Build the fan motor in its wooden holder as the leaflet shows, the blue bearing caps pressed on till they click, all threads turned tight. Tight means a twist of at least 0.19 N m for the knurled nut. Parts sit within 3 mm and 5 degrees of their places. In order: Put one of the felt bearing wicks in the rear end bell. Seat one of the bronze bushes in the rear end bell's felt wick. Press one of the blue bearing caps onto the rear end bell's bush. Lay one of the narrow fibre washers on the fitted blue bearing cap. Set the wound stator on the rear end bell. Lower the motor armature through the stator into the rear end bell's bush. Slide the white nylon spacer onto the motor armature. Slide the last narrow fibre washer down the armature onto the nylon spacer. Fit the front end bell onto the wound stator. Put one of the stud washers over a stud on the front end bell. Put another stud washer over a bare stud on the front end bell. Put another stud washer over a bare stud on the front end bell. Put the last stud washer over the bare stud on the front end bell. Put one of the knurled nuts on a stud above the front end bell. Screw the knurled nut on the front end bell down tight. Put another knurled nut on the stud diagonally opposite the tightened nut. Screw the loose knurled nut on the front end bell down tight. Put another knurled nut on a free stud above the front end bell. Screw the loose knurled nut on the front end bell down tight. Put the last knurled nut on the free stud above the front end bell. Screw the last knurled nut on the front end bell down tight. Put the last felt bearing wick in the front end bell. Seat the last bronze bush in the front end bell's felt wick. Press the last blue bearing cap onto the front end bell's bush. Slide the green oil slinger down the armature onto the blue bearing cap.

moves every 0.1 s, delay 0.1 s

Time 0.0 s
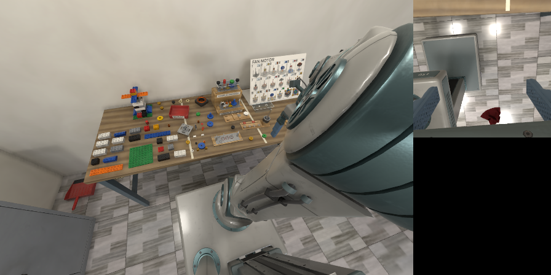C554 R580602332500600500596500528110e532514263

hold
B500500498
B501500492
B501500483
B502500472
B502500463
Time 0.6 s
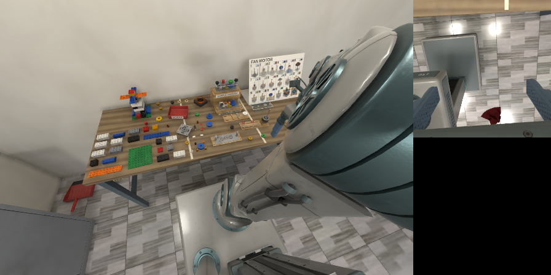C554 R580602332500600500596500528110e532514263

B503500455
R501500500 B504500448
B504500442
B504500435
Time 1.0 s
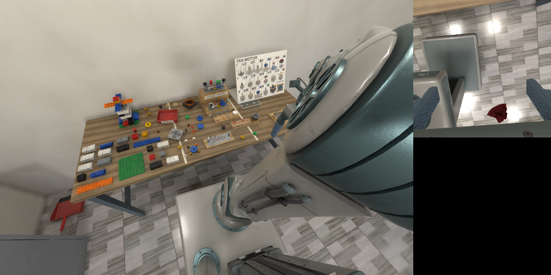C554 R580602332500600500596500528110e532514263

B505500429
B506500423
R500500500 B506500418
B506500414
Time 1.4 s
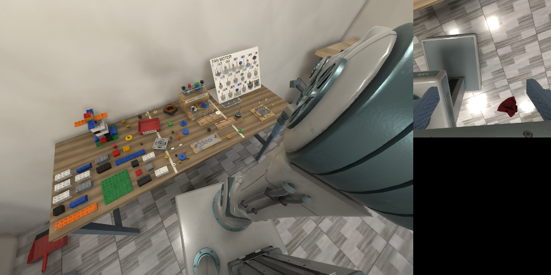C554 R581602332500600500596500528110e532514264

B506499412
B506499410
B506499409
B506499408
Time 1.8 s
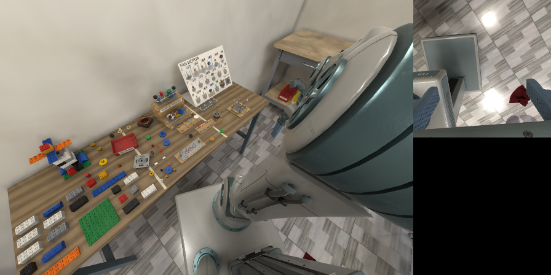C554 R581602332500600500596500528110e532514264

B506499410
B506499412
B506499415
B506499418
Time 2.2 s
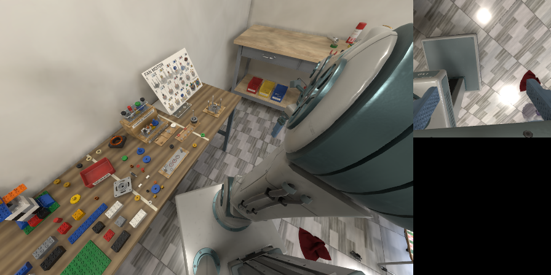C554 R581602332500600500596500528110e532514263

B506499422
B505500428
B504500435
B504500442
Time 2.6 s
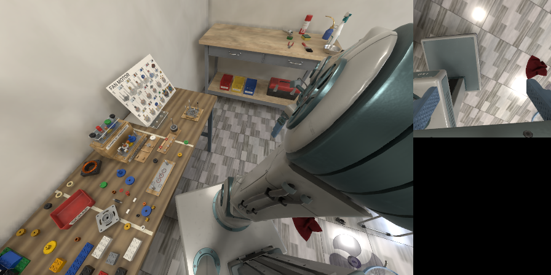C554 R581602332500600500596500528110e532514263

B504500448
B503500456
B502500464
R500500500 B502500473
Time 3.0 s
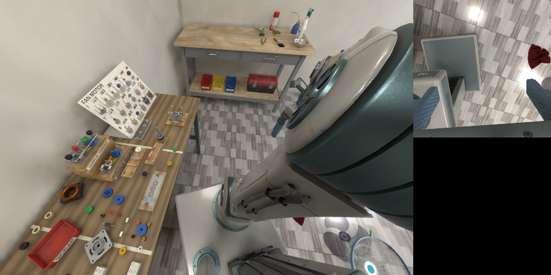C554 R581602332500600500596500528110e532514263

R499500501 B501500482
B501500491
B500500501
B501500510
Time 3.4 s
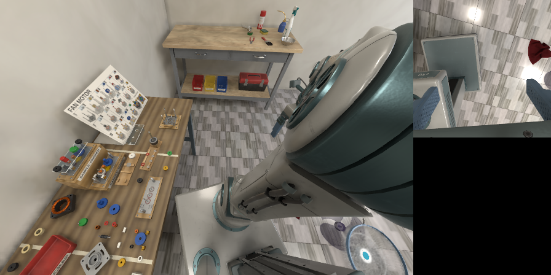C554 R580602332500600500596500528110e532514263

B501500520
B502500530
R499500500 B502500538
B503500546
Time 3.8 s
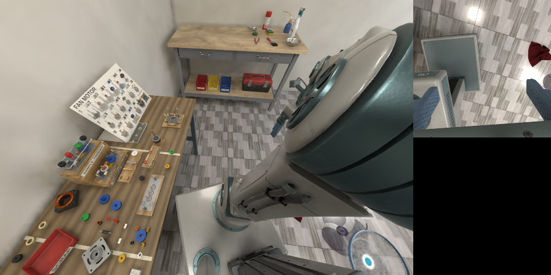C554 R580602332500600500596500528110e532514263

B504500554
B505500562
R500500501 B505500568
B505500574
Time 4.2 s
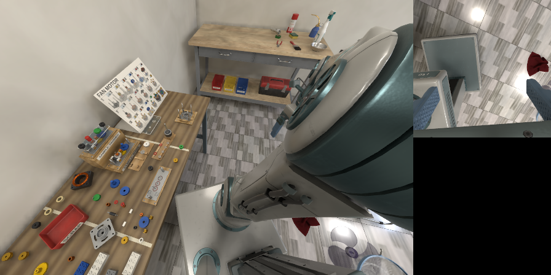C554 R580602332500600500596500528110e532514264

B505500579
R499500500 B506500583
B506500586
B506500589
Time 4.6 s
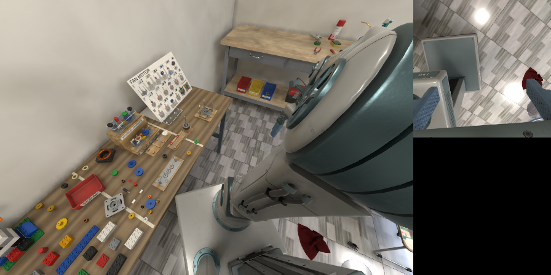C554 R580602332500600500596500528110e532514263

B506500592
B506500592
B506500591
B506500589
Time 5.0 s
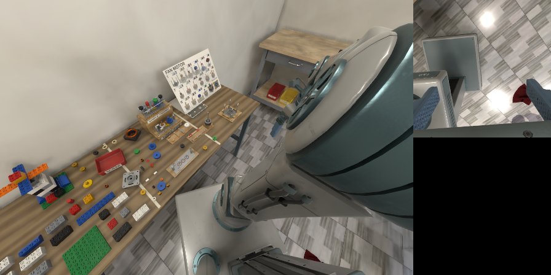C554 R580602332500600500596500528110e532514263

B507500587
B506500583
B506500579
B505500573
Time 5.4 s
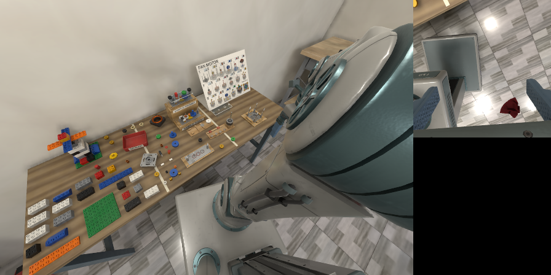C554 R580602332500600500596500528110e532514263

B505500567
B504500560
B504500552
R501500500 B503500544
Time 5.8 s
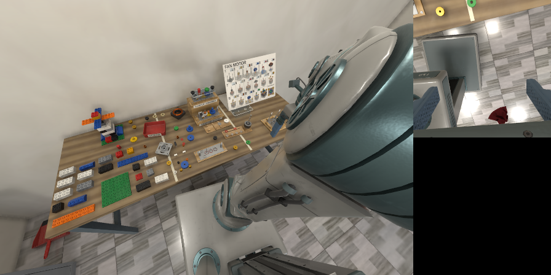C554 R580602332500600500596500528110e532514263

R501500500 B503500535
B502500526
B502500516
R501500499 B501500507
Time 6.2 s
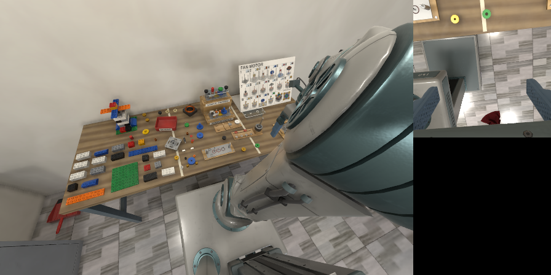C554 R580602332500600500596500528110e532514263

hold
hold
hold
hold
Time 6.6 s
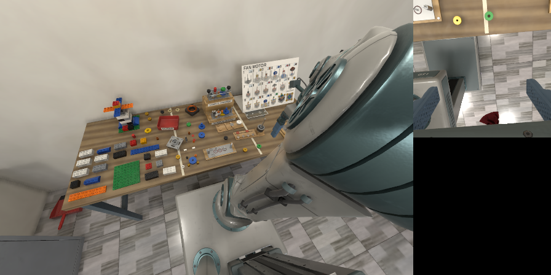C554 R580602332500600500596500528110e532514263

R487502510501500500460 B500500500
R473503520501499500460
R460505530501498501460
R456505534502498501468
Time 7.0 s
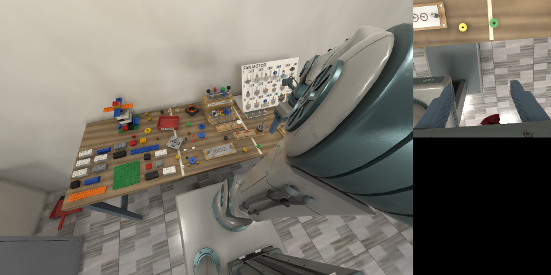C554 R574603337500600501596499529069e532514264

R453506536503498501500
R452506536
R452506537502499501500
R452506537503498501500
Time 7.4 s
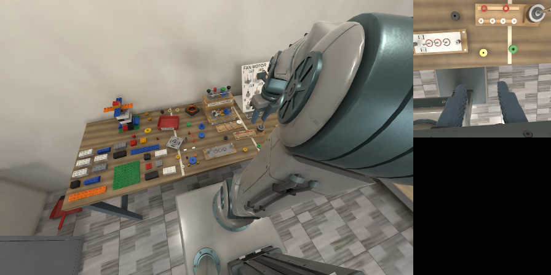C554 R555605351499600503595499531038e532514269

R452505536503498501500
R452505536503498502500
R452506537
R452506537502498501500
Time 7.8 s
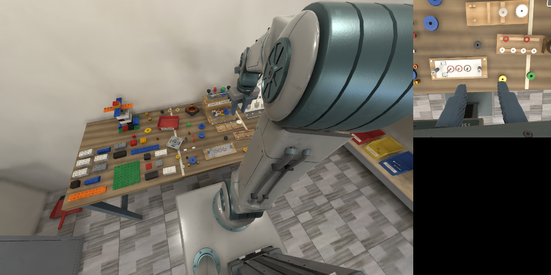C554 R536607366498600507594500534038e530514279

R452505536503498501500
R452505536503498501500
R453506536503499502500
R452506537503498502500
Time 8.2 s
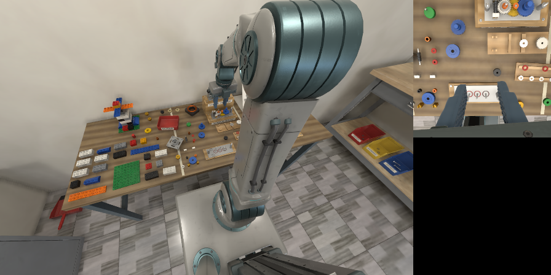C554 R516610381497599510593500536038e526516292

R453506536
R452505536502498501500
R453506536503498501500
R453505537503498501500
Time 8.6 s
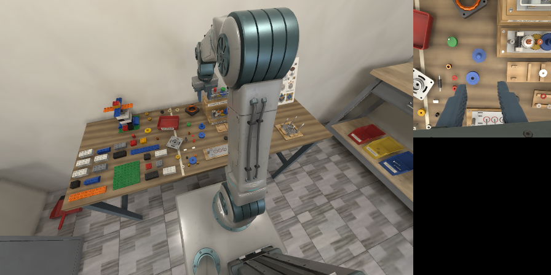C554 R497612395495599512593500538038e520520306

R453505536503498501500
R452506537503499502500
R452507536503499502500
R453508536502499501500
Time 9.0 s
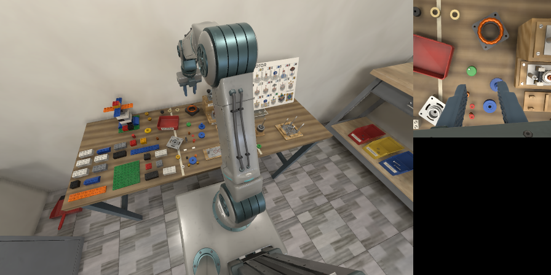C554 R478615410493599516592500540038e512527320

R456512533502498501500
R463516529502498501500
R475519520502499501500
R486519512
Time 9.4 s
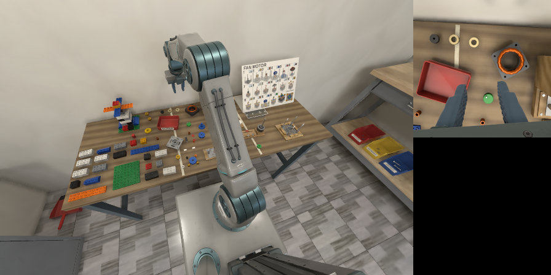C554 R461620422492598518591500542038e503539333

R495513505
hold
hold
hold
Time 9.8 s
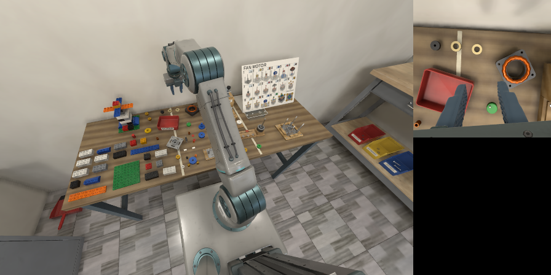C554 R459624424492598518591500542038e500543336

hold
R497514504
R493529508501499500500
R489545513
R488549515500498501500
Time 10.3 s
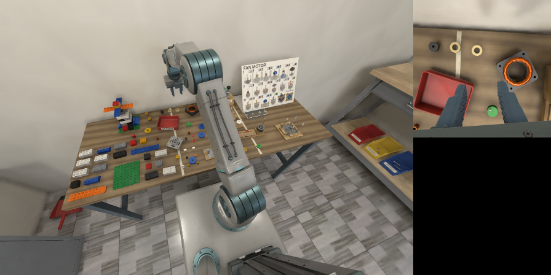C554 R458629426492598519591500542038e499546339

R488550515
R490547514
R491538510
R494528507
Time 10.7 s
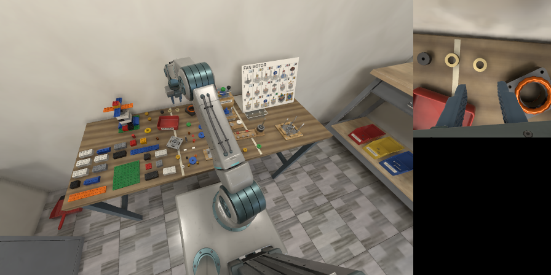C554 R453649431491598518590500544038e495559347

R498515504
R500506502
hold
hold
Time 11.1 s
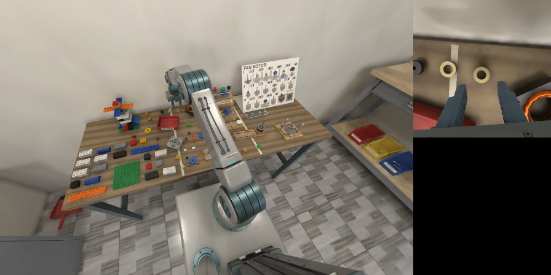C554 R452657433491598519590500544038e493564350

R499509501500501500500
R497519503500502500500
R496526505500503500500
R497525506500503500500
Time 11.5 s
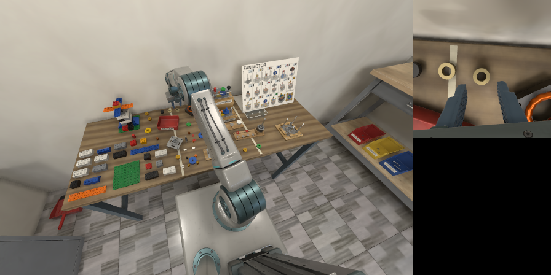C554 R451660434491598519590500543038e492567351

R499521504
R499516503
R499509501
hold
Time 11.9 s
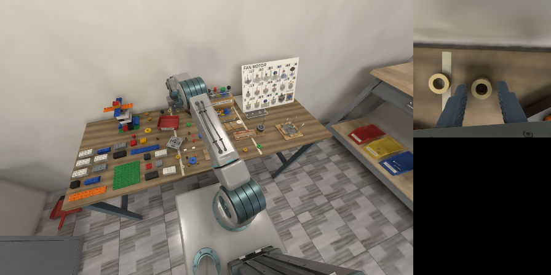C554 R450669436491598519591500540038e490573353

hold
R500499500500500500484
hold
hold
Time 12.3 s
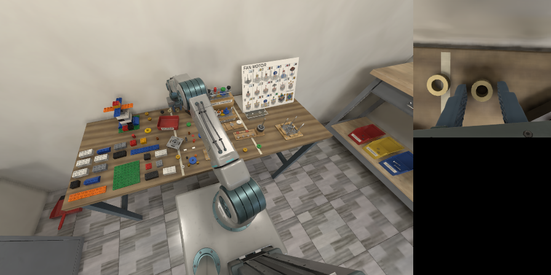C554 R450670436491598519591500540029e490574353

hold
hold
R500500500500500500497
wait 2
R503484497500500500496
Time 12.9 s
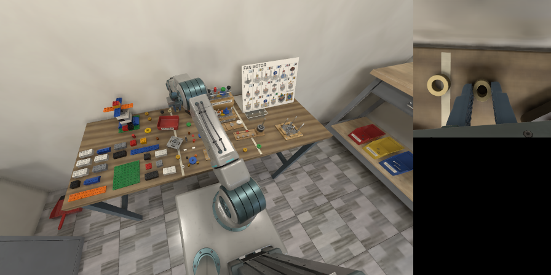C554 R450670436491598519591500540023e490574353

R506469493500501500509
R513455487501503500490
R521454483500506500500
R531457480500510500500
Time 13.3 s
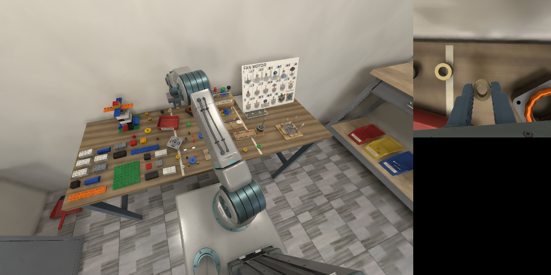C554 R453657432492598520593500538021e492565350

R538466478499513500500
R528481484499510499503
hold
R500501500
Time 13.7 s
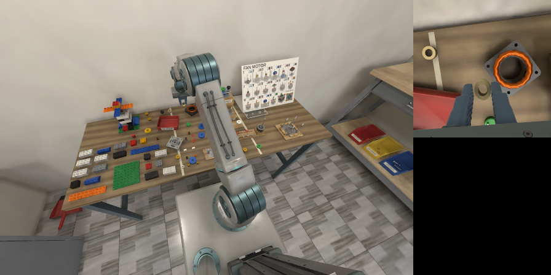C554 R465645426494598521597500525022e498549341

hold
hold
hold
hold
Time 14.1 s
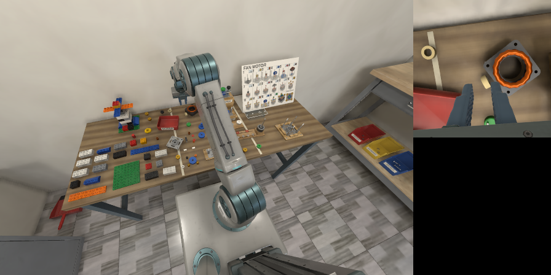C554 R465646426495598520597500525022e498549341

R499503499502508501515
R498506498504516501500
R497508497505520500500
R497507497505520500500
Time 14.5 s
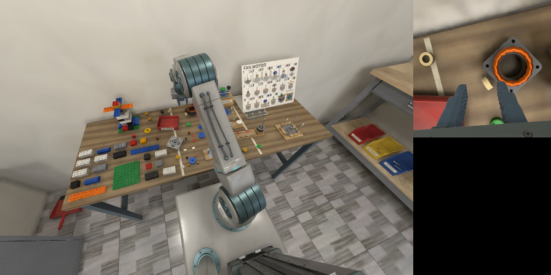C554 R464647425497597524599500511037e495548339

R499508497505520500500
R499507497506520500500
R499508497506520499500
R498508498505520498500
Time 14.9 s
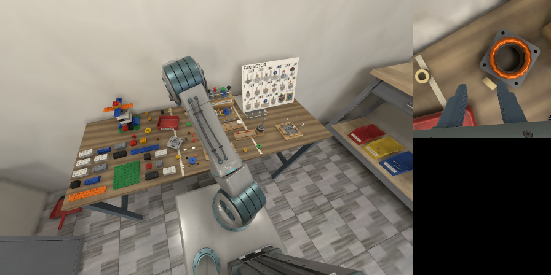C554 R464650424505595531599501483037e487549335

R499508497504520498500
R499508497505520498500
R500508496505520498500
R500508497505520497500
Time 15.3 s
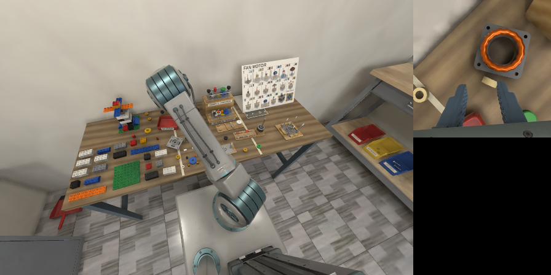C554 R463653423516592535590500457037e477553331

R500508497504520497500
R500507497504519496500
R500508496504520496500
R500509496504519496500
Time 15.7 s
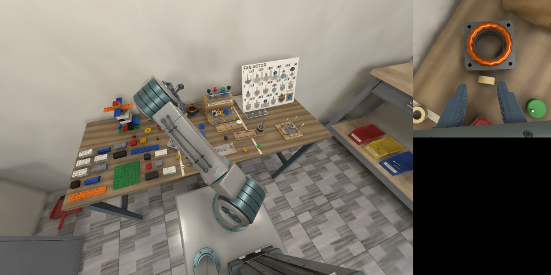C554 R463656422528590534577500437037e468560328

R500512496503515497500
R501513497502510498500
R501510499
hold
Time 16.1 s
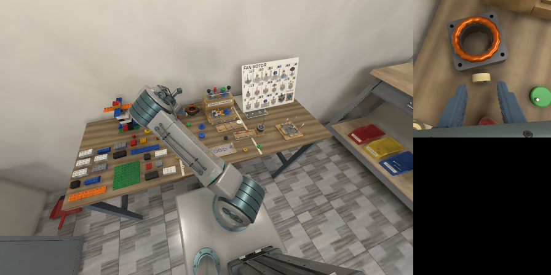C554 R463661420539587531561501421037e461568327

hold
hold
R502505502
R505510504499500500500
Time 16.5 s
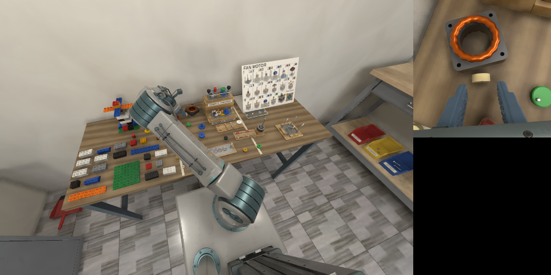C554 R463661420539587531561501421037e461569327

R507514506
R507513506
R506512505
R505510504
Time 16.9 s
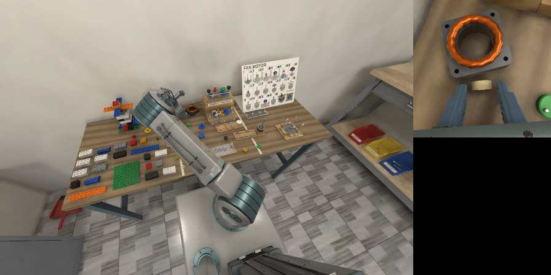C554 R466666423539587530561500421037e461572330

R503506502
hold
R500500500
R500500500500500500484
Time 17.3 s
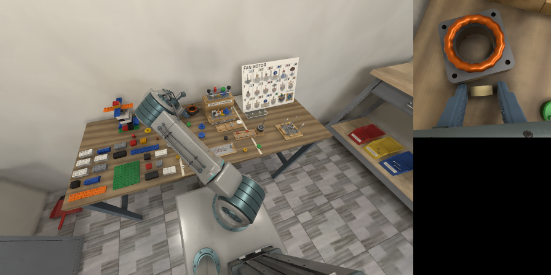C554 R467669423539587530561500421037e462574331

hold
hold
hold
R500500500500500500497
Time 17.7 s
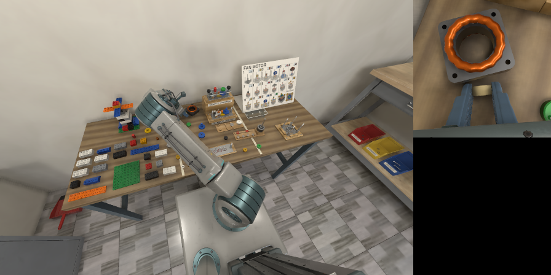C554 R467669424539587530561500421023e462574331

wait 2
R499498500496500505500
R498497499491500511500
R497496498489500515500
R496496497489500515500
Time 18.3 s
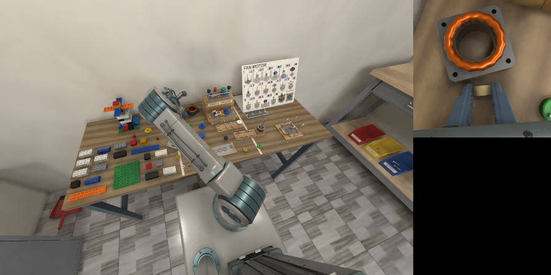C554 R467668423534591525561499421022e466571334

R493496496489500515500
R493498496489500515500
R494498496489500515500
R493499496489500514500
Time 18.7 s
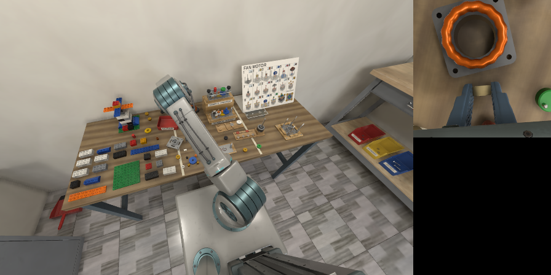C554 R464667422514598511561500421022e477567341

R493499496489500514500
R494500496489500515500
R495499497488500515500
R496499498488500515500
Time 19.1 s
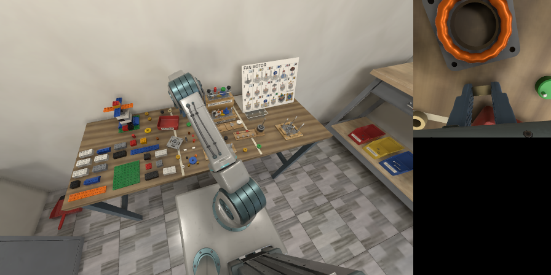C554 R462667420497600498561500421022e487567348

R497501498489500515500
R499501498489500515500
R500501499489500514500
R500501501490500513500
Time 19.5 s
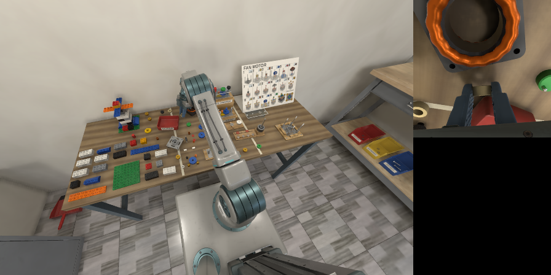C554 R460667419474595480561500421022e496571355

R500502500493500509500
R500502500497500504515
hold
R499501500
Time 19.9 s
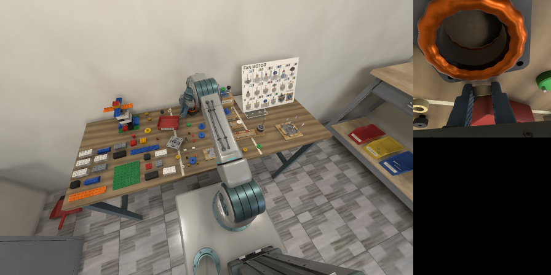C554 R460668419463588471561499421034e502577360

hold
hold
hold
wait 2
R501500501504500495500
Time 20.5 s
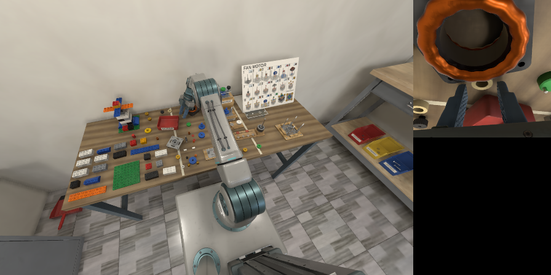C554 R460669419463588471561499421037e502578360

R502501501508500490500
R502501501511500486500
R503502501511500486500
R504503502511500486500
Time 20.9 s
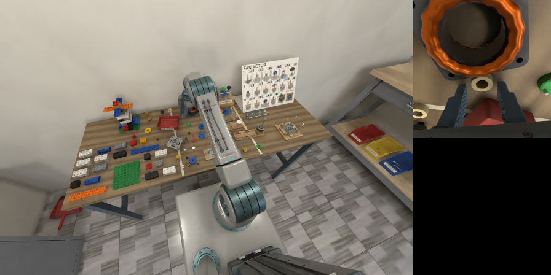C554 R461669420473594479561500421037e497573356

R504503501511500486500
R503504501511500485500
R502504501510500486500
R501503501506500491500
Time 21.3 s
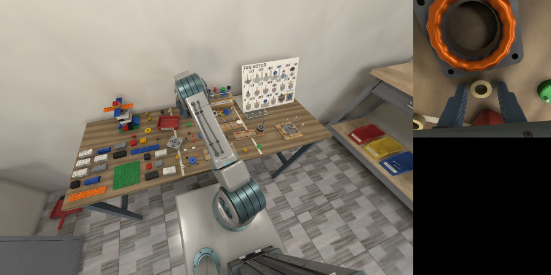C554 R462670420489599492561500421037e488568350

hold
hold
R500500500500500500484
hold
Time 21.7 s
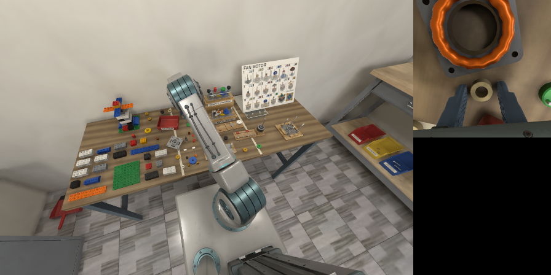C554 R462671420500600499561499421037e484568347

hold
hold
R500500500500500500497
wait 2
R502483499
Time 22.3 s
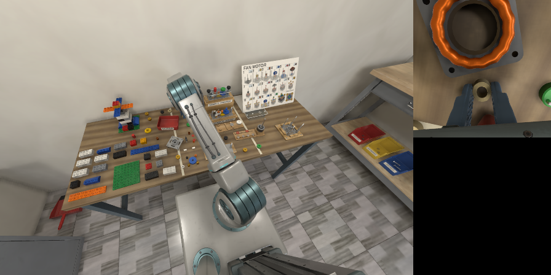C554 R462671421500600499561499421022e484568347

R504466499
R512451497501501500500
R522451494500502500500
R535456490500503500500
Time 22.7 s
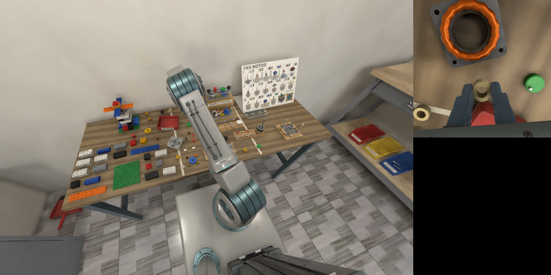C554 R466657420500600500560500420022e486562344

R546466487500503500500
R553478485500503500500
R557487484499504500500
R558492484499504500500
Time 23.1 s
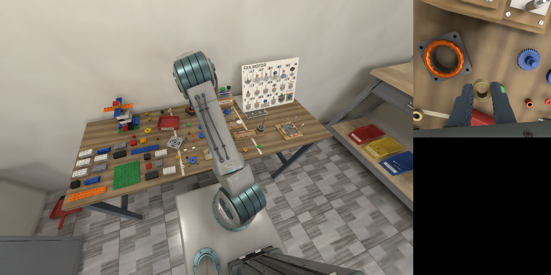C554 R484644415500600500557500418022e494547337

R558493483500504500500
R557493483500503499500
R557493483500503499500
R558494484500504500500
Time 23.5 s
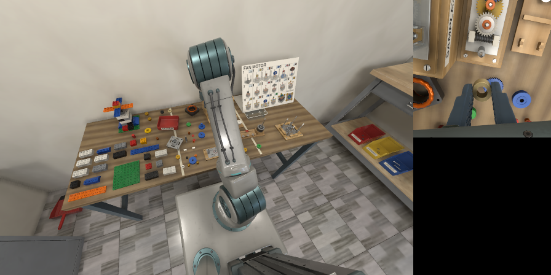C554 R504642409500600500553500415022e505538333

R558494484500504500500
R558494485499504500500
R558494486499503499500
R559494488500503500500
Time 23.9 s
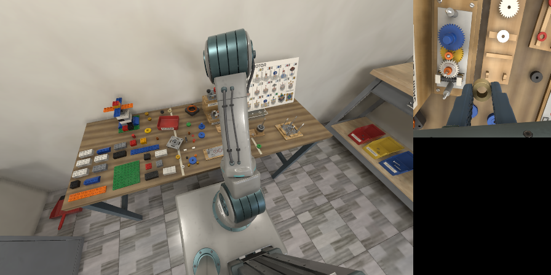C554 R530639401499600500548500412022e515533329

R559494488500504500500
R559495490500504500500
R560496492500504499500
R560496493500503499500
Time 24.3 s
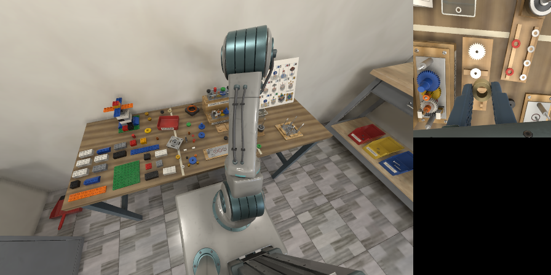C554 R554637397499600500544500410022e524531328

R560496494500503500500
R560496494500504500500
R560496495500504500500
R560497495500504499500e524511511
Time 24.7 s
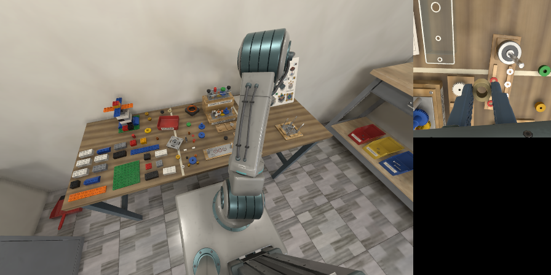C554 R578635394500600500539500408022e534533330

R560497494500504500500e526513511
R560497494500504500500
R561496494500504500500
R560497495500503499500
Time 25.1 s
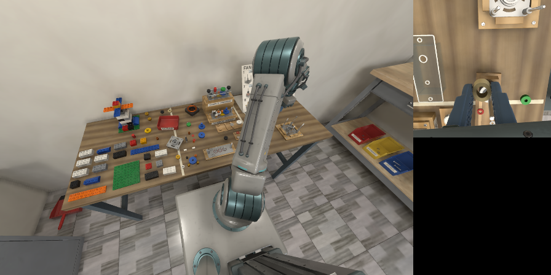C554 R599634392499600499535499406022e545538334

R559499494500503499500
R556504495501503500500
R550508495501503500500
R535515497500503500500
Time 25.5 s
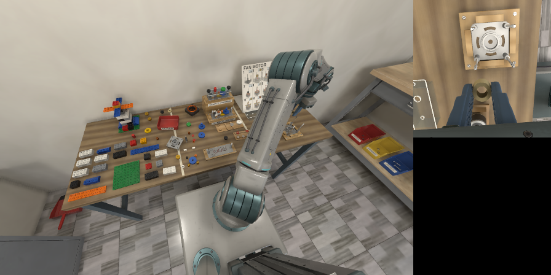C554 R626634390499600500530500405022e559545338

R519517498
R507512500
R502504500
hold
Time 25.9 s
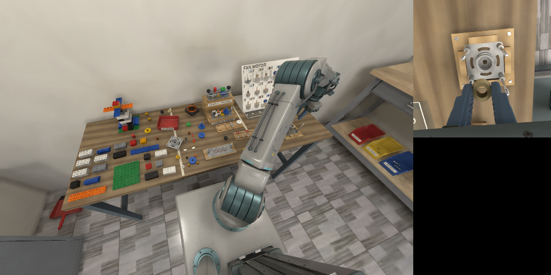C554 R633640389500600499528499404022e566552340

hold
hold
R500511497
R501523494500499499500
R502532495
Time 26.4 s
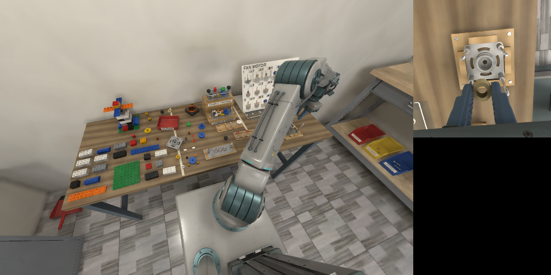C554 R633641389500600499528499404022e567552340

R501532498
R500530500
R500526500
R500515500
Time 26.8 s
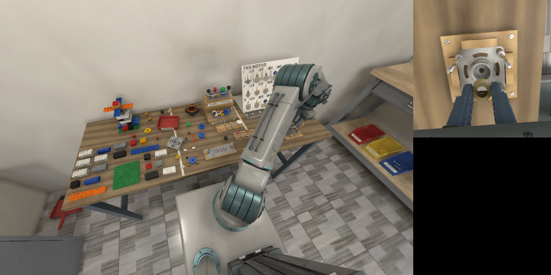C554 R633653387500600499529499404022e568556342

hold
R500500500
hold
hold
R500505500
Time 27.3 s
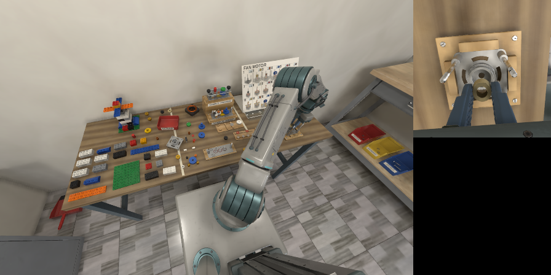C554 R634657387501600499529499404022e569558343

R501510501
R501514501
R501513501
R499509500
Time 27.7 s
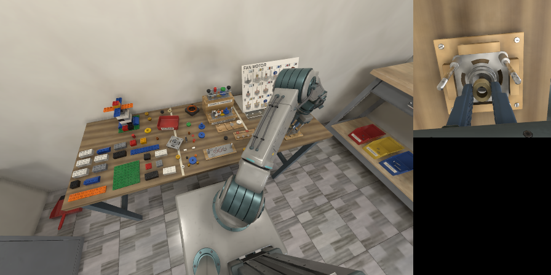C554 R634661388501600499529499404022e570560344

R499505500
R500502500
R502501500
R501500500
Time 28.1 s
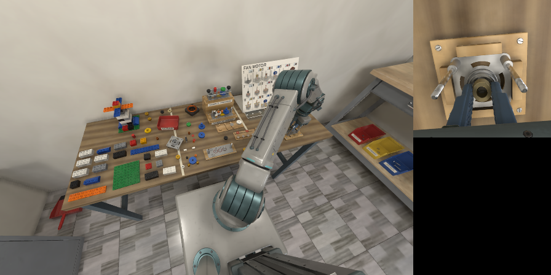C554 R634664388501600499529499404022e571561345

R498500499
R498500500
R501500501
R502501501
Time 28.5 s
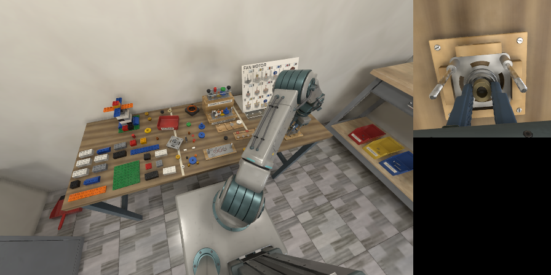C554 R634664387501600499529499404022e571561345

R500501499
hold
hold
hold
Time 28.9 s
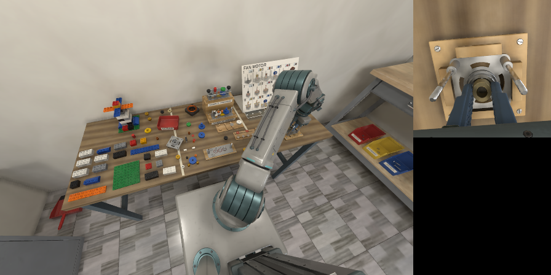C554 R634664387501600499529499404022e571561345

R500500500500500500509
hold
hold
hold
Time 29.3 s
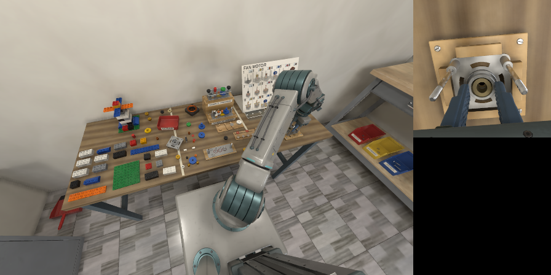C554 R634664387501600499529499404031e571561345

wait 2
R500483500
R500466500500500500494
R498449500
R494446499500499500500
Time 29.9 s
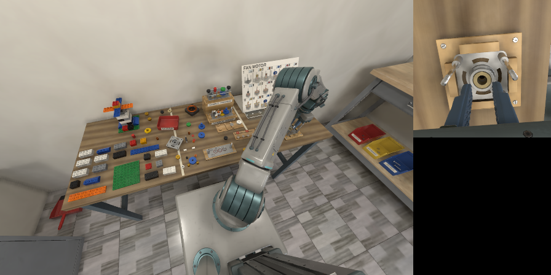C554 R634655388501600499529499404025e570558343

R485446499500494500500
R473451497500488500500
R459464497500484500500
R449478497500483500500
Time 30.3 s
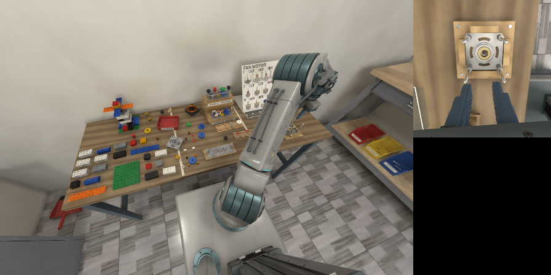C554 R626635387501600500539499408025e563546337

R443493496500483500500
R441501496500484500500
R441505496500484500500
R441505496499484500500
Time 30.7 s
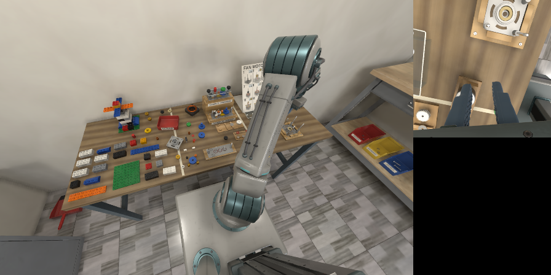C554 R604632386501600500559500419025e550535329

R441505496499483500500
R441506496500483501500
R442506496500484501500
R442506495500484501500
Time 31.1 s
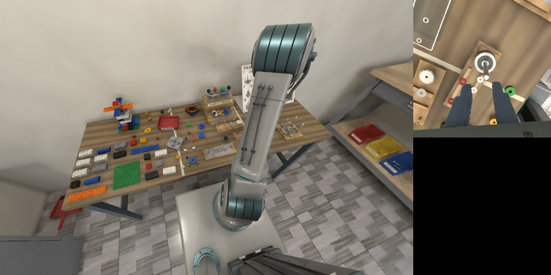C554 R580634384501600500576500435025e540528323

R441505496500484500500
R441505496500484500500
R441505496500484500500
R441506495499483500500
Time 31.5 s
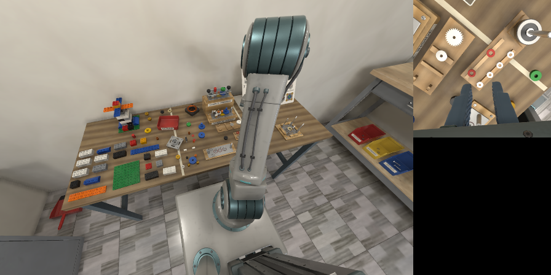C554 R560636383501600501587500451025e532524317

R441506495500483500500
R442506496500484500500
R442505496500484501500
R442505496499484501500
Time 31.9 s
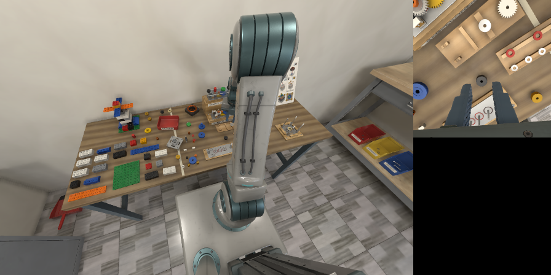C554 R533639381501600501597499475025e525523314

R441506496500483500500
R441506496500484500500
R441506496500484500500
R442505496500484501500e478504503
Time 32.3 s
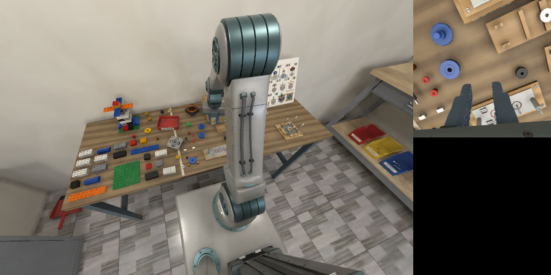C554 R509641379501600500600499498025e519523314

R442505496500483501500
R441505495500483500500
R442506496500484500500
R441506496500484501500
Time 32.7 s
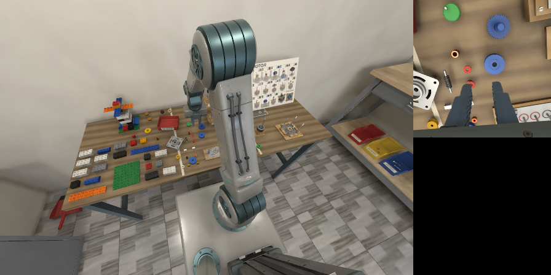C554 R486644377501600500598499521025e510525315

R442505496500484501500
R442505496500483500500
R442506496500483500500
R441506496500484500500
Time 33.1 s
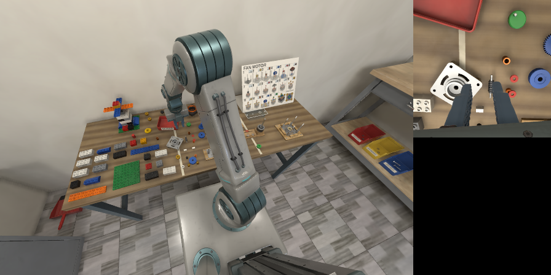C554 R465646376500600500592500540025e500530318

R442506496500484501500
R442508496500484501500
R448513497500485501500
R454517497500487500500
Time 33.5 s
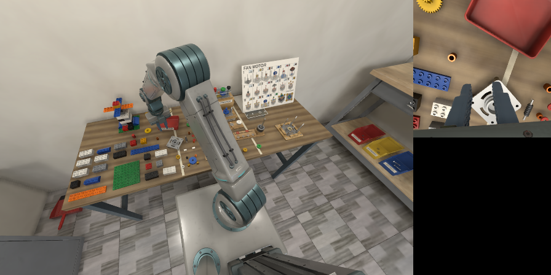C554 R439649374500600500579500562025e490537322

R470519498500491500500
R483518499500495501500
R495512500500498501500
hold
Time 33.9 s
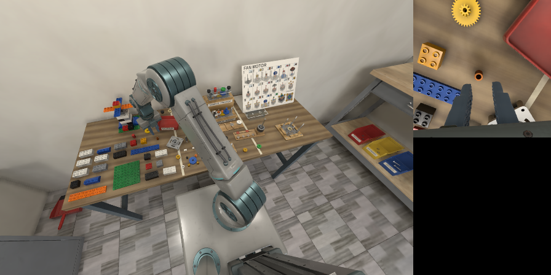C554 R428656373500600500571500570025e481545326

hold
hold
hold
R500509498500501500500
R499519496
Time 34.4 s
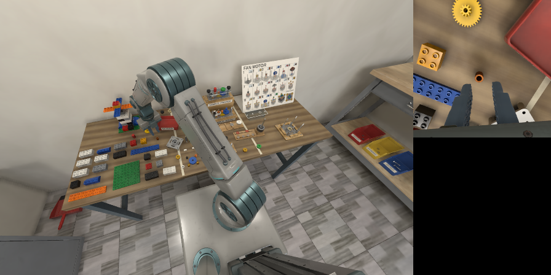C554 R428657373500600500571500571025e481545326

R499526496500502500500
R499525497
R500521498
R500516499
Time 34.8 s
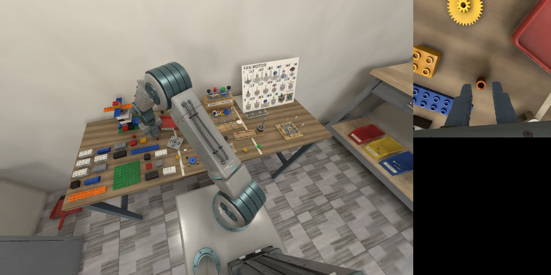C554 R428664372500600500572500569025e478549328

R500509500
hold
hold
R500499500500500500475
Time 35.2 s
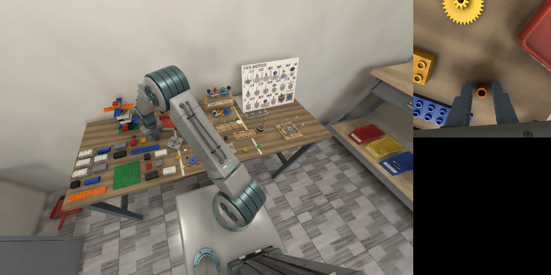C554 R427670372500600500572500569025e477551329

hold
hold
hold
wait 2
R501483500
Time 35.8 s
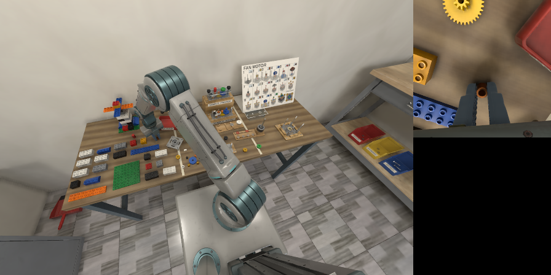C554 R427670372500600500572500569012e477551329

R504466500500501500500
R514452501500504500500
R525452501500508500500
R538459503500513500500
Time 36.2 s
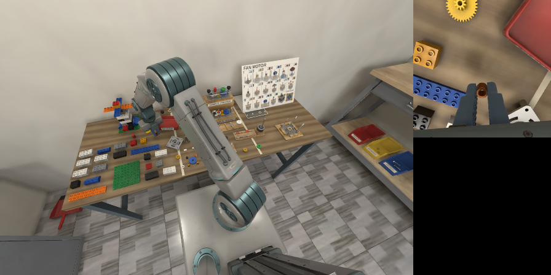C554 R431656372500600500575500567012e481545326

R548469504500515500500
R556481505500516499500
R559489505500516499500
R560493504500517499500
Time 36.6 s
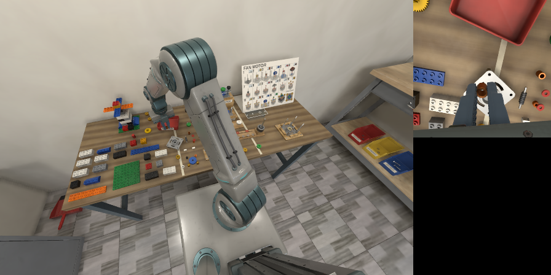C554 R450645374500600501587500550012e493533319

R559494504500517500500
R559495505500517500500
R560495505499516500500
R560495505499516500500
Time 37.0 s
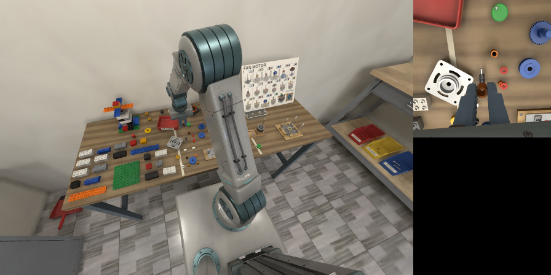C554 R474643376500600501596500528012e504527315

R560495504500516499500
R560495504500516499500
R559495504500516499500
R559495505500517500500
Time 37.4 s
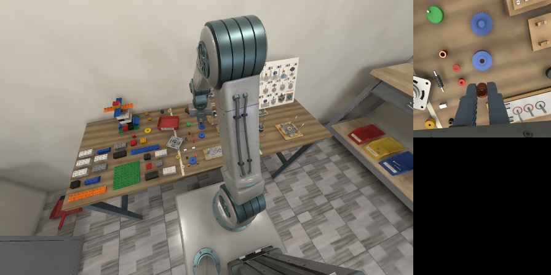C554 R495641377500600500600500509012e513524313

R560495505500517500500
R560494505500516500500
R560495505500516500500
R560495505500516499500
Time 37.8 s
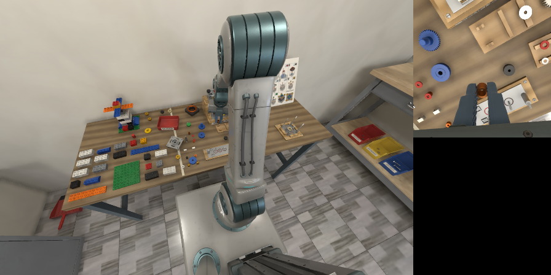C554 R522638379500600500599500483012e520522312

R560495505500517499500
R559494505500516500500
R559494505500516500500
R560495505500516500500
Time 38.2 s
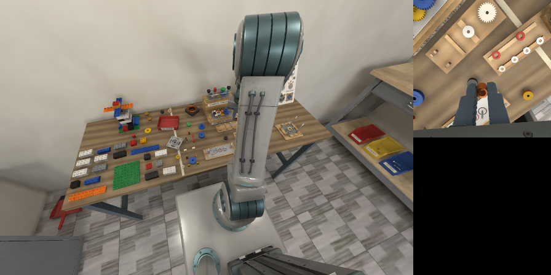C554 R546636381500600500592500461012e527522313

R559495505500517499500
R560495505500517499500
R560494505500516499500
R560495505500516500500
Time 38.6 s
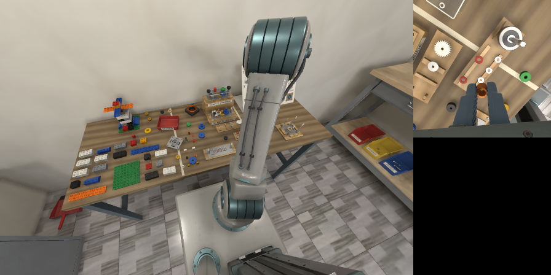C554 R570634383501600500581500441012e534525318

R559495505500516500500
R560495504500517500500
R560495504500517500500
R560495505500517500500
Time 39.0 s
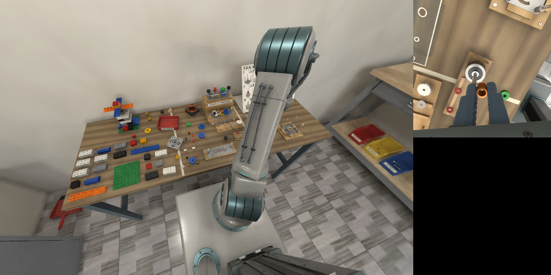C554 R594632385500600500565499424012e542530325

R560496505500516499500
R559500505501516499500
R558506504501516499500
R552520504500517500500
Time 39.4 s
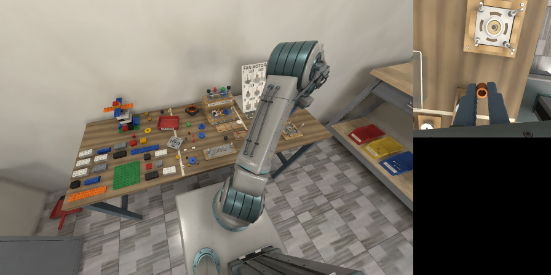C554 R618631386501600500546499411012e554538332

R543534504500516500500
R528545503500510500500
R515546501501505499500
R505539501
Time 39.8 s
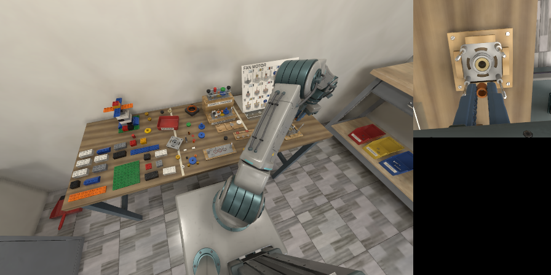C554 R633645387500600499530499404012e566551340

R501528500
R500515500
hold
hold
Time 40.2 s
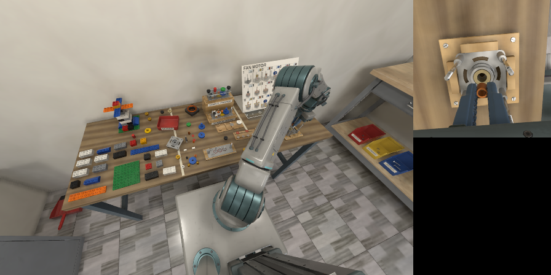C554 R634655388501600500529500404012e569557342

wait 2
R500506500
R500512500
R500517500
R500517500
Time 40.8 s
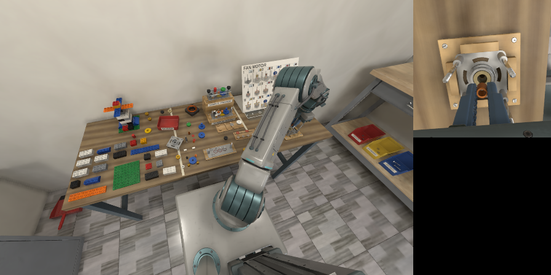C554 R634657388501600500529499404012e569558343

R499515500
R499513500
R500507500
hold
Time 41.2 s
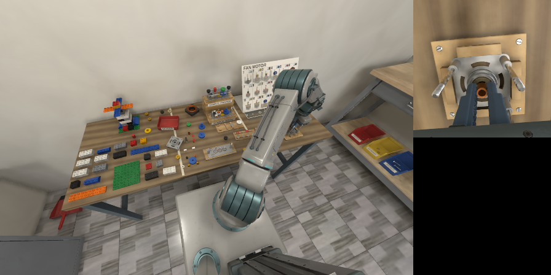C554 R634663388501600500529499404013e570560344

hold
hold
R500500500499500500510
R500500500499500500508
hold
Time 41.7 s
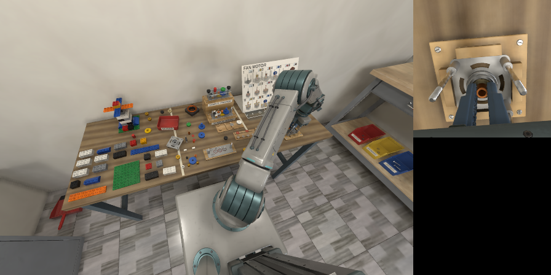C554 R634664388501600500529499404018e571561345

hold
hold
hold
R500484500e495494498
R499466500500500500532e492485494
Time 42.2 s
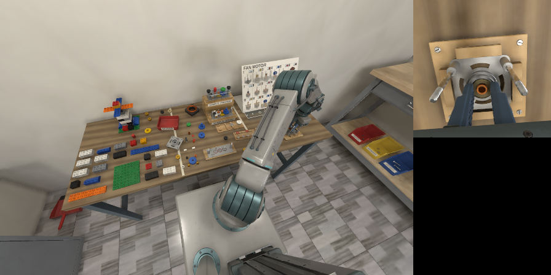C554 R634664388501600499529499404020e571561345

R498450500e489477489
R495445497500499500500e488474487
R486446495500494501500e482469483
R474451491500487500500e477465480
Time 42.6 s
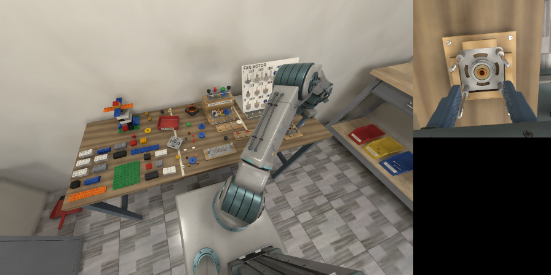C554 R634650388501600499529499404052e567553341

R461465486500483500500
R452480483500482500500
R446494482500482501500
R444502481500483501500
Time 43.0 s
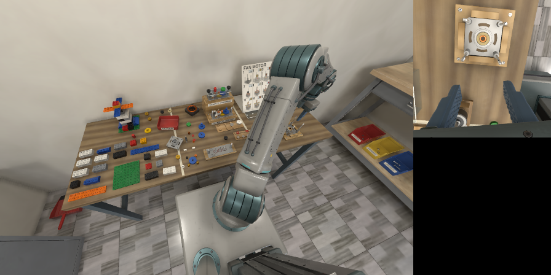C554 R620632383501600500548499412052e556538332

R444507481499483500500
R444507481499483500500
R444507481500482500500
R445507480500482500500
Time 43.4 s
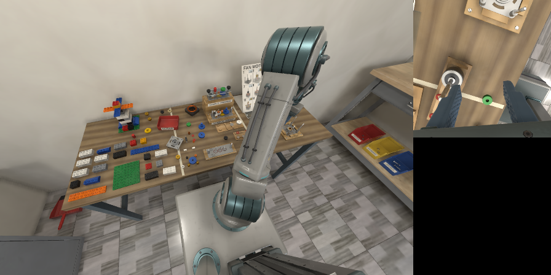C554 R600634376501600500565499424052e544528322

R444507481500482500500
R444508481499483501500
R444508481499483501500
R445507481500483500500
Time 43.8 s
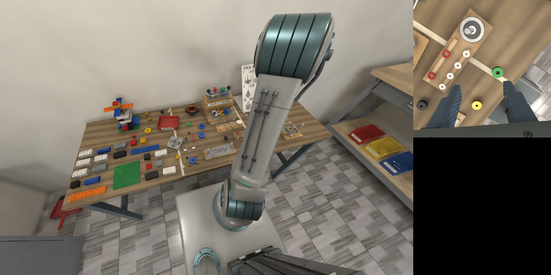C554 R575637367501600500584499445052e537522311

R445507481500482500500
R445507480500482500500
R445507481499482501500
R445507481499483501500
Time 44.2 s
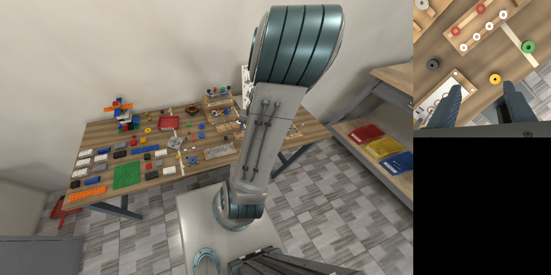C554 R553640360501600501594499467052e531518301

R445507481500483500500
R445508481500483500500
R444507481500482501500
R445507481500482501500
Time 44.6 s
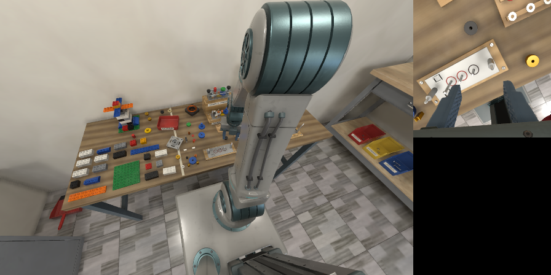C554 R530643352501600501600499491052e527516295

R445507481500483501500
R445507480500483500500
R445509481499483500500
R446510481499482500500
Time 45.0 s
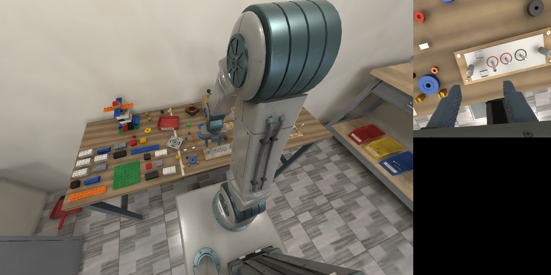C554 R508646345500600501599499515052e522516294

R450514483500483501500
R456517486500485501500
R470520490500490501500
R483519495500495501500
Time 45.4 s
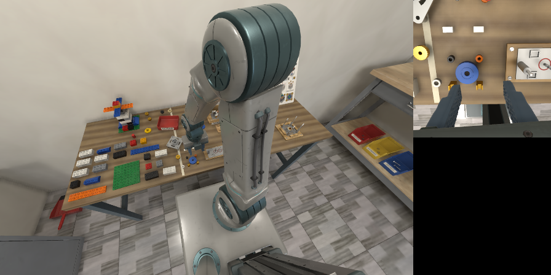C554 R488651338501600500593499538052e514518298

R494513498
hold
hold
hold
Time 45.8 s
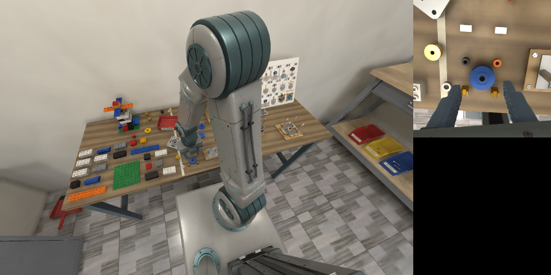C554 R483657336500600500591500542052e510520302

hold
R501508499500503500500
R501516497499506500500
R501518497499507500500
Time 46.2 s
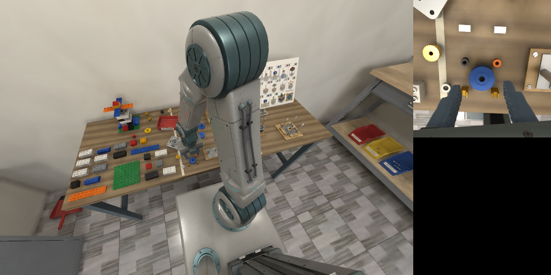C554 R483658336500600500592500540052e509521303

R501514498500505500500
R501508498
R500503499500501500500
R500500500
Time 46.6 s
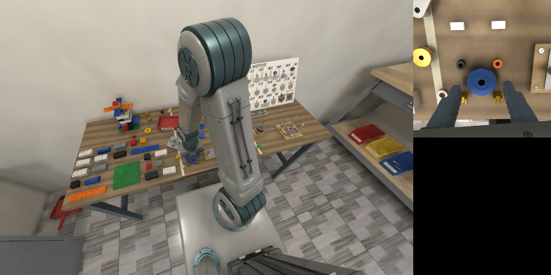C554 R484663335500600500594500534052e505523308

hold
hold
R500501500
R500503500
R500505500
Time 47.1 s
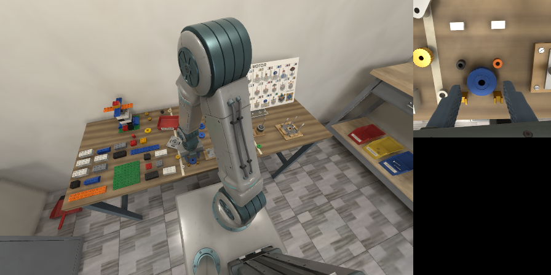C554 R484663335500600500594500534052e505523308

R500505500
R500505500
R500505500
R500505501
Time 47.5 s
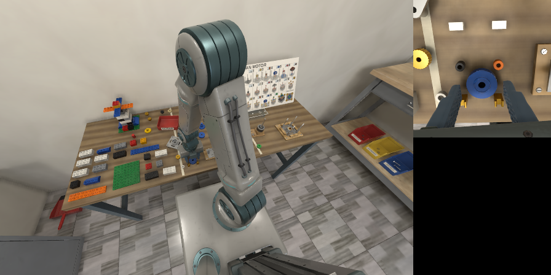C554 R484665335500600500594500534052e504524310

R500505501
R500505500
R500506499
R500506500
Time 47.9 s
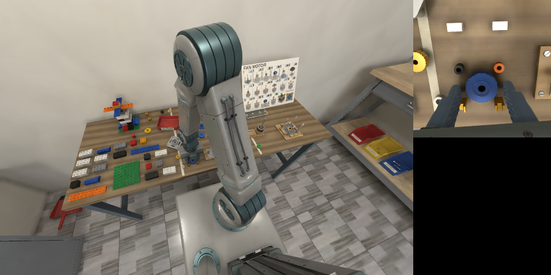C554 R484668335500600500594500534052e503526312

R500505500
R500504500
hold
hold
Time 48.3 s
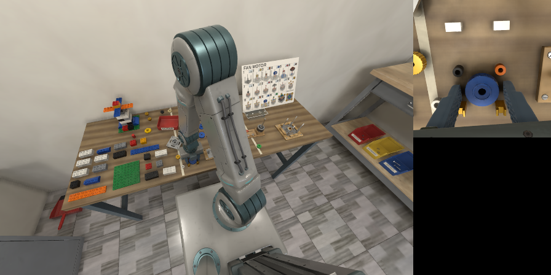C554 R484669335500600500594500534052e501527313

hold
R500499500500500500460
R500500500500500500460
R500500500500500500460
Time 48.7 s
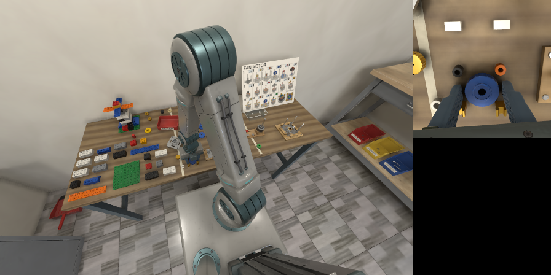C554 R484670335500600500594500534041e501527313

hold
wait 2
R502484501
R504468502500501500500
R512455504500504500500
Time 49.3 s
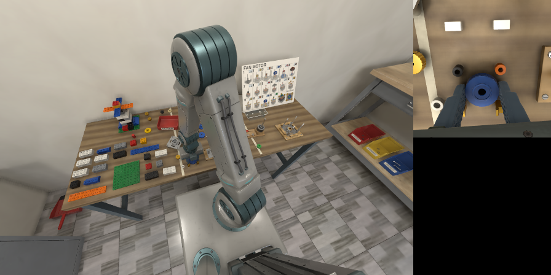C554 R484668335500600500594500534041e503526312

R520453506500508500500
R532458511500512500500
R542467514500514499500
R549479518500515499500
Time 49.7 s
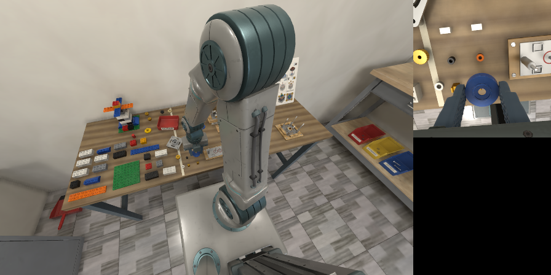C554 R489652337499600500596501527041e516517296

R552487519500516499500
R554492519500517500500
R554493519500516500500
R554494520500516499500
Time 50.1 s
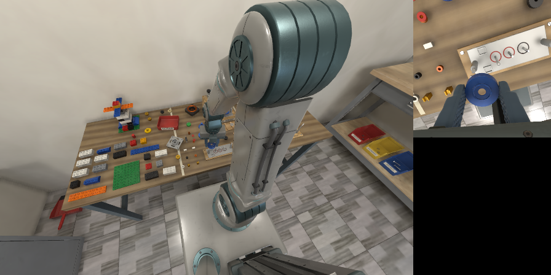C554 R512643345500600500600500503041e524515291

R554494520500516499500
R554493519500516499500
R554493519500516499500
R554493519500516499500
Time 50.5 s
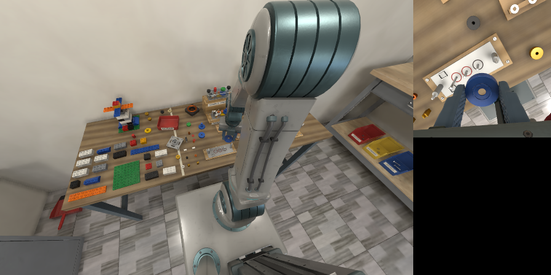C554 R531641351500600500599500483041e528516294

R553494520500516500500
R554494520500516500500
R554493519501516500500
R554493519501516499500
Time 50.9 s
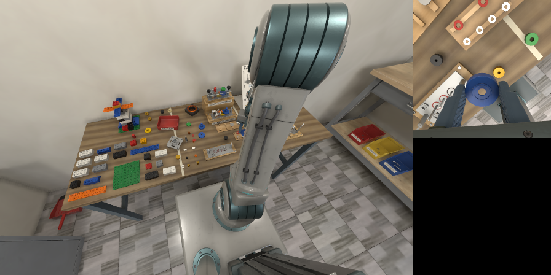C554 R555638360500600499591500459041e531518302

R553493519500516499500
R554494520500516499500
R554494520500516500500
R554493519500516500500
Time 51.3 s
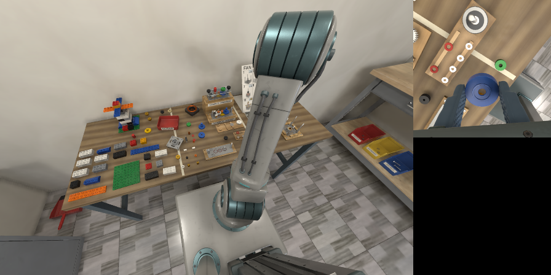C554 R577635368501600500580499440041e537522311

R554493519500516500500
R554493519500516499500
R554494519501516499500
R554494519501516500500
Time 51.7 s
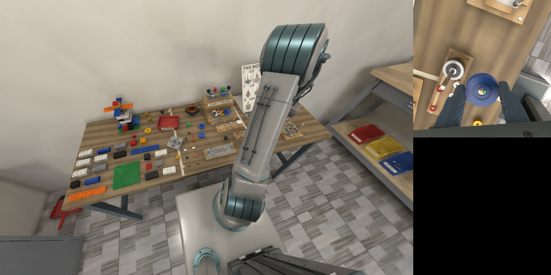C554 R599633375500600499564499423041e545529322

R554496519500516500500
R554503519500516500500
R550513518500516499500
R542528514500515499500
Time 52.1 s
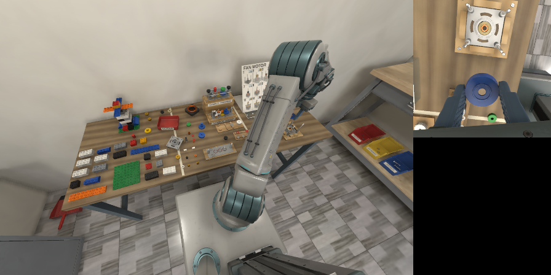C554 R620631383500600499546499411041e556539332

R532540511500513499500e523537523
R518547507501508500500e516531519
R509546503
R502537501
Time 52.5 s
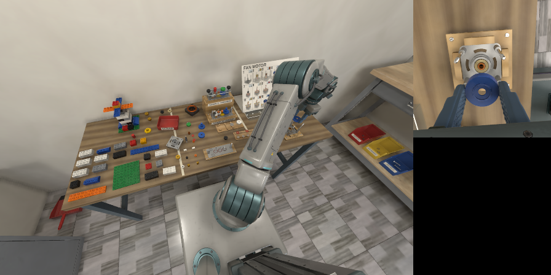C554 R634646387500600499529499404041e566554341

R500528500
R499515500
hold
hold
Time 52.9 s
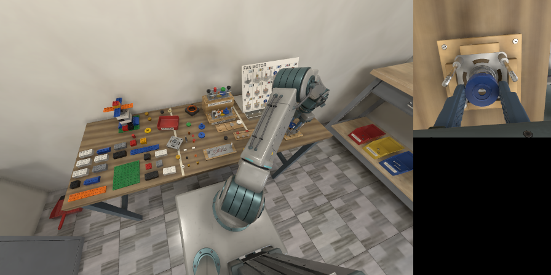C554 R634658388501600499529499404041e569559344

hold
hold
R500504500
R500508500
R500512500
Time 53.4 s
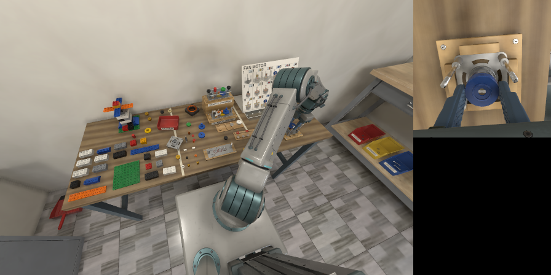C554 R634659388501600499529499404041e569559344

R500511500
R500510500
R500509500
R499506500
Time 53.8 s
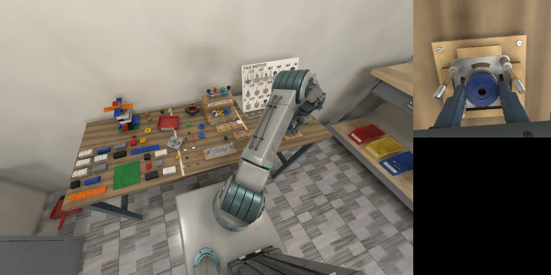C554 R634663388501600499529499404041e570561345

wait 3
R499501499
R498501499
hold
R498501499
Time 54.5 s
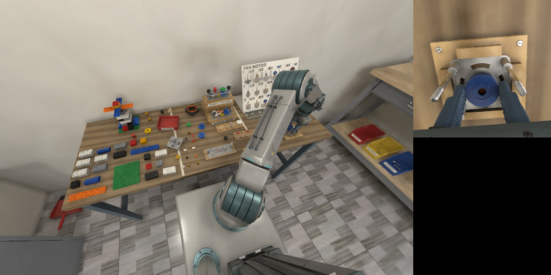C554 R634664388501600500529499404041e570561345

hold
R500501500
hold
R501501500
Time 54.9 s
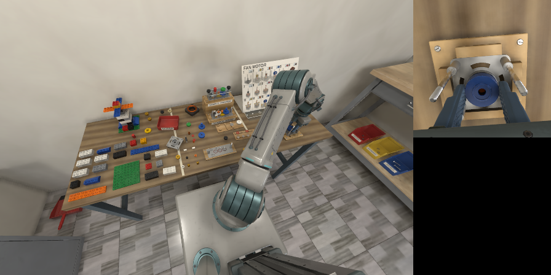C554 R634664387501600500529499404041e570561345

hold
R500500500
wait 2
R500503500
R500506500
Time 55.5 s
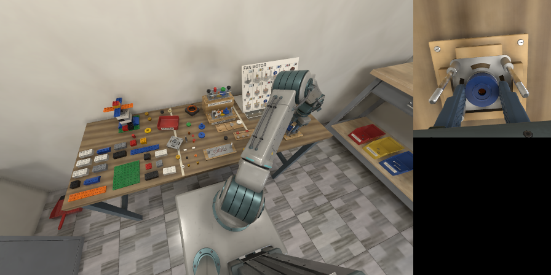C554 R634664388501600499529499404041e570562346

R500508500
R500511500
hold
hold
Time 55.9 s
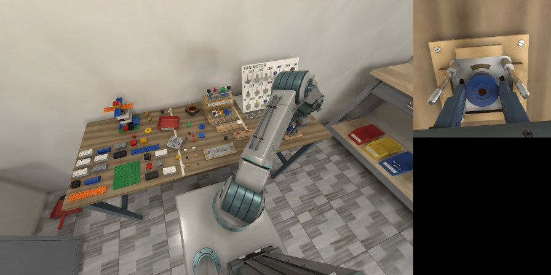C554 R634665388501600500529500404041e571562346

hold
R500505500
R500500500
R500499500
hold
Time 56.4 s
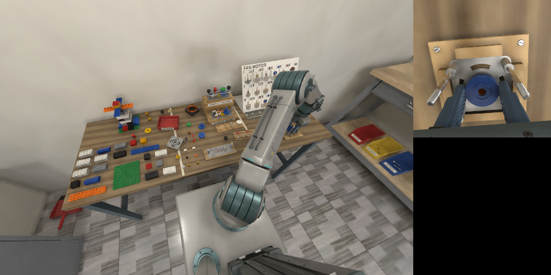C554 R634665388501600500529499404041e570562346

hold
hold
hold
R500498500
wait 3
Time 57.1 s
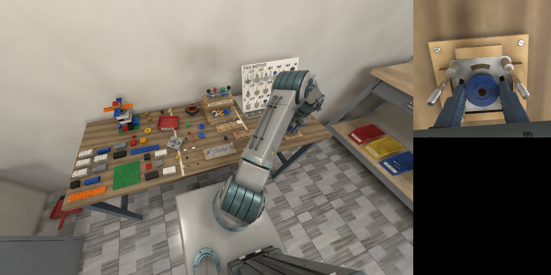C554 R634665387501600499529499404041e570562346

R500500500
R500501500500500500510
R500501500500500500507
hold
R500500500
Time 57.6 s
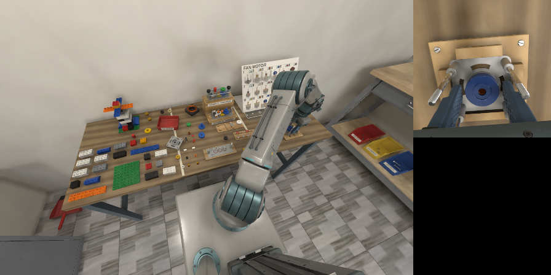C554 R634665388501600499529499404048e570562346

hold
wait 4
R500484500
R500467500
R498451500
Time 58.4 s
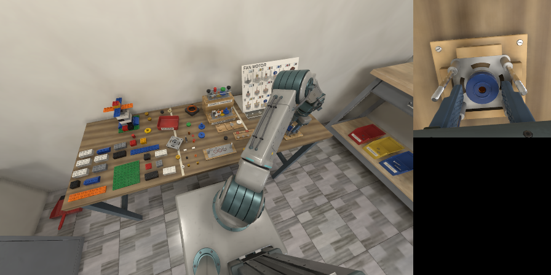C554 R634661387501600499529499404048e570561345

R494446499
R485445498499501503500
R474448496498501506500
R460459495497502508500
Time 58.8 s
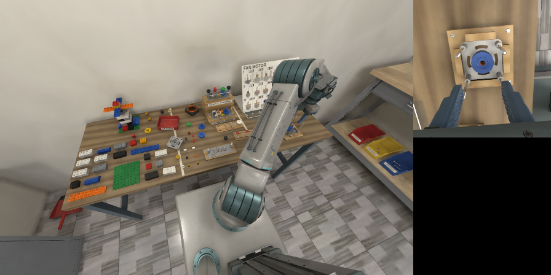C554 R630640387498600499528500404048e565551340

R450471494497502509500
R442484494497502510500
R439492494497501510500
R438496494497501510500
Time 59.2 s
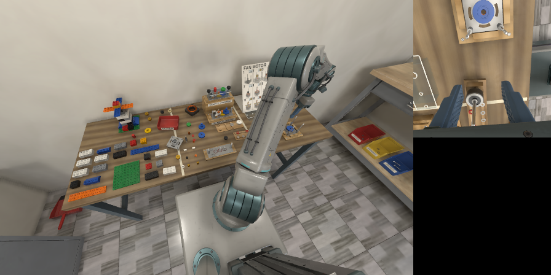C554 R610630385486599496526499403048e556541335

R438497493498502510500
R439498492498502510500
R440500493498502510500
R442504494498502509500
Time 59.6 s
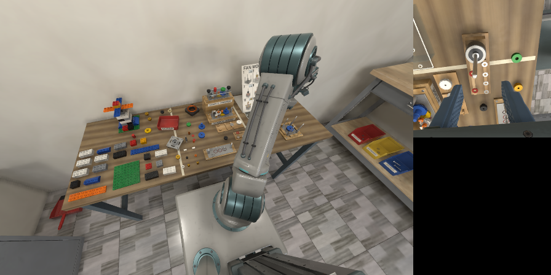C554 R585629382473596493524500403048e547534330

R449509495498502508500
R464514496498501506500
R480517498
R492513499
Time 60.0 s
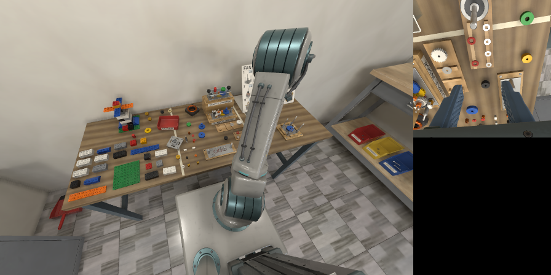C554 R568633380464593492522500402048e542531327

R498505499500500501500
R500500500
hold
hold
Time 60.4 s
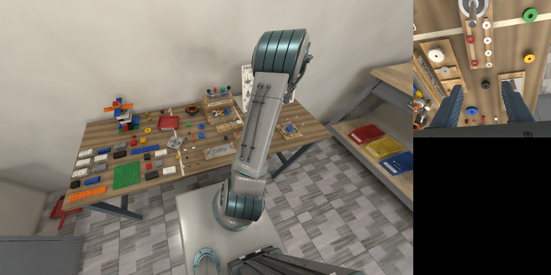C554 R566635380463593492521500402048e542532328

hold
R500511502502500494476e491501503
R500522505503500488500
R499530506503500484500
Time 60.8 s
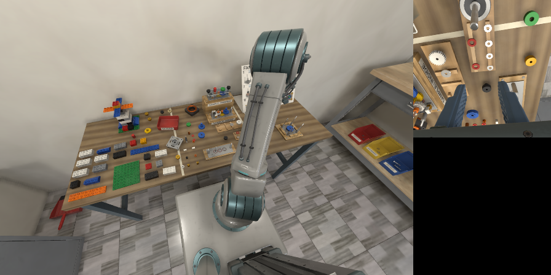C554 R566638381468594493522500402026e541532328

R501530506503500483500
R502531506504500482500
R501530507504500483500
R500527505503500487500
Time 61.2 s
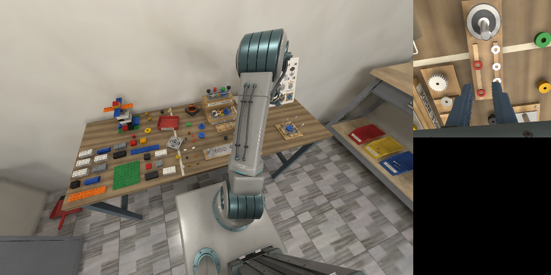C554 R567648383487599497522500402024e533533331

R500522504502500493500
R500513502501500497500
hold
hold
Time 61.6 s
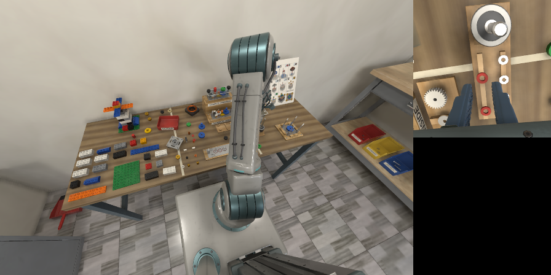C554 R567657385500600500522500402024e529536335

hold
hold
R500512500
R500522500
R500526499
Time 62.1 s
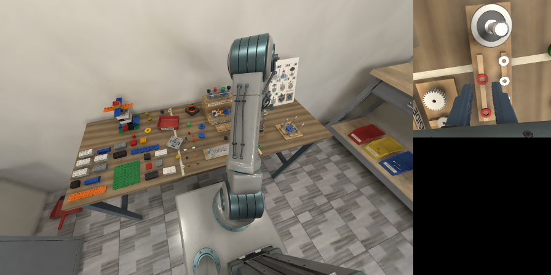C554 R567660385500600500522500402024e530536336

R500519500
R500511500
hold
hold
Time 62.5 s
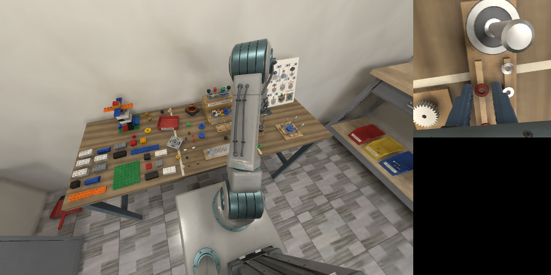C554 R567667384500600500522500402024e531541340

R500499499500500500476
hold
R500500500
hold
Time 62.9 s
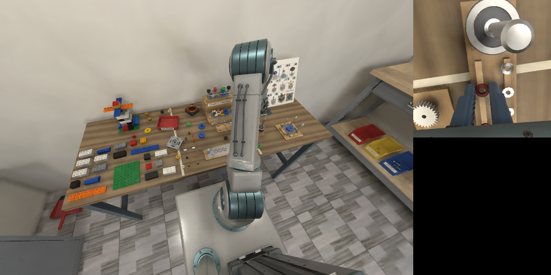C554 R567667385500600500522500402017e531541340

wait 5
R500501500
hold
hold
R500486500
R501470500
R503455500500499500500
R508449499
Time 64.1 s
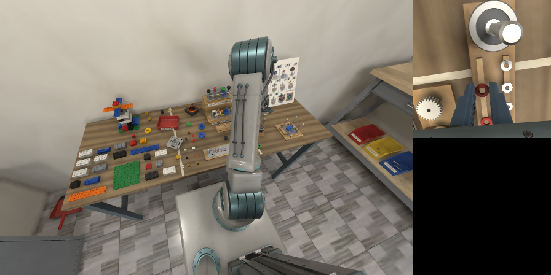C554 R567663384500600500522500402017e530538337

R516448500500499500500
R526452501500499500500
R537461502500498499500
R546471502
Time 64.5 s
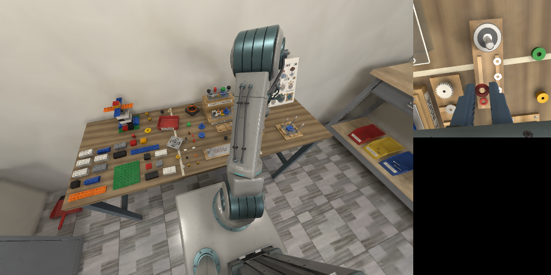C554 R571643385500600500523500403017e531530328

R552481502
R555487503500499500500
R556492503500498500500
R556494503
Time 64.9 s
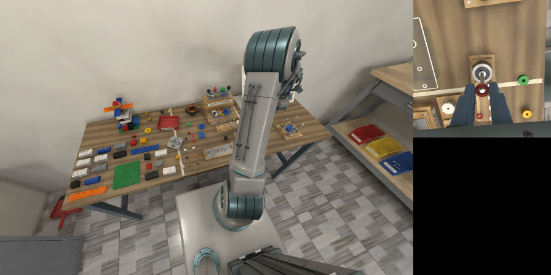C554 R592632386500600500525500403017e539532329

R556496503
R556499503500499499500
R555507503
R551516502500498500500
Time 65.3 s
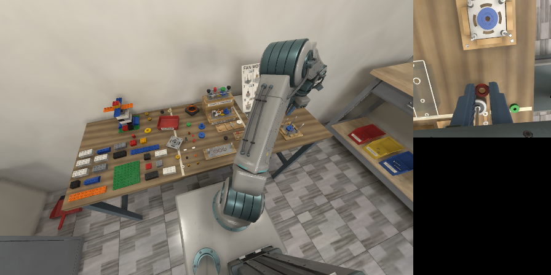C554 R615630387501600499527499404017e552539334

R542531502
R531542502
R517548502
R508545501
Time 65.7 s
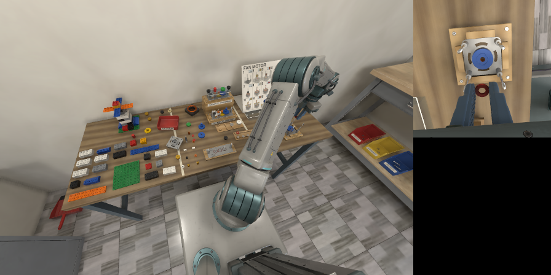C554 R632641388500600499528499404017e565551340

R502537500
R501527500
R500515500
hold
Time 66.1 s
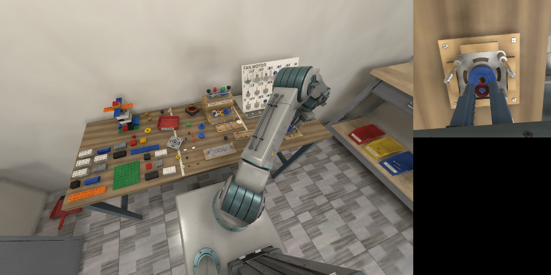C554 R634657388500600499529499404017e569558344

hold
hold
hold
R500505500
R499510499
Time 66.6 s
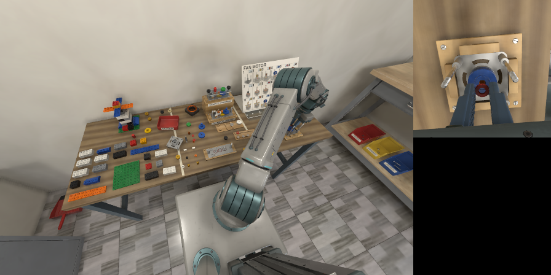C554 R634658388501600499529499404017e569559344

R499513499
R500509500
R501505500
hold
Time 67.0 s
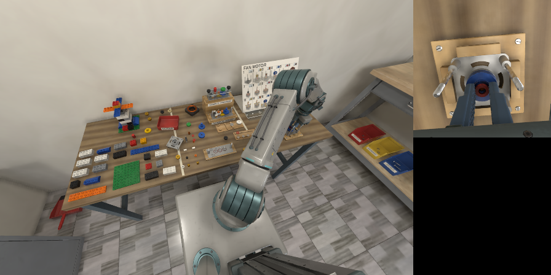C554 R634662388500600499529499404017e570561345

hold
hold
R499500500500500499510
R499500500500500499505
R499500500500500500500
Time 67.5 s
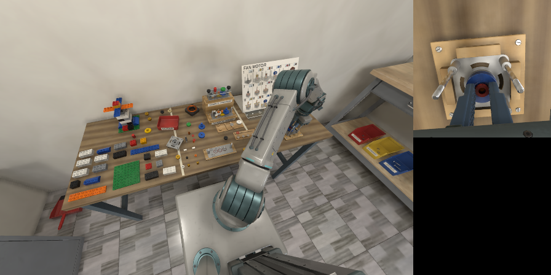C554 R634663387501600499529499404025e570561345

hold
R501500500
hold
hold
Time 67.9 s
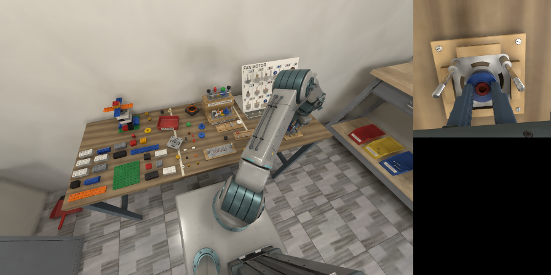C554 R634662388501600499529499404022e570561345

hold
R500483500
R499466500500500500540
R496449500501500500540
R490446498500499500540
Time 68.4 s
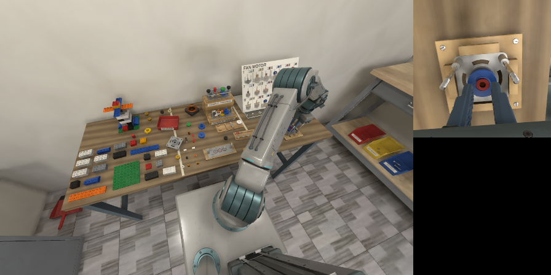C554 R634656388501600500529499404030e569558343

R479447496500497500530e475469486
R467454494500496500500
R454467492500495500500
R447480490499495500500
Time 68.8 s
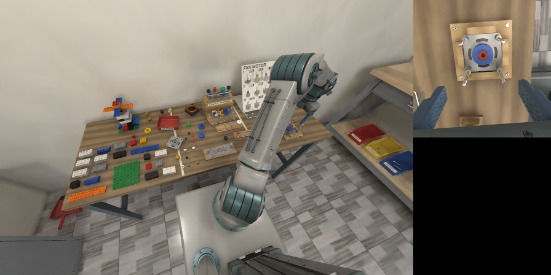C554 R627636386501600500532500405090e560545338

R442491489499495501500
R441496490499495500500
R441499489500495500500
R441499490500495500500
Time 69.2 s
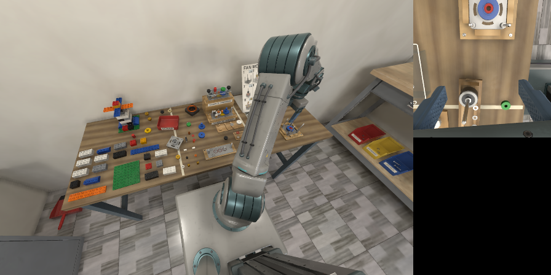C554 R605630382501600500538499408090e545533329

R441499490500495501500
R441499492499494501500
R440500495499494501500
R440500500500495500500
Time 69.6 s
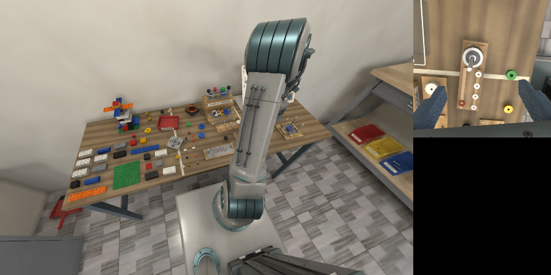C554 R581630378501600500545500411090e534525319

R440501505500495500500
R441501509500495500500
R442501514499495501500
R443502518499495501500
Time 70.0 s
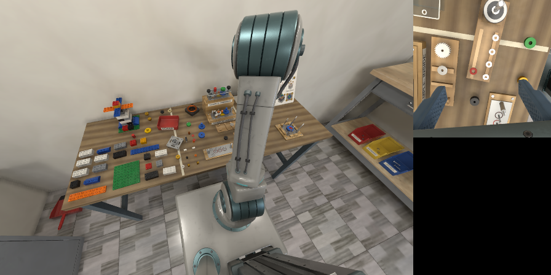C554 R560630379501600500550500414090e526522313

R444504522500495501500
R446505525501495500500
R448507527500495500500
R449508530500495500500
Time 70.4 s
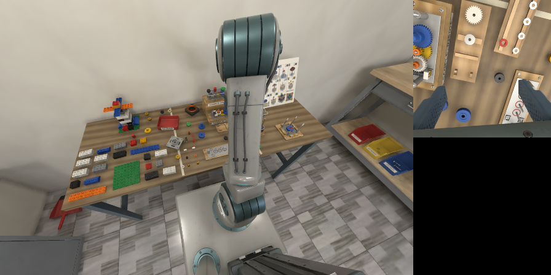C554 R534631388501600500557500418090e519524316

R451510533500495501500
R452511534500495501500
R455513536500495501500
R455514537500494500500
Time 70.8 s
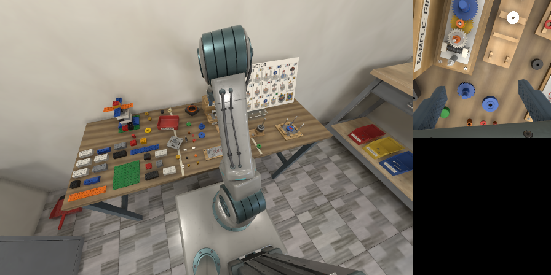C554 R514635401500600500562499422090e511531326

R456514538501495500500
R456514538501495501500
R456516537501495501500
R458517537500495500500
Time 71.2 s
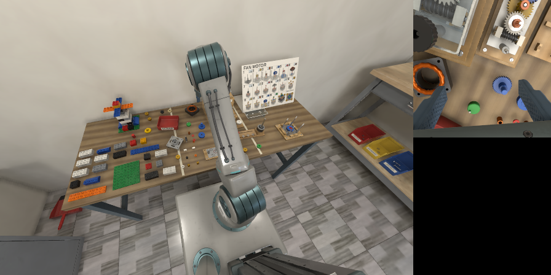C554 R496641416500600500568499427090e503543337

R461520534500495500500
R467523529501496500500
R478523520501497501500
R487521511
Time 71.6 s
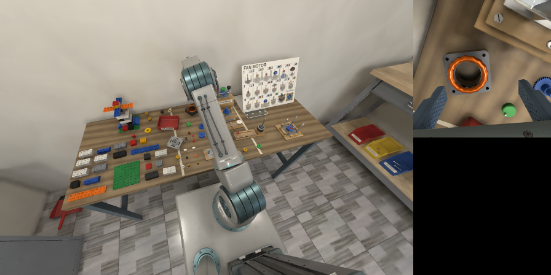C554 R481649429501600499573499431090e496560348

R496513504
hold
hold
hold
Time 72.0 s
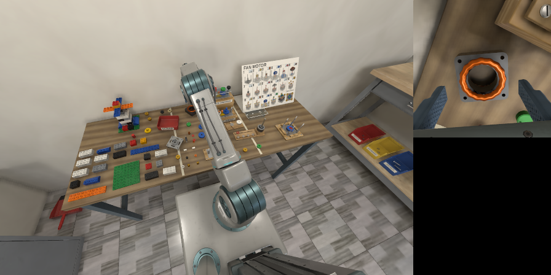C554 R477655432500600500574500432090e495566351

hold
R500509500
R500519500500500499500
R500527500
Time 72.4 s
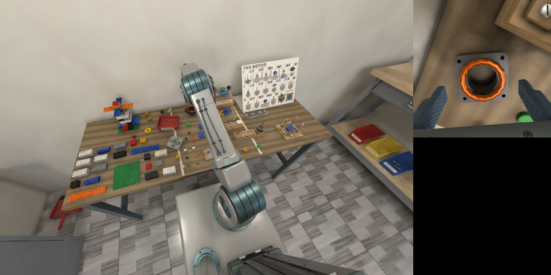C554 R477657432500600500574500432090e495566352

R500527500
R500522499
R500516500
R500509500
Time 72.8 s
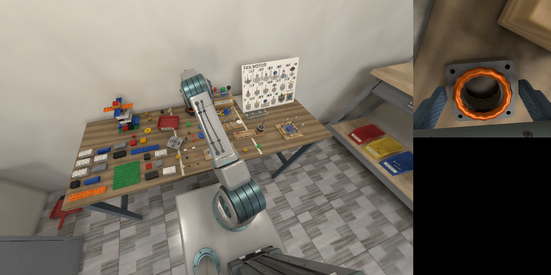C554 R477667432501600500574499432090e493571353

hold
hold
R500499500501500500460
R500499500501500500460
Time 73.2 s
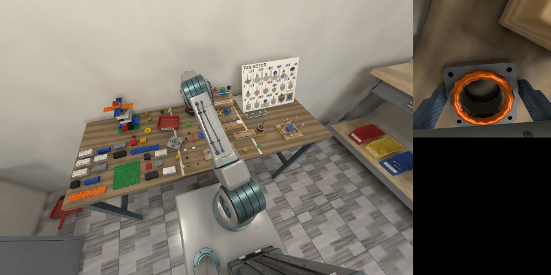C554 R477668432501600500574499432089e493572354

R500499500500500500460
R500500500500500500490
R500499500500500500490
R500499500500500500490
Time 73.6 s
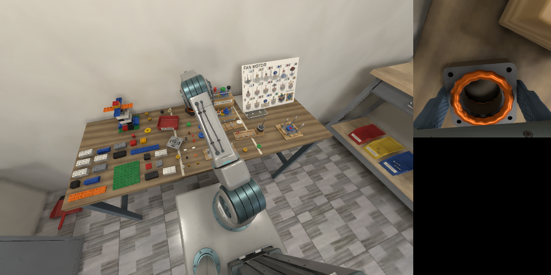C554 R477668432501600501574500432078e493572354

hold
hold
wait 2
R500484499
R501467499
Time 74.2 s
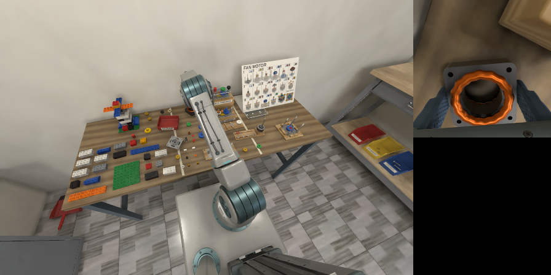C554 R477668432501600500574500432078e493572354

R502448499501501500500
R505440496500502500500
R510441490500503500500
R517446483500504500500e506462477
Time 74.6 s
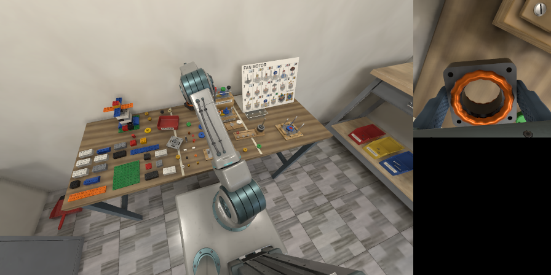C554 R478652431501600500573500432078e495563350

R526455474500505500500
R532463469500505500500
R538474464500505500500
R540481462500504500500
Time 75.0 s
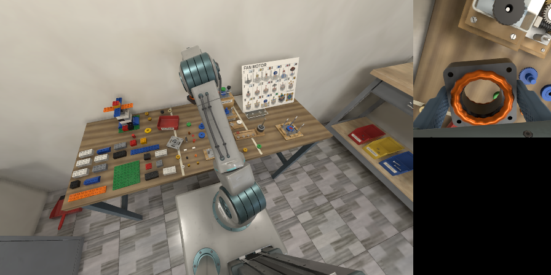C554 R487634422501600501568500427078e499547339

R541486460499504500500
R542487460499505500500
R542487461500505499500
R542487461500505499500
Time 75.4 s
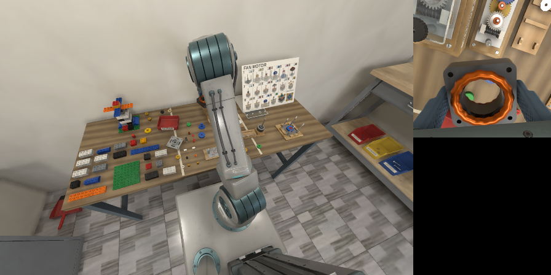C554 R503628407500600500564500423078e506533326

R542487462500504499500
R544489463500505500500
R547490468500505500500
R550492472499505500500
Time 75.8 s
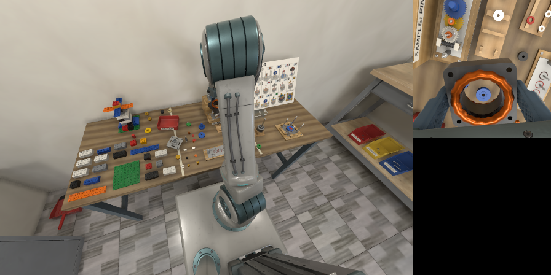C554 R520624392501600501558500419078e514524314

R553493479499504500500
R555496484500504500500
R557498490500505500500
R557500495500505500500
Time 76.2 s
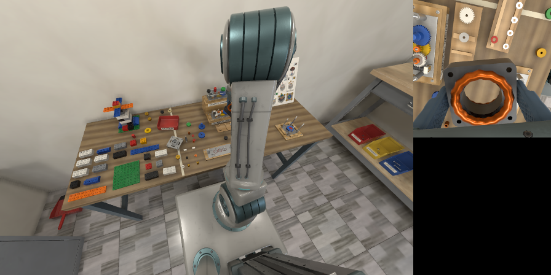C554 R538622383501600500554500416078e522520308

R558501500500505499500
R557502502500504499500
R558503502500505500500
R557504502500505500500
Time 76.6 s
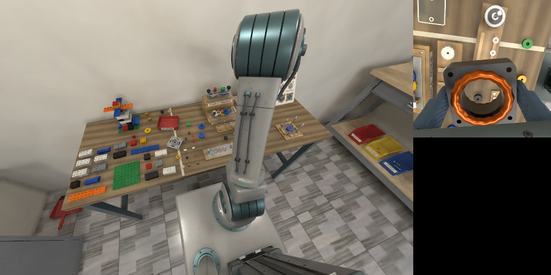C554 R564623381501600500548499412078e528522313

R558505503500505500500
R557505505501504499500
R557506505501504499500
R556507505500505500500
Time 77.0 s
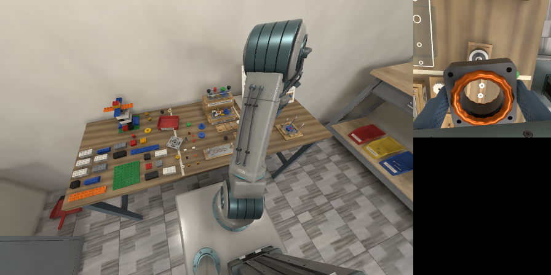C554 R585626382501600499542499409078e536528323

R556508506500505500500
R556509507500505500500
R556509506500505499500
R555511505500505499500
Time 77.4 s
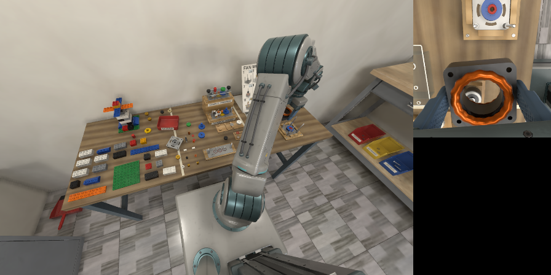C554 R610630385501600500536499407078e548537332

R550514505501504499500
R542518505501503500500
R528519504501502500500
R515517502500502500500
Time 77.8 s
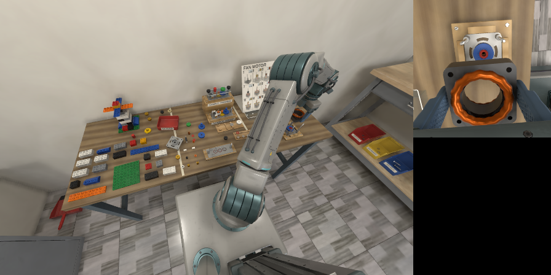C554 R628636387501600500531499405078e562548339

R504509501
hold
hold
hold
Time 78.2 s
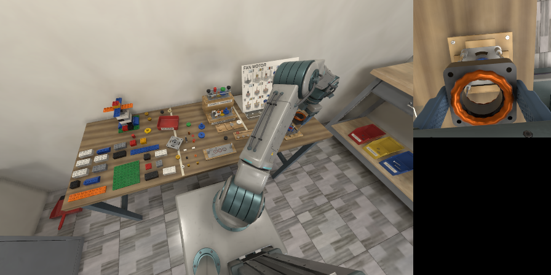C554 R634642388501600500529499404078e566553341

hold
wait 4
R500502499
R500506498
R500509498
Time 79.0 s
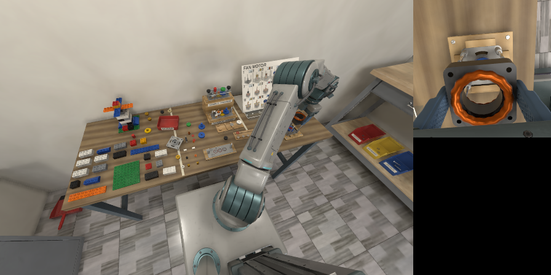C554 R634643388501600500529499404078e566553341

R500508499500499500500
hold
R500500500
hold
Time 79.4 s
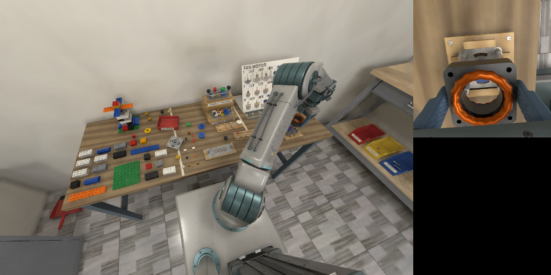C554 R634647387501600500529499404078e567554341

hold
R499507500
R499516500
R499524500
R500523500
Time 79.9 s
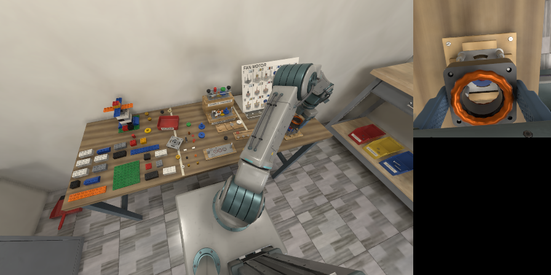C554 R634651387501600499530499404078e567555342

R500520499
R500514499
R500506499
R499501499
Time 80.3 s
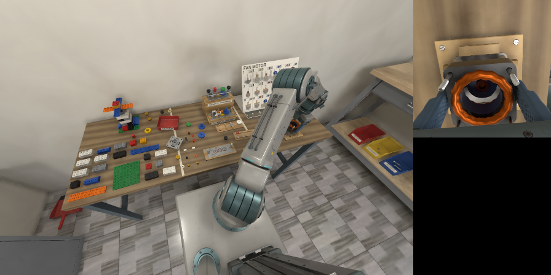C554 R634660387501600499529499404078e569559344

hold
hold
R500497500
R500499500500500500510
R500499500500500500508
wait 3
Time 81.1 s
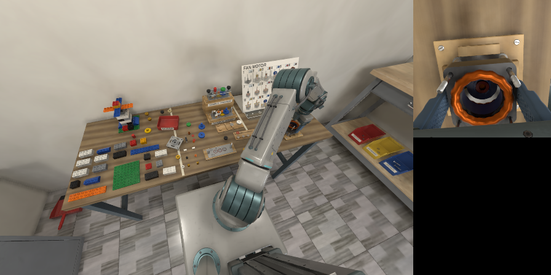C554 R634660387501600499529499404078e569560345

hold
hold
hold
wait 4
R500501500
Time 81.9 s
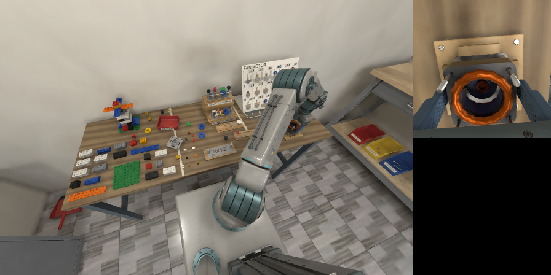C554 R634660387501600500529499404086e569560345

hold
hold
hold
R500486500
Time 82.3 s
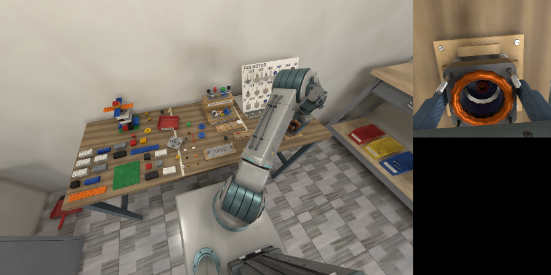C554 R634660387501600499529499404086e569560345

R500471500500500500460
R498456500500500500460
R495450499500498500460e487478490
R486445499501492500490e482473487
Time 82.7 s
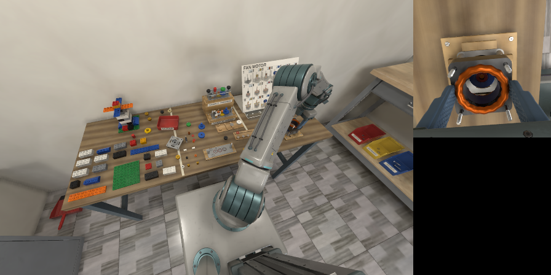C554 R634649387501600499529499404068e567556342

R476446499501486500490e478469484
R464457498500483500490
R455468498500482500500
R448482497500482500500
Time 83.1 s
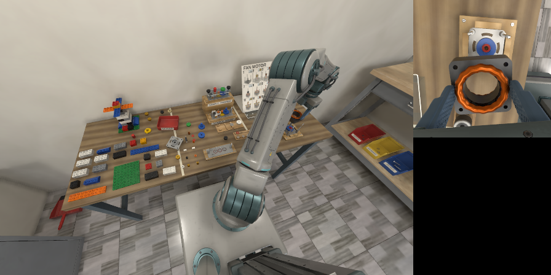C554 R626632387501600500544499410069e559544337

R446489497500482500500
R445495496500482501500
R446499496500482501500
R450504497500483501500
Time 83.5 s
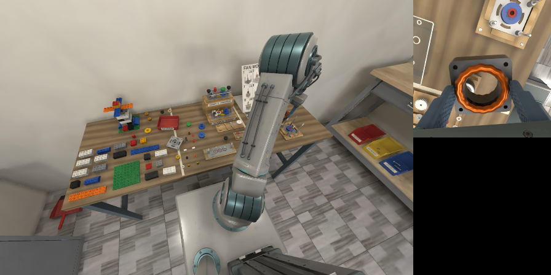C554 R602628385500600500567500426069e547534329

R457508497500486500500
R470513498500490500500
R484514499500495500500
R494510500
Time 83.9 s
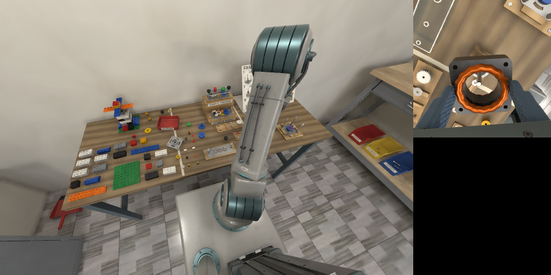C554 R587632385501600500579500439069e540529324

R498503500
hold
hold
hold
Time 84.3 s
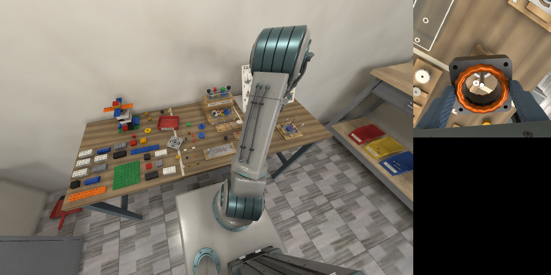C554 R586635385500600500579500439069e540530325

R500489500
R500480500
R503471500500502500500
R507470500500504500500
R518477501500507500500
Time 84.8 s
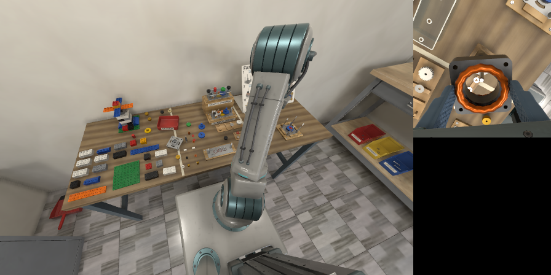C554 R586629385500600500579500439069e539528323

R528487501500509500500
R534496501499511500500
R535499502500511500500
R534500502500510499500
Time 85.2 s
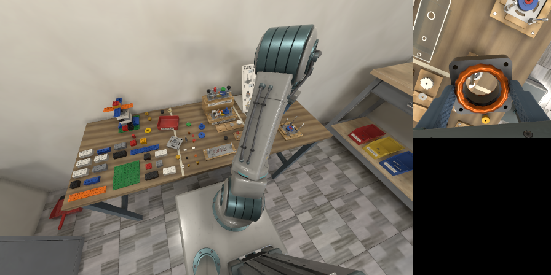C554 R596623385500600499571500430069e542530324

R535500502500510499500
R535500502499511500500
R535500502500511500500
R534500502500511499500
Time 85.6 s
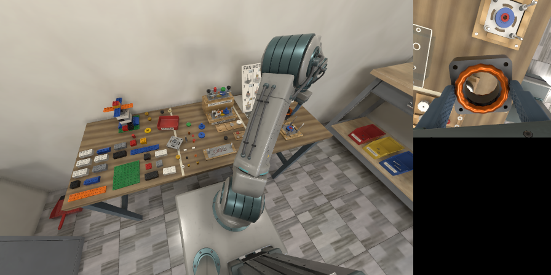C554 R608624386500600499562499421069e549535330

R534500501500510499500
R534500501499510500500
R535501501500511500500
R531506501500511499500
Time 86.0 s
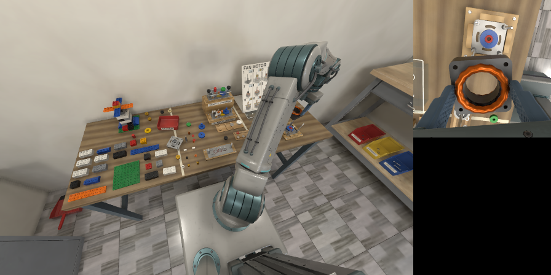C554 R624625387500600498548498412069e558542335

R525512501500510499500
R515518501499508500500
R507520501499506500500
R501517500500504500500
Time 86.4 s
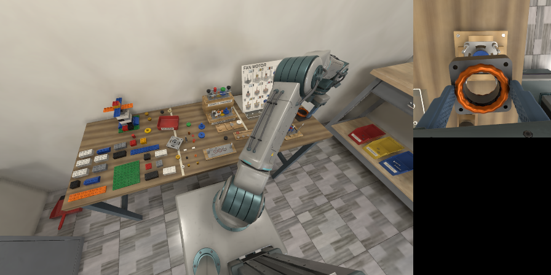C554 R634630387501600497535497406069e565549338

R499512500
R499506499
hold
hold
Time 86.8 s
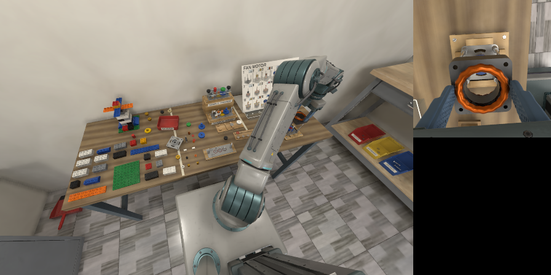C554 R635637388500600497531497405069e566552340

hold
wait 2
R499496500
hold
hold
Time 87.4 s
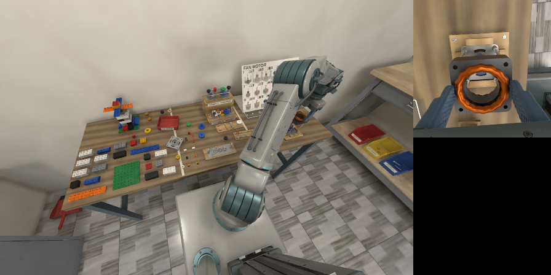C554 R634637388500600497532497405069e566552340

hold
R500503499
R499508499
R499511500
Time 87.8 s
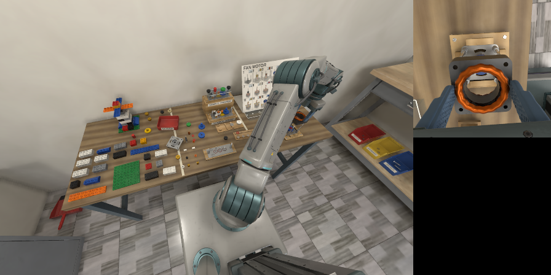C554 R634638388501600497532497405069e566552340

R500508500
R500504500
hold
hold
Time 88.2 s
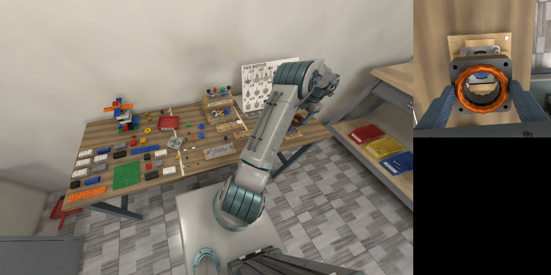C554 R634641388500600497532497405069e566553341

hold
R500506499
R500516499
R499524499
R499524500
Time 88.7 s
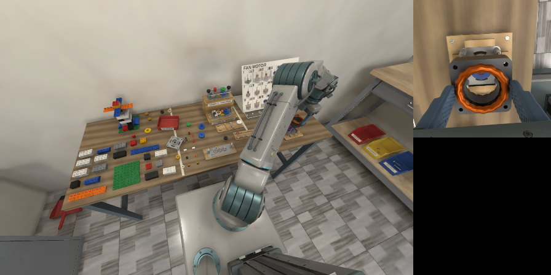C554 R634643388500600497532497405069e567554342

R499520500
R500515500
R500506500
hold
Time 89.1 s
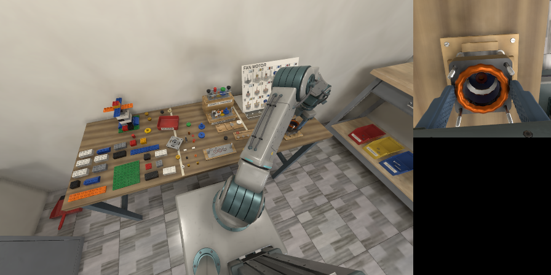C554 R634654388500600497532497405069e568558344

hold
R500500500500500500517
hold
R499500499
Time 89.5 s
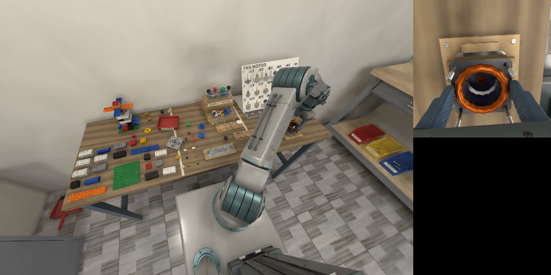C554 R634655388501600497532497405077e568558344

hold
hold
R500500500
hold
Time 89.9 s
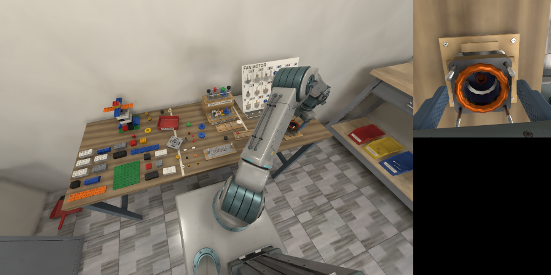C554 R634655388501600497532497405086e568558344

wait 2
R499486500
R497471500500499500500
R489457499500496500500
R479455498500491500500e478472488
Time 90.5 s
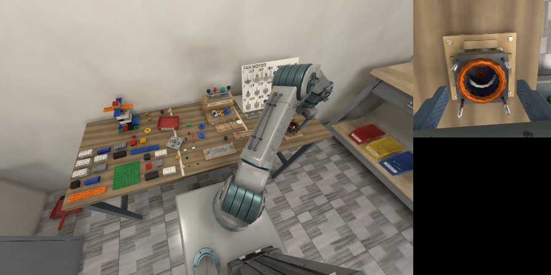C554 R634649388501600497532497405086e567556343

R467459498501486500500
R457467497501483500460
R450478497501482501460
R447486497500481501460
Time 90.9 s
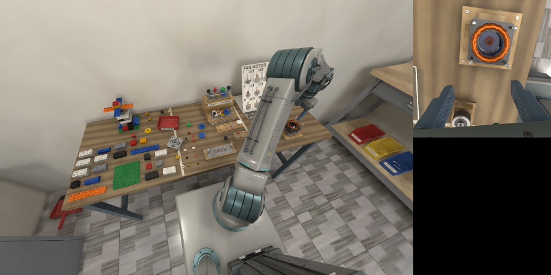C554 R620632387501600499550498414056e557543337

R445492496500481501478
R444495496500481500500
R448500496501483500500
R454505497501485501500
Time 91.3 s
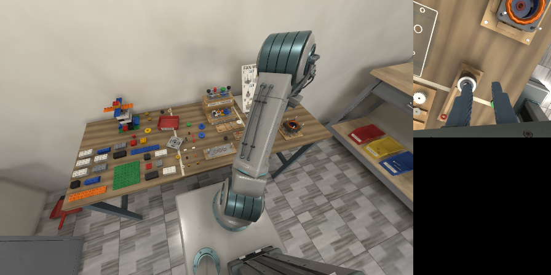C554 R598629385501600500571499430024e545533328

R468512498500490501500
R482515499500494501500
R493512500
R498505500
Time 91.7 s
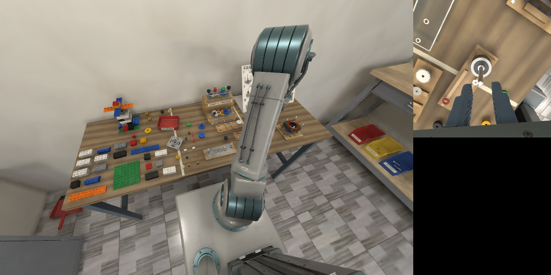C554 R586634385500600500580500439024e540529324

hold
hold
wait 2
R499509500499504499500
R499519500499507499500
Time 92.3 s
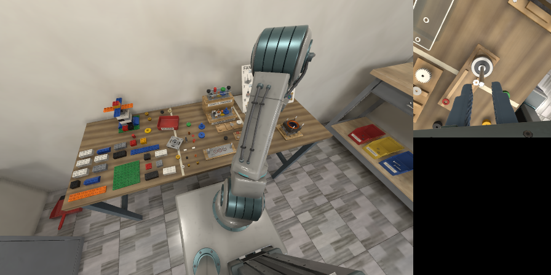C554 R586635385500600500579501439024e540530325

R499526500499506500500
R500526499500503500500
R500526499
R499525500
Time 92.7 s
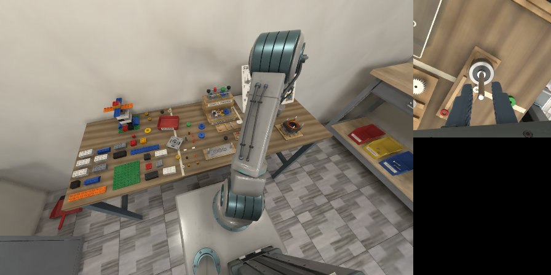C554 R586644384500600499575499434024e541533329

R500521500
R500515500
R500508500
hold
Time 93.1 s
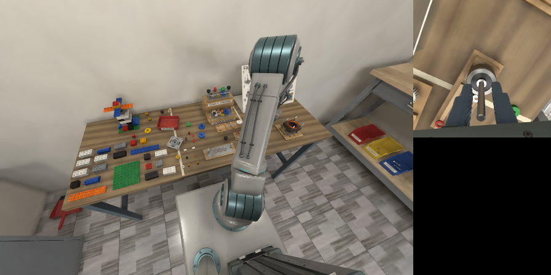C554 R586652384500600499575499434024e542536333

hold
R500499500500501500476
hold
R500500500500500500500
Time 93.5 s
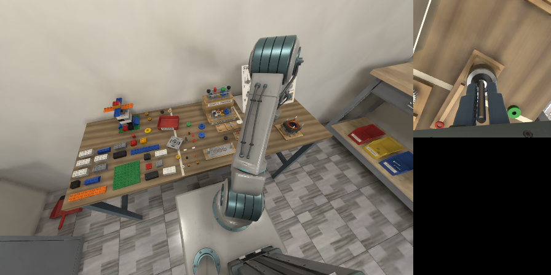C554 R586653384500600499575499434012e542536334

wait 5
R501500500
hold
hold
R500489500
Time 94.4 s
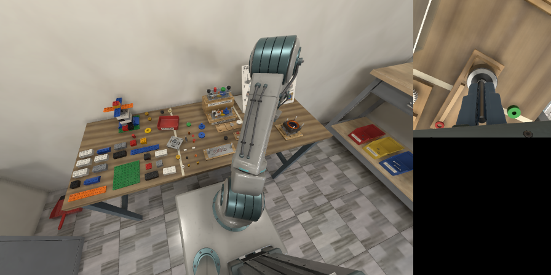C554 R586653384500600499575499434008e543536334

R501475500
R506461501500503500500
R513455501500507500500
R527457502500512500500
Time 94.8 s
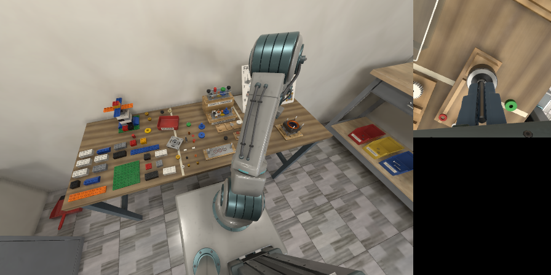C554 R586647384500600499575499433008e541533330

R541464502500516500500
R552473503500517500500
R556480504500517500500
R557485504500517500500
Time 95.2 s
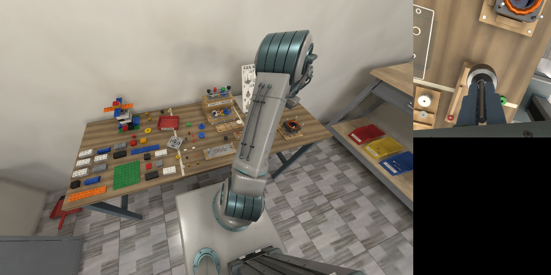C554 R601630385500600499559499419008e545533329

R557489504500517499500
R555494504500517499500
R550499503500515500500
R536508502501510500500
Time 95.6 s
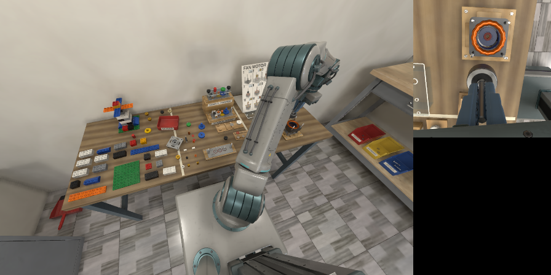C554 R624625387500600499539499408008e557542335

R522514501501506499500
R507511501
hold
hold
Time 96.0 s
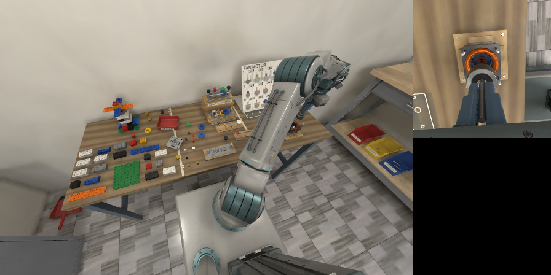C554 R634629388500600499529499404008e565549338

hold
R500499500
R500504500
R500512500
R500520500
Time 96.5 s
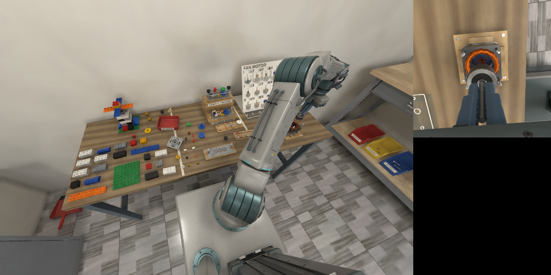C554 R634631388501600500529499404008e565549338

R500524500
R500526500e502511508
R500526499e502511509
R500523500
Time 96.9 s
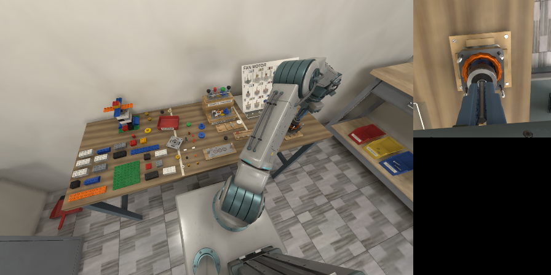C554 R634639388501600499529499404008e566552340

R500517500500500500500
R499512499
hold
hold
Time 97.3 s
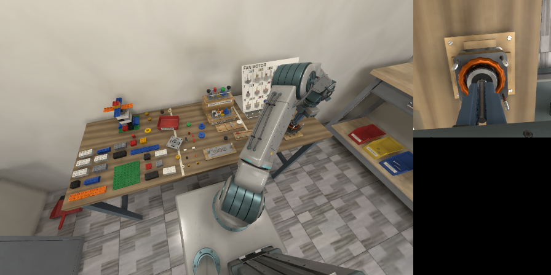C554 R634648388500600499529499404008e566555343

hold
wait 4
R500498500
hold
hold
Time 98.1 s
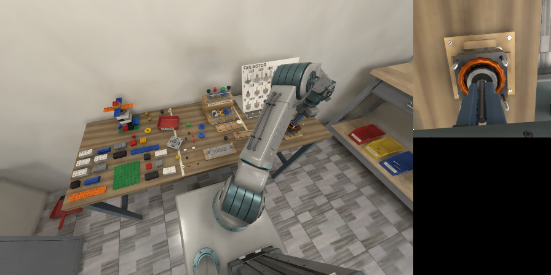C554 R634647388500600499529499404008e566555343

hold
R499501500
R499503500
hold
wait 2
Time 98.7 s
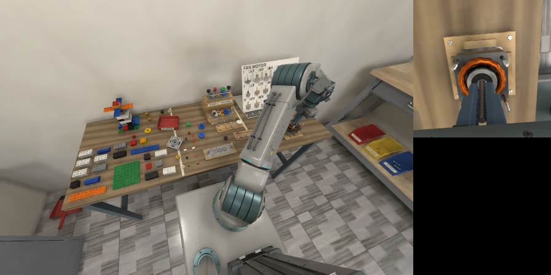C554 R634648388500600499529499404008e566555343

R500504499
R500508500
R500507500
hold
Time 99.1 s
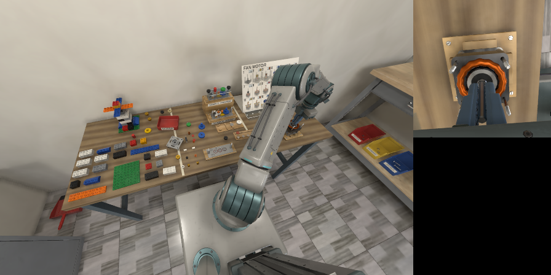C554 R634651388500600499529499404008e567556343

hold
R500500499500500500512
hold
hold
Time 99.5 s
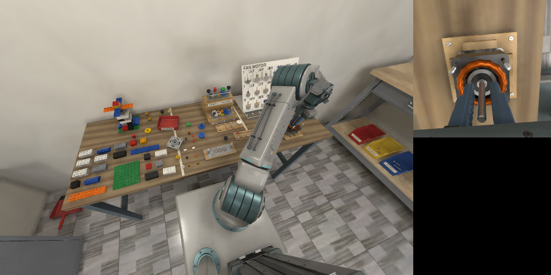C554 R634651388500600499529499404020e567556343

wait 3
R499484500
R498468499
R492453497500498500500
R482452495500495500500
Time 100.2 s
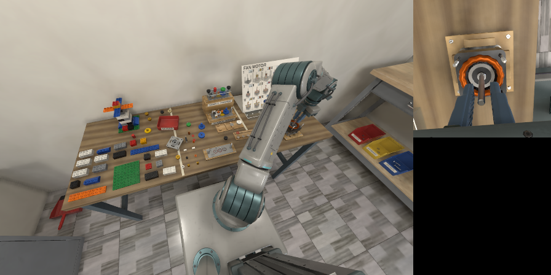C554 R634645387500600499529499404020e566554342

R468462491500489500500
R455477487500484500507
R448494484500481500500
R446506483499481500500
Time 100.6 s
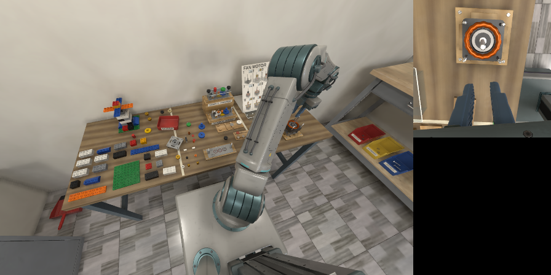C554 R620630383501600500544500410027e556541334

R446513483499481500500
R447515484500480500500
R447515484500480501500
R447516484500481501500
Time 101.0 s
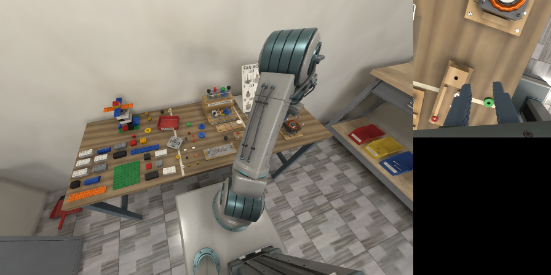C554 R601634377501600500564499423027e545531325

R447516484500481500500
R447515483500481500500
R447514482500481500500
R447514483499481500500
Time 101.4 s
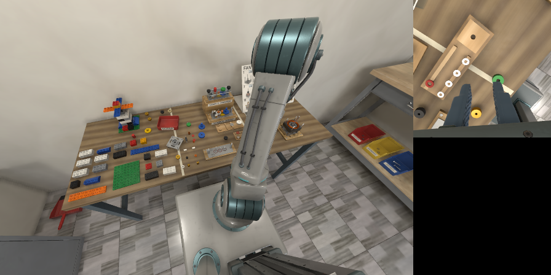C554 R577641370501600500584500446027e538525317

R446513482499480500500
R446511481500480501500
R447508480500481501500
R448506479500481500500
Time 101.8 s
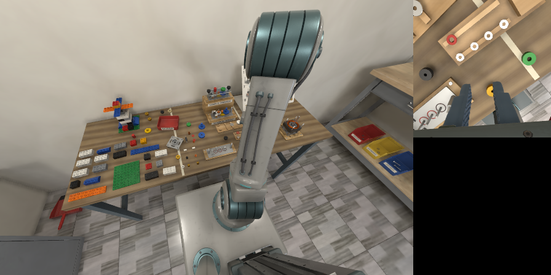C554 R556646363500600500596500471027e532521311

R447504479500481500500
R447503478500481500500
R447502477500481501500
R448501477500481501500
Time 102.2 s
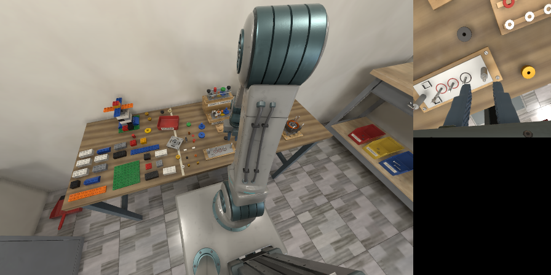C554 R534648354501600500600499497027e527518303

R448501476499481501500
R448501477500481500500
R447501477500480500500
R447500477500480500500
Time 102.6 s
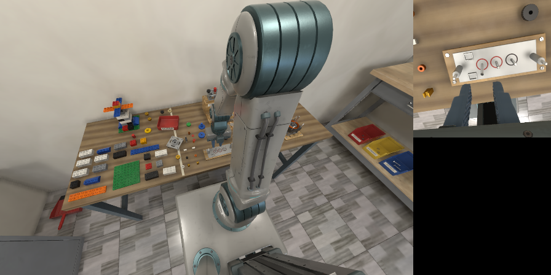C554 R516648346500600500598500520027e523517296

R447500477499481501500
R448501477499481501500
R448502477500481501500
R448504477500481500500
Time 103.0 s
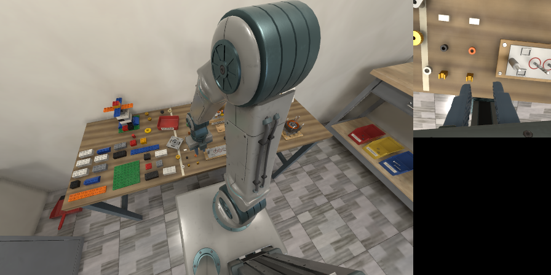C554 R495648337500600500589500546027e518516293

R452508479500482500500
R458512482500484501500
R472517488500489501500
R484518493499494501500
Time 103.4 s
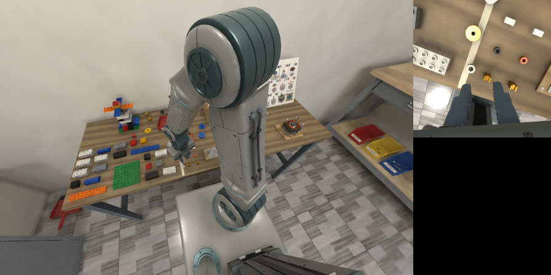C554 R474652328500600500573500568027e510518295

R494512498
hold
R501500500
hold
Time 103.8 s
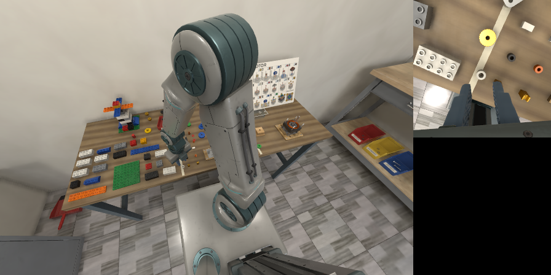C554 R471656327500600500571501571027e505520300

hold
hold
R500505500500494500500
R500511499500488500500
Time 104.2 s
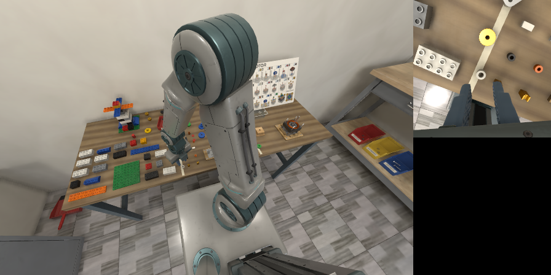C554 R471656327500600500571501571027e505520300

R499515499500485500500
R499514499501485500500
R500513500501486500500
R500511500500488500500
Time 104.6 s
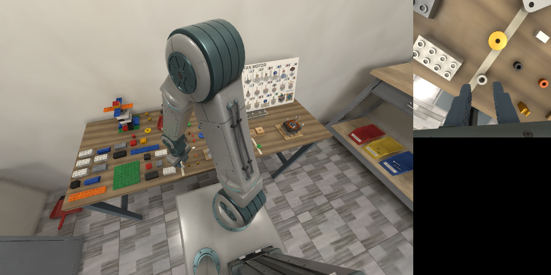C554 R471662326500600500555500584027e502523304

R500507500500493500500
hold
hold
R500499500500500500500
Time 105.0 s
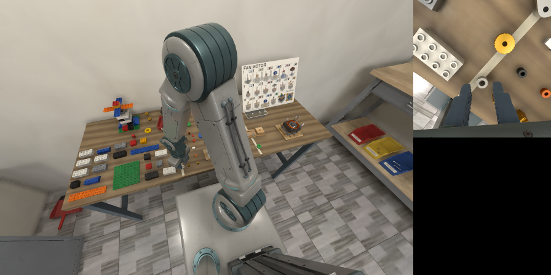C554 R471664326500600500547500588027e500524306

hold
R500501500
R500503500
R500505500
R500506500
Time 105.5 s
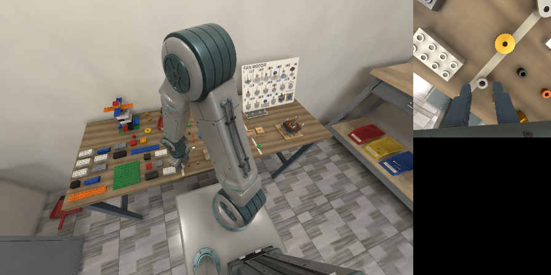C554 R471665326500600500547500588027e499525306

R500506500
R500506500
R500505500
R500505500
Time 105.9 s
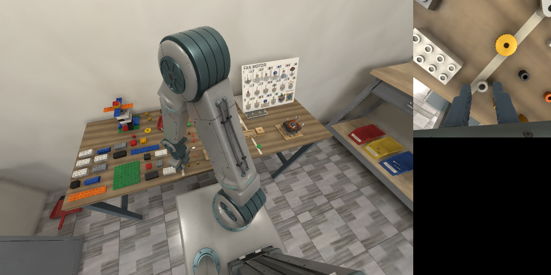C554 R471667326500600500547500588027e497526308

R500505500
R500506500
R500504500
R500502500
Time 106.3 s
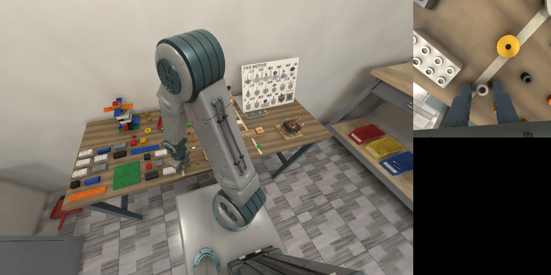C554 R471670326500600500547500588027e496527309

hold
hold
R500500500500500500473
hold
hold
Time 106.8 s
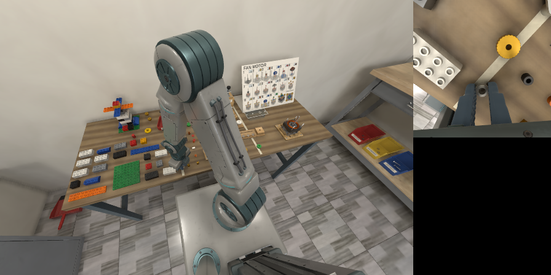C554 R471670326500600500547500588015e495528310

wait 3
R501484501
R504467502
R512454504500505500500
R520454507500510500500
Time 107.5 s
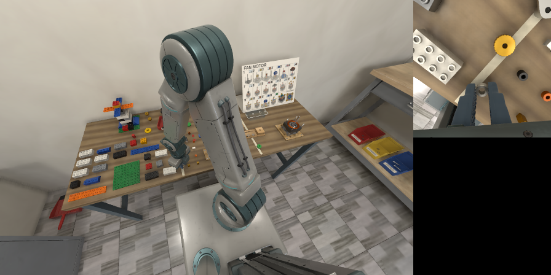C554 R471664326500600500547500588015e501524306

R529460513500515500500
R537469516500518500500
R544480519499520499500
R547487520500520499500
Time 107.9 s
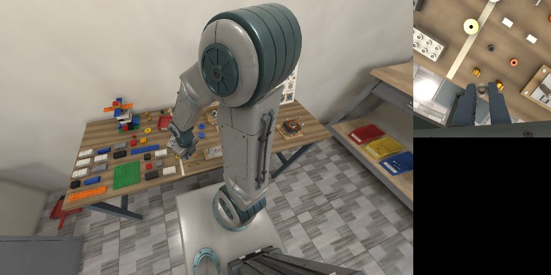C554 R482648331499600500563500578015e516517293

R548492521500520500500
R549494521500520500500
R549495522500521499500
R549495522500520499500
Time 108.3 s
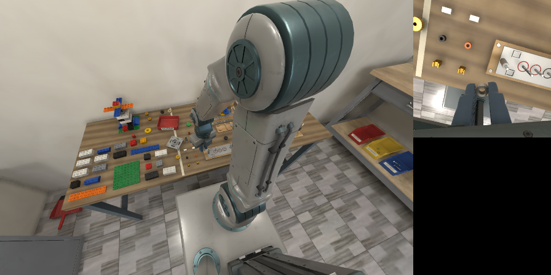C554 R501643339499600500582501557015e523515289

R548495521500520499500
R549495521500520500500
R549495521500520499500
R549494521501520499500
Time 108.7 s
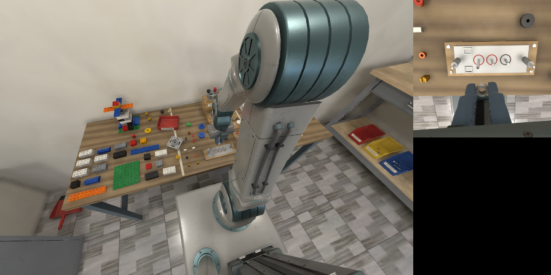C554 R521641347500600500595500532015e526515291

R548493520501520499500
R549493519500521500500
R549493519500520500500
R550492519500520500500
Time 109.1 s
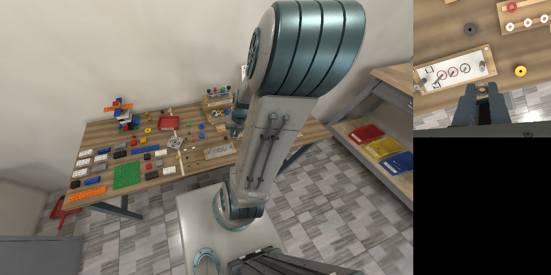C554 R540639356500600500600500504015e530516295

R549491518500520499500
R550491518500520499500
R549491517500520500500e507507521
R550491517500520500500
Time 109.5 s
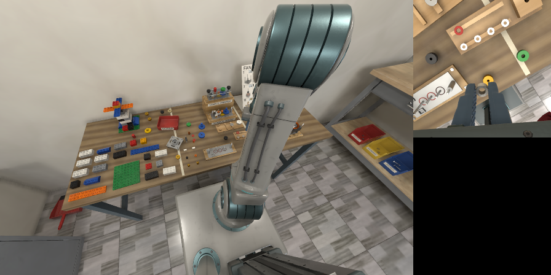C554 R560635363500600500597500476015e533518302

R549491517500520500500
R550491517500520499500
R550491517501520499500
R550491517501521500500
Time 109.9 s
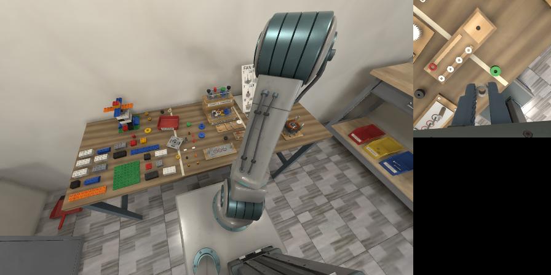C554 R578632369500600500588500453015e537522312

R550491517500521500500
R550491517500520500500
R549491517500520500500
R550491517500520499500
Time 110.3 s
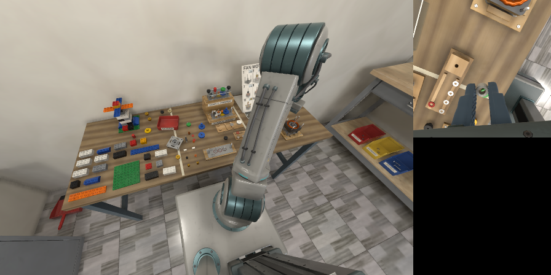C554 R598629375500600500571499430015e544528322

R550491517500520499500
R550493517500520500500
R548498516501519500500
R544504515501518500500
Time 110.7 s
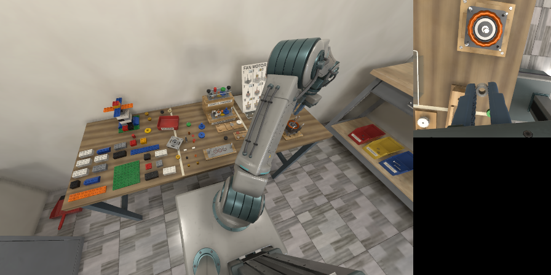C554 R621624383501600499546499411015e555538332

R531511511500512500500
R518514506500507500500
R507511502
hold
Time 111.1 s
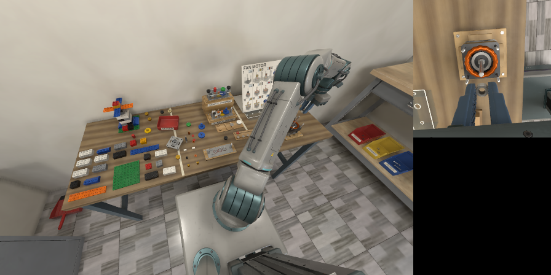C554 R634628388500600499529499404015e564548338

hold
hold
R499506501
R499512501
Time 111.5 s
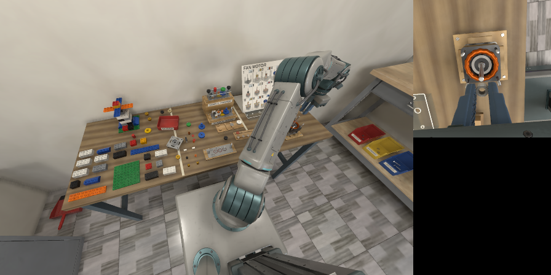C554 R634629388500600500529500404015e565549338

R499515501
R500514500
R500512500
R500511500
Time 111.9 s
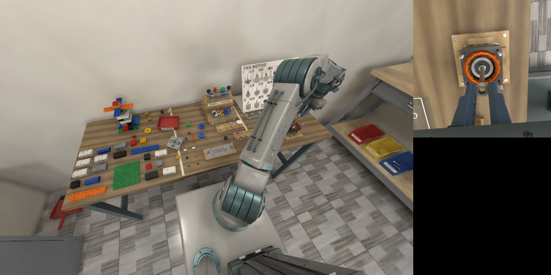C554 R634635388500600499529499404015e565550339

hold
hold
R500500500
hold
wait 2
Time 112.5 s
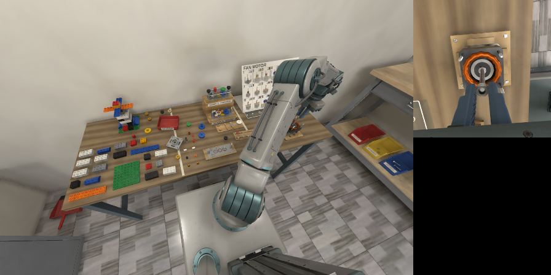C554 R634637388500600500529499404015e566551340

R500508500
R500516500
R500523500
R500523500
R500523500
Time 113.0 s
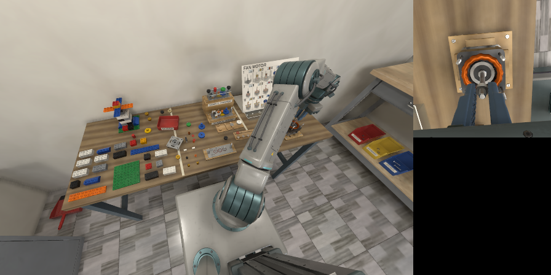C554 R634641388500600499529499404015e566553341

R500523500
R500519500
R500514500
R499507500
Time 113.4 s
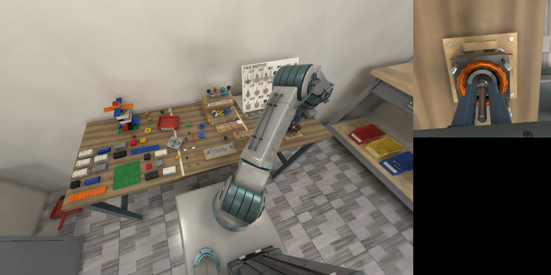C554 R634651388500600499529499404015e568556343

R500503500
hold
hold
R500500500500500500510
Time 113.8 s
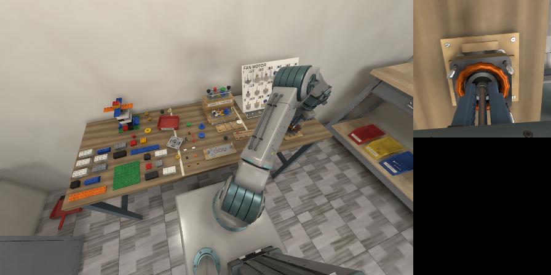C554 R634653388500600499529499404015e568557343

R500500500500500500506
hold
hold
hold
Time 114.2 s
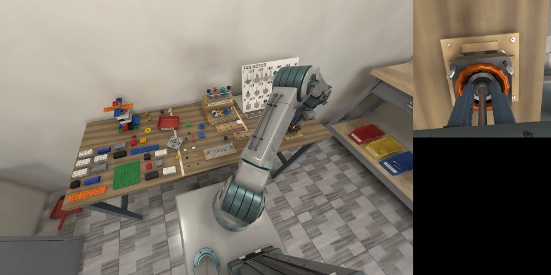C554 R634654388500600499529499404021e568557343

hold
R499485500
R499469500
R495454499
R489451498
R475457498
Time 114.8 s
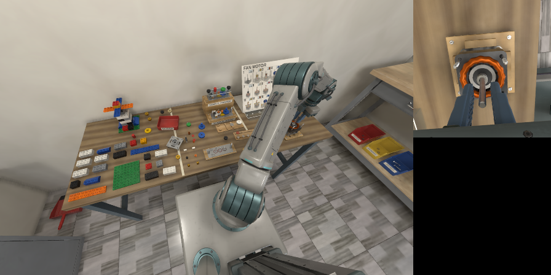C554 R634643388500600500529500404021e566553341

R461468496500501500503
R450486496
R446500496499501500500e462478491
R446511495499501500500
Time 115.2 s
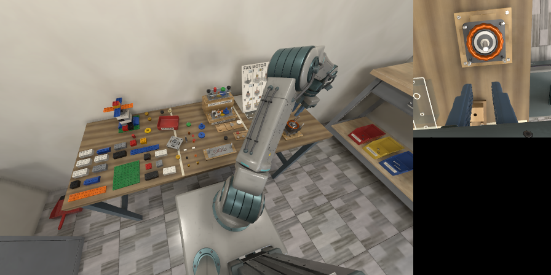C554 R620630387501600500528500404024e555541335

R446515495
R446516495500502501500
R446516495
R446516496
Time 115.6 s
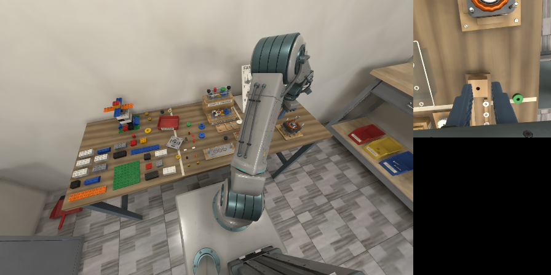C554 R598635385501600500526500404024e542534332

R446516495500501500500
R447516495
R447517496500501500500
R448519496499501500500
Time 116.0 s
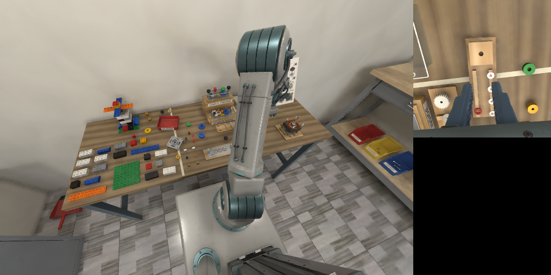C554 R580641383500600500525500403024e532531328

R450523496499502501500
R457527496
R466531497
R479529498500501500500
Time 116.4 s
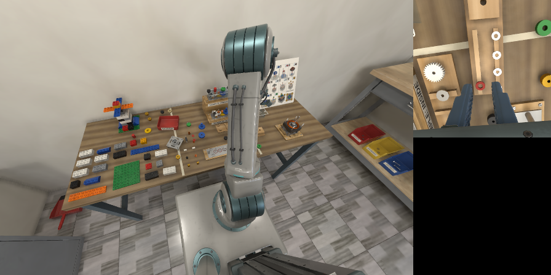C554 R557651381500600500523500403024e524531328

R490524499
R498514499
R500505500
hold
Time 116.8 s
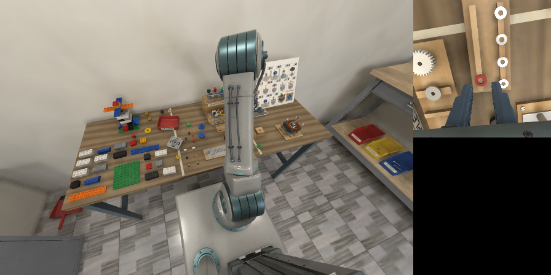C554 R551660381500600499522499402024e522534332

hold
R501508501
R501515502
R500517502
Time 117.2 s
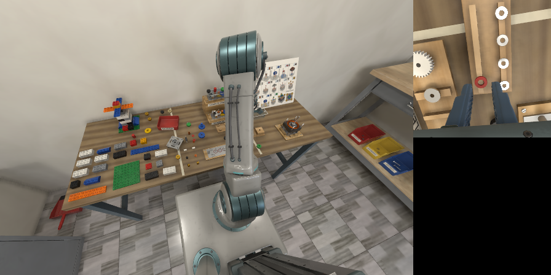C554 R552662381500600500522500402024e522535333

R500512501
R500506500
hold
R500500500
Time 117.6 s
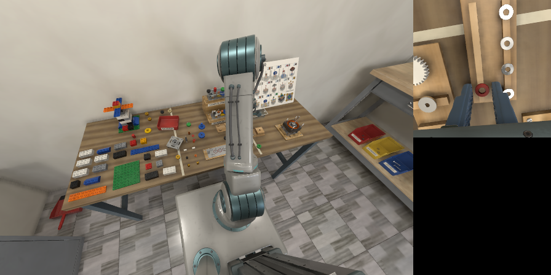C554 R552667381500600500522500402024e523538337

R500500500500500500476
R500500500
hold
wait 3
R501485500
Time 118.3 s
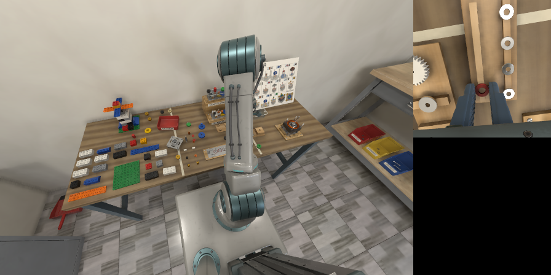C554 R552667381500600500522500402017e523538337

R504470500
R514457501
R524455502500499500500
R536459503
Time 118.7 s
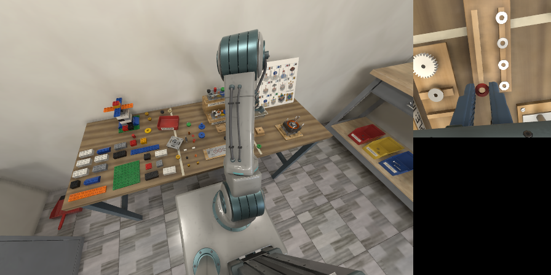C554 R554657382500600500522500402017e523533331

R544466503500498500500
R550475504
R554479504
R555483504500499500500
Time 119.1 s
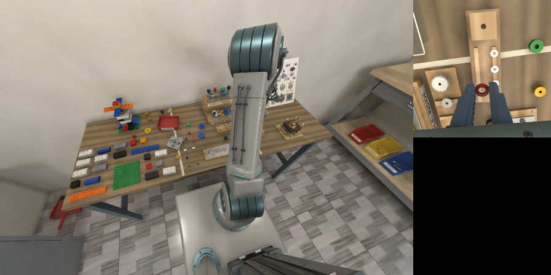C554 R567644383500600500524500403017e529530327

R554483504
R554484505500498499500
R554484505
R555484504
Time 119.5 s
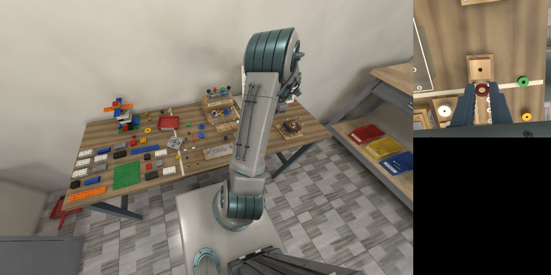C554 R592635384500600500525500403017e539533330

R555484504500499500500
R555484505501498500500
R554486505
R552490504500499499500
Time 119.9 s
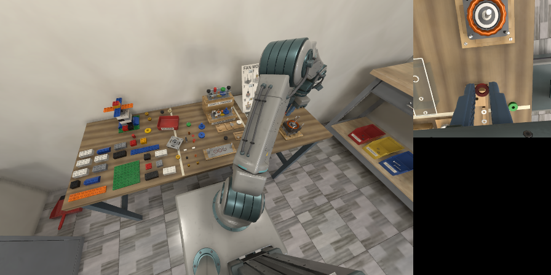C554 R614629386500600499527499404017e551538334

R547497503500499499500
R534507503
R520513501
R507511501
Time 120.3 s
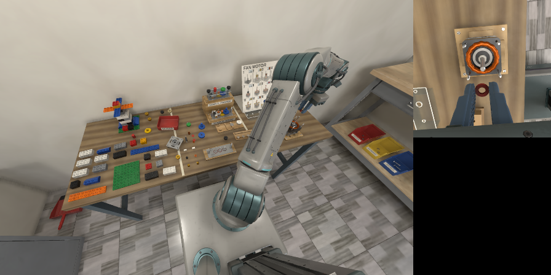C554 R632627387501600499529499404017e563547337

hold
hold
hold
hold
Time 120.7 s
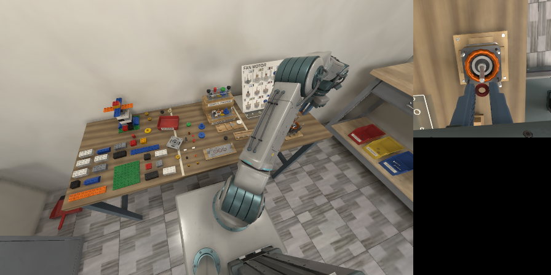C554 R634630388501600500529499404017e565549338

R500505500
R500511500
R500515500e500507506
R500514500
R500512500
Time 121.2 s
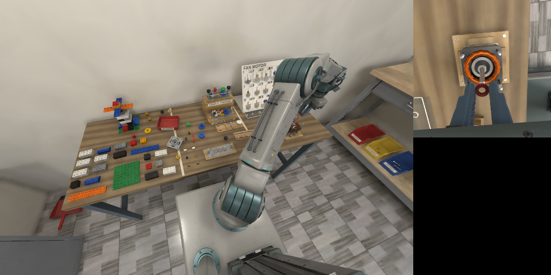C554 R634634388501600500529499404017e565550339

R500509500
R500506500
hold
hold
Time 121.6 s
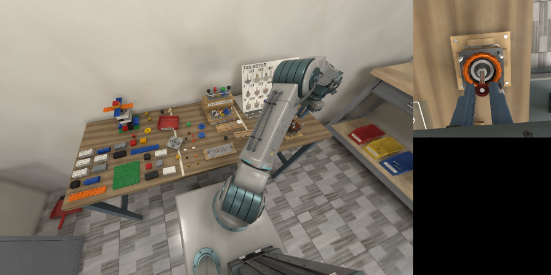C554 R634637388501600500529499404017e565551340

hold
R500510500
R500520500
R500528500
R501527500
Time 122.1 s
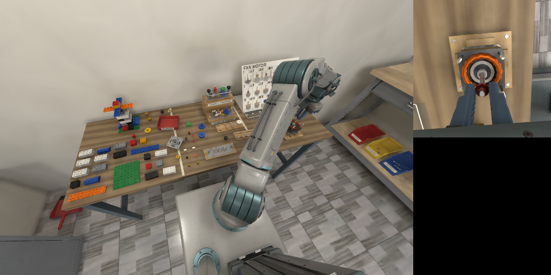C554 R634641388501600500529499404017e566552341

R500524499
R500518500
R500509501
R500503500
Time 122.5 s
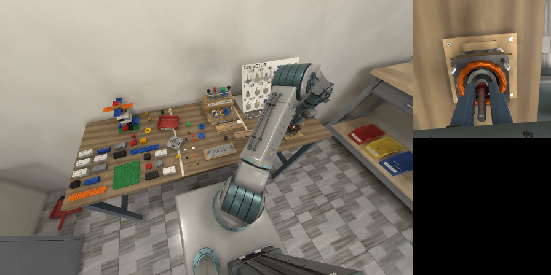C554 R634651388501600500529499404017e567556343

R500500500
hold
hold
R500500500500500500510
R500500500500500500505
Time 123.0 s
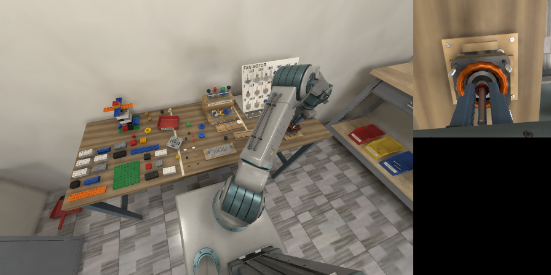C554 R634652388501600500529499404017e567556343

hold
hold
hold
hold
R499483500
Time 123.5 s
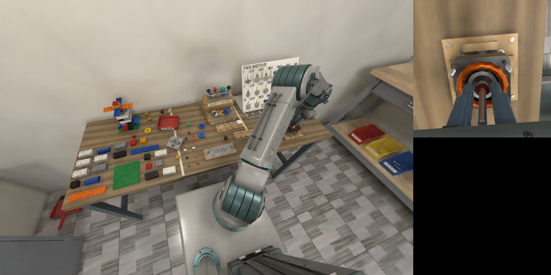C554 R634652388501600500529499404022e567556343

R498466500
R492451499500499500500
R484449497500498500500
R469456495500495500500
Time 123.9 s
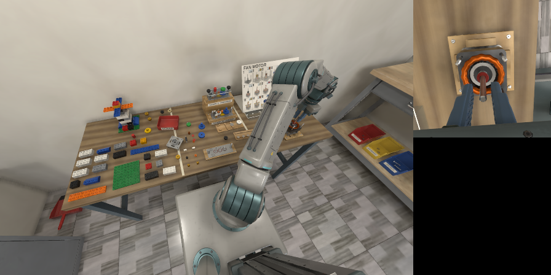C554 R633641388501600500529499404022e565552341

R455467494500492500524
R445484492499490501500
R443496492499490501500
R441504492500491500500
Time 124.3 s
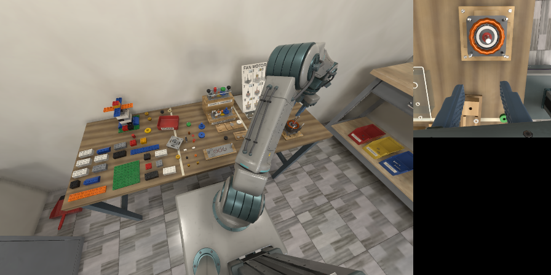C554 R618627386501600500538500408046e553538333

R441506492500491500500
R440507492500490500500
R442507492499490501500
R441507492499490500500
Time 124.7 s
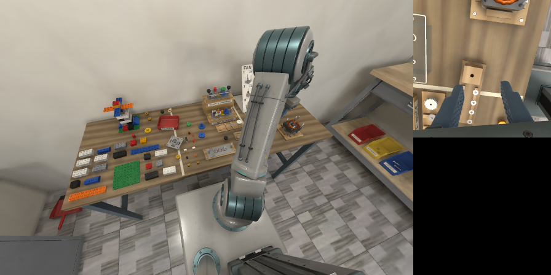C554 R594629382501600500550500413046e541529325

R441507492500491500500
R441507492500491500500
R442507492500491501500
R442507492500490501500
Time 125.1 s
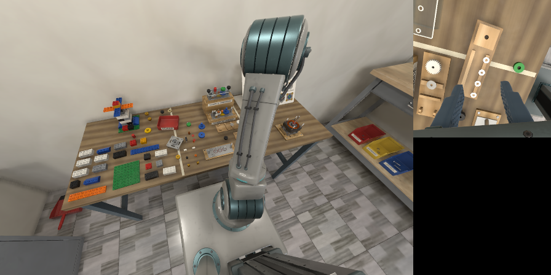C554 R570632379501600500561500421046e532524317

R441507492500490500500
R441506492500490500500
R441507491499491500500
R442507492499491501500
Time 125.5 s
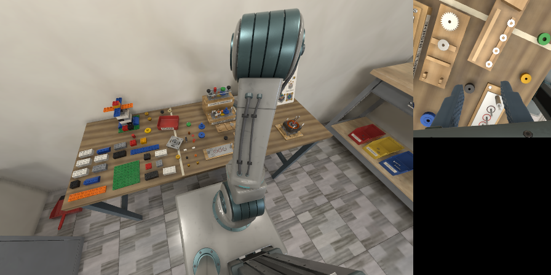C554 R550634377501600500570500429046e525521310

R441507492500491501500e482498493
R441507492500490501500
R441507491500490500500
R442507492500490500500
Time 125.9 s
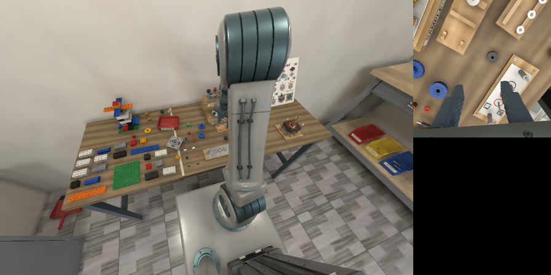C554 R526637373500600500578500438046e518520307

R442507492500491500500
R441507492500491501500
R441507492500491501500
R442507492500490501500
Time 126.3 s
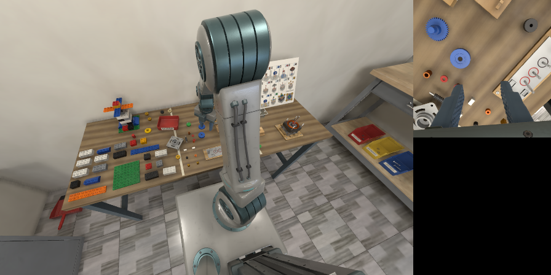C554 R499641370501600500587500451046e511521306

R442507492500490500500
R442508492500490500500
R442510492500491500500
R447513493500491501500
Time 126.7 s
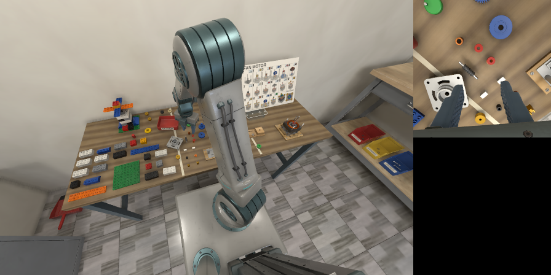C554 R476644367500600500593500463046e502524308

R454517494500492501500
R469520496500495501500
R483520498500497500500
R494513499
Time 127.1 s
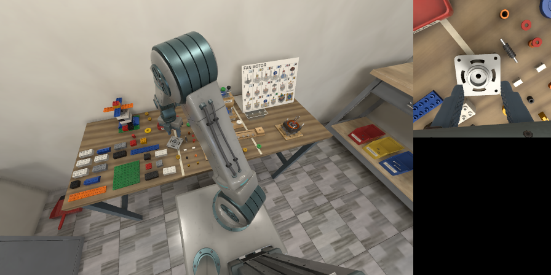C554 R457650364500600500596500473046e492530311

hold
hold
hold
hold
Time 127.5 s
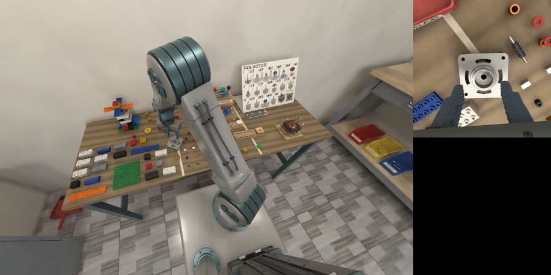C554 R456654364500600500597500474046e490531313

hold
R501507499500502500500
R501515498500503500500
R501521498500504500500
R500520498501503500500
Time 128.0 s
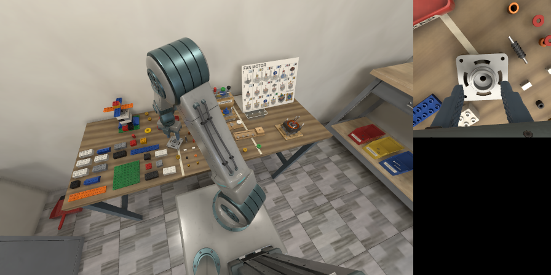C554 R456656363500600500596500472046e489532314

R501517498
R500512499500501500500
R500506501
R500502501
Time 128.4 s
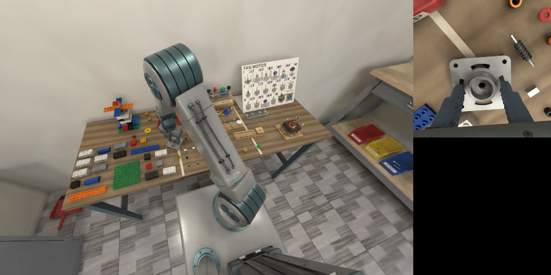C554 R456663363500600501595500469046e486535316

hold
R501500499500500500460
R500500500500500500460
R500500500500500500461
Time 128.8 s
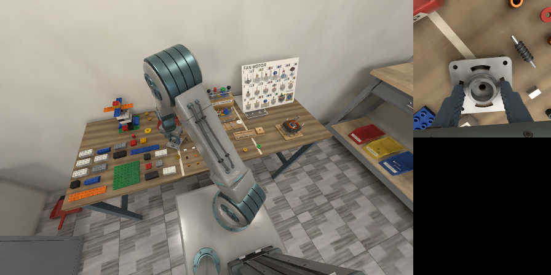C554 R456664363500600500595500469039e486536316

hold
hold
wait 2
R501485500
R504468501
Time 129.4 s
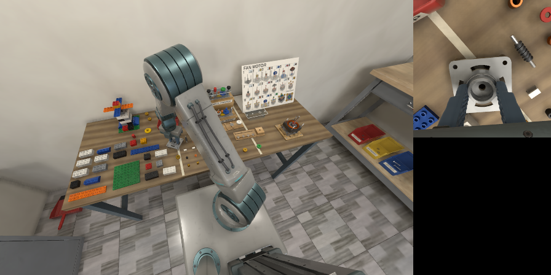C554 R456664363500600500595500469035e486536316

R512453502500502500500
R522450503500504500500
R534456505500506500500
R545466506500508499500
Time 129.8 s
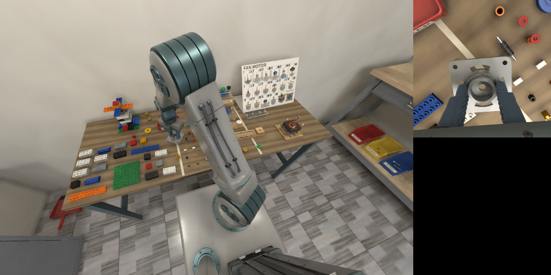C554 R460648364500600500594500467035e494528309

R553479507500509499500
R556486508500509500500
R558491508500509500500
R558493508500509500500
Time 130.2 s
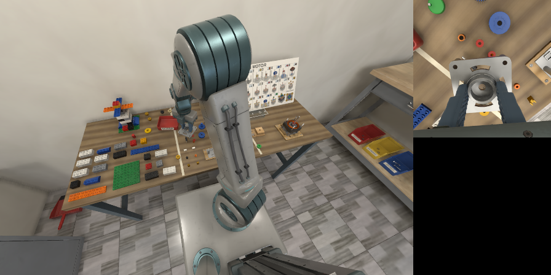C554 R477638366501600501590500457035e506522304

R557494508500509500500
R557493509500509500500
R558493509499509499500
R558493509500509499500
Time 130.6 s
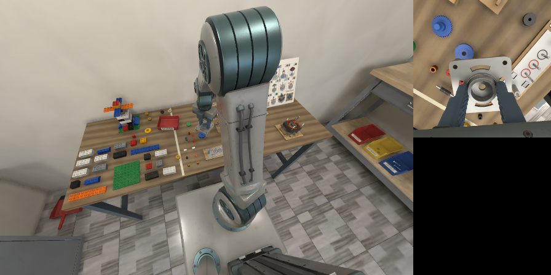C554 R503635369500600501583501445035e514519302

R558493508500508500500
R558493507500508500500
R558493508500509500500
R557493509500509499500
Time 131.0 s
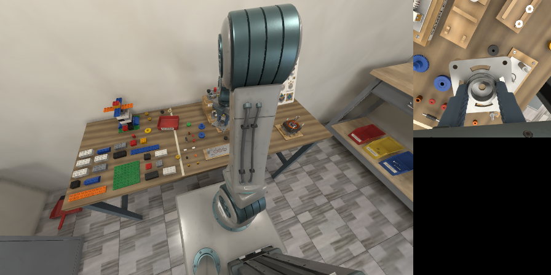C554 R527632373500600500576500435035e520519303

R558493509500509500500
R558493509500509500500
R558493508500509500500
R557493508500509499500
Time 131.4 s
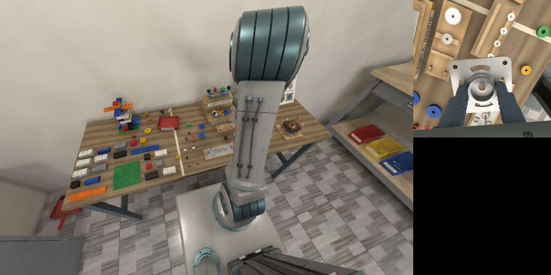C554 R550629376500600500568500426035e525520308

R557493508500509499500
R558493509500509500500
R558493509500509500500
R558494508500509500500
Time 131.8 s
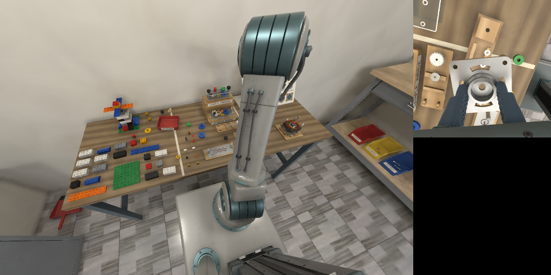C554 R573627379500600500558500418035e531523315

R558493508500509500500e519516525
R558493508500509500500
R558493509500508499500
R558494508501508499500
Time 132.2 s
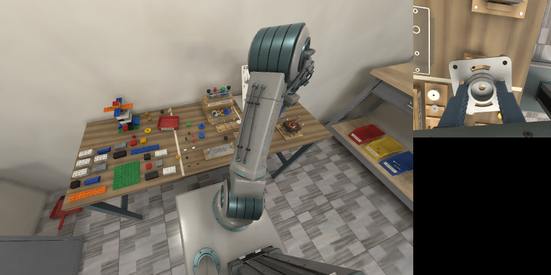C554 R596624383500600499547500412035e540530325

R558494508501509500500
R557496508500509500500
R554500508500509500500
R547506507500507500500
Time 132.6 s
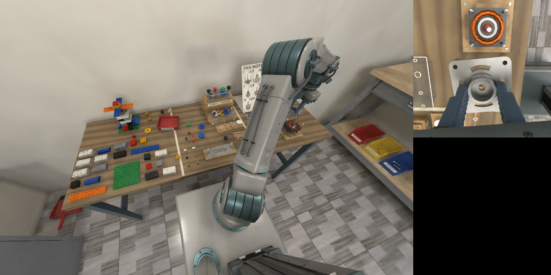C554 R620622386500600499536500407035e553539334

R533512504501505500500
R518516502
R506511501500501499500
hold
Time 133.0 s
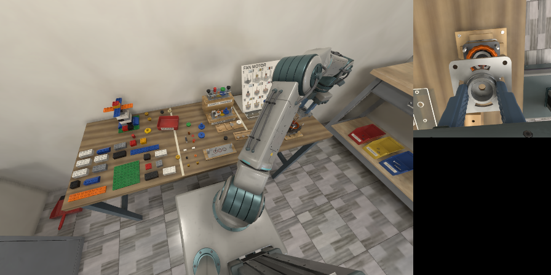C554 R634626388499600500529500404035e564548338

hold
hold
R500505500
R500511500501500500500
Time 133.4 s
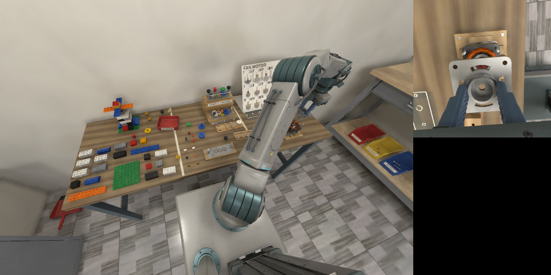C554 R634627388500600499529499404035e564549339

R500515500
R500514499
R500513499
R500511500
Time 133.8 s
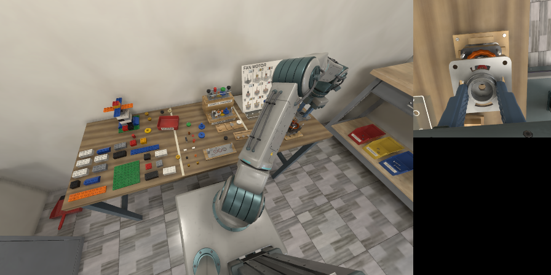C554 R634633388500600500529500404035e564550339

R500507500
hold
hold
hold
R500504500
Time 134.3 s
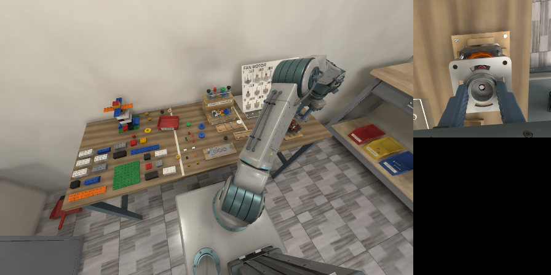C554 R634635388500600500529500404035e565551340

R500509500
R500513500
R500512500
R500507500
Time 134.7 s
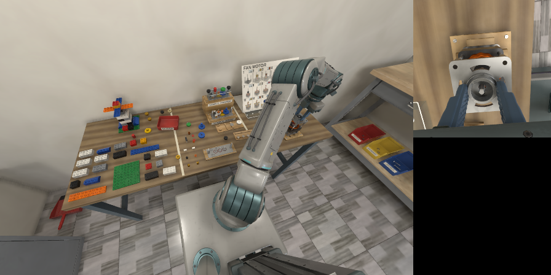C554 R634639388500600500529500404035e565552341

hold
R500499500
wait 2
R500504500
R500509500
R500511500
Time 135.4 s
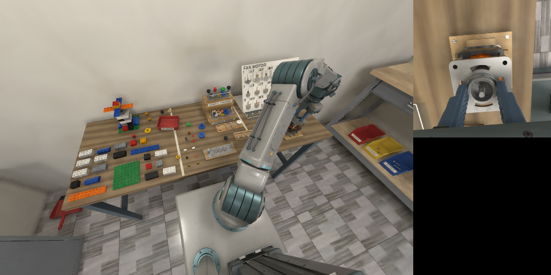C554 R634641388500600500529500404035e565553341

R500510500
R500506500
hold
hold
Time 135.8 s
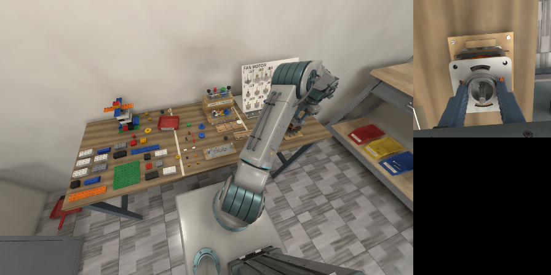C554 R635643388501600500529500404035e566554342

R500503500
R500500500
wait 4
R499500500
hold
R499501499
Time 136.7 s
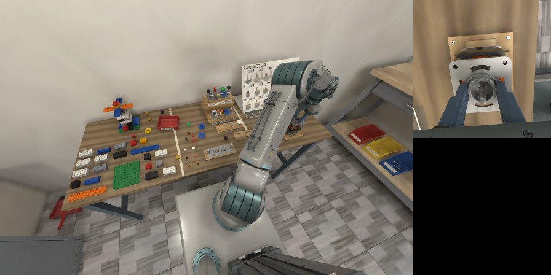C554 R634643388500600500529500404035e566554342

hold
R500500499
R501499499
hold
R501500500
R501500501
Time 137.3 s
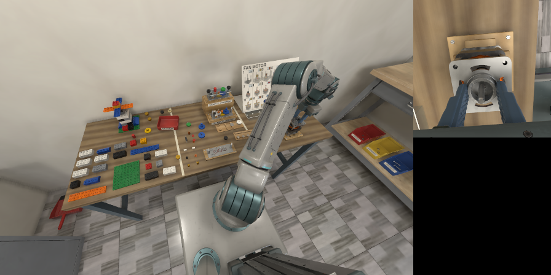C554 R634644388500600500529500404035e566553342

hold
hold
R500500501
R499500501
hold
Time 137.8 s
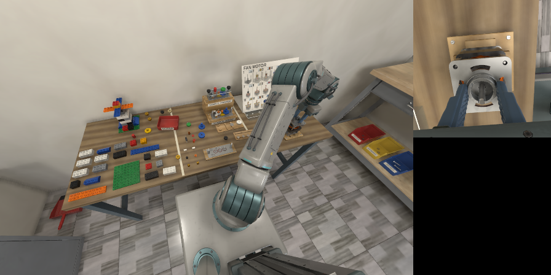C554 R634644388500600500529500404035e566554342

hold
R500500500
R500502499
R500503499
hold
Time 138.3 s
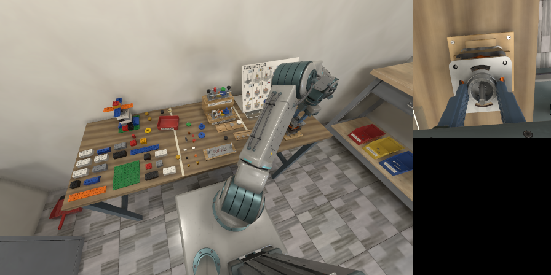C554 R634644388500600500529500404035e566554342

hold
R500500500
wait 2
R500504500
R500508500
R500510500
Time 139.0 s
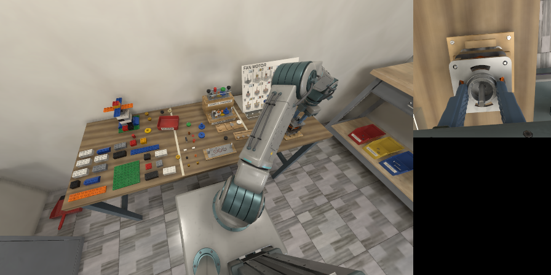C554 R634645388500600500529500404035e566554342

R500507500
hold
R500501500
hold
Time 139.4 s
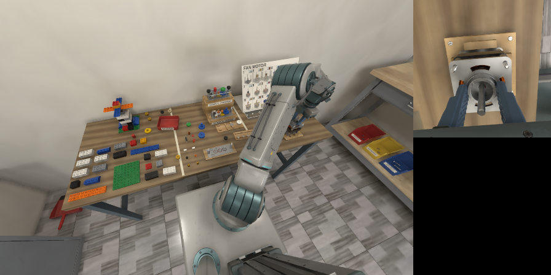C554 R634648388500600500529500404035e567555343

hold
R500500500500500500510
R500500500500500500508
hold
hold
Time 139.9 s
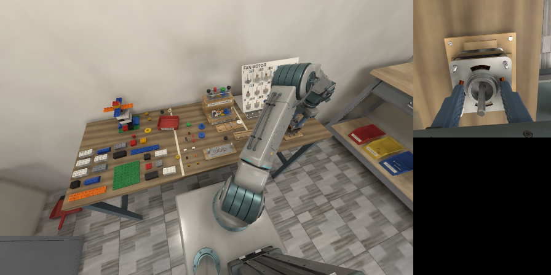C554 R634648388500600500529500404043e567555343

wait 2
R499485500
R497470499
R489457498
R478458495
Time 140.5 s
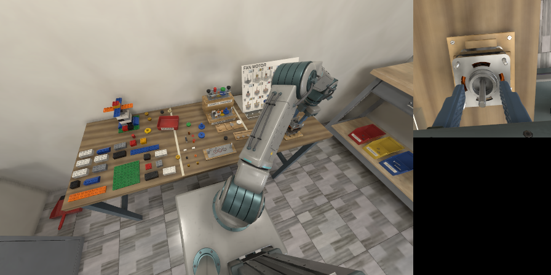C554 R634645388500600500529500404043e565553341

R463468494500501500500
R452484492500501500477e462472487
R447501491499501500500
R446511491499502500500
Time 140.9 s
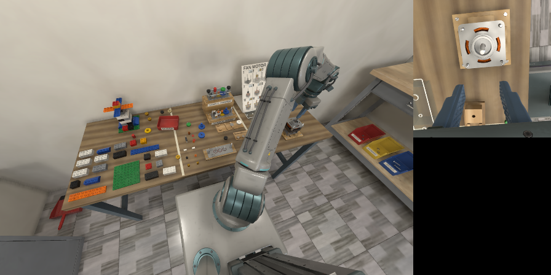C554 R621630386500600501528501404043e554541336

R447516490
R447517490
R447517491500501501500
R447517491499502501500
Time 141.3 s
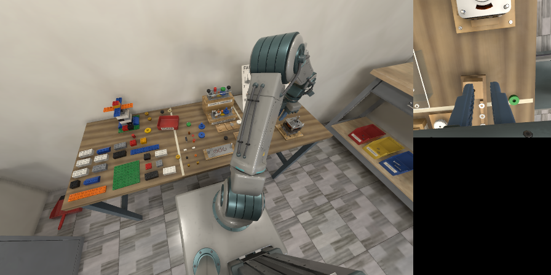C554 R600636382501600500526500404020e541534331

R447518491
R448519491500501500500
R449521491500501500500
R452524491500502500500
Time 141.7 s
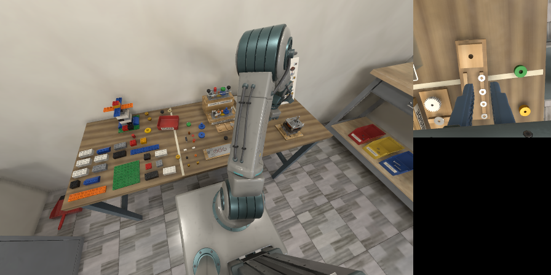C554 R579643378500600500524500403020e532530327

R459529493
R468532494
R481530496500501501500
R491525499
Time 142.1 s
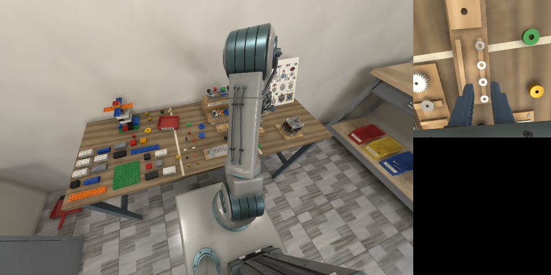C554 R563652375501600500523500403020e525530328

R498515500
hold
R500500500500500500500
R500499500
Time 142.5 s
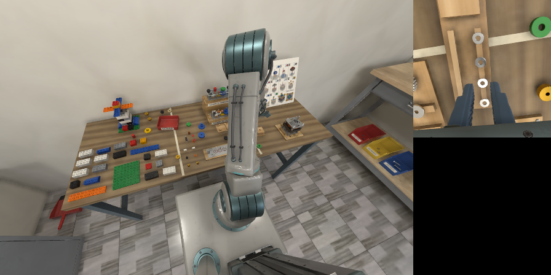C554 R560661375500600500522500402020e526533331

hold
R500503500
R500511500
R500516500
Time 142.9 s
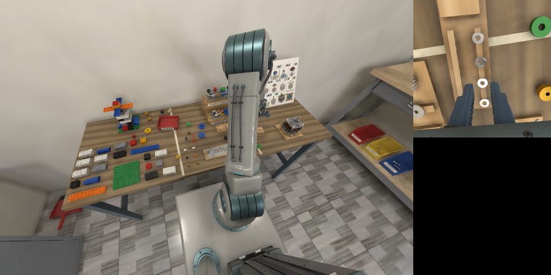C554 R560662375500600500522500402020e526533332

R500515500
R500509499
hold
R500501500
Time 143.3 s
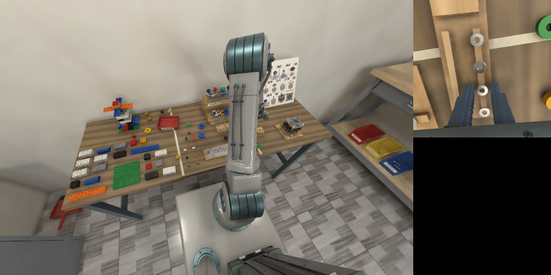C554 R560667375500600500522500402020e527536335

hold
R500500500500500500480
hold
hold
hold
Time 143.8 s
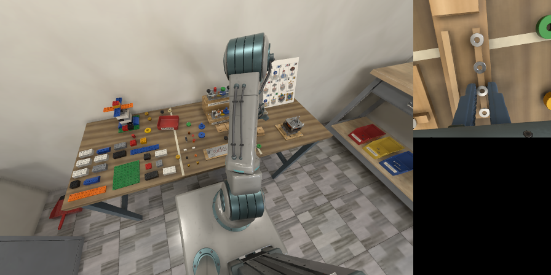C554 R560667375500600500522500402014e527536335

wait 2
R501486501
R504472502
R514460505500499500500
R525460509
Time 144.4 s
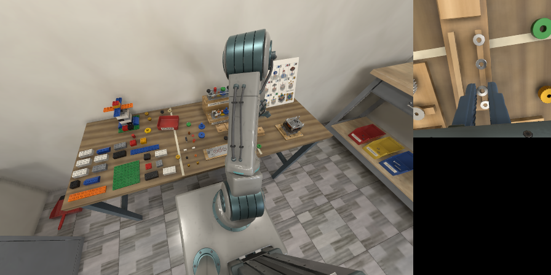C554 R560662375500600500522500402014e526534332

R538468515500499500500
R546480519500499500500
R550491520
R552496521500499499500
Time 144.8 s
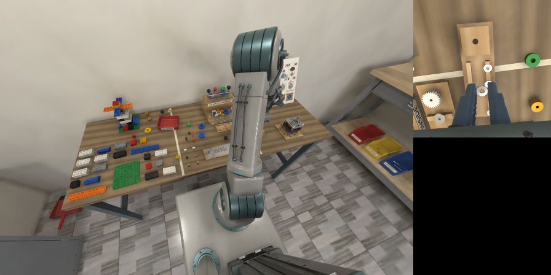C554 R576648381500600500523500403014e530532330

R552497519500498499500
R552496518
R553494517
R553492516501499500500
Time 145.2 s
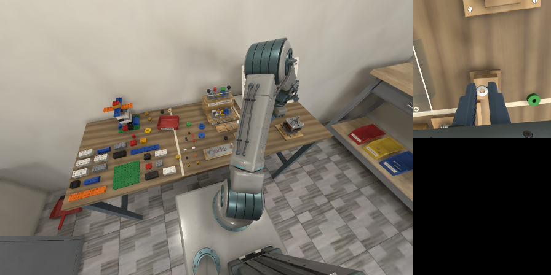C554 R597647389500600499525499403014e541539338

R553488514
R552486511500498499500
R552483509
R551484508
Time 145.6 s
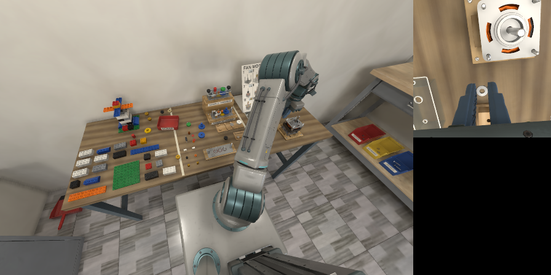C554 R615643394500600499527499404014e554548342

R549487508501499500500
R544494507
R531504505
R518512503
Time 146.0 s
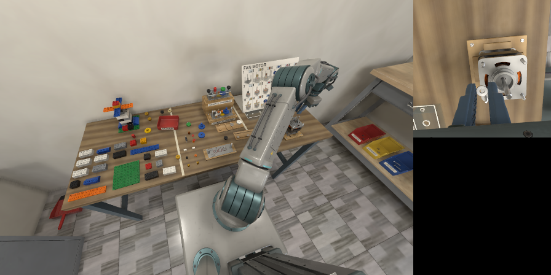C554 R635638397500600499528499404014e568557344

R507511501
hold
hold
hold
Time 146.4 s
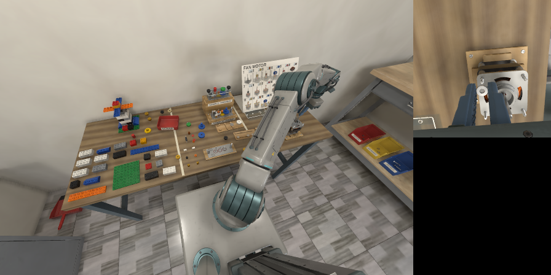C554 R640641397500600500528500404014e572562345

hold
R500504500
R500508500
R500512500
R500511500e498505505
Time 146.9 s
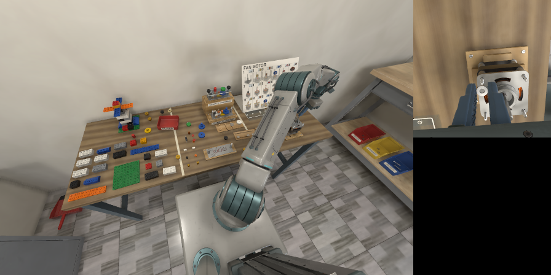C554 R640643397500600500528500404014e572563345

R499511500
R499509500
R500506500
R500502500
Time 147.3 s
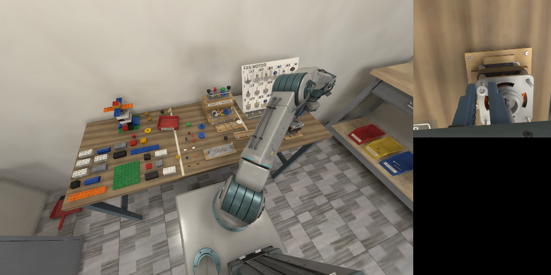C554 R639647397501600500529499404014e572565346

hold
hold
hold
R500504500
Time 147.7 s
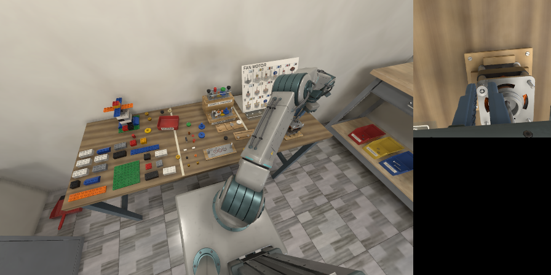C554 R639648397501600500528500404014e572565347

R500508500
R500507500
R500503500
hold
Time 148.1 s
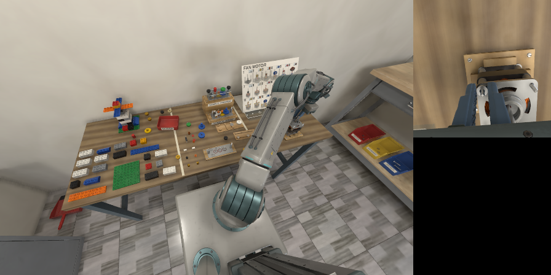C554 R639650398501600500528500404014e572566347

hold
hold
R500500500500499500510
R500500500500499500505
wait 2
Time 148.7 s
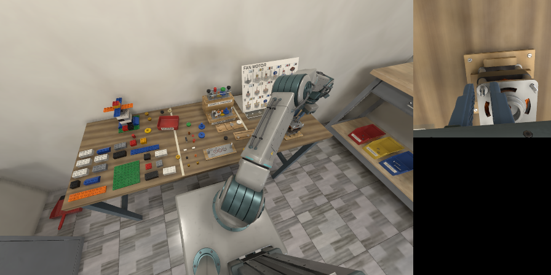C554 R639650398501600500529500404019e572566347

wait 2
R499485500
R497471499
R489458496500501500500
R478458493
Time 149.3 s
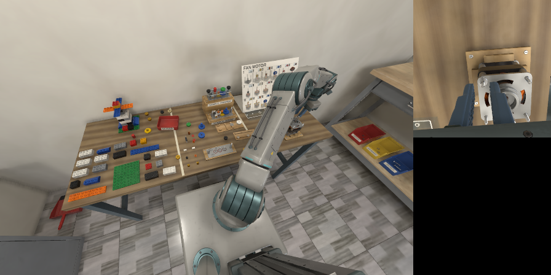C554 R639643397501600500529500404019e571563346

R465468490500501500500
R454484487500501500500
R448501485
R448509485499502500500
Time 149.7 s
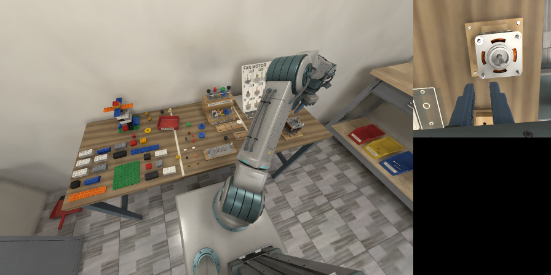C554 R624632393501600500527500404019e560549341

R448514485
R449515485
R449516485500501501500
R449516485
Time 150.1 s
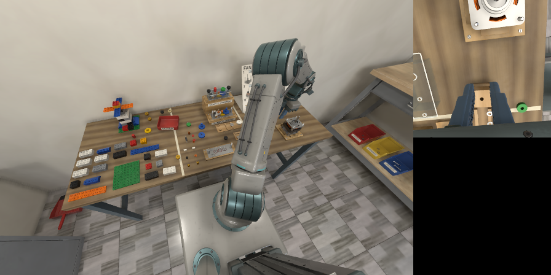C554 R603638387501600500526500403019e546539336

R449516485
R449516485499501500500
R451519485499502500500e474492492
R453523486
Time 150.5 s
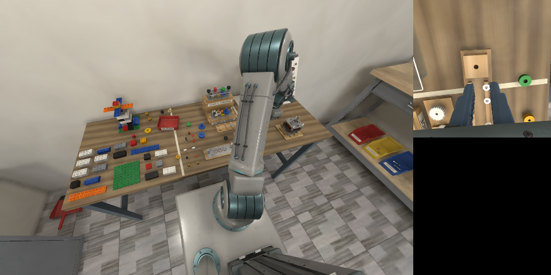C554 R585644382500600500525500403019e536533331

R460528488500501501500
R469531491500501501500
R482529495
R491524498500501500500
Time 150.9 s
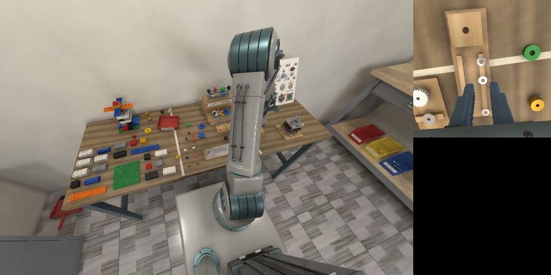C554 R569654377500600500523500403019e529532331

R498514500
hold
R500500500
hold
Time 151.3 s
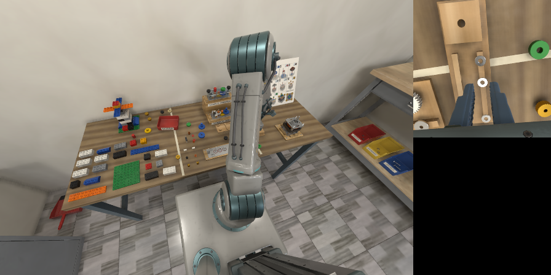C554 R567661376500600500522500402019e529535334

hold
R500508500
R500515500
R501517500
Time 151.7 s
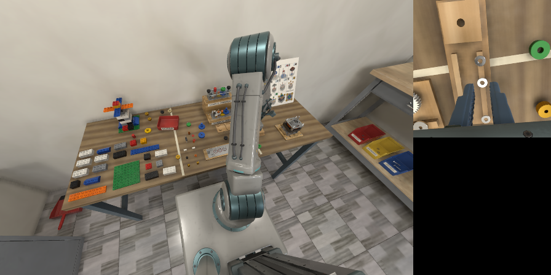C554 R567663376500600500522500402019e529535334

R501513500
R500507500
hold
hold
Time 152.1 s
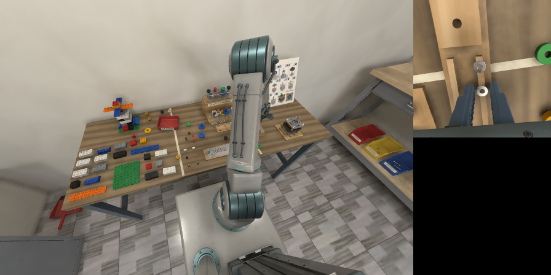C554 R567667376500600500522500402019e531538337

R500500500500500500481
hold
hold
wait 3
R501486500
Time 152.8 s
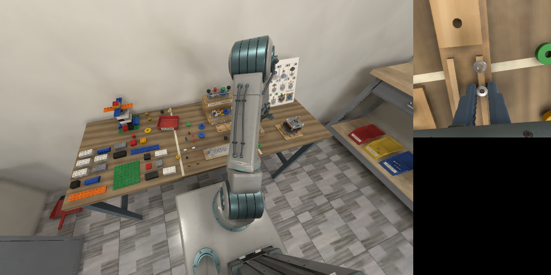C554 R567667376500600500522500402014e531538337

R504471501
R512458503500499500500
R522456506
R534460510500498500500
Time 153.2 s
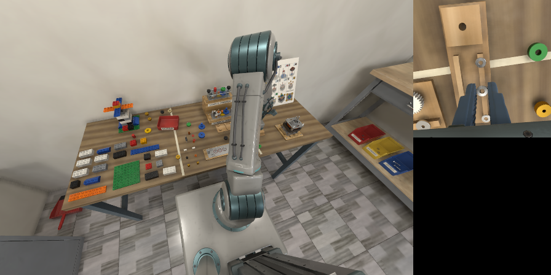C554 R569658377500600500522500403014e530534333

R543468512
R549477514500498500500
R551483515
R552486515500498499500
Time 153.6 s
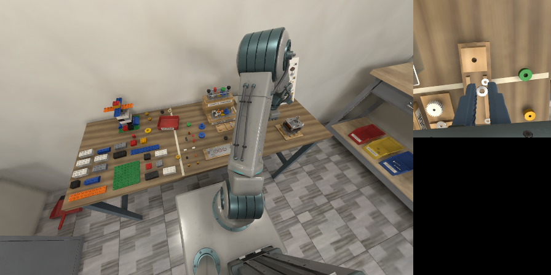C554 R582645381500600500524500403014e535533331

R552487515500498499500
R553489516500498499500
R552491516500498500500
R549495514
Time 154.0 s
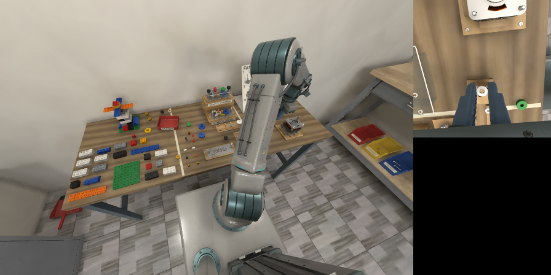C554 R605639387500600499527499404014e546540337

R544500512501499500500
R531509509501499499500
R518514506
R507511503
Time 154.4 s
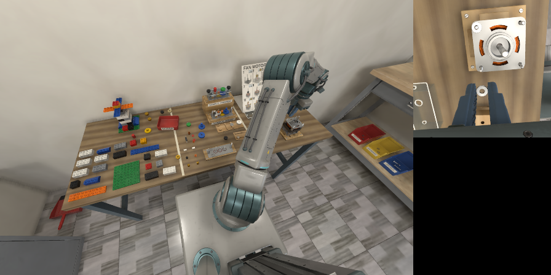C554 R622638392500600499529499404014e558549342

hold
hold
hold
hold
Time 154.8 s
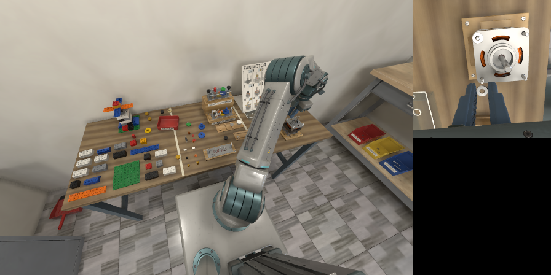C554 R625641393501600500529499404014e560551343

R500505500
R500509500
R499512500
R499511500
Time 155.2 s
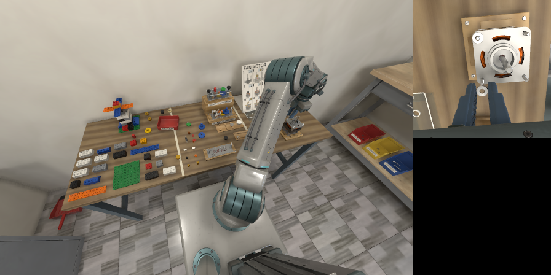C554 R625643393501600500529499404014e560551343

R499510500
R500509500
R500506500
hold
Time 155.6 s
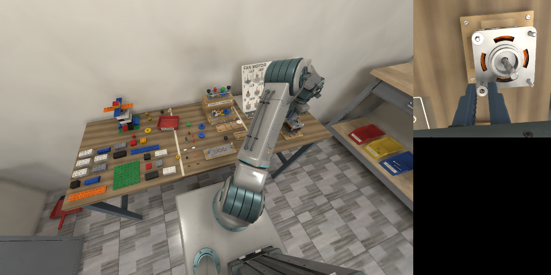C554 R625647393501600500529499404014e560553344

hold
hold
R500504500
R500508500
hold
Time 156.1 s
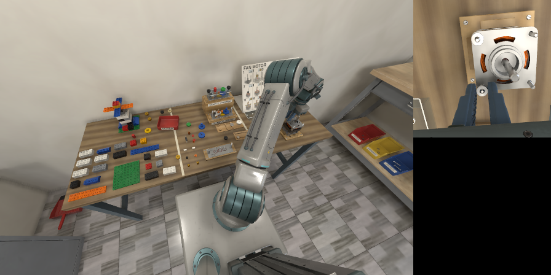C554 R625648393501600500529499404014e560553344

hold
R500500499
hold
R500500500
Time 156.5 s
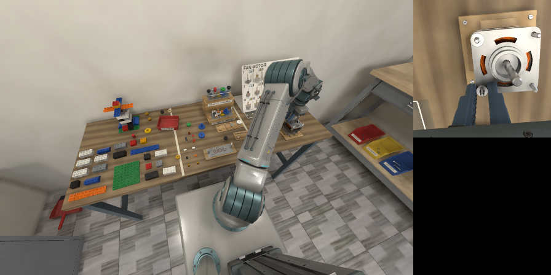C554 R625650393501600500529499404014e561554345

R500500500500500500510
R500500500500500500505
hold
hold
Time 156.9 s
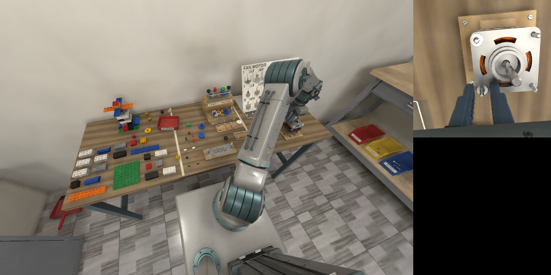C554 R625650393501600500529499404019e561554345

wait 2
R498485499
R493471498
R478464494500501500500
R462472490e468471486
R450485487500501500500
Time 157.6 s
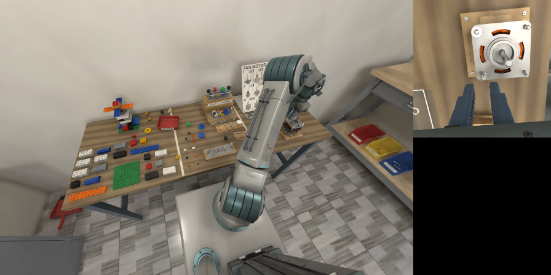C554 R623643392501600500529500404019e557548342

R445497485500501500500
R445507484499502501500
R445511484
R445512485
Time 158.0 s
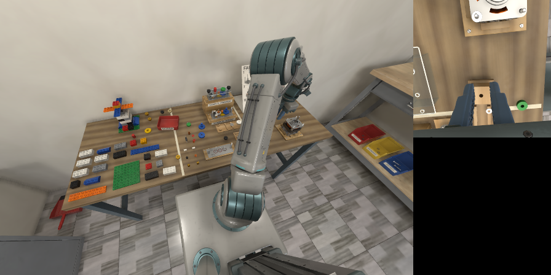C554 R600638386501600500527500404019e543537335

R444511484500501500500
R444511484500502500500
R445513485
R446515485500501501500
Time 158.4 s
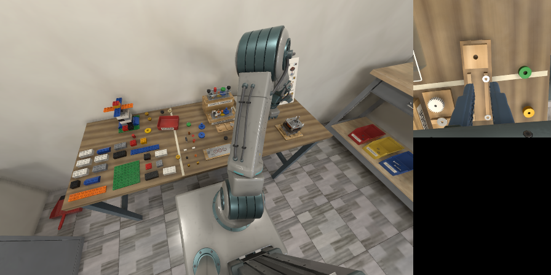C554 R578643380501600500525500403019e531531328

R448519485500501501500
R454524487
R463529490499501500500
R478530494
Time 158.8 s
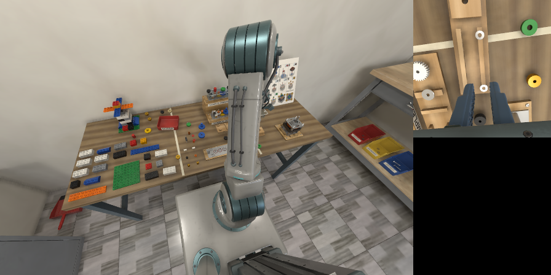C554 R560649375500600500524500403019e523528324

R490526497500501500500
R497515499
hold
R500500500
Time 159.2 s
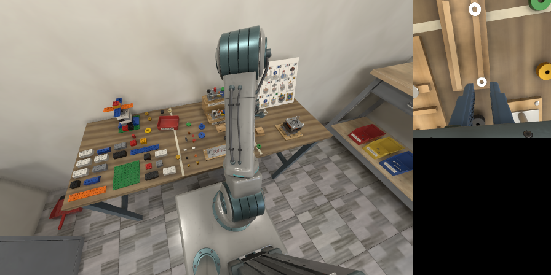C554 R551661372500600500522500402019e521532329

hold
hold
hold
R500507501
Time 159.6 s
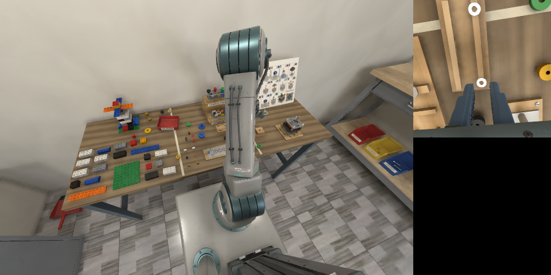C554 R552661373500600500522500403019e522532329

R500515501
R500517501
R500513500
R500506500
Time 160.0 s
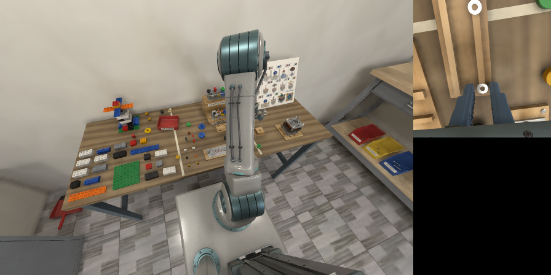C554 R551665373500600500522500403019e523534332

hold
hold
R500500500500500500481
hold
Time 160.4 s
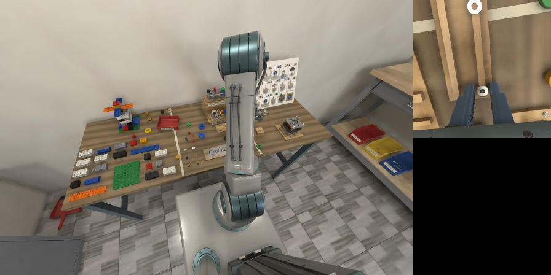C554 R551667373500600500522500403019e523535333

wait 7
R500501500
hold
hold
R502485500
R505469500
R516457501
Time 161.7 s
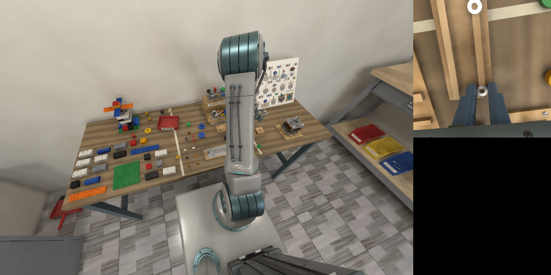C554 R552666373500600500522500403014e523534332

R528456501500499500500
R541462503
R550471503500499500500
R556480504500499500500
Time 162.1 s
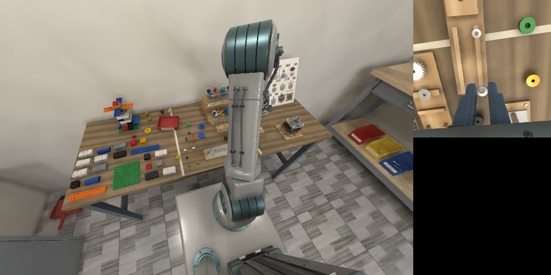C554 R561649374500600500523500403014e525528323

R558486505500498500500
R558489505e522511515
R558490504500498499500e523512516
R558490504
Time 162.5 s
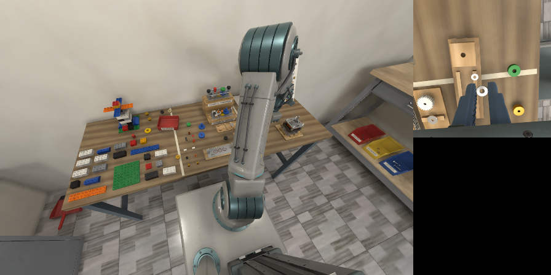C554 R584642375499600500525500403014e534530326

R559490504
R559491504500499500500
R558492504500498499500
R555496504
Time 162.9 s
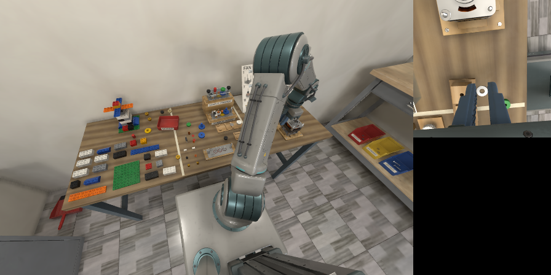C554 R605639377500600500527500404014e546535332

R550502503
R536510503500499500500
R521515502
R508512501
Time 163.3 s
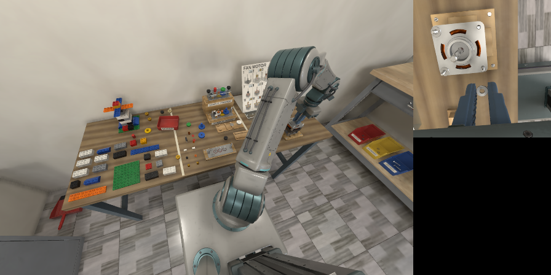C554 R627639378500600499528499404014e558544336

hold
hold
hold
hold
hold
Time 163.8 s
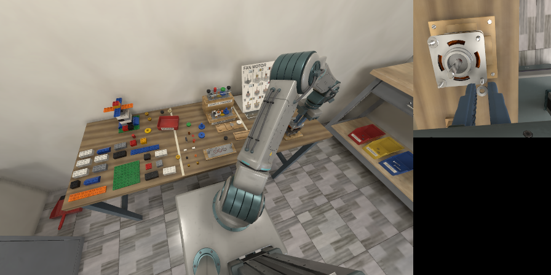C554 R629642378500600499529499404014e561546338

R499504500
R499508500
R499511500
R500511500
R500510500
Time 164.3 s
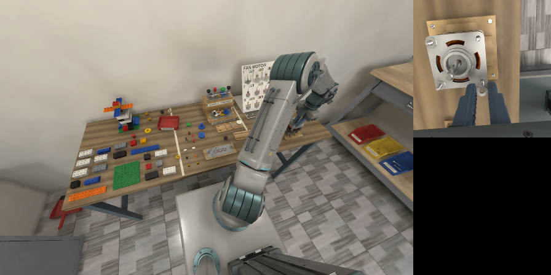C554 R629644378501600499529499404014e561547338

R500509500
R500506500
hold
hold
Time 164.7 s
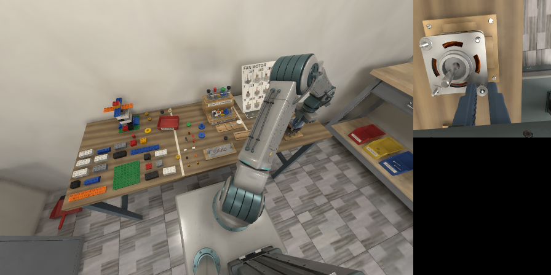C554 R629648378500600499529499404014e562548339

hold
R500504500
R500507500
R500507500
hold
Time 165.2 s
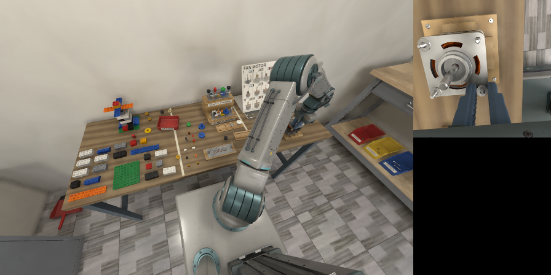C554 R629649378500600499529499404014e562549340

hold
hold
R500500500500500500510
R500500499500500500505
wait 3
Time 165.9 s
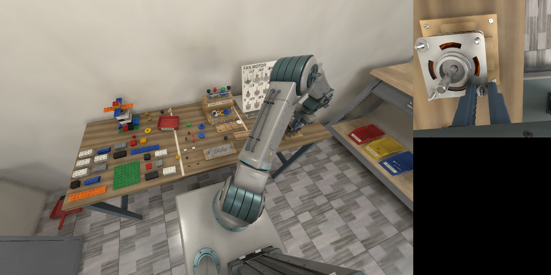C554 R629650378500600499529499404014e562549340

hold
hold
hold
R497485500
R491470500
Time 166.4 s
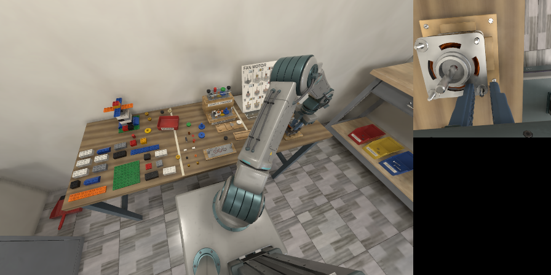C554 R629650378500600499529499404019e562549340

R475466500501501500500
R457475500500502500500
R446491501500502500500
R442503501500502500500
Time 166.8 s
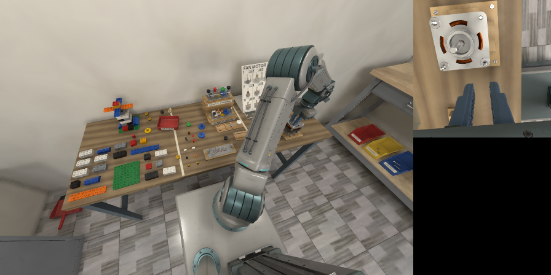C554 R620639378500600500528500404019e554541335

R442513500500502501500
R442516500
R443520500500502500500
R445523500500502500500
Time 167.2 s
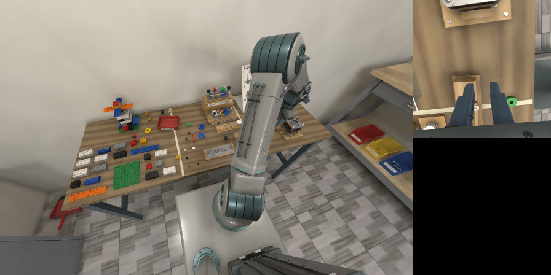C554 R597643378500600500525500403019e541534331

R452529500500502501500e478503506
R462532500500502501500e484508511
R476532500
R488527500
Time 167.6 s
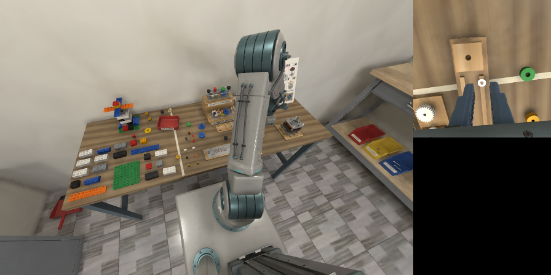C554 R578654378500600500522500403019e532534333

R497516500
hold
hold
hold
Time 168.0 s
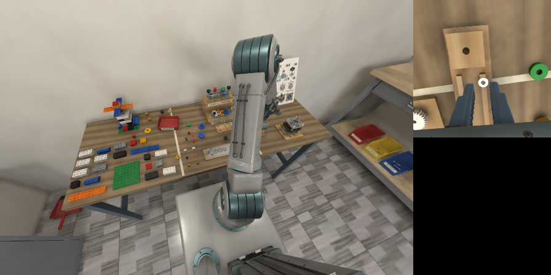C554 R575661378500600500522500402019e532537336

hold
R500508499
R500515499
R500517499
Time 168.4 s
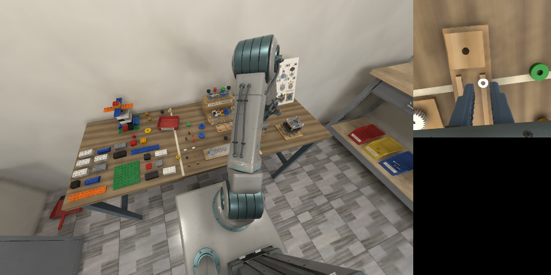C554 R575663378500600500522500402019e533538337

R501513500
R500507499
hold
R500500500
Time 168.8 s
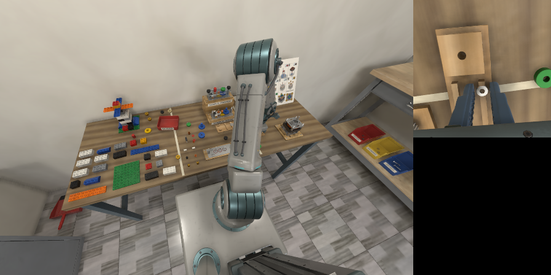C554 R575667378500600500522500402019e534540339

R500500500500500500481
hold
hold
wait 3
R502485500
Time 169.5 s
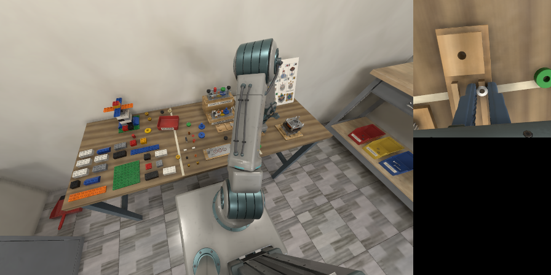C554 R575667378500600500522500402014e534540339

R504470500
R513457501
R523455501500499500500
R536458503
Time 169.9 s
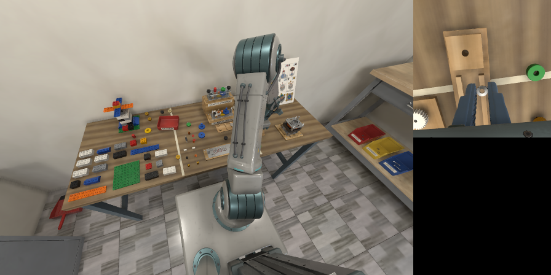C554 R576660378500600500522500402014e533536335

R544466503499498500500
R551475504
R554480504500498499500
R555483504
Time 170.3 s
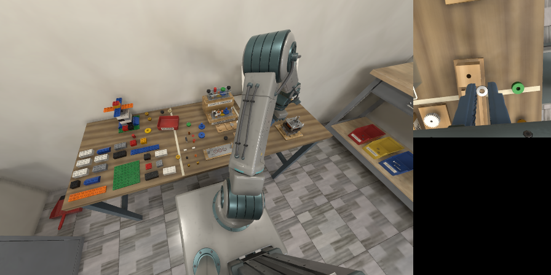C554 R593643379500600499524500403014e539534332

R555484504
R555485504500499500500
R556486504500498500500
R556488503
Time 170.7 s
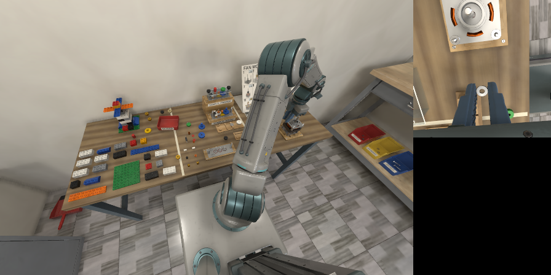C554 R615636381500600499526499403014e551539335

R555492504500498499500
R550503504
R541514503
R526522501
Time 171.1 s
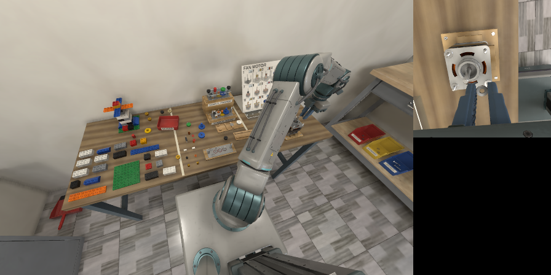C554 R637633382500600499528499404014e565549338

R512522501501499500500
R503514501
R500505500
hold
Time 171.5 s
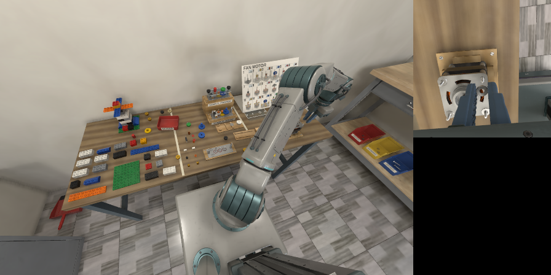C554 R644641383500600500529500404014e572556340

hold
hold
hold
R500504500
R500509500
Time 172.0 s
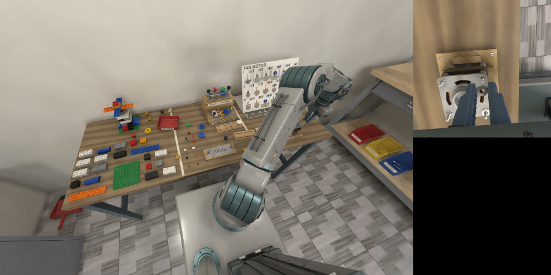C554 R644641383500600500529500404014e572555340

R500512500
R500512500
R499511500
R499510500
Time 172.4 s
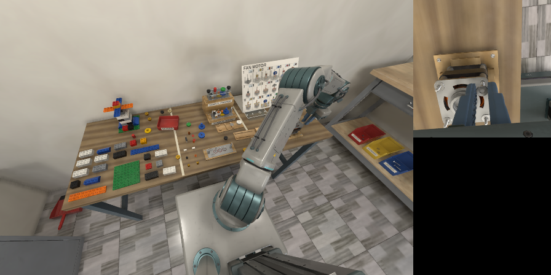C554 R644645383500600500529500404014e573557341

hold
R500502500
hold
hold
R500504500
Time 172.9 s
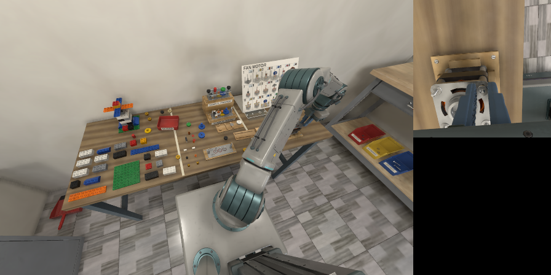C554 R644648383500600500529500404014e573558341

R500507500
R500507500
hold
hold
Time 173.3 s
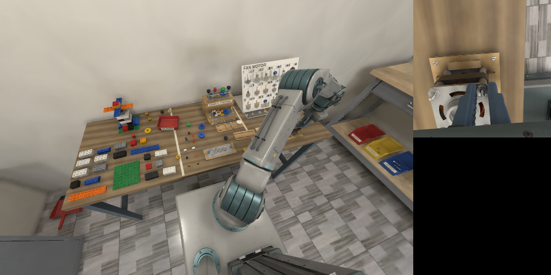C554 R644650383500600500529500404014e573559341

R500500500500500500510
R500500500500500500505
hold
hold
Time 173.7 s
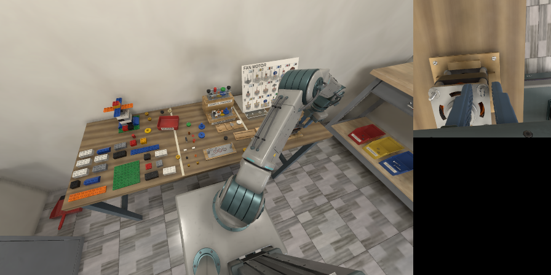C554 R644650383500600500529500404019e573559341

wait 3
R499485499
R498469499500498500500
R491455496500492499500
R482454493500485500516e480471487
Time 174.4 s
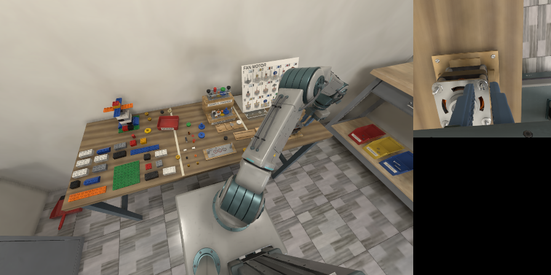C554 R644645382500600500530500405019e572556340

R467463488500481500500
R456477484500481500500
R449494481500481500500
R448506480500481500500
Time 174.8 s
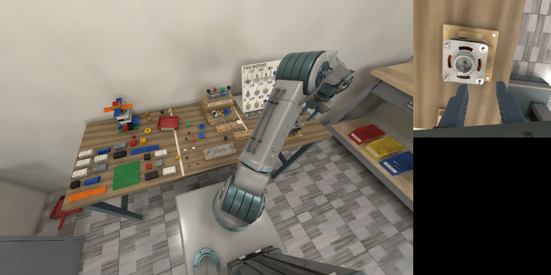C554 R632630378501600500551500414035e561542333

R448513480499481501500
R448514481499481500500
R448514481499481500500
R448515480500481500500
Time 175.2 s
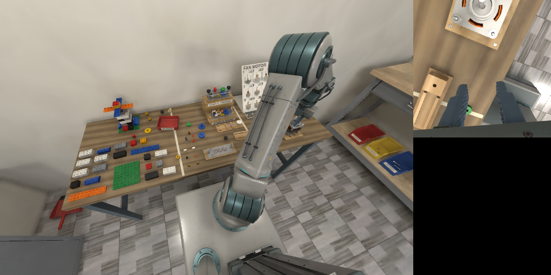C554 R611634370501600500572500430035e550531324

R448515480500481501500
R448515480500481501500
R448514481499481500500
R449515481499481500500
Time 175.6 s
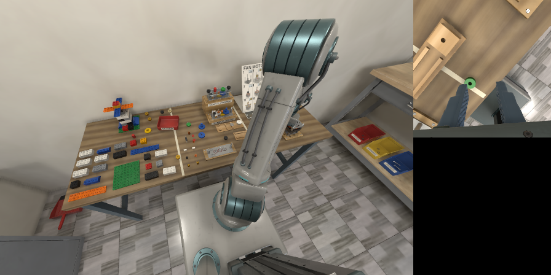C554 R593639363500600500586500449035e542524315

R449516481500481500500
R450518480500481501500
R454520482500482501500
R461522485500484500500
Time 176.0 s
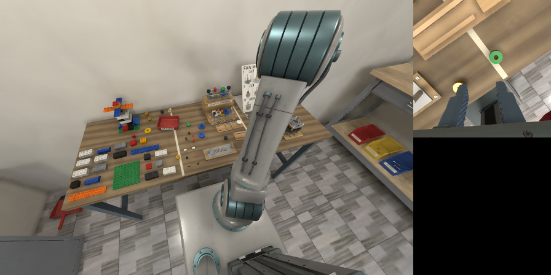C554 R570646355500600500597500476035e537520308

R474523491500489500500
R486521494
R495514498500498501500
hold
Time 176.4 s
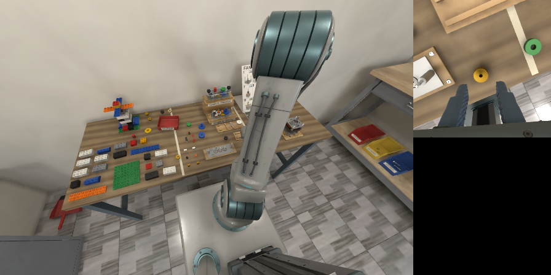C554 R558655350500600500600500493035e535521310

hold
hold
hold
R500508501500498500500
R500516501500495500500
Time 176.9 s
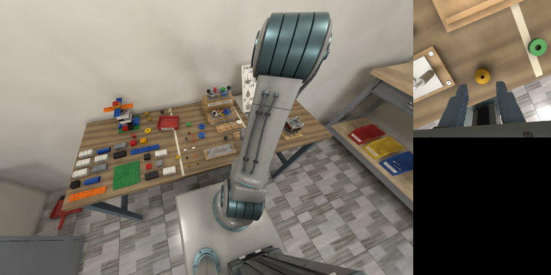C554 R558657350500600500600500493035e536522311

R500522501499494500500
R501522500500495500500
R500518500500497500500
R500513500
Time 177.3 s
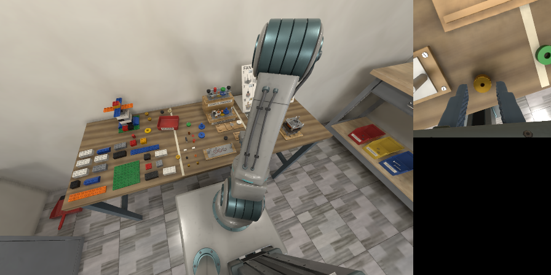C554 R558663350500600499600500500035e538525318

R500507500
hold
hold
R500499500500500500465
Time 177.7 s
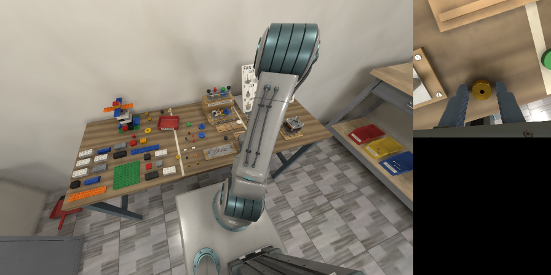C554 R558668350500600500600500501035e540527322

hold
hold
hold
hold
hold
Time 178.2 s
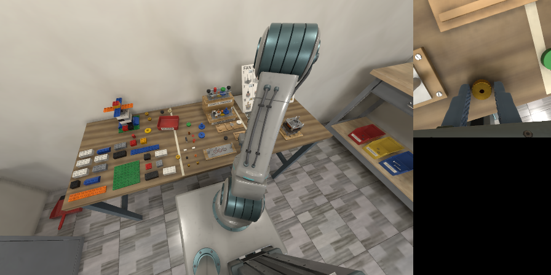C554 R558668350500600500600500501030e540527321

hold
hold
R500485501
R502470502500499500500
R509456506
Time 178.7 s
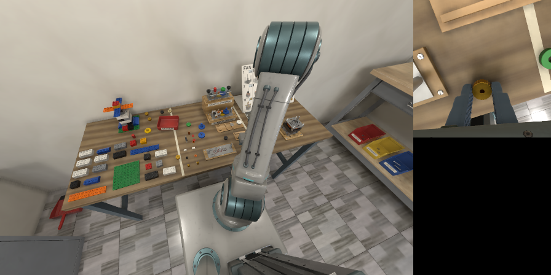C554 R558664350500600500600500501024e539527320

R517453511500498500500
R528457519500497500500
R535466524500496500500
R542478529500495499500
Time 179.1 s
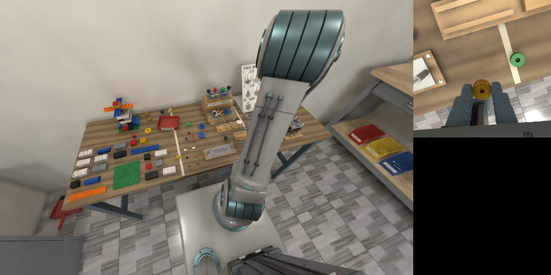C554 R564648355500600500600500504024e537520308

R545486531500495499500
R547491531500495500500
R547492531500496500500
R548493530500496500500
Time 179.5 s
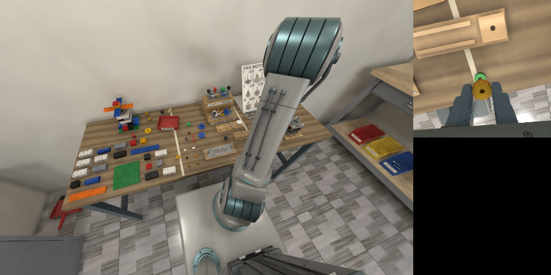C554 R582641366500600499599500511024e543524314

R548492530500495499500
R549492528501495499500
R549491527501495500500
R550490526501496500500
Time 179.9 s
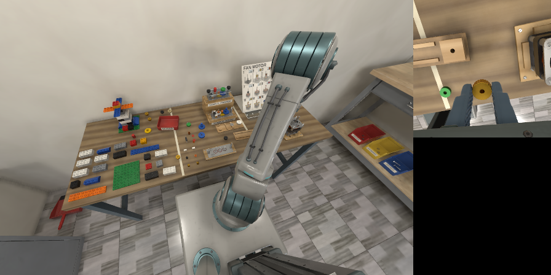C554 R604638380500600499598500518024e552531323

R551490526500496499500
R551490525500496499500
R550492524500495500500
R548496523501496500500
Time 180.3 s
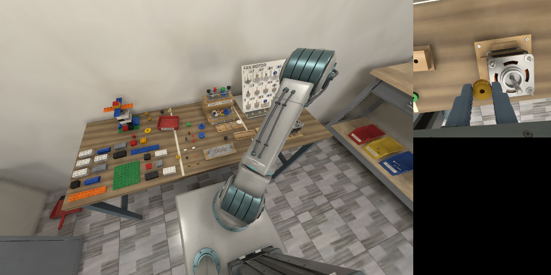C554 R624634390500600499597500524024e564542331

R543502520501496499500
R530509515
R517514508
R506511504
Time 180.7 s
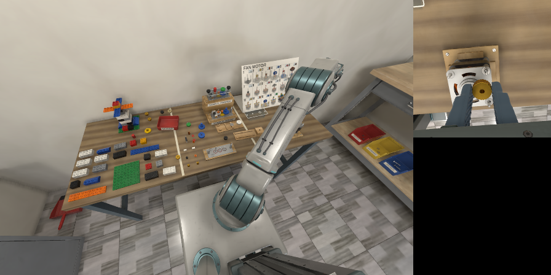C554 R638636397501600499596500528024e576556337

hold
R500500500
hold
hold
R500504500500499500500
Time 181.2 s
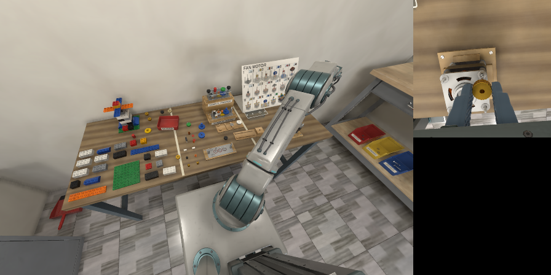C554 R640638397501600499596499528024e577558338

R500508500
R500512500
R500511500
R500511499
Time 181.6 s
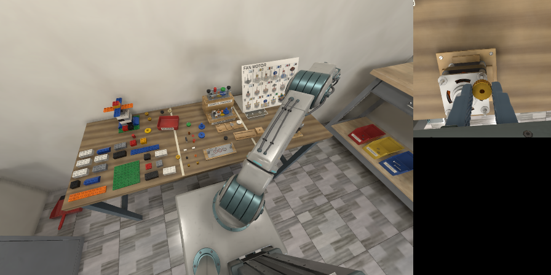C554 R640640397501600499596499529024e578559338

R500510499
R500507499
hold
hold
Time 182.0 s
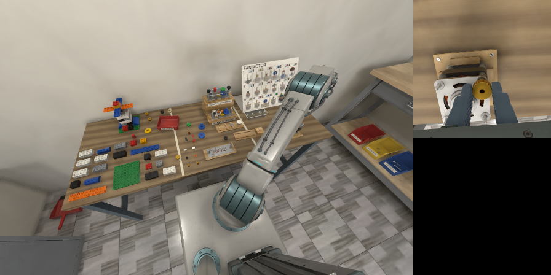C554 R640645397501600499596499529024e578560339

hold
hold
R500502500
R500505500
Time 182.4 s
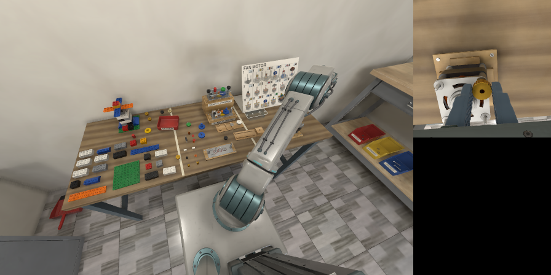C554 R640645397501600499596499529024e578560339

Re499503503
hold
hold
hold
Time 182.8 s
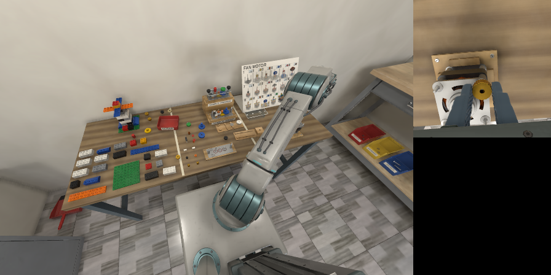C554 R640646397501600499596499529024e578561340

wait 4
R500498500500522500500
R500499500500545500500
R500499500500558500500
R500499500500559500500
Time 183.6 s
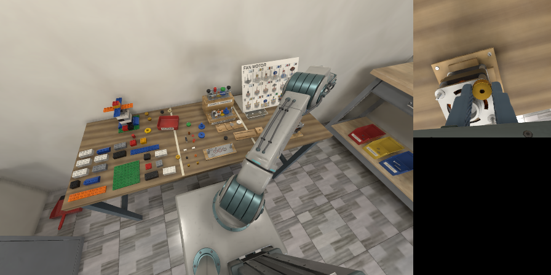C554 R640646397501600499599499511024e577561341

R500499500500559500500
R500499500500560500500
R500499500500560500500
R500499500500559500500
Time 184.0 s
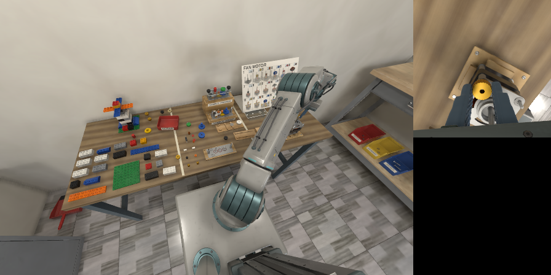C554 R640646397501600499569499428024e574563344

R500499499500559500500e491507510
R500499499500559500500
R500499499500559500500
R500500499500559500500
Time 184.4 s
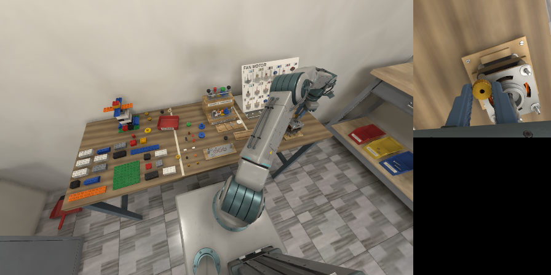C554 R640646397501600499494499400024e570565348

R500500499500560500500
R500500499500560500500
R500500499500559500500
R500500498499559500500
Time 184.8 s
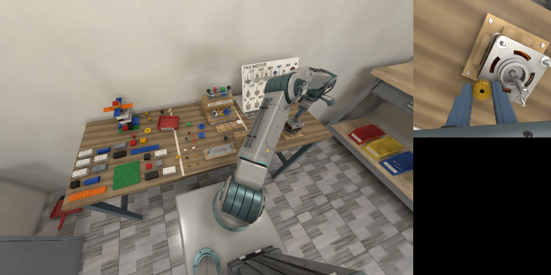C554 R640646397501600500423500436024e567568350

R500500498499559500500
R500500498499556500500e493509508
R499500499500537500500
hold
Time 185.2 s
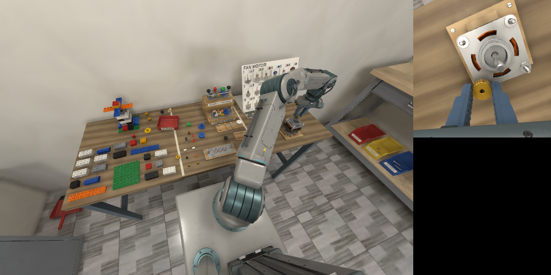C554 R640646397501600500401501511024e565571353

hold
R499500498499500501500
hold
hold
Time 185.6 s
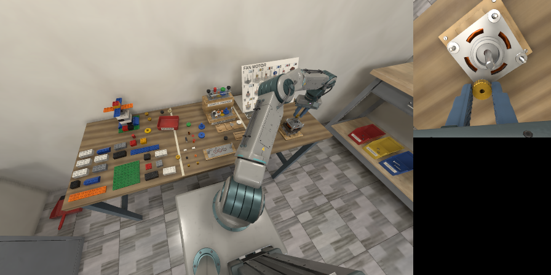C554 R640646397501600500403501525024e564572354

hold
R500499500500500500500
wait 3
R500500499500477500510
R500500499500455500505
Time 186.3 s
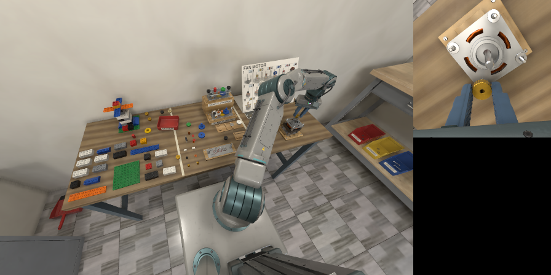C554 R640646397501600500403501524024e565572354

R500500499500442500500
R499500499500442500500
R499500500500442500500
R500499500500442500500
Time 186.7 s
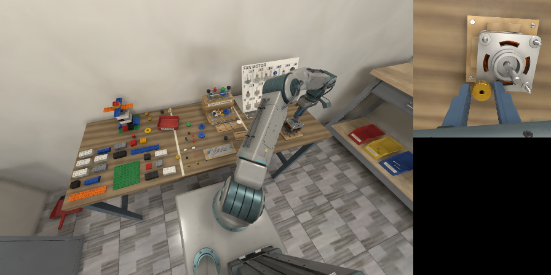C554 R639646397501600500414500449029e567569351

R500499500500442500500
R500499500500442500500e505495494
R500499500500442500500
R500500500500442500500
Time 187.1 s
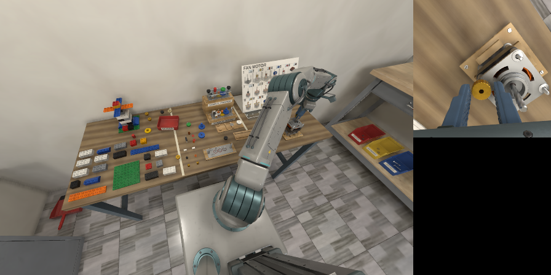C554 R640646397501600499477500403029e569566349

R500500500500442500500
R499500500500442500500
R500500500500442500500
R500499500500442500500
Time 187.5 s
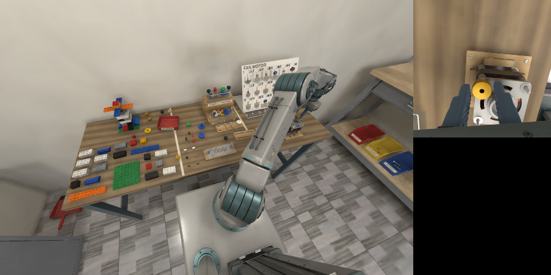C554 R640646397501600499545499411029e572563345

R500499500500442500500
R499499500500442500500
R500500500500442500500
R500500500500442500500
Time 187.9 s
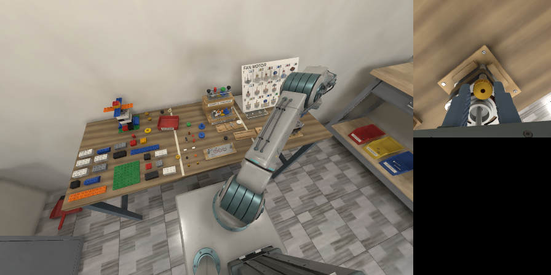C554 R639646397501600499598499481029e576561342

R500500500500442500500e507498494
R500499500500442500500
R500499500500442500500
R501499499500443500500
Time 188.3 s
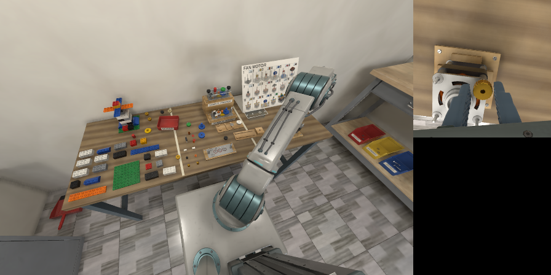C554 R640646397501600499582500557029e579561339

R500500500500443500500
R500500500500449500471
R500500500500486500500
R500500499500527500500
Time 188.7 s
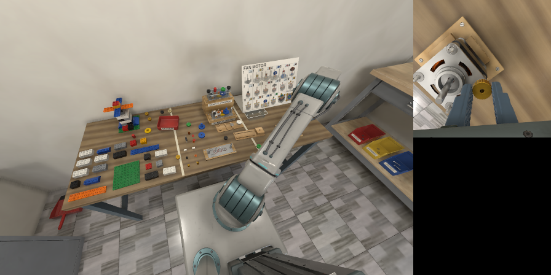C554 R640646397501600499524501597024e583560335

R500500500500552500500
R500500500500556500500
R499500500500557500500
R499500500500557500500
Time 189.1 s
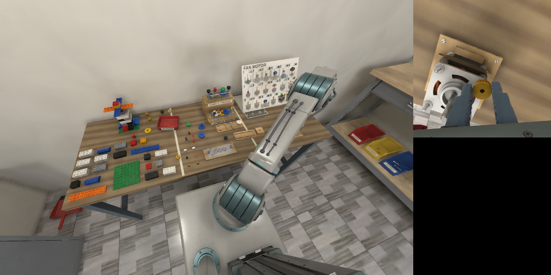C554 R640646397500600499579500561024e581561337

R500500500500557500500
R500501500500556500500
R500501499500557500500e489504511
R500501499500557500500
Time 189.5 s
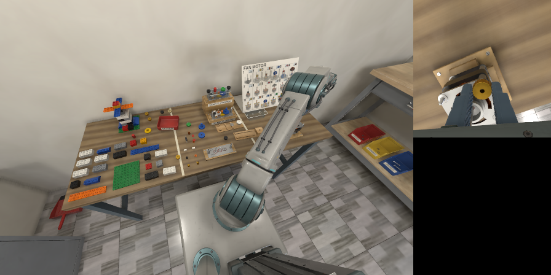C554 R640646397501600500599499488024e577561341

R500501499499557500500
R499501499499556500500
R499501499500556500500
R499501499500557500500
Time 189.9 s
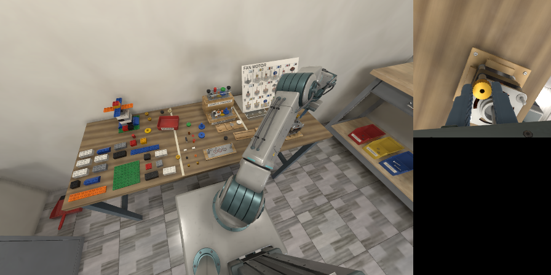C554 R640646397501600500569499427024e573563344

R500501499500557501500
R500501499499557501500
R500501499499557501500
R499501499500557500500
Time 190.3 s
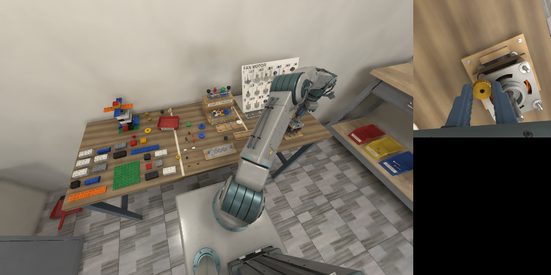C554 R640646397501600500487500401024e570565347

R499501499500556500500
R500502499499556500500
R500502499499557501500e493511509
R500502499499557501500
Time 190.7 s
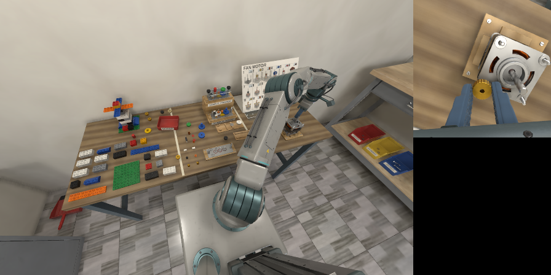C554 R640646397501600500421501438024e568567350

R500502499499557500500
R500502499499557500500
R500502499499557500500
R500502499499553500500
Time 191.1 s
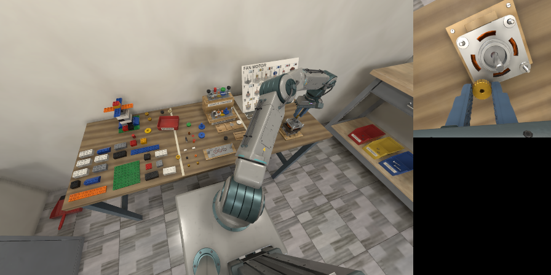C554 R640646397501600500401501513024e565571353

R500502499500535501500
hold
hold
hold
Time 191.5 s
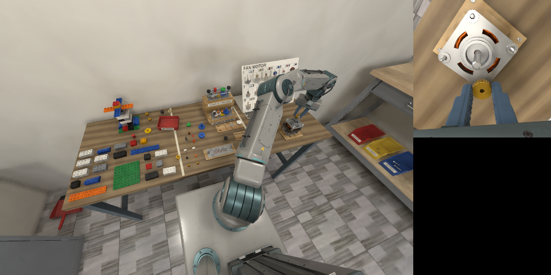C554 R640646397501600500414501551024e564572354

R500502499500478500510
R500502500500456500505e503497497
R500501500500444500500
R499499500500443500500
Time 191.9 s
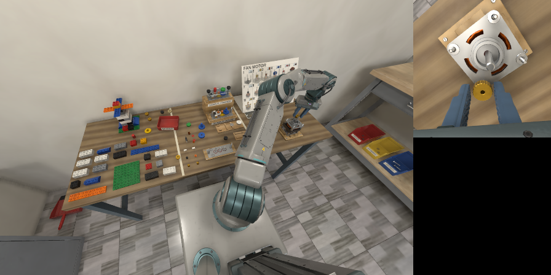C554 R640647397501600500403501526029e565572354

R500498500500443500500
R500499500500443500500
R500500500500444500500
R500500500500444500500
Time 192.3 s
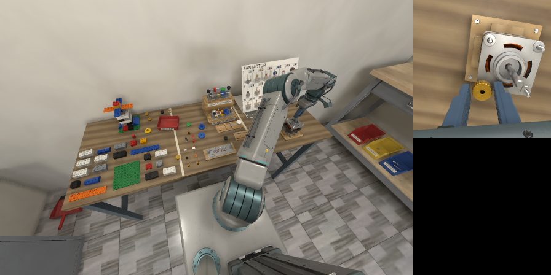C554 R639646397501600499419500441029e567569351

R500500500500443500500
R500500500500443500500e506495494
R500499500500444500500
R500499500500444500500
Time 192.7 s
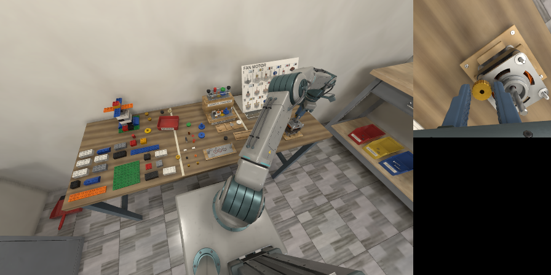C554 R640646397501600499484500401029e570566348

R500499500500443500500
R499500500500443500500
R499500500500444500500
R500500500500444500500
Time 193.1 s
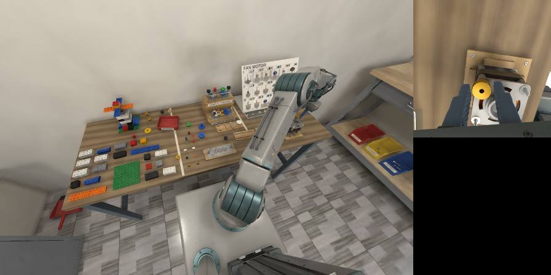C554 R640646397501600499550499413029e572563345

R501499500500444500500
R500499500500443500500
R500500500500443500500e506497494
R500500499500444500500
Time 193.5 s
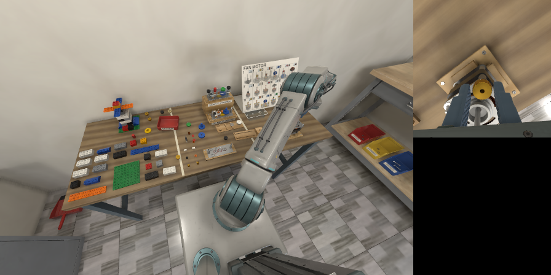C554 R640646397501600499596499473029e576562342

R499500500500444500500
R500499500500444500500
R500499500500443500500
R500499500500443500500
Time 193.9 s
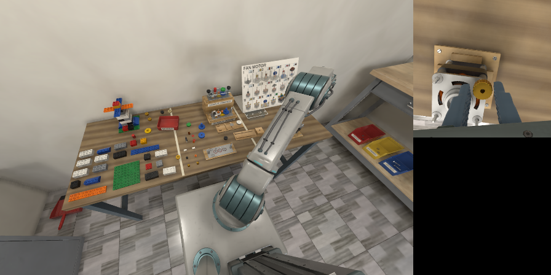C554 R639646397501600499587500549029e579561339

R500500500500443500500
R500500500500451500471
R500500500500487500500
R499500500500528500500
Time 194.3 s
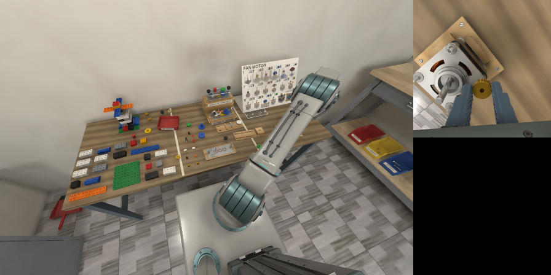C554 R640646397501600499525501597024e582560336

R499500500500552500500
R500500500500557500500
R500500500500557500500
R500500500500557500500
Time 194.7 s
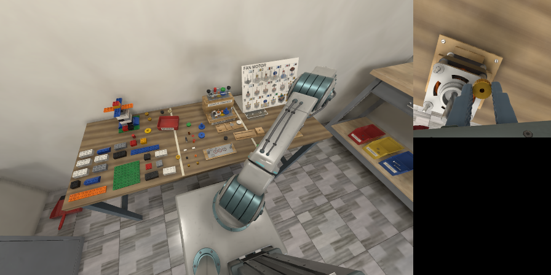C554 R640646397501600499580500560023e580560338

R500500500500556500500
R500500500500556500500e489504510
R500501500500557500500
R500501500500557500500
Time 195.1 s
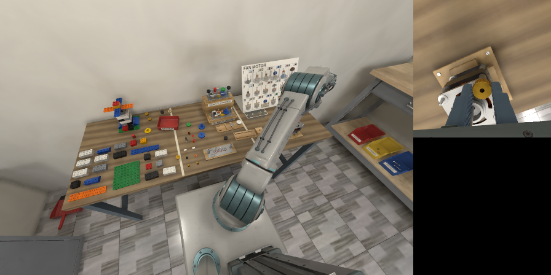C554 R640646397501600500600499496023e577561341

R500501500500557500500
R500501500500557500500
R500501500500557500500
R500501500500556500500
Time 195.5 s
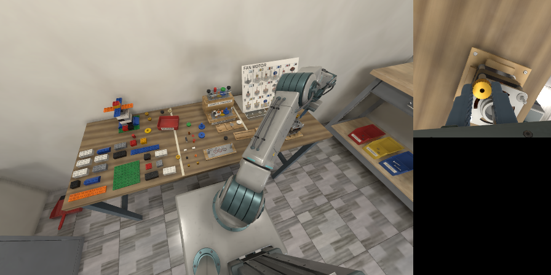C554 R640646397501600500560499420023e573563345

R500501500500556501500
R500501500500557501500
R500501500500557500500
R500501499500557500500
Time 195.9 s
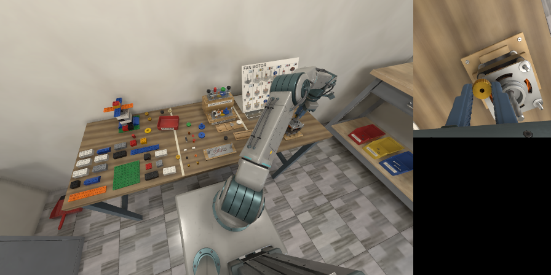C554 R639646397500600500486500401023e571565347

R500501499499557500500e491509509
R500502499499557500500
R500502499499556500500
R500502499500556500500
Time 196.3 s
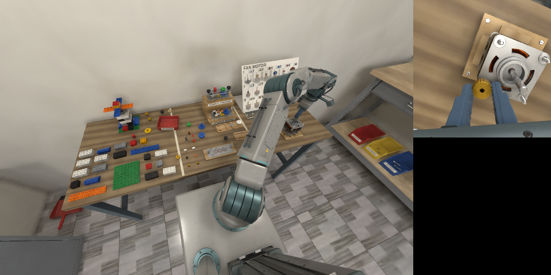C554 R640646397501600500420500440023e567568351

R500502499500557500500
R500502499499557500500
R500502499499557501500
R500502499499553501500
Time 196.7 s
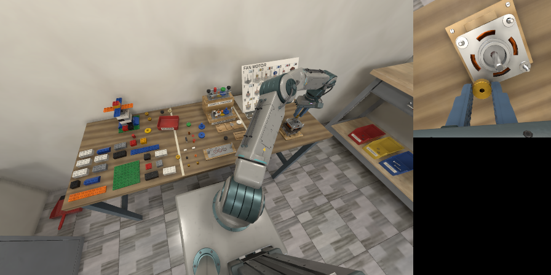C554 R640646397501600500401501514023e565570353

R500502499500535500500e496507505
R500502499500515500500
hold
hold
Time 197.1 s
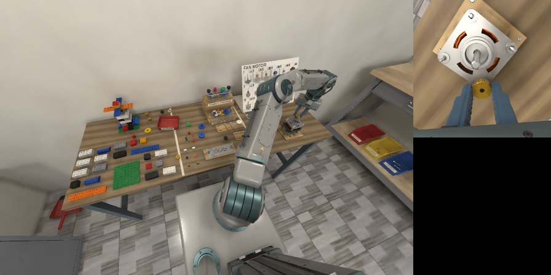C554 R640646397501600500415501552023e564573355

R500500500500500500500
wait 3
R500501499500477500510
R500502499500456500505
R500501499500444500500
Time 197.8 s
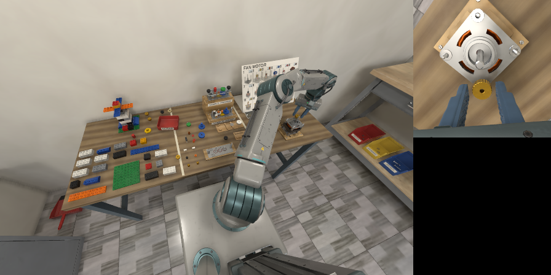C554 R640646397501600500407501536033e564572354

R500500500500443500500
R500499500500443500500
R500500500500443500500
R500499500500443500500e505495495
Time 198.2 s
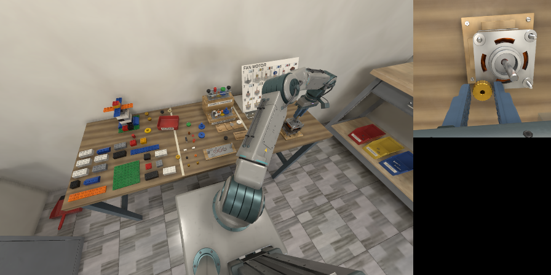C554 R640646397501600500408501460028e566569352

R500499500500443500500
R499500500500443500500
R500500500500444500500
R500499499500444500500
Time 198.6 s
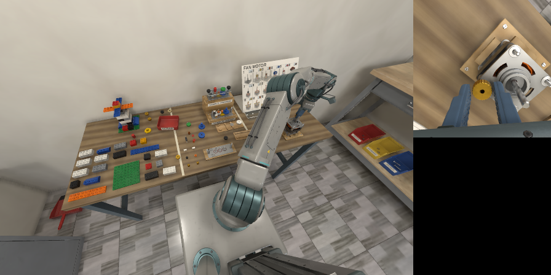C554 R640646397501600499455500411028e569567349

R500499500500443500500
R500500500500443500500
R500500500500443500500
R500500500500444500500
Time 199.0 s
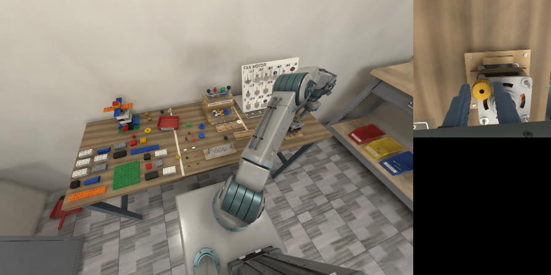C554 R640646397501600499540499409028e572564346

R499499500500444500500
R500499500500444500500
R500499500500443500500
R500500500500443500500e507497494
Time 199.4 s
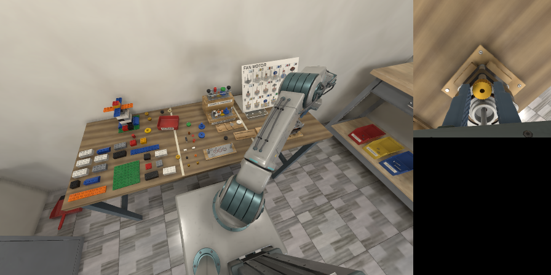C554 R640646397501600499593499463028e575562343

R500500500500443500500
R499500500500444500500
R500500500500444500500
R500499500500443500500
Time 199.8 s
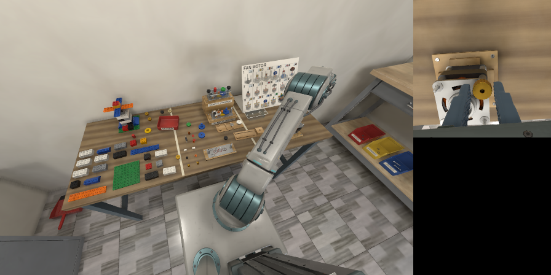C554 R640646397501600499592500540028e578561340

R500499500500443500500
R500499500500443500500
R500500499500451500472
R500500499500487500500
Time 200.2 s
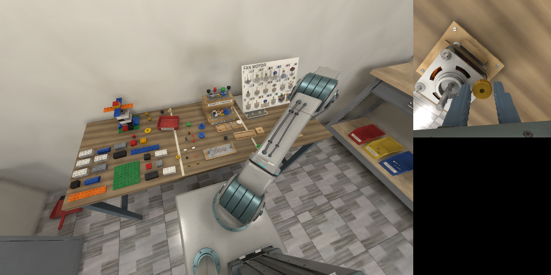C554 R640646397501600499545500589028e582560336

R500500500500527500500
R500501500500552500500
R500501500500557500500
R500501500500557500500
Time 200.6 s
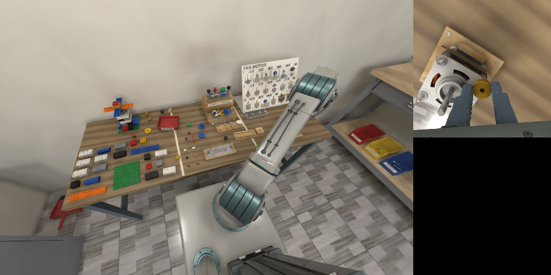C554 R640646397501600499567500574023e581560337

R500501500500557500500e488503510
R500501500500557500500
R500501500500556500500
R500501500500556500500
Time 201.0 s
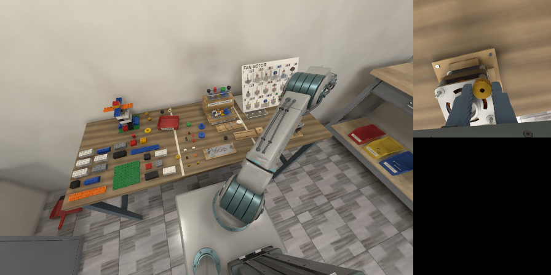C554 R640646397501600500600499505023e577561340

R500501500500557500500
R500501500500557500500
R500501500500557500500
R500501500500557500500
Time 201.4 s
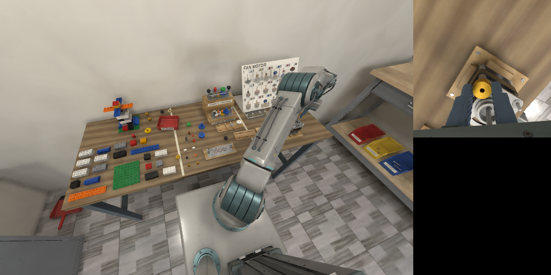C554 R640646397501600500581499441023e574562343

R500502500500557501500
R500502500500557501500
R500502500500556501500
R500502499500556500500e491508510
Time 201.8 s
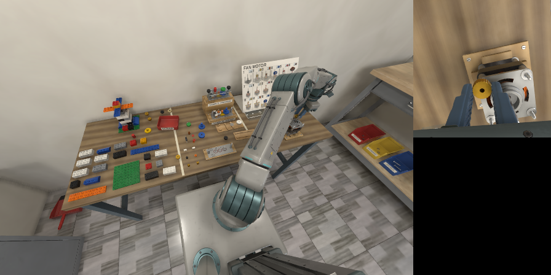C554 R640646397501600500505500400023e571564347

R500502499500557500500
R500502499499557500500
R500502499500557500500
R500502499500557500500
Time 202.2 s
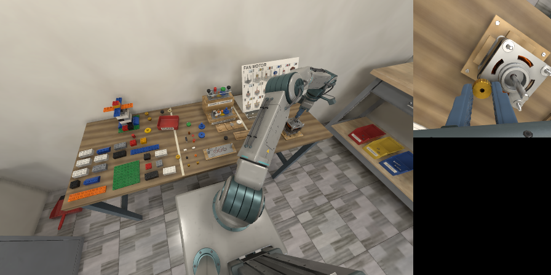C554 R640646397501600500441500419023e568567350

R500502499499557500500
R500502499499557500500
R500502499499557501500
R500502499500557501500
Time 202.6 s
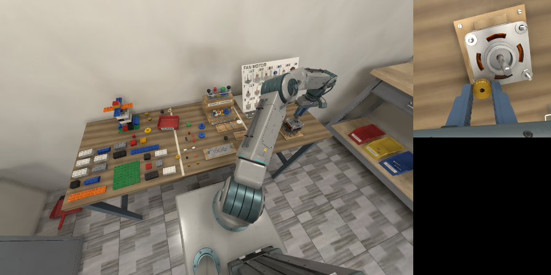C554 R640646397501600500400501494023e566570352

R500502499500553500500e494510508
R500502499500535500500
hold
hold
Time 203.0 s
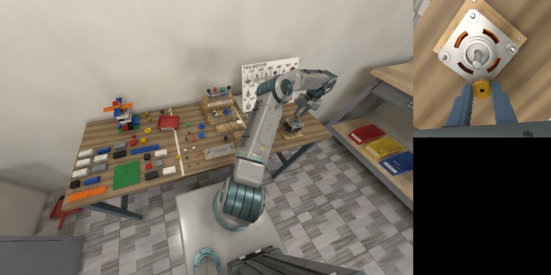C554 R640646397501600500414501550023e564573355

R500502499499500501500
hold
hold
hold
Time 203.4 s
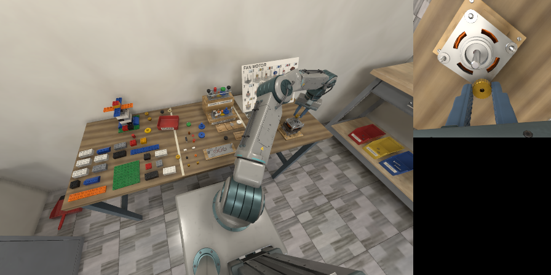C554 R640646397501600499415501553023e564573355

R500500500500500500500
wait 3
R500501499500477500510
R500502499500455500505
R500502499500444500500
R500501500500444500500
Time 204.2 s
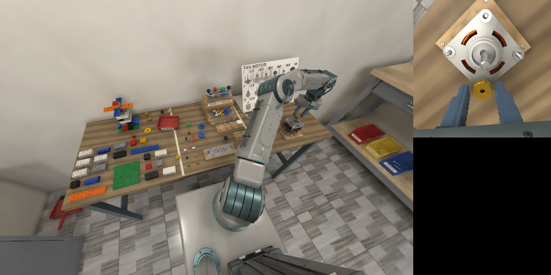C554 R640646397501600499407501536031e565572354

R500499500500443500500
R500499500501443500500
R500499500501443500500e505494495
R500500500500443500500
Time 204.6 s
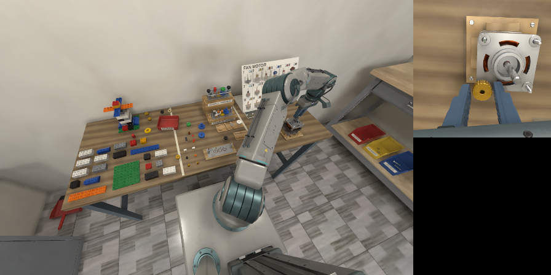C554 R640646397501600500413501451028e567568351

R499500501500443500500
R500500500500444500500
R500499499500444500500
R500500500500443500500
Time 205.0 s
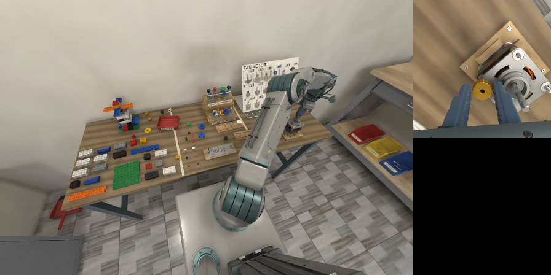C554 R640646397501600500473500404028e569566349

R500499500500443500500
R500499500500443500500
R500499499500443500500
R499500500500443500500
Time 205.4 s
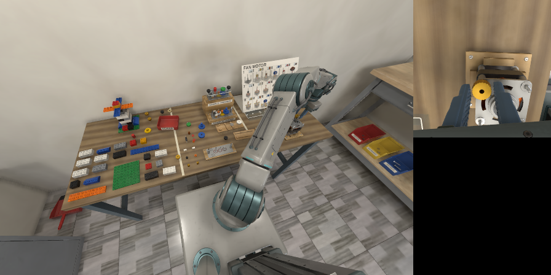C554 R640646397501600499549499413028e572564345

R500500500500444500500
R500500500500444500500
R500500500500444500500
R500499500500443500500e506497494
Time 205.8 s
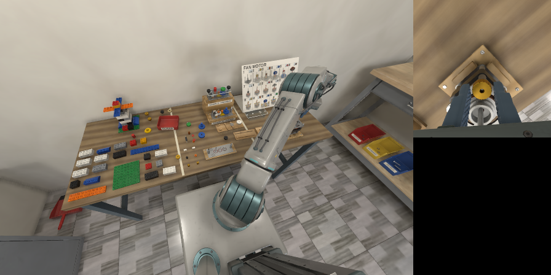C554 R640646397501600499596499473028e576562342

R500499500500443500500
R500500500500443500500
R500500500501444500500
R500499500501444500500
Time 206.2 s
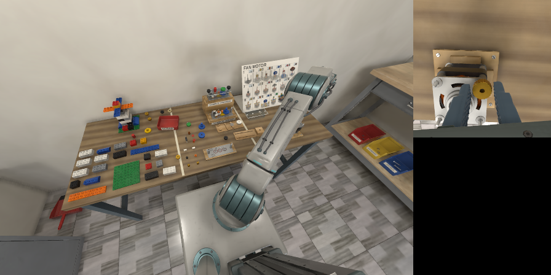C554 R640646397501600499587500549028e579561339

R500499500500443500500
R500500500500450500472
R500501500500487500500
R500500500500527500500
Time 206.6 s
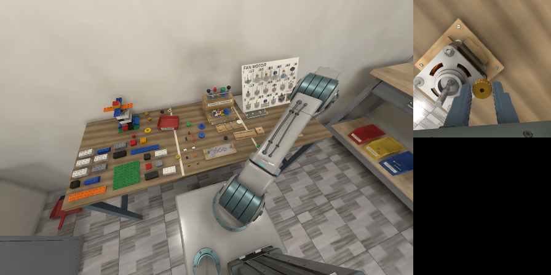C554 R640646397500600499530500596024e583560336

R500501500500552500500
R500501500500557500500
R500501500500557500500
R500501500500557500500
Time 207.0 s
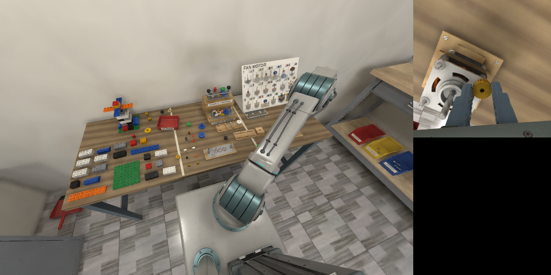C554 R640646397500600500574500568024e580560338

R500501500500557500500
R500501500499557500500e489505511
R500501500499556500500
R500501500500556500500
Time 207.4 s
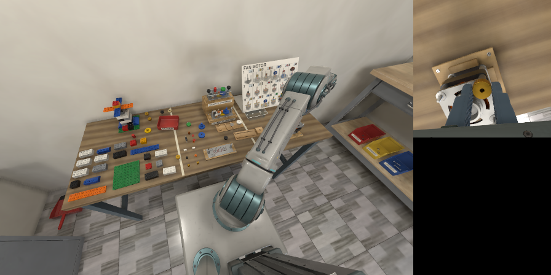C554 R640646397501600500600499496024e577561341

R500501500500557500500
R500501500500557500500
R500502500500557501500
R500502500500557500500
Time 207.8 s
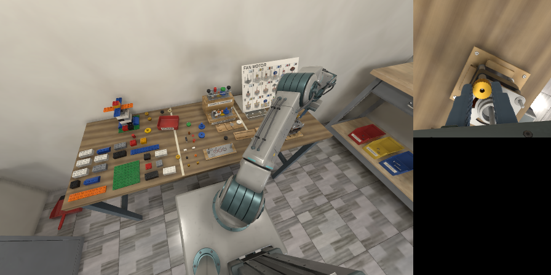C554 R640646397501600499568499426024e573563344

R500502500500557500500
R500502500500556500500e491508509
R500502499500556500500
R500502499500557500500
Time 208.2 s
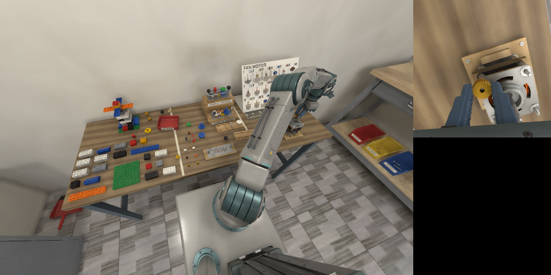C554 R640646397501600499506499400024e570565348

R500502499500557500500
R500502499500557500500
R500502499500557500500
R500502499500557500500
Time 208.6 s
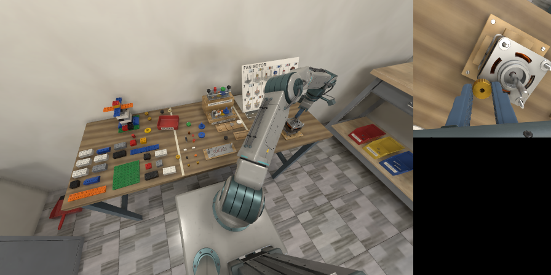C554 R640645397501600500434500425024e567568350

R500502499499557501500
R500502499499557501500e494511508
R500502499499557500500
R500503499499553500500
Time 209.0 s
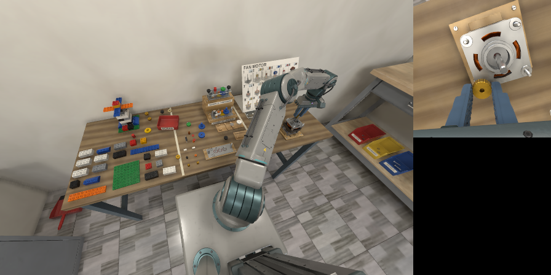C554 R640646397501600500400501504024e565571353

R500503499500535500500
hold
hold
R500502499499500501500
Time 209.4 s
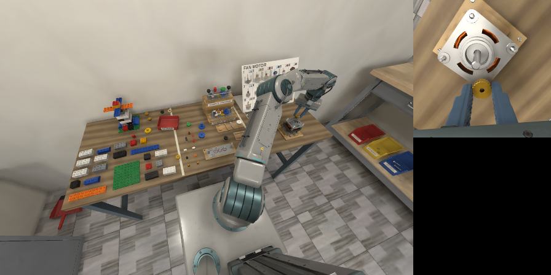C554 R640646397501600500415501552024e564573355

hold
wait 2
R500500500500500500500
hold
hold
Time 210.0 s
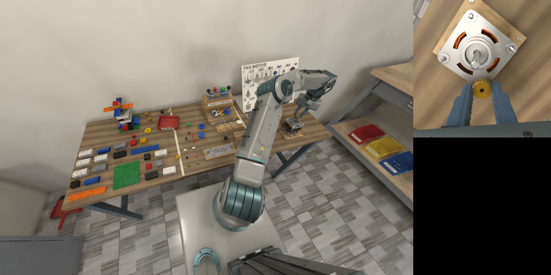C554 R640646397501600499415501553024e564573355

hold
R500501499500477500510
R500502499500455500505
R500502499500444500500
R500501500500444500500
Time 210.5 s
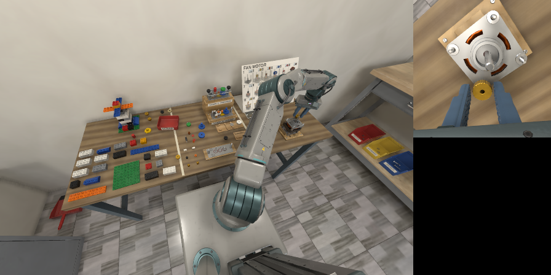C554 R640646397501600499401501517029e565572354

R500499500500443500500
R500499500501443500500
R500499500501443500500e505494495
R500500500500443500500
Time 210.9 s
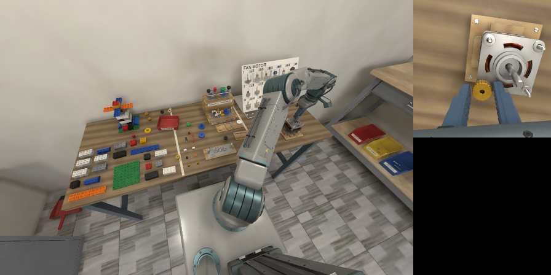C554 R640646397501600500418501442029e567568351

R499501501500443500500
R500500500500444500500
R500499499500444500500
R500499500500443500500
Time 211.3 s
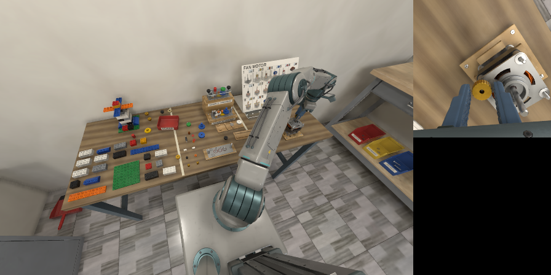C554 R640646397501600500473500404029e569566349

R500500500500443500500
R500499500500443500500
R500499500500443500500
R500500500500443500500
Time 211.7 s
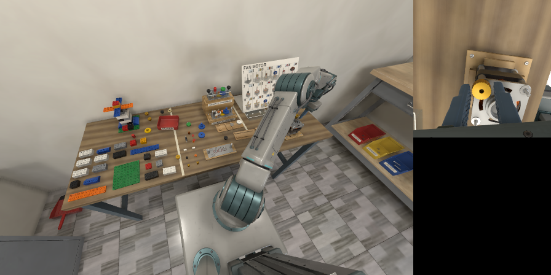C554 R640646397501600499558499418029e572564345

R500500499500444500500
R500499499500444500500
R500499500500443500500
R500500500500443500500
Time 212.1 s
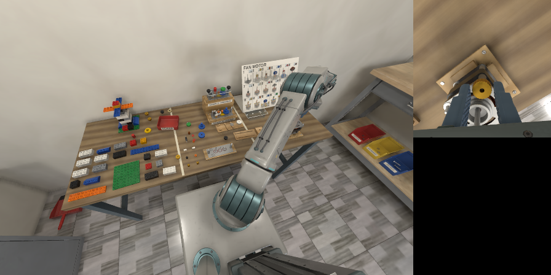C554 R640646397501600499599499483029e576562342

R500500500500444500500e506497494
R500500500500444500500
R499500500501443500500
R500500500501443500500
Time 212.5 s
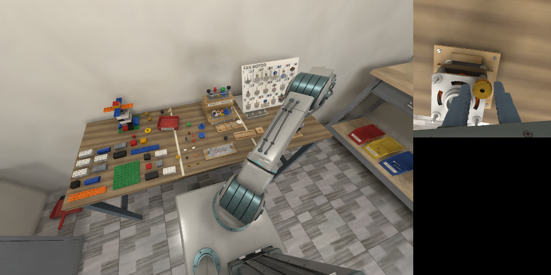C554 R640647397501600499582500557029e579561339

R500499500500443500500
R500499500500451500488
R500500500500488500500
R500500500500529500500
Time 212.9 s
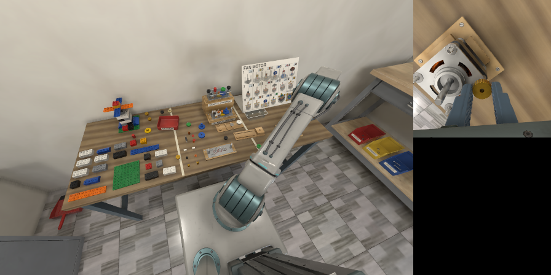C554 R640647397501600499529500596024e583560335

R500500500500554500500
R500500500500559500500
R500500500500559500490
R500500500499559500500
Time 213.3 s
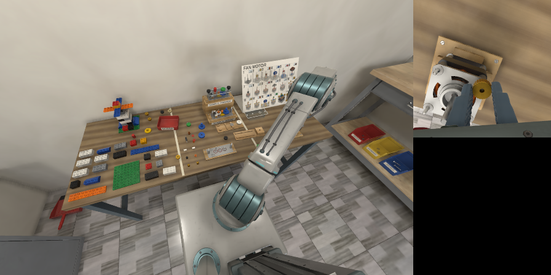C554 R640647397500600500582500558023e580560338

R500500500499559500500e488505511
R500501500500559500500
R500501500500559500500
R500501500500559500500
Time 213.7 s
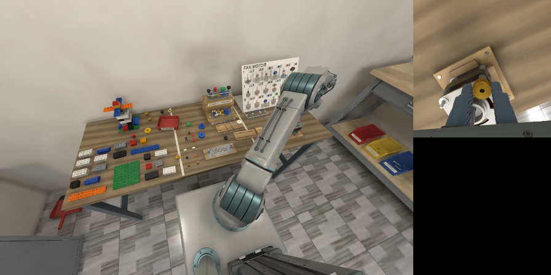C554 R640646397501600500598499480023e576562342

R500501500500559500500
R500501500500559500500
R500501500500559500500
R500501500500557500500
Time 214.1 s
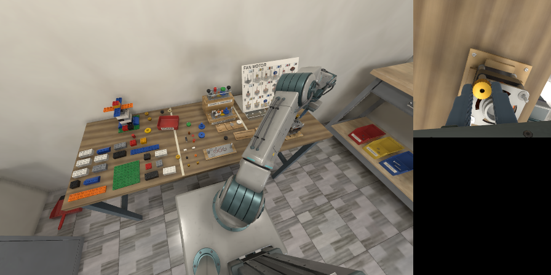C554 R640646397501600500554499416023e573563345

R500501500500542500500
R500501499500526501500
R500501499500516501500
R500501499500513500500
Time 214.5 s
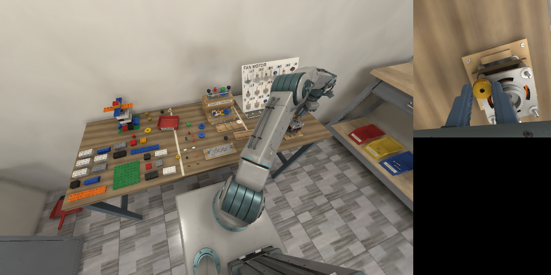C554 R640646397500600499506499400024e571565347

R500501499500513500500
R500501499500513500500
R500501500500512500500
R500501499500512500500
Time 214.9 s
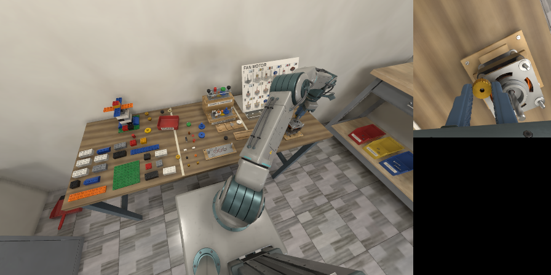C554 R640646397500600500490500400024e570565347

R500501499500512500500
R501501499499513500500
R501501499499513500500
R500501499500513500500e496503504
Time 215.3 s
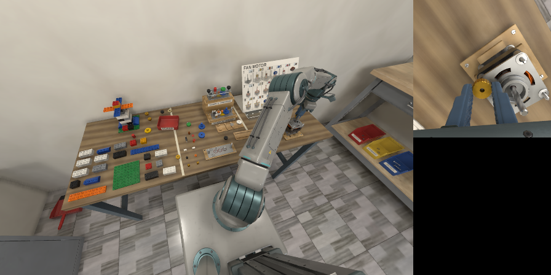C554 R640646397501600500475500403024e570566348

R500500500500500500500
hold
hold
hold
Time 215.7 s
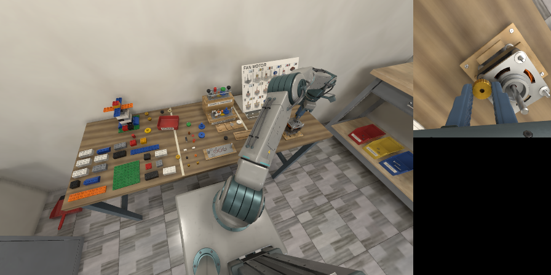C554 R640646397500600500470500404024e569566349

hold
R500500500500505500500
R500500500500510500500
R500500500500509500500
R500500500500505500500
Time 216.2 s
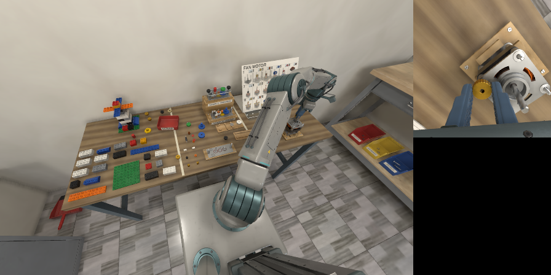C554 R640646397500600499464500407024e569567349

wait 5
R499501500
hold
hold
R500501500500501500510
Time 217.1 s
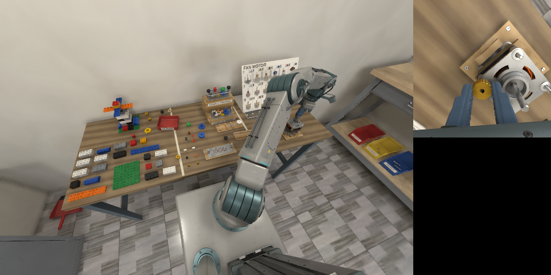C554 R640646397501600499462500407024e569567349

R500501500500501500506
hold
hold
hold
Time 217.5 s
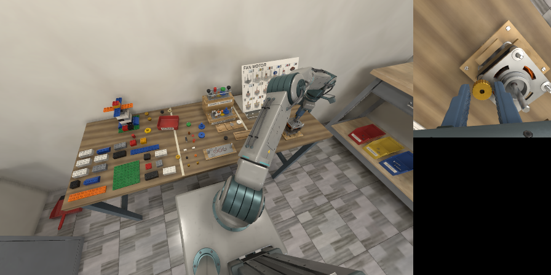C554 R640647397500600499462500408030e569567349

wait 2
R497483499500497500500
R493468498500493500500
R481458494500487500500
R467464489500483500505
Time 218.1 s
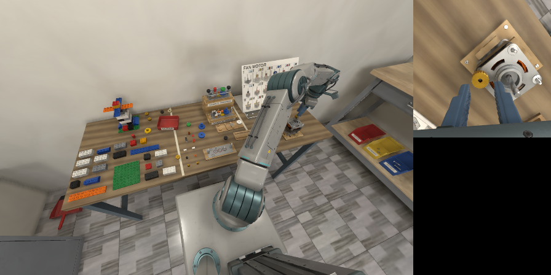C554 R638638397501600500467500406030e568563348

R454476485500480500500
R446489482500480500500
R444500481500480500500
R444504482500481500500
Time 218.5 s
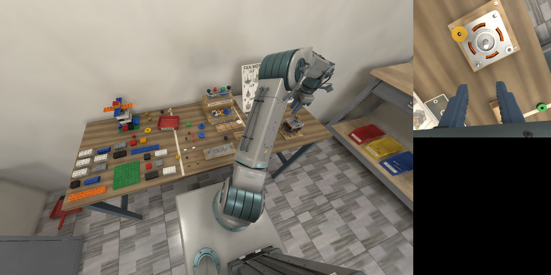C554 R620630391501600500493500400035e554547341

R443506481499481500500
R443507482499481500500
R444507481499480500500
R445507481500480501500
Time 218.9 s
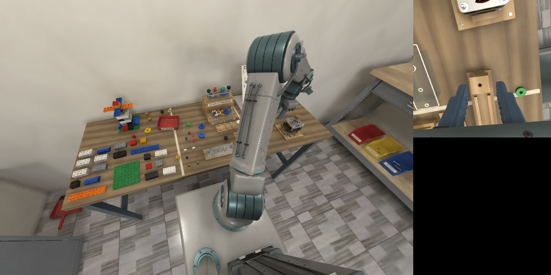C554 R597633383501600500520500402035e540534332

R444507481500481501500
R444507481500481500500
R444506482499481500500
R444506481499481500500
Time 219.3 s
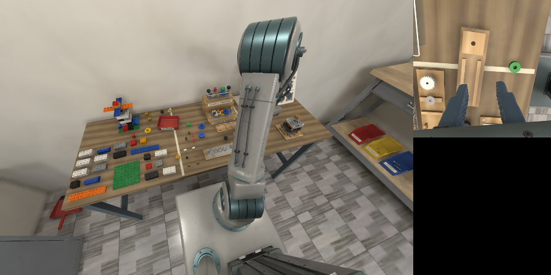C554 R575636376501600501546500411035e532526320

R445506482500481500500
R444507481500480500500
R445507481500480501500
R444507481499481501500
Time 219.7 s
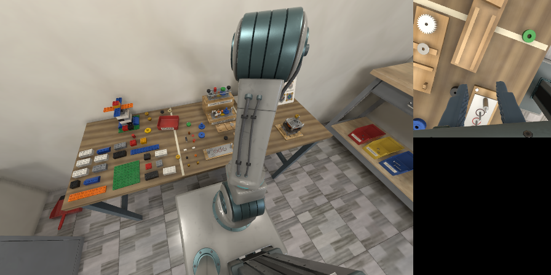C554 R552638368501600500568500427035e526521309

R445506481500481500500
R444506482500481500500
R444507481500481500500
R444507481499480501500
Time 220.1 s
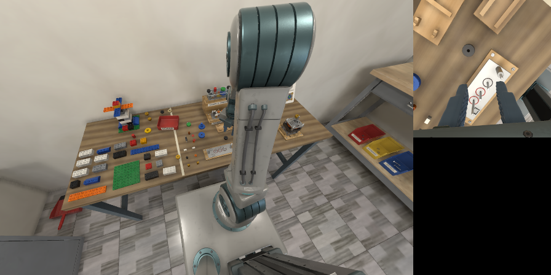C554 R530641361501600501585500448035e523518301

R444507481499480501500
R445506482500481501500
R445507482500481500500
R445507481500481500500
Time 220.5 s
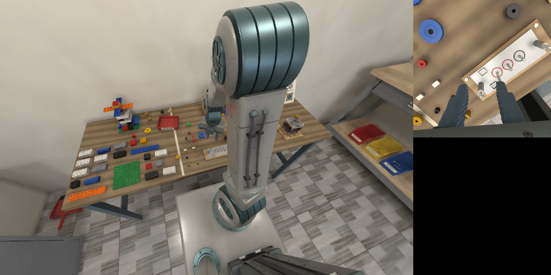C554 R507644354500600500596500473035e518517298

R444507481500481500500
R444506481500480501500
R444507482500480501500
R446510482499481501500
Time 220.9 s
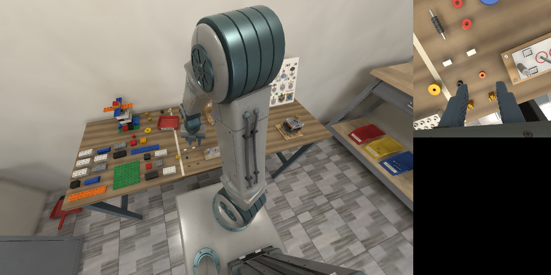C554 R485647346500600500600500500035e512518297

R450514483499482500500
R456517485500484500500
R470519490500489501500
R484519495500494501500
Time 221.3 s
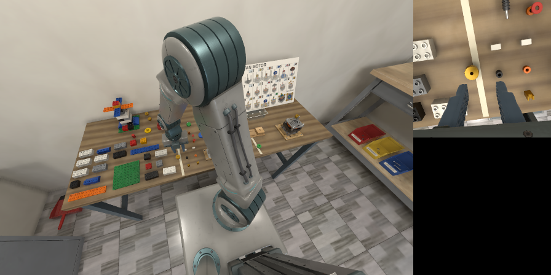C554 R467651340501600500598499521035e501522300

R495513499
hold
hold
hold
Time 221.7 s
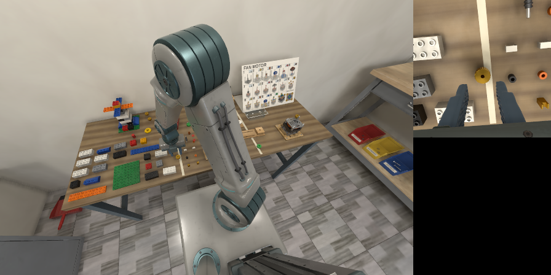C554 R463657339500600500596500527035e497524304

hold
R500508501500497500500
R500516501500495500500
R500522502500494500500
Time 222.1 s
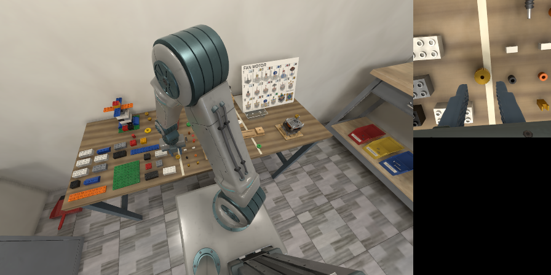C554 R463659339500600500596500529035e496525304

R500521502500495500500
R501517501
R500512500
R500507500
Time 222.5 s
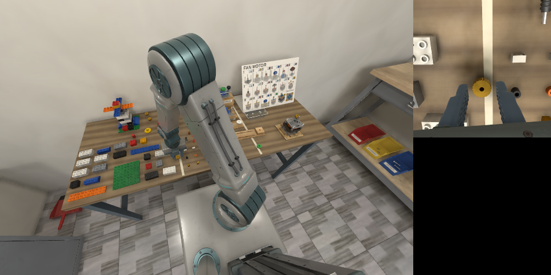C554 R463666339500600500594500534035e492529310

hold
hold
R500499500500500501465
hold
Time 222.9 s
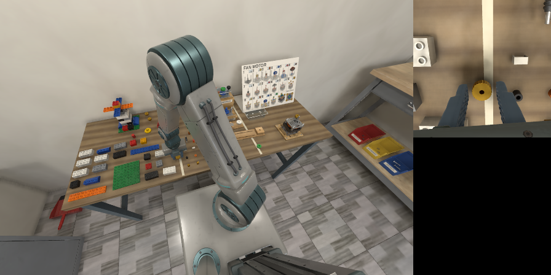C554 R463668339500600500594500534035e491530311

hold
hold
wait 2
R502484500
R504467500
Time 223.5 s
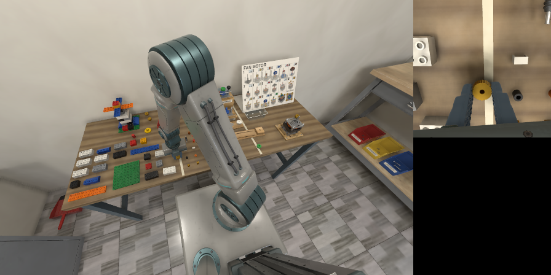C554 R463667339499600500594501534023e491530311

R513453502
R523452505
R536459509500500499500
R546469511500501499500
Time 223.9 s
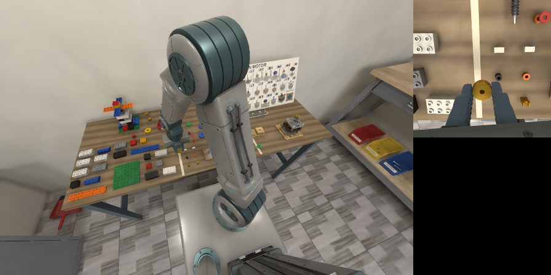C554 R468652340499600500594501534023e503522301

R553481512
R556489513
R557494514
R557495514
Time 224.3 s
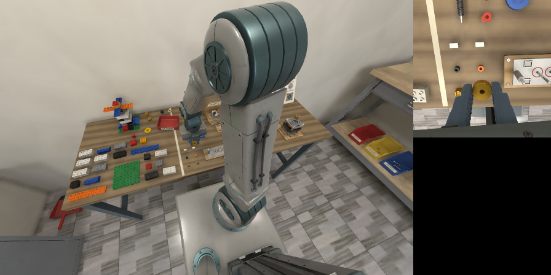C554 R490642346499600500594501533023e516517294

R558496514
R558496513500501499500
R557495513
R557494514
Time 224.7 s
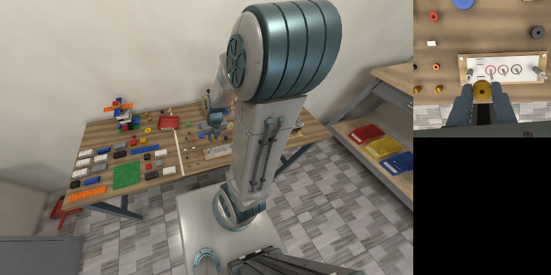C554 R514641351500600500595500533023e523516293

R557495514
R557496514500501500500
R557495514
R558495514
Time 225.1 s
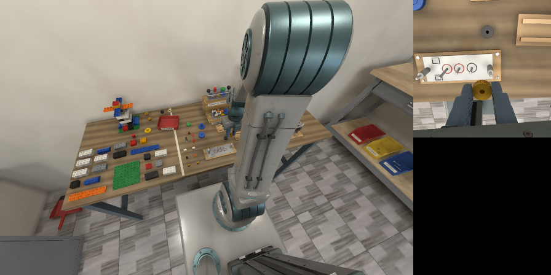C554 R537638356499600499595501532023e527516295

R558495514
R557495514
R557495514500501499500
R557495514
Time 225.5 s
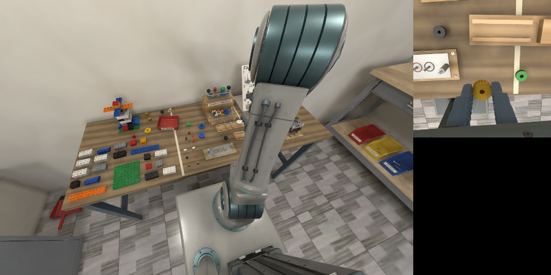C554 R557637361500600499595501532023e532518302

R557495514e514510524
R558495513501501500500e516511524
R557495513
R558495514
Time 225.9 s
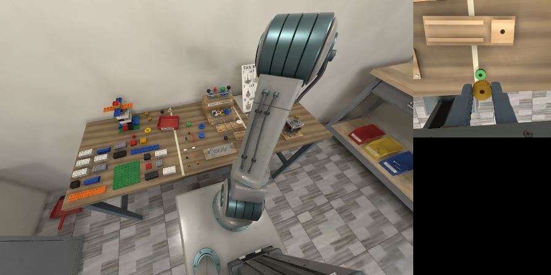C554 R583634367500600500595500530023e538522311

R558495514
R557495514
R557496513500501499500
R557498513
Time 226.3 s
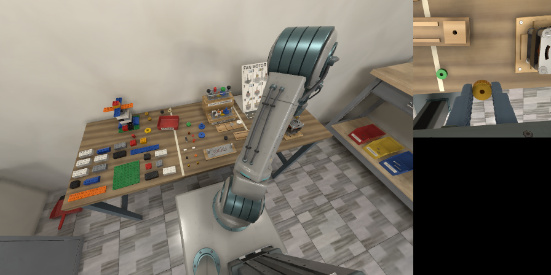C554 R606632373500600499595501530023e548528321

R553503513
R547507511
R532513508
R518516504
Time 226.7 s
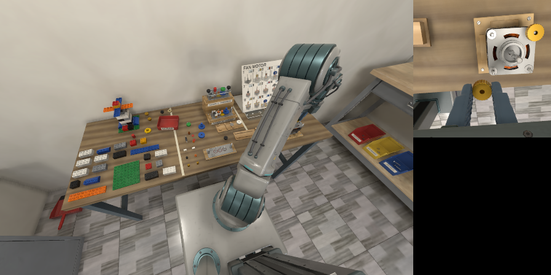C554 R626634377500600499596500529023e561538329

R507512502
hold
hold
hold
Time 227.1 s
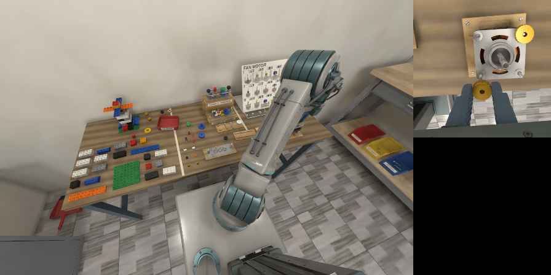C554 R629638378500600499596500529023e565542331

hold
R499504500500501500500
R499508500
R498511500500502500500
R499511500
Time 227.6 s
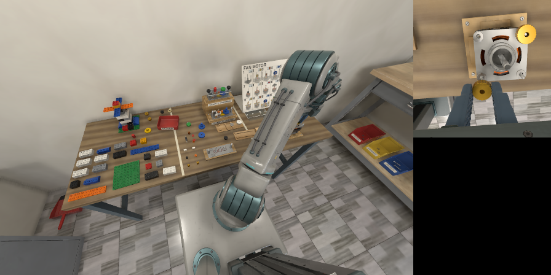C554 R629640378501600499596500529023e565542332

R499511500
R499510500
hold
hold
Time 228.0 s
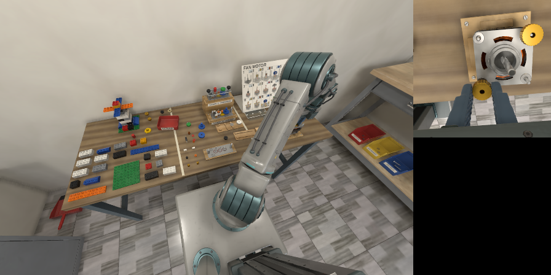C554 R629644378501600499596500527023e565544333

hold
hold
R500503501
R500505501
R500505500
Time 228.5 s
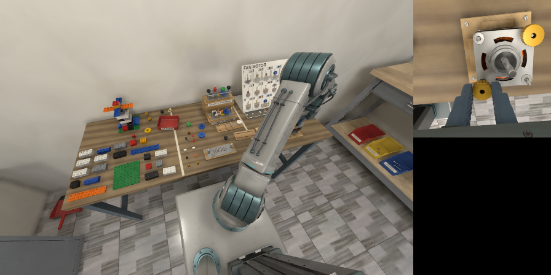C554 R629645378501600499596500527023e566544333

hold
hold
R500500500500522500500
R500500500501543500500
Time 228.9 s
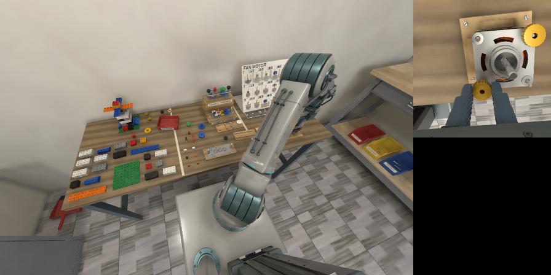C554 R629646378501600499597500526023e566545333

R500500500500554500500e487506514
R500501500500554500500
R500501500500555500500
R500501500500555500500
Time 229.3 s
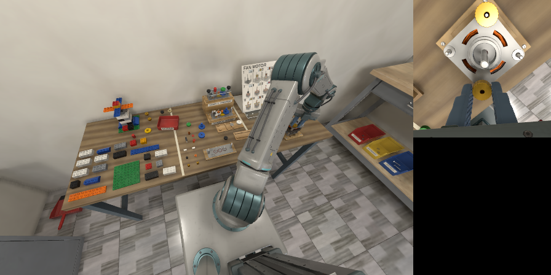C554 R629646378501600500593499463023e562547338

R500501500500555501500
R500501500500555501500
R500501500500555501500e489512514
R500501500500555500500
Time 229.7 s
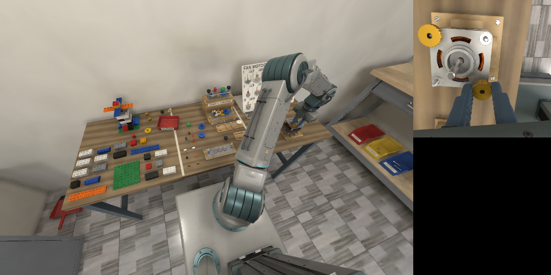C554 R629646378501600500533500406023e558549342

R500501500500555500500
R500501499500556500500
R500502499500556501500
R500502499500555501500
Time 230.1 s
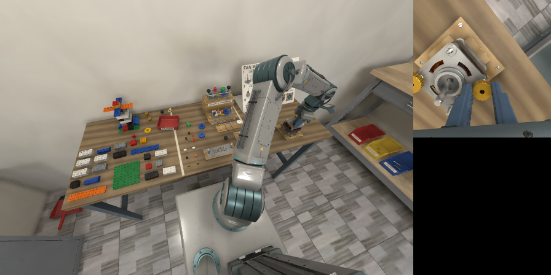C554 R629646378501600500458500409023e553554347

R500502499499555501500e491515513
R500502499499555500500
R500502499499555500500
R500502499499555501500
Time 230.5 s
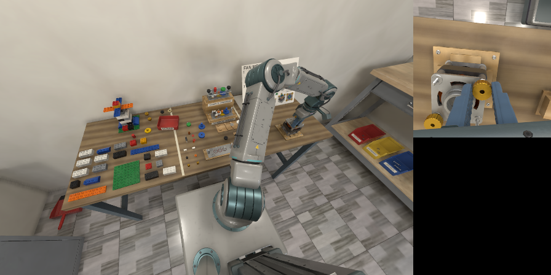C554 R629646378501600500407501463023e550559352

R500502499499555501500e493517511
R500502499499552501500
R500502499499534501500
R500502499500514501500
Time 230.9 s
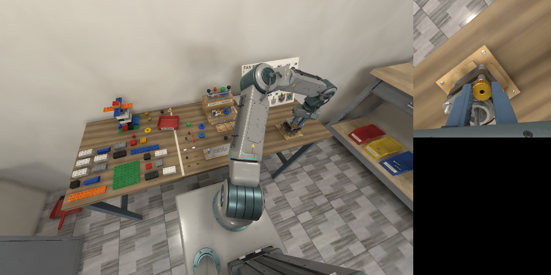C554 R629645378501600500406501534023e547564356

hold
R500502499500500500500
hold
hold
R500500500
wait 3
R500501500500478500510
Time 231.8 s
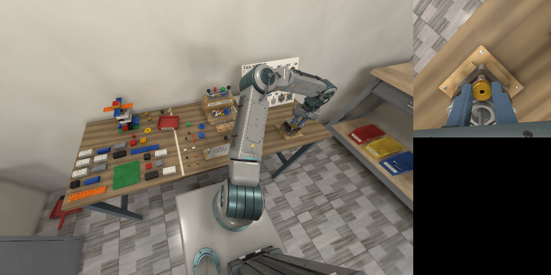C554 R629645378501600500408501539023e546565356

R500502499500456500505
R500501499500444500500
R500500499500444500500e507488491
R500499500500444500500
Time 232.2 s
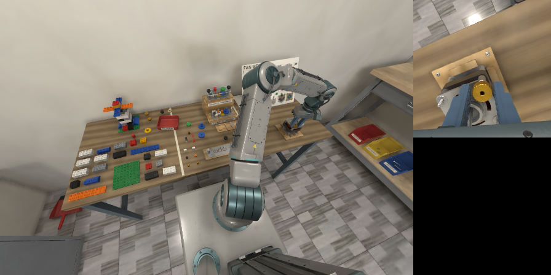C554 R629646378501600500400501493028e548561354

R500500500500444500500
R500499500501443500500
R499499500501443500500
R500499500500444499500
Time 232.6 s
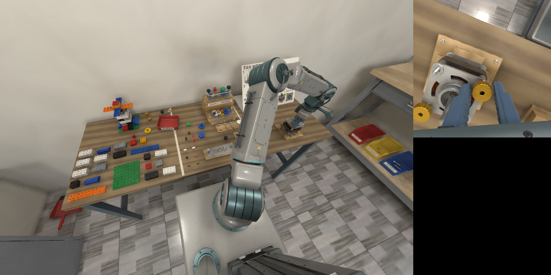C554 R629646378500600500434500425028e552556349

R500500500500444499500e508491490
R500500500500444500500
R500500500500444500500
R500499500500443500500
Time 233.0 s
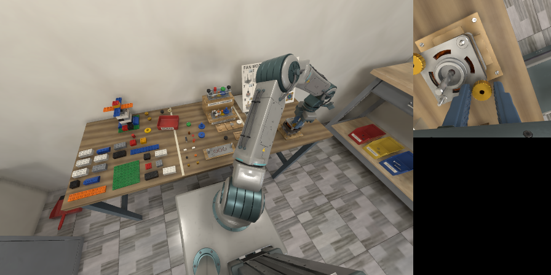C554 R629646378501600500506500400028e555551345

R500499500500443500500
R500499500500444500500
R500500500500444500500
R500500500500444499500e509493490
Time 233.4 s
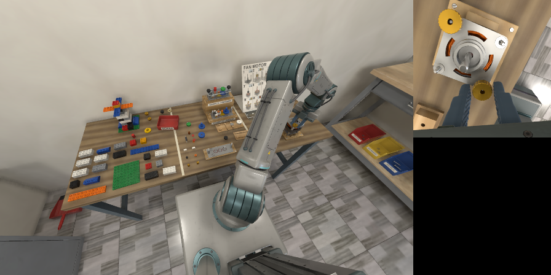C554 R629646378500600500575499434028e560547339

R500499500501444500500
R499499500500444500500
R500500499500444500500
R500500500500443500500
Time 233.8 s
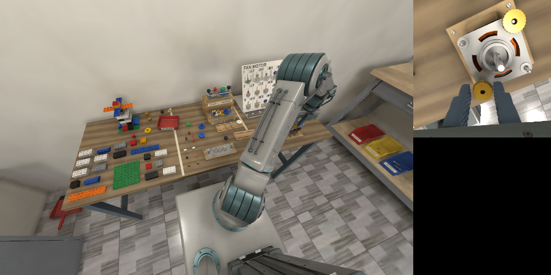C554 R629646378500600500600500505028e565545335

R500500500500443500500
R500499500500444500500
R500499500501451500472e507497491
R500500500501487500500
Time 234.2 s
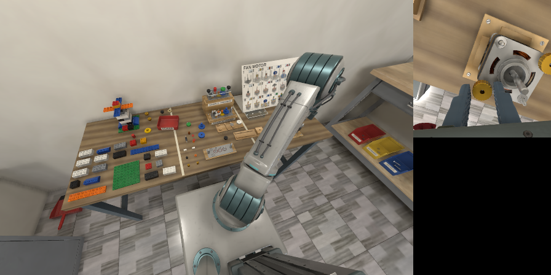C554 R629646378500600499574500568028e569543330

R500501500500527500500
R499501500500552500500
R499501500500557500500
R499501500500558500500
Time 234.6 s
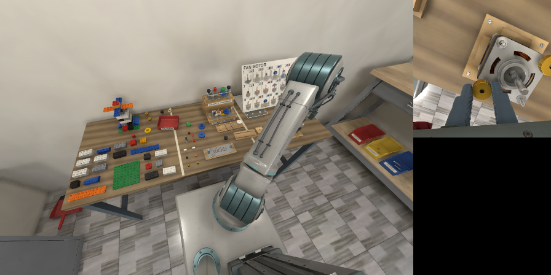C554 R629646378500600500571500570024e568544331

R500501500499557500500
R500501500500557501500
R500501500500556501500
R500502500500557500500
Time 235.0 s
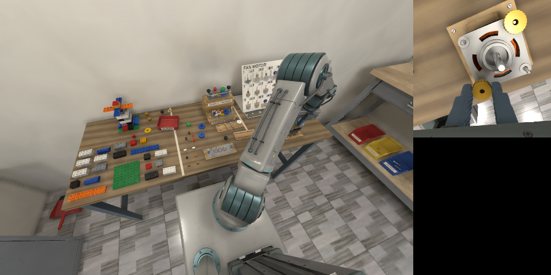C554 R629646378501600500599499489024e564545336

R500502500500557501500e487510516
R500502500500557501500
R500502500500556501500
R500502500500557501500
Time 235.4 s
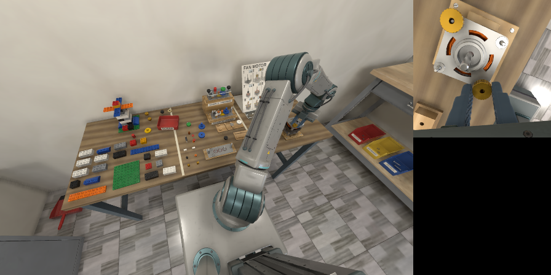C554 R629646378501600500562499422024e559548341

R500502500499557501500
R500502500499557500500
R500502500500557500500
R500502500500557500500e489514514
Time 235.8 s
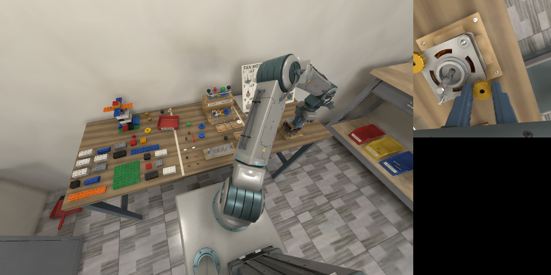C554 R629645378501600500489500401024e555552346

R500503499500557501500
R500503499499556501500
R500503499499556501500
R500503499499557501500
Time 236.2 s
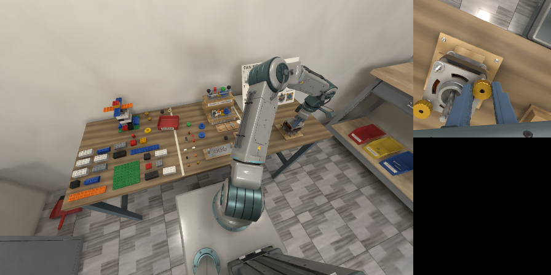C554 R629645378501600500422501438024e551557351

R500503499499557501500e491518513
R500503499499557501500
R500503499499557501500
R500503499499557501500
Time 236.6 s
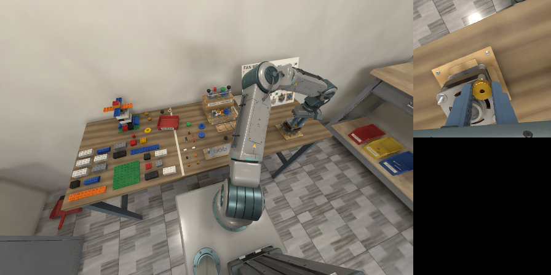C554 R629645378501600500400501501024e547563355

R500503499499553501500
R500503499499535501500
hold
R500503499500503500500
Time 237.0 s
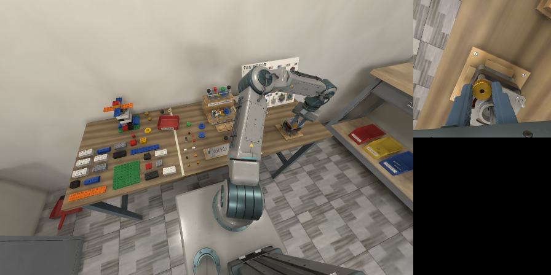C554 R629645378501600500430501571024e546567358

hold
hold
R500500500
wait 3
R500501499500478500510
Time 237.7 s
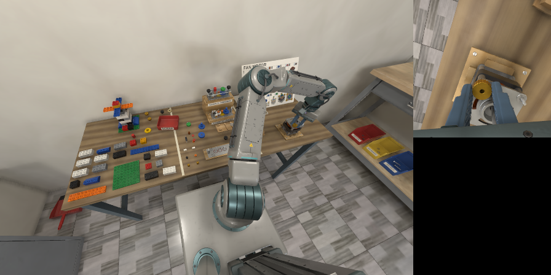C554 R629645378501600500432501573024e545567358

R500503499500456500505
R500503499500444500500
R500501500500443500500e506488492
R500499500500443500500
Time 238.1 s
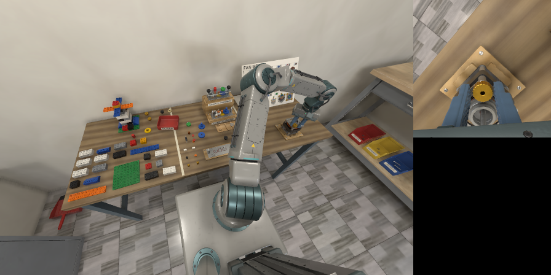C554 R629646378501600500406501534029e547564355

R499499500500444500500
R500499500501444500500
R500499500501444500500
R500500500500443499500e507489490
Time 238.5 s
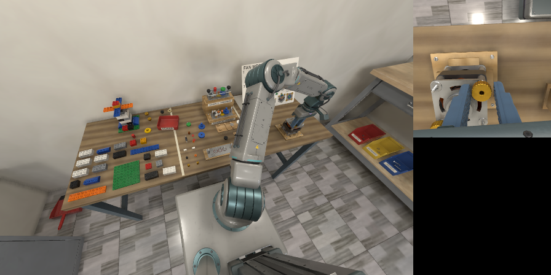C554 R629646378500600500409500458029e550558351

R500500500500443499500
R499500500500444500500
R500499500500444500500
R500499500500444500500
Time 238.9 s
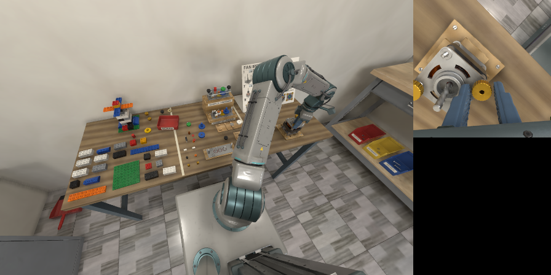C554 R629646378501600500466500406029e554553347

R500499500500443500500
R500499500500444500500e510491489
R500500500500444500500
R499500500500444500500
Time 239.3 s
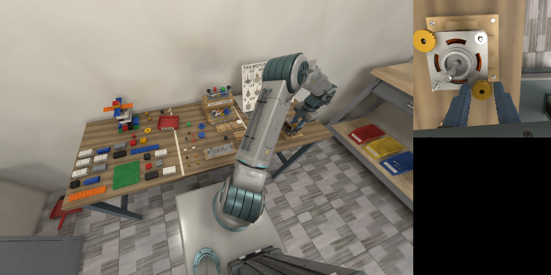C554 R629646378500600499533499406029e558549342

R500500499500443500500
R501499500501443500500
R500499500501444500500
R500499500500444499500e509495489
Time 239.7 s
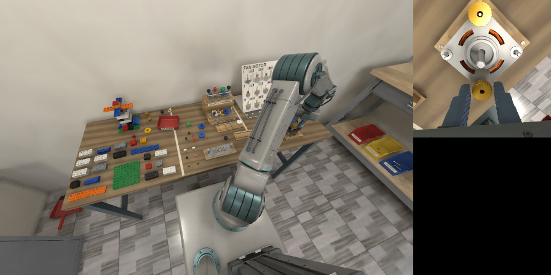C554 R629646378500600499590499456029e563546337

R500500500500444499500
R499500500500443500500
R500500499500444500500
R500499500500444500500
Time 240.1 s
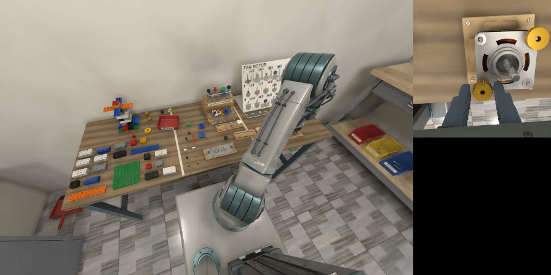C554 R629646378501600500595499532029e567544332

R500499500500451500471
R500500500500487500500
R500500499500527500500
R500501500500552500500e487503514
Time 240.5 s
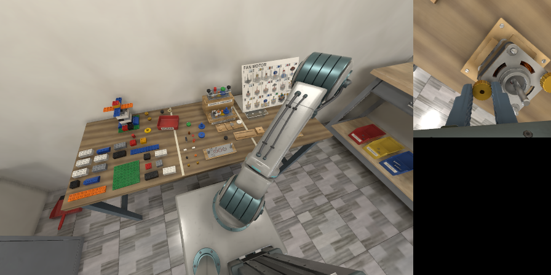C554 R629646378500600500554500584023e571543328

R500501500500557500500
R500501499500558500500
R500501499500557500500
R500501499500557500500
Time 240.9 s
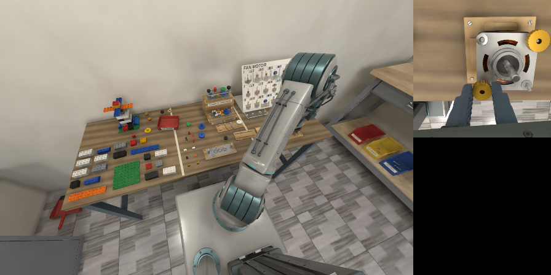C554 R629646378501600500597499526023e566544333

R499501499499557501500
R499501499499557501500
R499501499500557501500e487510515
R499502499500557501500
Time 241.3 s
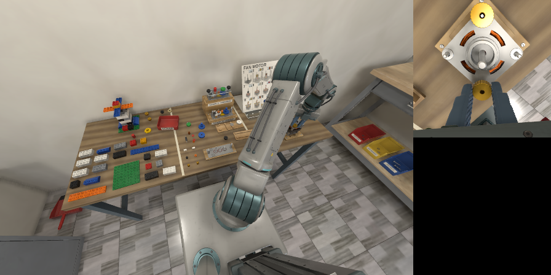C554 R629646378501600500587499450023e562546337

R499502499500557501500
R499502499500557501500
R499502500499557501500
R499502500499556501500
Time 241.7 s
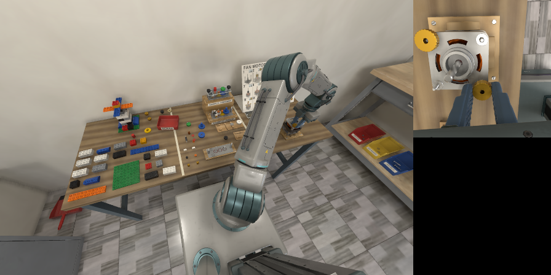C554 R629645378501600500526500403023e557550343

R499502500500556501500
R499502500500557500500e488513515
R499502500499557500500
R499503500499557501500
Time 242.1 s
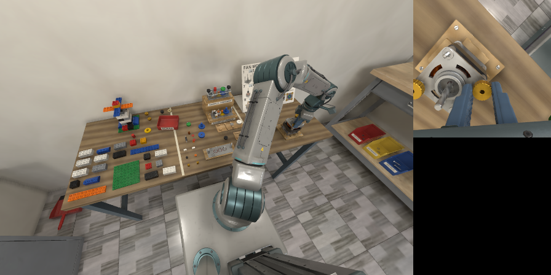C554 R629645378501600500450501413023e553554348

R499503500500557501500
R499503500500557501500
R500503500499556501500e492517512
R500503500499556501500
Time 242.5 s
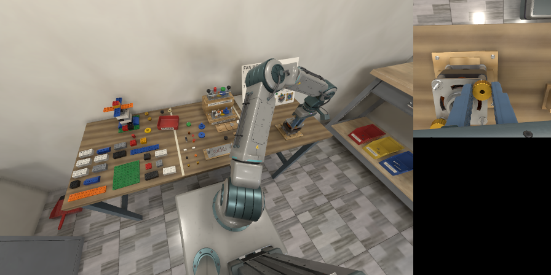C554 R629646378501600500403501474023e549559352

R500503500499557501500
R500503500500557500500
R500503500500553500500e494516510
R500503500500535501500
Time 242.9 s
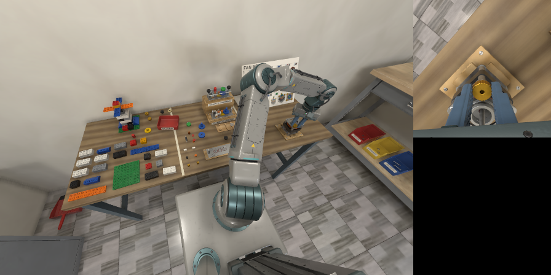C554 R629645378501600500409501541023e547565356

R500503500500515500500
hold
hold
R500500500500500500500
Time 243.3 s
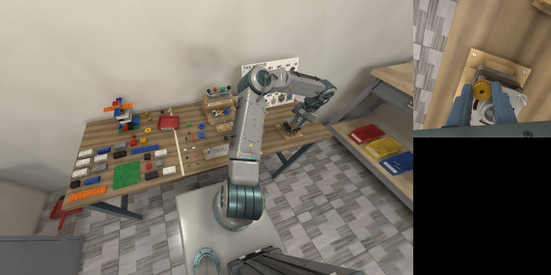C554 R629646378501600500433501574023e545568358

hold
hold
hold
R500501500500477500510
R500503500500456500505
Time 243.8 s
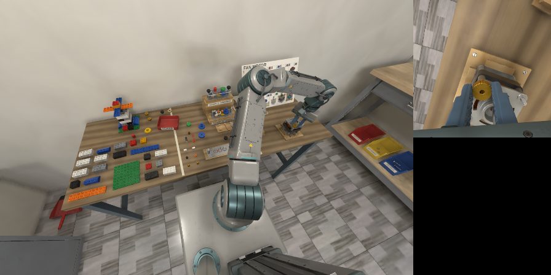C554 R629646378501600500433501575023e545568358

R500503500500444500500
R500500500500443500500e507488492
R500499500500443500500
R500500500500443500500
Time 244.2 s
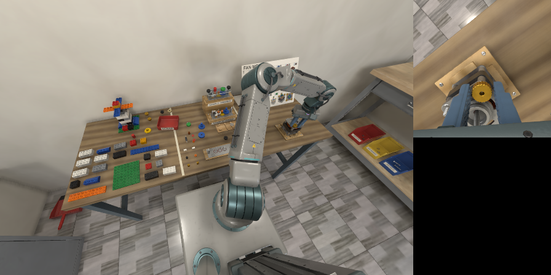C554 R629647378501600500403501526028e548563355

R500499500501444500500
R500499500501444500500
R500499500500443499500e507488490
R500500500500443499500
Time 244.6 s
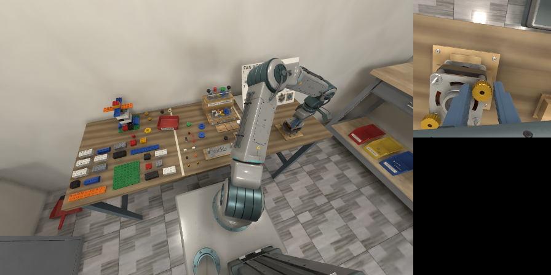C554 R629646378500600500418500442028e551557350

R499500500500443500500
R500499500500444500500
R500499500500444500500
R500500500500444500500e509491489
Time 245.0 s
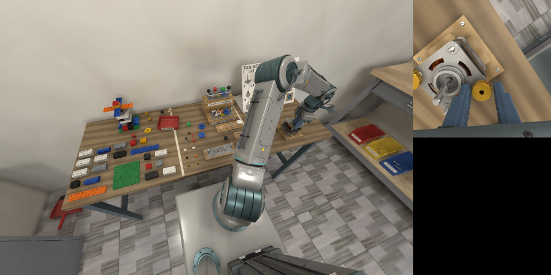C554 R629646378501600500483500401028e555552346

R500500500500443500500
R500500500500443500500
R500499500500443500500
R500499500500444500500
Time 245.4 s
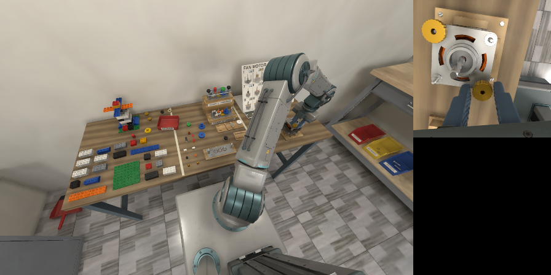C554 R629647378501600499558499419028e559549341

R500499500501444500500
R500499500501444500500
R500500499500443500500e509495489
R500500500500443499500
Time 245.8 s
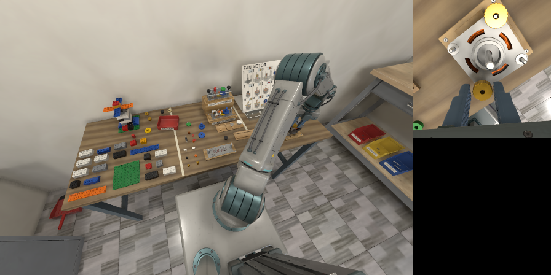C554 R629646378500600500599500483028e564545335

R500500500500443499500
R500499500500444500500
R500499500500444500500
R500500500500451500472
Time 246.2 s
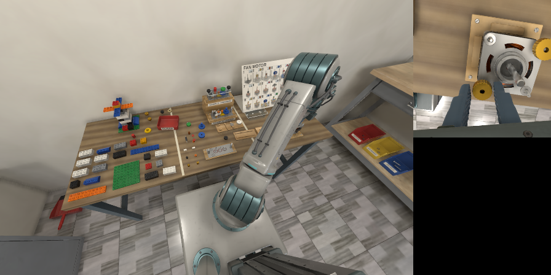C554 R629646378501600500582500558028e568544331

R500500500500487500500
R500500499500527500500
R500500499500552500500
R500501499500557500500
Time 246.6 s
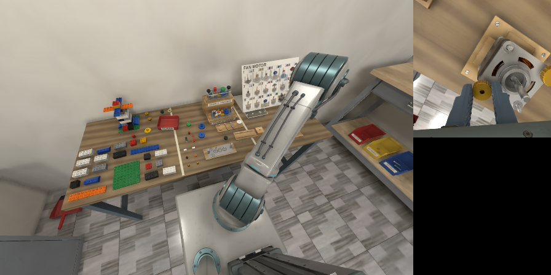C554 R629646378501600500566500575023e570543329

R500501499500557500500e486505515
R499501499500557500500
R499501499500557501500
R499501499499557501500
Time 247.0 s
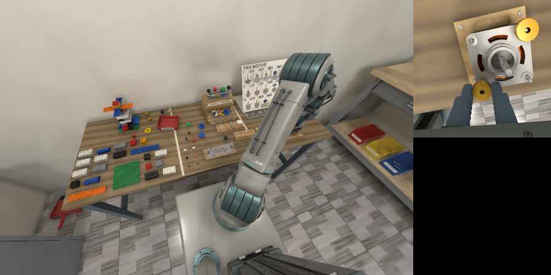C554 R629646378501600500599499516023e565545334

R499501499499557501500
R499501499499557501500
R499501499500557501500e487510515
R499502499500557501500
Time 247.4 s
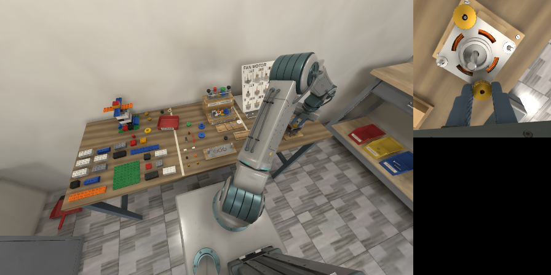C554 R629646378501600500575499433023e560547339

R499502500500556501500
R499502500499556501500
R499502500499557501500
R499502500500557501500
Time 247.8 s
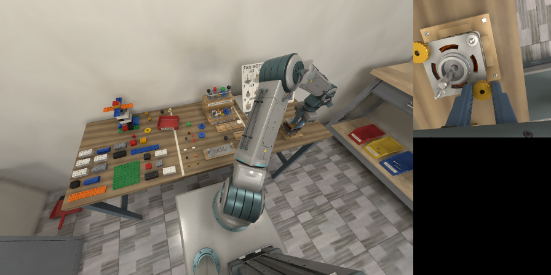C554 R629646378501600500516500401023e556551345

R499502500500557500500
R499502500499557500500e489514514
R499502500499557500500
R499502500499556501500
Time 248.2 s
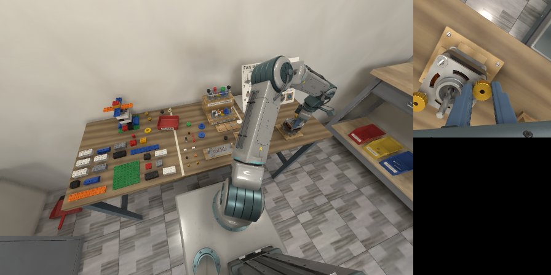C554 R629646378501600500433501425023e552556349

R500503500500556501500e492517513
R500503500500557501500
R500503500499557500500
R500503500499557501500
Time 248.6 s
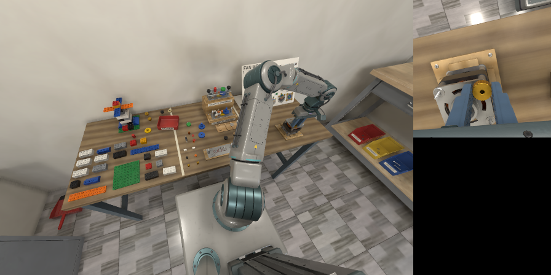C554 R629646378501600500401501484023e548561354

R500503500499557501500
R500503500500553501500e494516509
R500503500500535500500
hold
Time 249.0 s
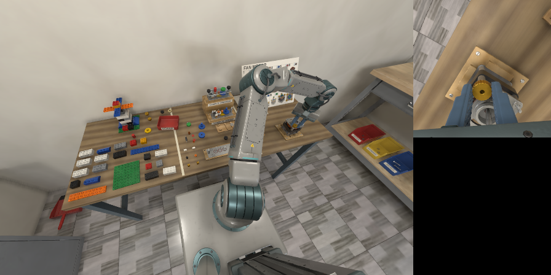C554 R629646378501600500424500565023e546567357

hold
hold
R500500500500500500500
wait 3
R500501500500478500510
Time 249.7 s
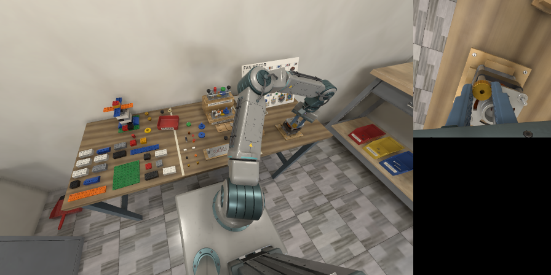C554 R629646378501600500434500575023e545568358

R500502500500456500505
R500502500500444500500
R500500500500443500500e506488492
R500500500500443500500
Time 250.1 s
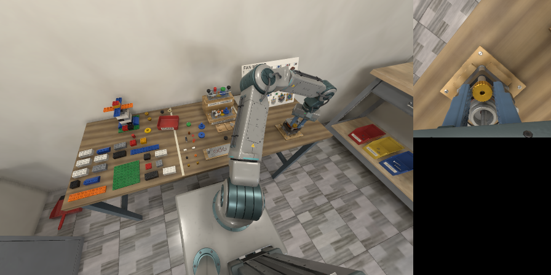C554 R629646378501600500407501536028e547564356

R500500500500443500500
R500499500501443500500
R500499500501443499500
R500499500501444499500e507488490
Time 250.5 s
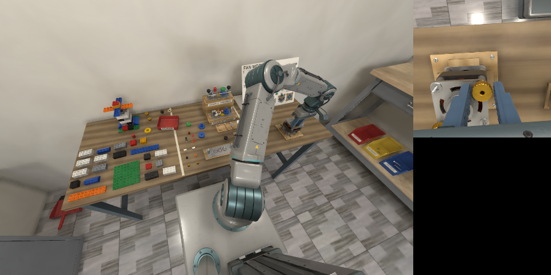C554 R629647378500600500409500459028e550559352

R499500500500444500500
R499500500500443500500
R500499500500443500500
R500499499500444500500
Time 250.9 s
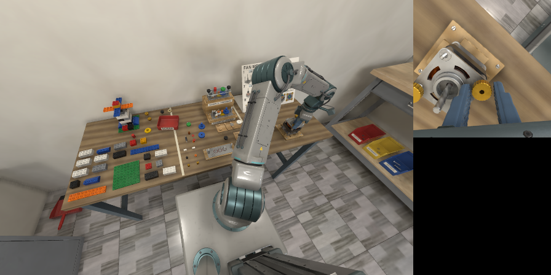C554 R629646378500600500455500411028e553554347

R500500500500444500500
R500500500500443500500
R500499500500443499500e509492489
R500499500501443499500
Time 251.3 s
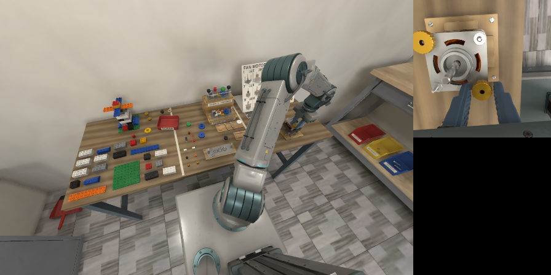C554 R629646378500600499540499409028e558549342

R499500500500444500500
R500500500500444500500
R500500500500444500500
R500499500500443500500
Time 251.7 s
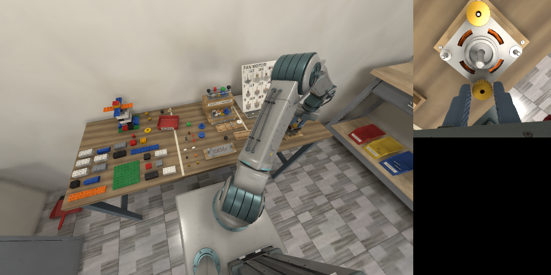C554 R629646378501600500593499464028e562546337

R500499500500443500500e510495490
R500499500500443500500
R500500500500444500500
R500500499500444500500
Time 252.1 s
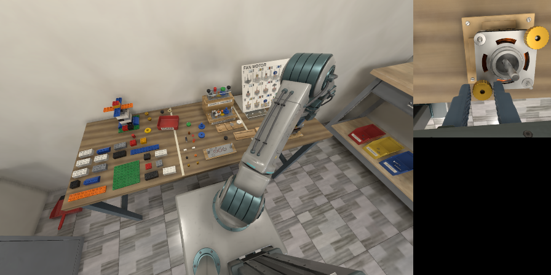C554 R629646378500600500591500541028e567544332

R501499500500451499472
R500499500501487500500
R499500500501527500500
R499500500500551500500
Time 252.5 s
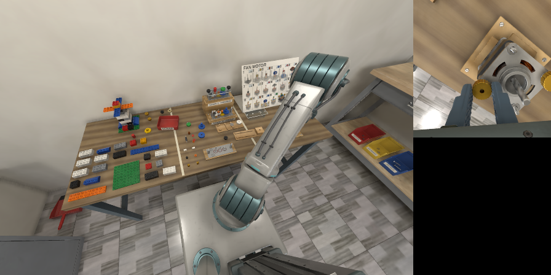C554 R629646378501600500555500584024e570543329

R499500500500557500500
R499501500500558500500e486506515
R499501500500557500500
R500501500500556500500
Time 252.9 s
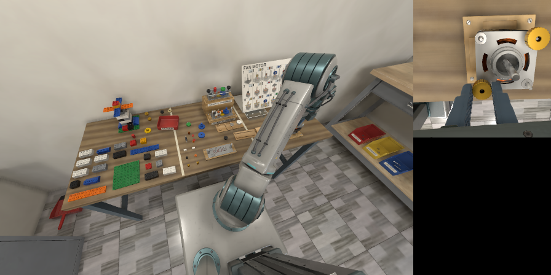C554 R629646378501600500597499525024e566544333

R500501500500556501500
R500501500500557501500
R500501500500557501500
R500501500500557501500e488510515
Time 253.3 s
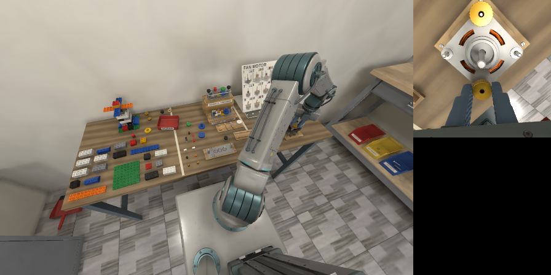C554 R629646378501600500591499458024e561547338

R500501500500557501500
R500502500500557500500
R500502500500557500500
R500502500500557501500
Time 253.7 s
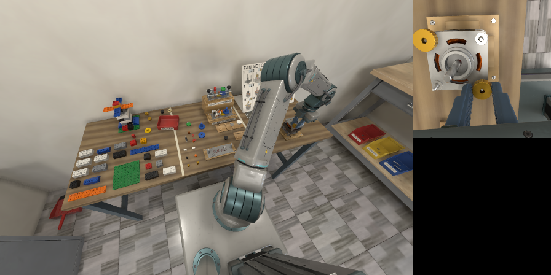C554 R629646378501600500525500403024e556550344

R500502500500556501500
R500502500500556501500e490514514
R500502500499557500500
R500502500499557500500
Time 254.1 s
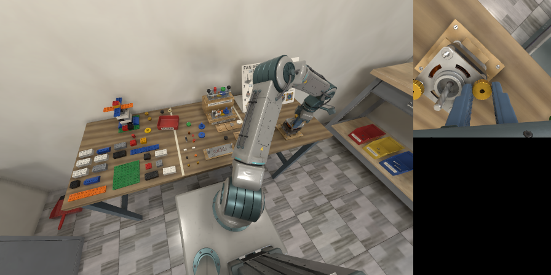C554 R629646378500600500450501414024e553555348

R500502499499557501500
R500502499500557501500
R500503499499557501500e492517512
R500503499499557501500
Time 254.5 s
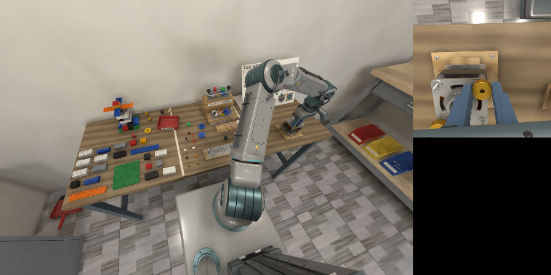C554 R629646378501600500406501466024e549560353

R500503499499557501500
R500503499499557501500
R500503499499553501500e495516509
R500503499500535501500
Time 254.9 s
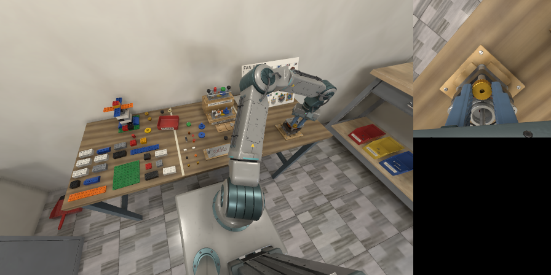C554 R629646378501600500409501542024e546566357

hold
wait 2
R500500500500500500500
hold
hold
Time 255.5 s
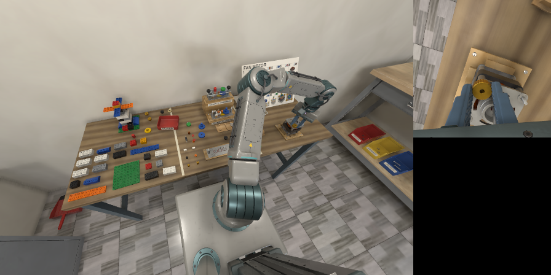C554 R629646378501600500434501575024e545568358

hold
R500501500500478500510
R500502499500456500505
R500502499500444500500
R499501499500443500500e506488492
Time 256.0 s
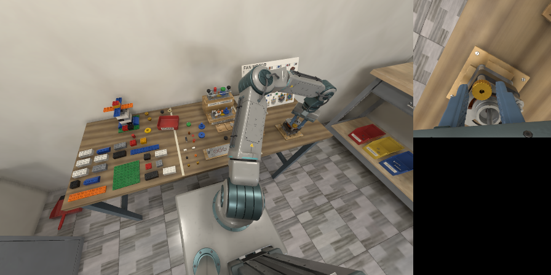C554 R629646378501600500421501562034e546566357

R499500500500443500500
R500499500500443500500
R500499500501443500500
R500500500501443500500
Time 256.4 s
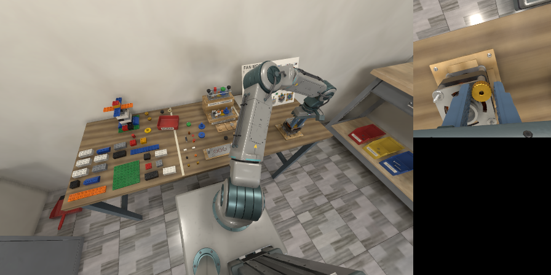C554 R629647378501600499401501488029e549560353

R500500500500444500500e507488490
R500499500500444500500
R500499500500443500500
R500499500501443500500
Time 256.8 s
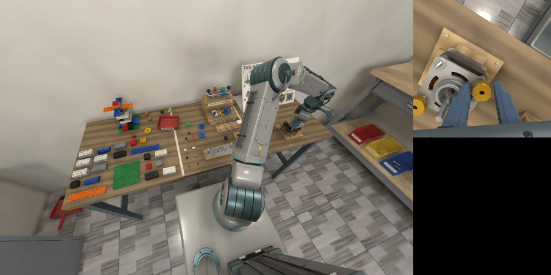C554 R629647378500600499446500416029e553555349

R500500500500443499500
R499500500500444499500e508491490
R499500500500443500500
R500499500500443500500
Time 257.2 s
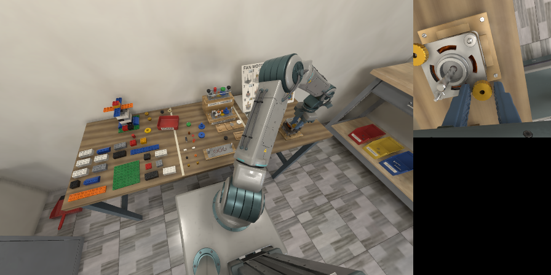C554 R629647378501600500522499402029e556551344

R501499500500443500500
R500499500500444500500
R500500500500444500500
R500499500500444500500
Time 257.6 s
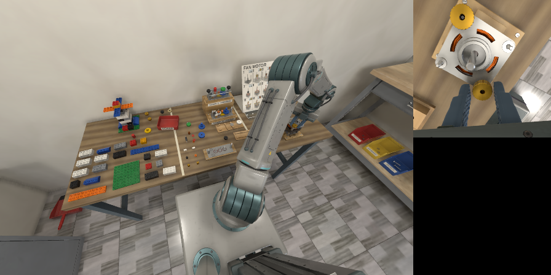C554 R629647378501600500585499447029e561547339

R500499500500443500500e510495489
R500499500501443500500
R500500500501443500500
R500500500500444500500
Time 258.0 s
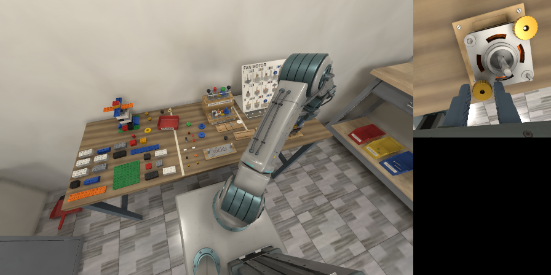C554 R629646378500600500598500522029e566545334

R500500500500444499500
R500499500500451499487
R500499499500488500500
R500500500500529501500
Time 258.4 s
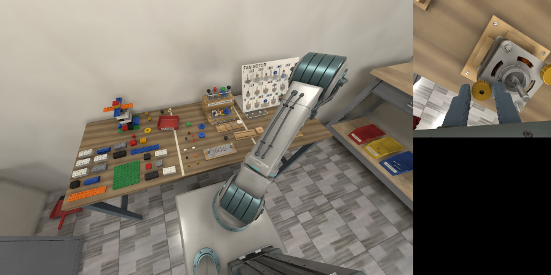C554 R629646378501600500556500583023e570543329

R499500500500554500500e487504514
R499500500500559500500
R499501500500560500490
R499501500500560501500
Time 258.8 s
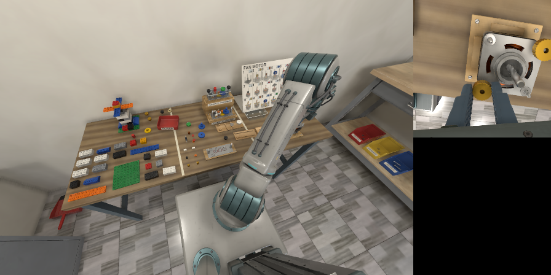C554 R629646378501600500591499541023e567544332

R499501500500560501500
R499501500500559501500
R499501500500559501500e487509516
R499501500500559501500
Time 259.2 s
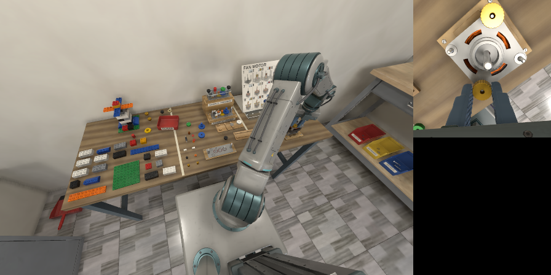C554 R629646378501600500592499461023e562546337

R499502500500560501500
R499502500500560501500
R499502500500560501500
R499502500500558501500
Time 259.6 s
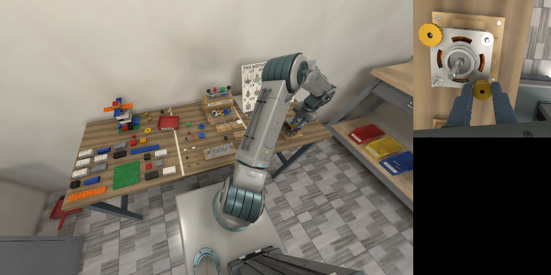C554 R629646378501600500535500406023e557550343

R500502500500543501500
R500500500500482500500
hold
hold
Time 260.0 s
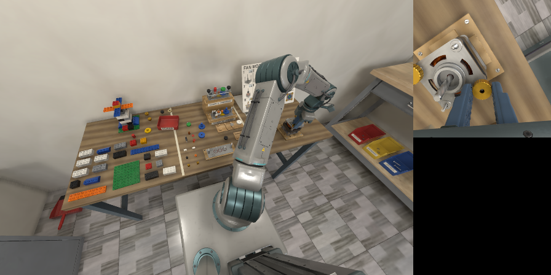C554 R629646378501600500493500400025e555552345

hold
hold
R500499501500505500500
R500499501500509500500
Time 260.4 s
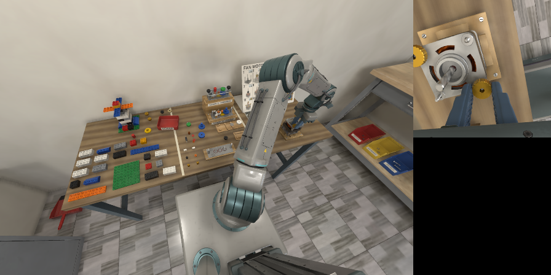C554 R629646378501600500511500401023e556551344

R501499500500508500500
hold
hold
R501499500500502499510
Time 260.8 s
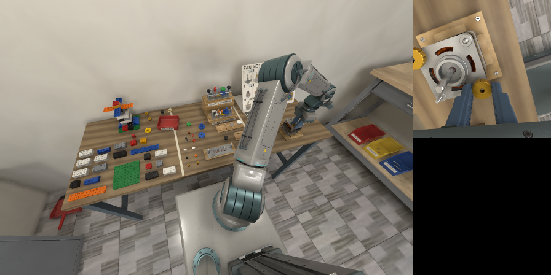C554 R629646378500600500504500400024e556551345

R501499500500502499506
hold
hold
hold
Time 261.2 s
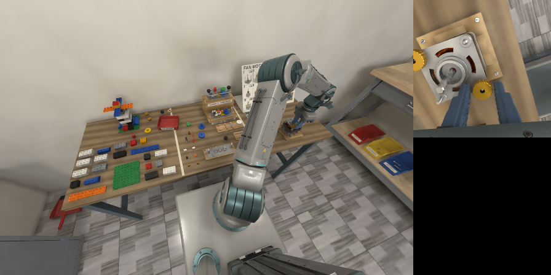C554 R629646378501600500502500400030e556551345

R500500500
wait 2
R495485501500496500500
R488472501500492500500
R471468503501487500500e476476487
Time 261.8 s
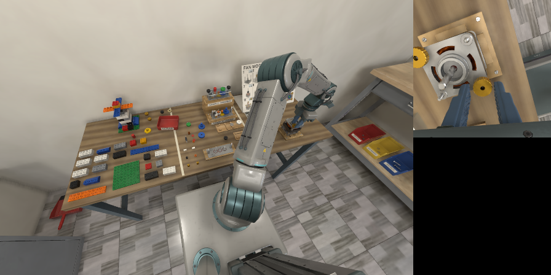C554 R628643378501600500505500400030e555550344

R456477506500483500505
R446488509500480499500
R443496509500480499500
R442501508500480499500
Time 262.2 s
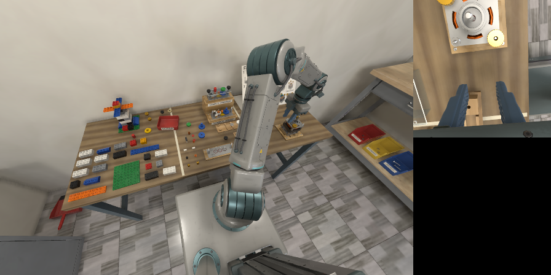C554 R611635381502600501528500404035e544541338

R442503508500480499500
R442504508500480500500
R443504508500481500500
R443504508500481500500
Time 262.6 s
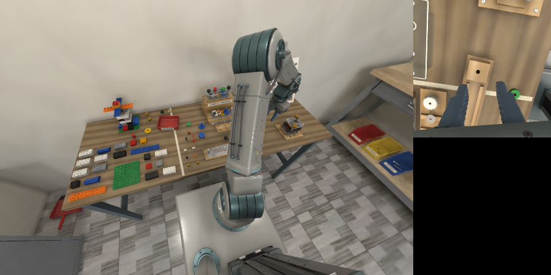C554 R587636384503600502554500416035e532534332

R442504508501480500500
R442504508501480500500e477494488
R442504509500480499500
R442504509500480499500
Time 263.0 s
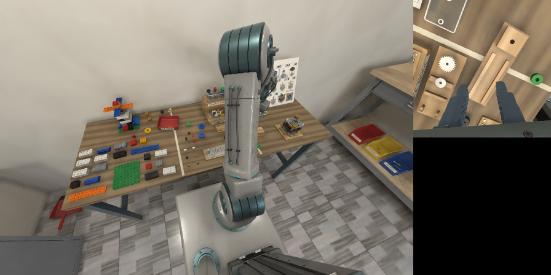C554 R564638388503600503574500433035e523530326

R442504508500480500500
R444504508501481500500
R443504508501481500500
R442504509501480500500
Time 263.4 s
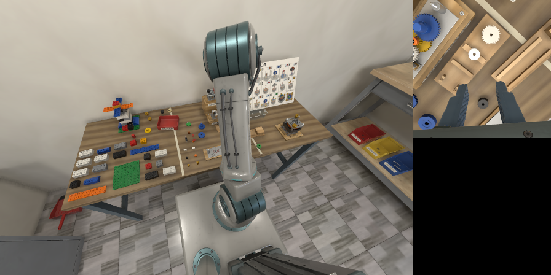C554 R541639391503600504590499456035e515529323

R442504508501480500500
R443504508501480500500
R442504508501480500500
R443504508500480500500
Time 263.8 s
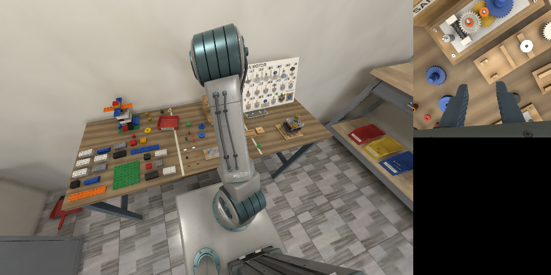C554 R518641394502600506598499483035e508529321

R442504509500481500500
R442504509501481501500
R442504508501480501500
R443504508501480501500e479512505
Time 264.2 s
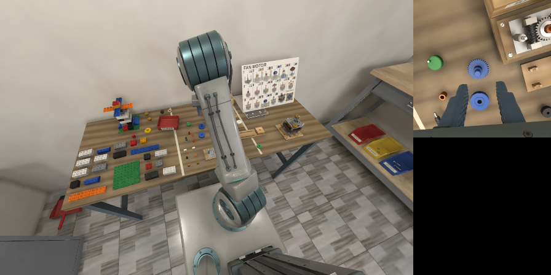C554 R494643398500600507600500510035e501532322

R443504508501480500500
R442504508501480500500
R442504508501480501500
R443504509501481501500
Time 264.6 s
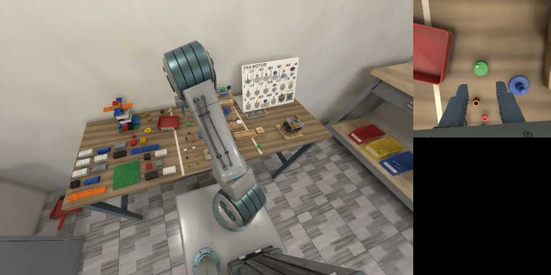C554 R471644401498600507593499537035e493537325

R442504509501481501500
R442504508501480501500
R443504508501480501500
R443504508501480501500
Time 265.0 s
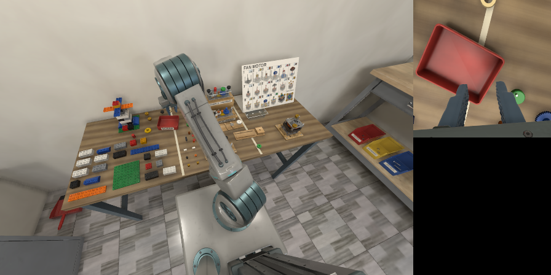C554 R451646404495600507581500558035e485545329

R442504508501480501500
R442506508500480501500
R444507509500481501500
R449512508501482501500
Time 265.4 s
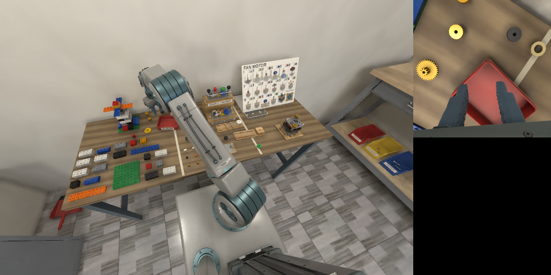C554 R427648407493600506562500579035e477558335

R456515507501484501500
R470518505501489501500
R483518504500495501500
R493512502500498501500
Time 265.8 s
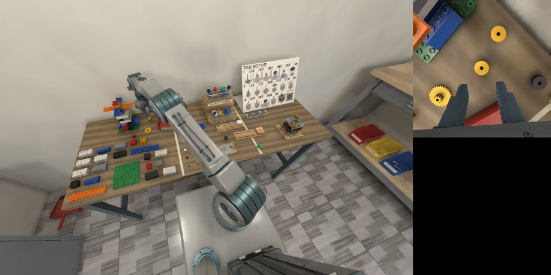C554 R409655410491600505543500590035e470576340

hold
hold
hold
hold
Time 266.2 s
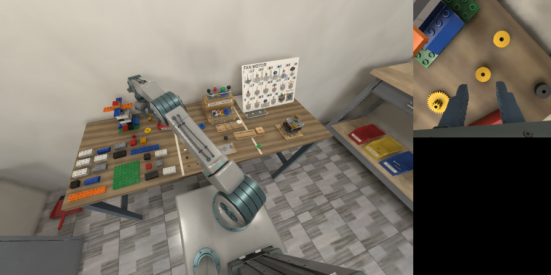C554 R408657410491599504542500591035e468580342

R498508501500503500500
R497516503500505500500
R496523503500506500500
R497522503500505500500
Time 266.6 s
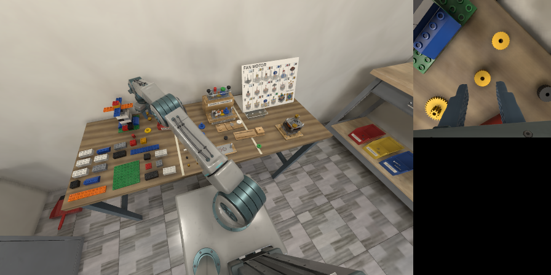C554 R407660411491599505545500589035e468583342

R498518501500503500500
R498513501
R499507500
hold
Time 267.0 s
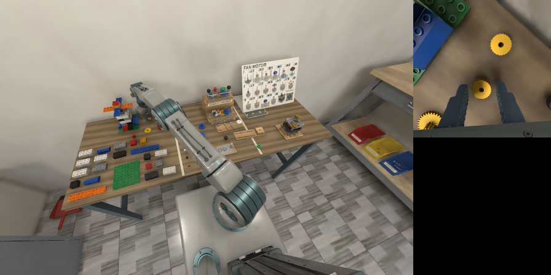C554 R406668412491599505549500587035e467589343

hold
R500499500500500500465
hold
hold
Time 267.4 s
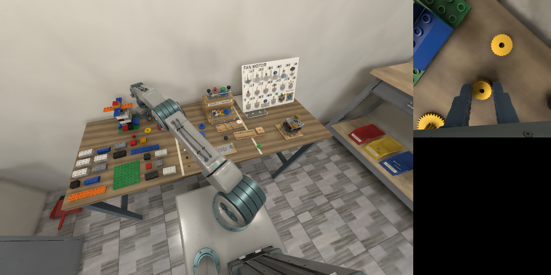C554 R406668412491599505549500587026e467589343

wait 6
R501499500
hold
hold
R500500500
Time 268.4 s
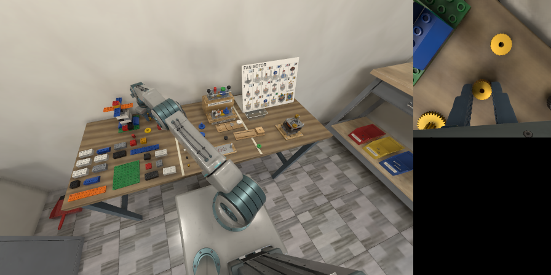C554 R406668412491599505549500587023e467589343

hold
R501491499
R504475498
R511460497501501500500
R521453496500502500500
R532455495500504500500
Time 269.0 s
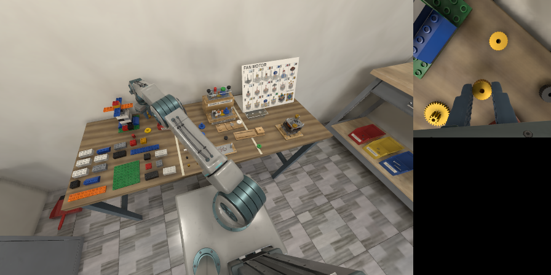C554 R408660411491599506549500587023e468581341

R543463495500505500500e521445485
R552474494500506500500e524448484
R557485495499506500500
R559492495499506499500
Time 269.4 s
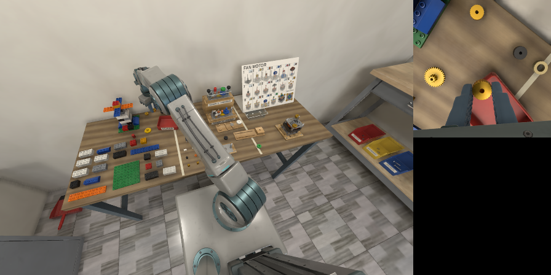C554 R421646410491599506554499584023e476559336

R559495495500506499500
R558495494500506499500
R559496494500506500500
R559496495500506500500
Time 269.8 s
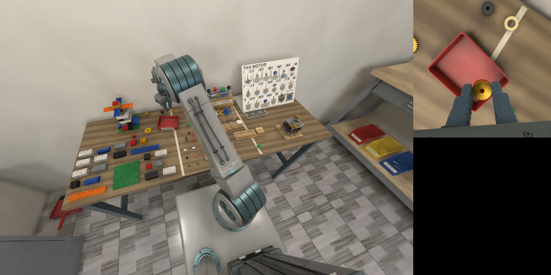C554 R447642407492599507562500579023e488545332

R559496495500506500500
R559496495499506499500
R559496496499506499500
R559496496500506500500
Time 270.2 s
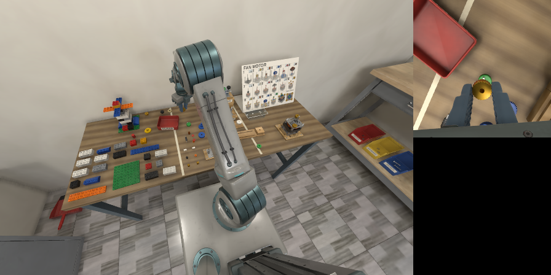C554 R471640405492599508568500573023e499537328

R559496495500506500500
R559496495500506500500e521489493
R559496495500506499500
R559496495500506499500
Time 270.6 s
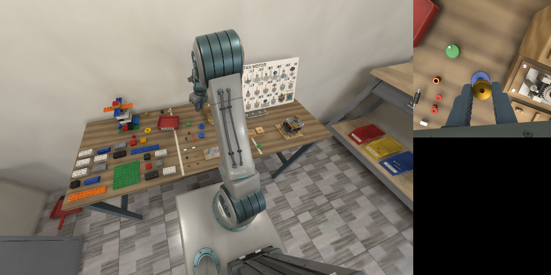C554 R495639403493599508574500567023e509532326

R559496495500506500500
R559496496500506500500
R559496496500506500500
R559495495500506499500
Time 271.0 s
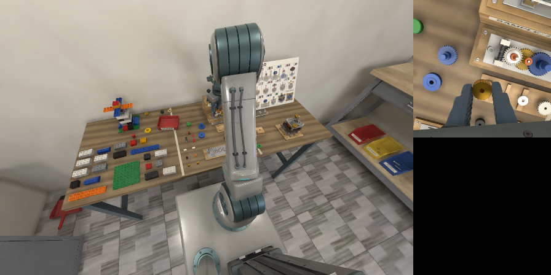C554 R518637401494599509579500561023e518529323

R559495495500507500500
R559496495500507500500
R559496496500506500500
R559496496500506499500
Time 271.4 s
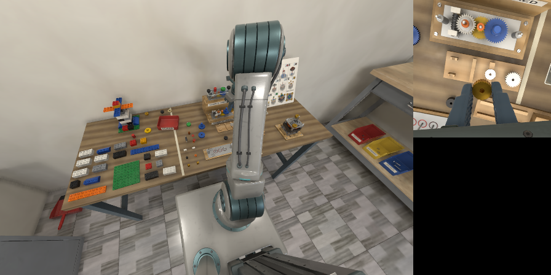C554 R542635399494599509585500553023e527527323

R559496495500506499500
R559497495500506499500
R559496495500506500500
R559496495500506500500
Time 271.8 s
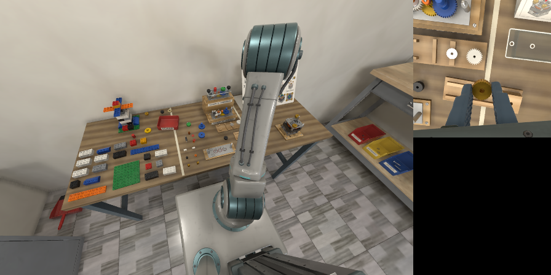C554 R563634397496599509588499547023e535529324

R559495495500506500500e521509509
R559496495500506500500
R559496496500506500500
R559497495500506499500
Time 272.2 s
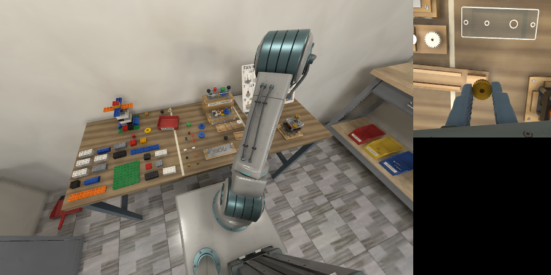C554 R589632395496599509592500539023e545532328

R559497495500506499500
R556501495500506500500
R552506496501506500500
R541512497501505500500
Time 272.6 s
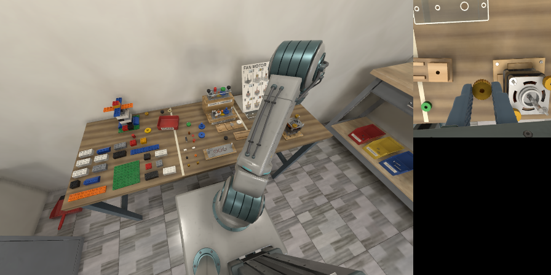C554 R613631393497600509595500531023e556538331

R525515498
R511514500
R503508500
hold
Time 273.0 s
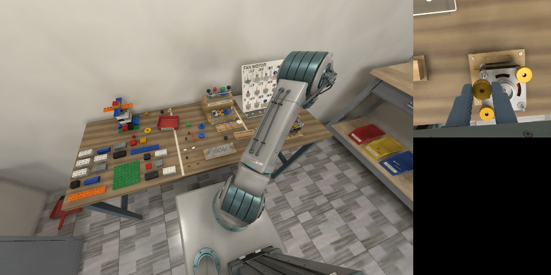C554 R624636392498599510596500527023e564544334

hold
hold
R500504501
R500508501499500500500
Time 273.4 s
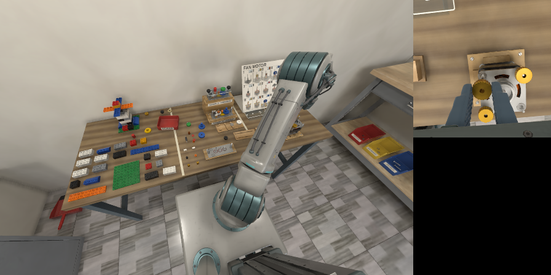C554 R625638392498599510596499527023e564544334

R500512502
R500512502
R500511501
R500509500
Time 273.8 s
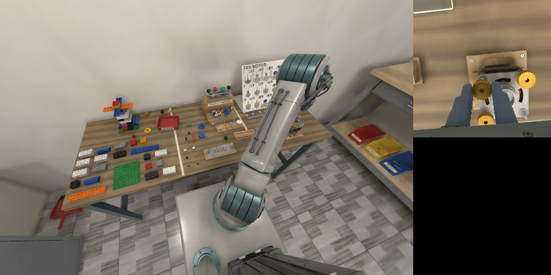C554 R625642393498600509596500527023e565546336

hold
R500502500
hold
hold
R500503500
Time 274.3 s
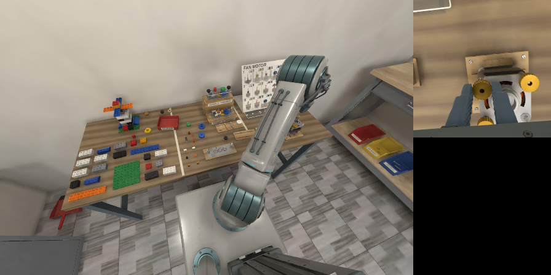C554 R625644393498600509596500527023e565547336

R500505500
hold
R500502500
hold
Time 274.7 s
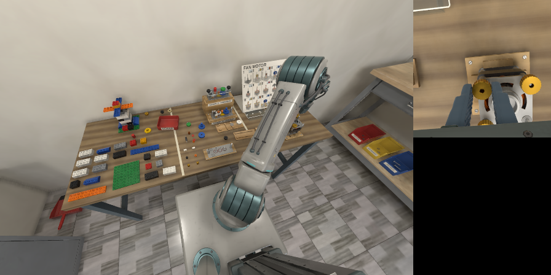C554 R625646393498600509596500527024e566548337

hold
hold
R499499500500500500510
R499499500500500500507
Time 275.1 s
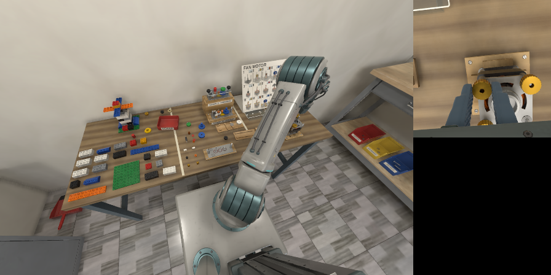C554 R625646393498600509596499527026e566548337

hold
hold
hold
hold
R500500500495500498500
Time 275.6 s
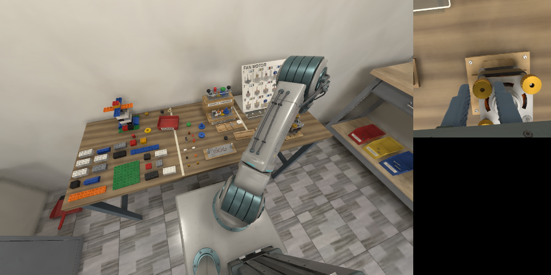C554 R625646393498600509596500527030e566548337

R501501500490500497500
R500501501491500498500
R500500500496500499500
hold
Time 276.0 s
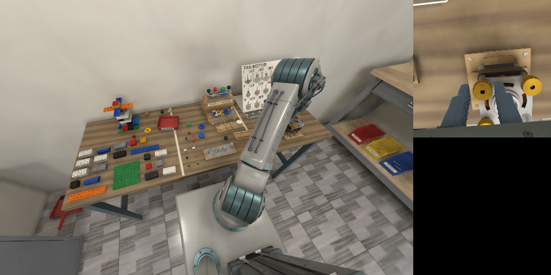C554 R625646393500600500596500527030e564551340

hold
hold
hold
R500500500500500500470
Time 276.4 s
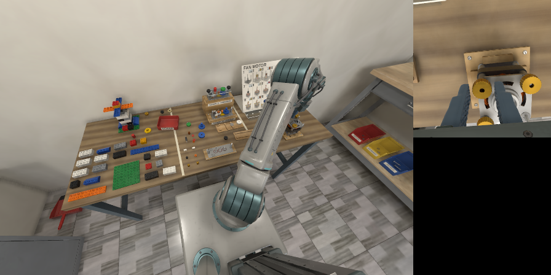C554 R625646393501600500596499527030e564550340

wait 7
R500501500
hold
hold
R500502500500523500500
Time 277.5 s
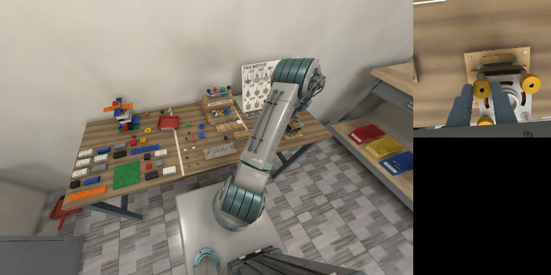C554 R625646393501600500596499527023e564551340

R500502500500546500500e489506511
R500502500500559500500
R500502500500560500500
R500502500500560501500
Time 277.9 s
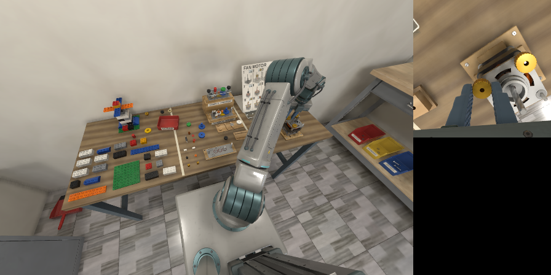C554 R625646393501600500598499478023e561552343

R500502500499561501500
R501502500499561500500e488512513
R501503500500561500500
R501503499500560500500
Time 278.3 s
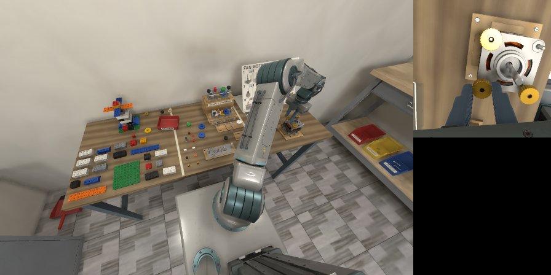C554 R625645393500600499550499413023e556555348

R501503499499560500500
R501503499499561500500e489514513
R501503499499561500500
R501503498499561500500
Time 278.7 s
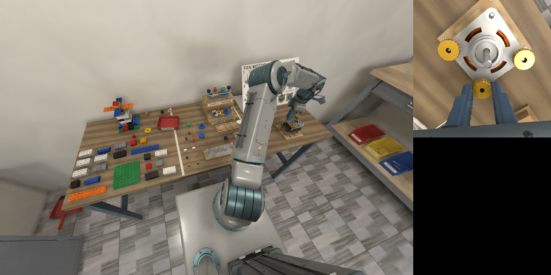C554 R625645393500600500461500408023e552560352

R501503498499561500500
R501503498499561500500e491516511
R501503497499561500500
R501503497499560500500
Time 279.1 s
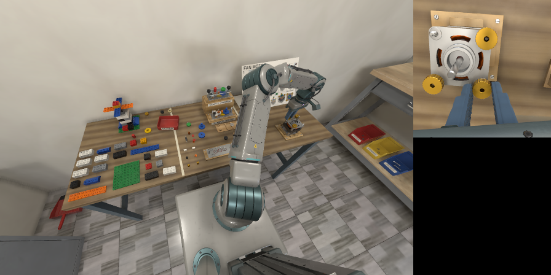C554 R625645394501600501410501457023e549564356

R501503497499557501500
R500503497499538501500
hold
R500503498
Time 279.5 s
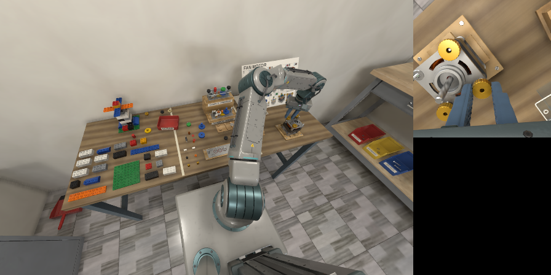C554 R625645393501600501404501528023e546568358

R500503498498501500500
hold
hold
hold
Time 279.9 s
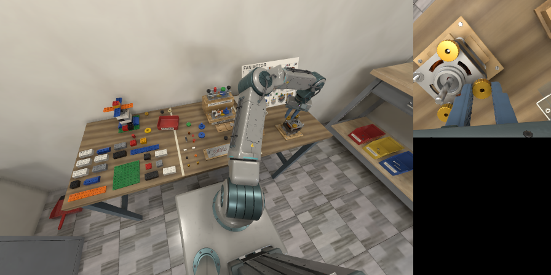C554 R625645393501600500405501530023e546569358

R500500500500500500500
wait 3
R500501499500478500510
R500503498500456500505
R500502498500444500500
R500500499500443500500e507490493
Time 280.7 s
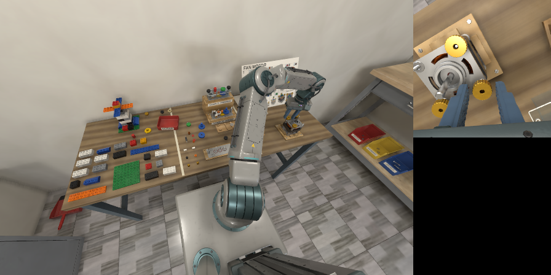C554 R625646393501600500400501503028e547567357

R500499500500442500500
R500500500500442500500
R500500500500443500500
R500500500500443500500
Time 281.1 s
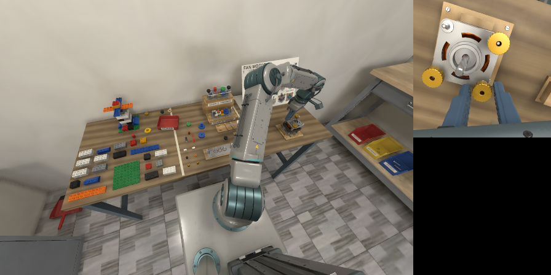C554 R625646393501600499428500431028e550562354

R500499500501443500500e508490492
R500499500501443500500
R500500500500443500500
R500500500500443500500
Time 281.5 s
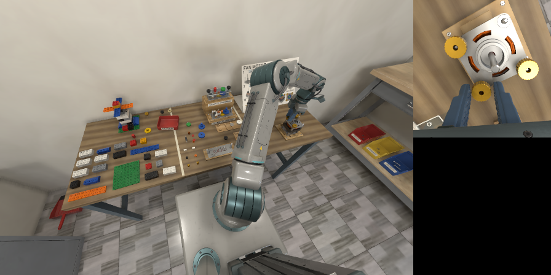C554 R625646393501600500489500401028e553558350

R500499500500443500500
R500499500500443500500
R500500500500443500500
R500500500500443500500
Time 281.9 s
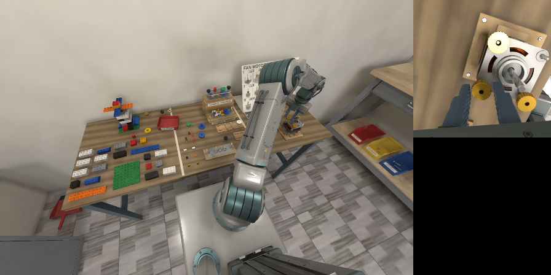C554 R625646393501600499570499429028e558554346

R500499500500443500500e509494491
R500499500501443500500
R500499500500442500500
R500500499500442500500
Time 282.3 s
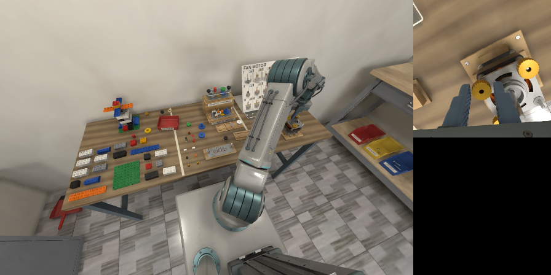C554 R625646393501600499600499500028e562552342

R500500500500443500500
R500500500500443500500
R500499500500443500500
R499499500500450500472
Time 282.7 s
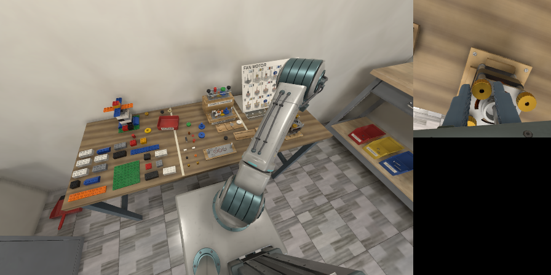C554 R625646393501600499570500571028e568550338

R500500500500487500500e500499499
R500500500500527500500
R500501500500552500500
R500501500500557500500
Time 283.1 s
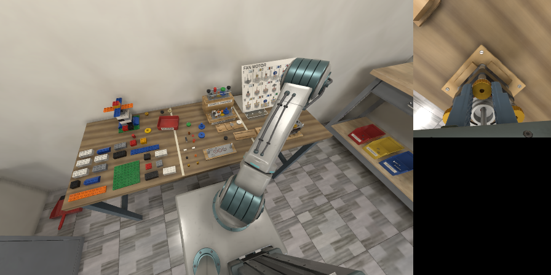C554 R625646393501600499552500586023e569549337

R500501500500557500500
R500501500500557500500
R500501500500557500500e486507512
R500501500500557500500
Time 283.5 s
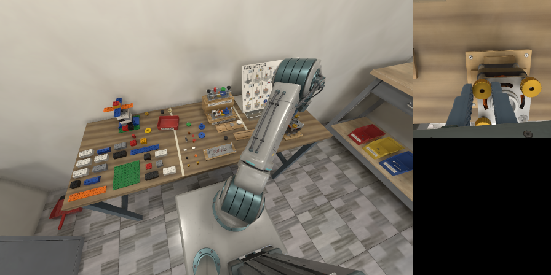C554 R625646393500600499597500524023e564551340

R500501500500557500500
R501501500500557500500
R501502500500556500500
R501502500500556500500
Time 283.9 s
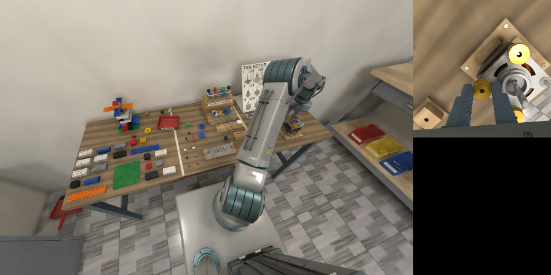C554 R625646393501600500586499448023e559553345

R501502500500557500500
R501502500499557500500e489511512
R501502500500557500500
R501502500500557500500
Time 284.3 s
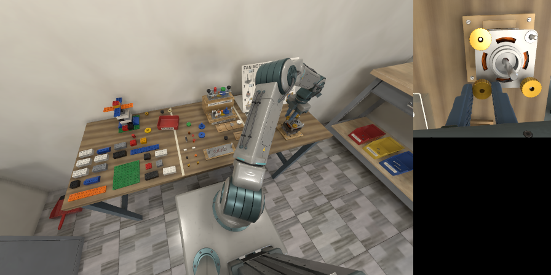C554 R625646393501600500524499403023e555556349

R501502499499557500500e490513511
R501502499499557500500
R501502499499557500500
R501503499499557500500
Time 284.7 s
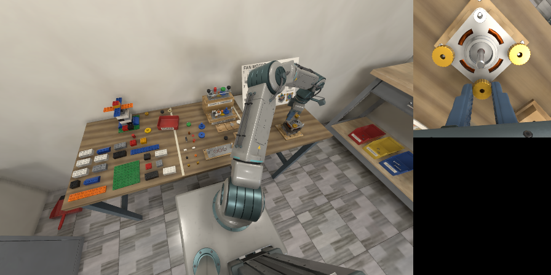C554 R625646393501600500448500414023e551560353

R501503499499556500500e492514510
R501503499499556501500
R501503498499557501500
R501503498499557501500e494515509
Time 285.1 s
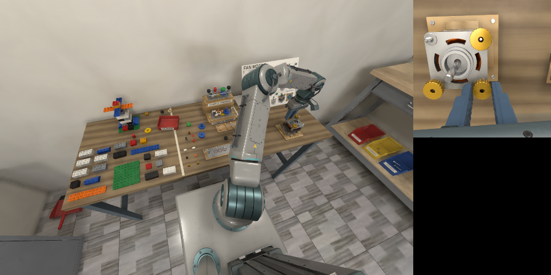C554 R625646393501600500403501475023e548565356

R501503498499557500500
R501503498499553500500
R501503498499535500500
R500503498499515500500
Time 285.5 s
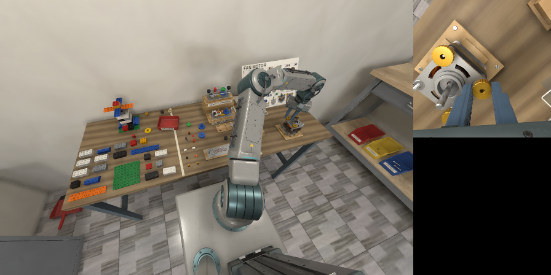C554 R625646393501600500413501550023e546570359

hold
hold
R500500500500500500500
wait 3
R500501499499478500510
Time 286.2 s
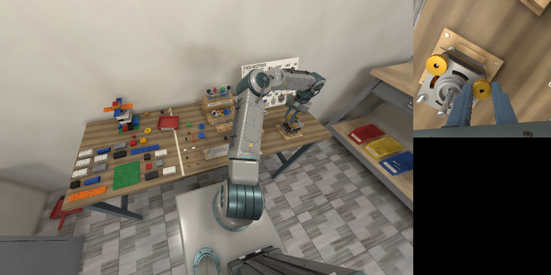C554 R625646393501600500421501561023e545571359

R501502498500456500505
R501502498500444500500
R500500499500444500500e506490494
R499500500500444500500
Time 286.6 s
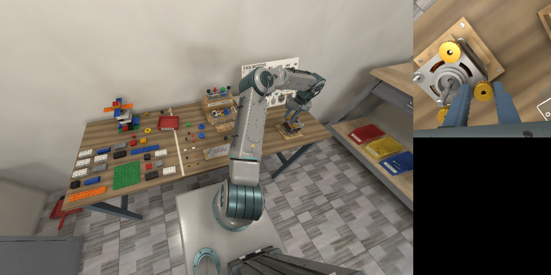C554 R625646393501600500402501518028e547567358

R500500500500443500500
R500500500501443500500
R500499500501443500500
R500499500500444500500e507491493
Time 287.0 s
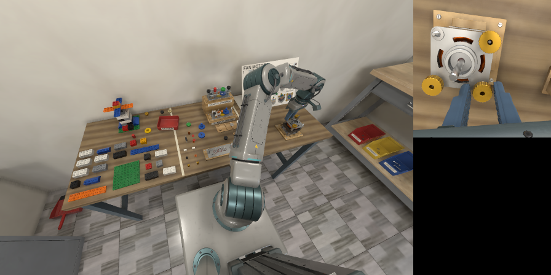C554 R625647393501600499418500443028e550563355

R500499500500444500500
R499500500500444500500
R500499500500444500500
R500500500500443500500
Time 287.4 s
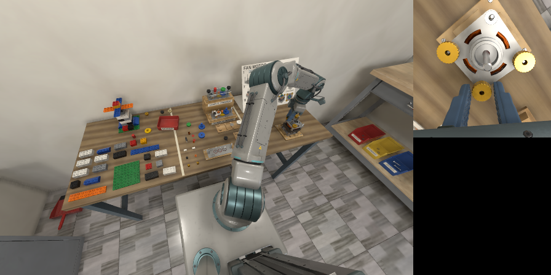C554 R625646393501600499481500402028e553559351

R500500501501443500500
R500500500501444500500e509492491
R500499500500444500500
R499500500500444500500
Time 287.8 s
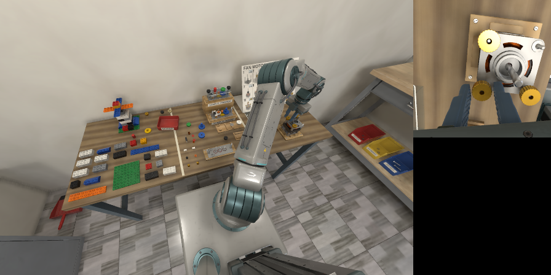C554 R625647393501600500548500412028e557555347

R500499500500444500500
R500499499500444500500
R500499500500443500500
R500500500500443500500
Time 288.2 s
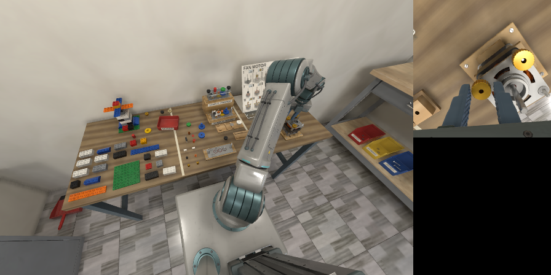C554 R625646393500600499598499480028e562552343

R500500500500444500500
R500500500501444500500e509496491
R500499500501444500500
R500499499500444500500
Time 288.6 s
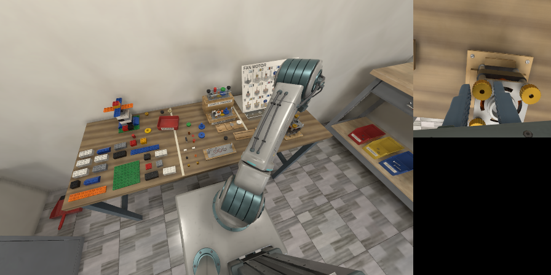C554 R625647393500600499584500555028e566550339

R500499500500451500472
R500500500500487500500
R500500500500527500500
R500501500500551500500
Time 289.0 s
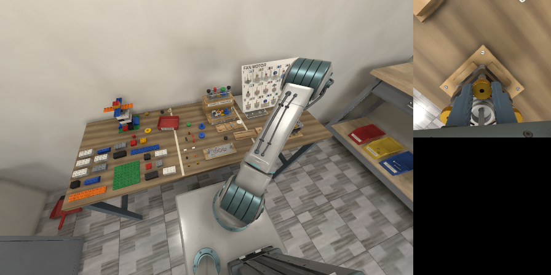C554 R625646393500600499540500591023e569549336

R500501500500557500500
R500501500500557500500
R500501500500557500500
R500501500499557500500e486507513
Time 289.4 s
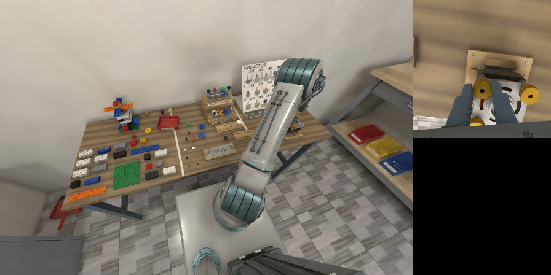C554 R625646393500600500587500549023e565550339

R501501501499557500500
R501501501499556500500
R501501500500556500500
R501501500500557500500
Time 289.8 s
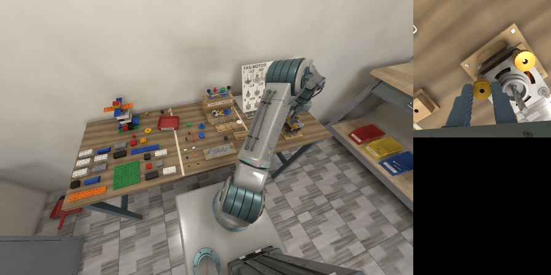C554 R625646393500600499593499464023e561553344

R501502500500557500500
R501502500500557500500e488510512
R501502500500557500500
R501502500499557500500
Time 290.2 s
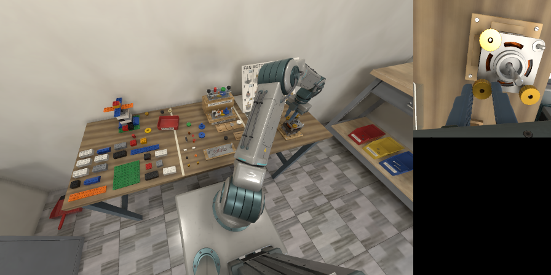C554 R625646393500600500549500413023e556556348

R501502499499557500500
R501502499499557500500
R501502499499557500500e490513511
R501502499499556500500
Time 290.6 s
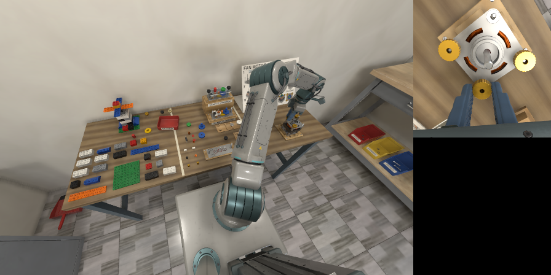C554 R625646393500600500464500407023e552559352

R501502499499556500500
R501503499499557500500
R501503498499557501500e493515510
R501503498499557501500
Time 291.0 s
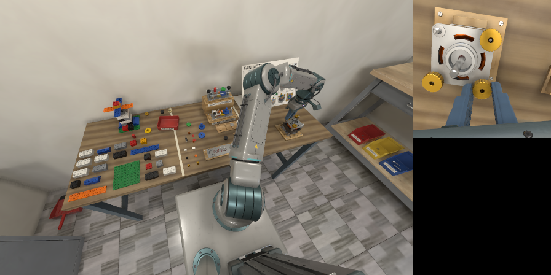C554 R625646393501600500409501459023e549564355

R501503498499557501500
R501503498499557500500
R501503498499553501500
R501503498499535501500e497511505
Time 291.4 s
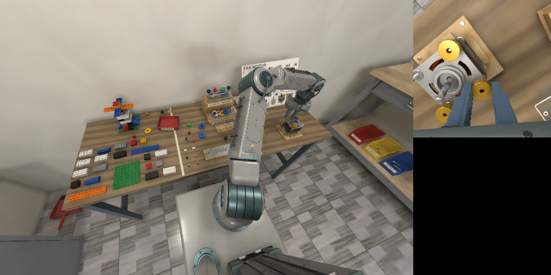C554 R625646393501600500404501526023e546569358

R500503498499515501500
hold
hold
R500500500500500500500
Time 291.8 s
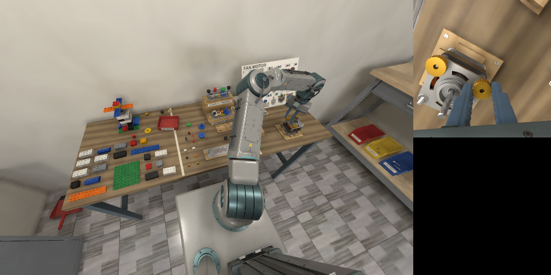C554 R625646393501600500422501563023e545571360

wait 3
R501501499499478500510
R501502498499456500505
R501502498500444500500
R499501499501443500500e505489494
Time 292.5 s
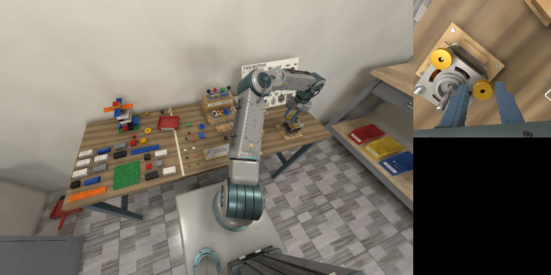C554 R625647393501600499408501539029e546570359

R500500500501443500500
R500500500500443500500
R500499500500443500500
R499499500500443500500
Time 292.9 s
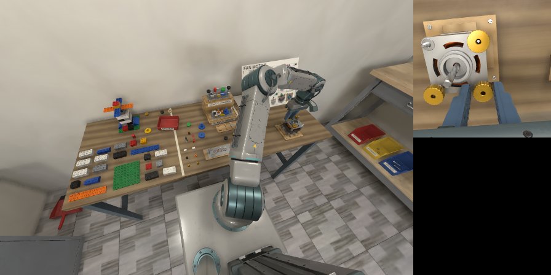C554 R625647393501600500407500462028e549565356

R500499500500444500500e507490492
R500500500500444500500
R500500500500443500500
R500499500501443500500
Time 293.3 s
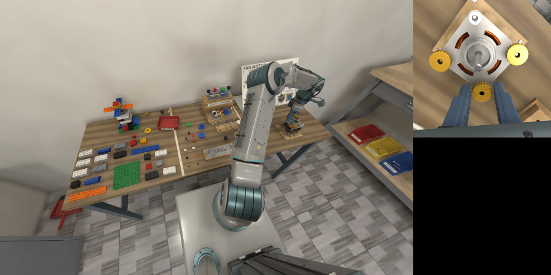C554 R625647393501600499452500412028e552561353

R500499500501443500500
R500500500500444500500e508492492
R500500500500444500500
R499499500500444500500
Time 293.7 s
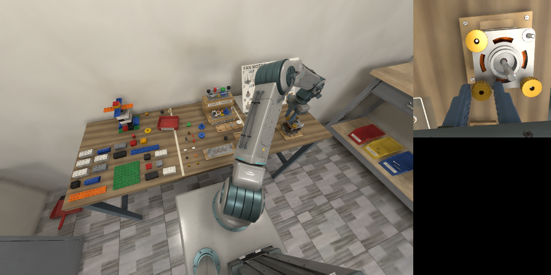C554 R625647393501600500537499407028e556556349

R500499500500443500500
R500500500500443500500
R500500500500443500500
R500499499500444500500
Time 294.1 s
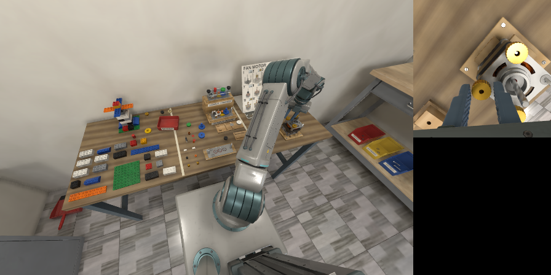C554 R625647393501600499592499461028e560553344

R500499500500444500500e509495491
R500500500501444500500
R500500500500443500500
R500499500500443500500
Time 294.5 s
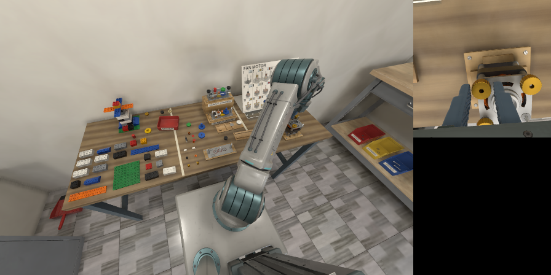C554 R625647393501600499593500537028e565551340

R500499500500443500500
R500500500500451500472
R500500500500487500500
R500500500500528500500
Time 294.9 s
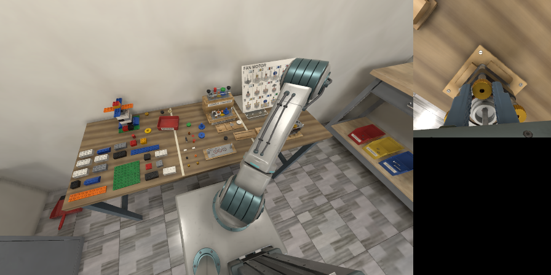C554 R625647393501600499548500588026e570549336

R500500500500552500500e487504511
R500501500500557500500
R500501500500557500500
R500501500500557500500
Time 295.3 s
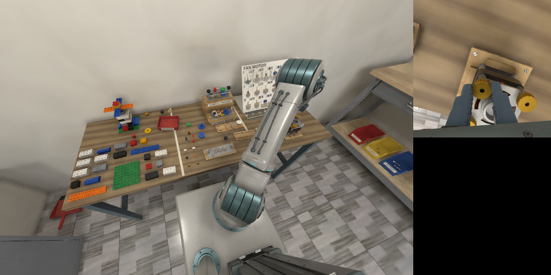C554 R625647393500600499582500557023e566550339

R500501500500556500500
R500501500500556500500
R501501500499557500500e487509513
R501501500499557500500
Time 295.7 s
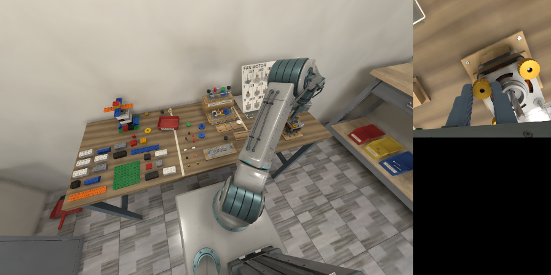C554 R625646393501600500599499483023e562552343

R501501500500557500500
R501502500500557500500
R501502500500557500500
R501502500500556500500e489511512
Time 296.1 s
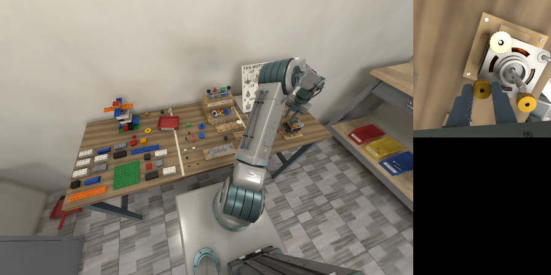C554 R625646393501600500565499424023e557555347

R501502500499556500500
R501502499499557500500
R501502499499557500500
R502502499499557500500
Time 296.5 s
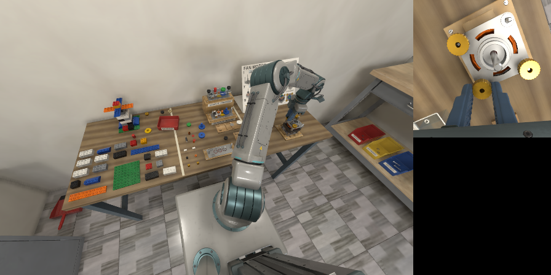C554 R625646393500600500493500400023e553559351

R502502499499557500500
R501502499499557500500e491515511
R501502498499557500500
R501502498499557500500
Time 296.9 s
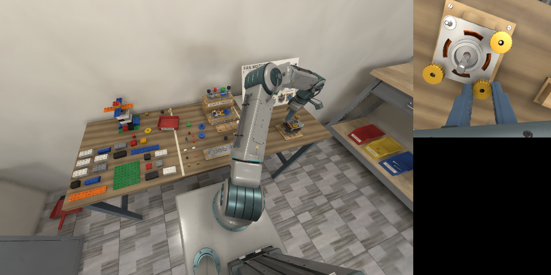C554 R625646393500600500418500443023e550563355

R501503498499557500500
R501503498499557501500
R501503498499557501500e495516509
R501503498499553501500
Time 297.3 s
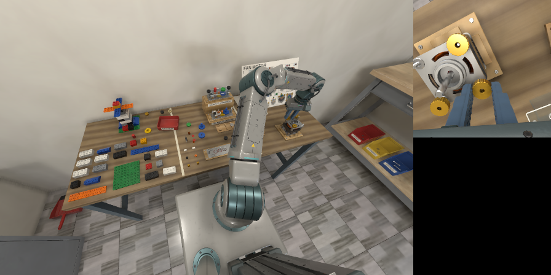C554 R625646393501600500400501507023e547568358

R501503498499535500500
R500503498499515500500
hold
hold
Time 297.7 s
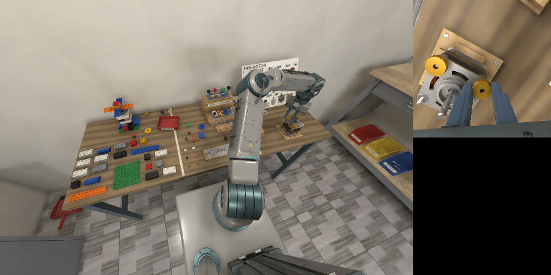C554 R625646393501600500422501563023e545572360

R500500500500500500500
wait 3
R500501499499477500510
R500502498499456500505
R500502498500444500500
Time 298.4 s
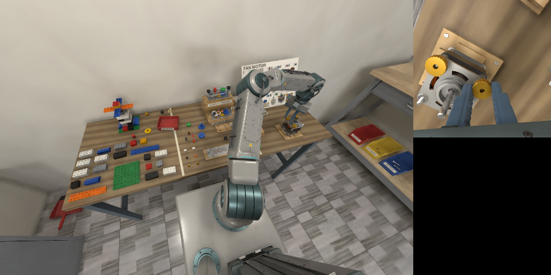C554 R625646393501600500417501556023e545571360

R500501499500443500500e506490494
R500500500500443500500
R500500500500443500500
R500499500501443500500
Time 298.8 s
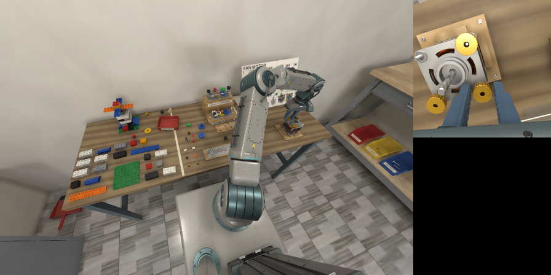C554 R625647393501600499402501482028e548567357

R500499500501443500500e507489493
R500500500500444500500
R500500500500444500500
R499499500500443500500
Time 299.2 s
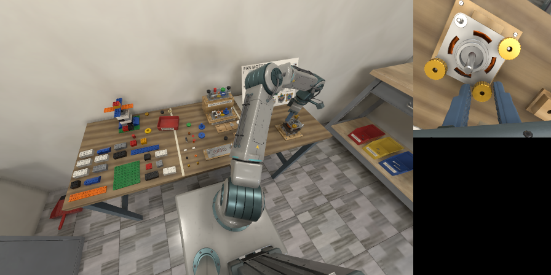C554 R625647393501600500444500417028e551562354

R500499500500443500500
R500499500500443500500
R500500500500444500500e509492491
R500499500501444500500
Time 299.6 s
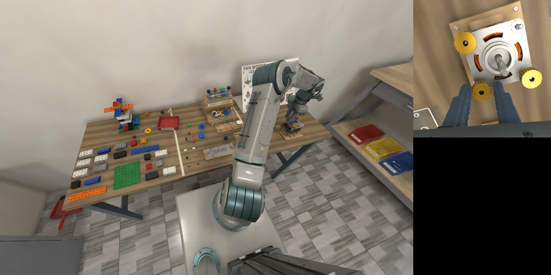C554 R625647393501600499519499402028e555558350

R499500500500443500500
R501499500500443500500
R500500500500443500500
R500499500501444500500e509494491
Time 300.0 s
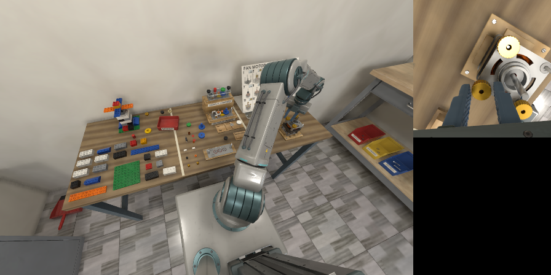C554 R625647393501600499583499444028e559554346

R500500499500444500500
R500500500500444500500
R500499500500443500500
R500499500500443500500
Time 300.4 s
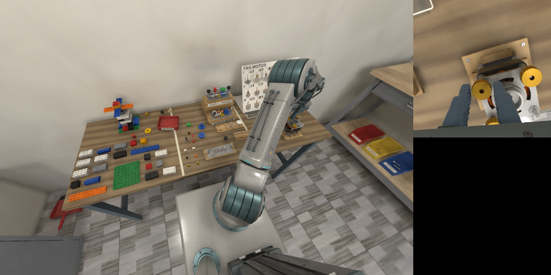C554 R625647393500600499598500518028e563552342

R500499500500443500500
R500500500501444500500
R500500500501451500472
R499500500500487500500
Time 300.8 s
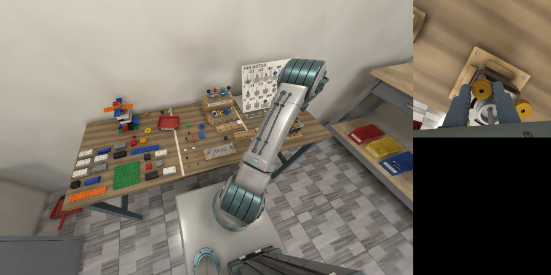C554 R625647393500600499557500582028e568550337

R500500500500527500500
R500500500500551500500
R500500501500557500500e485505513
R500501501499557500500
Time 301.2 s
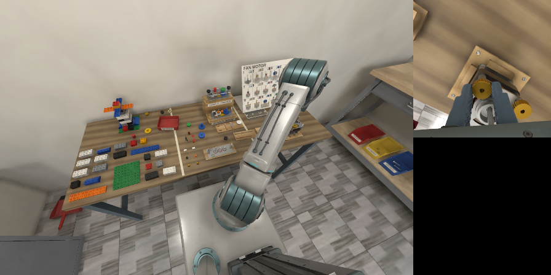C554 R625647393500600500569500573024e568550338

R500501501499557500500
R500501500500557500500
R500501500500557500500
R500501500500557500500
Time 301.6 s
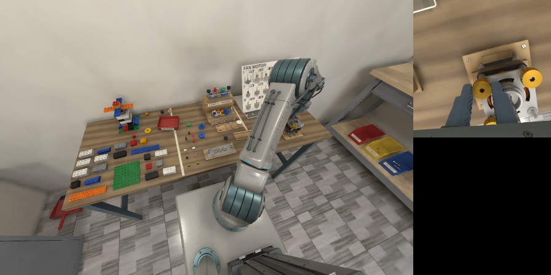C554 R625647393501600500600499503024e562552342

R501501500500557500500
R501501500500557500500e488510513
R501501500500557500500
R501501500500557500500
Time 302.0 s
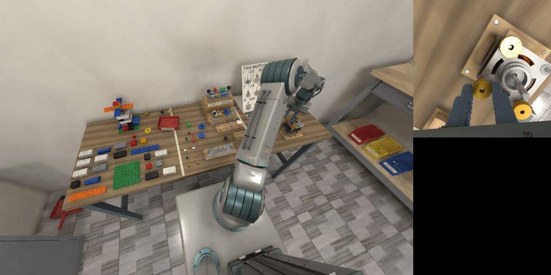C554 R625647393501600500579499438024e558554346

R501502500500557501500
R501502499500557501500
R501502499500557500500
R502502499499557500500e489514512
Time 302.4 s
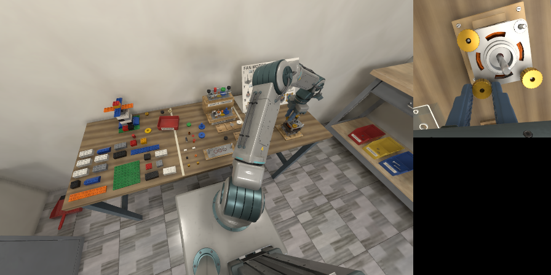C554 R625647393500600500502500400024e554558350

R502502499499557500500
R501502498499557500500
R501502498499557500500
R501502498499557500500
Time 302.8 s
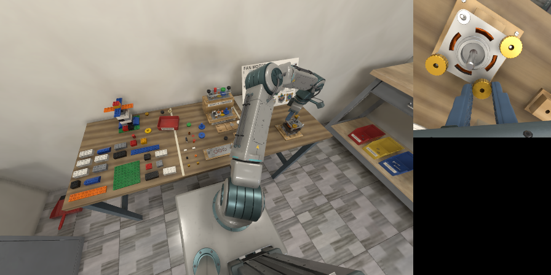C554 R625647393500600500431500428024e550563354

R501502498499557500500
R501502497499557500500e493515510
R501502497498557501500
R501503497498557501500
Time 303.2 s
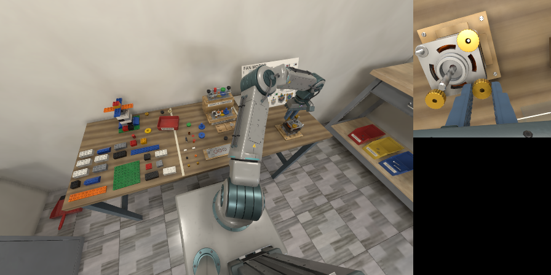C554 R625647393501600501400501497024e547567357

R501503498499553501500
R500502498499535500500
R500502498499515500500
hold
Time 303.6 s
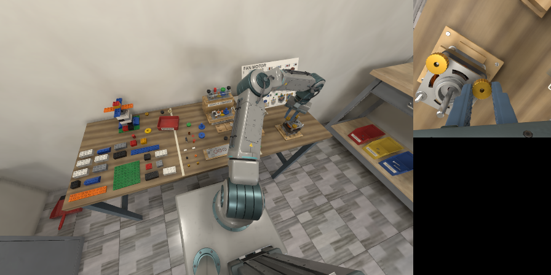C554 R625647393501600500421501561024e546571360

hold
R500500500500500500500
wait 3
R500501499500478500510
R500502498500456500505
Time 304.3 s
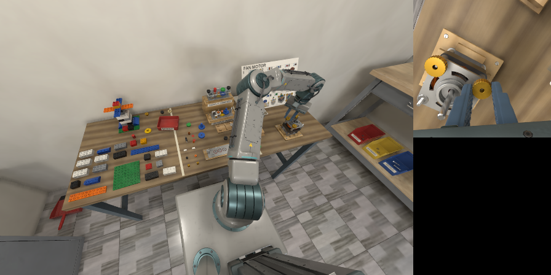C554 R625647393501600500423501563024e545571360

R500502498500443500500
R500500500500443500500e505490494
R501500500500443500500
R501500500500443500500
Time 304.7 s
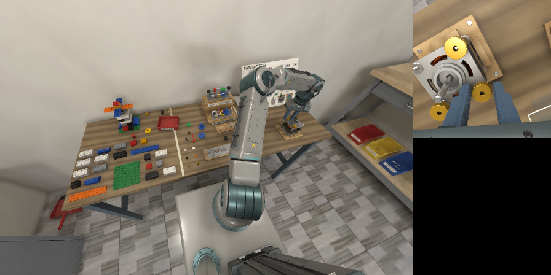C554 R625647393500600500401500511028e548567357

R500499500501443500500
R499499500501443500500
R500500500500444500500e507490492
R500500500500444500500
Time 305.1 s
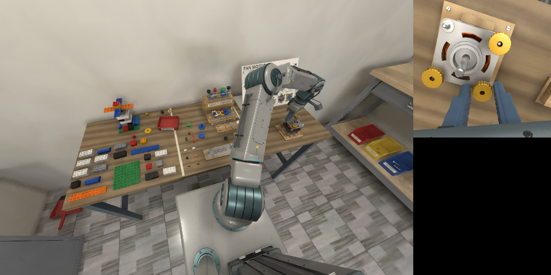C554 R625647393500600500429500430029e551562354

R500499500500443500500
R500499500501443500500
R500499500501443500500
R499500500500443500500e508492492
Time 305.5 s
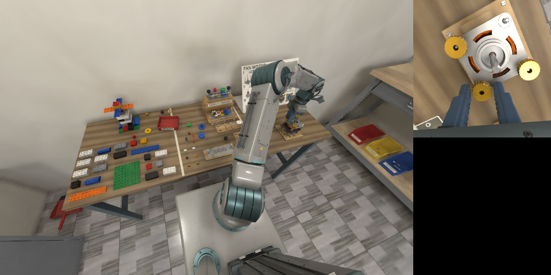C554 R625647393501600499489499401029e554558350

R500500500500443500500
R500500500500444500500
R501499500500444500500
R500499500500443500500
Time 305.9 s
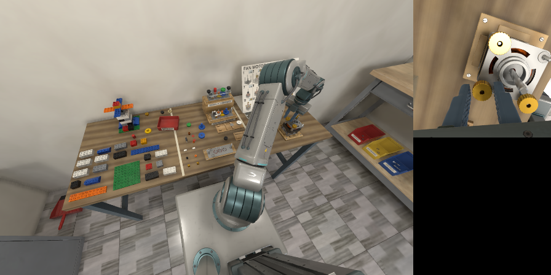C554 R625648393500600500570499429029e558555346

R499499500501443500500
R500500500501444500500
R500499499500444500500e509495491
R500500500500443499500
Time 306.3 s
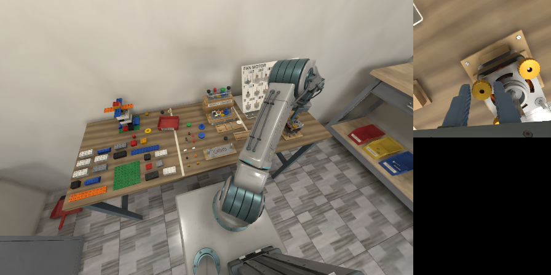C554 R625648393500600500599500489029e563552342

R499500500500443500500
R500499500500443500500
R501499500500444500500
R500500500500451500488
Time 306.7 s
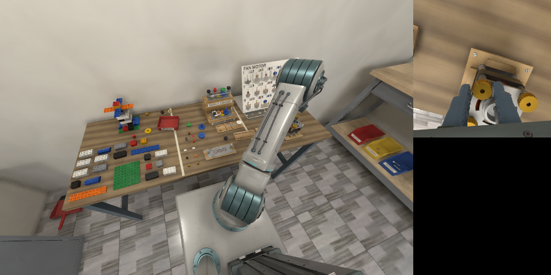C554 R625647393500600499571500570029e568550338

R500500500500488500500
R500500500500529500500
R500500500500554500500
R500500500500560500500e484505513
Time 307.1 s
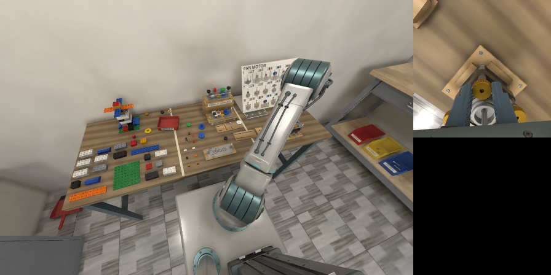C554 R625647393500600499547500588024e569550337

R500500500500560500490
R500501500500560500500
R500501500500560500500
R500501500499560500500
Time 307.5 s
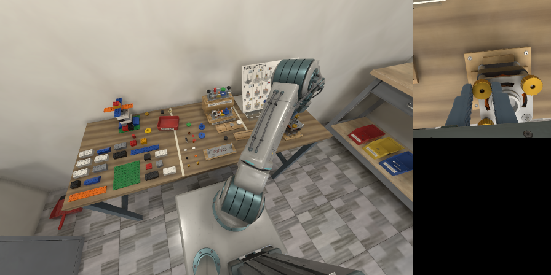C554 R625647393500600500599500517024e564551341

R500501500499560500500
R500501500500559500500
R500501500500559500500
R501501500500560500500e487511513
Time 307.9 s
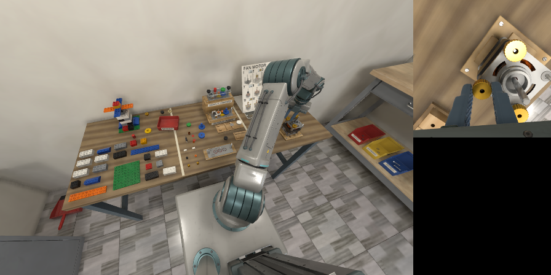C554 R625647393501600500579499439024e559554345

R501501500499560500500
R501501500499558500500
R500501499500551500500
R500501499500542500500
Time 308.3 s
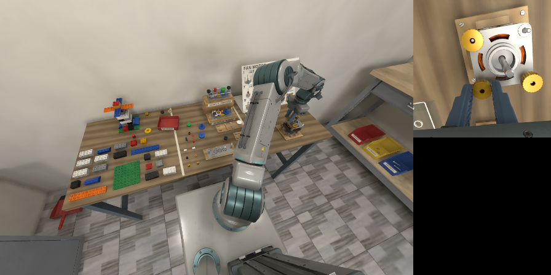C554 R625647393500600500510499401024e555558350

R500501499500529500500
R501501499499519500500
R501501499499514500500
R500501499500513500500
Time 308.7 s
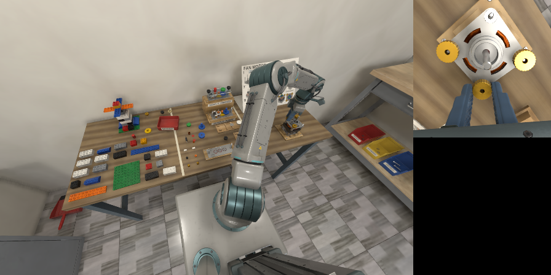C554 R625647393501600500467500406024e552560352

R500501499500513500500
R500501499500513500500
R500501499499513500500
R500500500500498500500
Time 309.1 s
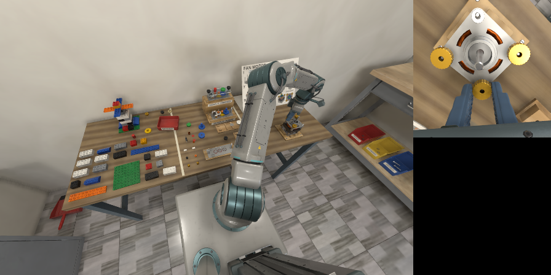C554 R625647393501600500452500412024e552560352

hold
hold
hold
hold
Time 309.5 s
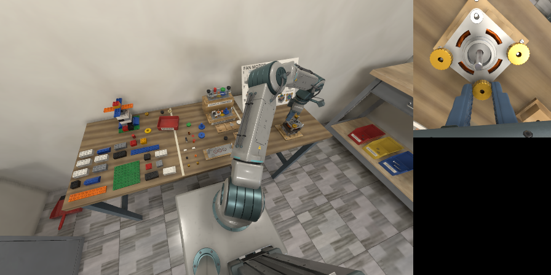C554 R625647393501600500453500412023e552560352

R500500500500505500500
R500500500500510500500
R500500500500510500500
hold
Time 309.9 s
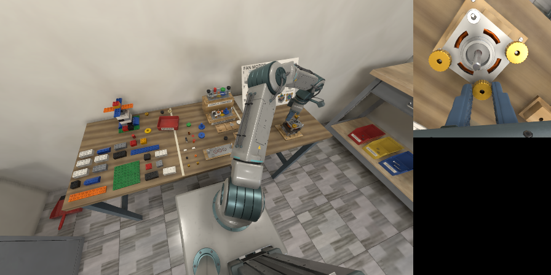C554 R625647393501600500447500415024e552560352

hold
R500500499500501500510
R500500500500501500506
hold
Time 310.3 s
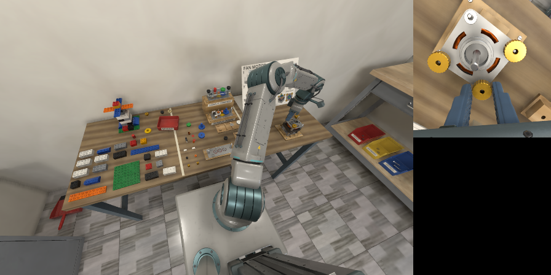C554 R625647393501600500445500416032e552561353

hold
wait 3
R495485500500496500500
R488471500499492499500
R474467502499486498500
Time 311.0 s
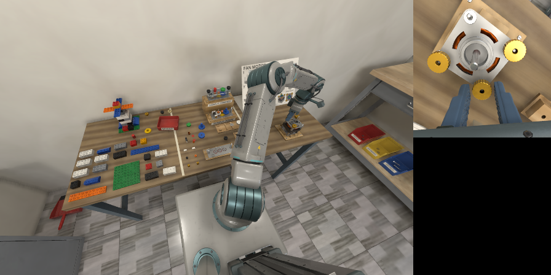C554 R624646393501600500446500416030e551560352

R460477503499482498505
R452489505499479497500e461478490
R449496505499479497500e460481490
R449501505499479497500e463484489
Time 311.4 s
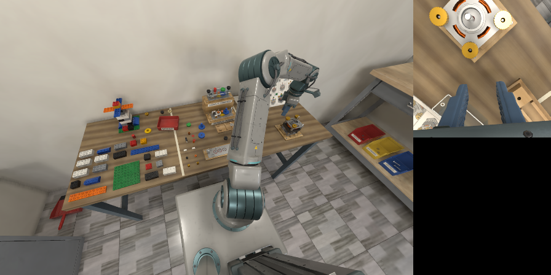C554 R611635395504600499467501406035e539550348

R449503505499480498500e466484487
R449504505499480498500e468486486
R449504506500479497500e470486485
R449504506500479497500e471488484
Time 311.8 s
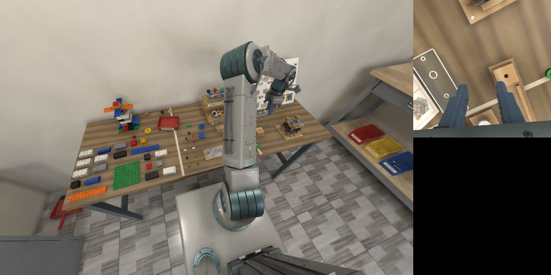C554 R593636396507600500491500400035e525544343

R449503505500479498500e473489484
R449503505500480498500
R449504506501480497500
R448504506501479497500
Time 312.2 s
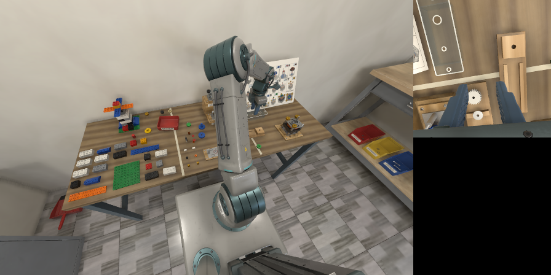C554 R572638399511599502520500402035e514539337

R448504506501479498500
R449503506501480498500
R449504506501480498500
R448504506502479498500
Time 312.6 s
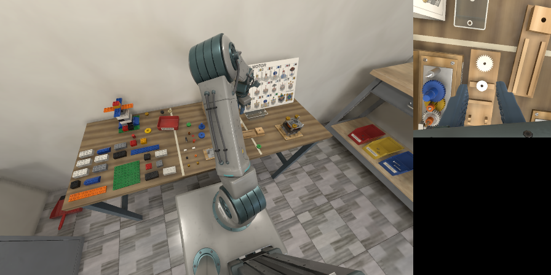C554 R549639401513599508550500414035e506536330

R449504506502479498500
R449503506502479498500
R448503506502480498500
R448504506502480499500
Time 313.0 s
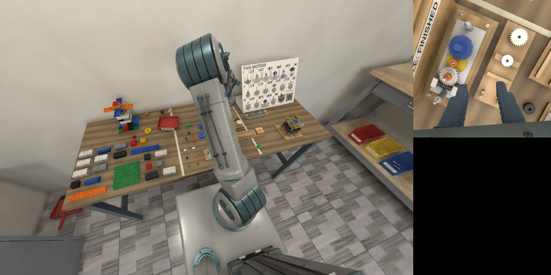C554 R531641404513598513571500429035e500535325

R448504506502480499500
R448503506502479499500
R447503506503479499500
R448503506503479499500e486504496
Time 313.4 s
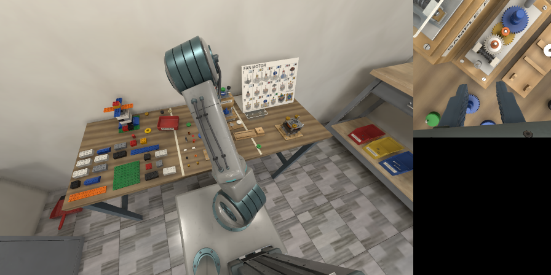C554 R510642406511598519588500452035e494535323

R448504506503480500500e486505498
R447504506503479500500e488506499
R448504506503479500500
R448503506503479500500
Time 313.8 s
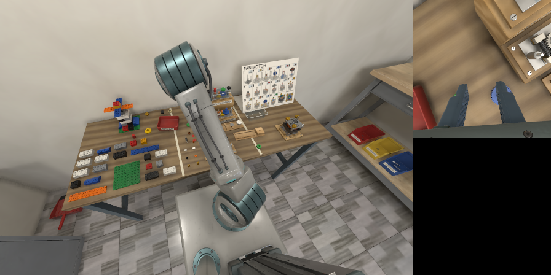C554 R486644409505596526598500483035e489537322

R447503506503480500500
R447504505503480500500
R447503505503479501500
R447503505503479501500
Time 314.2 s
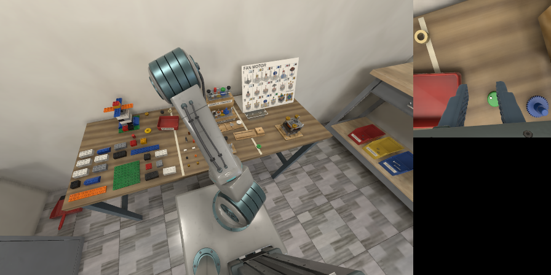C554 R465645411497595530599499511035e485540323

R448503506503479501500
R447504506503480502500
R447503505502480502500
R447503505502479502500
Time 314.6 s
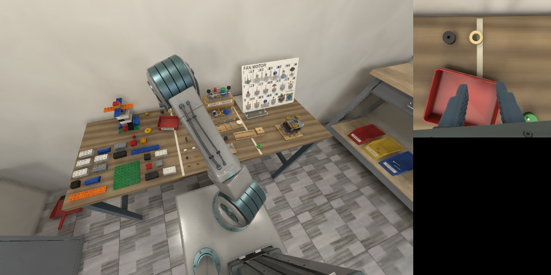C554 R444647413487594531592499539035e482545326

R446503505503479502500
R447506506503479502500
R448508505502480502500
R451513506502480502500
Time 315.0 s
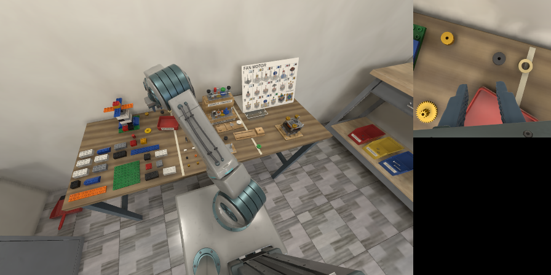C554 R422649415477593529577500564035e478554332

R456517507502482503500
R469519507501487502500
R481518505501492502500
R492512503
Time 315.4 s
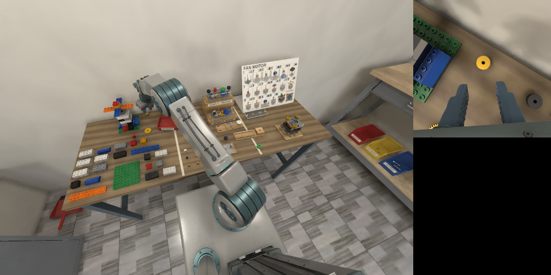C554 R404655418468592523559500581035e474568339

hold
R500500501
hold
hold
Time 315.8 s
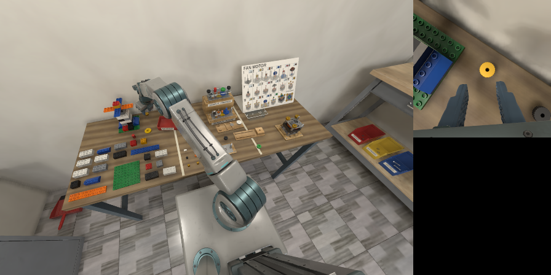C554 R402658418466591523557500583035e473571341

R498506505500498500500
R495513511500496500500
R493520514499495500500
R492521511499495500500
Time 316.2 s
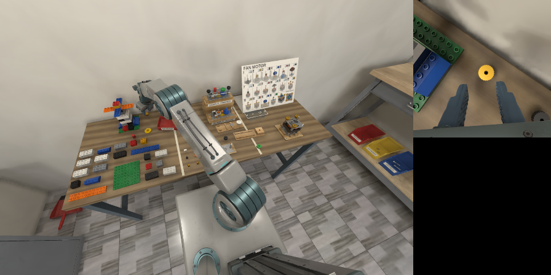C554 R401660421466591522554500584035e473575343

R493517507
R495513505
R497507502
hold
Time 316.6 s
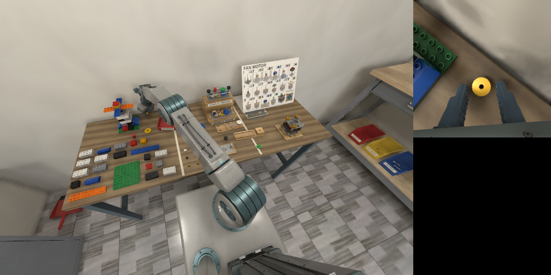C554 R398668424465592520551501586035e472587347

hold
R500499500500500500465
hold
R500500500
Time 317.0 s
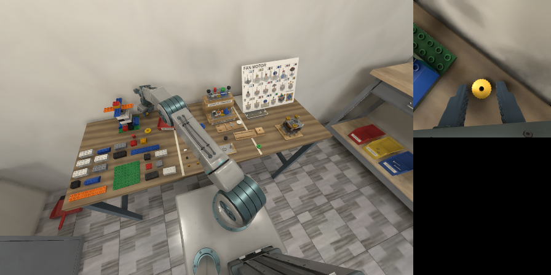C554 R398668424465592520551500586035e472588347

hold
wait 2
R507485496
R515470492
R526456488e515442487
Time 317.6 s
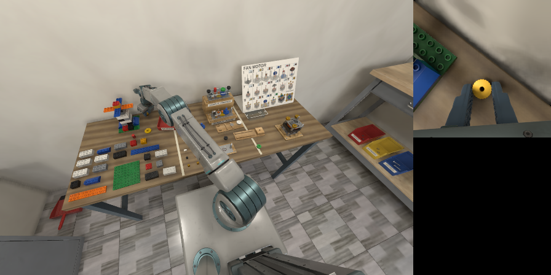C554 R399667423465592520551500586024e472586346

R535458486500502500500
R543464484500504500500
R549471483500505500500
R553481483500505499500
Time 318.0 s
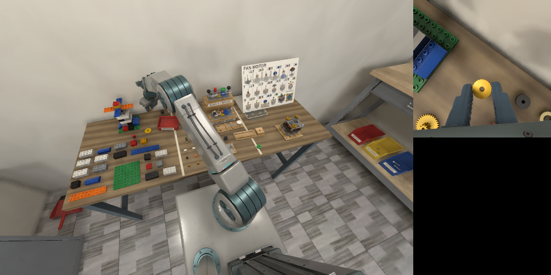C554 R412651419465591522553500585024e480562340

R556488484499505499500
R558494485499505499500
R559495485500505500500
R558496484500506500500
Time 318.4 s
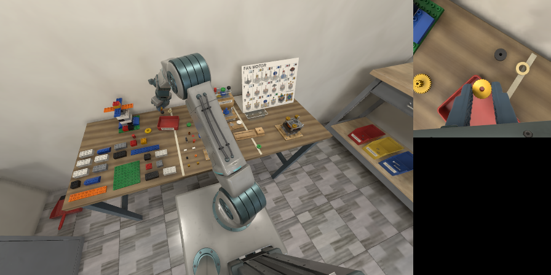C554 R434645412467591524559500581024e493545334

R557495484500506500500
R558496485499505499500
R558496485499505499500
R558496485500505499500
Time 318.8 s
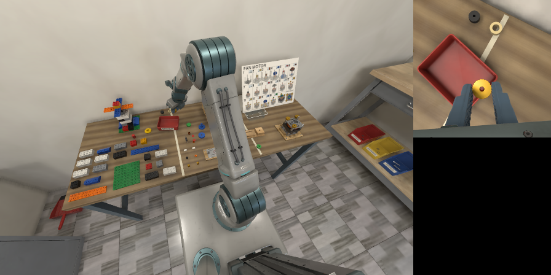C554 R457643406469591527565500576024e506534328

R557495485500505500500
R558496485500505500500
R558496485500506500500
R558496485500506500500
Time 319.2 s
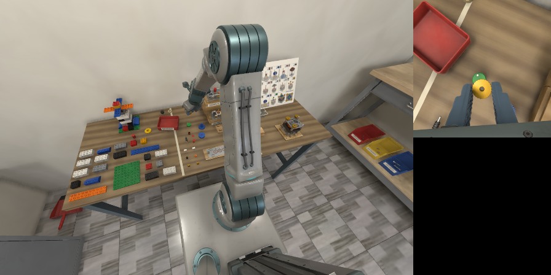C554 R480642400471591529570500571024e519528322

R558496485499505500500
R558496485499505499500
R558496485500505499500
R557495484500505500500
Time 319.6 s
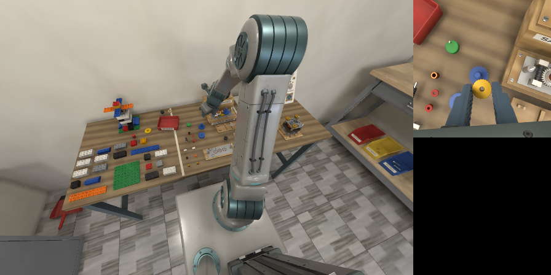C554 R504640394474592530576500565024e530523315

R558495485500505500500
R559496485500506500500
R558496485500506499500
R558496485500506500500
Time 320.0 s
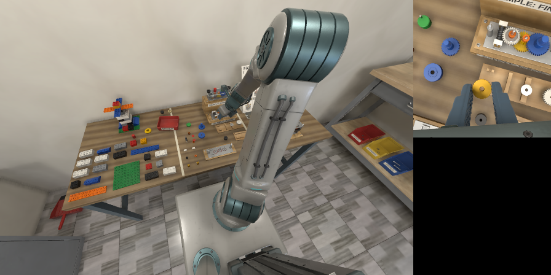C554 R527638387476591533580500560024e538520307

R558496486500505500500
R559496488500505500500e511500494
R559495490499505499500
R559495493499506499500
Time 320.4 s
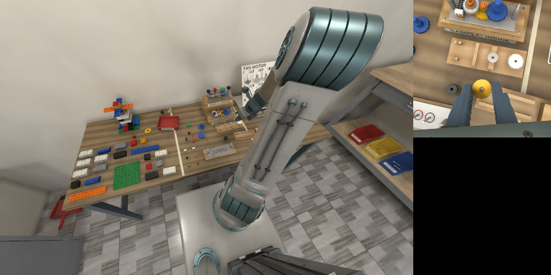C554 R550637382478591534585500553024e544519303

R560496495500506500500
R561496497500505500500
R561496499500505500500
R560496502500506499500
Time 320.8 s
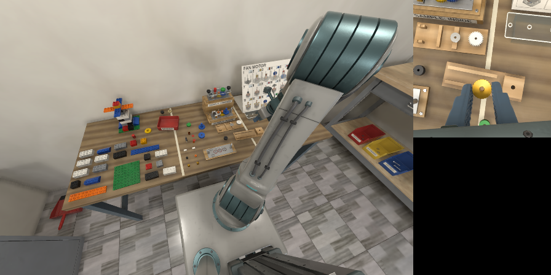C554 R574635379481592535588500547024e550521304

R560496503500506499500
R560496504500505500500
R561495503501505500500
R561496503501506500500
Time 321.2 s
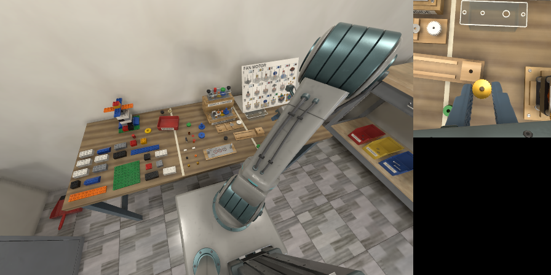C554 R596633380484592536591500541024e560525308

R560496503500506499500
R559497504500506499500
R559498504500506500500
R556503502501505500500
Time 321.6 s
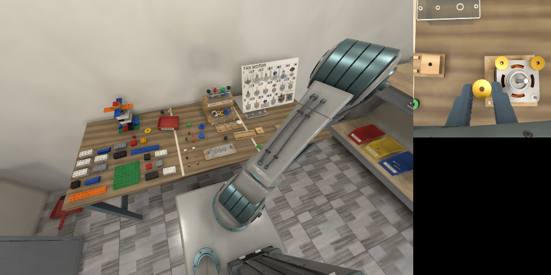C554 R623632381487592537594500533024e571532312

R549508502500504500500
R534514501500503499500
R518516501500502499500
R506511501
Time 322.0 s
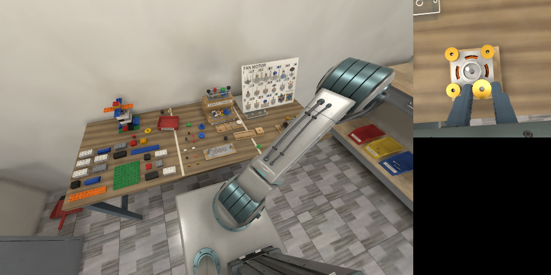C554 R642635382489592538596500528024e582542316

hold
R500500500
hold
hold
hold
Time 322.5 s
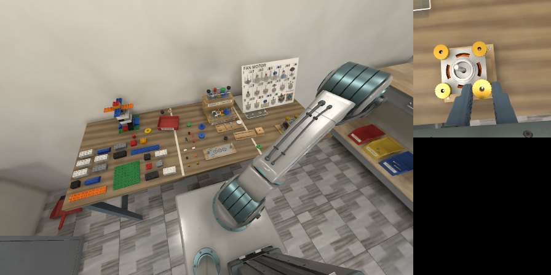C554 R644638382490592538596499527024e584544317

hold
R499499500
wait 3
R500505500
R500510500
R500514500
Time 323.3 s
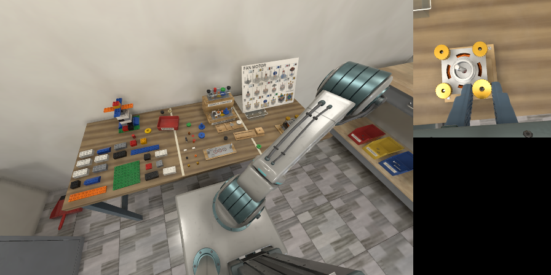C554 R644637382490592538596499527024e584544317

R500513500501501500500
R500512499
R500511499
R500507500
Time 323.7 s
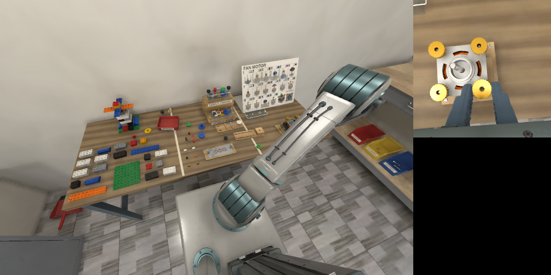C554 R644643382490592539597499526024e585546317

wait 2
R500500500
hold
R500502500
R500504500
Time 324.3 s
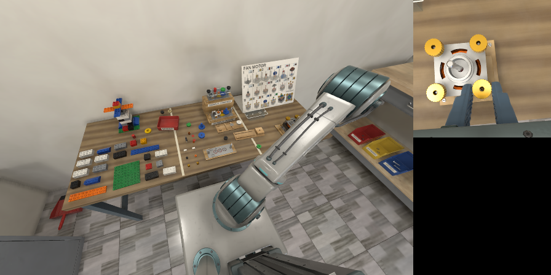C554 R644645382490592539597499526024e586546317

R500505500
hold
hold
hold
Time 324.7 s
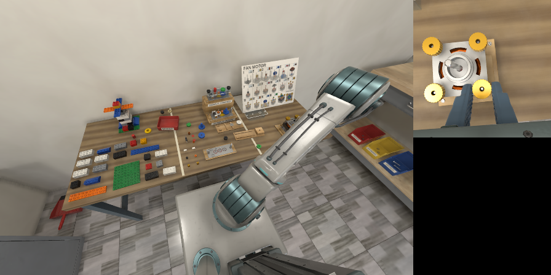C554 R644647382490592539597499526024e586547318

R500500500500500500510
R500500500500500500507
hold
hold
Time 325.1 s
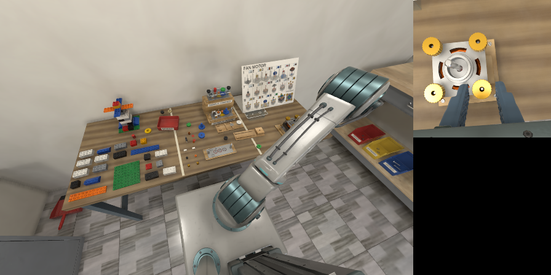C554 R644647382490592539597499526031e586547318

hold
hold
R499501500492500498500
R499501500485500496500
R499501502481500495500
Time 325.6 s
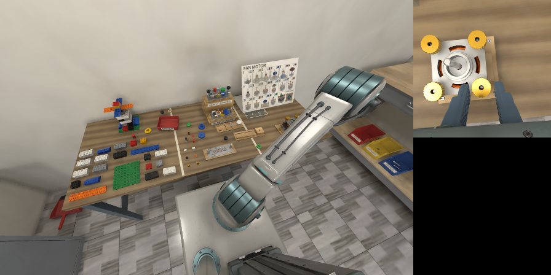C554 R644647382492594533597499526031e585547319

R500501500480500495500
R501501499480500495500
R500501500481500495500
R500500500488500496500
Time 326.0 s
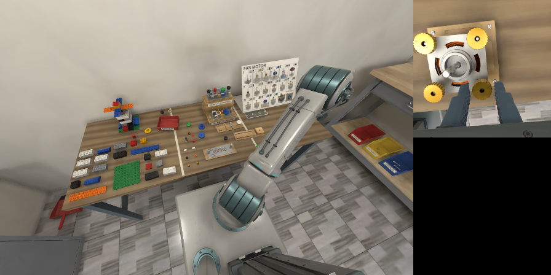C554 R644647382498600507596500526031e580551330

R500500500495500498500
hold
hold
hold
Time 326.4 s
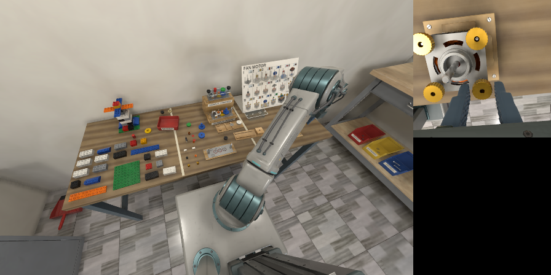C554 R644647382501600499596499526031e578554335

hold
R500500500500500500470
R500500500
hold
hold
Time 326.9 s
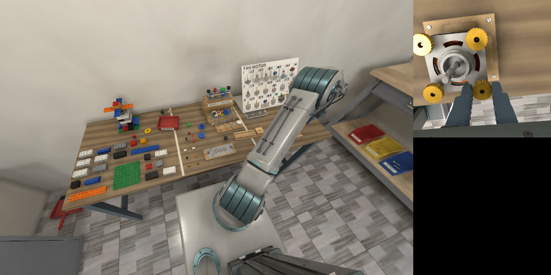C554 R644647382501600499596499526024e578554335

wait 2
R500500500500521500500
R500500500500542500500
R500500500500554500500
R500500500500555500500e489506513
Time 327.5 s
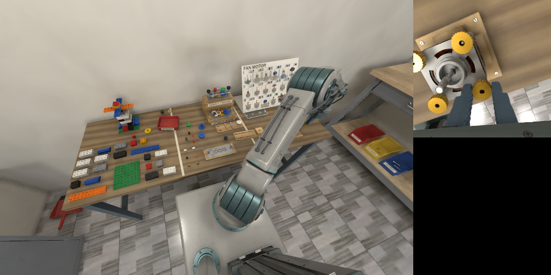C554 R644647382501600499600499490024e576555336

R500500500500555500500
R500500500500555500500
R500500500500555500500
R500501499500555500500
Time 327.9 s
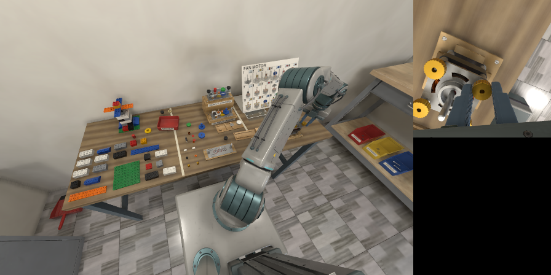C554 R644647382501600499565499424024e572557341

R501501499500555500500
R501501499500555501500
R501501499500555500500
R501501499500555500500e491510511
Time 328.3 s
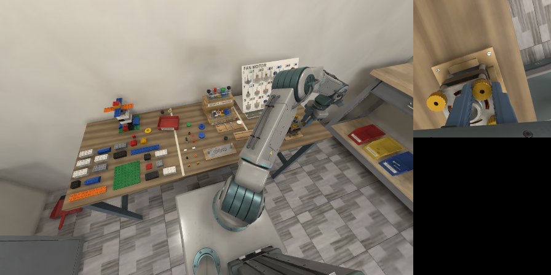C554 R644647382501600499505499400024e570560344

R501501499500555500500
R501501498499554500500
R501501498499555500500
R500501498499555500500
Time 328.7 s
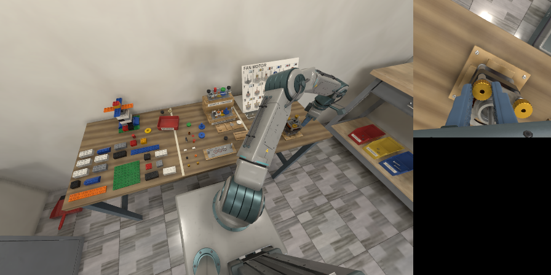C554 R644647382501600500428500430024e566563348

R500501498499555500500
R500501498499555500500e494512510
R500501498499555501500
R500501497499551501500
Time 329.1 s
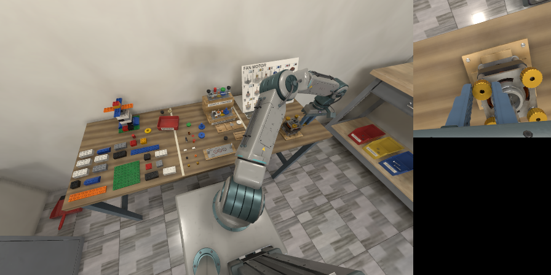C554 R644647382501600500400501499024e564567352

R500501497499534501500
hold
hold
hold
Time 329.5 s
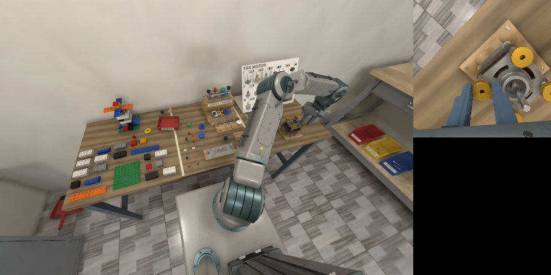C554 R644647383501600500408501538024e563569354

R500500500500500500500
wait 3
R500500498500478500510
R500501498500456500505
R500501498500443500500
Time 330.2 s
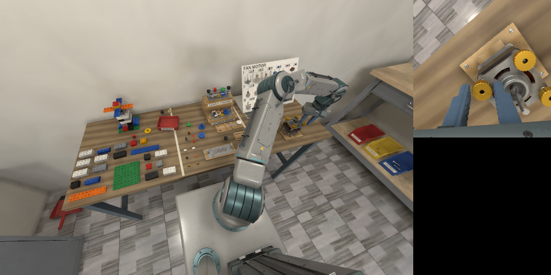C554 R644647382501600500405501530029e563569353

R499500500500442500500
R499500500500442500500e506492493
R500499500500443500500
R500500500500443500500
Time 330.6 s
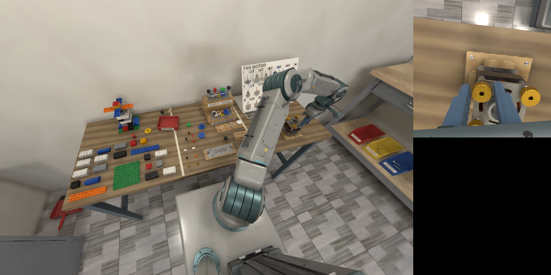C554 R644647382501600499417500444029e565564350

R500499500500443500500
R500499500500443500500
R500500500500443500500
R500500500500442500500
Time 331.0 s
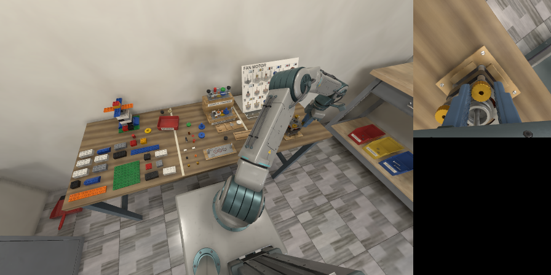C554 R644647382501600499481499402029e568561346

R500500499500442500500
R499499500500443500500e507493491
R500499500500443500500
R500499500500443500500
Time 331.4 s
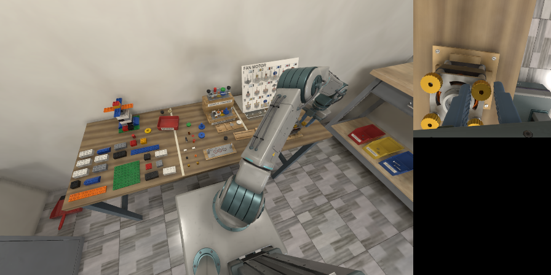C554 R644647382501600499548499412029e572557342

R500499500500443500500
R500500500500443500500
R500500500500443500500
R500499500500443500500
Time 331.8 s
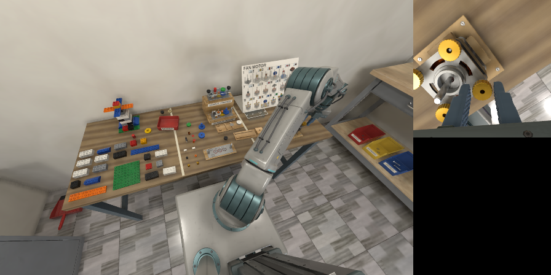C554 R644647382501600499598499483029e575555337

R500499500500443500500
R500500500500443500500e508497491
R500500500500443500500
R499500500500442500500
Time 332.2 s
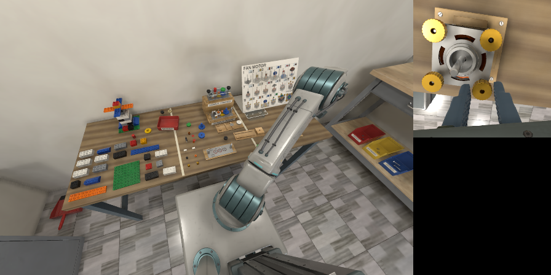C554 R644647382501600499582500558029e579554333

R500499500500450500471
R500499500500487500500
R500500499500527500500
R500500499500551500500
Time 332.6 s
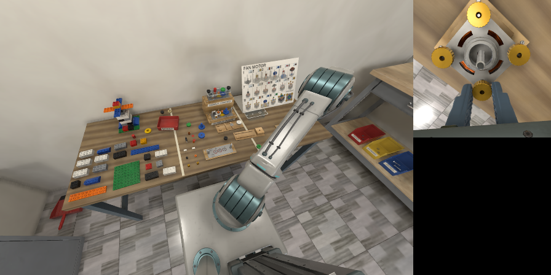C554 R644647382501600499551500586024e582553330

R500500499500557500500
R500500499500558500500
R500500499500557500500
R500500499500557500500e488505513
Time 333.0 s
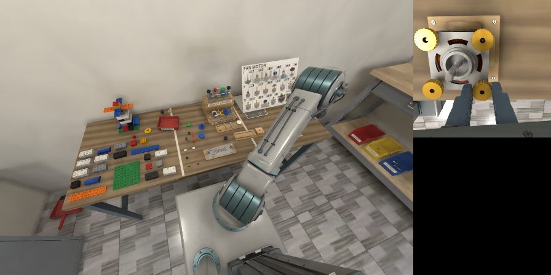C554 R644647382500600499596500526024e579554333

R500500499500557500500
R500500499500557500500
R500501499499557500500
R500501499499557500500
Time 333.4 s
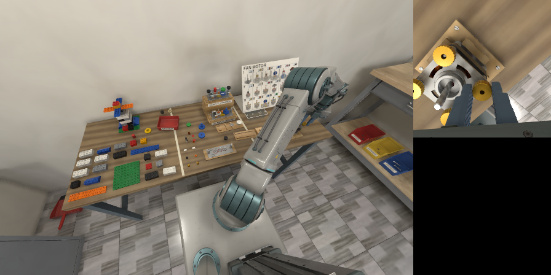C554 R644647382501600500587499450024e574556338

R500501499500556500500
R500501499500556500500
R500501499499557500500
R500501499500557501500e491510513
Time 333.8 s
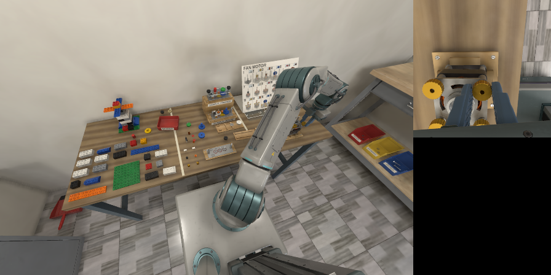C554 R644647382501600500527500404024e571558342

R500501499500557501500
R500501499499557500500
R500501499499557500500
R500501499499557500500
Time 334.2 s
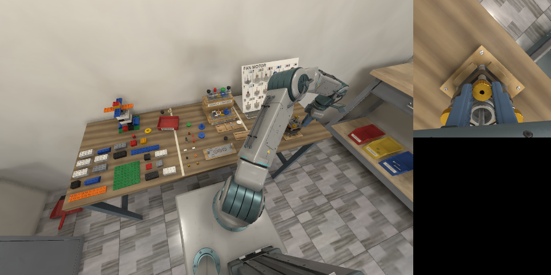C554 R644647382501600500450500413024e568562347

R500502499499556500500
R500502499499556500500
R500502499499557501500
R500502499499557501500e494514510
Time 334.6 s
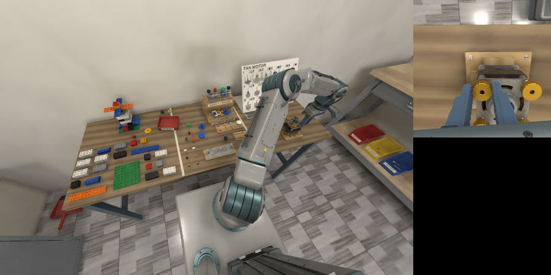C554 R644647382501600500404501473024e565565350

R500502499499557501500
R500502499499557500500
R500502499499553500500
R500502499499535500500
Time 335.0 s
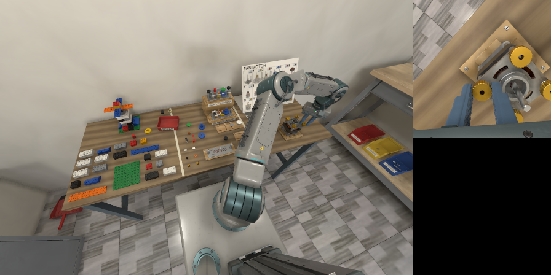C554 R644647382501600500413501549024e563570354

hold
hold
R500502499500500500500
hold
hold
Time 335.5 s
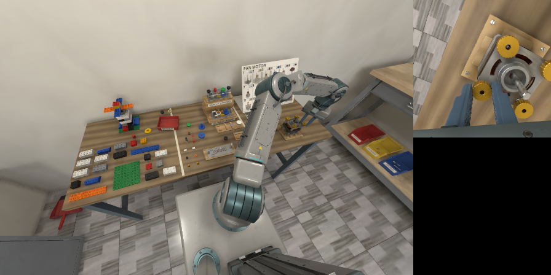C554 R644647382501600500426501567024e562571355

R500500500
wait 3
R500501499500478500510
R500501499500456500505
R500501499500444500500
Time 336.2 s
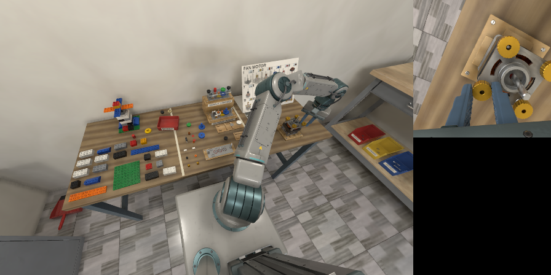C554 R644647382501600500420501560026e562570354

R500500500500443500500
R500500500500443500500e505492493
R500500500500443500500
R500500500500444500500
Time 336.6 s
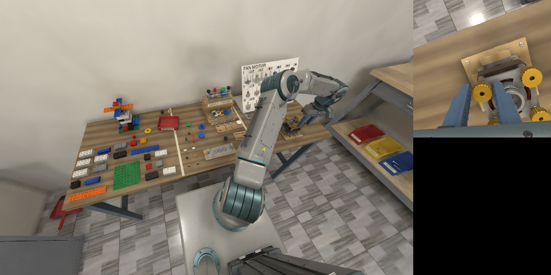C554 R644647382501600499400500496029e565566351

R500499500501444500500
R500499500501444500500
R500499500500443500500
R500500500500443500500
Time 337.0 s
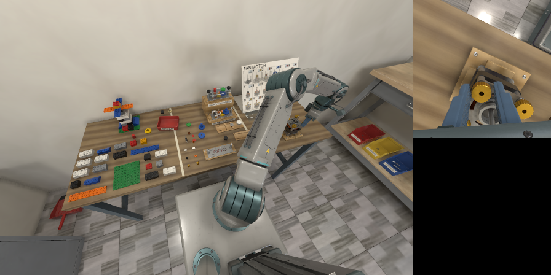C554 R644647382500600500432500427029e567562347

R500500500500444500500e506493492
R500499500500444500500
R499499500500443500500
R500499500501443500500
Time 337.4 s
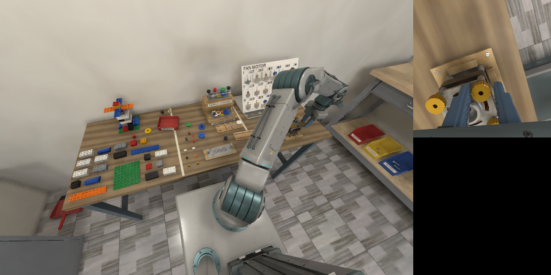C554 R644648382500600499513499401029e570559344

R501500499501444500500
R500500500500444500500
R500500501500444499500
R500499500500444499500
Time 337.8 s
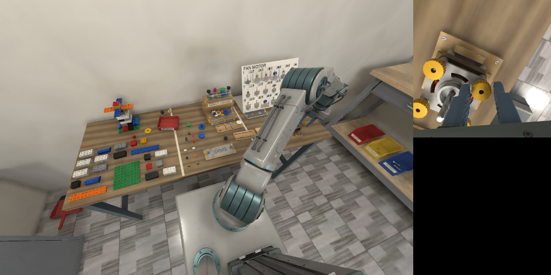C554 R644647382500600499579500439029e574556339

R500499499500444500500
R500499500500443500500e508497491
R500500500500443500500
R499500500500443500500
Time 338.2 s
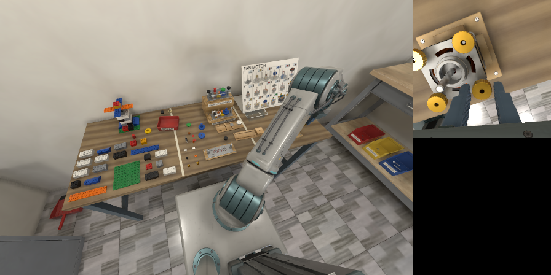C554 R644647382501600499600499502029e578554335

R500500500500444500500
R500500500500444500500
R500499500500451500471
R500499500500487500500
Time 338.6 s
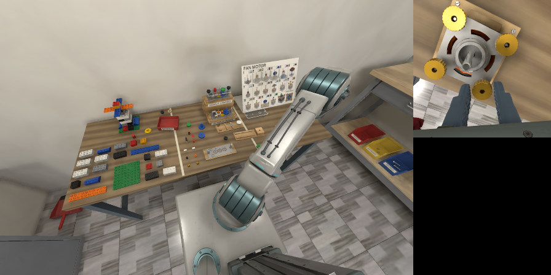C554 R644647382501600499562500579029e581553330

R499499499500527500500
R499499499500552500500
R499500499500557500500
R500500500500557500500
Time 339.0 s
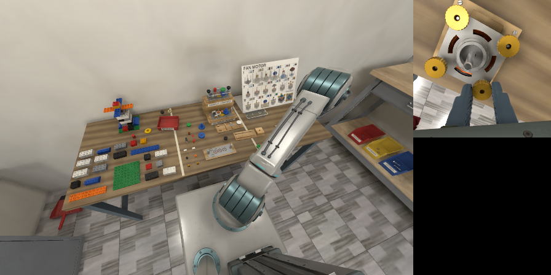C554 R644647382501600499573500568024e581553331

R500500500500557500500
R500500500500557500500e488505514
R500500500500557500500
R500500500500557500500
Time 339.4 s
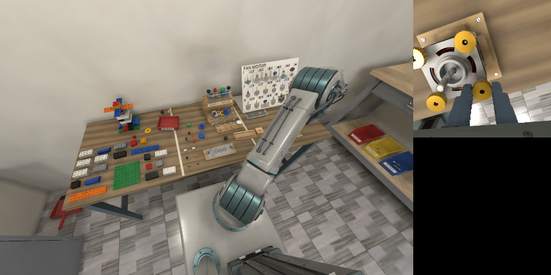C554 R644647382501600500600499496024e577555336

R500500500500557500500
R500500500500556500500
R500500500500556501500
R500501500500557501500
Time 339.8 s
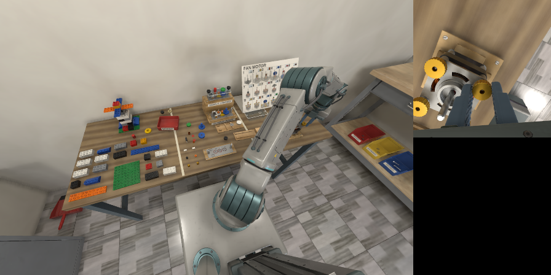C554 R644647382501600500574499433024e573557340

R500501499500557500500
R501501499500557500500
R501501499500556500500e491510512
R501501499499557501500
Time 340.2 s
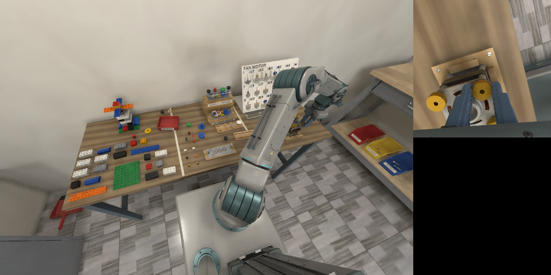C554 R644647382501600500496500400024e570559344

R500501499499557500500
R500501499499557500500
R500501499499556500500
R500501498499556500500
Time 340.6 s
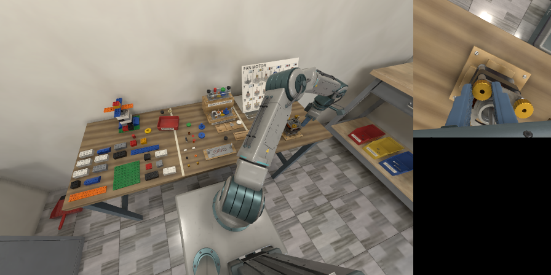C554 R644647382501600500426500432024e566563348

R500501498499557500500e493512510
R500502498499557501500
R500502498499557501500
R500502498499557501500
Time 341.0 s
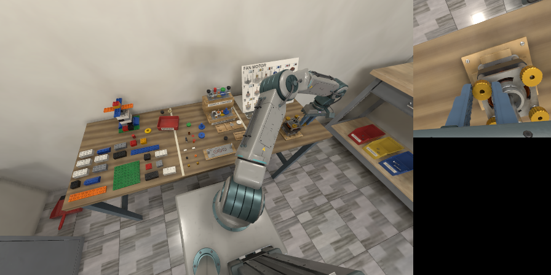C554 R644647382501600500400501504024e564567352

R500502498499553501500
R500502498499535501500e497510506
hold
R500502498500503500500
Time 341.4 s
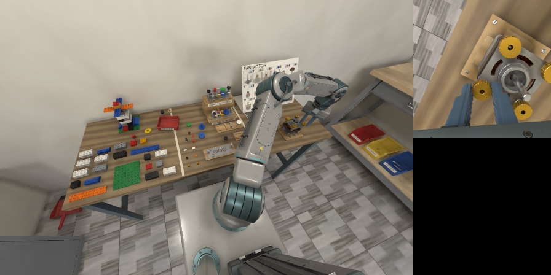C554 R644647382501600500425501566024e562571354

hold
hold
hold
R500500500500500500500
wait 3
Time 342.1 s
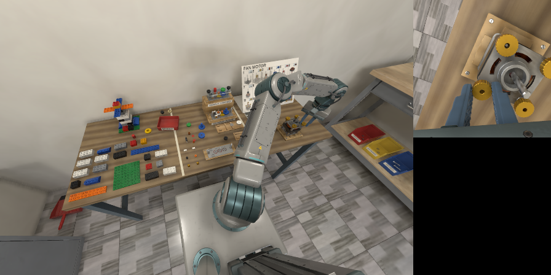C554 R644647382501600500427501569024e562571355

R500501499499477500510
R500501498499455500505
R500501499500443500500
R500500499500444500500
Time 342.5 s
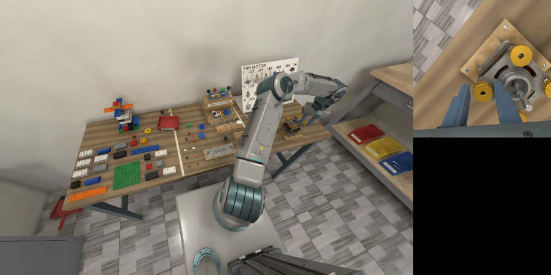C554 R644648382501600499411501545030e563570354

R499500500500444500500e505491493
R499499500500443500500
R500499500500443500500
R501499500500443500500
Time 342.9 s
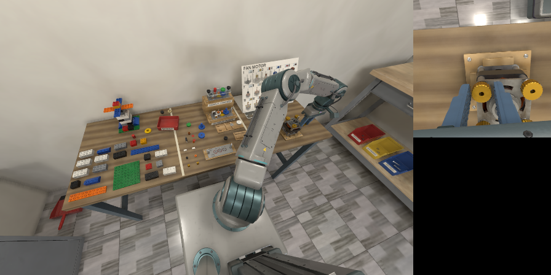C554 R644647382501600499409501460029e565566351

R500500500500443501500
R499500500500443500500e506492492
R500499500501444500500
R499499500501444500500
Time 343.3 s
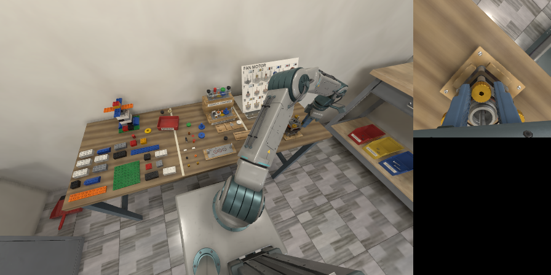C554 R644647382501600499464500407029e568562347

R500499500500444500500
R500500500500443500500
R500500501500443500500
R500500499500443500500
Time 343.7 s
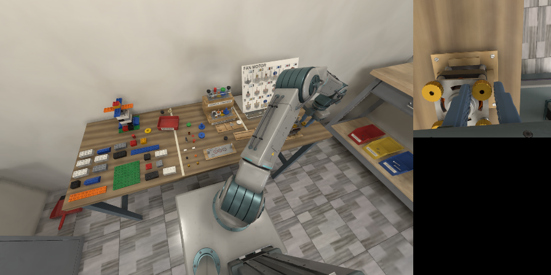C554 R644647382501600500540499409029e571558342

R500499500500444500500e507495492
R500499500500444500500
R500500500500443500500
R500500500500443500500
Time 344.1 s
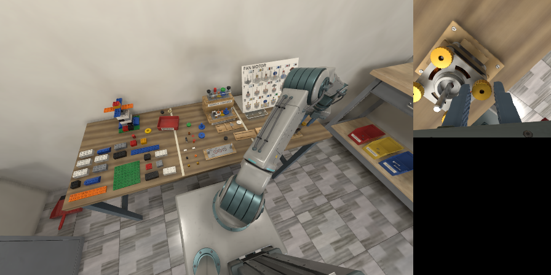C554 R644647382500600499593499463029e574556339

R500499500500443500500
R500499500500444500500
R500500500500444500500
R500500500501444500500
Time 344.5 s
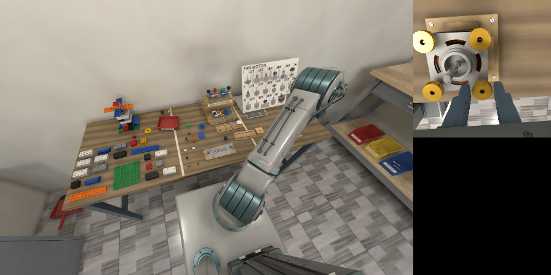C554 R644647382500600499592500540029e578554334

R500500500501443500500
R500499499500450500471
R500499500500487500500
R500500500500528500500
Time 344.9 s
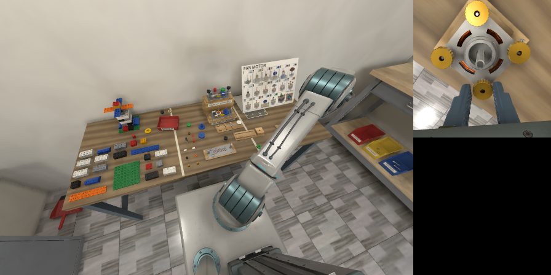C554 R644647382500600499543500590024e582553329

R499500500500552500500e488502513
R499500500500557500500
R499500500500557500500
R499500500500557500500
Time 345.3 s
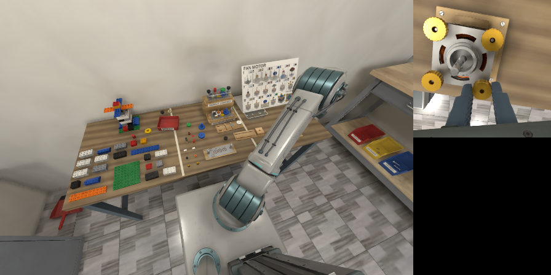C554 R644648382500600500590500543023e579554333

R500500500500556500500
R500501500500556500500
R500501500499557500500
R500501500499557500500
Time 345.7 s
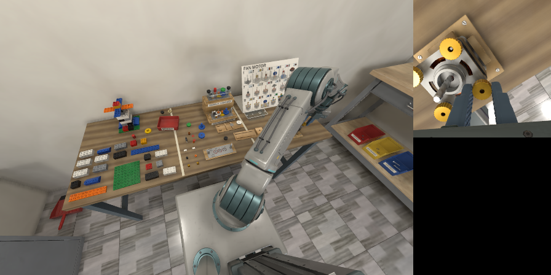C554 R644647382501600500594499467023e576555337

R500501500500557500500
R501501500500557500500
R501501500500557500500e490509513
R501501500500556500500
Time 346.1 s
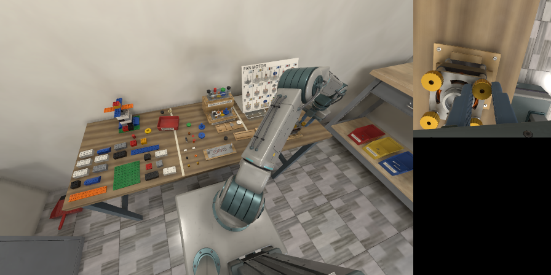C554 R644647382501600500552499414023e572557341

R501501500500556500500
R501501499500557500500
R501502499499557500500
R501502499499557500500
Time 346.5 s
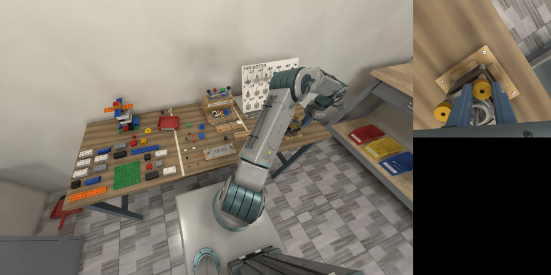C554 R644647382501600500467500406023e568561346

R501502499499557500500
R501502498499557500500e493512511
R501502498499557501500
R500502498499557501500
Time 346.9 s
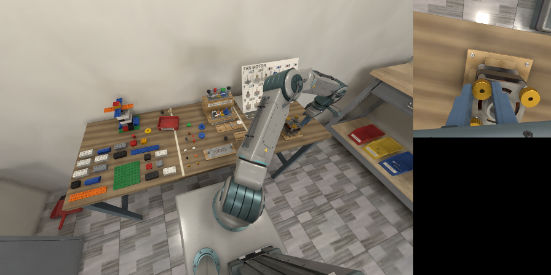C554 R644647382501600500410501457023e566564350

R500502498499557501500
R500502498499556500500e494513509
R500502498499556501500
R500502498499553501500
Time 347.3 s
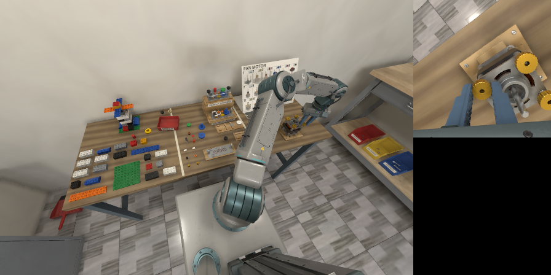C554 R644647383501600500405501533023e563568353

R500502498499536500500
hold
hold
hold
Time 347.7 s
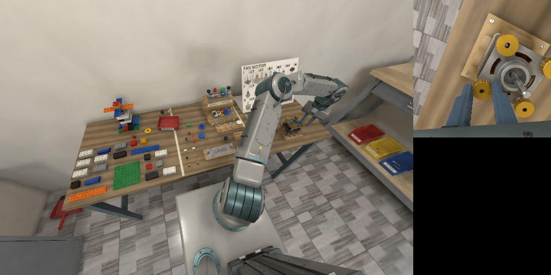C554 R644647383501600500427501568023e562571355

R500500500500500500500
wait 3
R500501499500477500510
R499502498500456500505
R500501498500444500500
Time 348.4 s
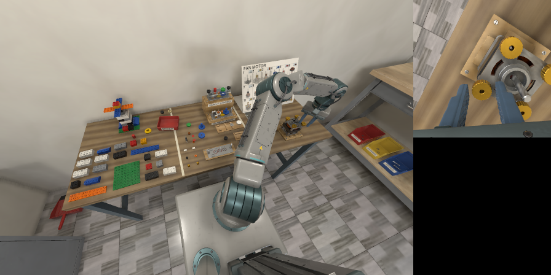C554 R644647382501600500415501553033e562571354

R500500499500443500500
R500500499500443500500e505492493
R500500500500443500500
R500500500500444500500
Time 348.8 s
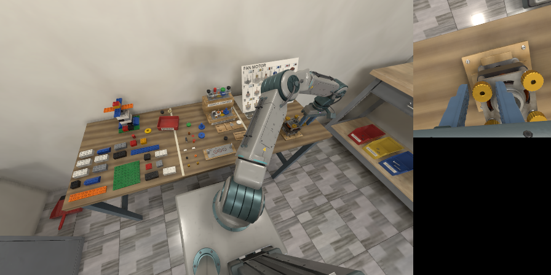C554 R644648382500600499402500478031e565566351

R500499500501443500500
R500499500501443500500
R500499500500443500500
R500500500500444500500
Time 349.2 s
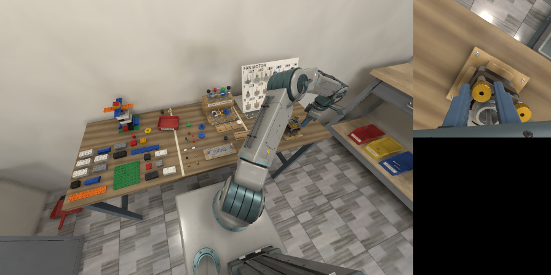C554 R644647382500600500447500415028e567562347

R500500500500444500500
R500499500500443500500e506493492
R499499500500443500500
R500499500501443500500
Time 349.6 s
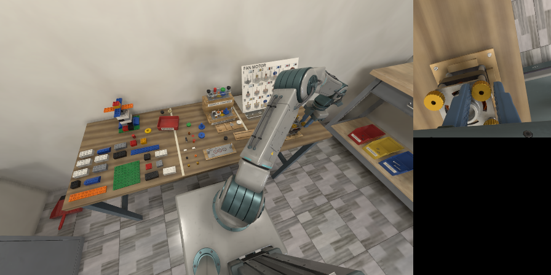C554 R644648382500600499512499401028e571559344

R500500499501444500500
R500500499500444500500
R499500501500443499500
R500499501500443500500
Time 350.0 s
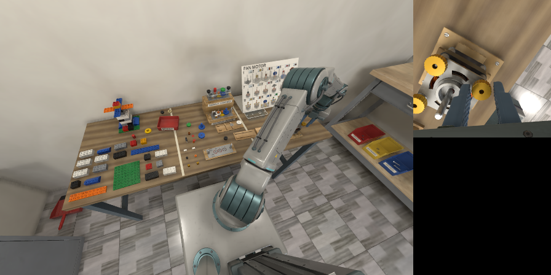C554 R644648382500600499584499446028e574556339

R500499500500443500500
R501499499500444500500
R500500500500444500500
R500500500500444500500e507498491
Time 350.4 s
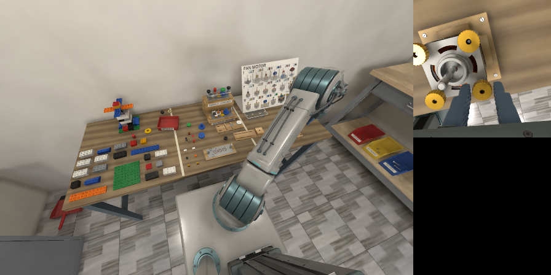C554 R644648382501600499598500522028e578554334

R500500500500443500500
R499499500500443500500
R500499499500450500472
R500500500500487500500
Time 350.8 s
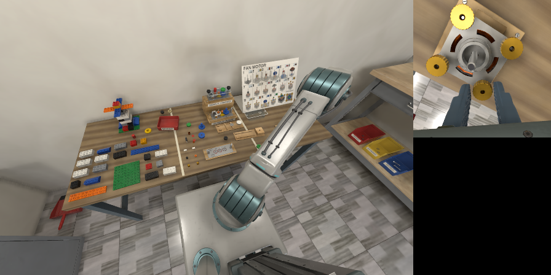C554 R644647382501600499554500584028e581553331

R500501499500528500500
R499501499500552500500
R499501500500557500500
R499501500500557500500
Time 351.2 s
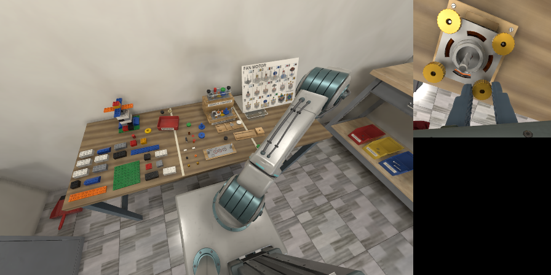C554 R644647382501600499574500568024e581553331

R500501500500557500500
R500501500500556500500
R500501500500556500500e488505514
R500501500500557500500
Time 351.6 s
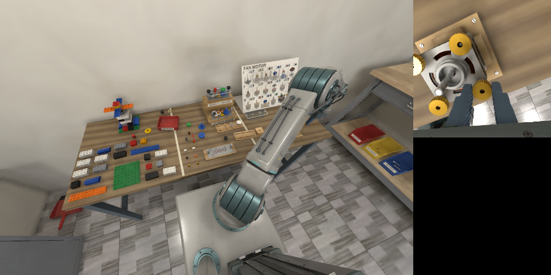C554 R644647382501600500599499486024e577555335

R500501500499557500500
R500501499499557500500
R500502499500557500500
R500502499500557500500
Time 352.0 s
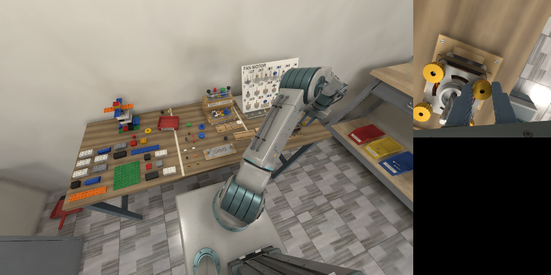C554 R644647382501600499560499420024e573557340

R500502499500557500500
R500502499500556501500
R500502499500556501500
R500502499500557501500e492512512
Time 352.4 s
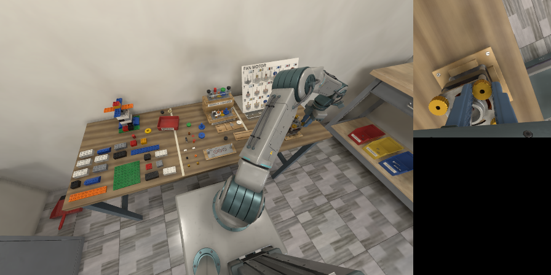C554 R644647382501600500487500401024e570559344

R500502499499557500500
R500502499499557500500
R500502499499557500500
R500502499499557501500
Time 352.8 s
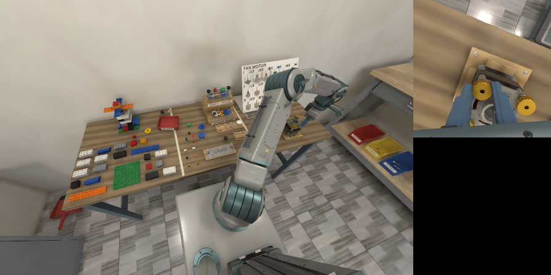C554 R644647382501600500420501440024e566563349

R500503499499557501500
R500503499499557500500
R500503499499557500500e493513510
R500503499499557500500
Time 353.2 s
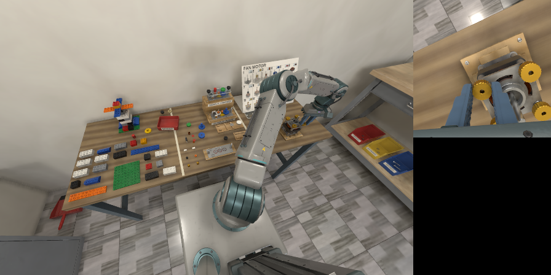C554 R644647382501600500401501514024e564567352

R500503499499553501500
R500503499500535501500
hold
hold
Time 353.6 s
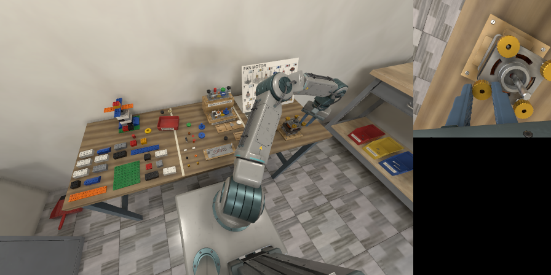C554 R644647382501600500426501567024e562571354

hold
R500500500500500500500
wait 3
R500501499500478500510
R500502499500456500505
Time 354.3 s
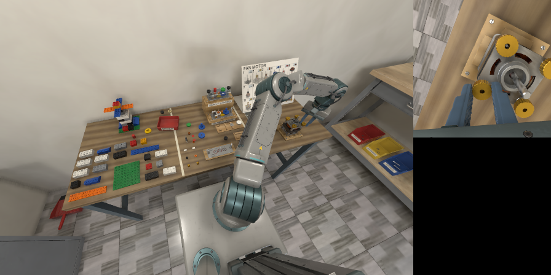C554 R644647382501600500427501568024e562571354

R500502499500444500500
R500501499500443500500
R500500500500443500500e505491493
R500499500500443500500
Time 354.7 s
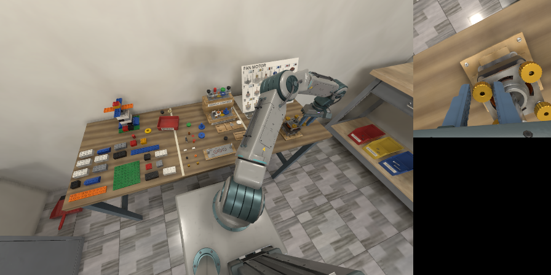C554 R644648382500600500400501508029e564567352

R500499500500443500500
R500499500501443500500
R500500500501443500500
R500500500500444500500
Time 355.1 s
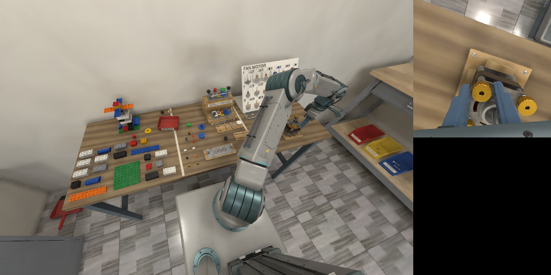C554 R644648382500600500431500427029e567563348

R500500500500444499500e505493492
R500499500500443499500
R500499499500443500500
R500499500500443500500
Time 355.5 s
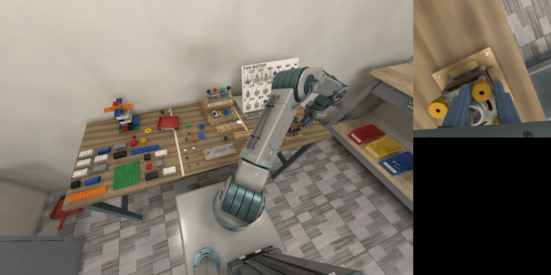C554 R644648382501600499503499400029e570560345

R500499500500444500500
R499500500500444500500
R500500500500444500500
R500500500500443500500
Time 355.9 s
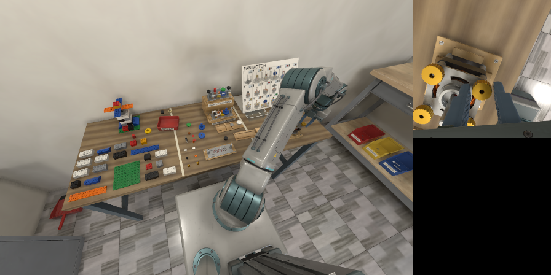C554 R644648382501600499565499424029e573557340

R500499500500443500500
R500499500500443500500
R500499500500444500500e508497491
R500500500500444500500
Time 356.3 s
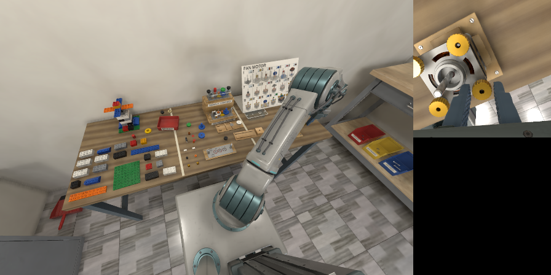C554 R644648382501600499600499503029e577555335

R500500500500443500500
R500500499500443500500
R500500499500443500500
R499499500500451500488
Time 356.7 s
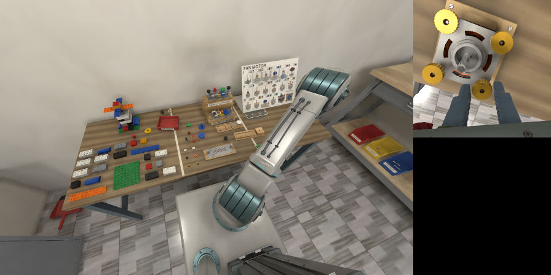C554 R644648382500600499576500565029e581554331

R500499500500488500500
R500500499500528500500
R499500499500553500500
R499500500500559500500
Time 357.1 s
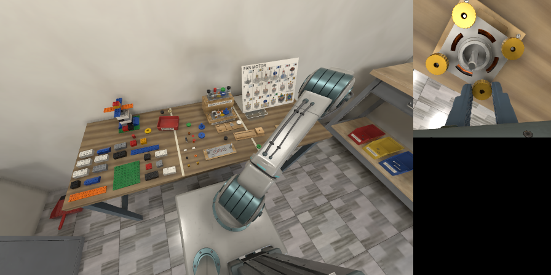C554 R644648382500600499566500575024e582553330

R499500500500559500490e487502514
R499500500500558500500
R500500500500558500500
R500500500500558500500
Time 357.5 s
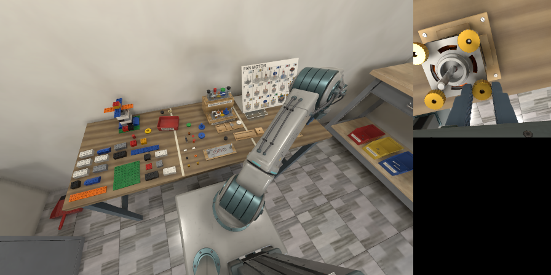C554 R644648382500600500600500503024e578554335

R500500500500558500500
R500500500500558500500
R500501500499558500500
R500501500499558500500
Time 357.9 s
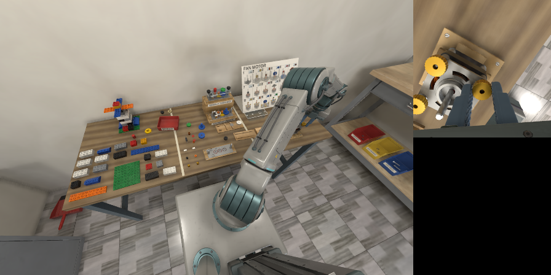C554 R644648382501600500578499438024e574556339

R500501500500558500500e490510514
R500501499500557500500
R500501499500551500500
R501501499500541500500
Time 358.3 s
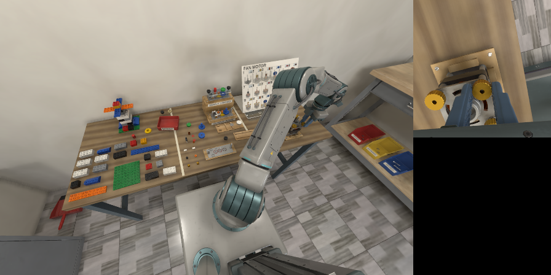C554 R644648382501600500502500400024e570559344

R501501499500529500500
R500501499499520500500
R500500500500499500500
hold
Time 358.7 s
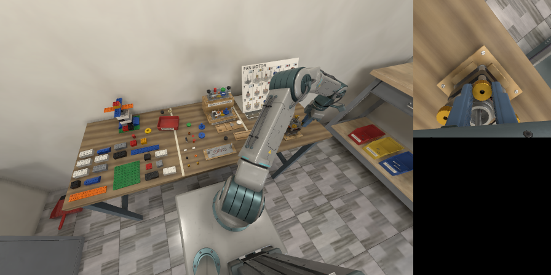C554 R644648382501600500468500405024e568561346

hold
hold
hold
R500500500500506500500
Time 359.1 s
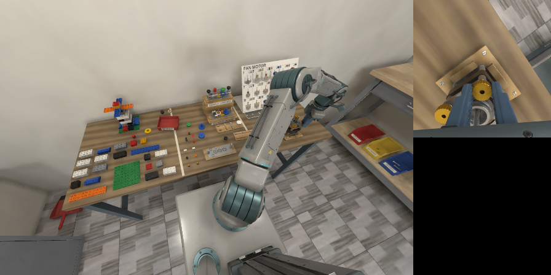C554 R644648382501600500474500403023e569560345

R500500500500511500500
R500500500500510500500
hold
hold
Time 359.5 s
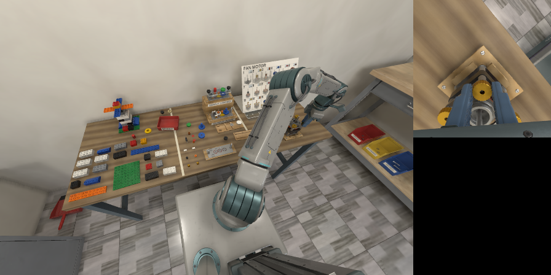C554 R644648382501600500466500406024e568561346

R500500500500502500510
R500500500500502500506
hold
hold
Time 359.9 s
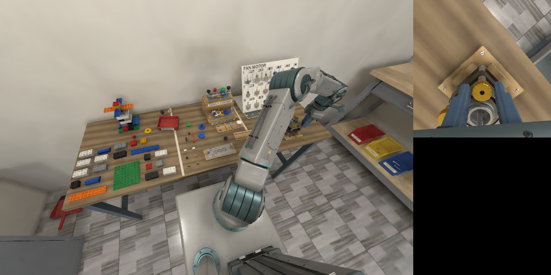C554 R644648382501600500464500407030e568561346

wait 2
R497484500500497500500
R491468501500494500500
R476461503500490499500
R461467505500487498508
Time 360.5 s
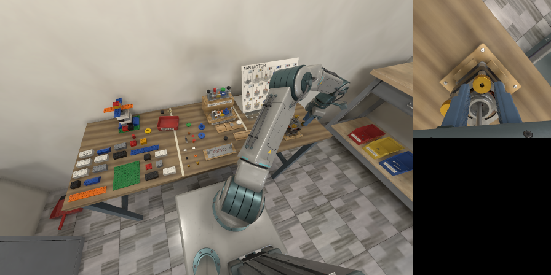C554 R642642382501600500467500406030e567558344

R449479507499484498500
R444489507499484498500
R442499507499484499500
R441502508500484499500e460480491
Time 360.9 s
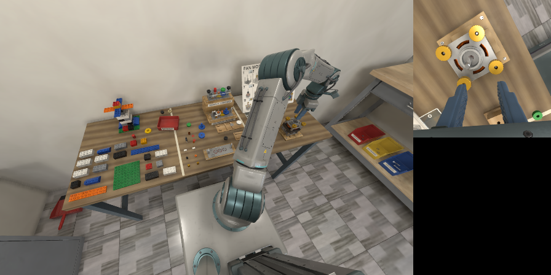C554 R624632385504600500486500401038e552545341

R441503508500484499500
R441503508500484498500
R441503508500485498500
R442503508500485499500
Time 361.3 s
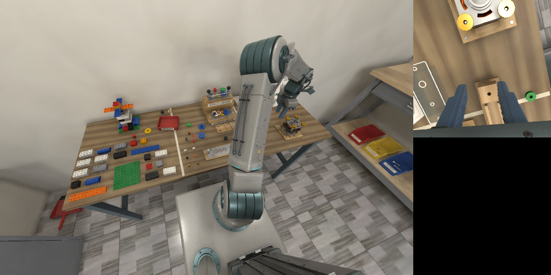C554 R601633388506600501509500400038e536538336

R442503510500484499500
R442503510500484499500
R441504511500484499500
R442505512500485499500
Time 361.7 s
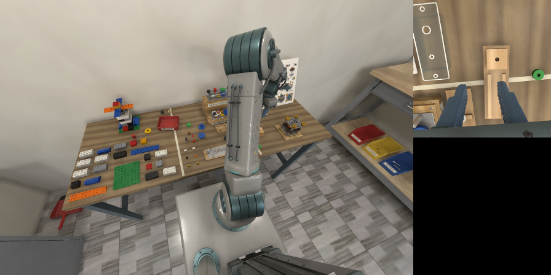C554 R577635392507600503530500405038e525533331

R443506513501484499500
R443506514501484499500
R443505514501484499500
R443505515501485498500
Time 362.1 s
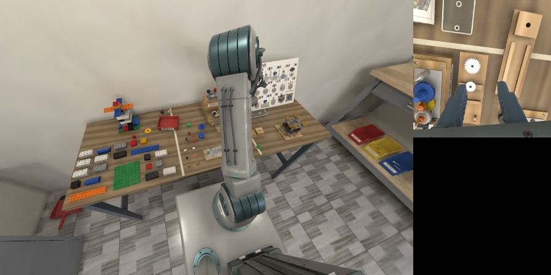C554 R557637396508600505548500412038e516531327

R443506515501485499500
R442507514501484499500
R443507515501484499500
R443506515501484499500
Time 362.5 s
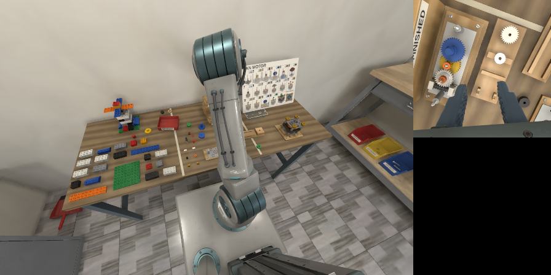C554 R534639402509599508566500424038e508533327

R443506515501485499500e477511503
R443506515501484499500e476512503
R442506515502484500500
R443506515502484500500
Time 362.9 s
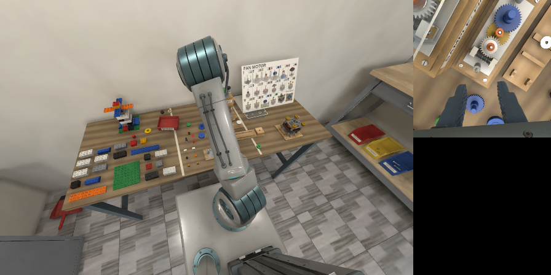C554 R508642409509599511582499443038e499537328

R444506515502485500500
R443506515501484499500
R442506515501484500500
R442506515502484500500
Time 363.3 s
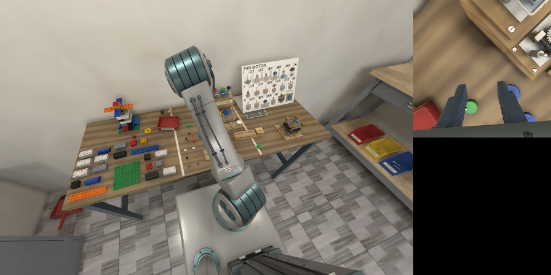C554 R488644414507599515592500460038e491543330

R443506515502485500500
R442507515502484500500
R443508515502484500500
R444510515502485500500
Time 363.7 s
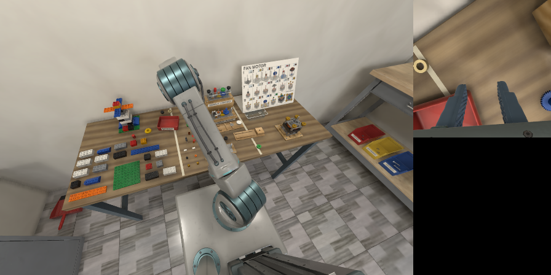C554 R462647421503598518599499484038e483552334

R449513515502486500500
R456517514502487501500
R471520512501491501500
R485519509501495501500
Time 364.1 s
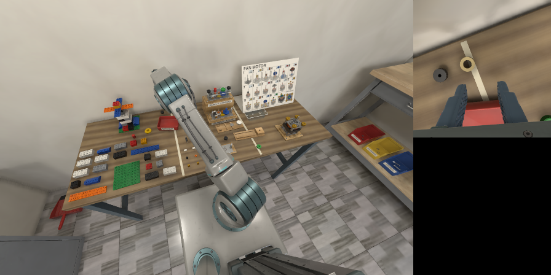C554 R441652427500598520600499504038e477565340

R495512505
hold
R500500500
hold
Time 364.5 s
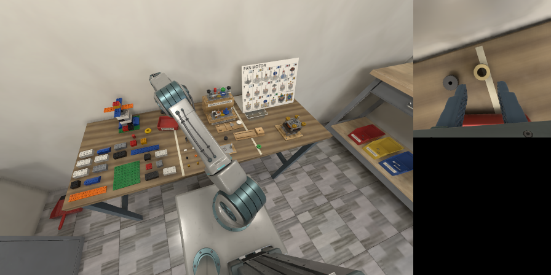C554 R437657429498598521600500508038e475571343

hold
R500509503500502500500
R500518506500503500500
R500526509499504500500
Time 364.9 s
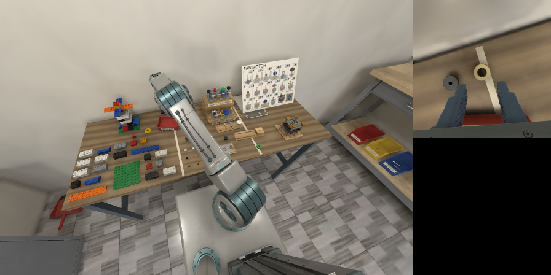C554 R437658430498598521600500508038e475572343

R500525508499504500500
R500521506
R499516504
R499509502
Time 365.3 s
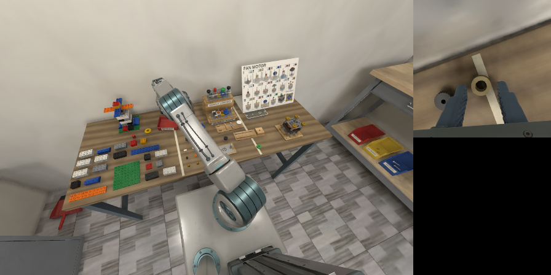C554 R437667432500598520600500503038e474581346

hold
hold
R501499500501500500483
hold
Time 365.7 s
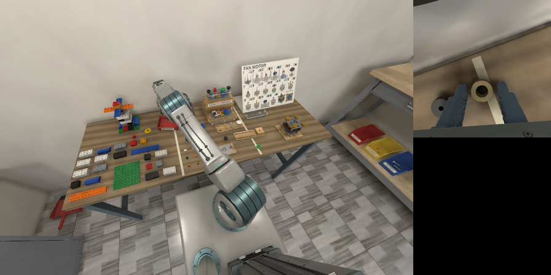C554 R436671433500598520600500503038e474583347

R500499500500500500500
hold
R500500500
hold
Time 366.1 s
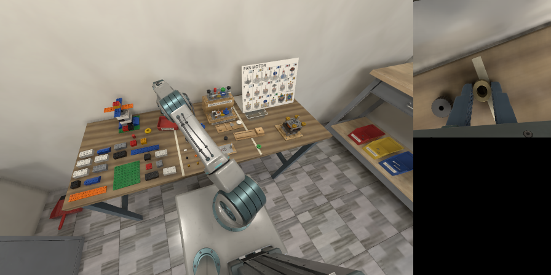C554 R436670433500598521600500503023e474583347

hold
hold
R501484496
R504468492
R511454488500503500500
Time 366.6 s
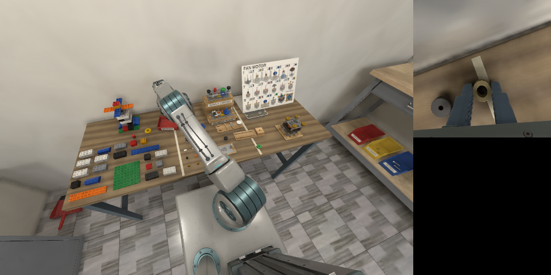C554 R437669432500598520600500503023e474581346

R521455484500505500500
R533461483500508500500e510452477
R544469482500510500500e513455477
R551481482500511500500
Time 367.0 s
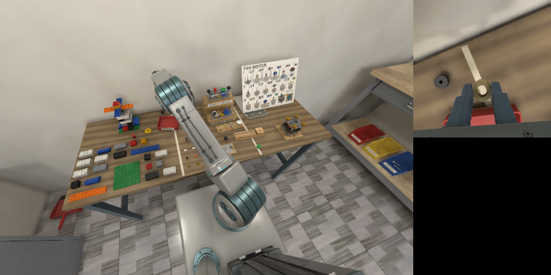C554 R444651427500598521600500496023e477563339

R554489483499511500500
R556495483499511499500
R556496484499511499500
R556497484500511499500
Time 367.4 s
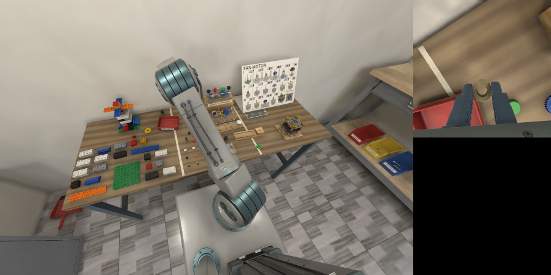C554 R465646420503598520598500481023e484549332

R557496484500511500500
R557497484500511500500
R556496484500511500500
R556496485500510499500
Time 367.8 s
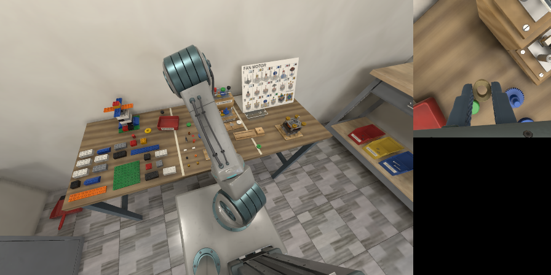C554 R488644414507598520594501466023e492540328

R556496485499510499500
R557496485499511499500
R557495486500511500500
R557494487500511500500
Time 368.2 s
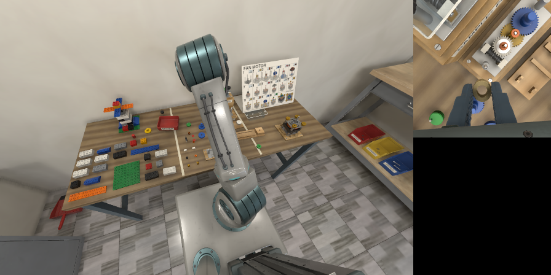C554 R511643407510598518588500453023e501534325

R557493489500511500500
R557493490499511499500
R557492491500511499500
R558492490500511500500
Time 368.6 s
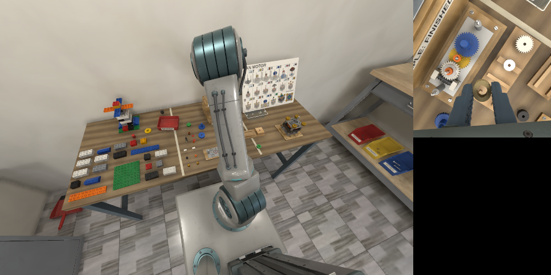C554 R534640403513598517580500440023e509530324

R557492491500511500500
R558491492500511500500
R557491493500511499500e516501507
R557491492500511500500e517502508
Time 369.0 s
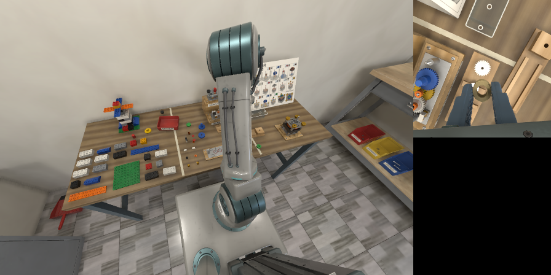C554 R557637399515598514570500429023e518529325

R557492491500510500500
R558492492500510499500
R558492491500511499500
R557491492500511500500
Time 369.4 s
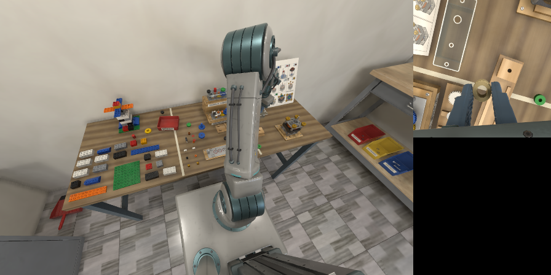C554 R580634396517598512559500419023e525531328

R557491492500511500500
R558491492500511500500
R557492492500511499500
R557492491500511499500
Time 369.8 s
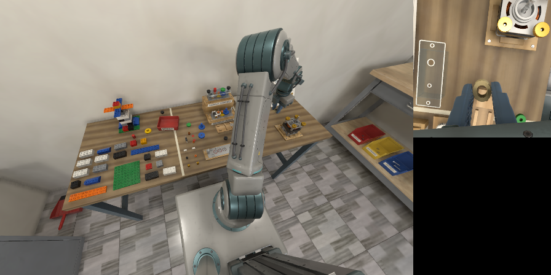C554 R603630392519598509546499411023e535534332

R556494491500510500500
R553499492500510500500
R547505493500509500500
R532511496500506499500
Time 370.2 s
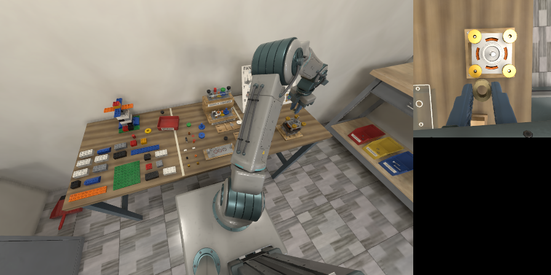C554 R623628389520598506534499406023e547540336

R518515498500503499500
R506511499
hold
hold
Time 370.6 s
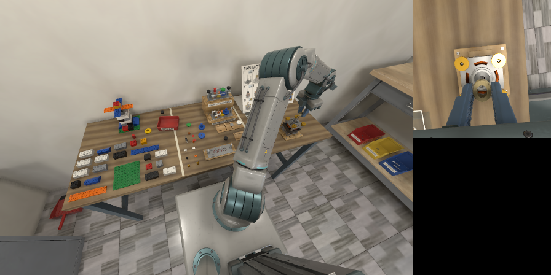C554 R634633387521598504526499404023e553545340

hold
hold
R500509501
R500518501
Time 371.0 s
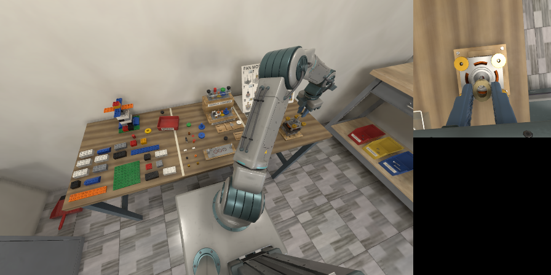C554 R634633387521598505526499404023e553544339

R501526501
R501526501
R500523500
R500517500
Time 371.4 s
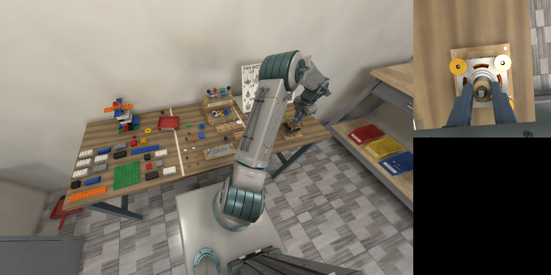C554 R635643388521598505527499404023e555548342

R499510500
R499505500
R500501501
R502500500
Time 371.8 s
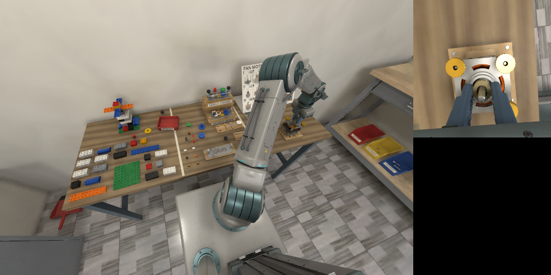C554 R634647388521598505527499404023e555550343

R501500500
R498501499
R498501500
R501500501
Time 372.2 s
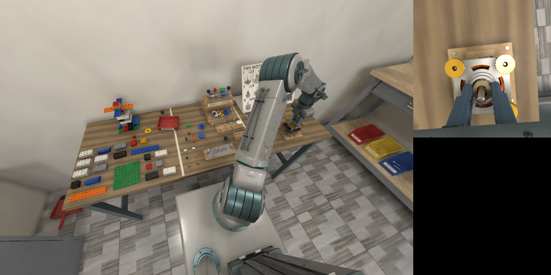C554 R635647388521598505527499404023e555550343

hold
R500500500
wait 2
R500500500501500501509
hold
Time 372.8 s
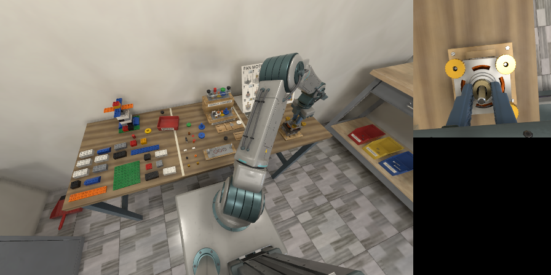C554 R635647388521598505527499404023e556550343

R500500499500500500500
hold
hold
hold
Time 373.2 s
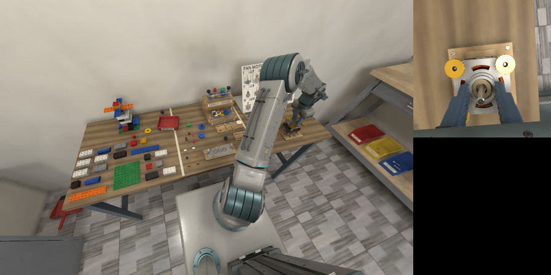C554 R635647388521598505527499404032e556550343

R499484500
R496468500500499500500
R485455500500495500500e483478486
R472457499500491501500e477474481
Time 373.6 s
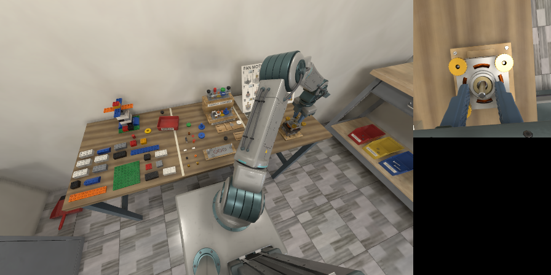C554 R634641388521598505527499404032e554547341

R456469500499486502500
R447483498499483502493
R442497499499482502500
R441505499499482502500
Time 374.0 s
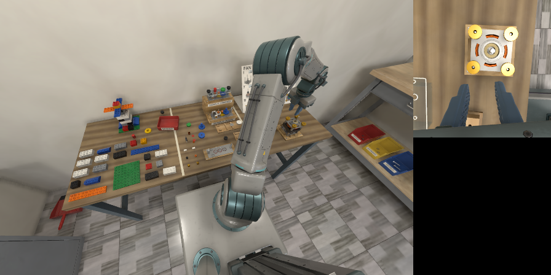C554 R619628388518598508543499410025e544536333

R440509499498482502500
R440510498498482502500
R440509498498482502500
R441509498498481502500
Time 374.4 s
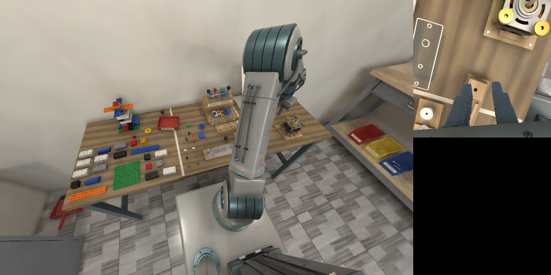C554 R595631387513599510564499423025e535529325

R441509499498481502500
R442509498498482502500
R441509498498482502500
R441509498498482502500
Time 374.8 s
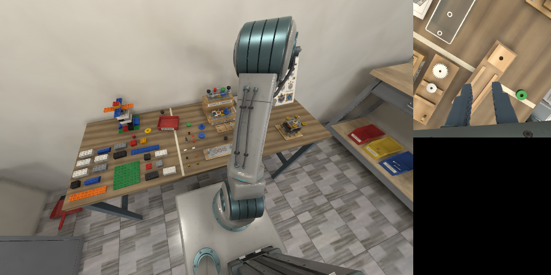C554 R571634386508599510582499442025e529525319

R442509498498482502500
R442509498498482501500
R441509498498482501500
R441509498498482501500
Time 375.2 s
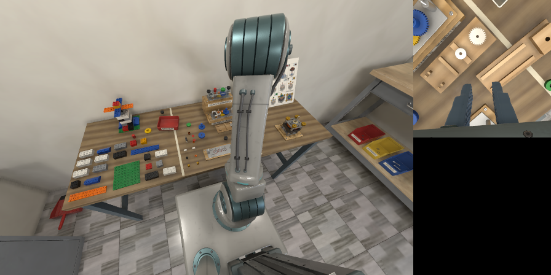C554 R548638386504600509594499465025e523524316

R442509497498482501500
R442509497498482501500
R441509498498482501500e479504503
R441509498498482500500
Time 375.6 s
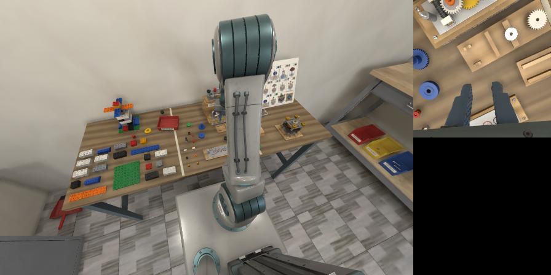C554 R527641385501600507599500486025e517524315

R442509498498482500500
R443509497498482500500
R443510498497482500500
R443512497497482500500
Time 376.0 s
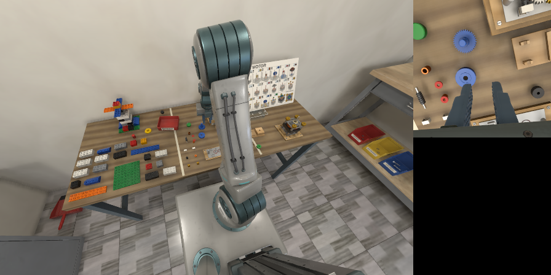C554 R501646384500600504599499514025e508527317

R447516498498483500500
R455519498499485500500
R470521499499489500500
R484520499
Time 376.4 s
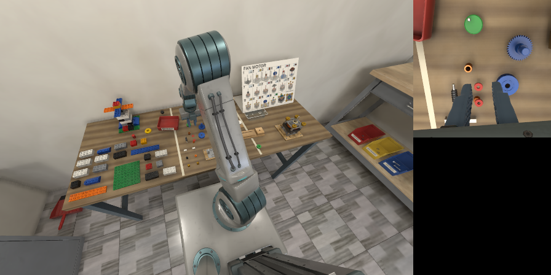C554 R480652383500600501593500537025e500532322

R494512500500498501500
R498505500
R500500500
hold
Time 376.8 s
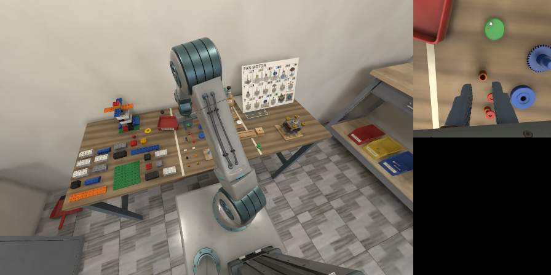C554 R475657383500600500591500542025e497535325

hold
hold
R501509500500503500500
R501519500500505500500
R501526499500506499500
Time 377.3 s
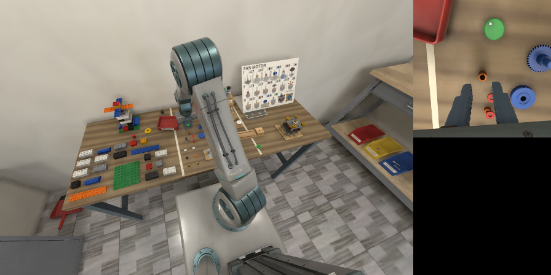C554 R475658383499600500591500541025e497536325

R500525500500505500500
R500521499500504500500
R500516500
R500508500500500500500
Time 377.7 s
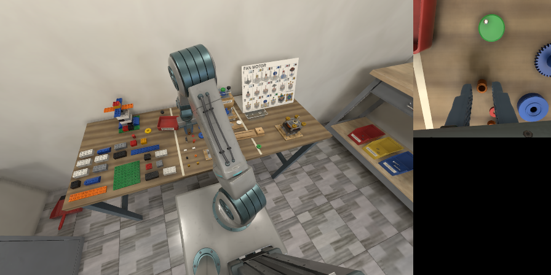C554 R475667383500600500594500535025e494541330

hold
hold
R500500500500500500476
R500500500
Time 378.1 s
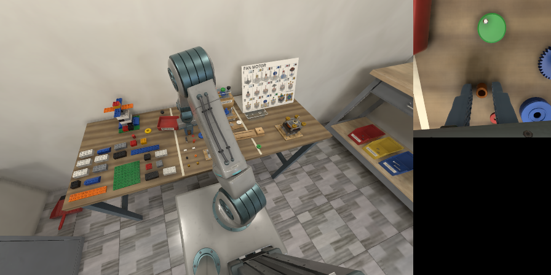C554 R475670383500600500594500534025e493542331

hold
hold
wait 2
R501484500
R504467500500501500500
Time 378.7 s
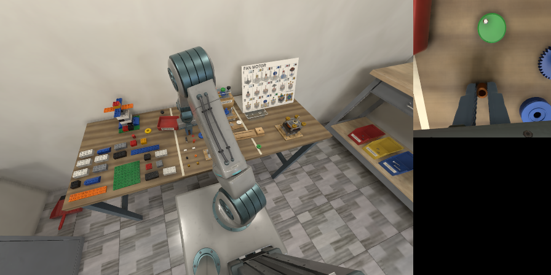C554 R475670383500600500594500534013e493542331

R513452500500504500500
R523451500500508500500
R536457502500513500500
R546466502500516500500
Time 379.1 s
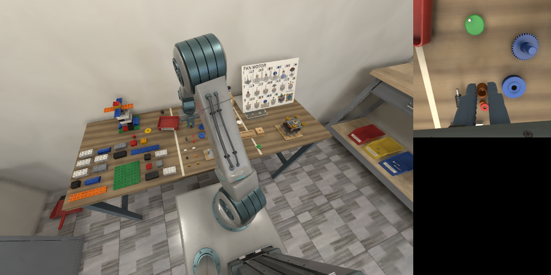C554 R482652383500600500596500527013e499533323

R554477502499518500500
R557484502499517500500
R559489502500517499500
R559490502500517499500
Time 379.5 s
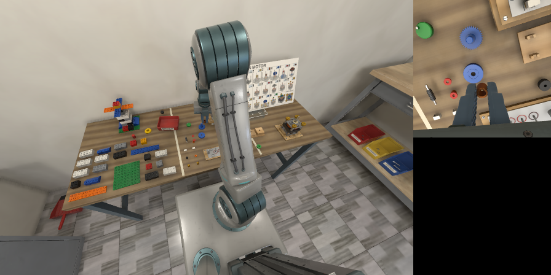C554 R500643384499600500600501507013e509527317

R559491502500517499500
R559491503500517500500
R559491502500517500500
R559491502500518500500
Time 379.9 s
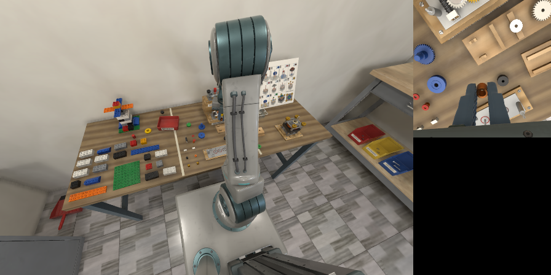C554 R524639384500600500599500483013e517525316

R559491503500518499500e512502505
R559491503500517499500e512503508
R558491502500517500500
R559490502500517500500
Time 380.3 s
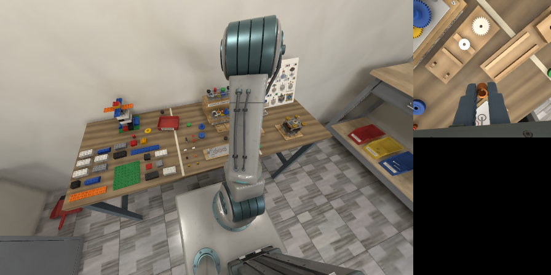C554 R551635385500600500590500457013e523525318

R560491502500517500500
R559491502500517499500
R559491502500518499500
R559490502500518500500
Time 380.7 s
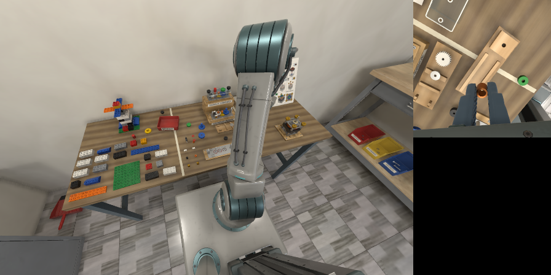C554 R574632386500600500577500437013e530527323

R559490502500517500500
R559491502500517500500
R559491502500517499500
R559491503500517499500
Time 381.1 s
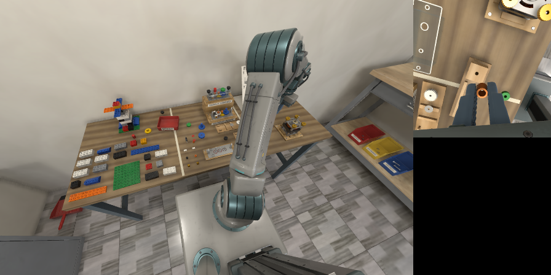C554 R598628387500600500559500420013e539532329

R560491503500517500500
R559493502500517500500
R556498501500516500500
R549504501500515499500
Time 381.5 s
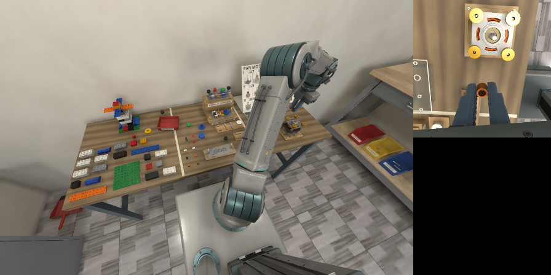C554 R622624388500600499539499408013e552541336

R535511501501510499500
R520515501501506500500
R508511500
R502505500
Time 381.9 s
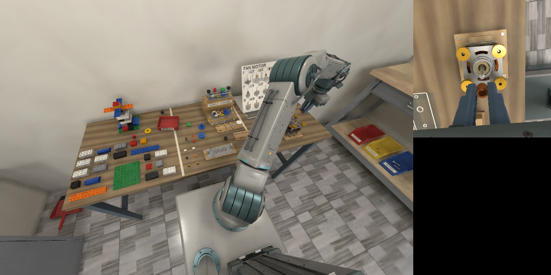C554 R634629388500600500527500404013e563550340

hold
hold
hold
R499505500
R498511500
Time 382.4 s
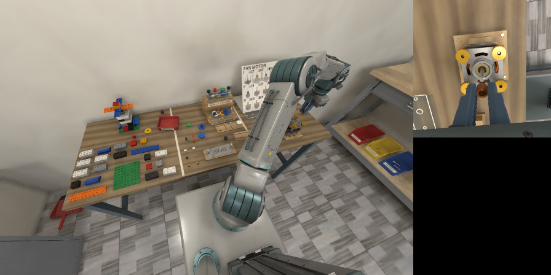C554 R635629388500600500527500404013e563550340

R498515501
R499514501
R499512500
R500510500
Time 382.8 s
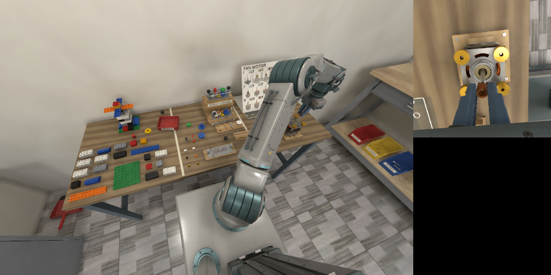C554 R634634388500600500527500404013e563552341

R500506500e497504504
Re497503503
hold
hold
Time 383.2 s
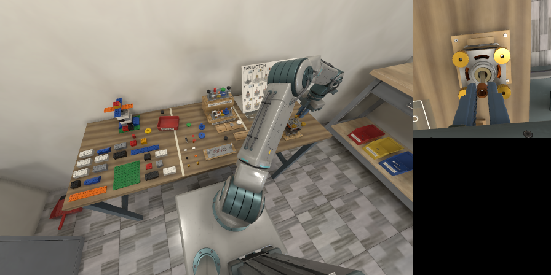C554 R634636388501600500527500404013e563553343

R500502499
R499502499
R499501498
hold
hold
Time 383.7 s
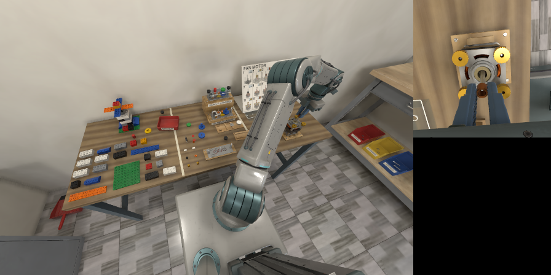C554 R634636388501600500527500404013e563552343

R500502500
hold
R500503500
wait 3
R500502499
hold
R499501499
R499502499
hold
R500503500
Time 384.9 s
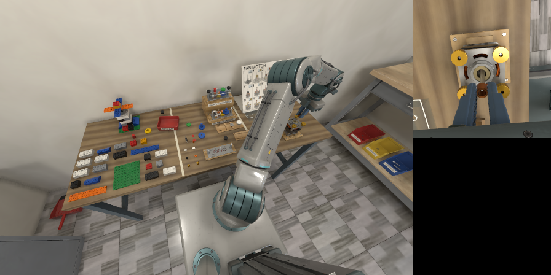C554 R634636388501600500527500404013e562552342

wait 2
R500498500
R500492500
R500486500
R500484500
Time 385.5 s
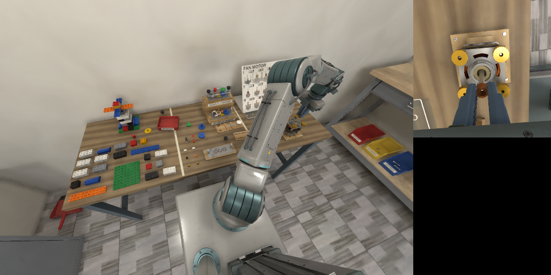C554 R634636388500600500527500404013e562552342

R500487500
R500492500
R500495500
hold
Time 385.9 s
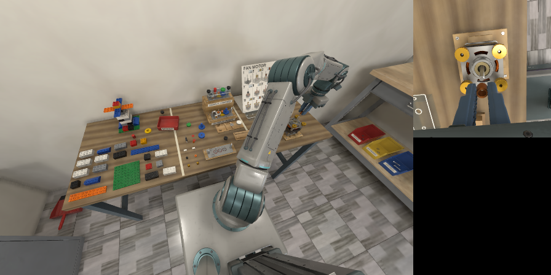C554 R634630388500600500527500404013e562550341

hold
hold
R501506500
R501511501
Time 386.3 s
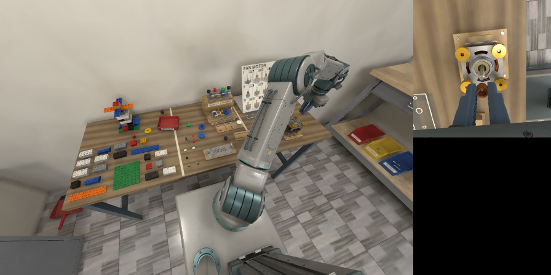C554 R634630388500600500527500404013e562550341

R501514501
R501512501
R500511500
R500510500
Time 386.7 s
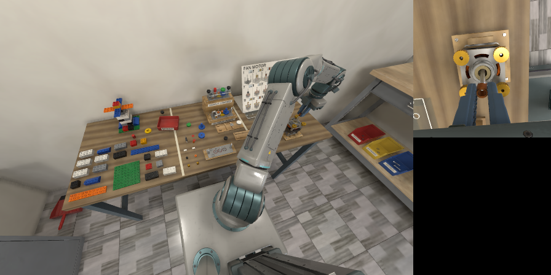C554 R634635388500600500527500404013e563552342

R500507500
hold
hold
hold
R500507500
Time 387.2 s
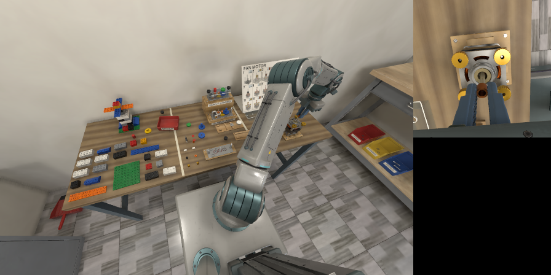C554 R634637388500600500527500404013e563553343

R500514500
R500519500
R500519500
R500517500
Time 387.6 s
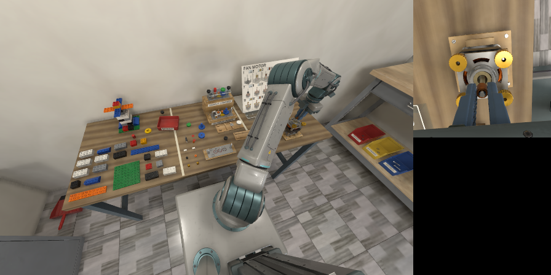C554 R634642388500600500527500404013e564554343

R500515500
R500509500
hold
hold
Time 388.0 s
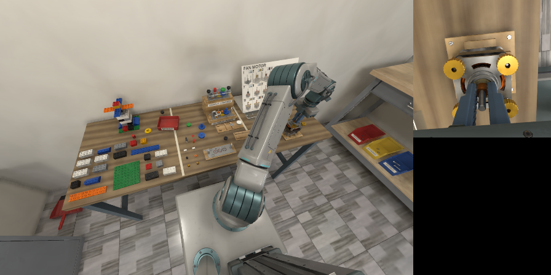C554 R634648388500600500527500404013e565557345

R500499500500500499510
R500499500500500499508
hold
hold
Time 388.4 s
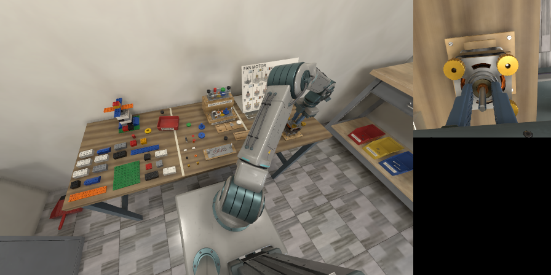C554 R634647388501600500527499404021e564556345

hold
R500500500
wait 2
R499484500
R495467500500499500500
R484454499500495500500
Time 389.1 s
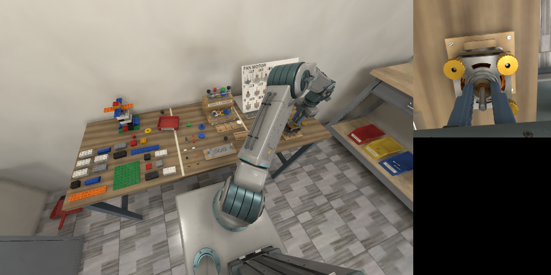C554 R634646388501600499527499404021e564556344

R469457498500490501500
R455470497500485501500
R445486496500482500532
R440500496499481500500
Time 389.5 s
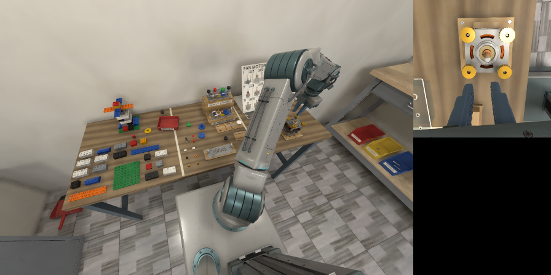C554 R624630387501600500538500408021e555544338

R439506496499481500500e465478485
R440510496500481500500e468481485
R440510496500481500500
R440510495500481500500
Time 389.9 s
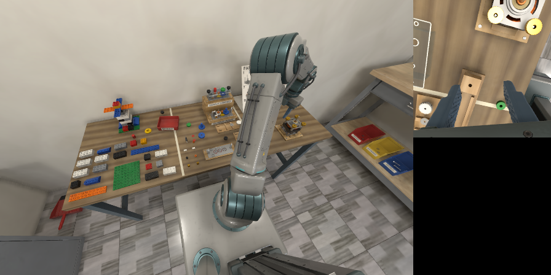C554 R600631386501600500561499421053e541534331

R440511496500481501500
R440511496500481501500
R440510496500481500500
R440510496499481500500
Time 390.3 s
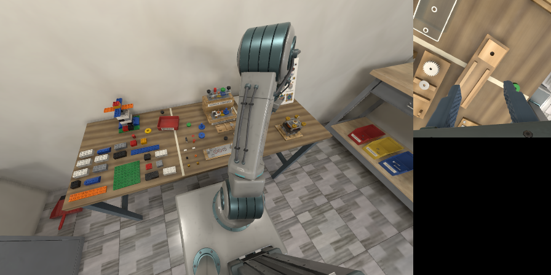C554 R576636384500600500580500440053e532528324

R440510496499481500500
R441511496500481501500
R440511496500481501500
R440510496500481500500
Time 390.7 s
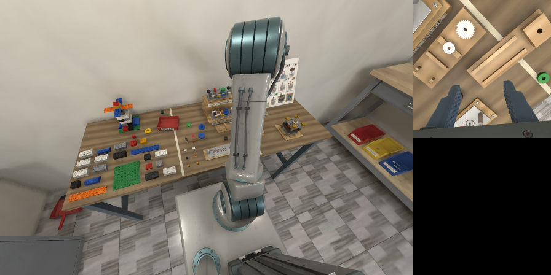C554 R552640383501600500593499463053e524526319

R440510496500481500500
R440510496500481501500
R441511496500481501500
R441512496500481500500
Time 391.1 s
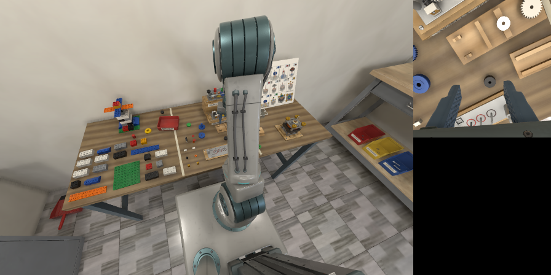C554 R527644381500600500599500489053e518525317

R441513496500482500500
R445516496500483500500
R453520497500484501500
R468522498500488501500
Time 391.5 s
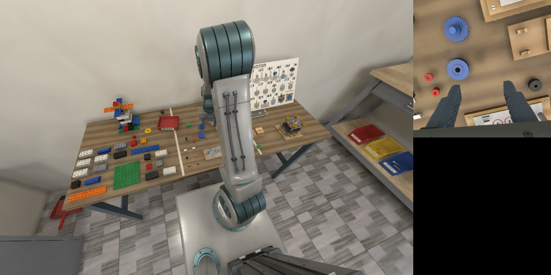C554 R507649380500600500599500512053e510527319

R482521499500494501500e486511511
R493513499500498500500e491507507
Re496503502
hold
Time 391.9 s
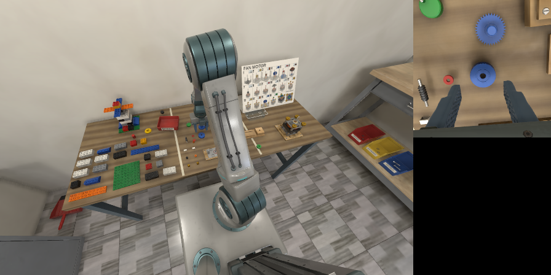C554 R495657379500600500597500526053e504531323

R501500500
hold
R501505500500499500500
R502514500500498500500
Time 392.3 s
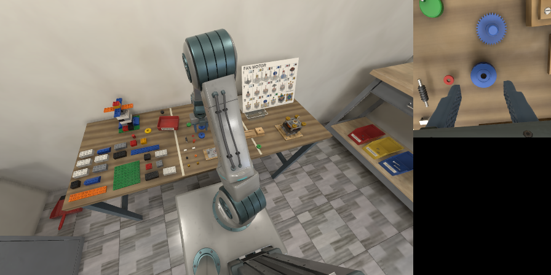C554 R495657379500600500597500526053e504531323

R502523500500497500500
R502527501500497500500
R501525500
R501519500
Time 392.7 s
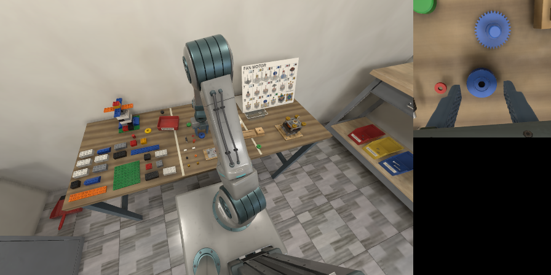C554 R495666379500600500596500529053e503535328

R500512500
R500505500500499500500
hold
hold
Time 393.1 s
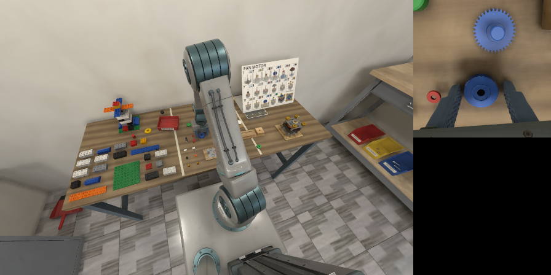C554 R495671379500600500595500530053e502538331

R500500500500500501460
R500500500500500500460
R500500500500500500460
R500500500500500500490
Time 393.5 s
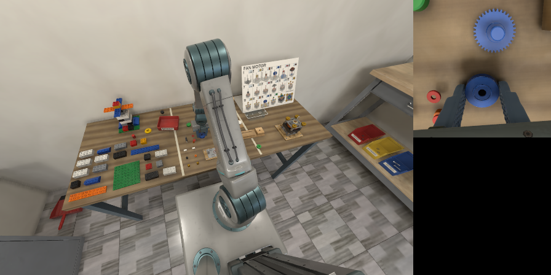C554 R495671379500600500595500530041e503538331

R500500500500500500490
R501500500500500500490
hold
hold
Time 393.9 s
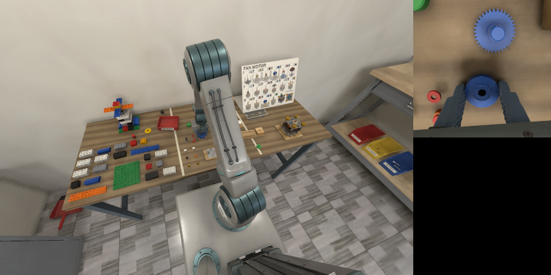C554 R496671379500600500595500530041e503538331

hold
hold
R501485500
R503469500500501500500
R511454500500504500500
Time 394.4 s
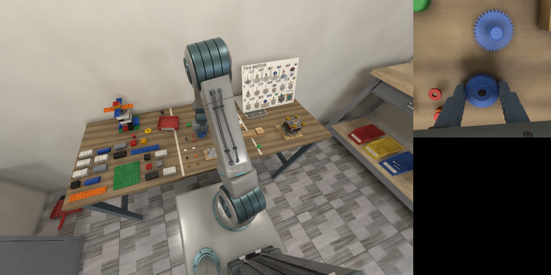C554 R496669379500600500595500530041e503537330

R520452501500509500500
R532456502500513500500
R542465503500516500500
R550475504500518500500
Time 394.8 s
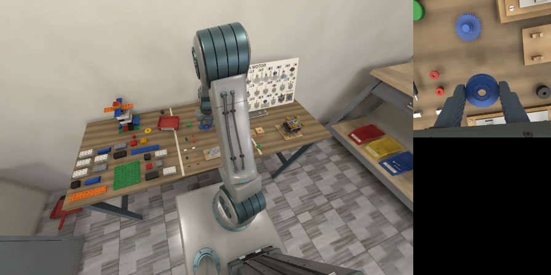C554 R505649380500600500598500517041e509528319

R554482504500519500500
R556487504500519499500
R556489504499518499500
R556490504499518500500
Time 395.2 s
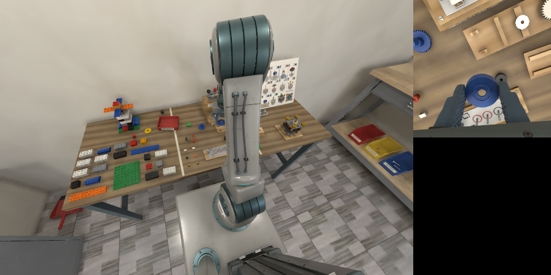C554 R527642381500600500600500491041e517524316

R556490504500518500500
R556490504500518499500
R556489504500518499500
R557490504500518500500
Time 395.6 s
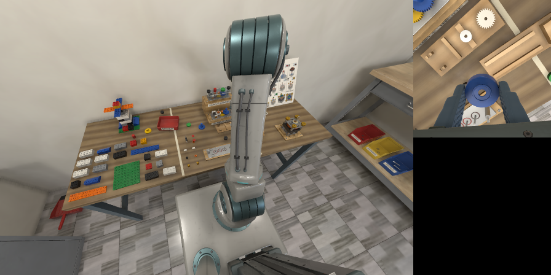C554 R549638383500600500594500467041e524524317

R557490504500518500500
R556489504500519500500e513507514
R556489504500519499500
R556490504500518499500
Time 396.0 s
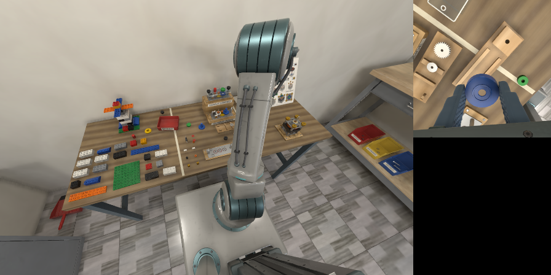C554 R569634384500600500585500447041e530527322

R557490504500518499500
R556490504500518500500
R556489504501518500500
R556490504500518500500
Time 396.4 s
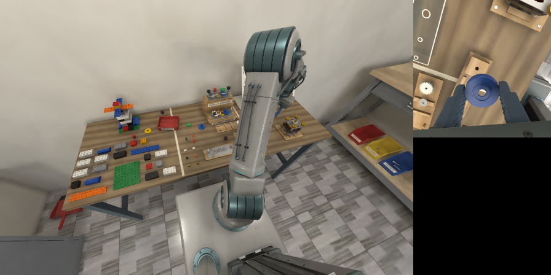C554 R594630385500600499566499425041e538531328

R557489504500518499500
R557491503500518499500
R556492503501518500500
R553497503500517500500
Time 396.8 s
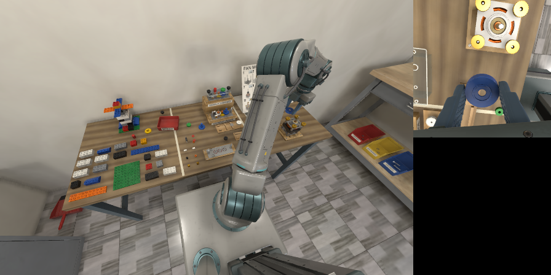C554 R617626387501600499545499411041e549539335

R547503503500515500500
R532511503500510499500
R518514501501506500500
R507510501
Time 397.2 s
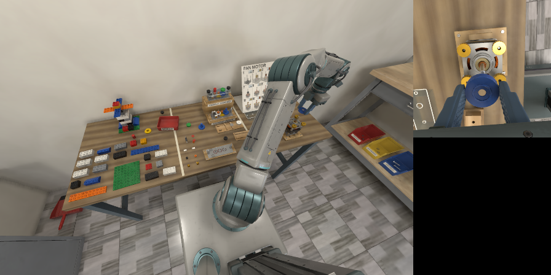C554 R633628388501600499528499404041e561549340

R502504500500501500500
hold
hold
hold
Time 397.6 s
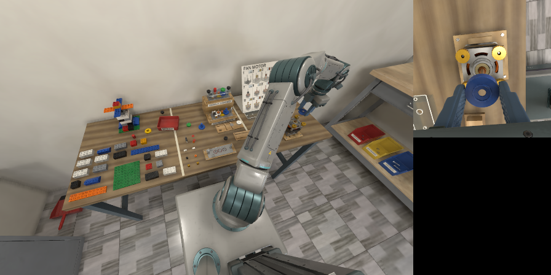C554 R634629388500600499527499404041e563551341

R499507500
R498515500
R498520500
R500519500
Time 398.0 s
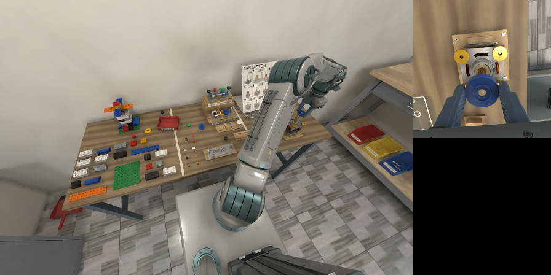C554 R634633388500600499527499404041e563551341

R500517499
R500515499
R499509500
hold
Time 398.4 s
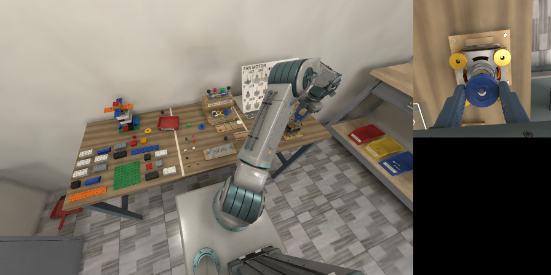C554 R634639388500600499527499404041e563553343

R500500500
hold
hold
R500505500
R500511500
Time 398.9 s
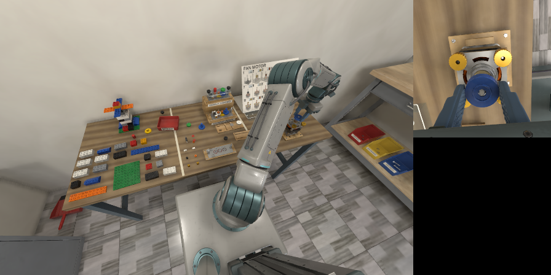C554 R634640388500600499527499404041e564554343

R500515500
R501514500
R500513499e499506505
R500511499
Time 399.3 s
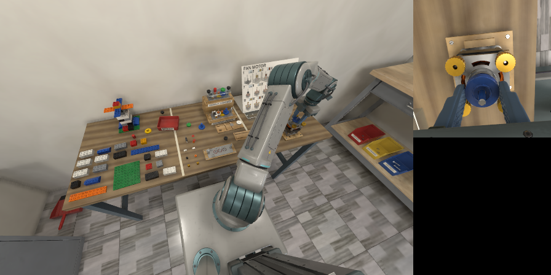C554 R634646388500600499527499404041e564555344

R500507500
hold
hold
R500502501
R501502502
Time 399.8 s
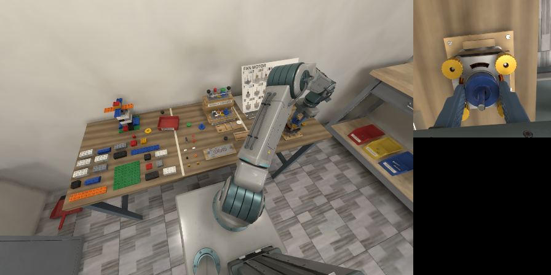C554 R634647388500600500527500404041e564557345

hold
R502502502
hold
hold
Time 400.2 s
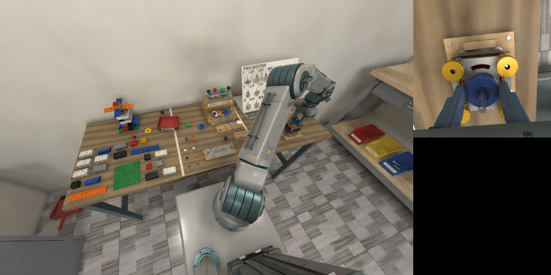C554 R634648388500600499527499404041e565557345

R501500501
R500500501
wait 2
R500503501
R500506500
R500509500
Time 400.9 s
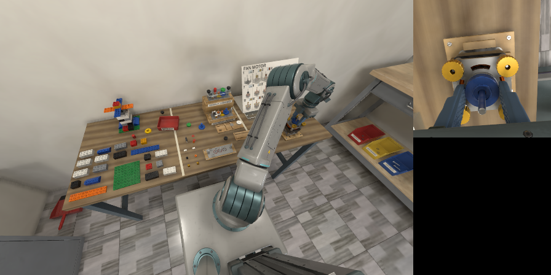C554 R634649388500600499527499404041e565558346

R500511500
R500511501500500500500
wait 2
R500505501
R500500501
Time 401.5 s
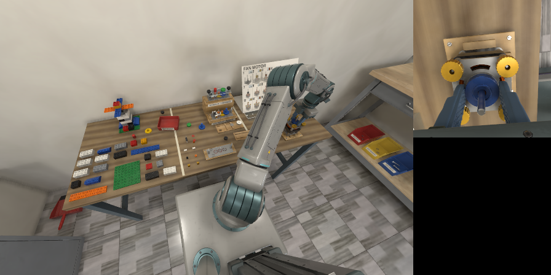C554 R635649388501600500527500404041e565558346

R500499501
hold
hold
R501498501
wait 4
R500499501
R500500501500500500510
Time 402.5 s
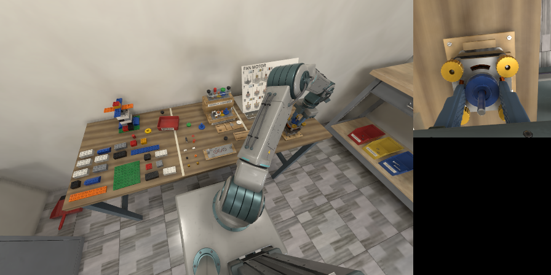C554 R634649388500600500527500404041e565557345

R500500501500500500507
hold
hold
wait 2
R500485499
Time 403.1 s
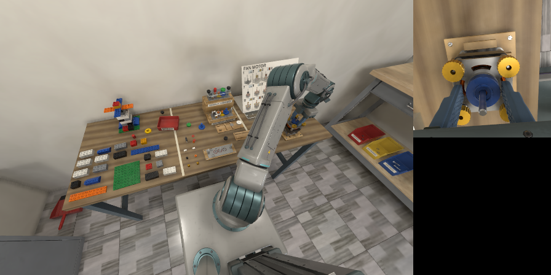C554 R634649388500600500527500404048e565557345

R498469498500499500500
R492459495500496500500
R484462492500491500500
R479473489500486500500
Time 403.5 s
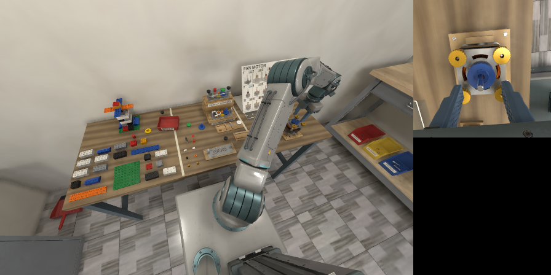C554 R632637387500600500530500405048e562552343

R477484487500482500489
R474495486500480500500
R474501486500479500500
R474506485500479500500
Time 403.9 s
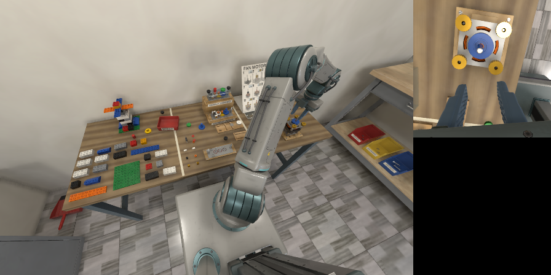C554 R624632382501600500550500413037e556542336

R475509486500479500500
R475510487499480500500
R474510487499480500500
R474511486500479500500
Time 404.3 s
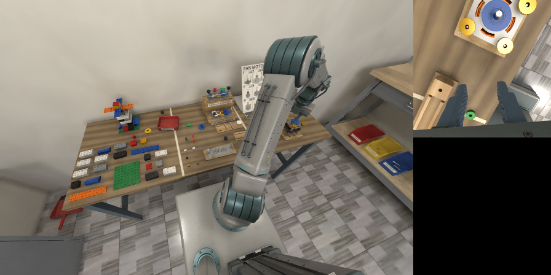C554 R613635376501600500575499434037e551535330

R475511486500479500500
R476511486500480500500
R475511487500480500500
R475511486500480500500
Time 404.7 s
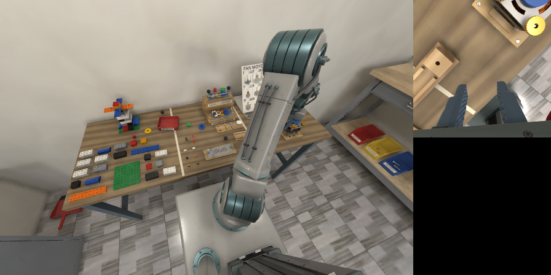C554 R603640371501600500591499457037e548531325

R475511486500479501500
R476512486500479501500
R476513487500480500500
R476514487500480500500
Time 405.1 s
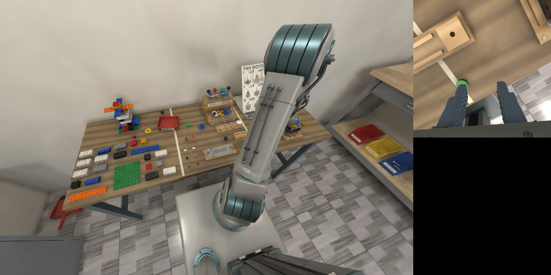C554 R593645365500600500599500485037e546527320

R477515487500480500500
R479517488500480500500
R481518489500481500500
R485520492500485500500
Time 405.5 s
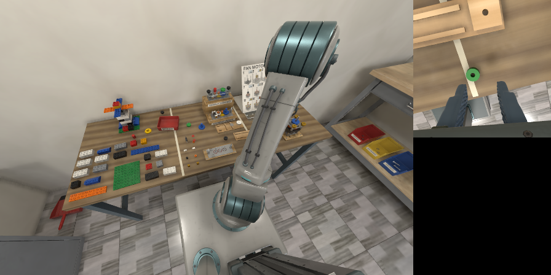C554 R584651360500600500599500513037e545526317

R490520495500490500500
R495514497500495500500
R498506499
hold
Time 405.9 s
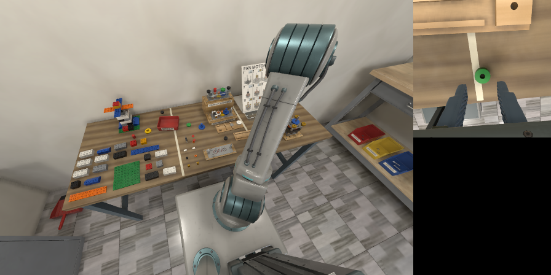C554 R580658358500600500597500526037e546527319

hold
hold
hold
R501509500500498500500
R501519500500496500500
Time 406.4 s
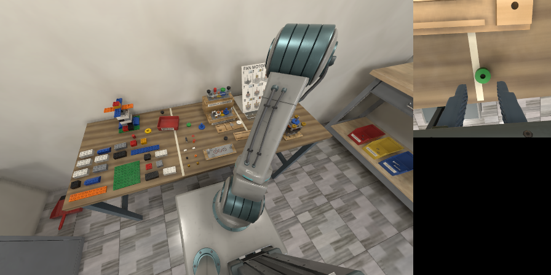C554 R580658358500600500597500526037e546527319

R501527499499495500500
R501526499500496500500
R500521499500497500500
R500516500
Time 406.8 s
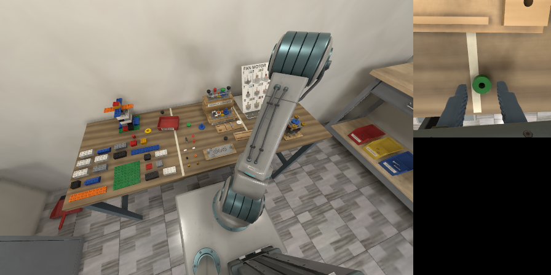C554 R581668358500600500595500532037e551532325

hold
R500503500
hold
R500500500500500500463
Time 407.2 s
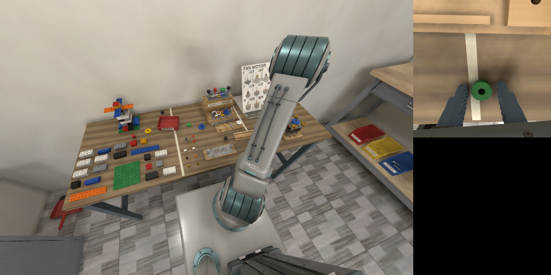C554 R581671358500600500595500533037e553534327

hold
R500500500
hold
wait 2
R501485500e490493493
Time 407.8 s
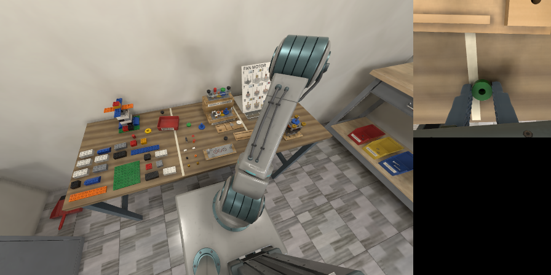C554 R581671358500600500595500533025e553534327

R502470501500501500500
R504460503500505500500
R508461504500509500500
R512466507500514500500
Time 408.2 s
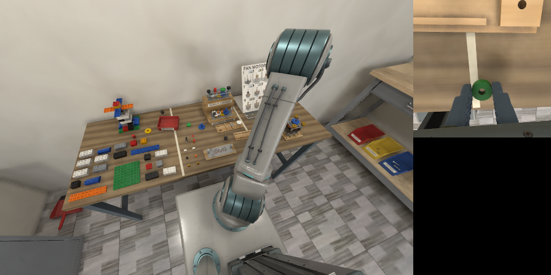C554 R581663358500600500595500532025e548529322

R513471507500517500500
R515476508500519500500
R517478509500520500500
R519480511500520500500
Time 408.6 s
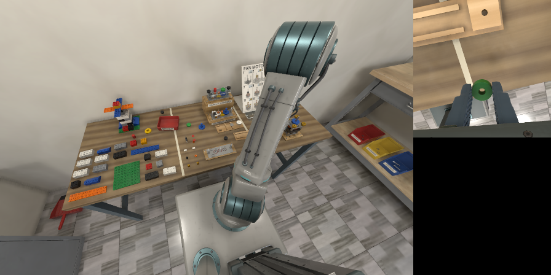C554 R587649361500600500600500508025e544526317

R520481512500519500500
R522483512499519500500
R523485513500520500500
R523487513500520500500
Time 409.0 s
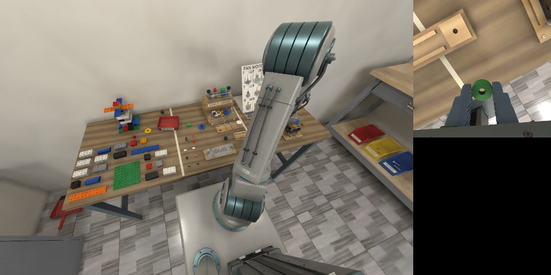C554 R595641366500600500598500481025e544526319

R524488513500520500500
R524488513500519500500
R524487514500519500500
R523487513500519500500
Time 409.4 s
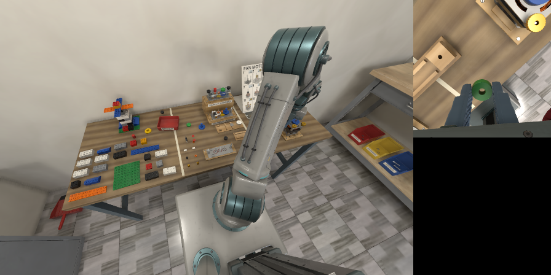C554 R604636371500600500589500455025e547530323

R524488513500520500500
R524488513500520500500
R524488513500520500500
R524488513500519500500
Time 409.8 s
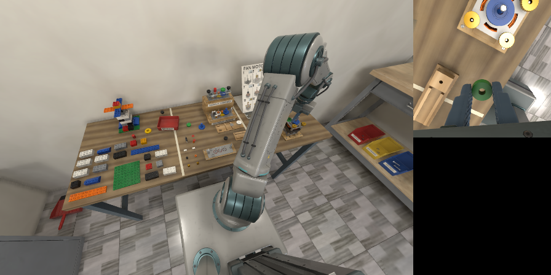C554 R614631376500600500574500432025e550534329

R524488513500519500500
R524489514500519500500
R524490514500520499500
R526493514500520499500
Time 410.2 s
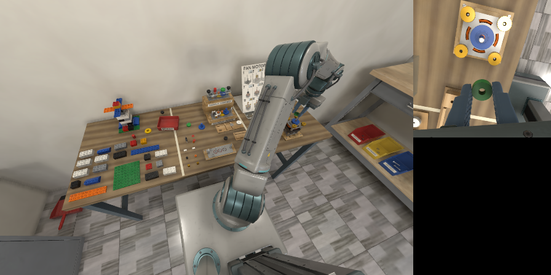C554 R623626382500600500553500415025e555540334

R525497514500519500500
R520505511500514500500
R514511507500509500500
R506509503
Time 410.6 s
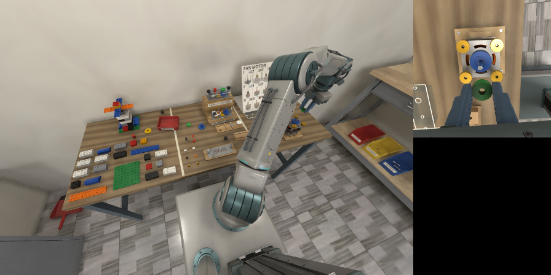C554 R633625387500600499530499405025e561548339

R502504501
hold
hold
R500508500
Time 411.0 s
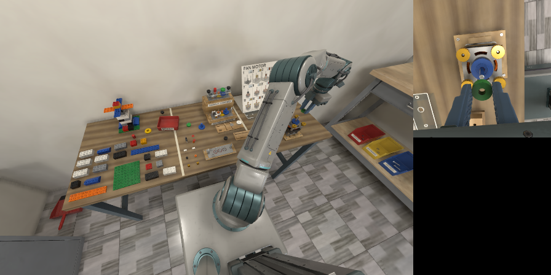C554 R634627388501600499527499404025e563550340

R500515500e498506505
R499520501
R499520501
R500518500
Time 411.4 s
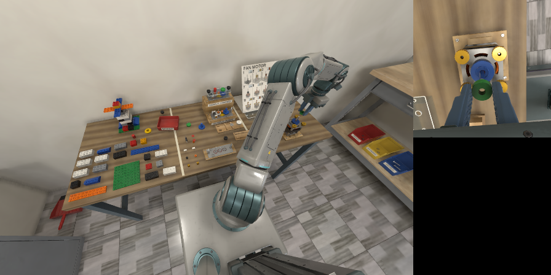C554 R634632388501600499527499404025e562552342

R501515499
R500509500
hold
hold
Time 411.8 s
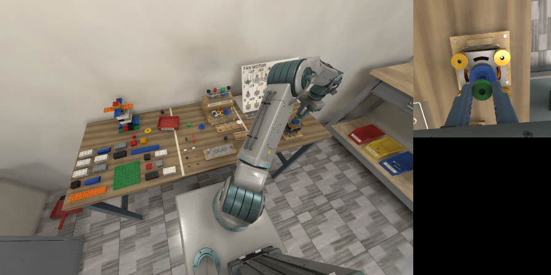C554 R634638388501600499527499404025e563553343

hold
R500509500
R500517500
R500521500
R500516500
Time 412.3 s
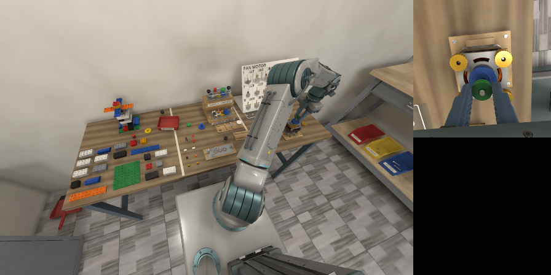C554 R634641388500600499527499404025e563555344

R500509500
R500504500
hold
hold
R500501500500500500510
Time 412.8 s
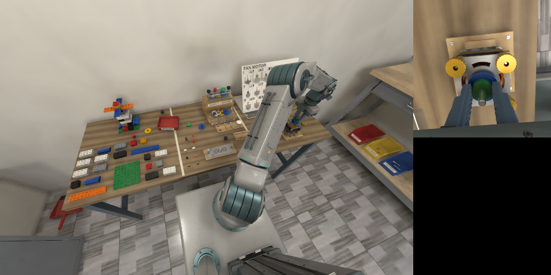C554 R634645388501600499527499404025e564556345

R500501500500500500507
hold
hold
hold
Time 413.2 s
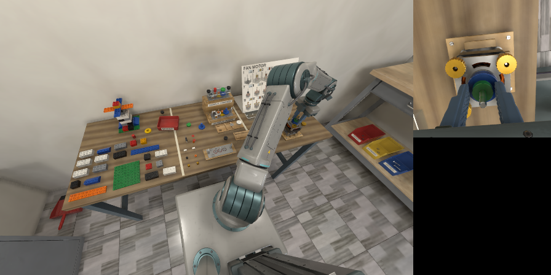C554 R634646388501600499527499404032e564556345

hold
R500487500500500500518
R499473499
R497457497
R494451494
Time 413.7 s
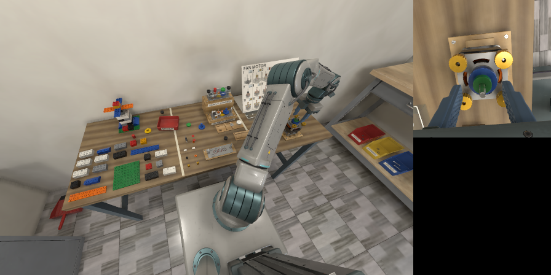C554 R634639388501600499527499404050e563554344

R491448490
R488452486
R486460485
R487469486
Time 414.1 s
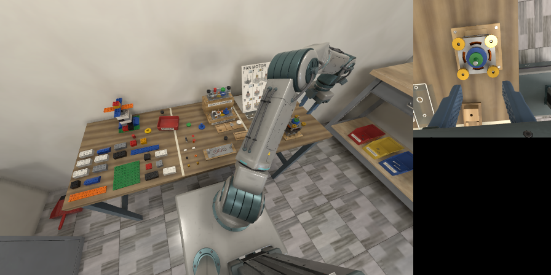C554 R630619384501600500527499404050e559544337

R492483491
hold
hold
hold
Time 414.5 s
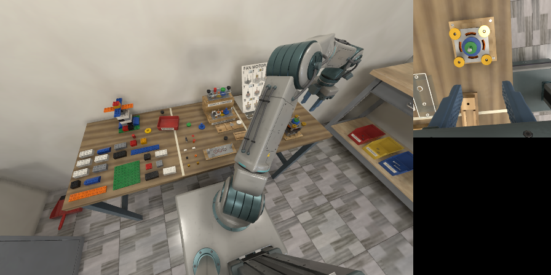C554 R628613381501600499527499404050e555539333

hold
hold
R500500500
hold
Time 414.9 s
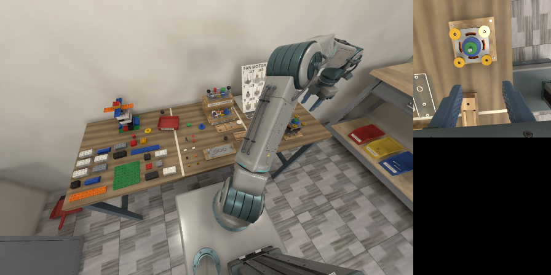C554 R628613381501600499527499404050e555539333

hold
hold
hold
hold
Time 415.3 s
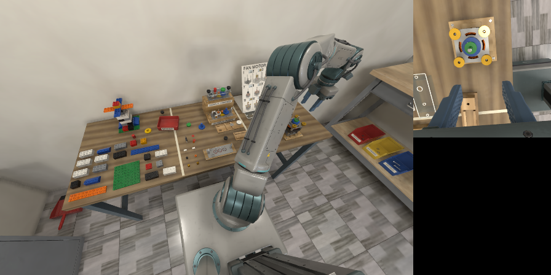C554 R628613381501600499527499404050e555539333

done
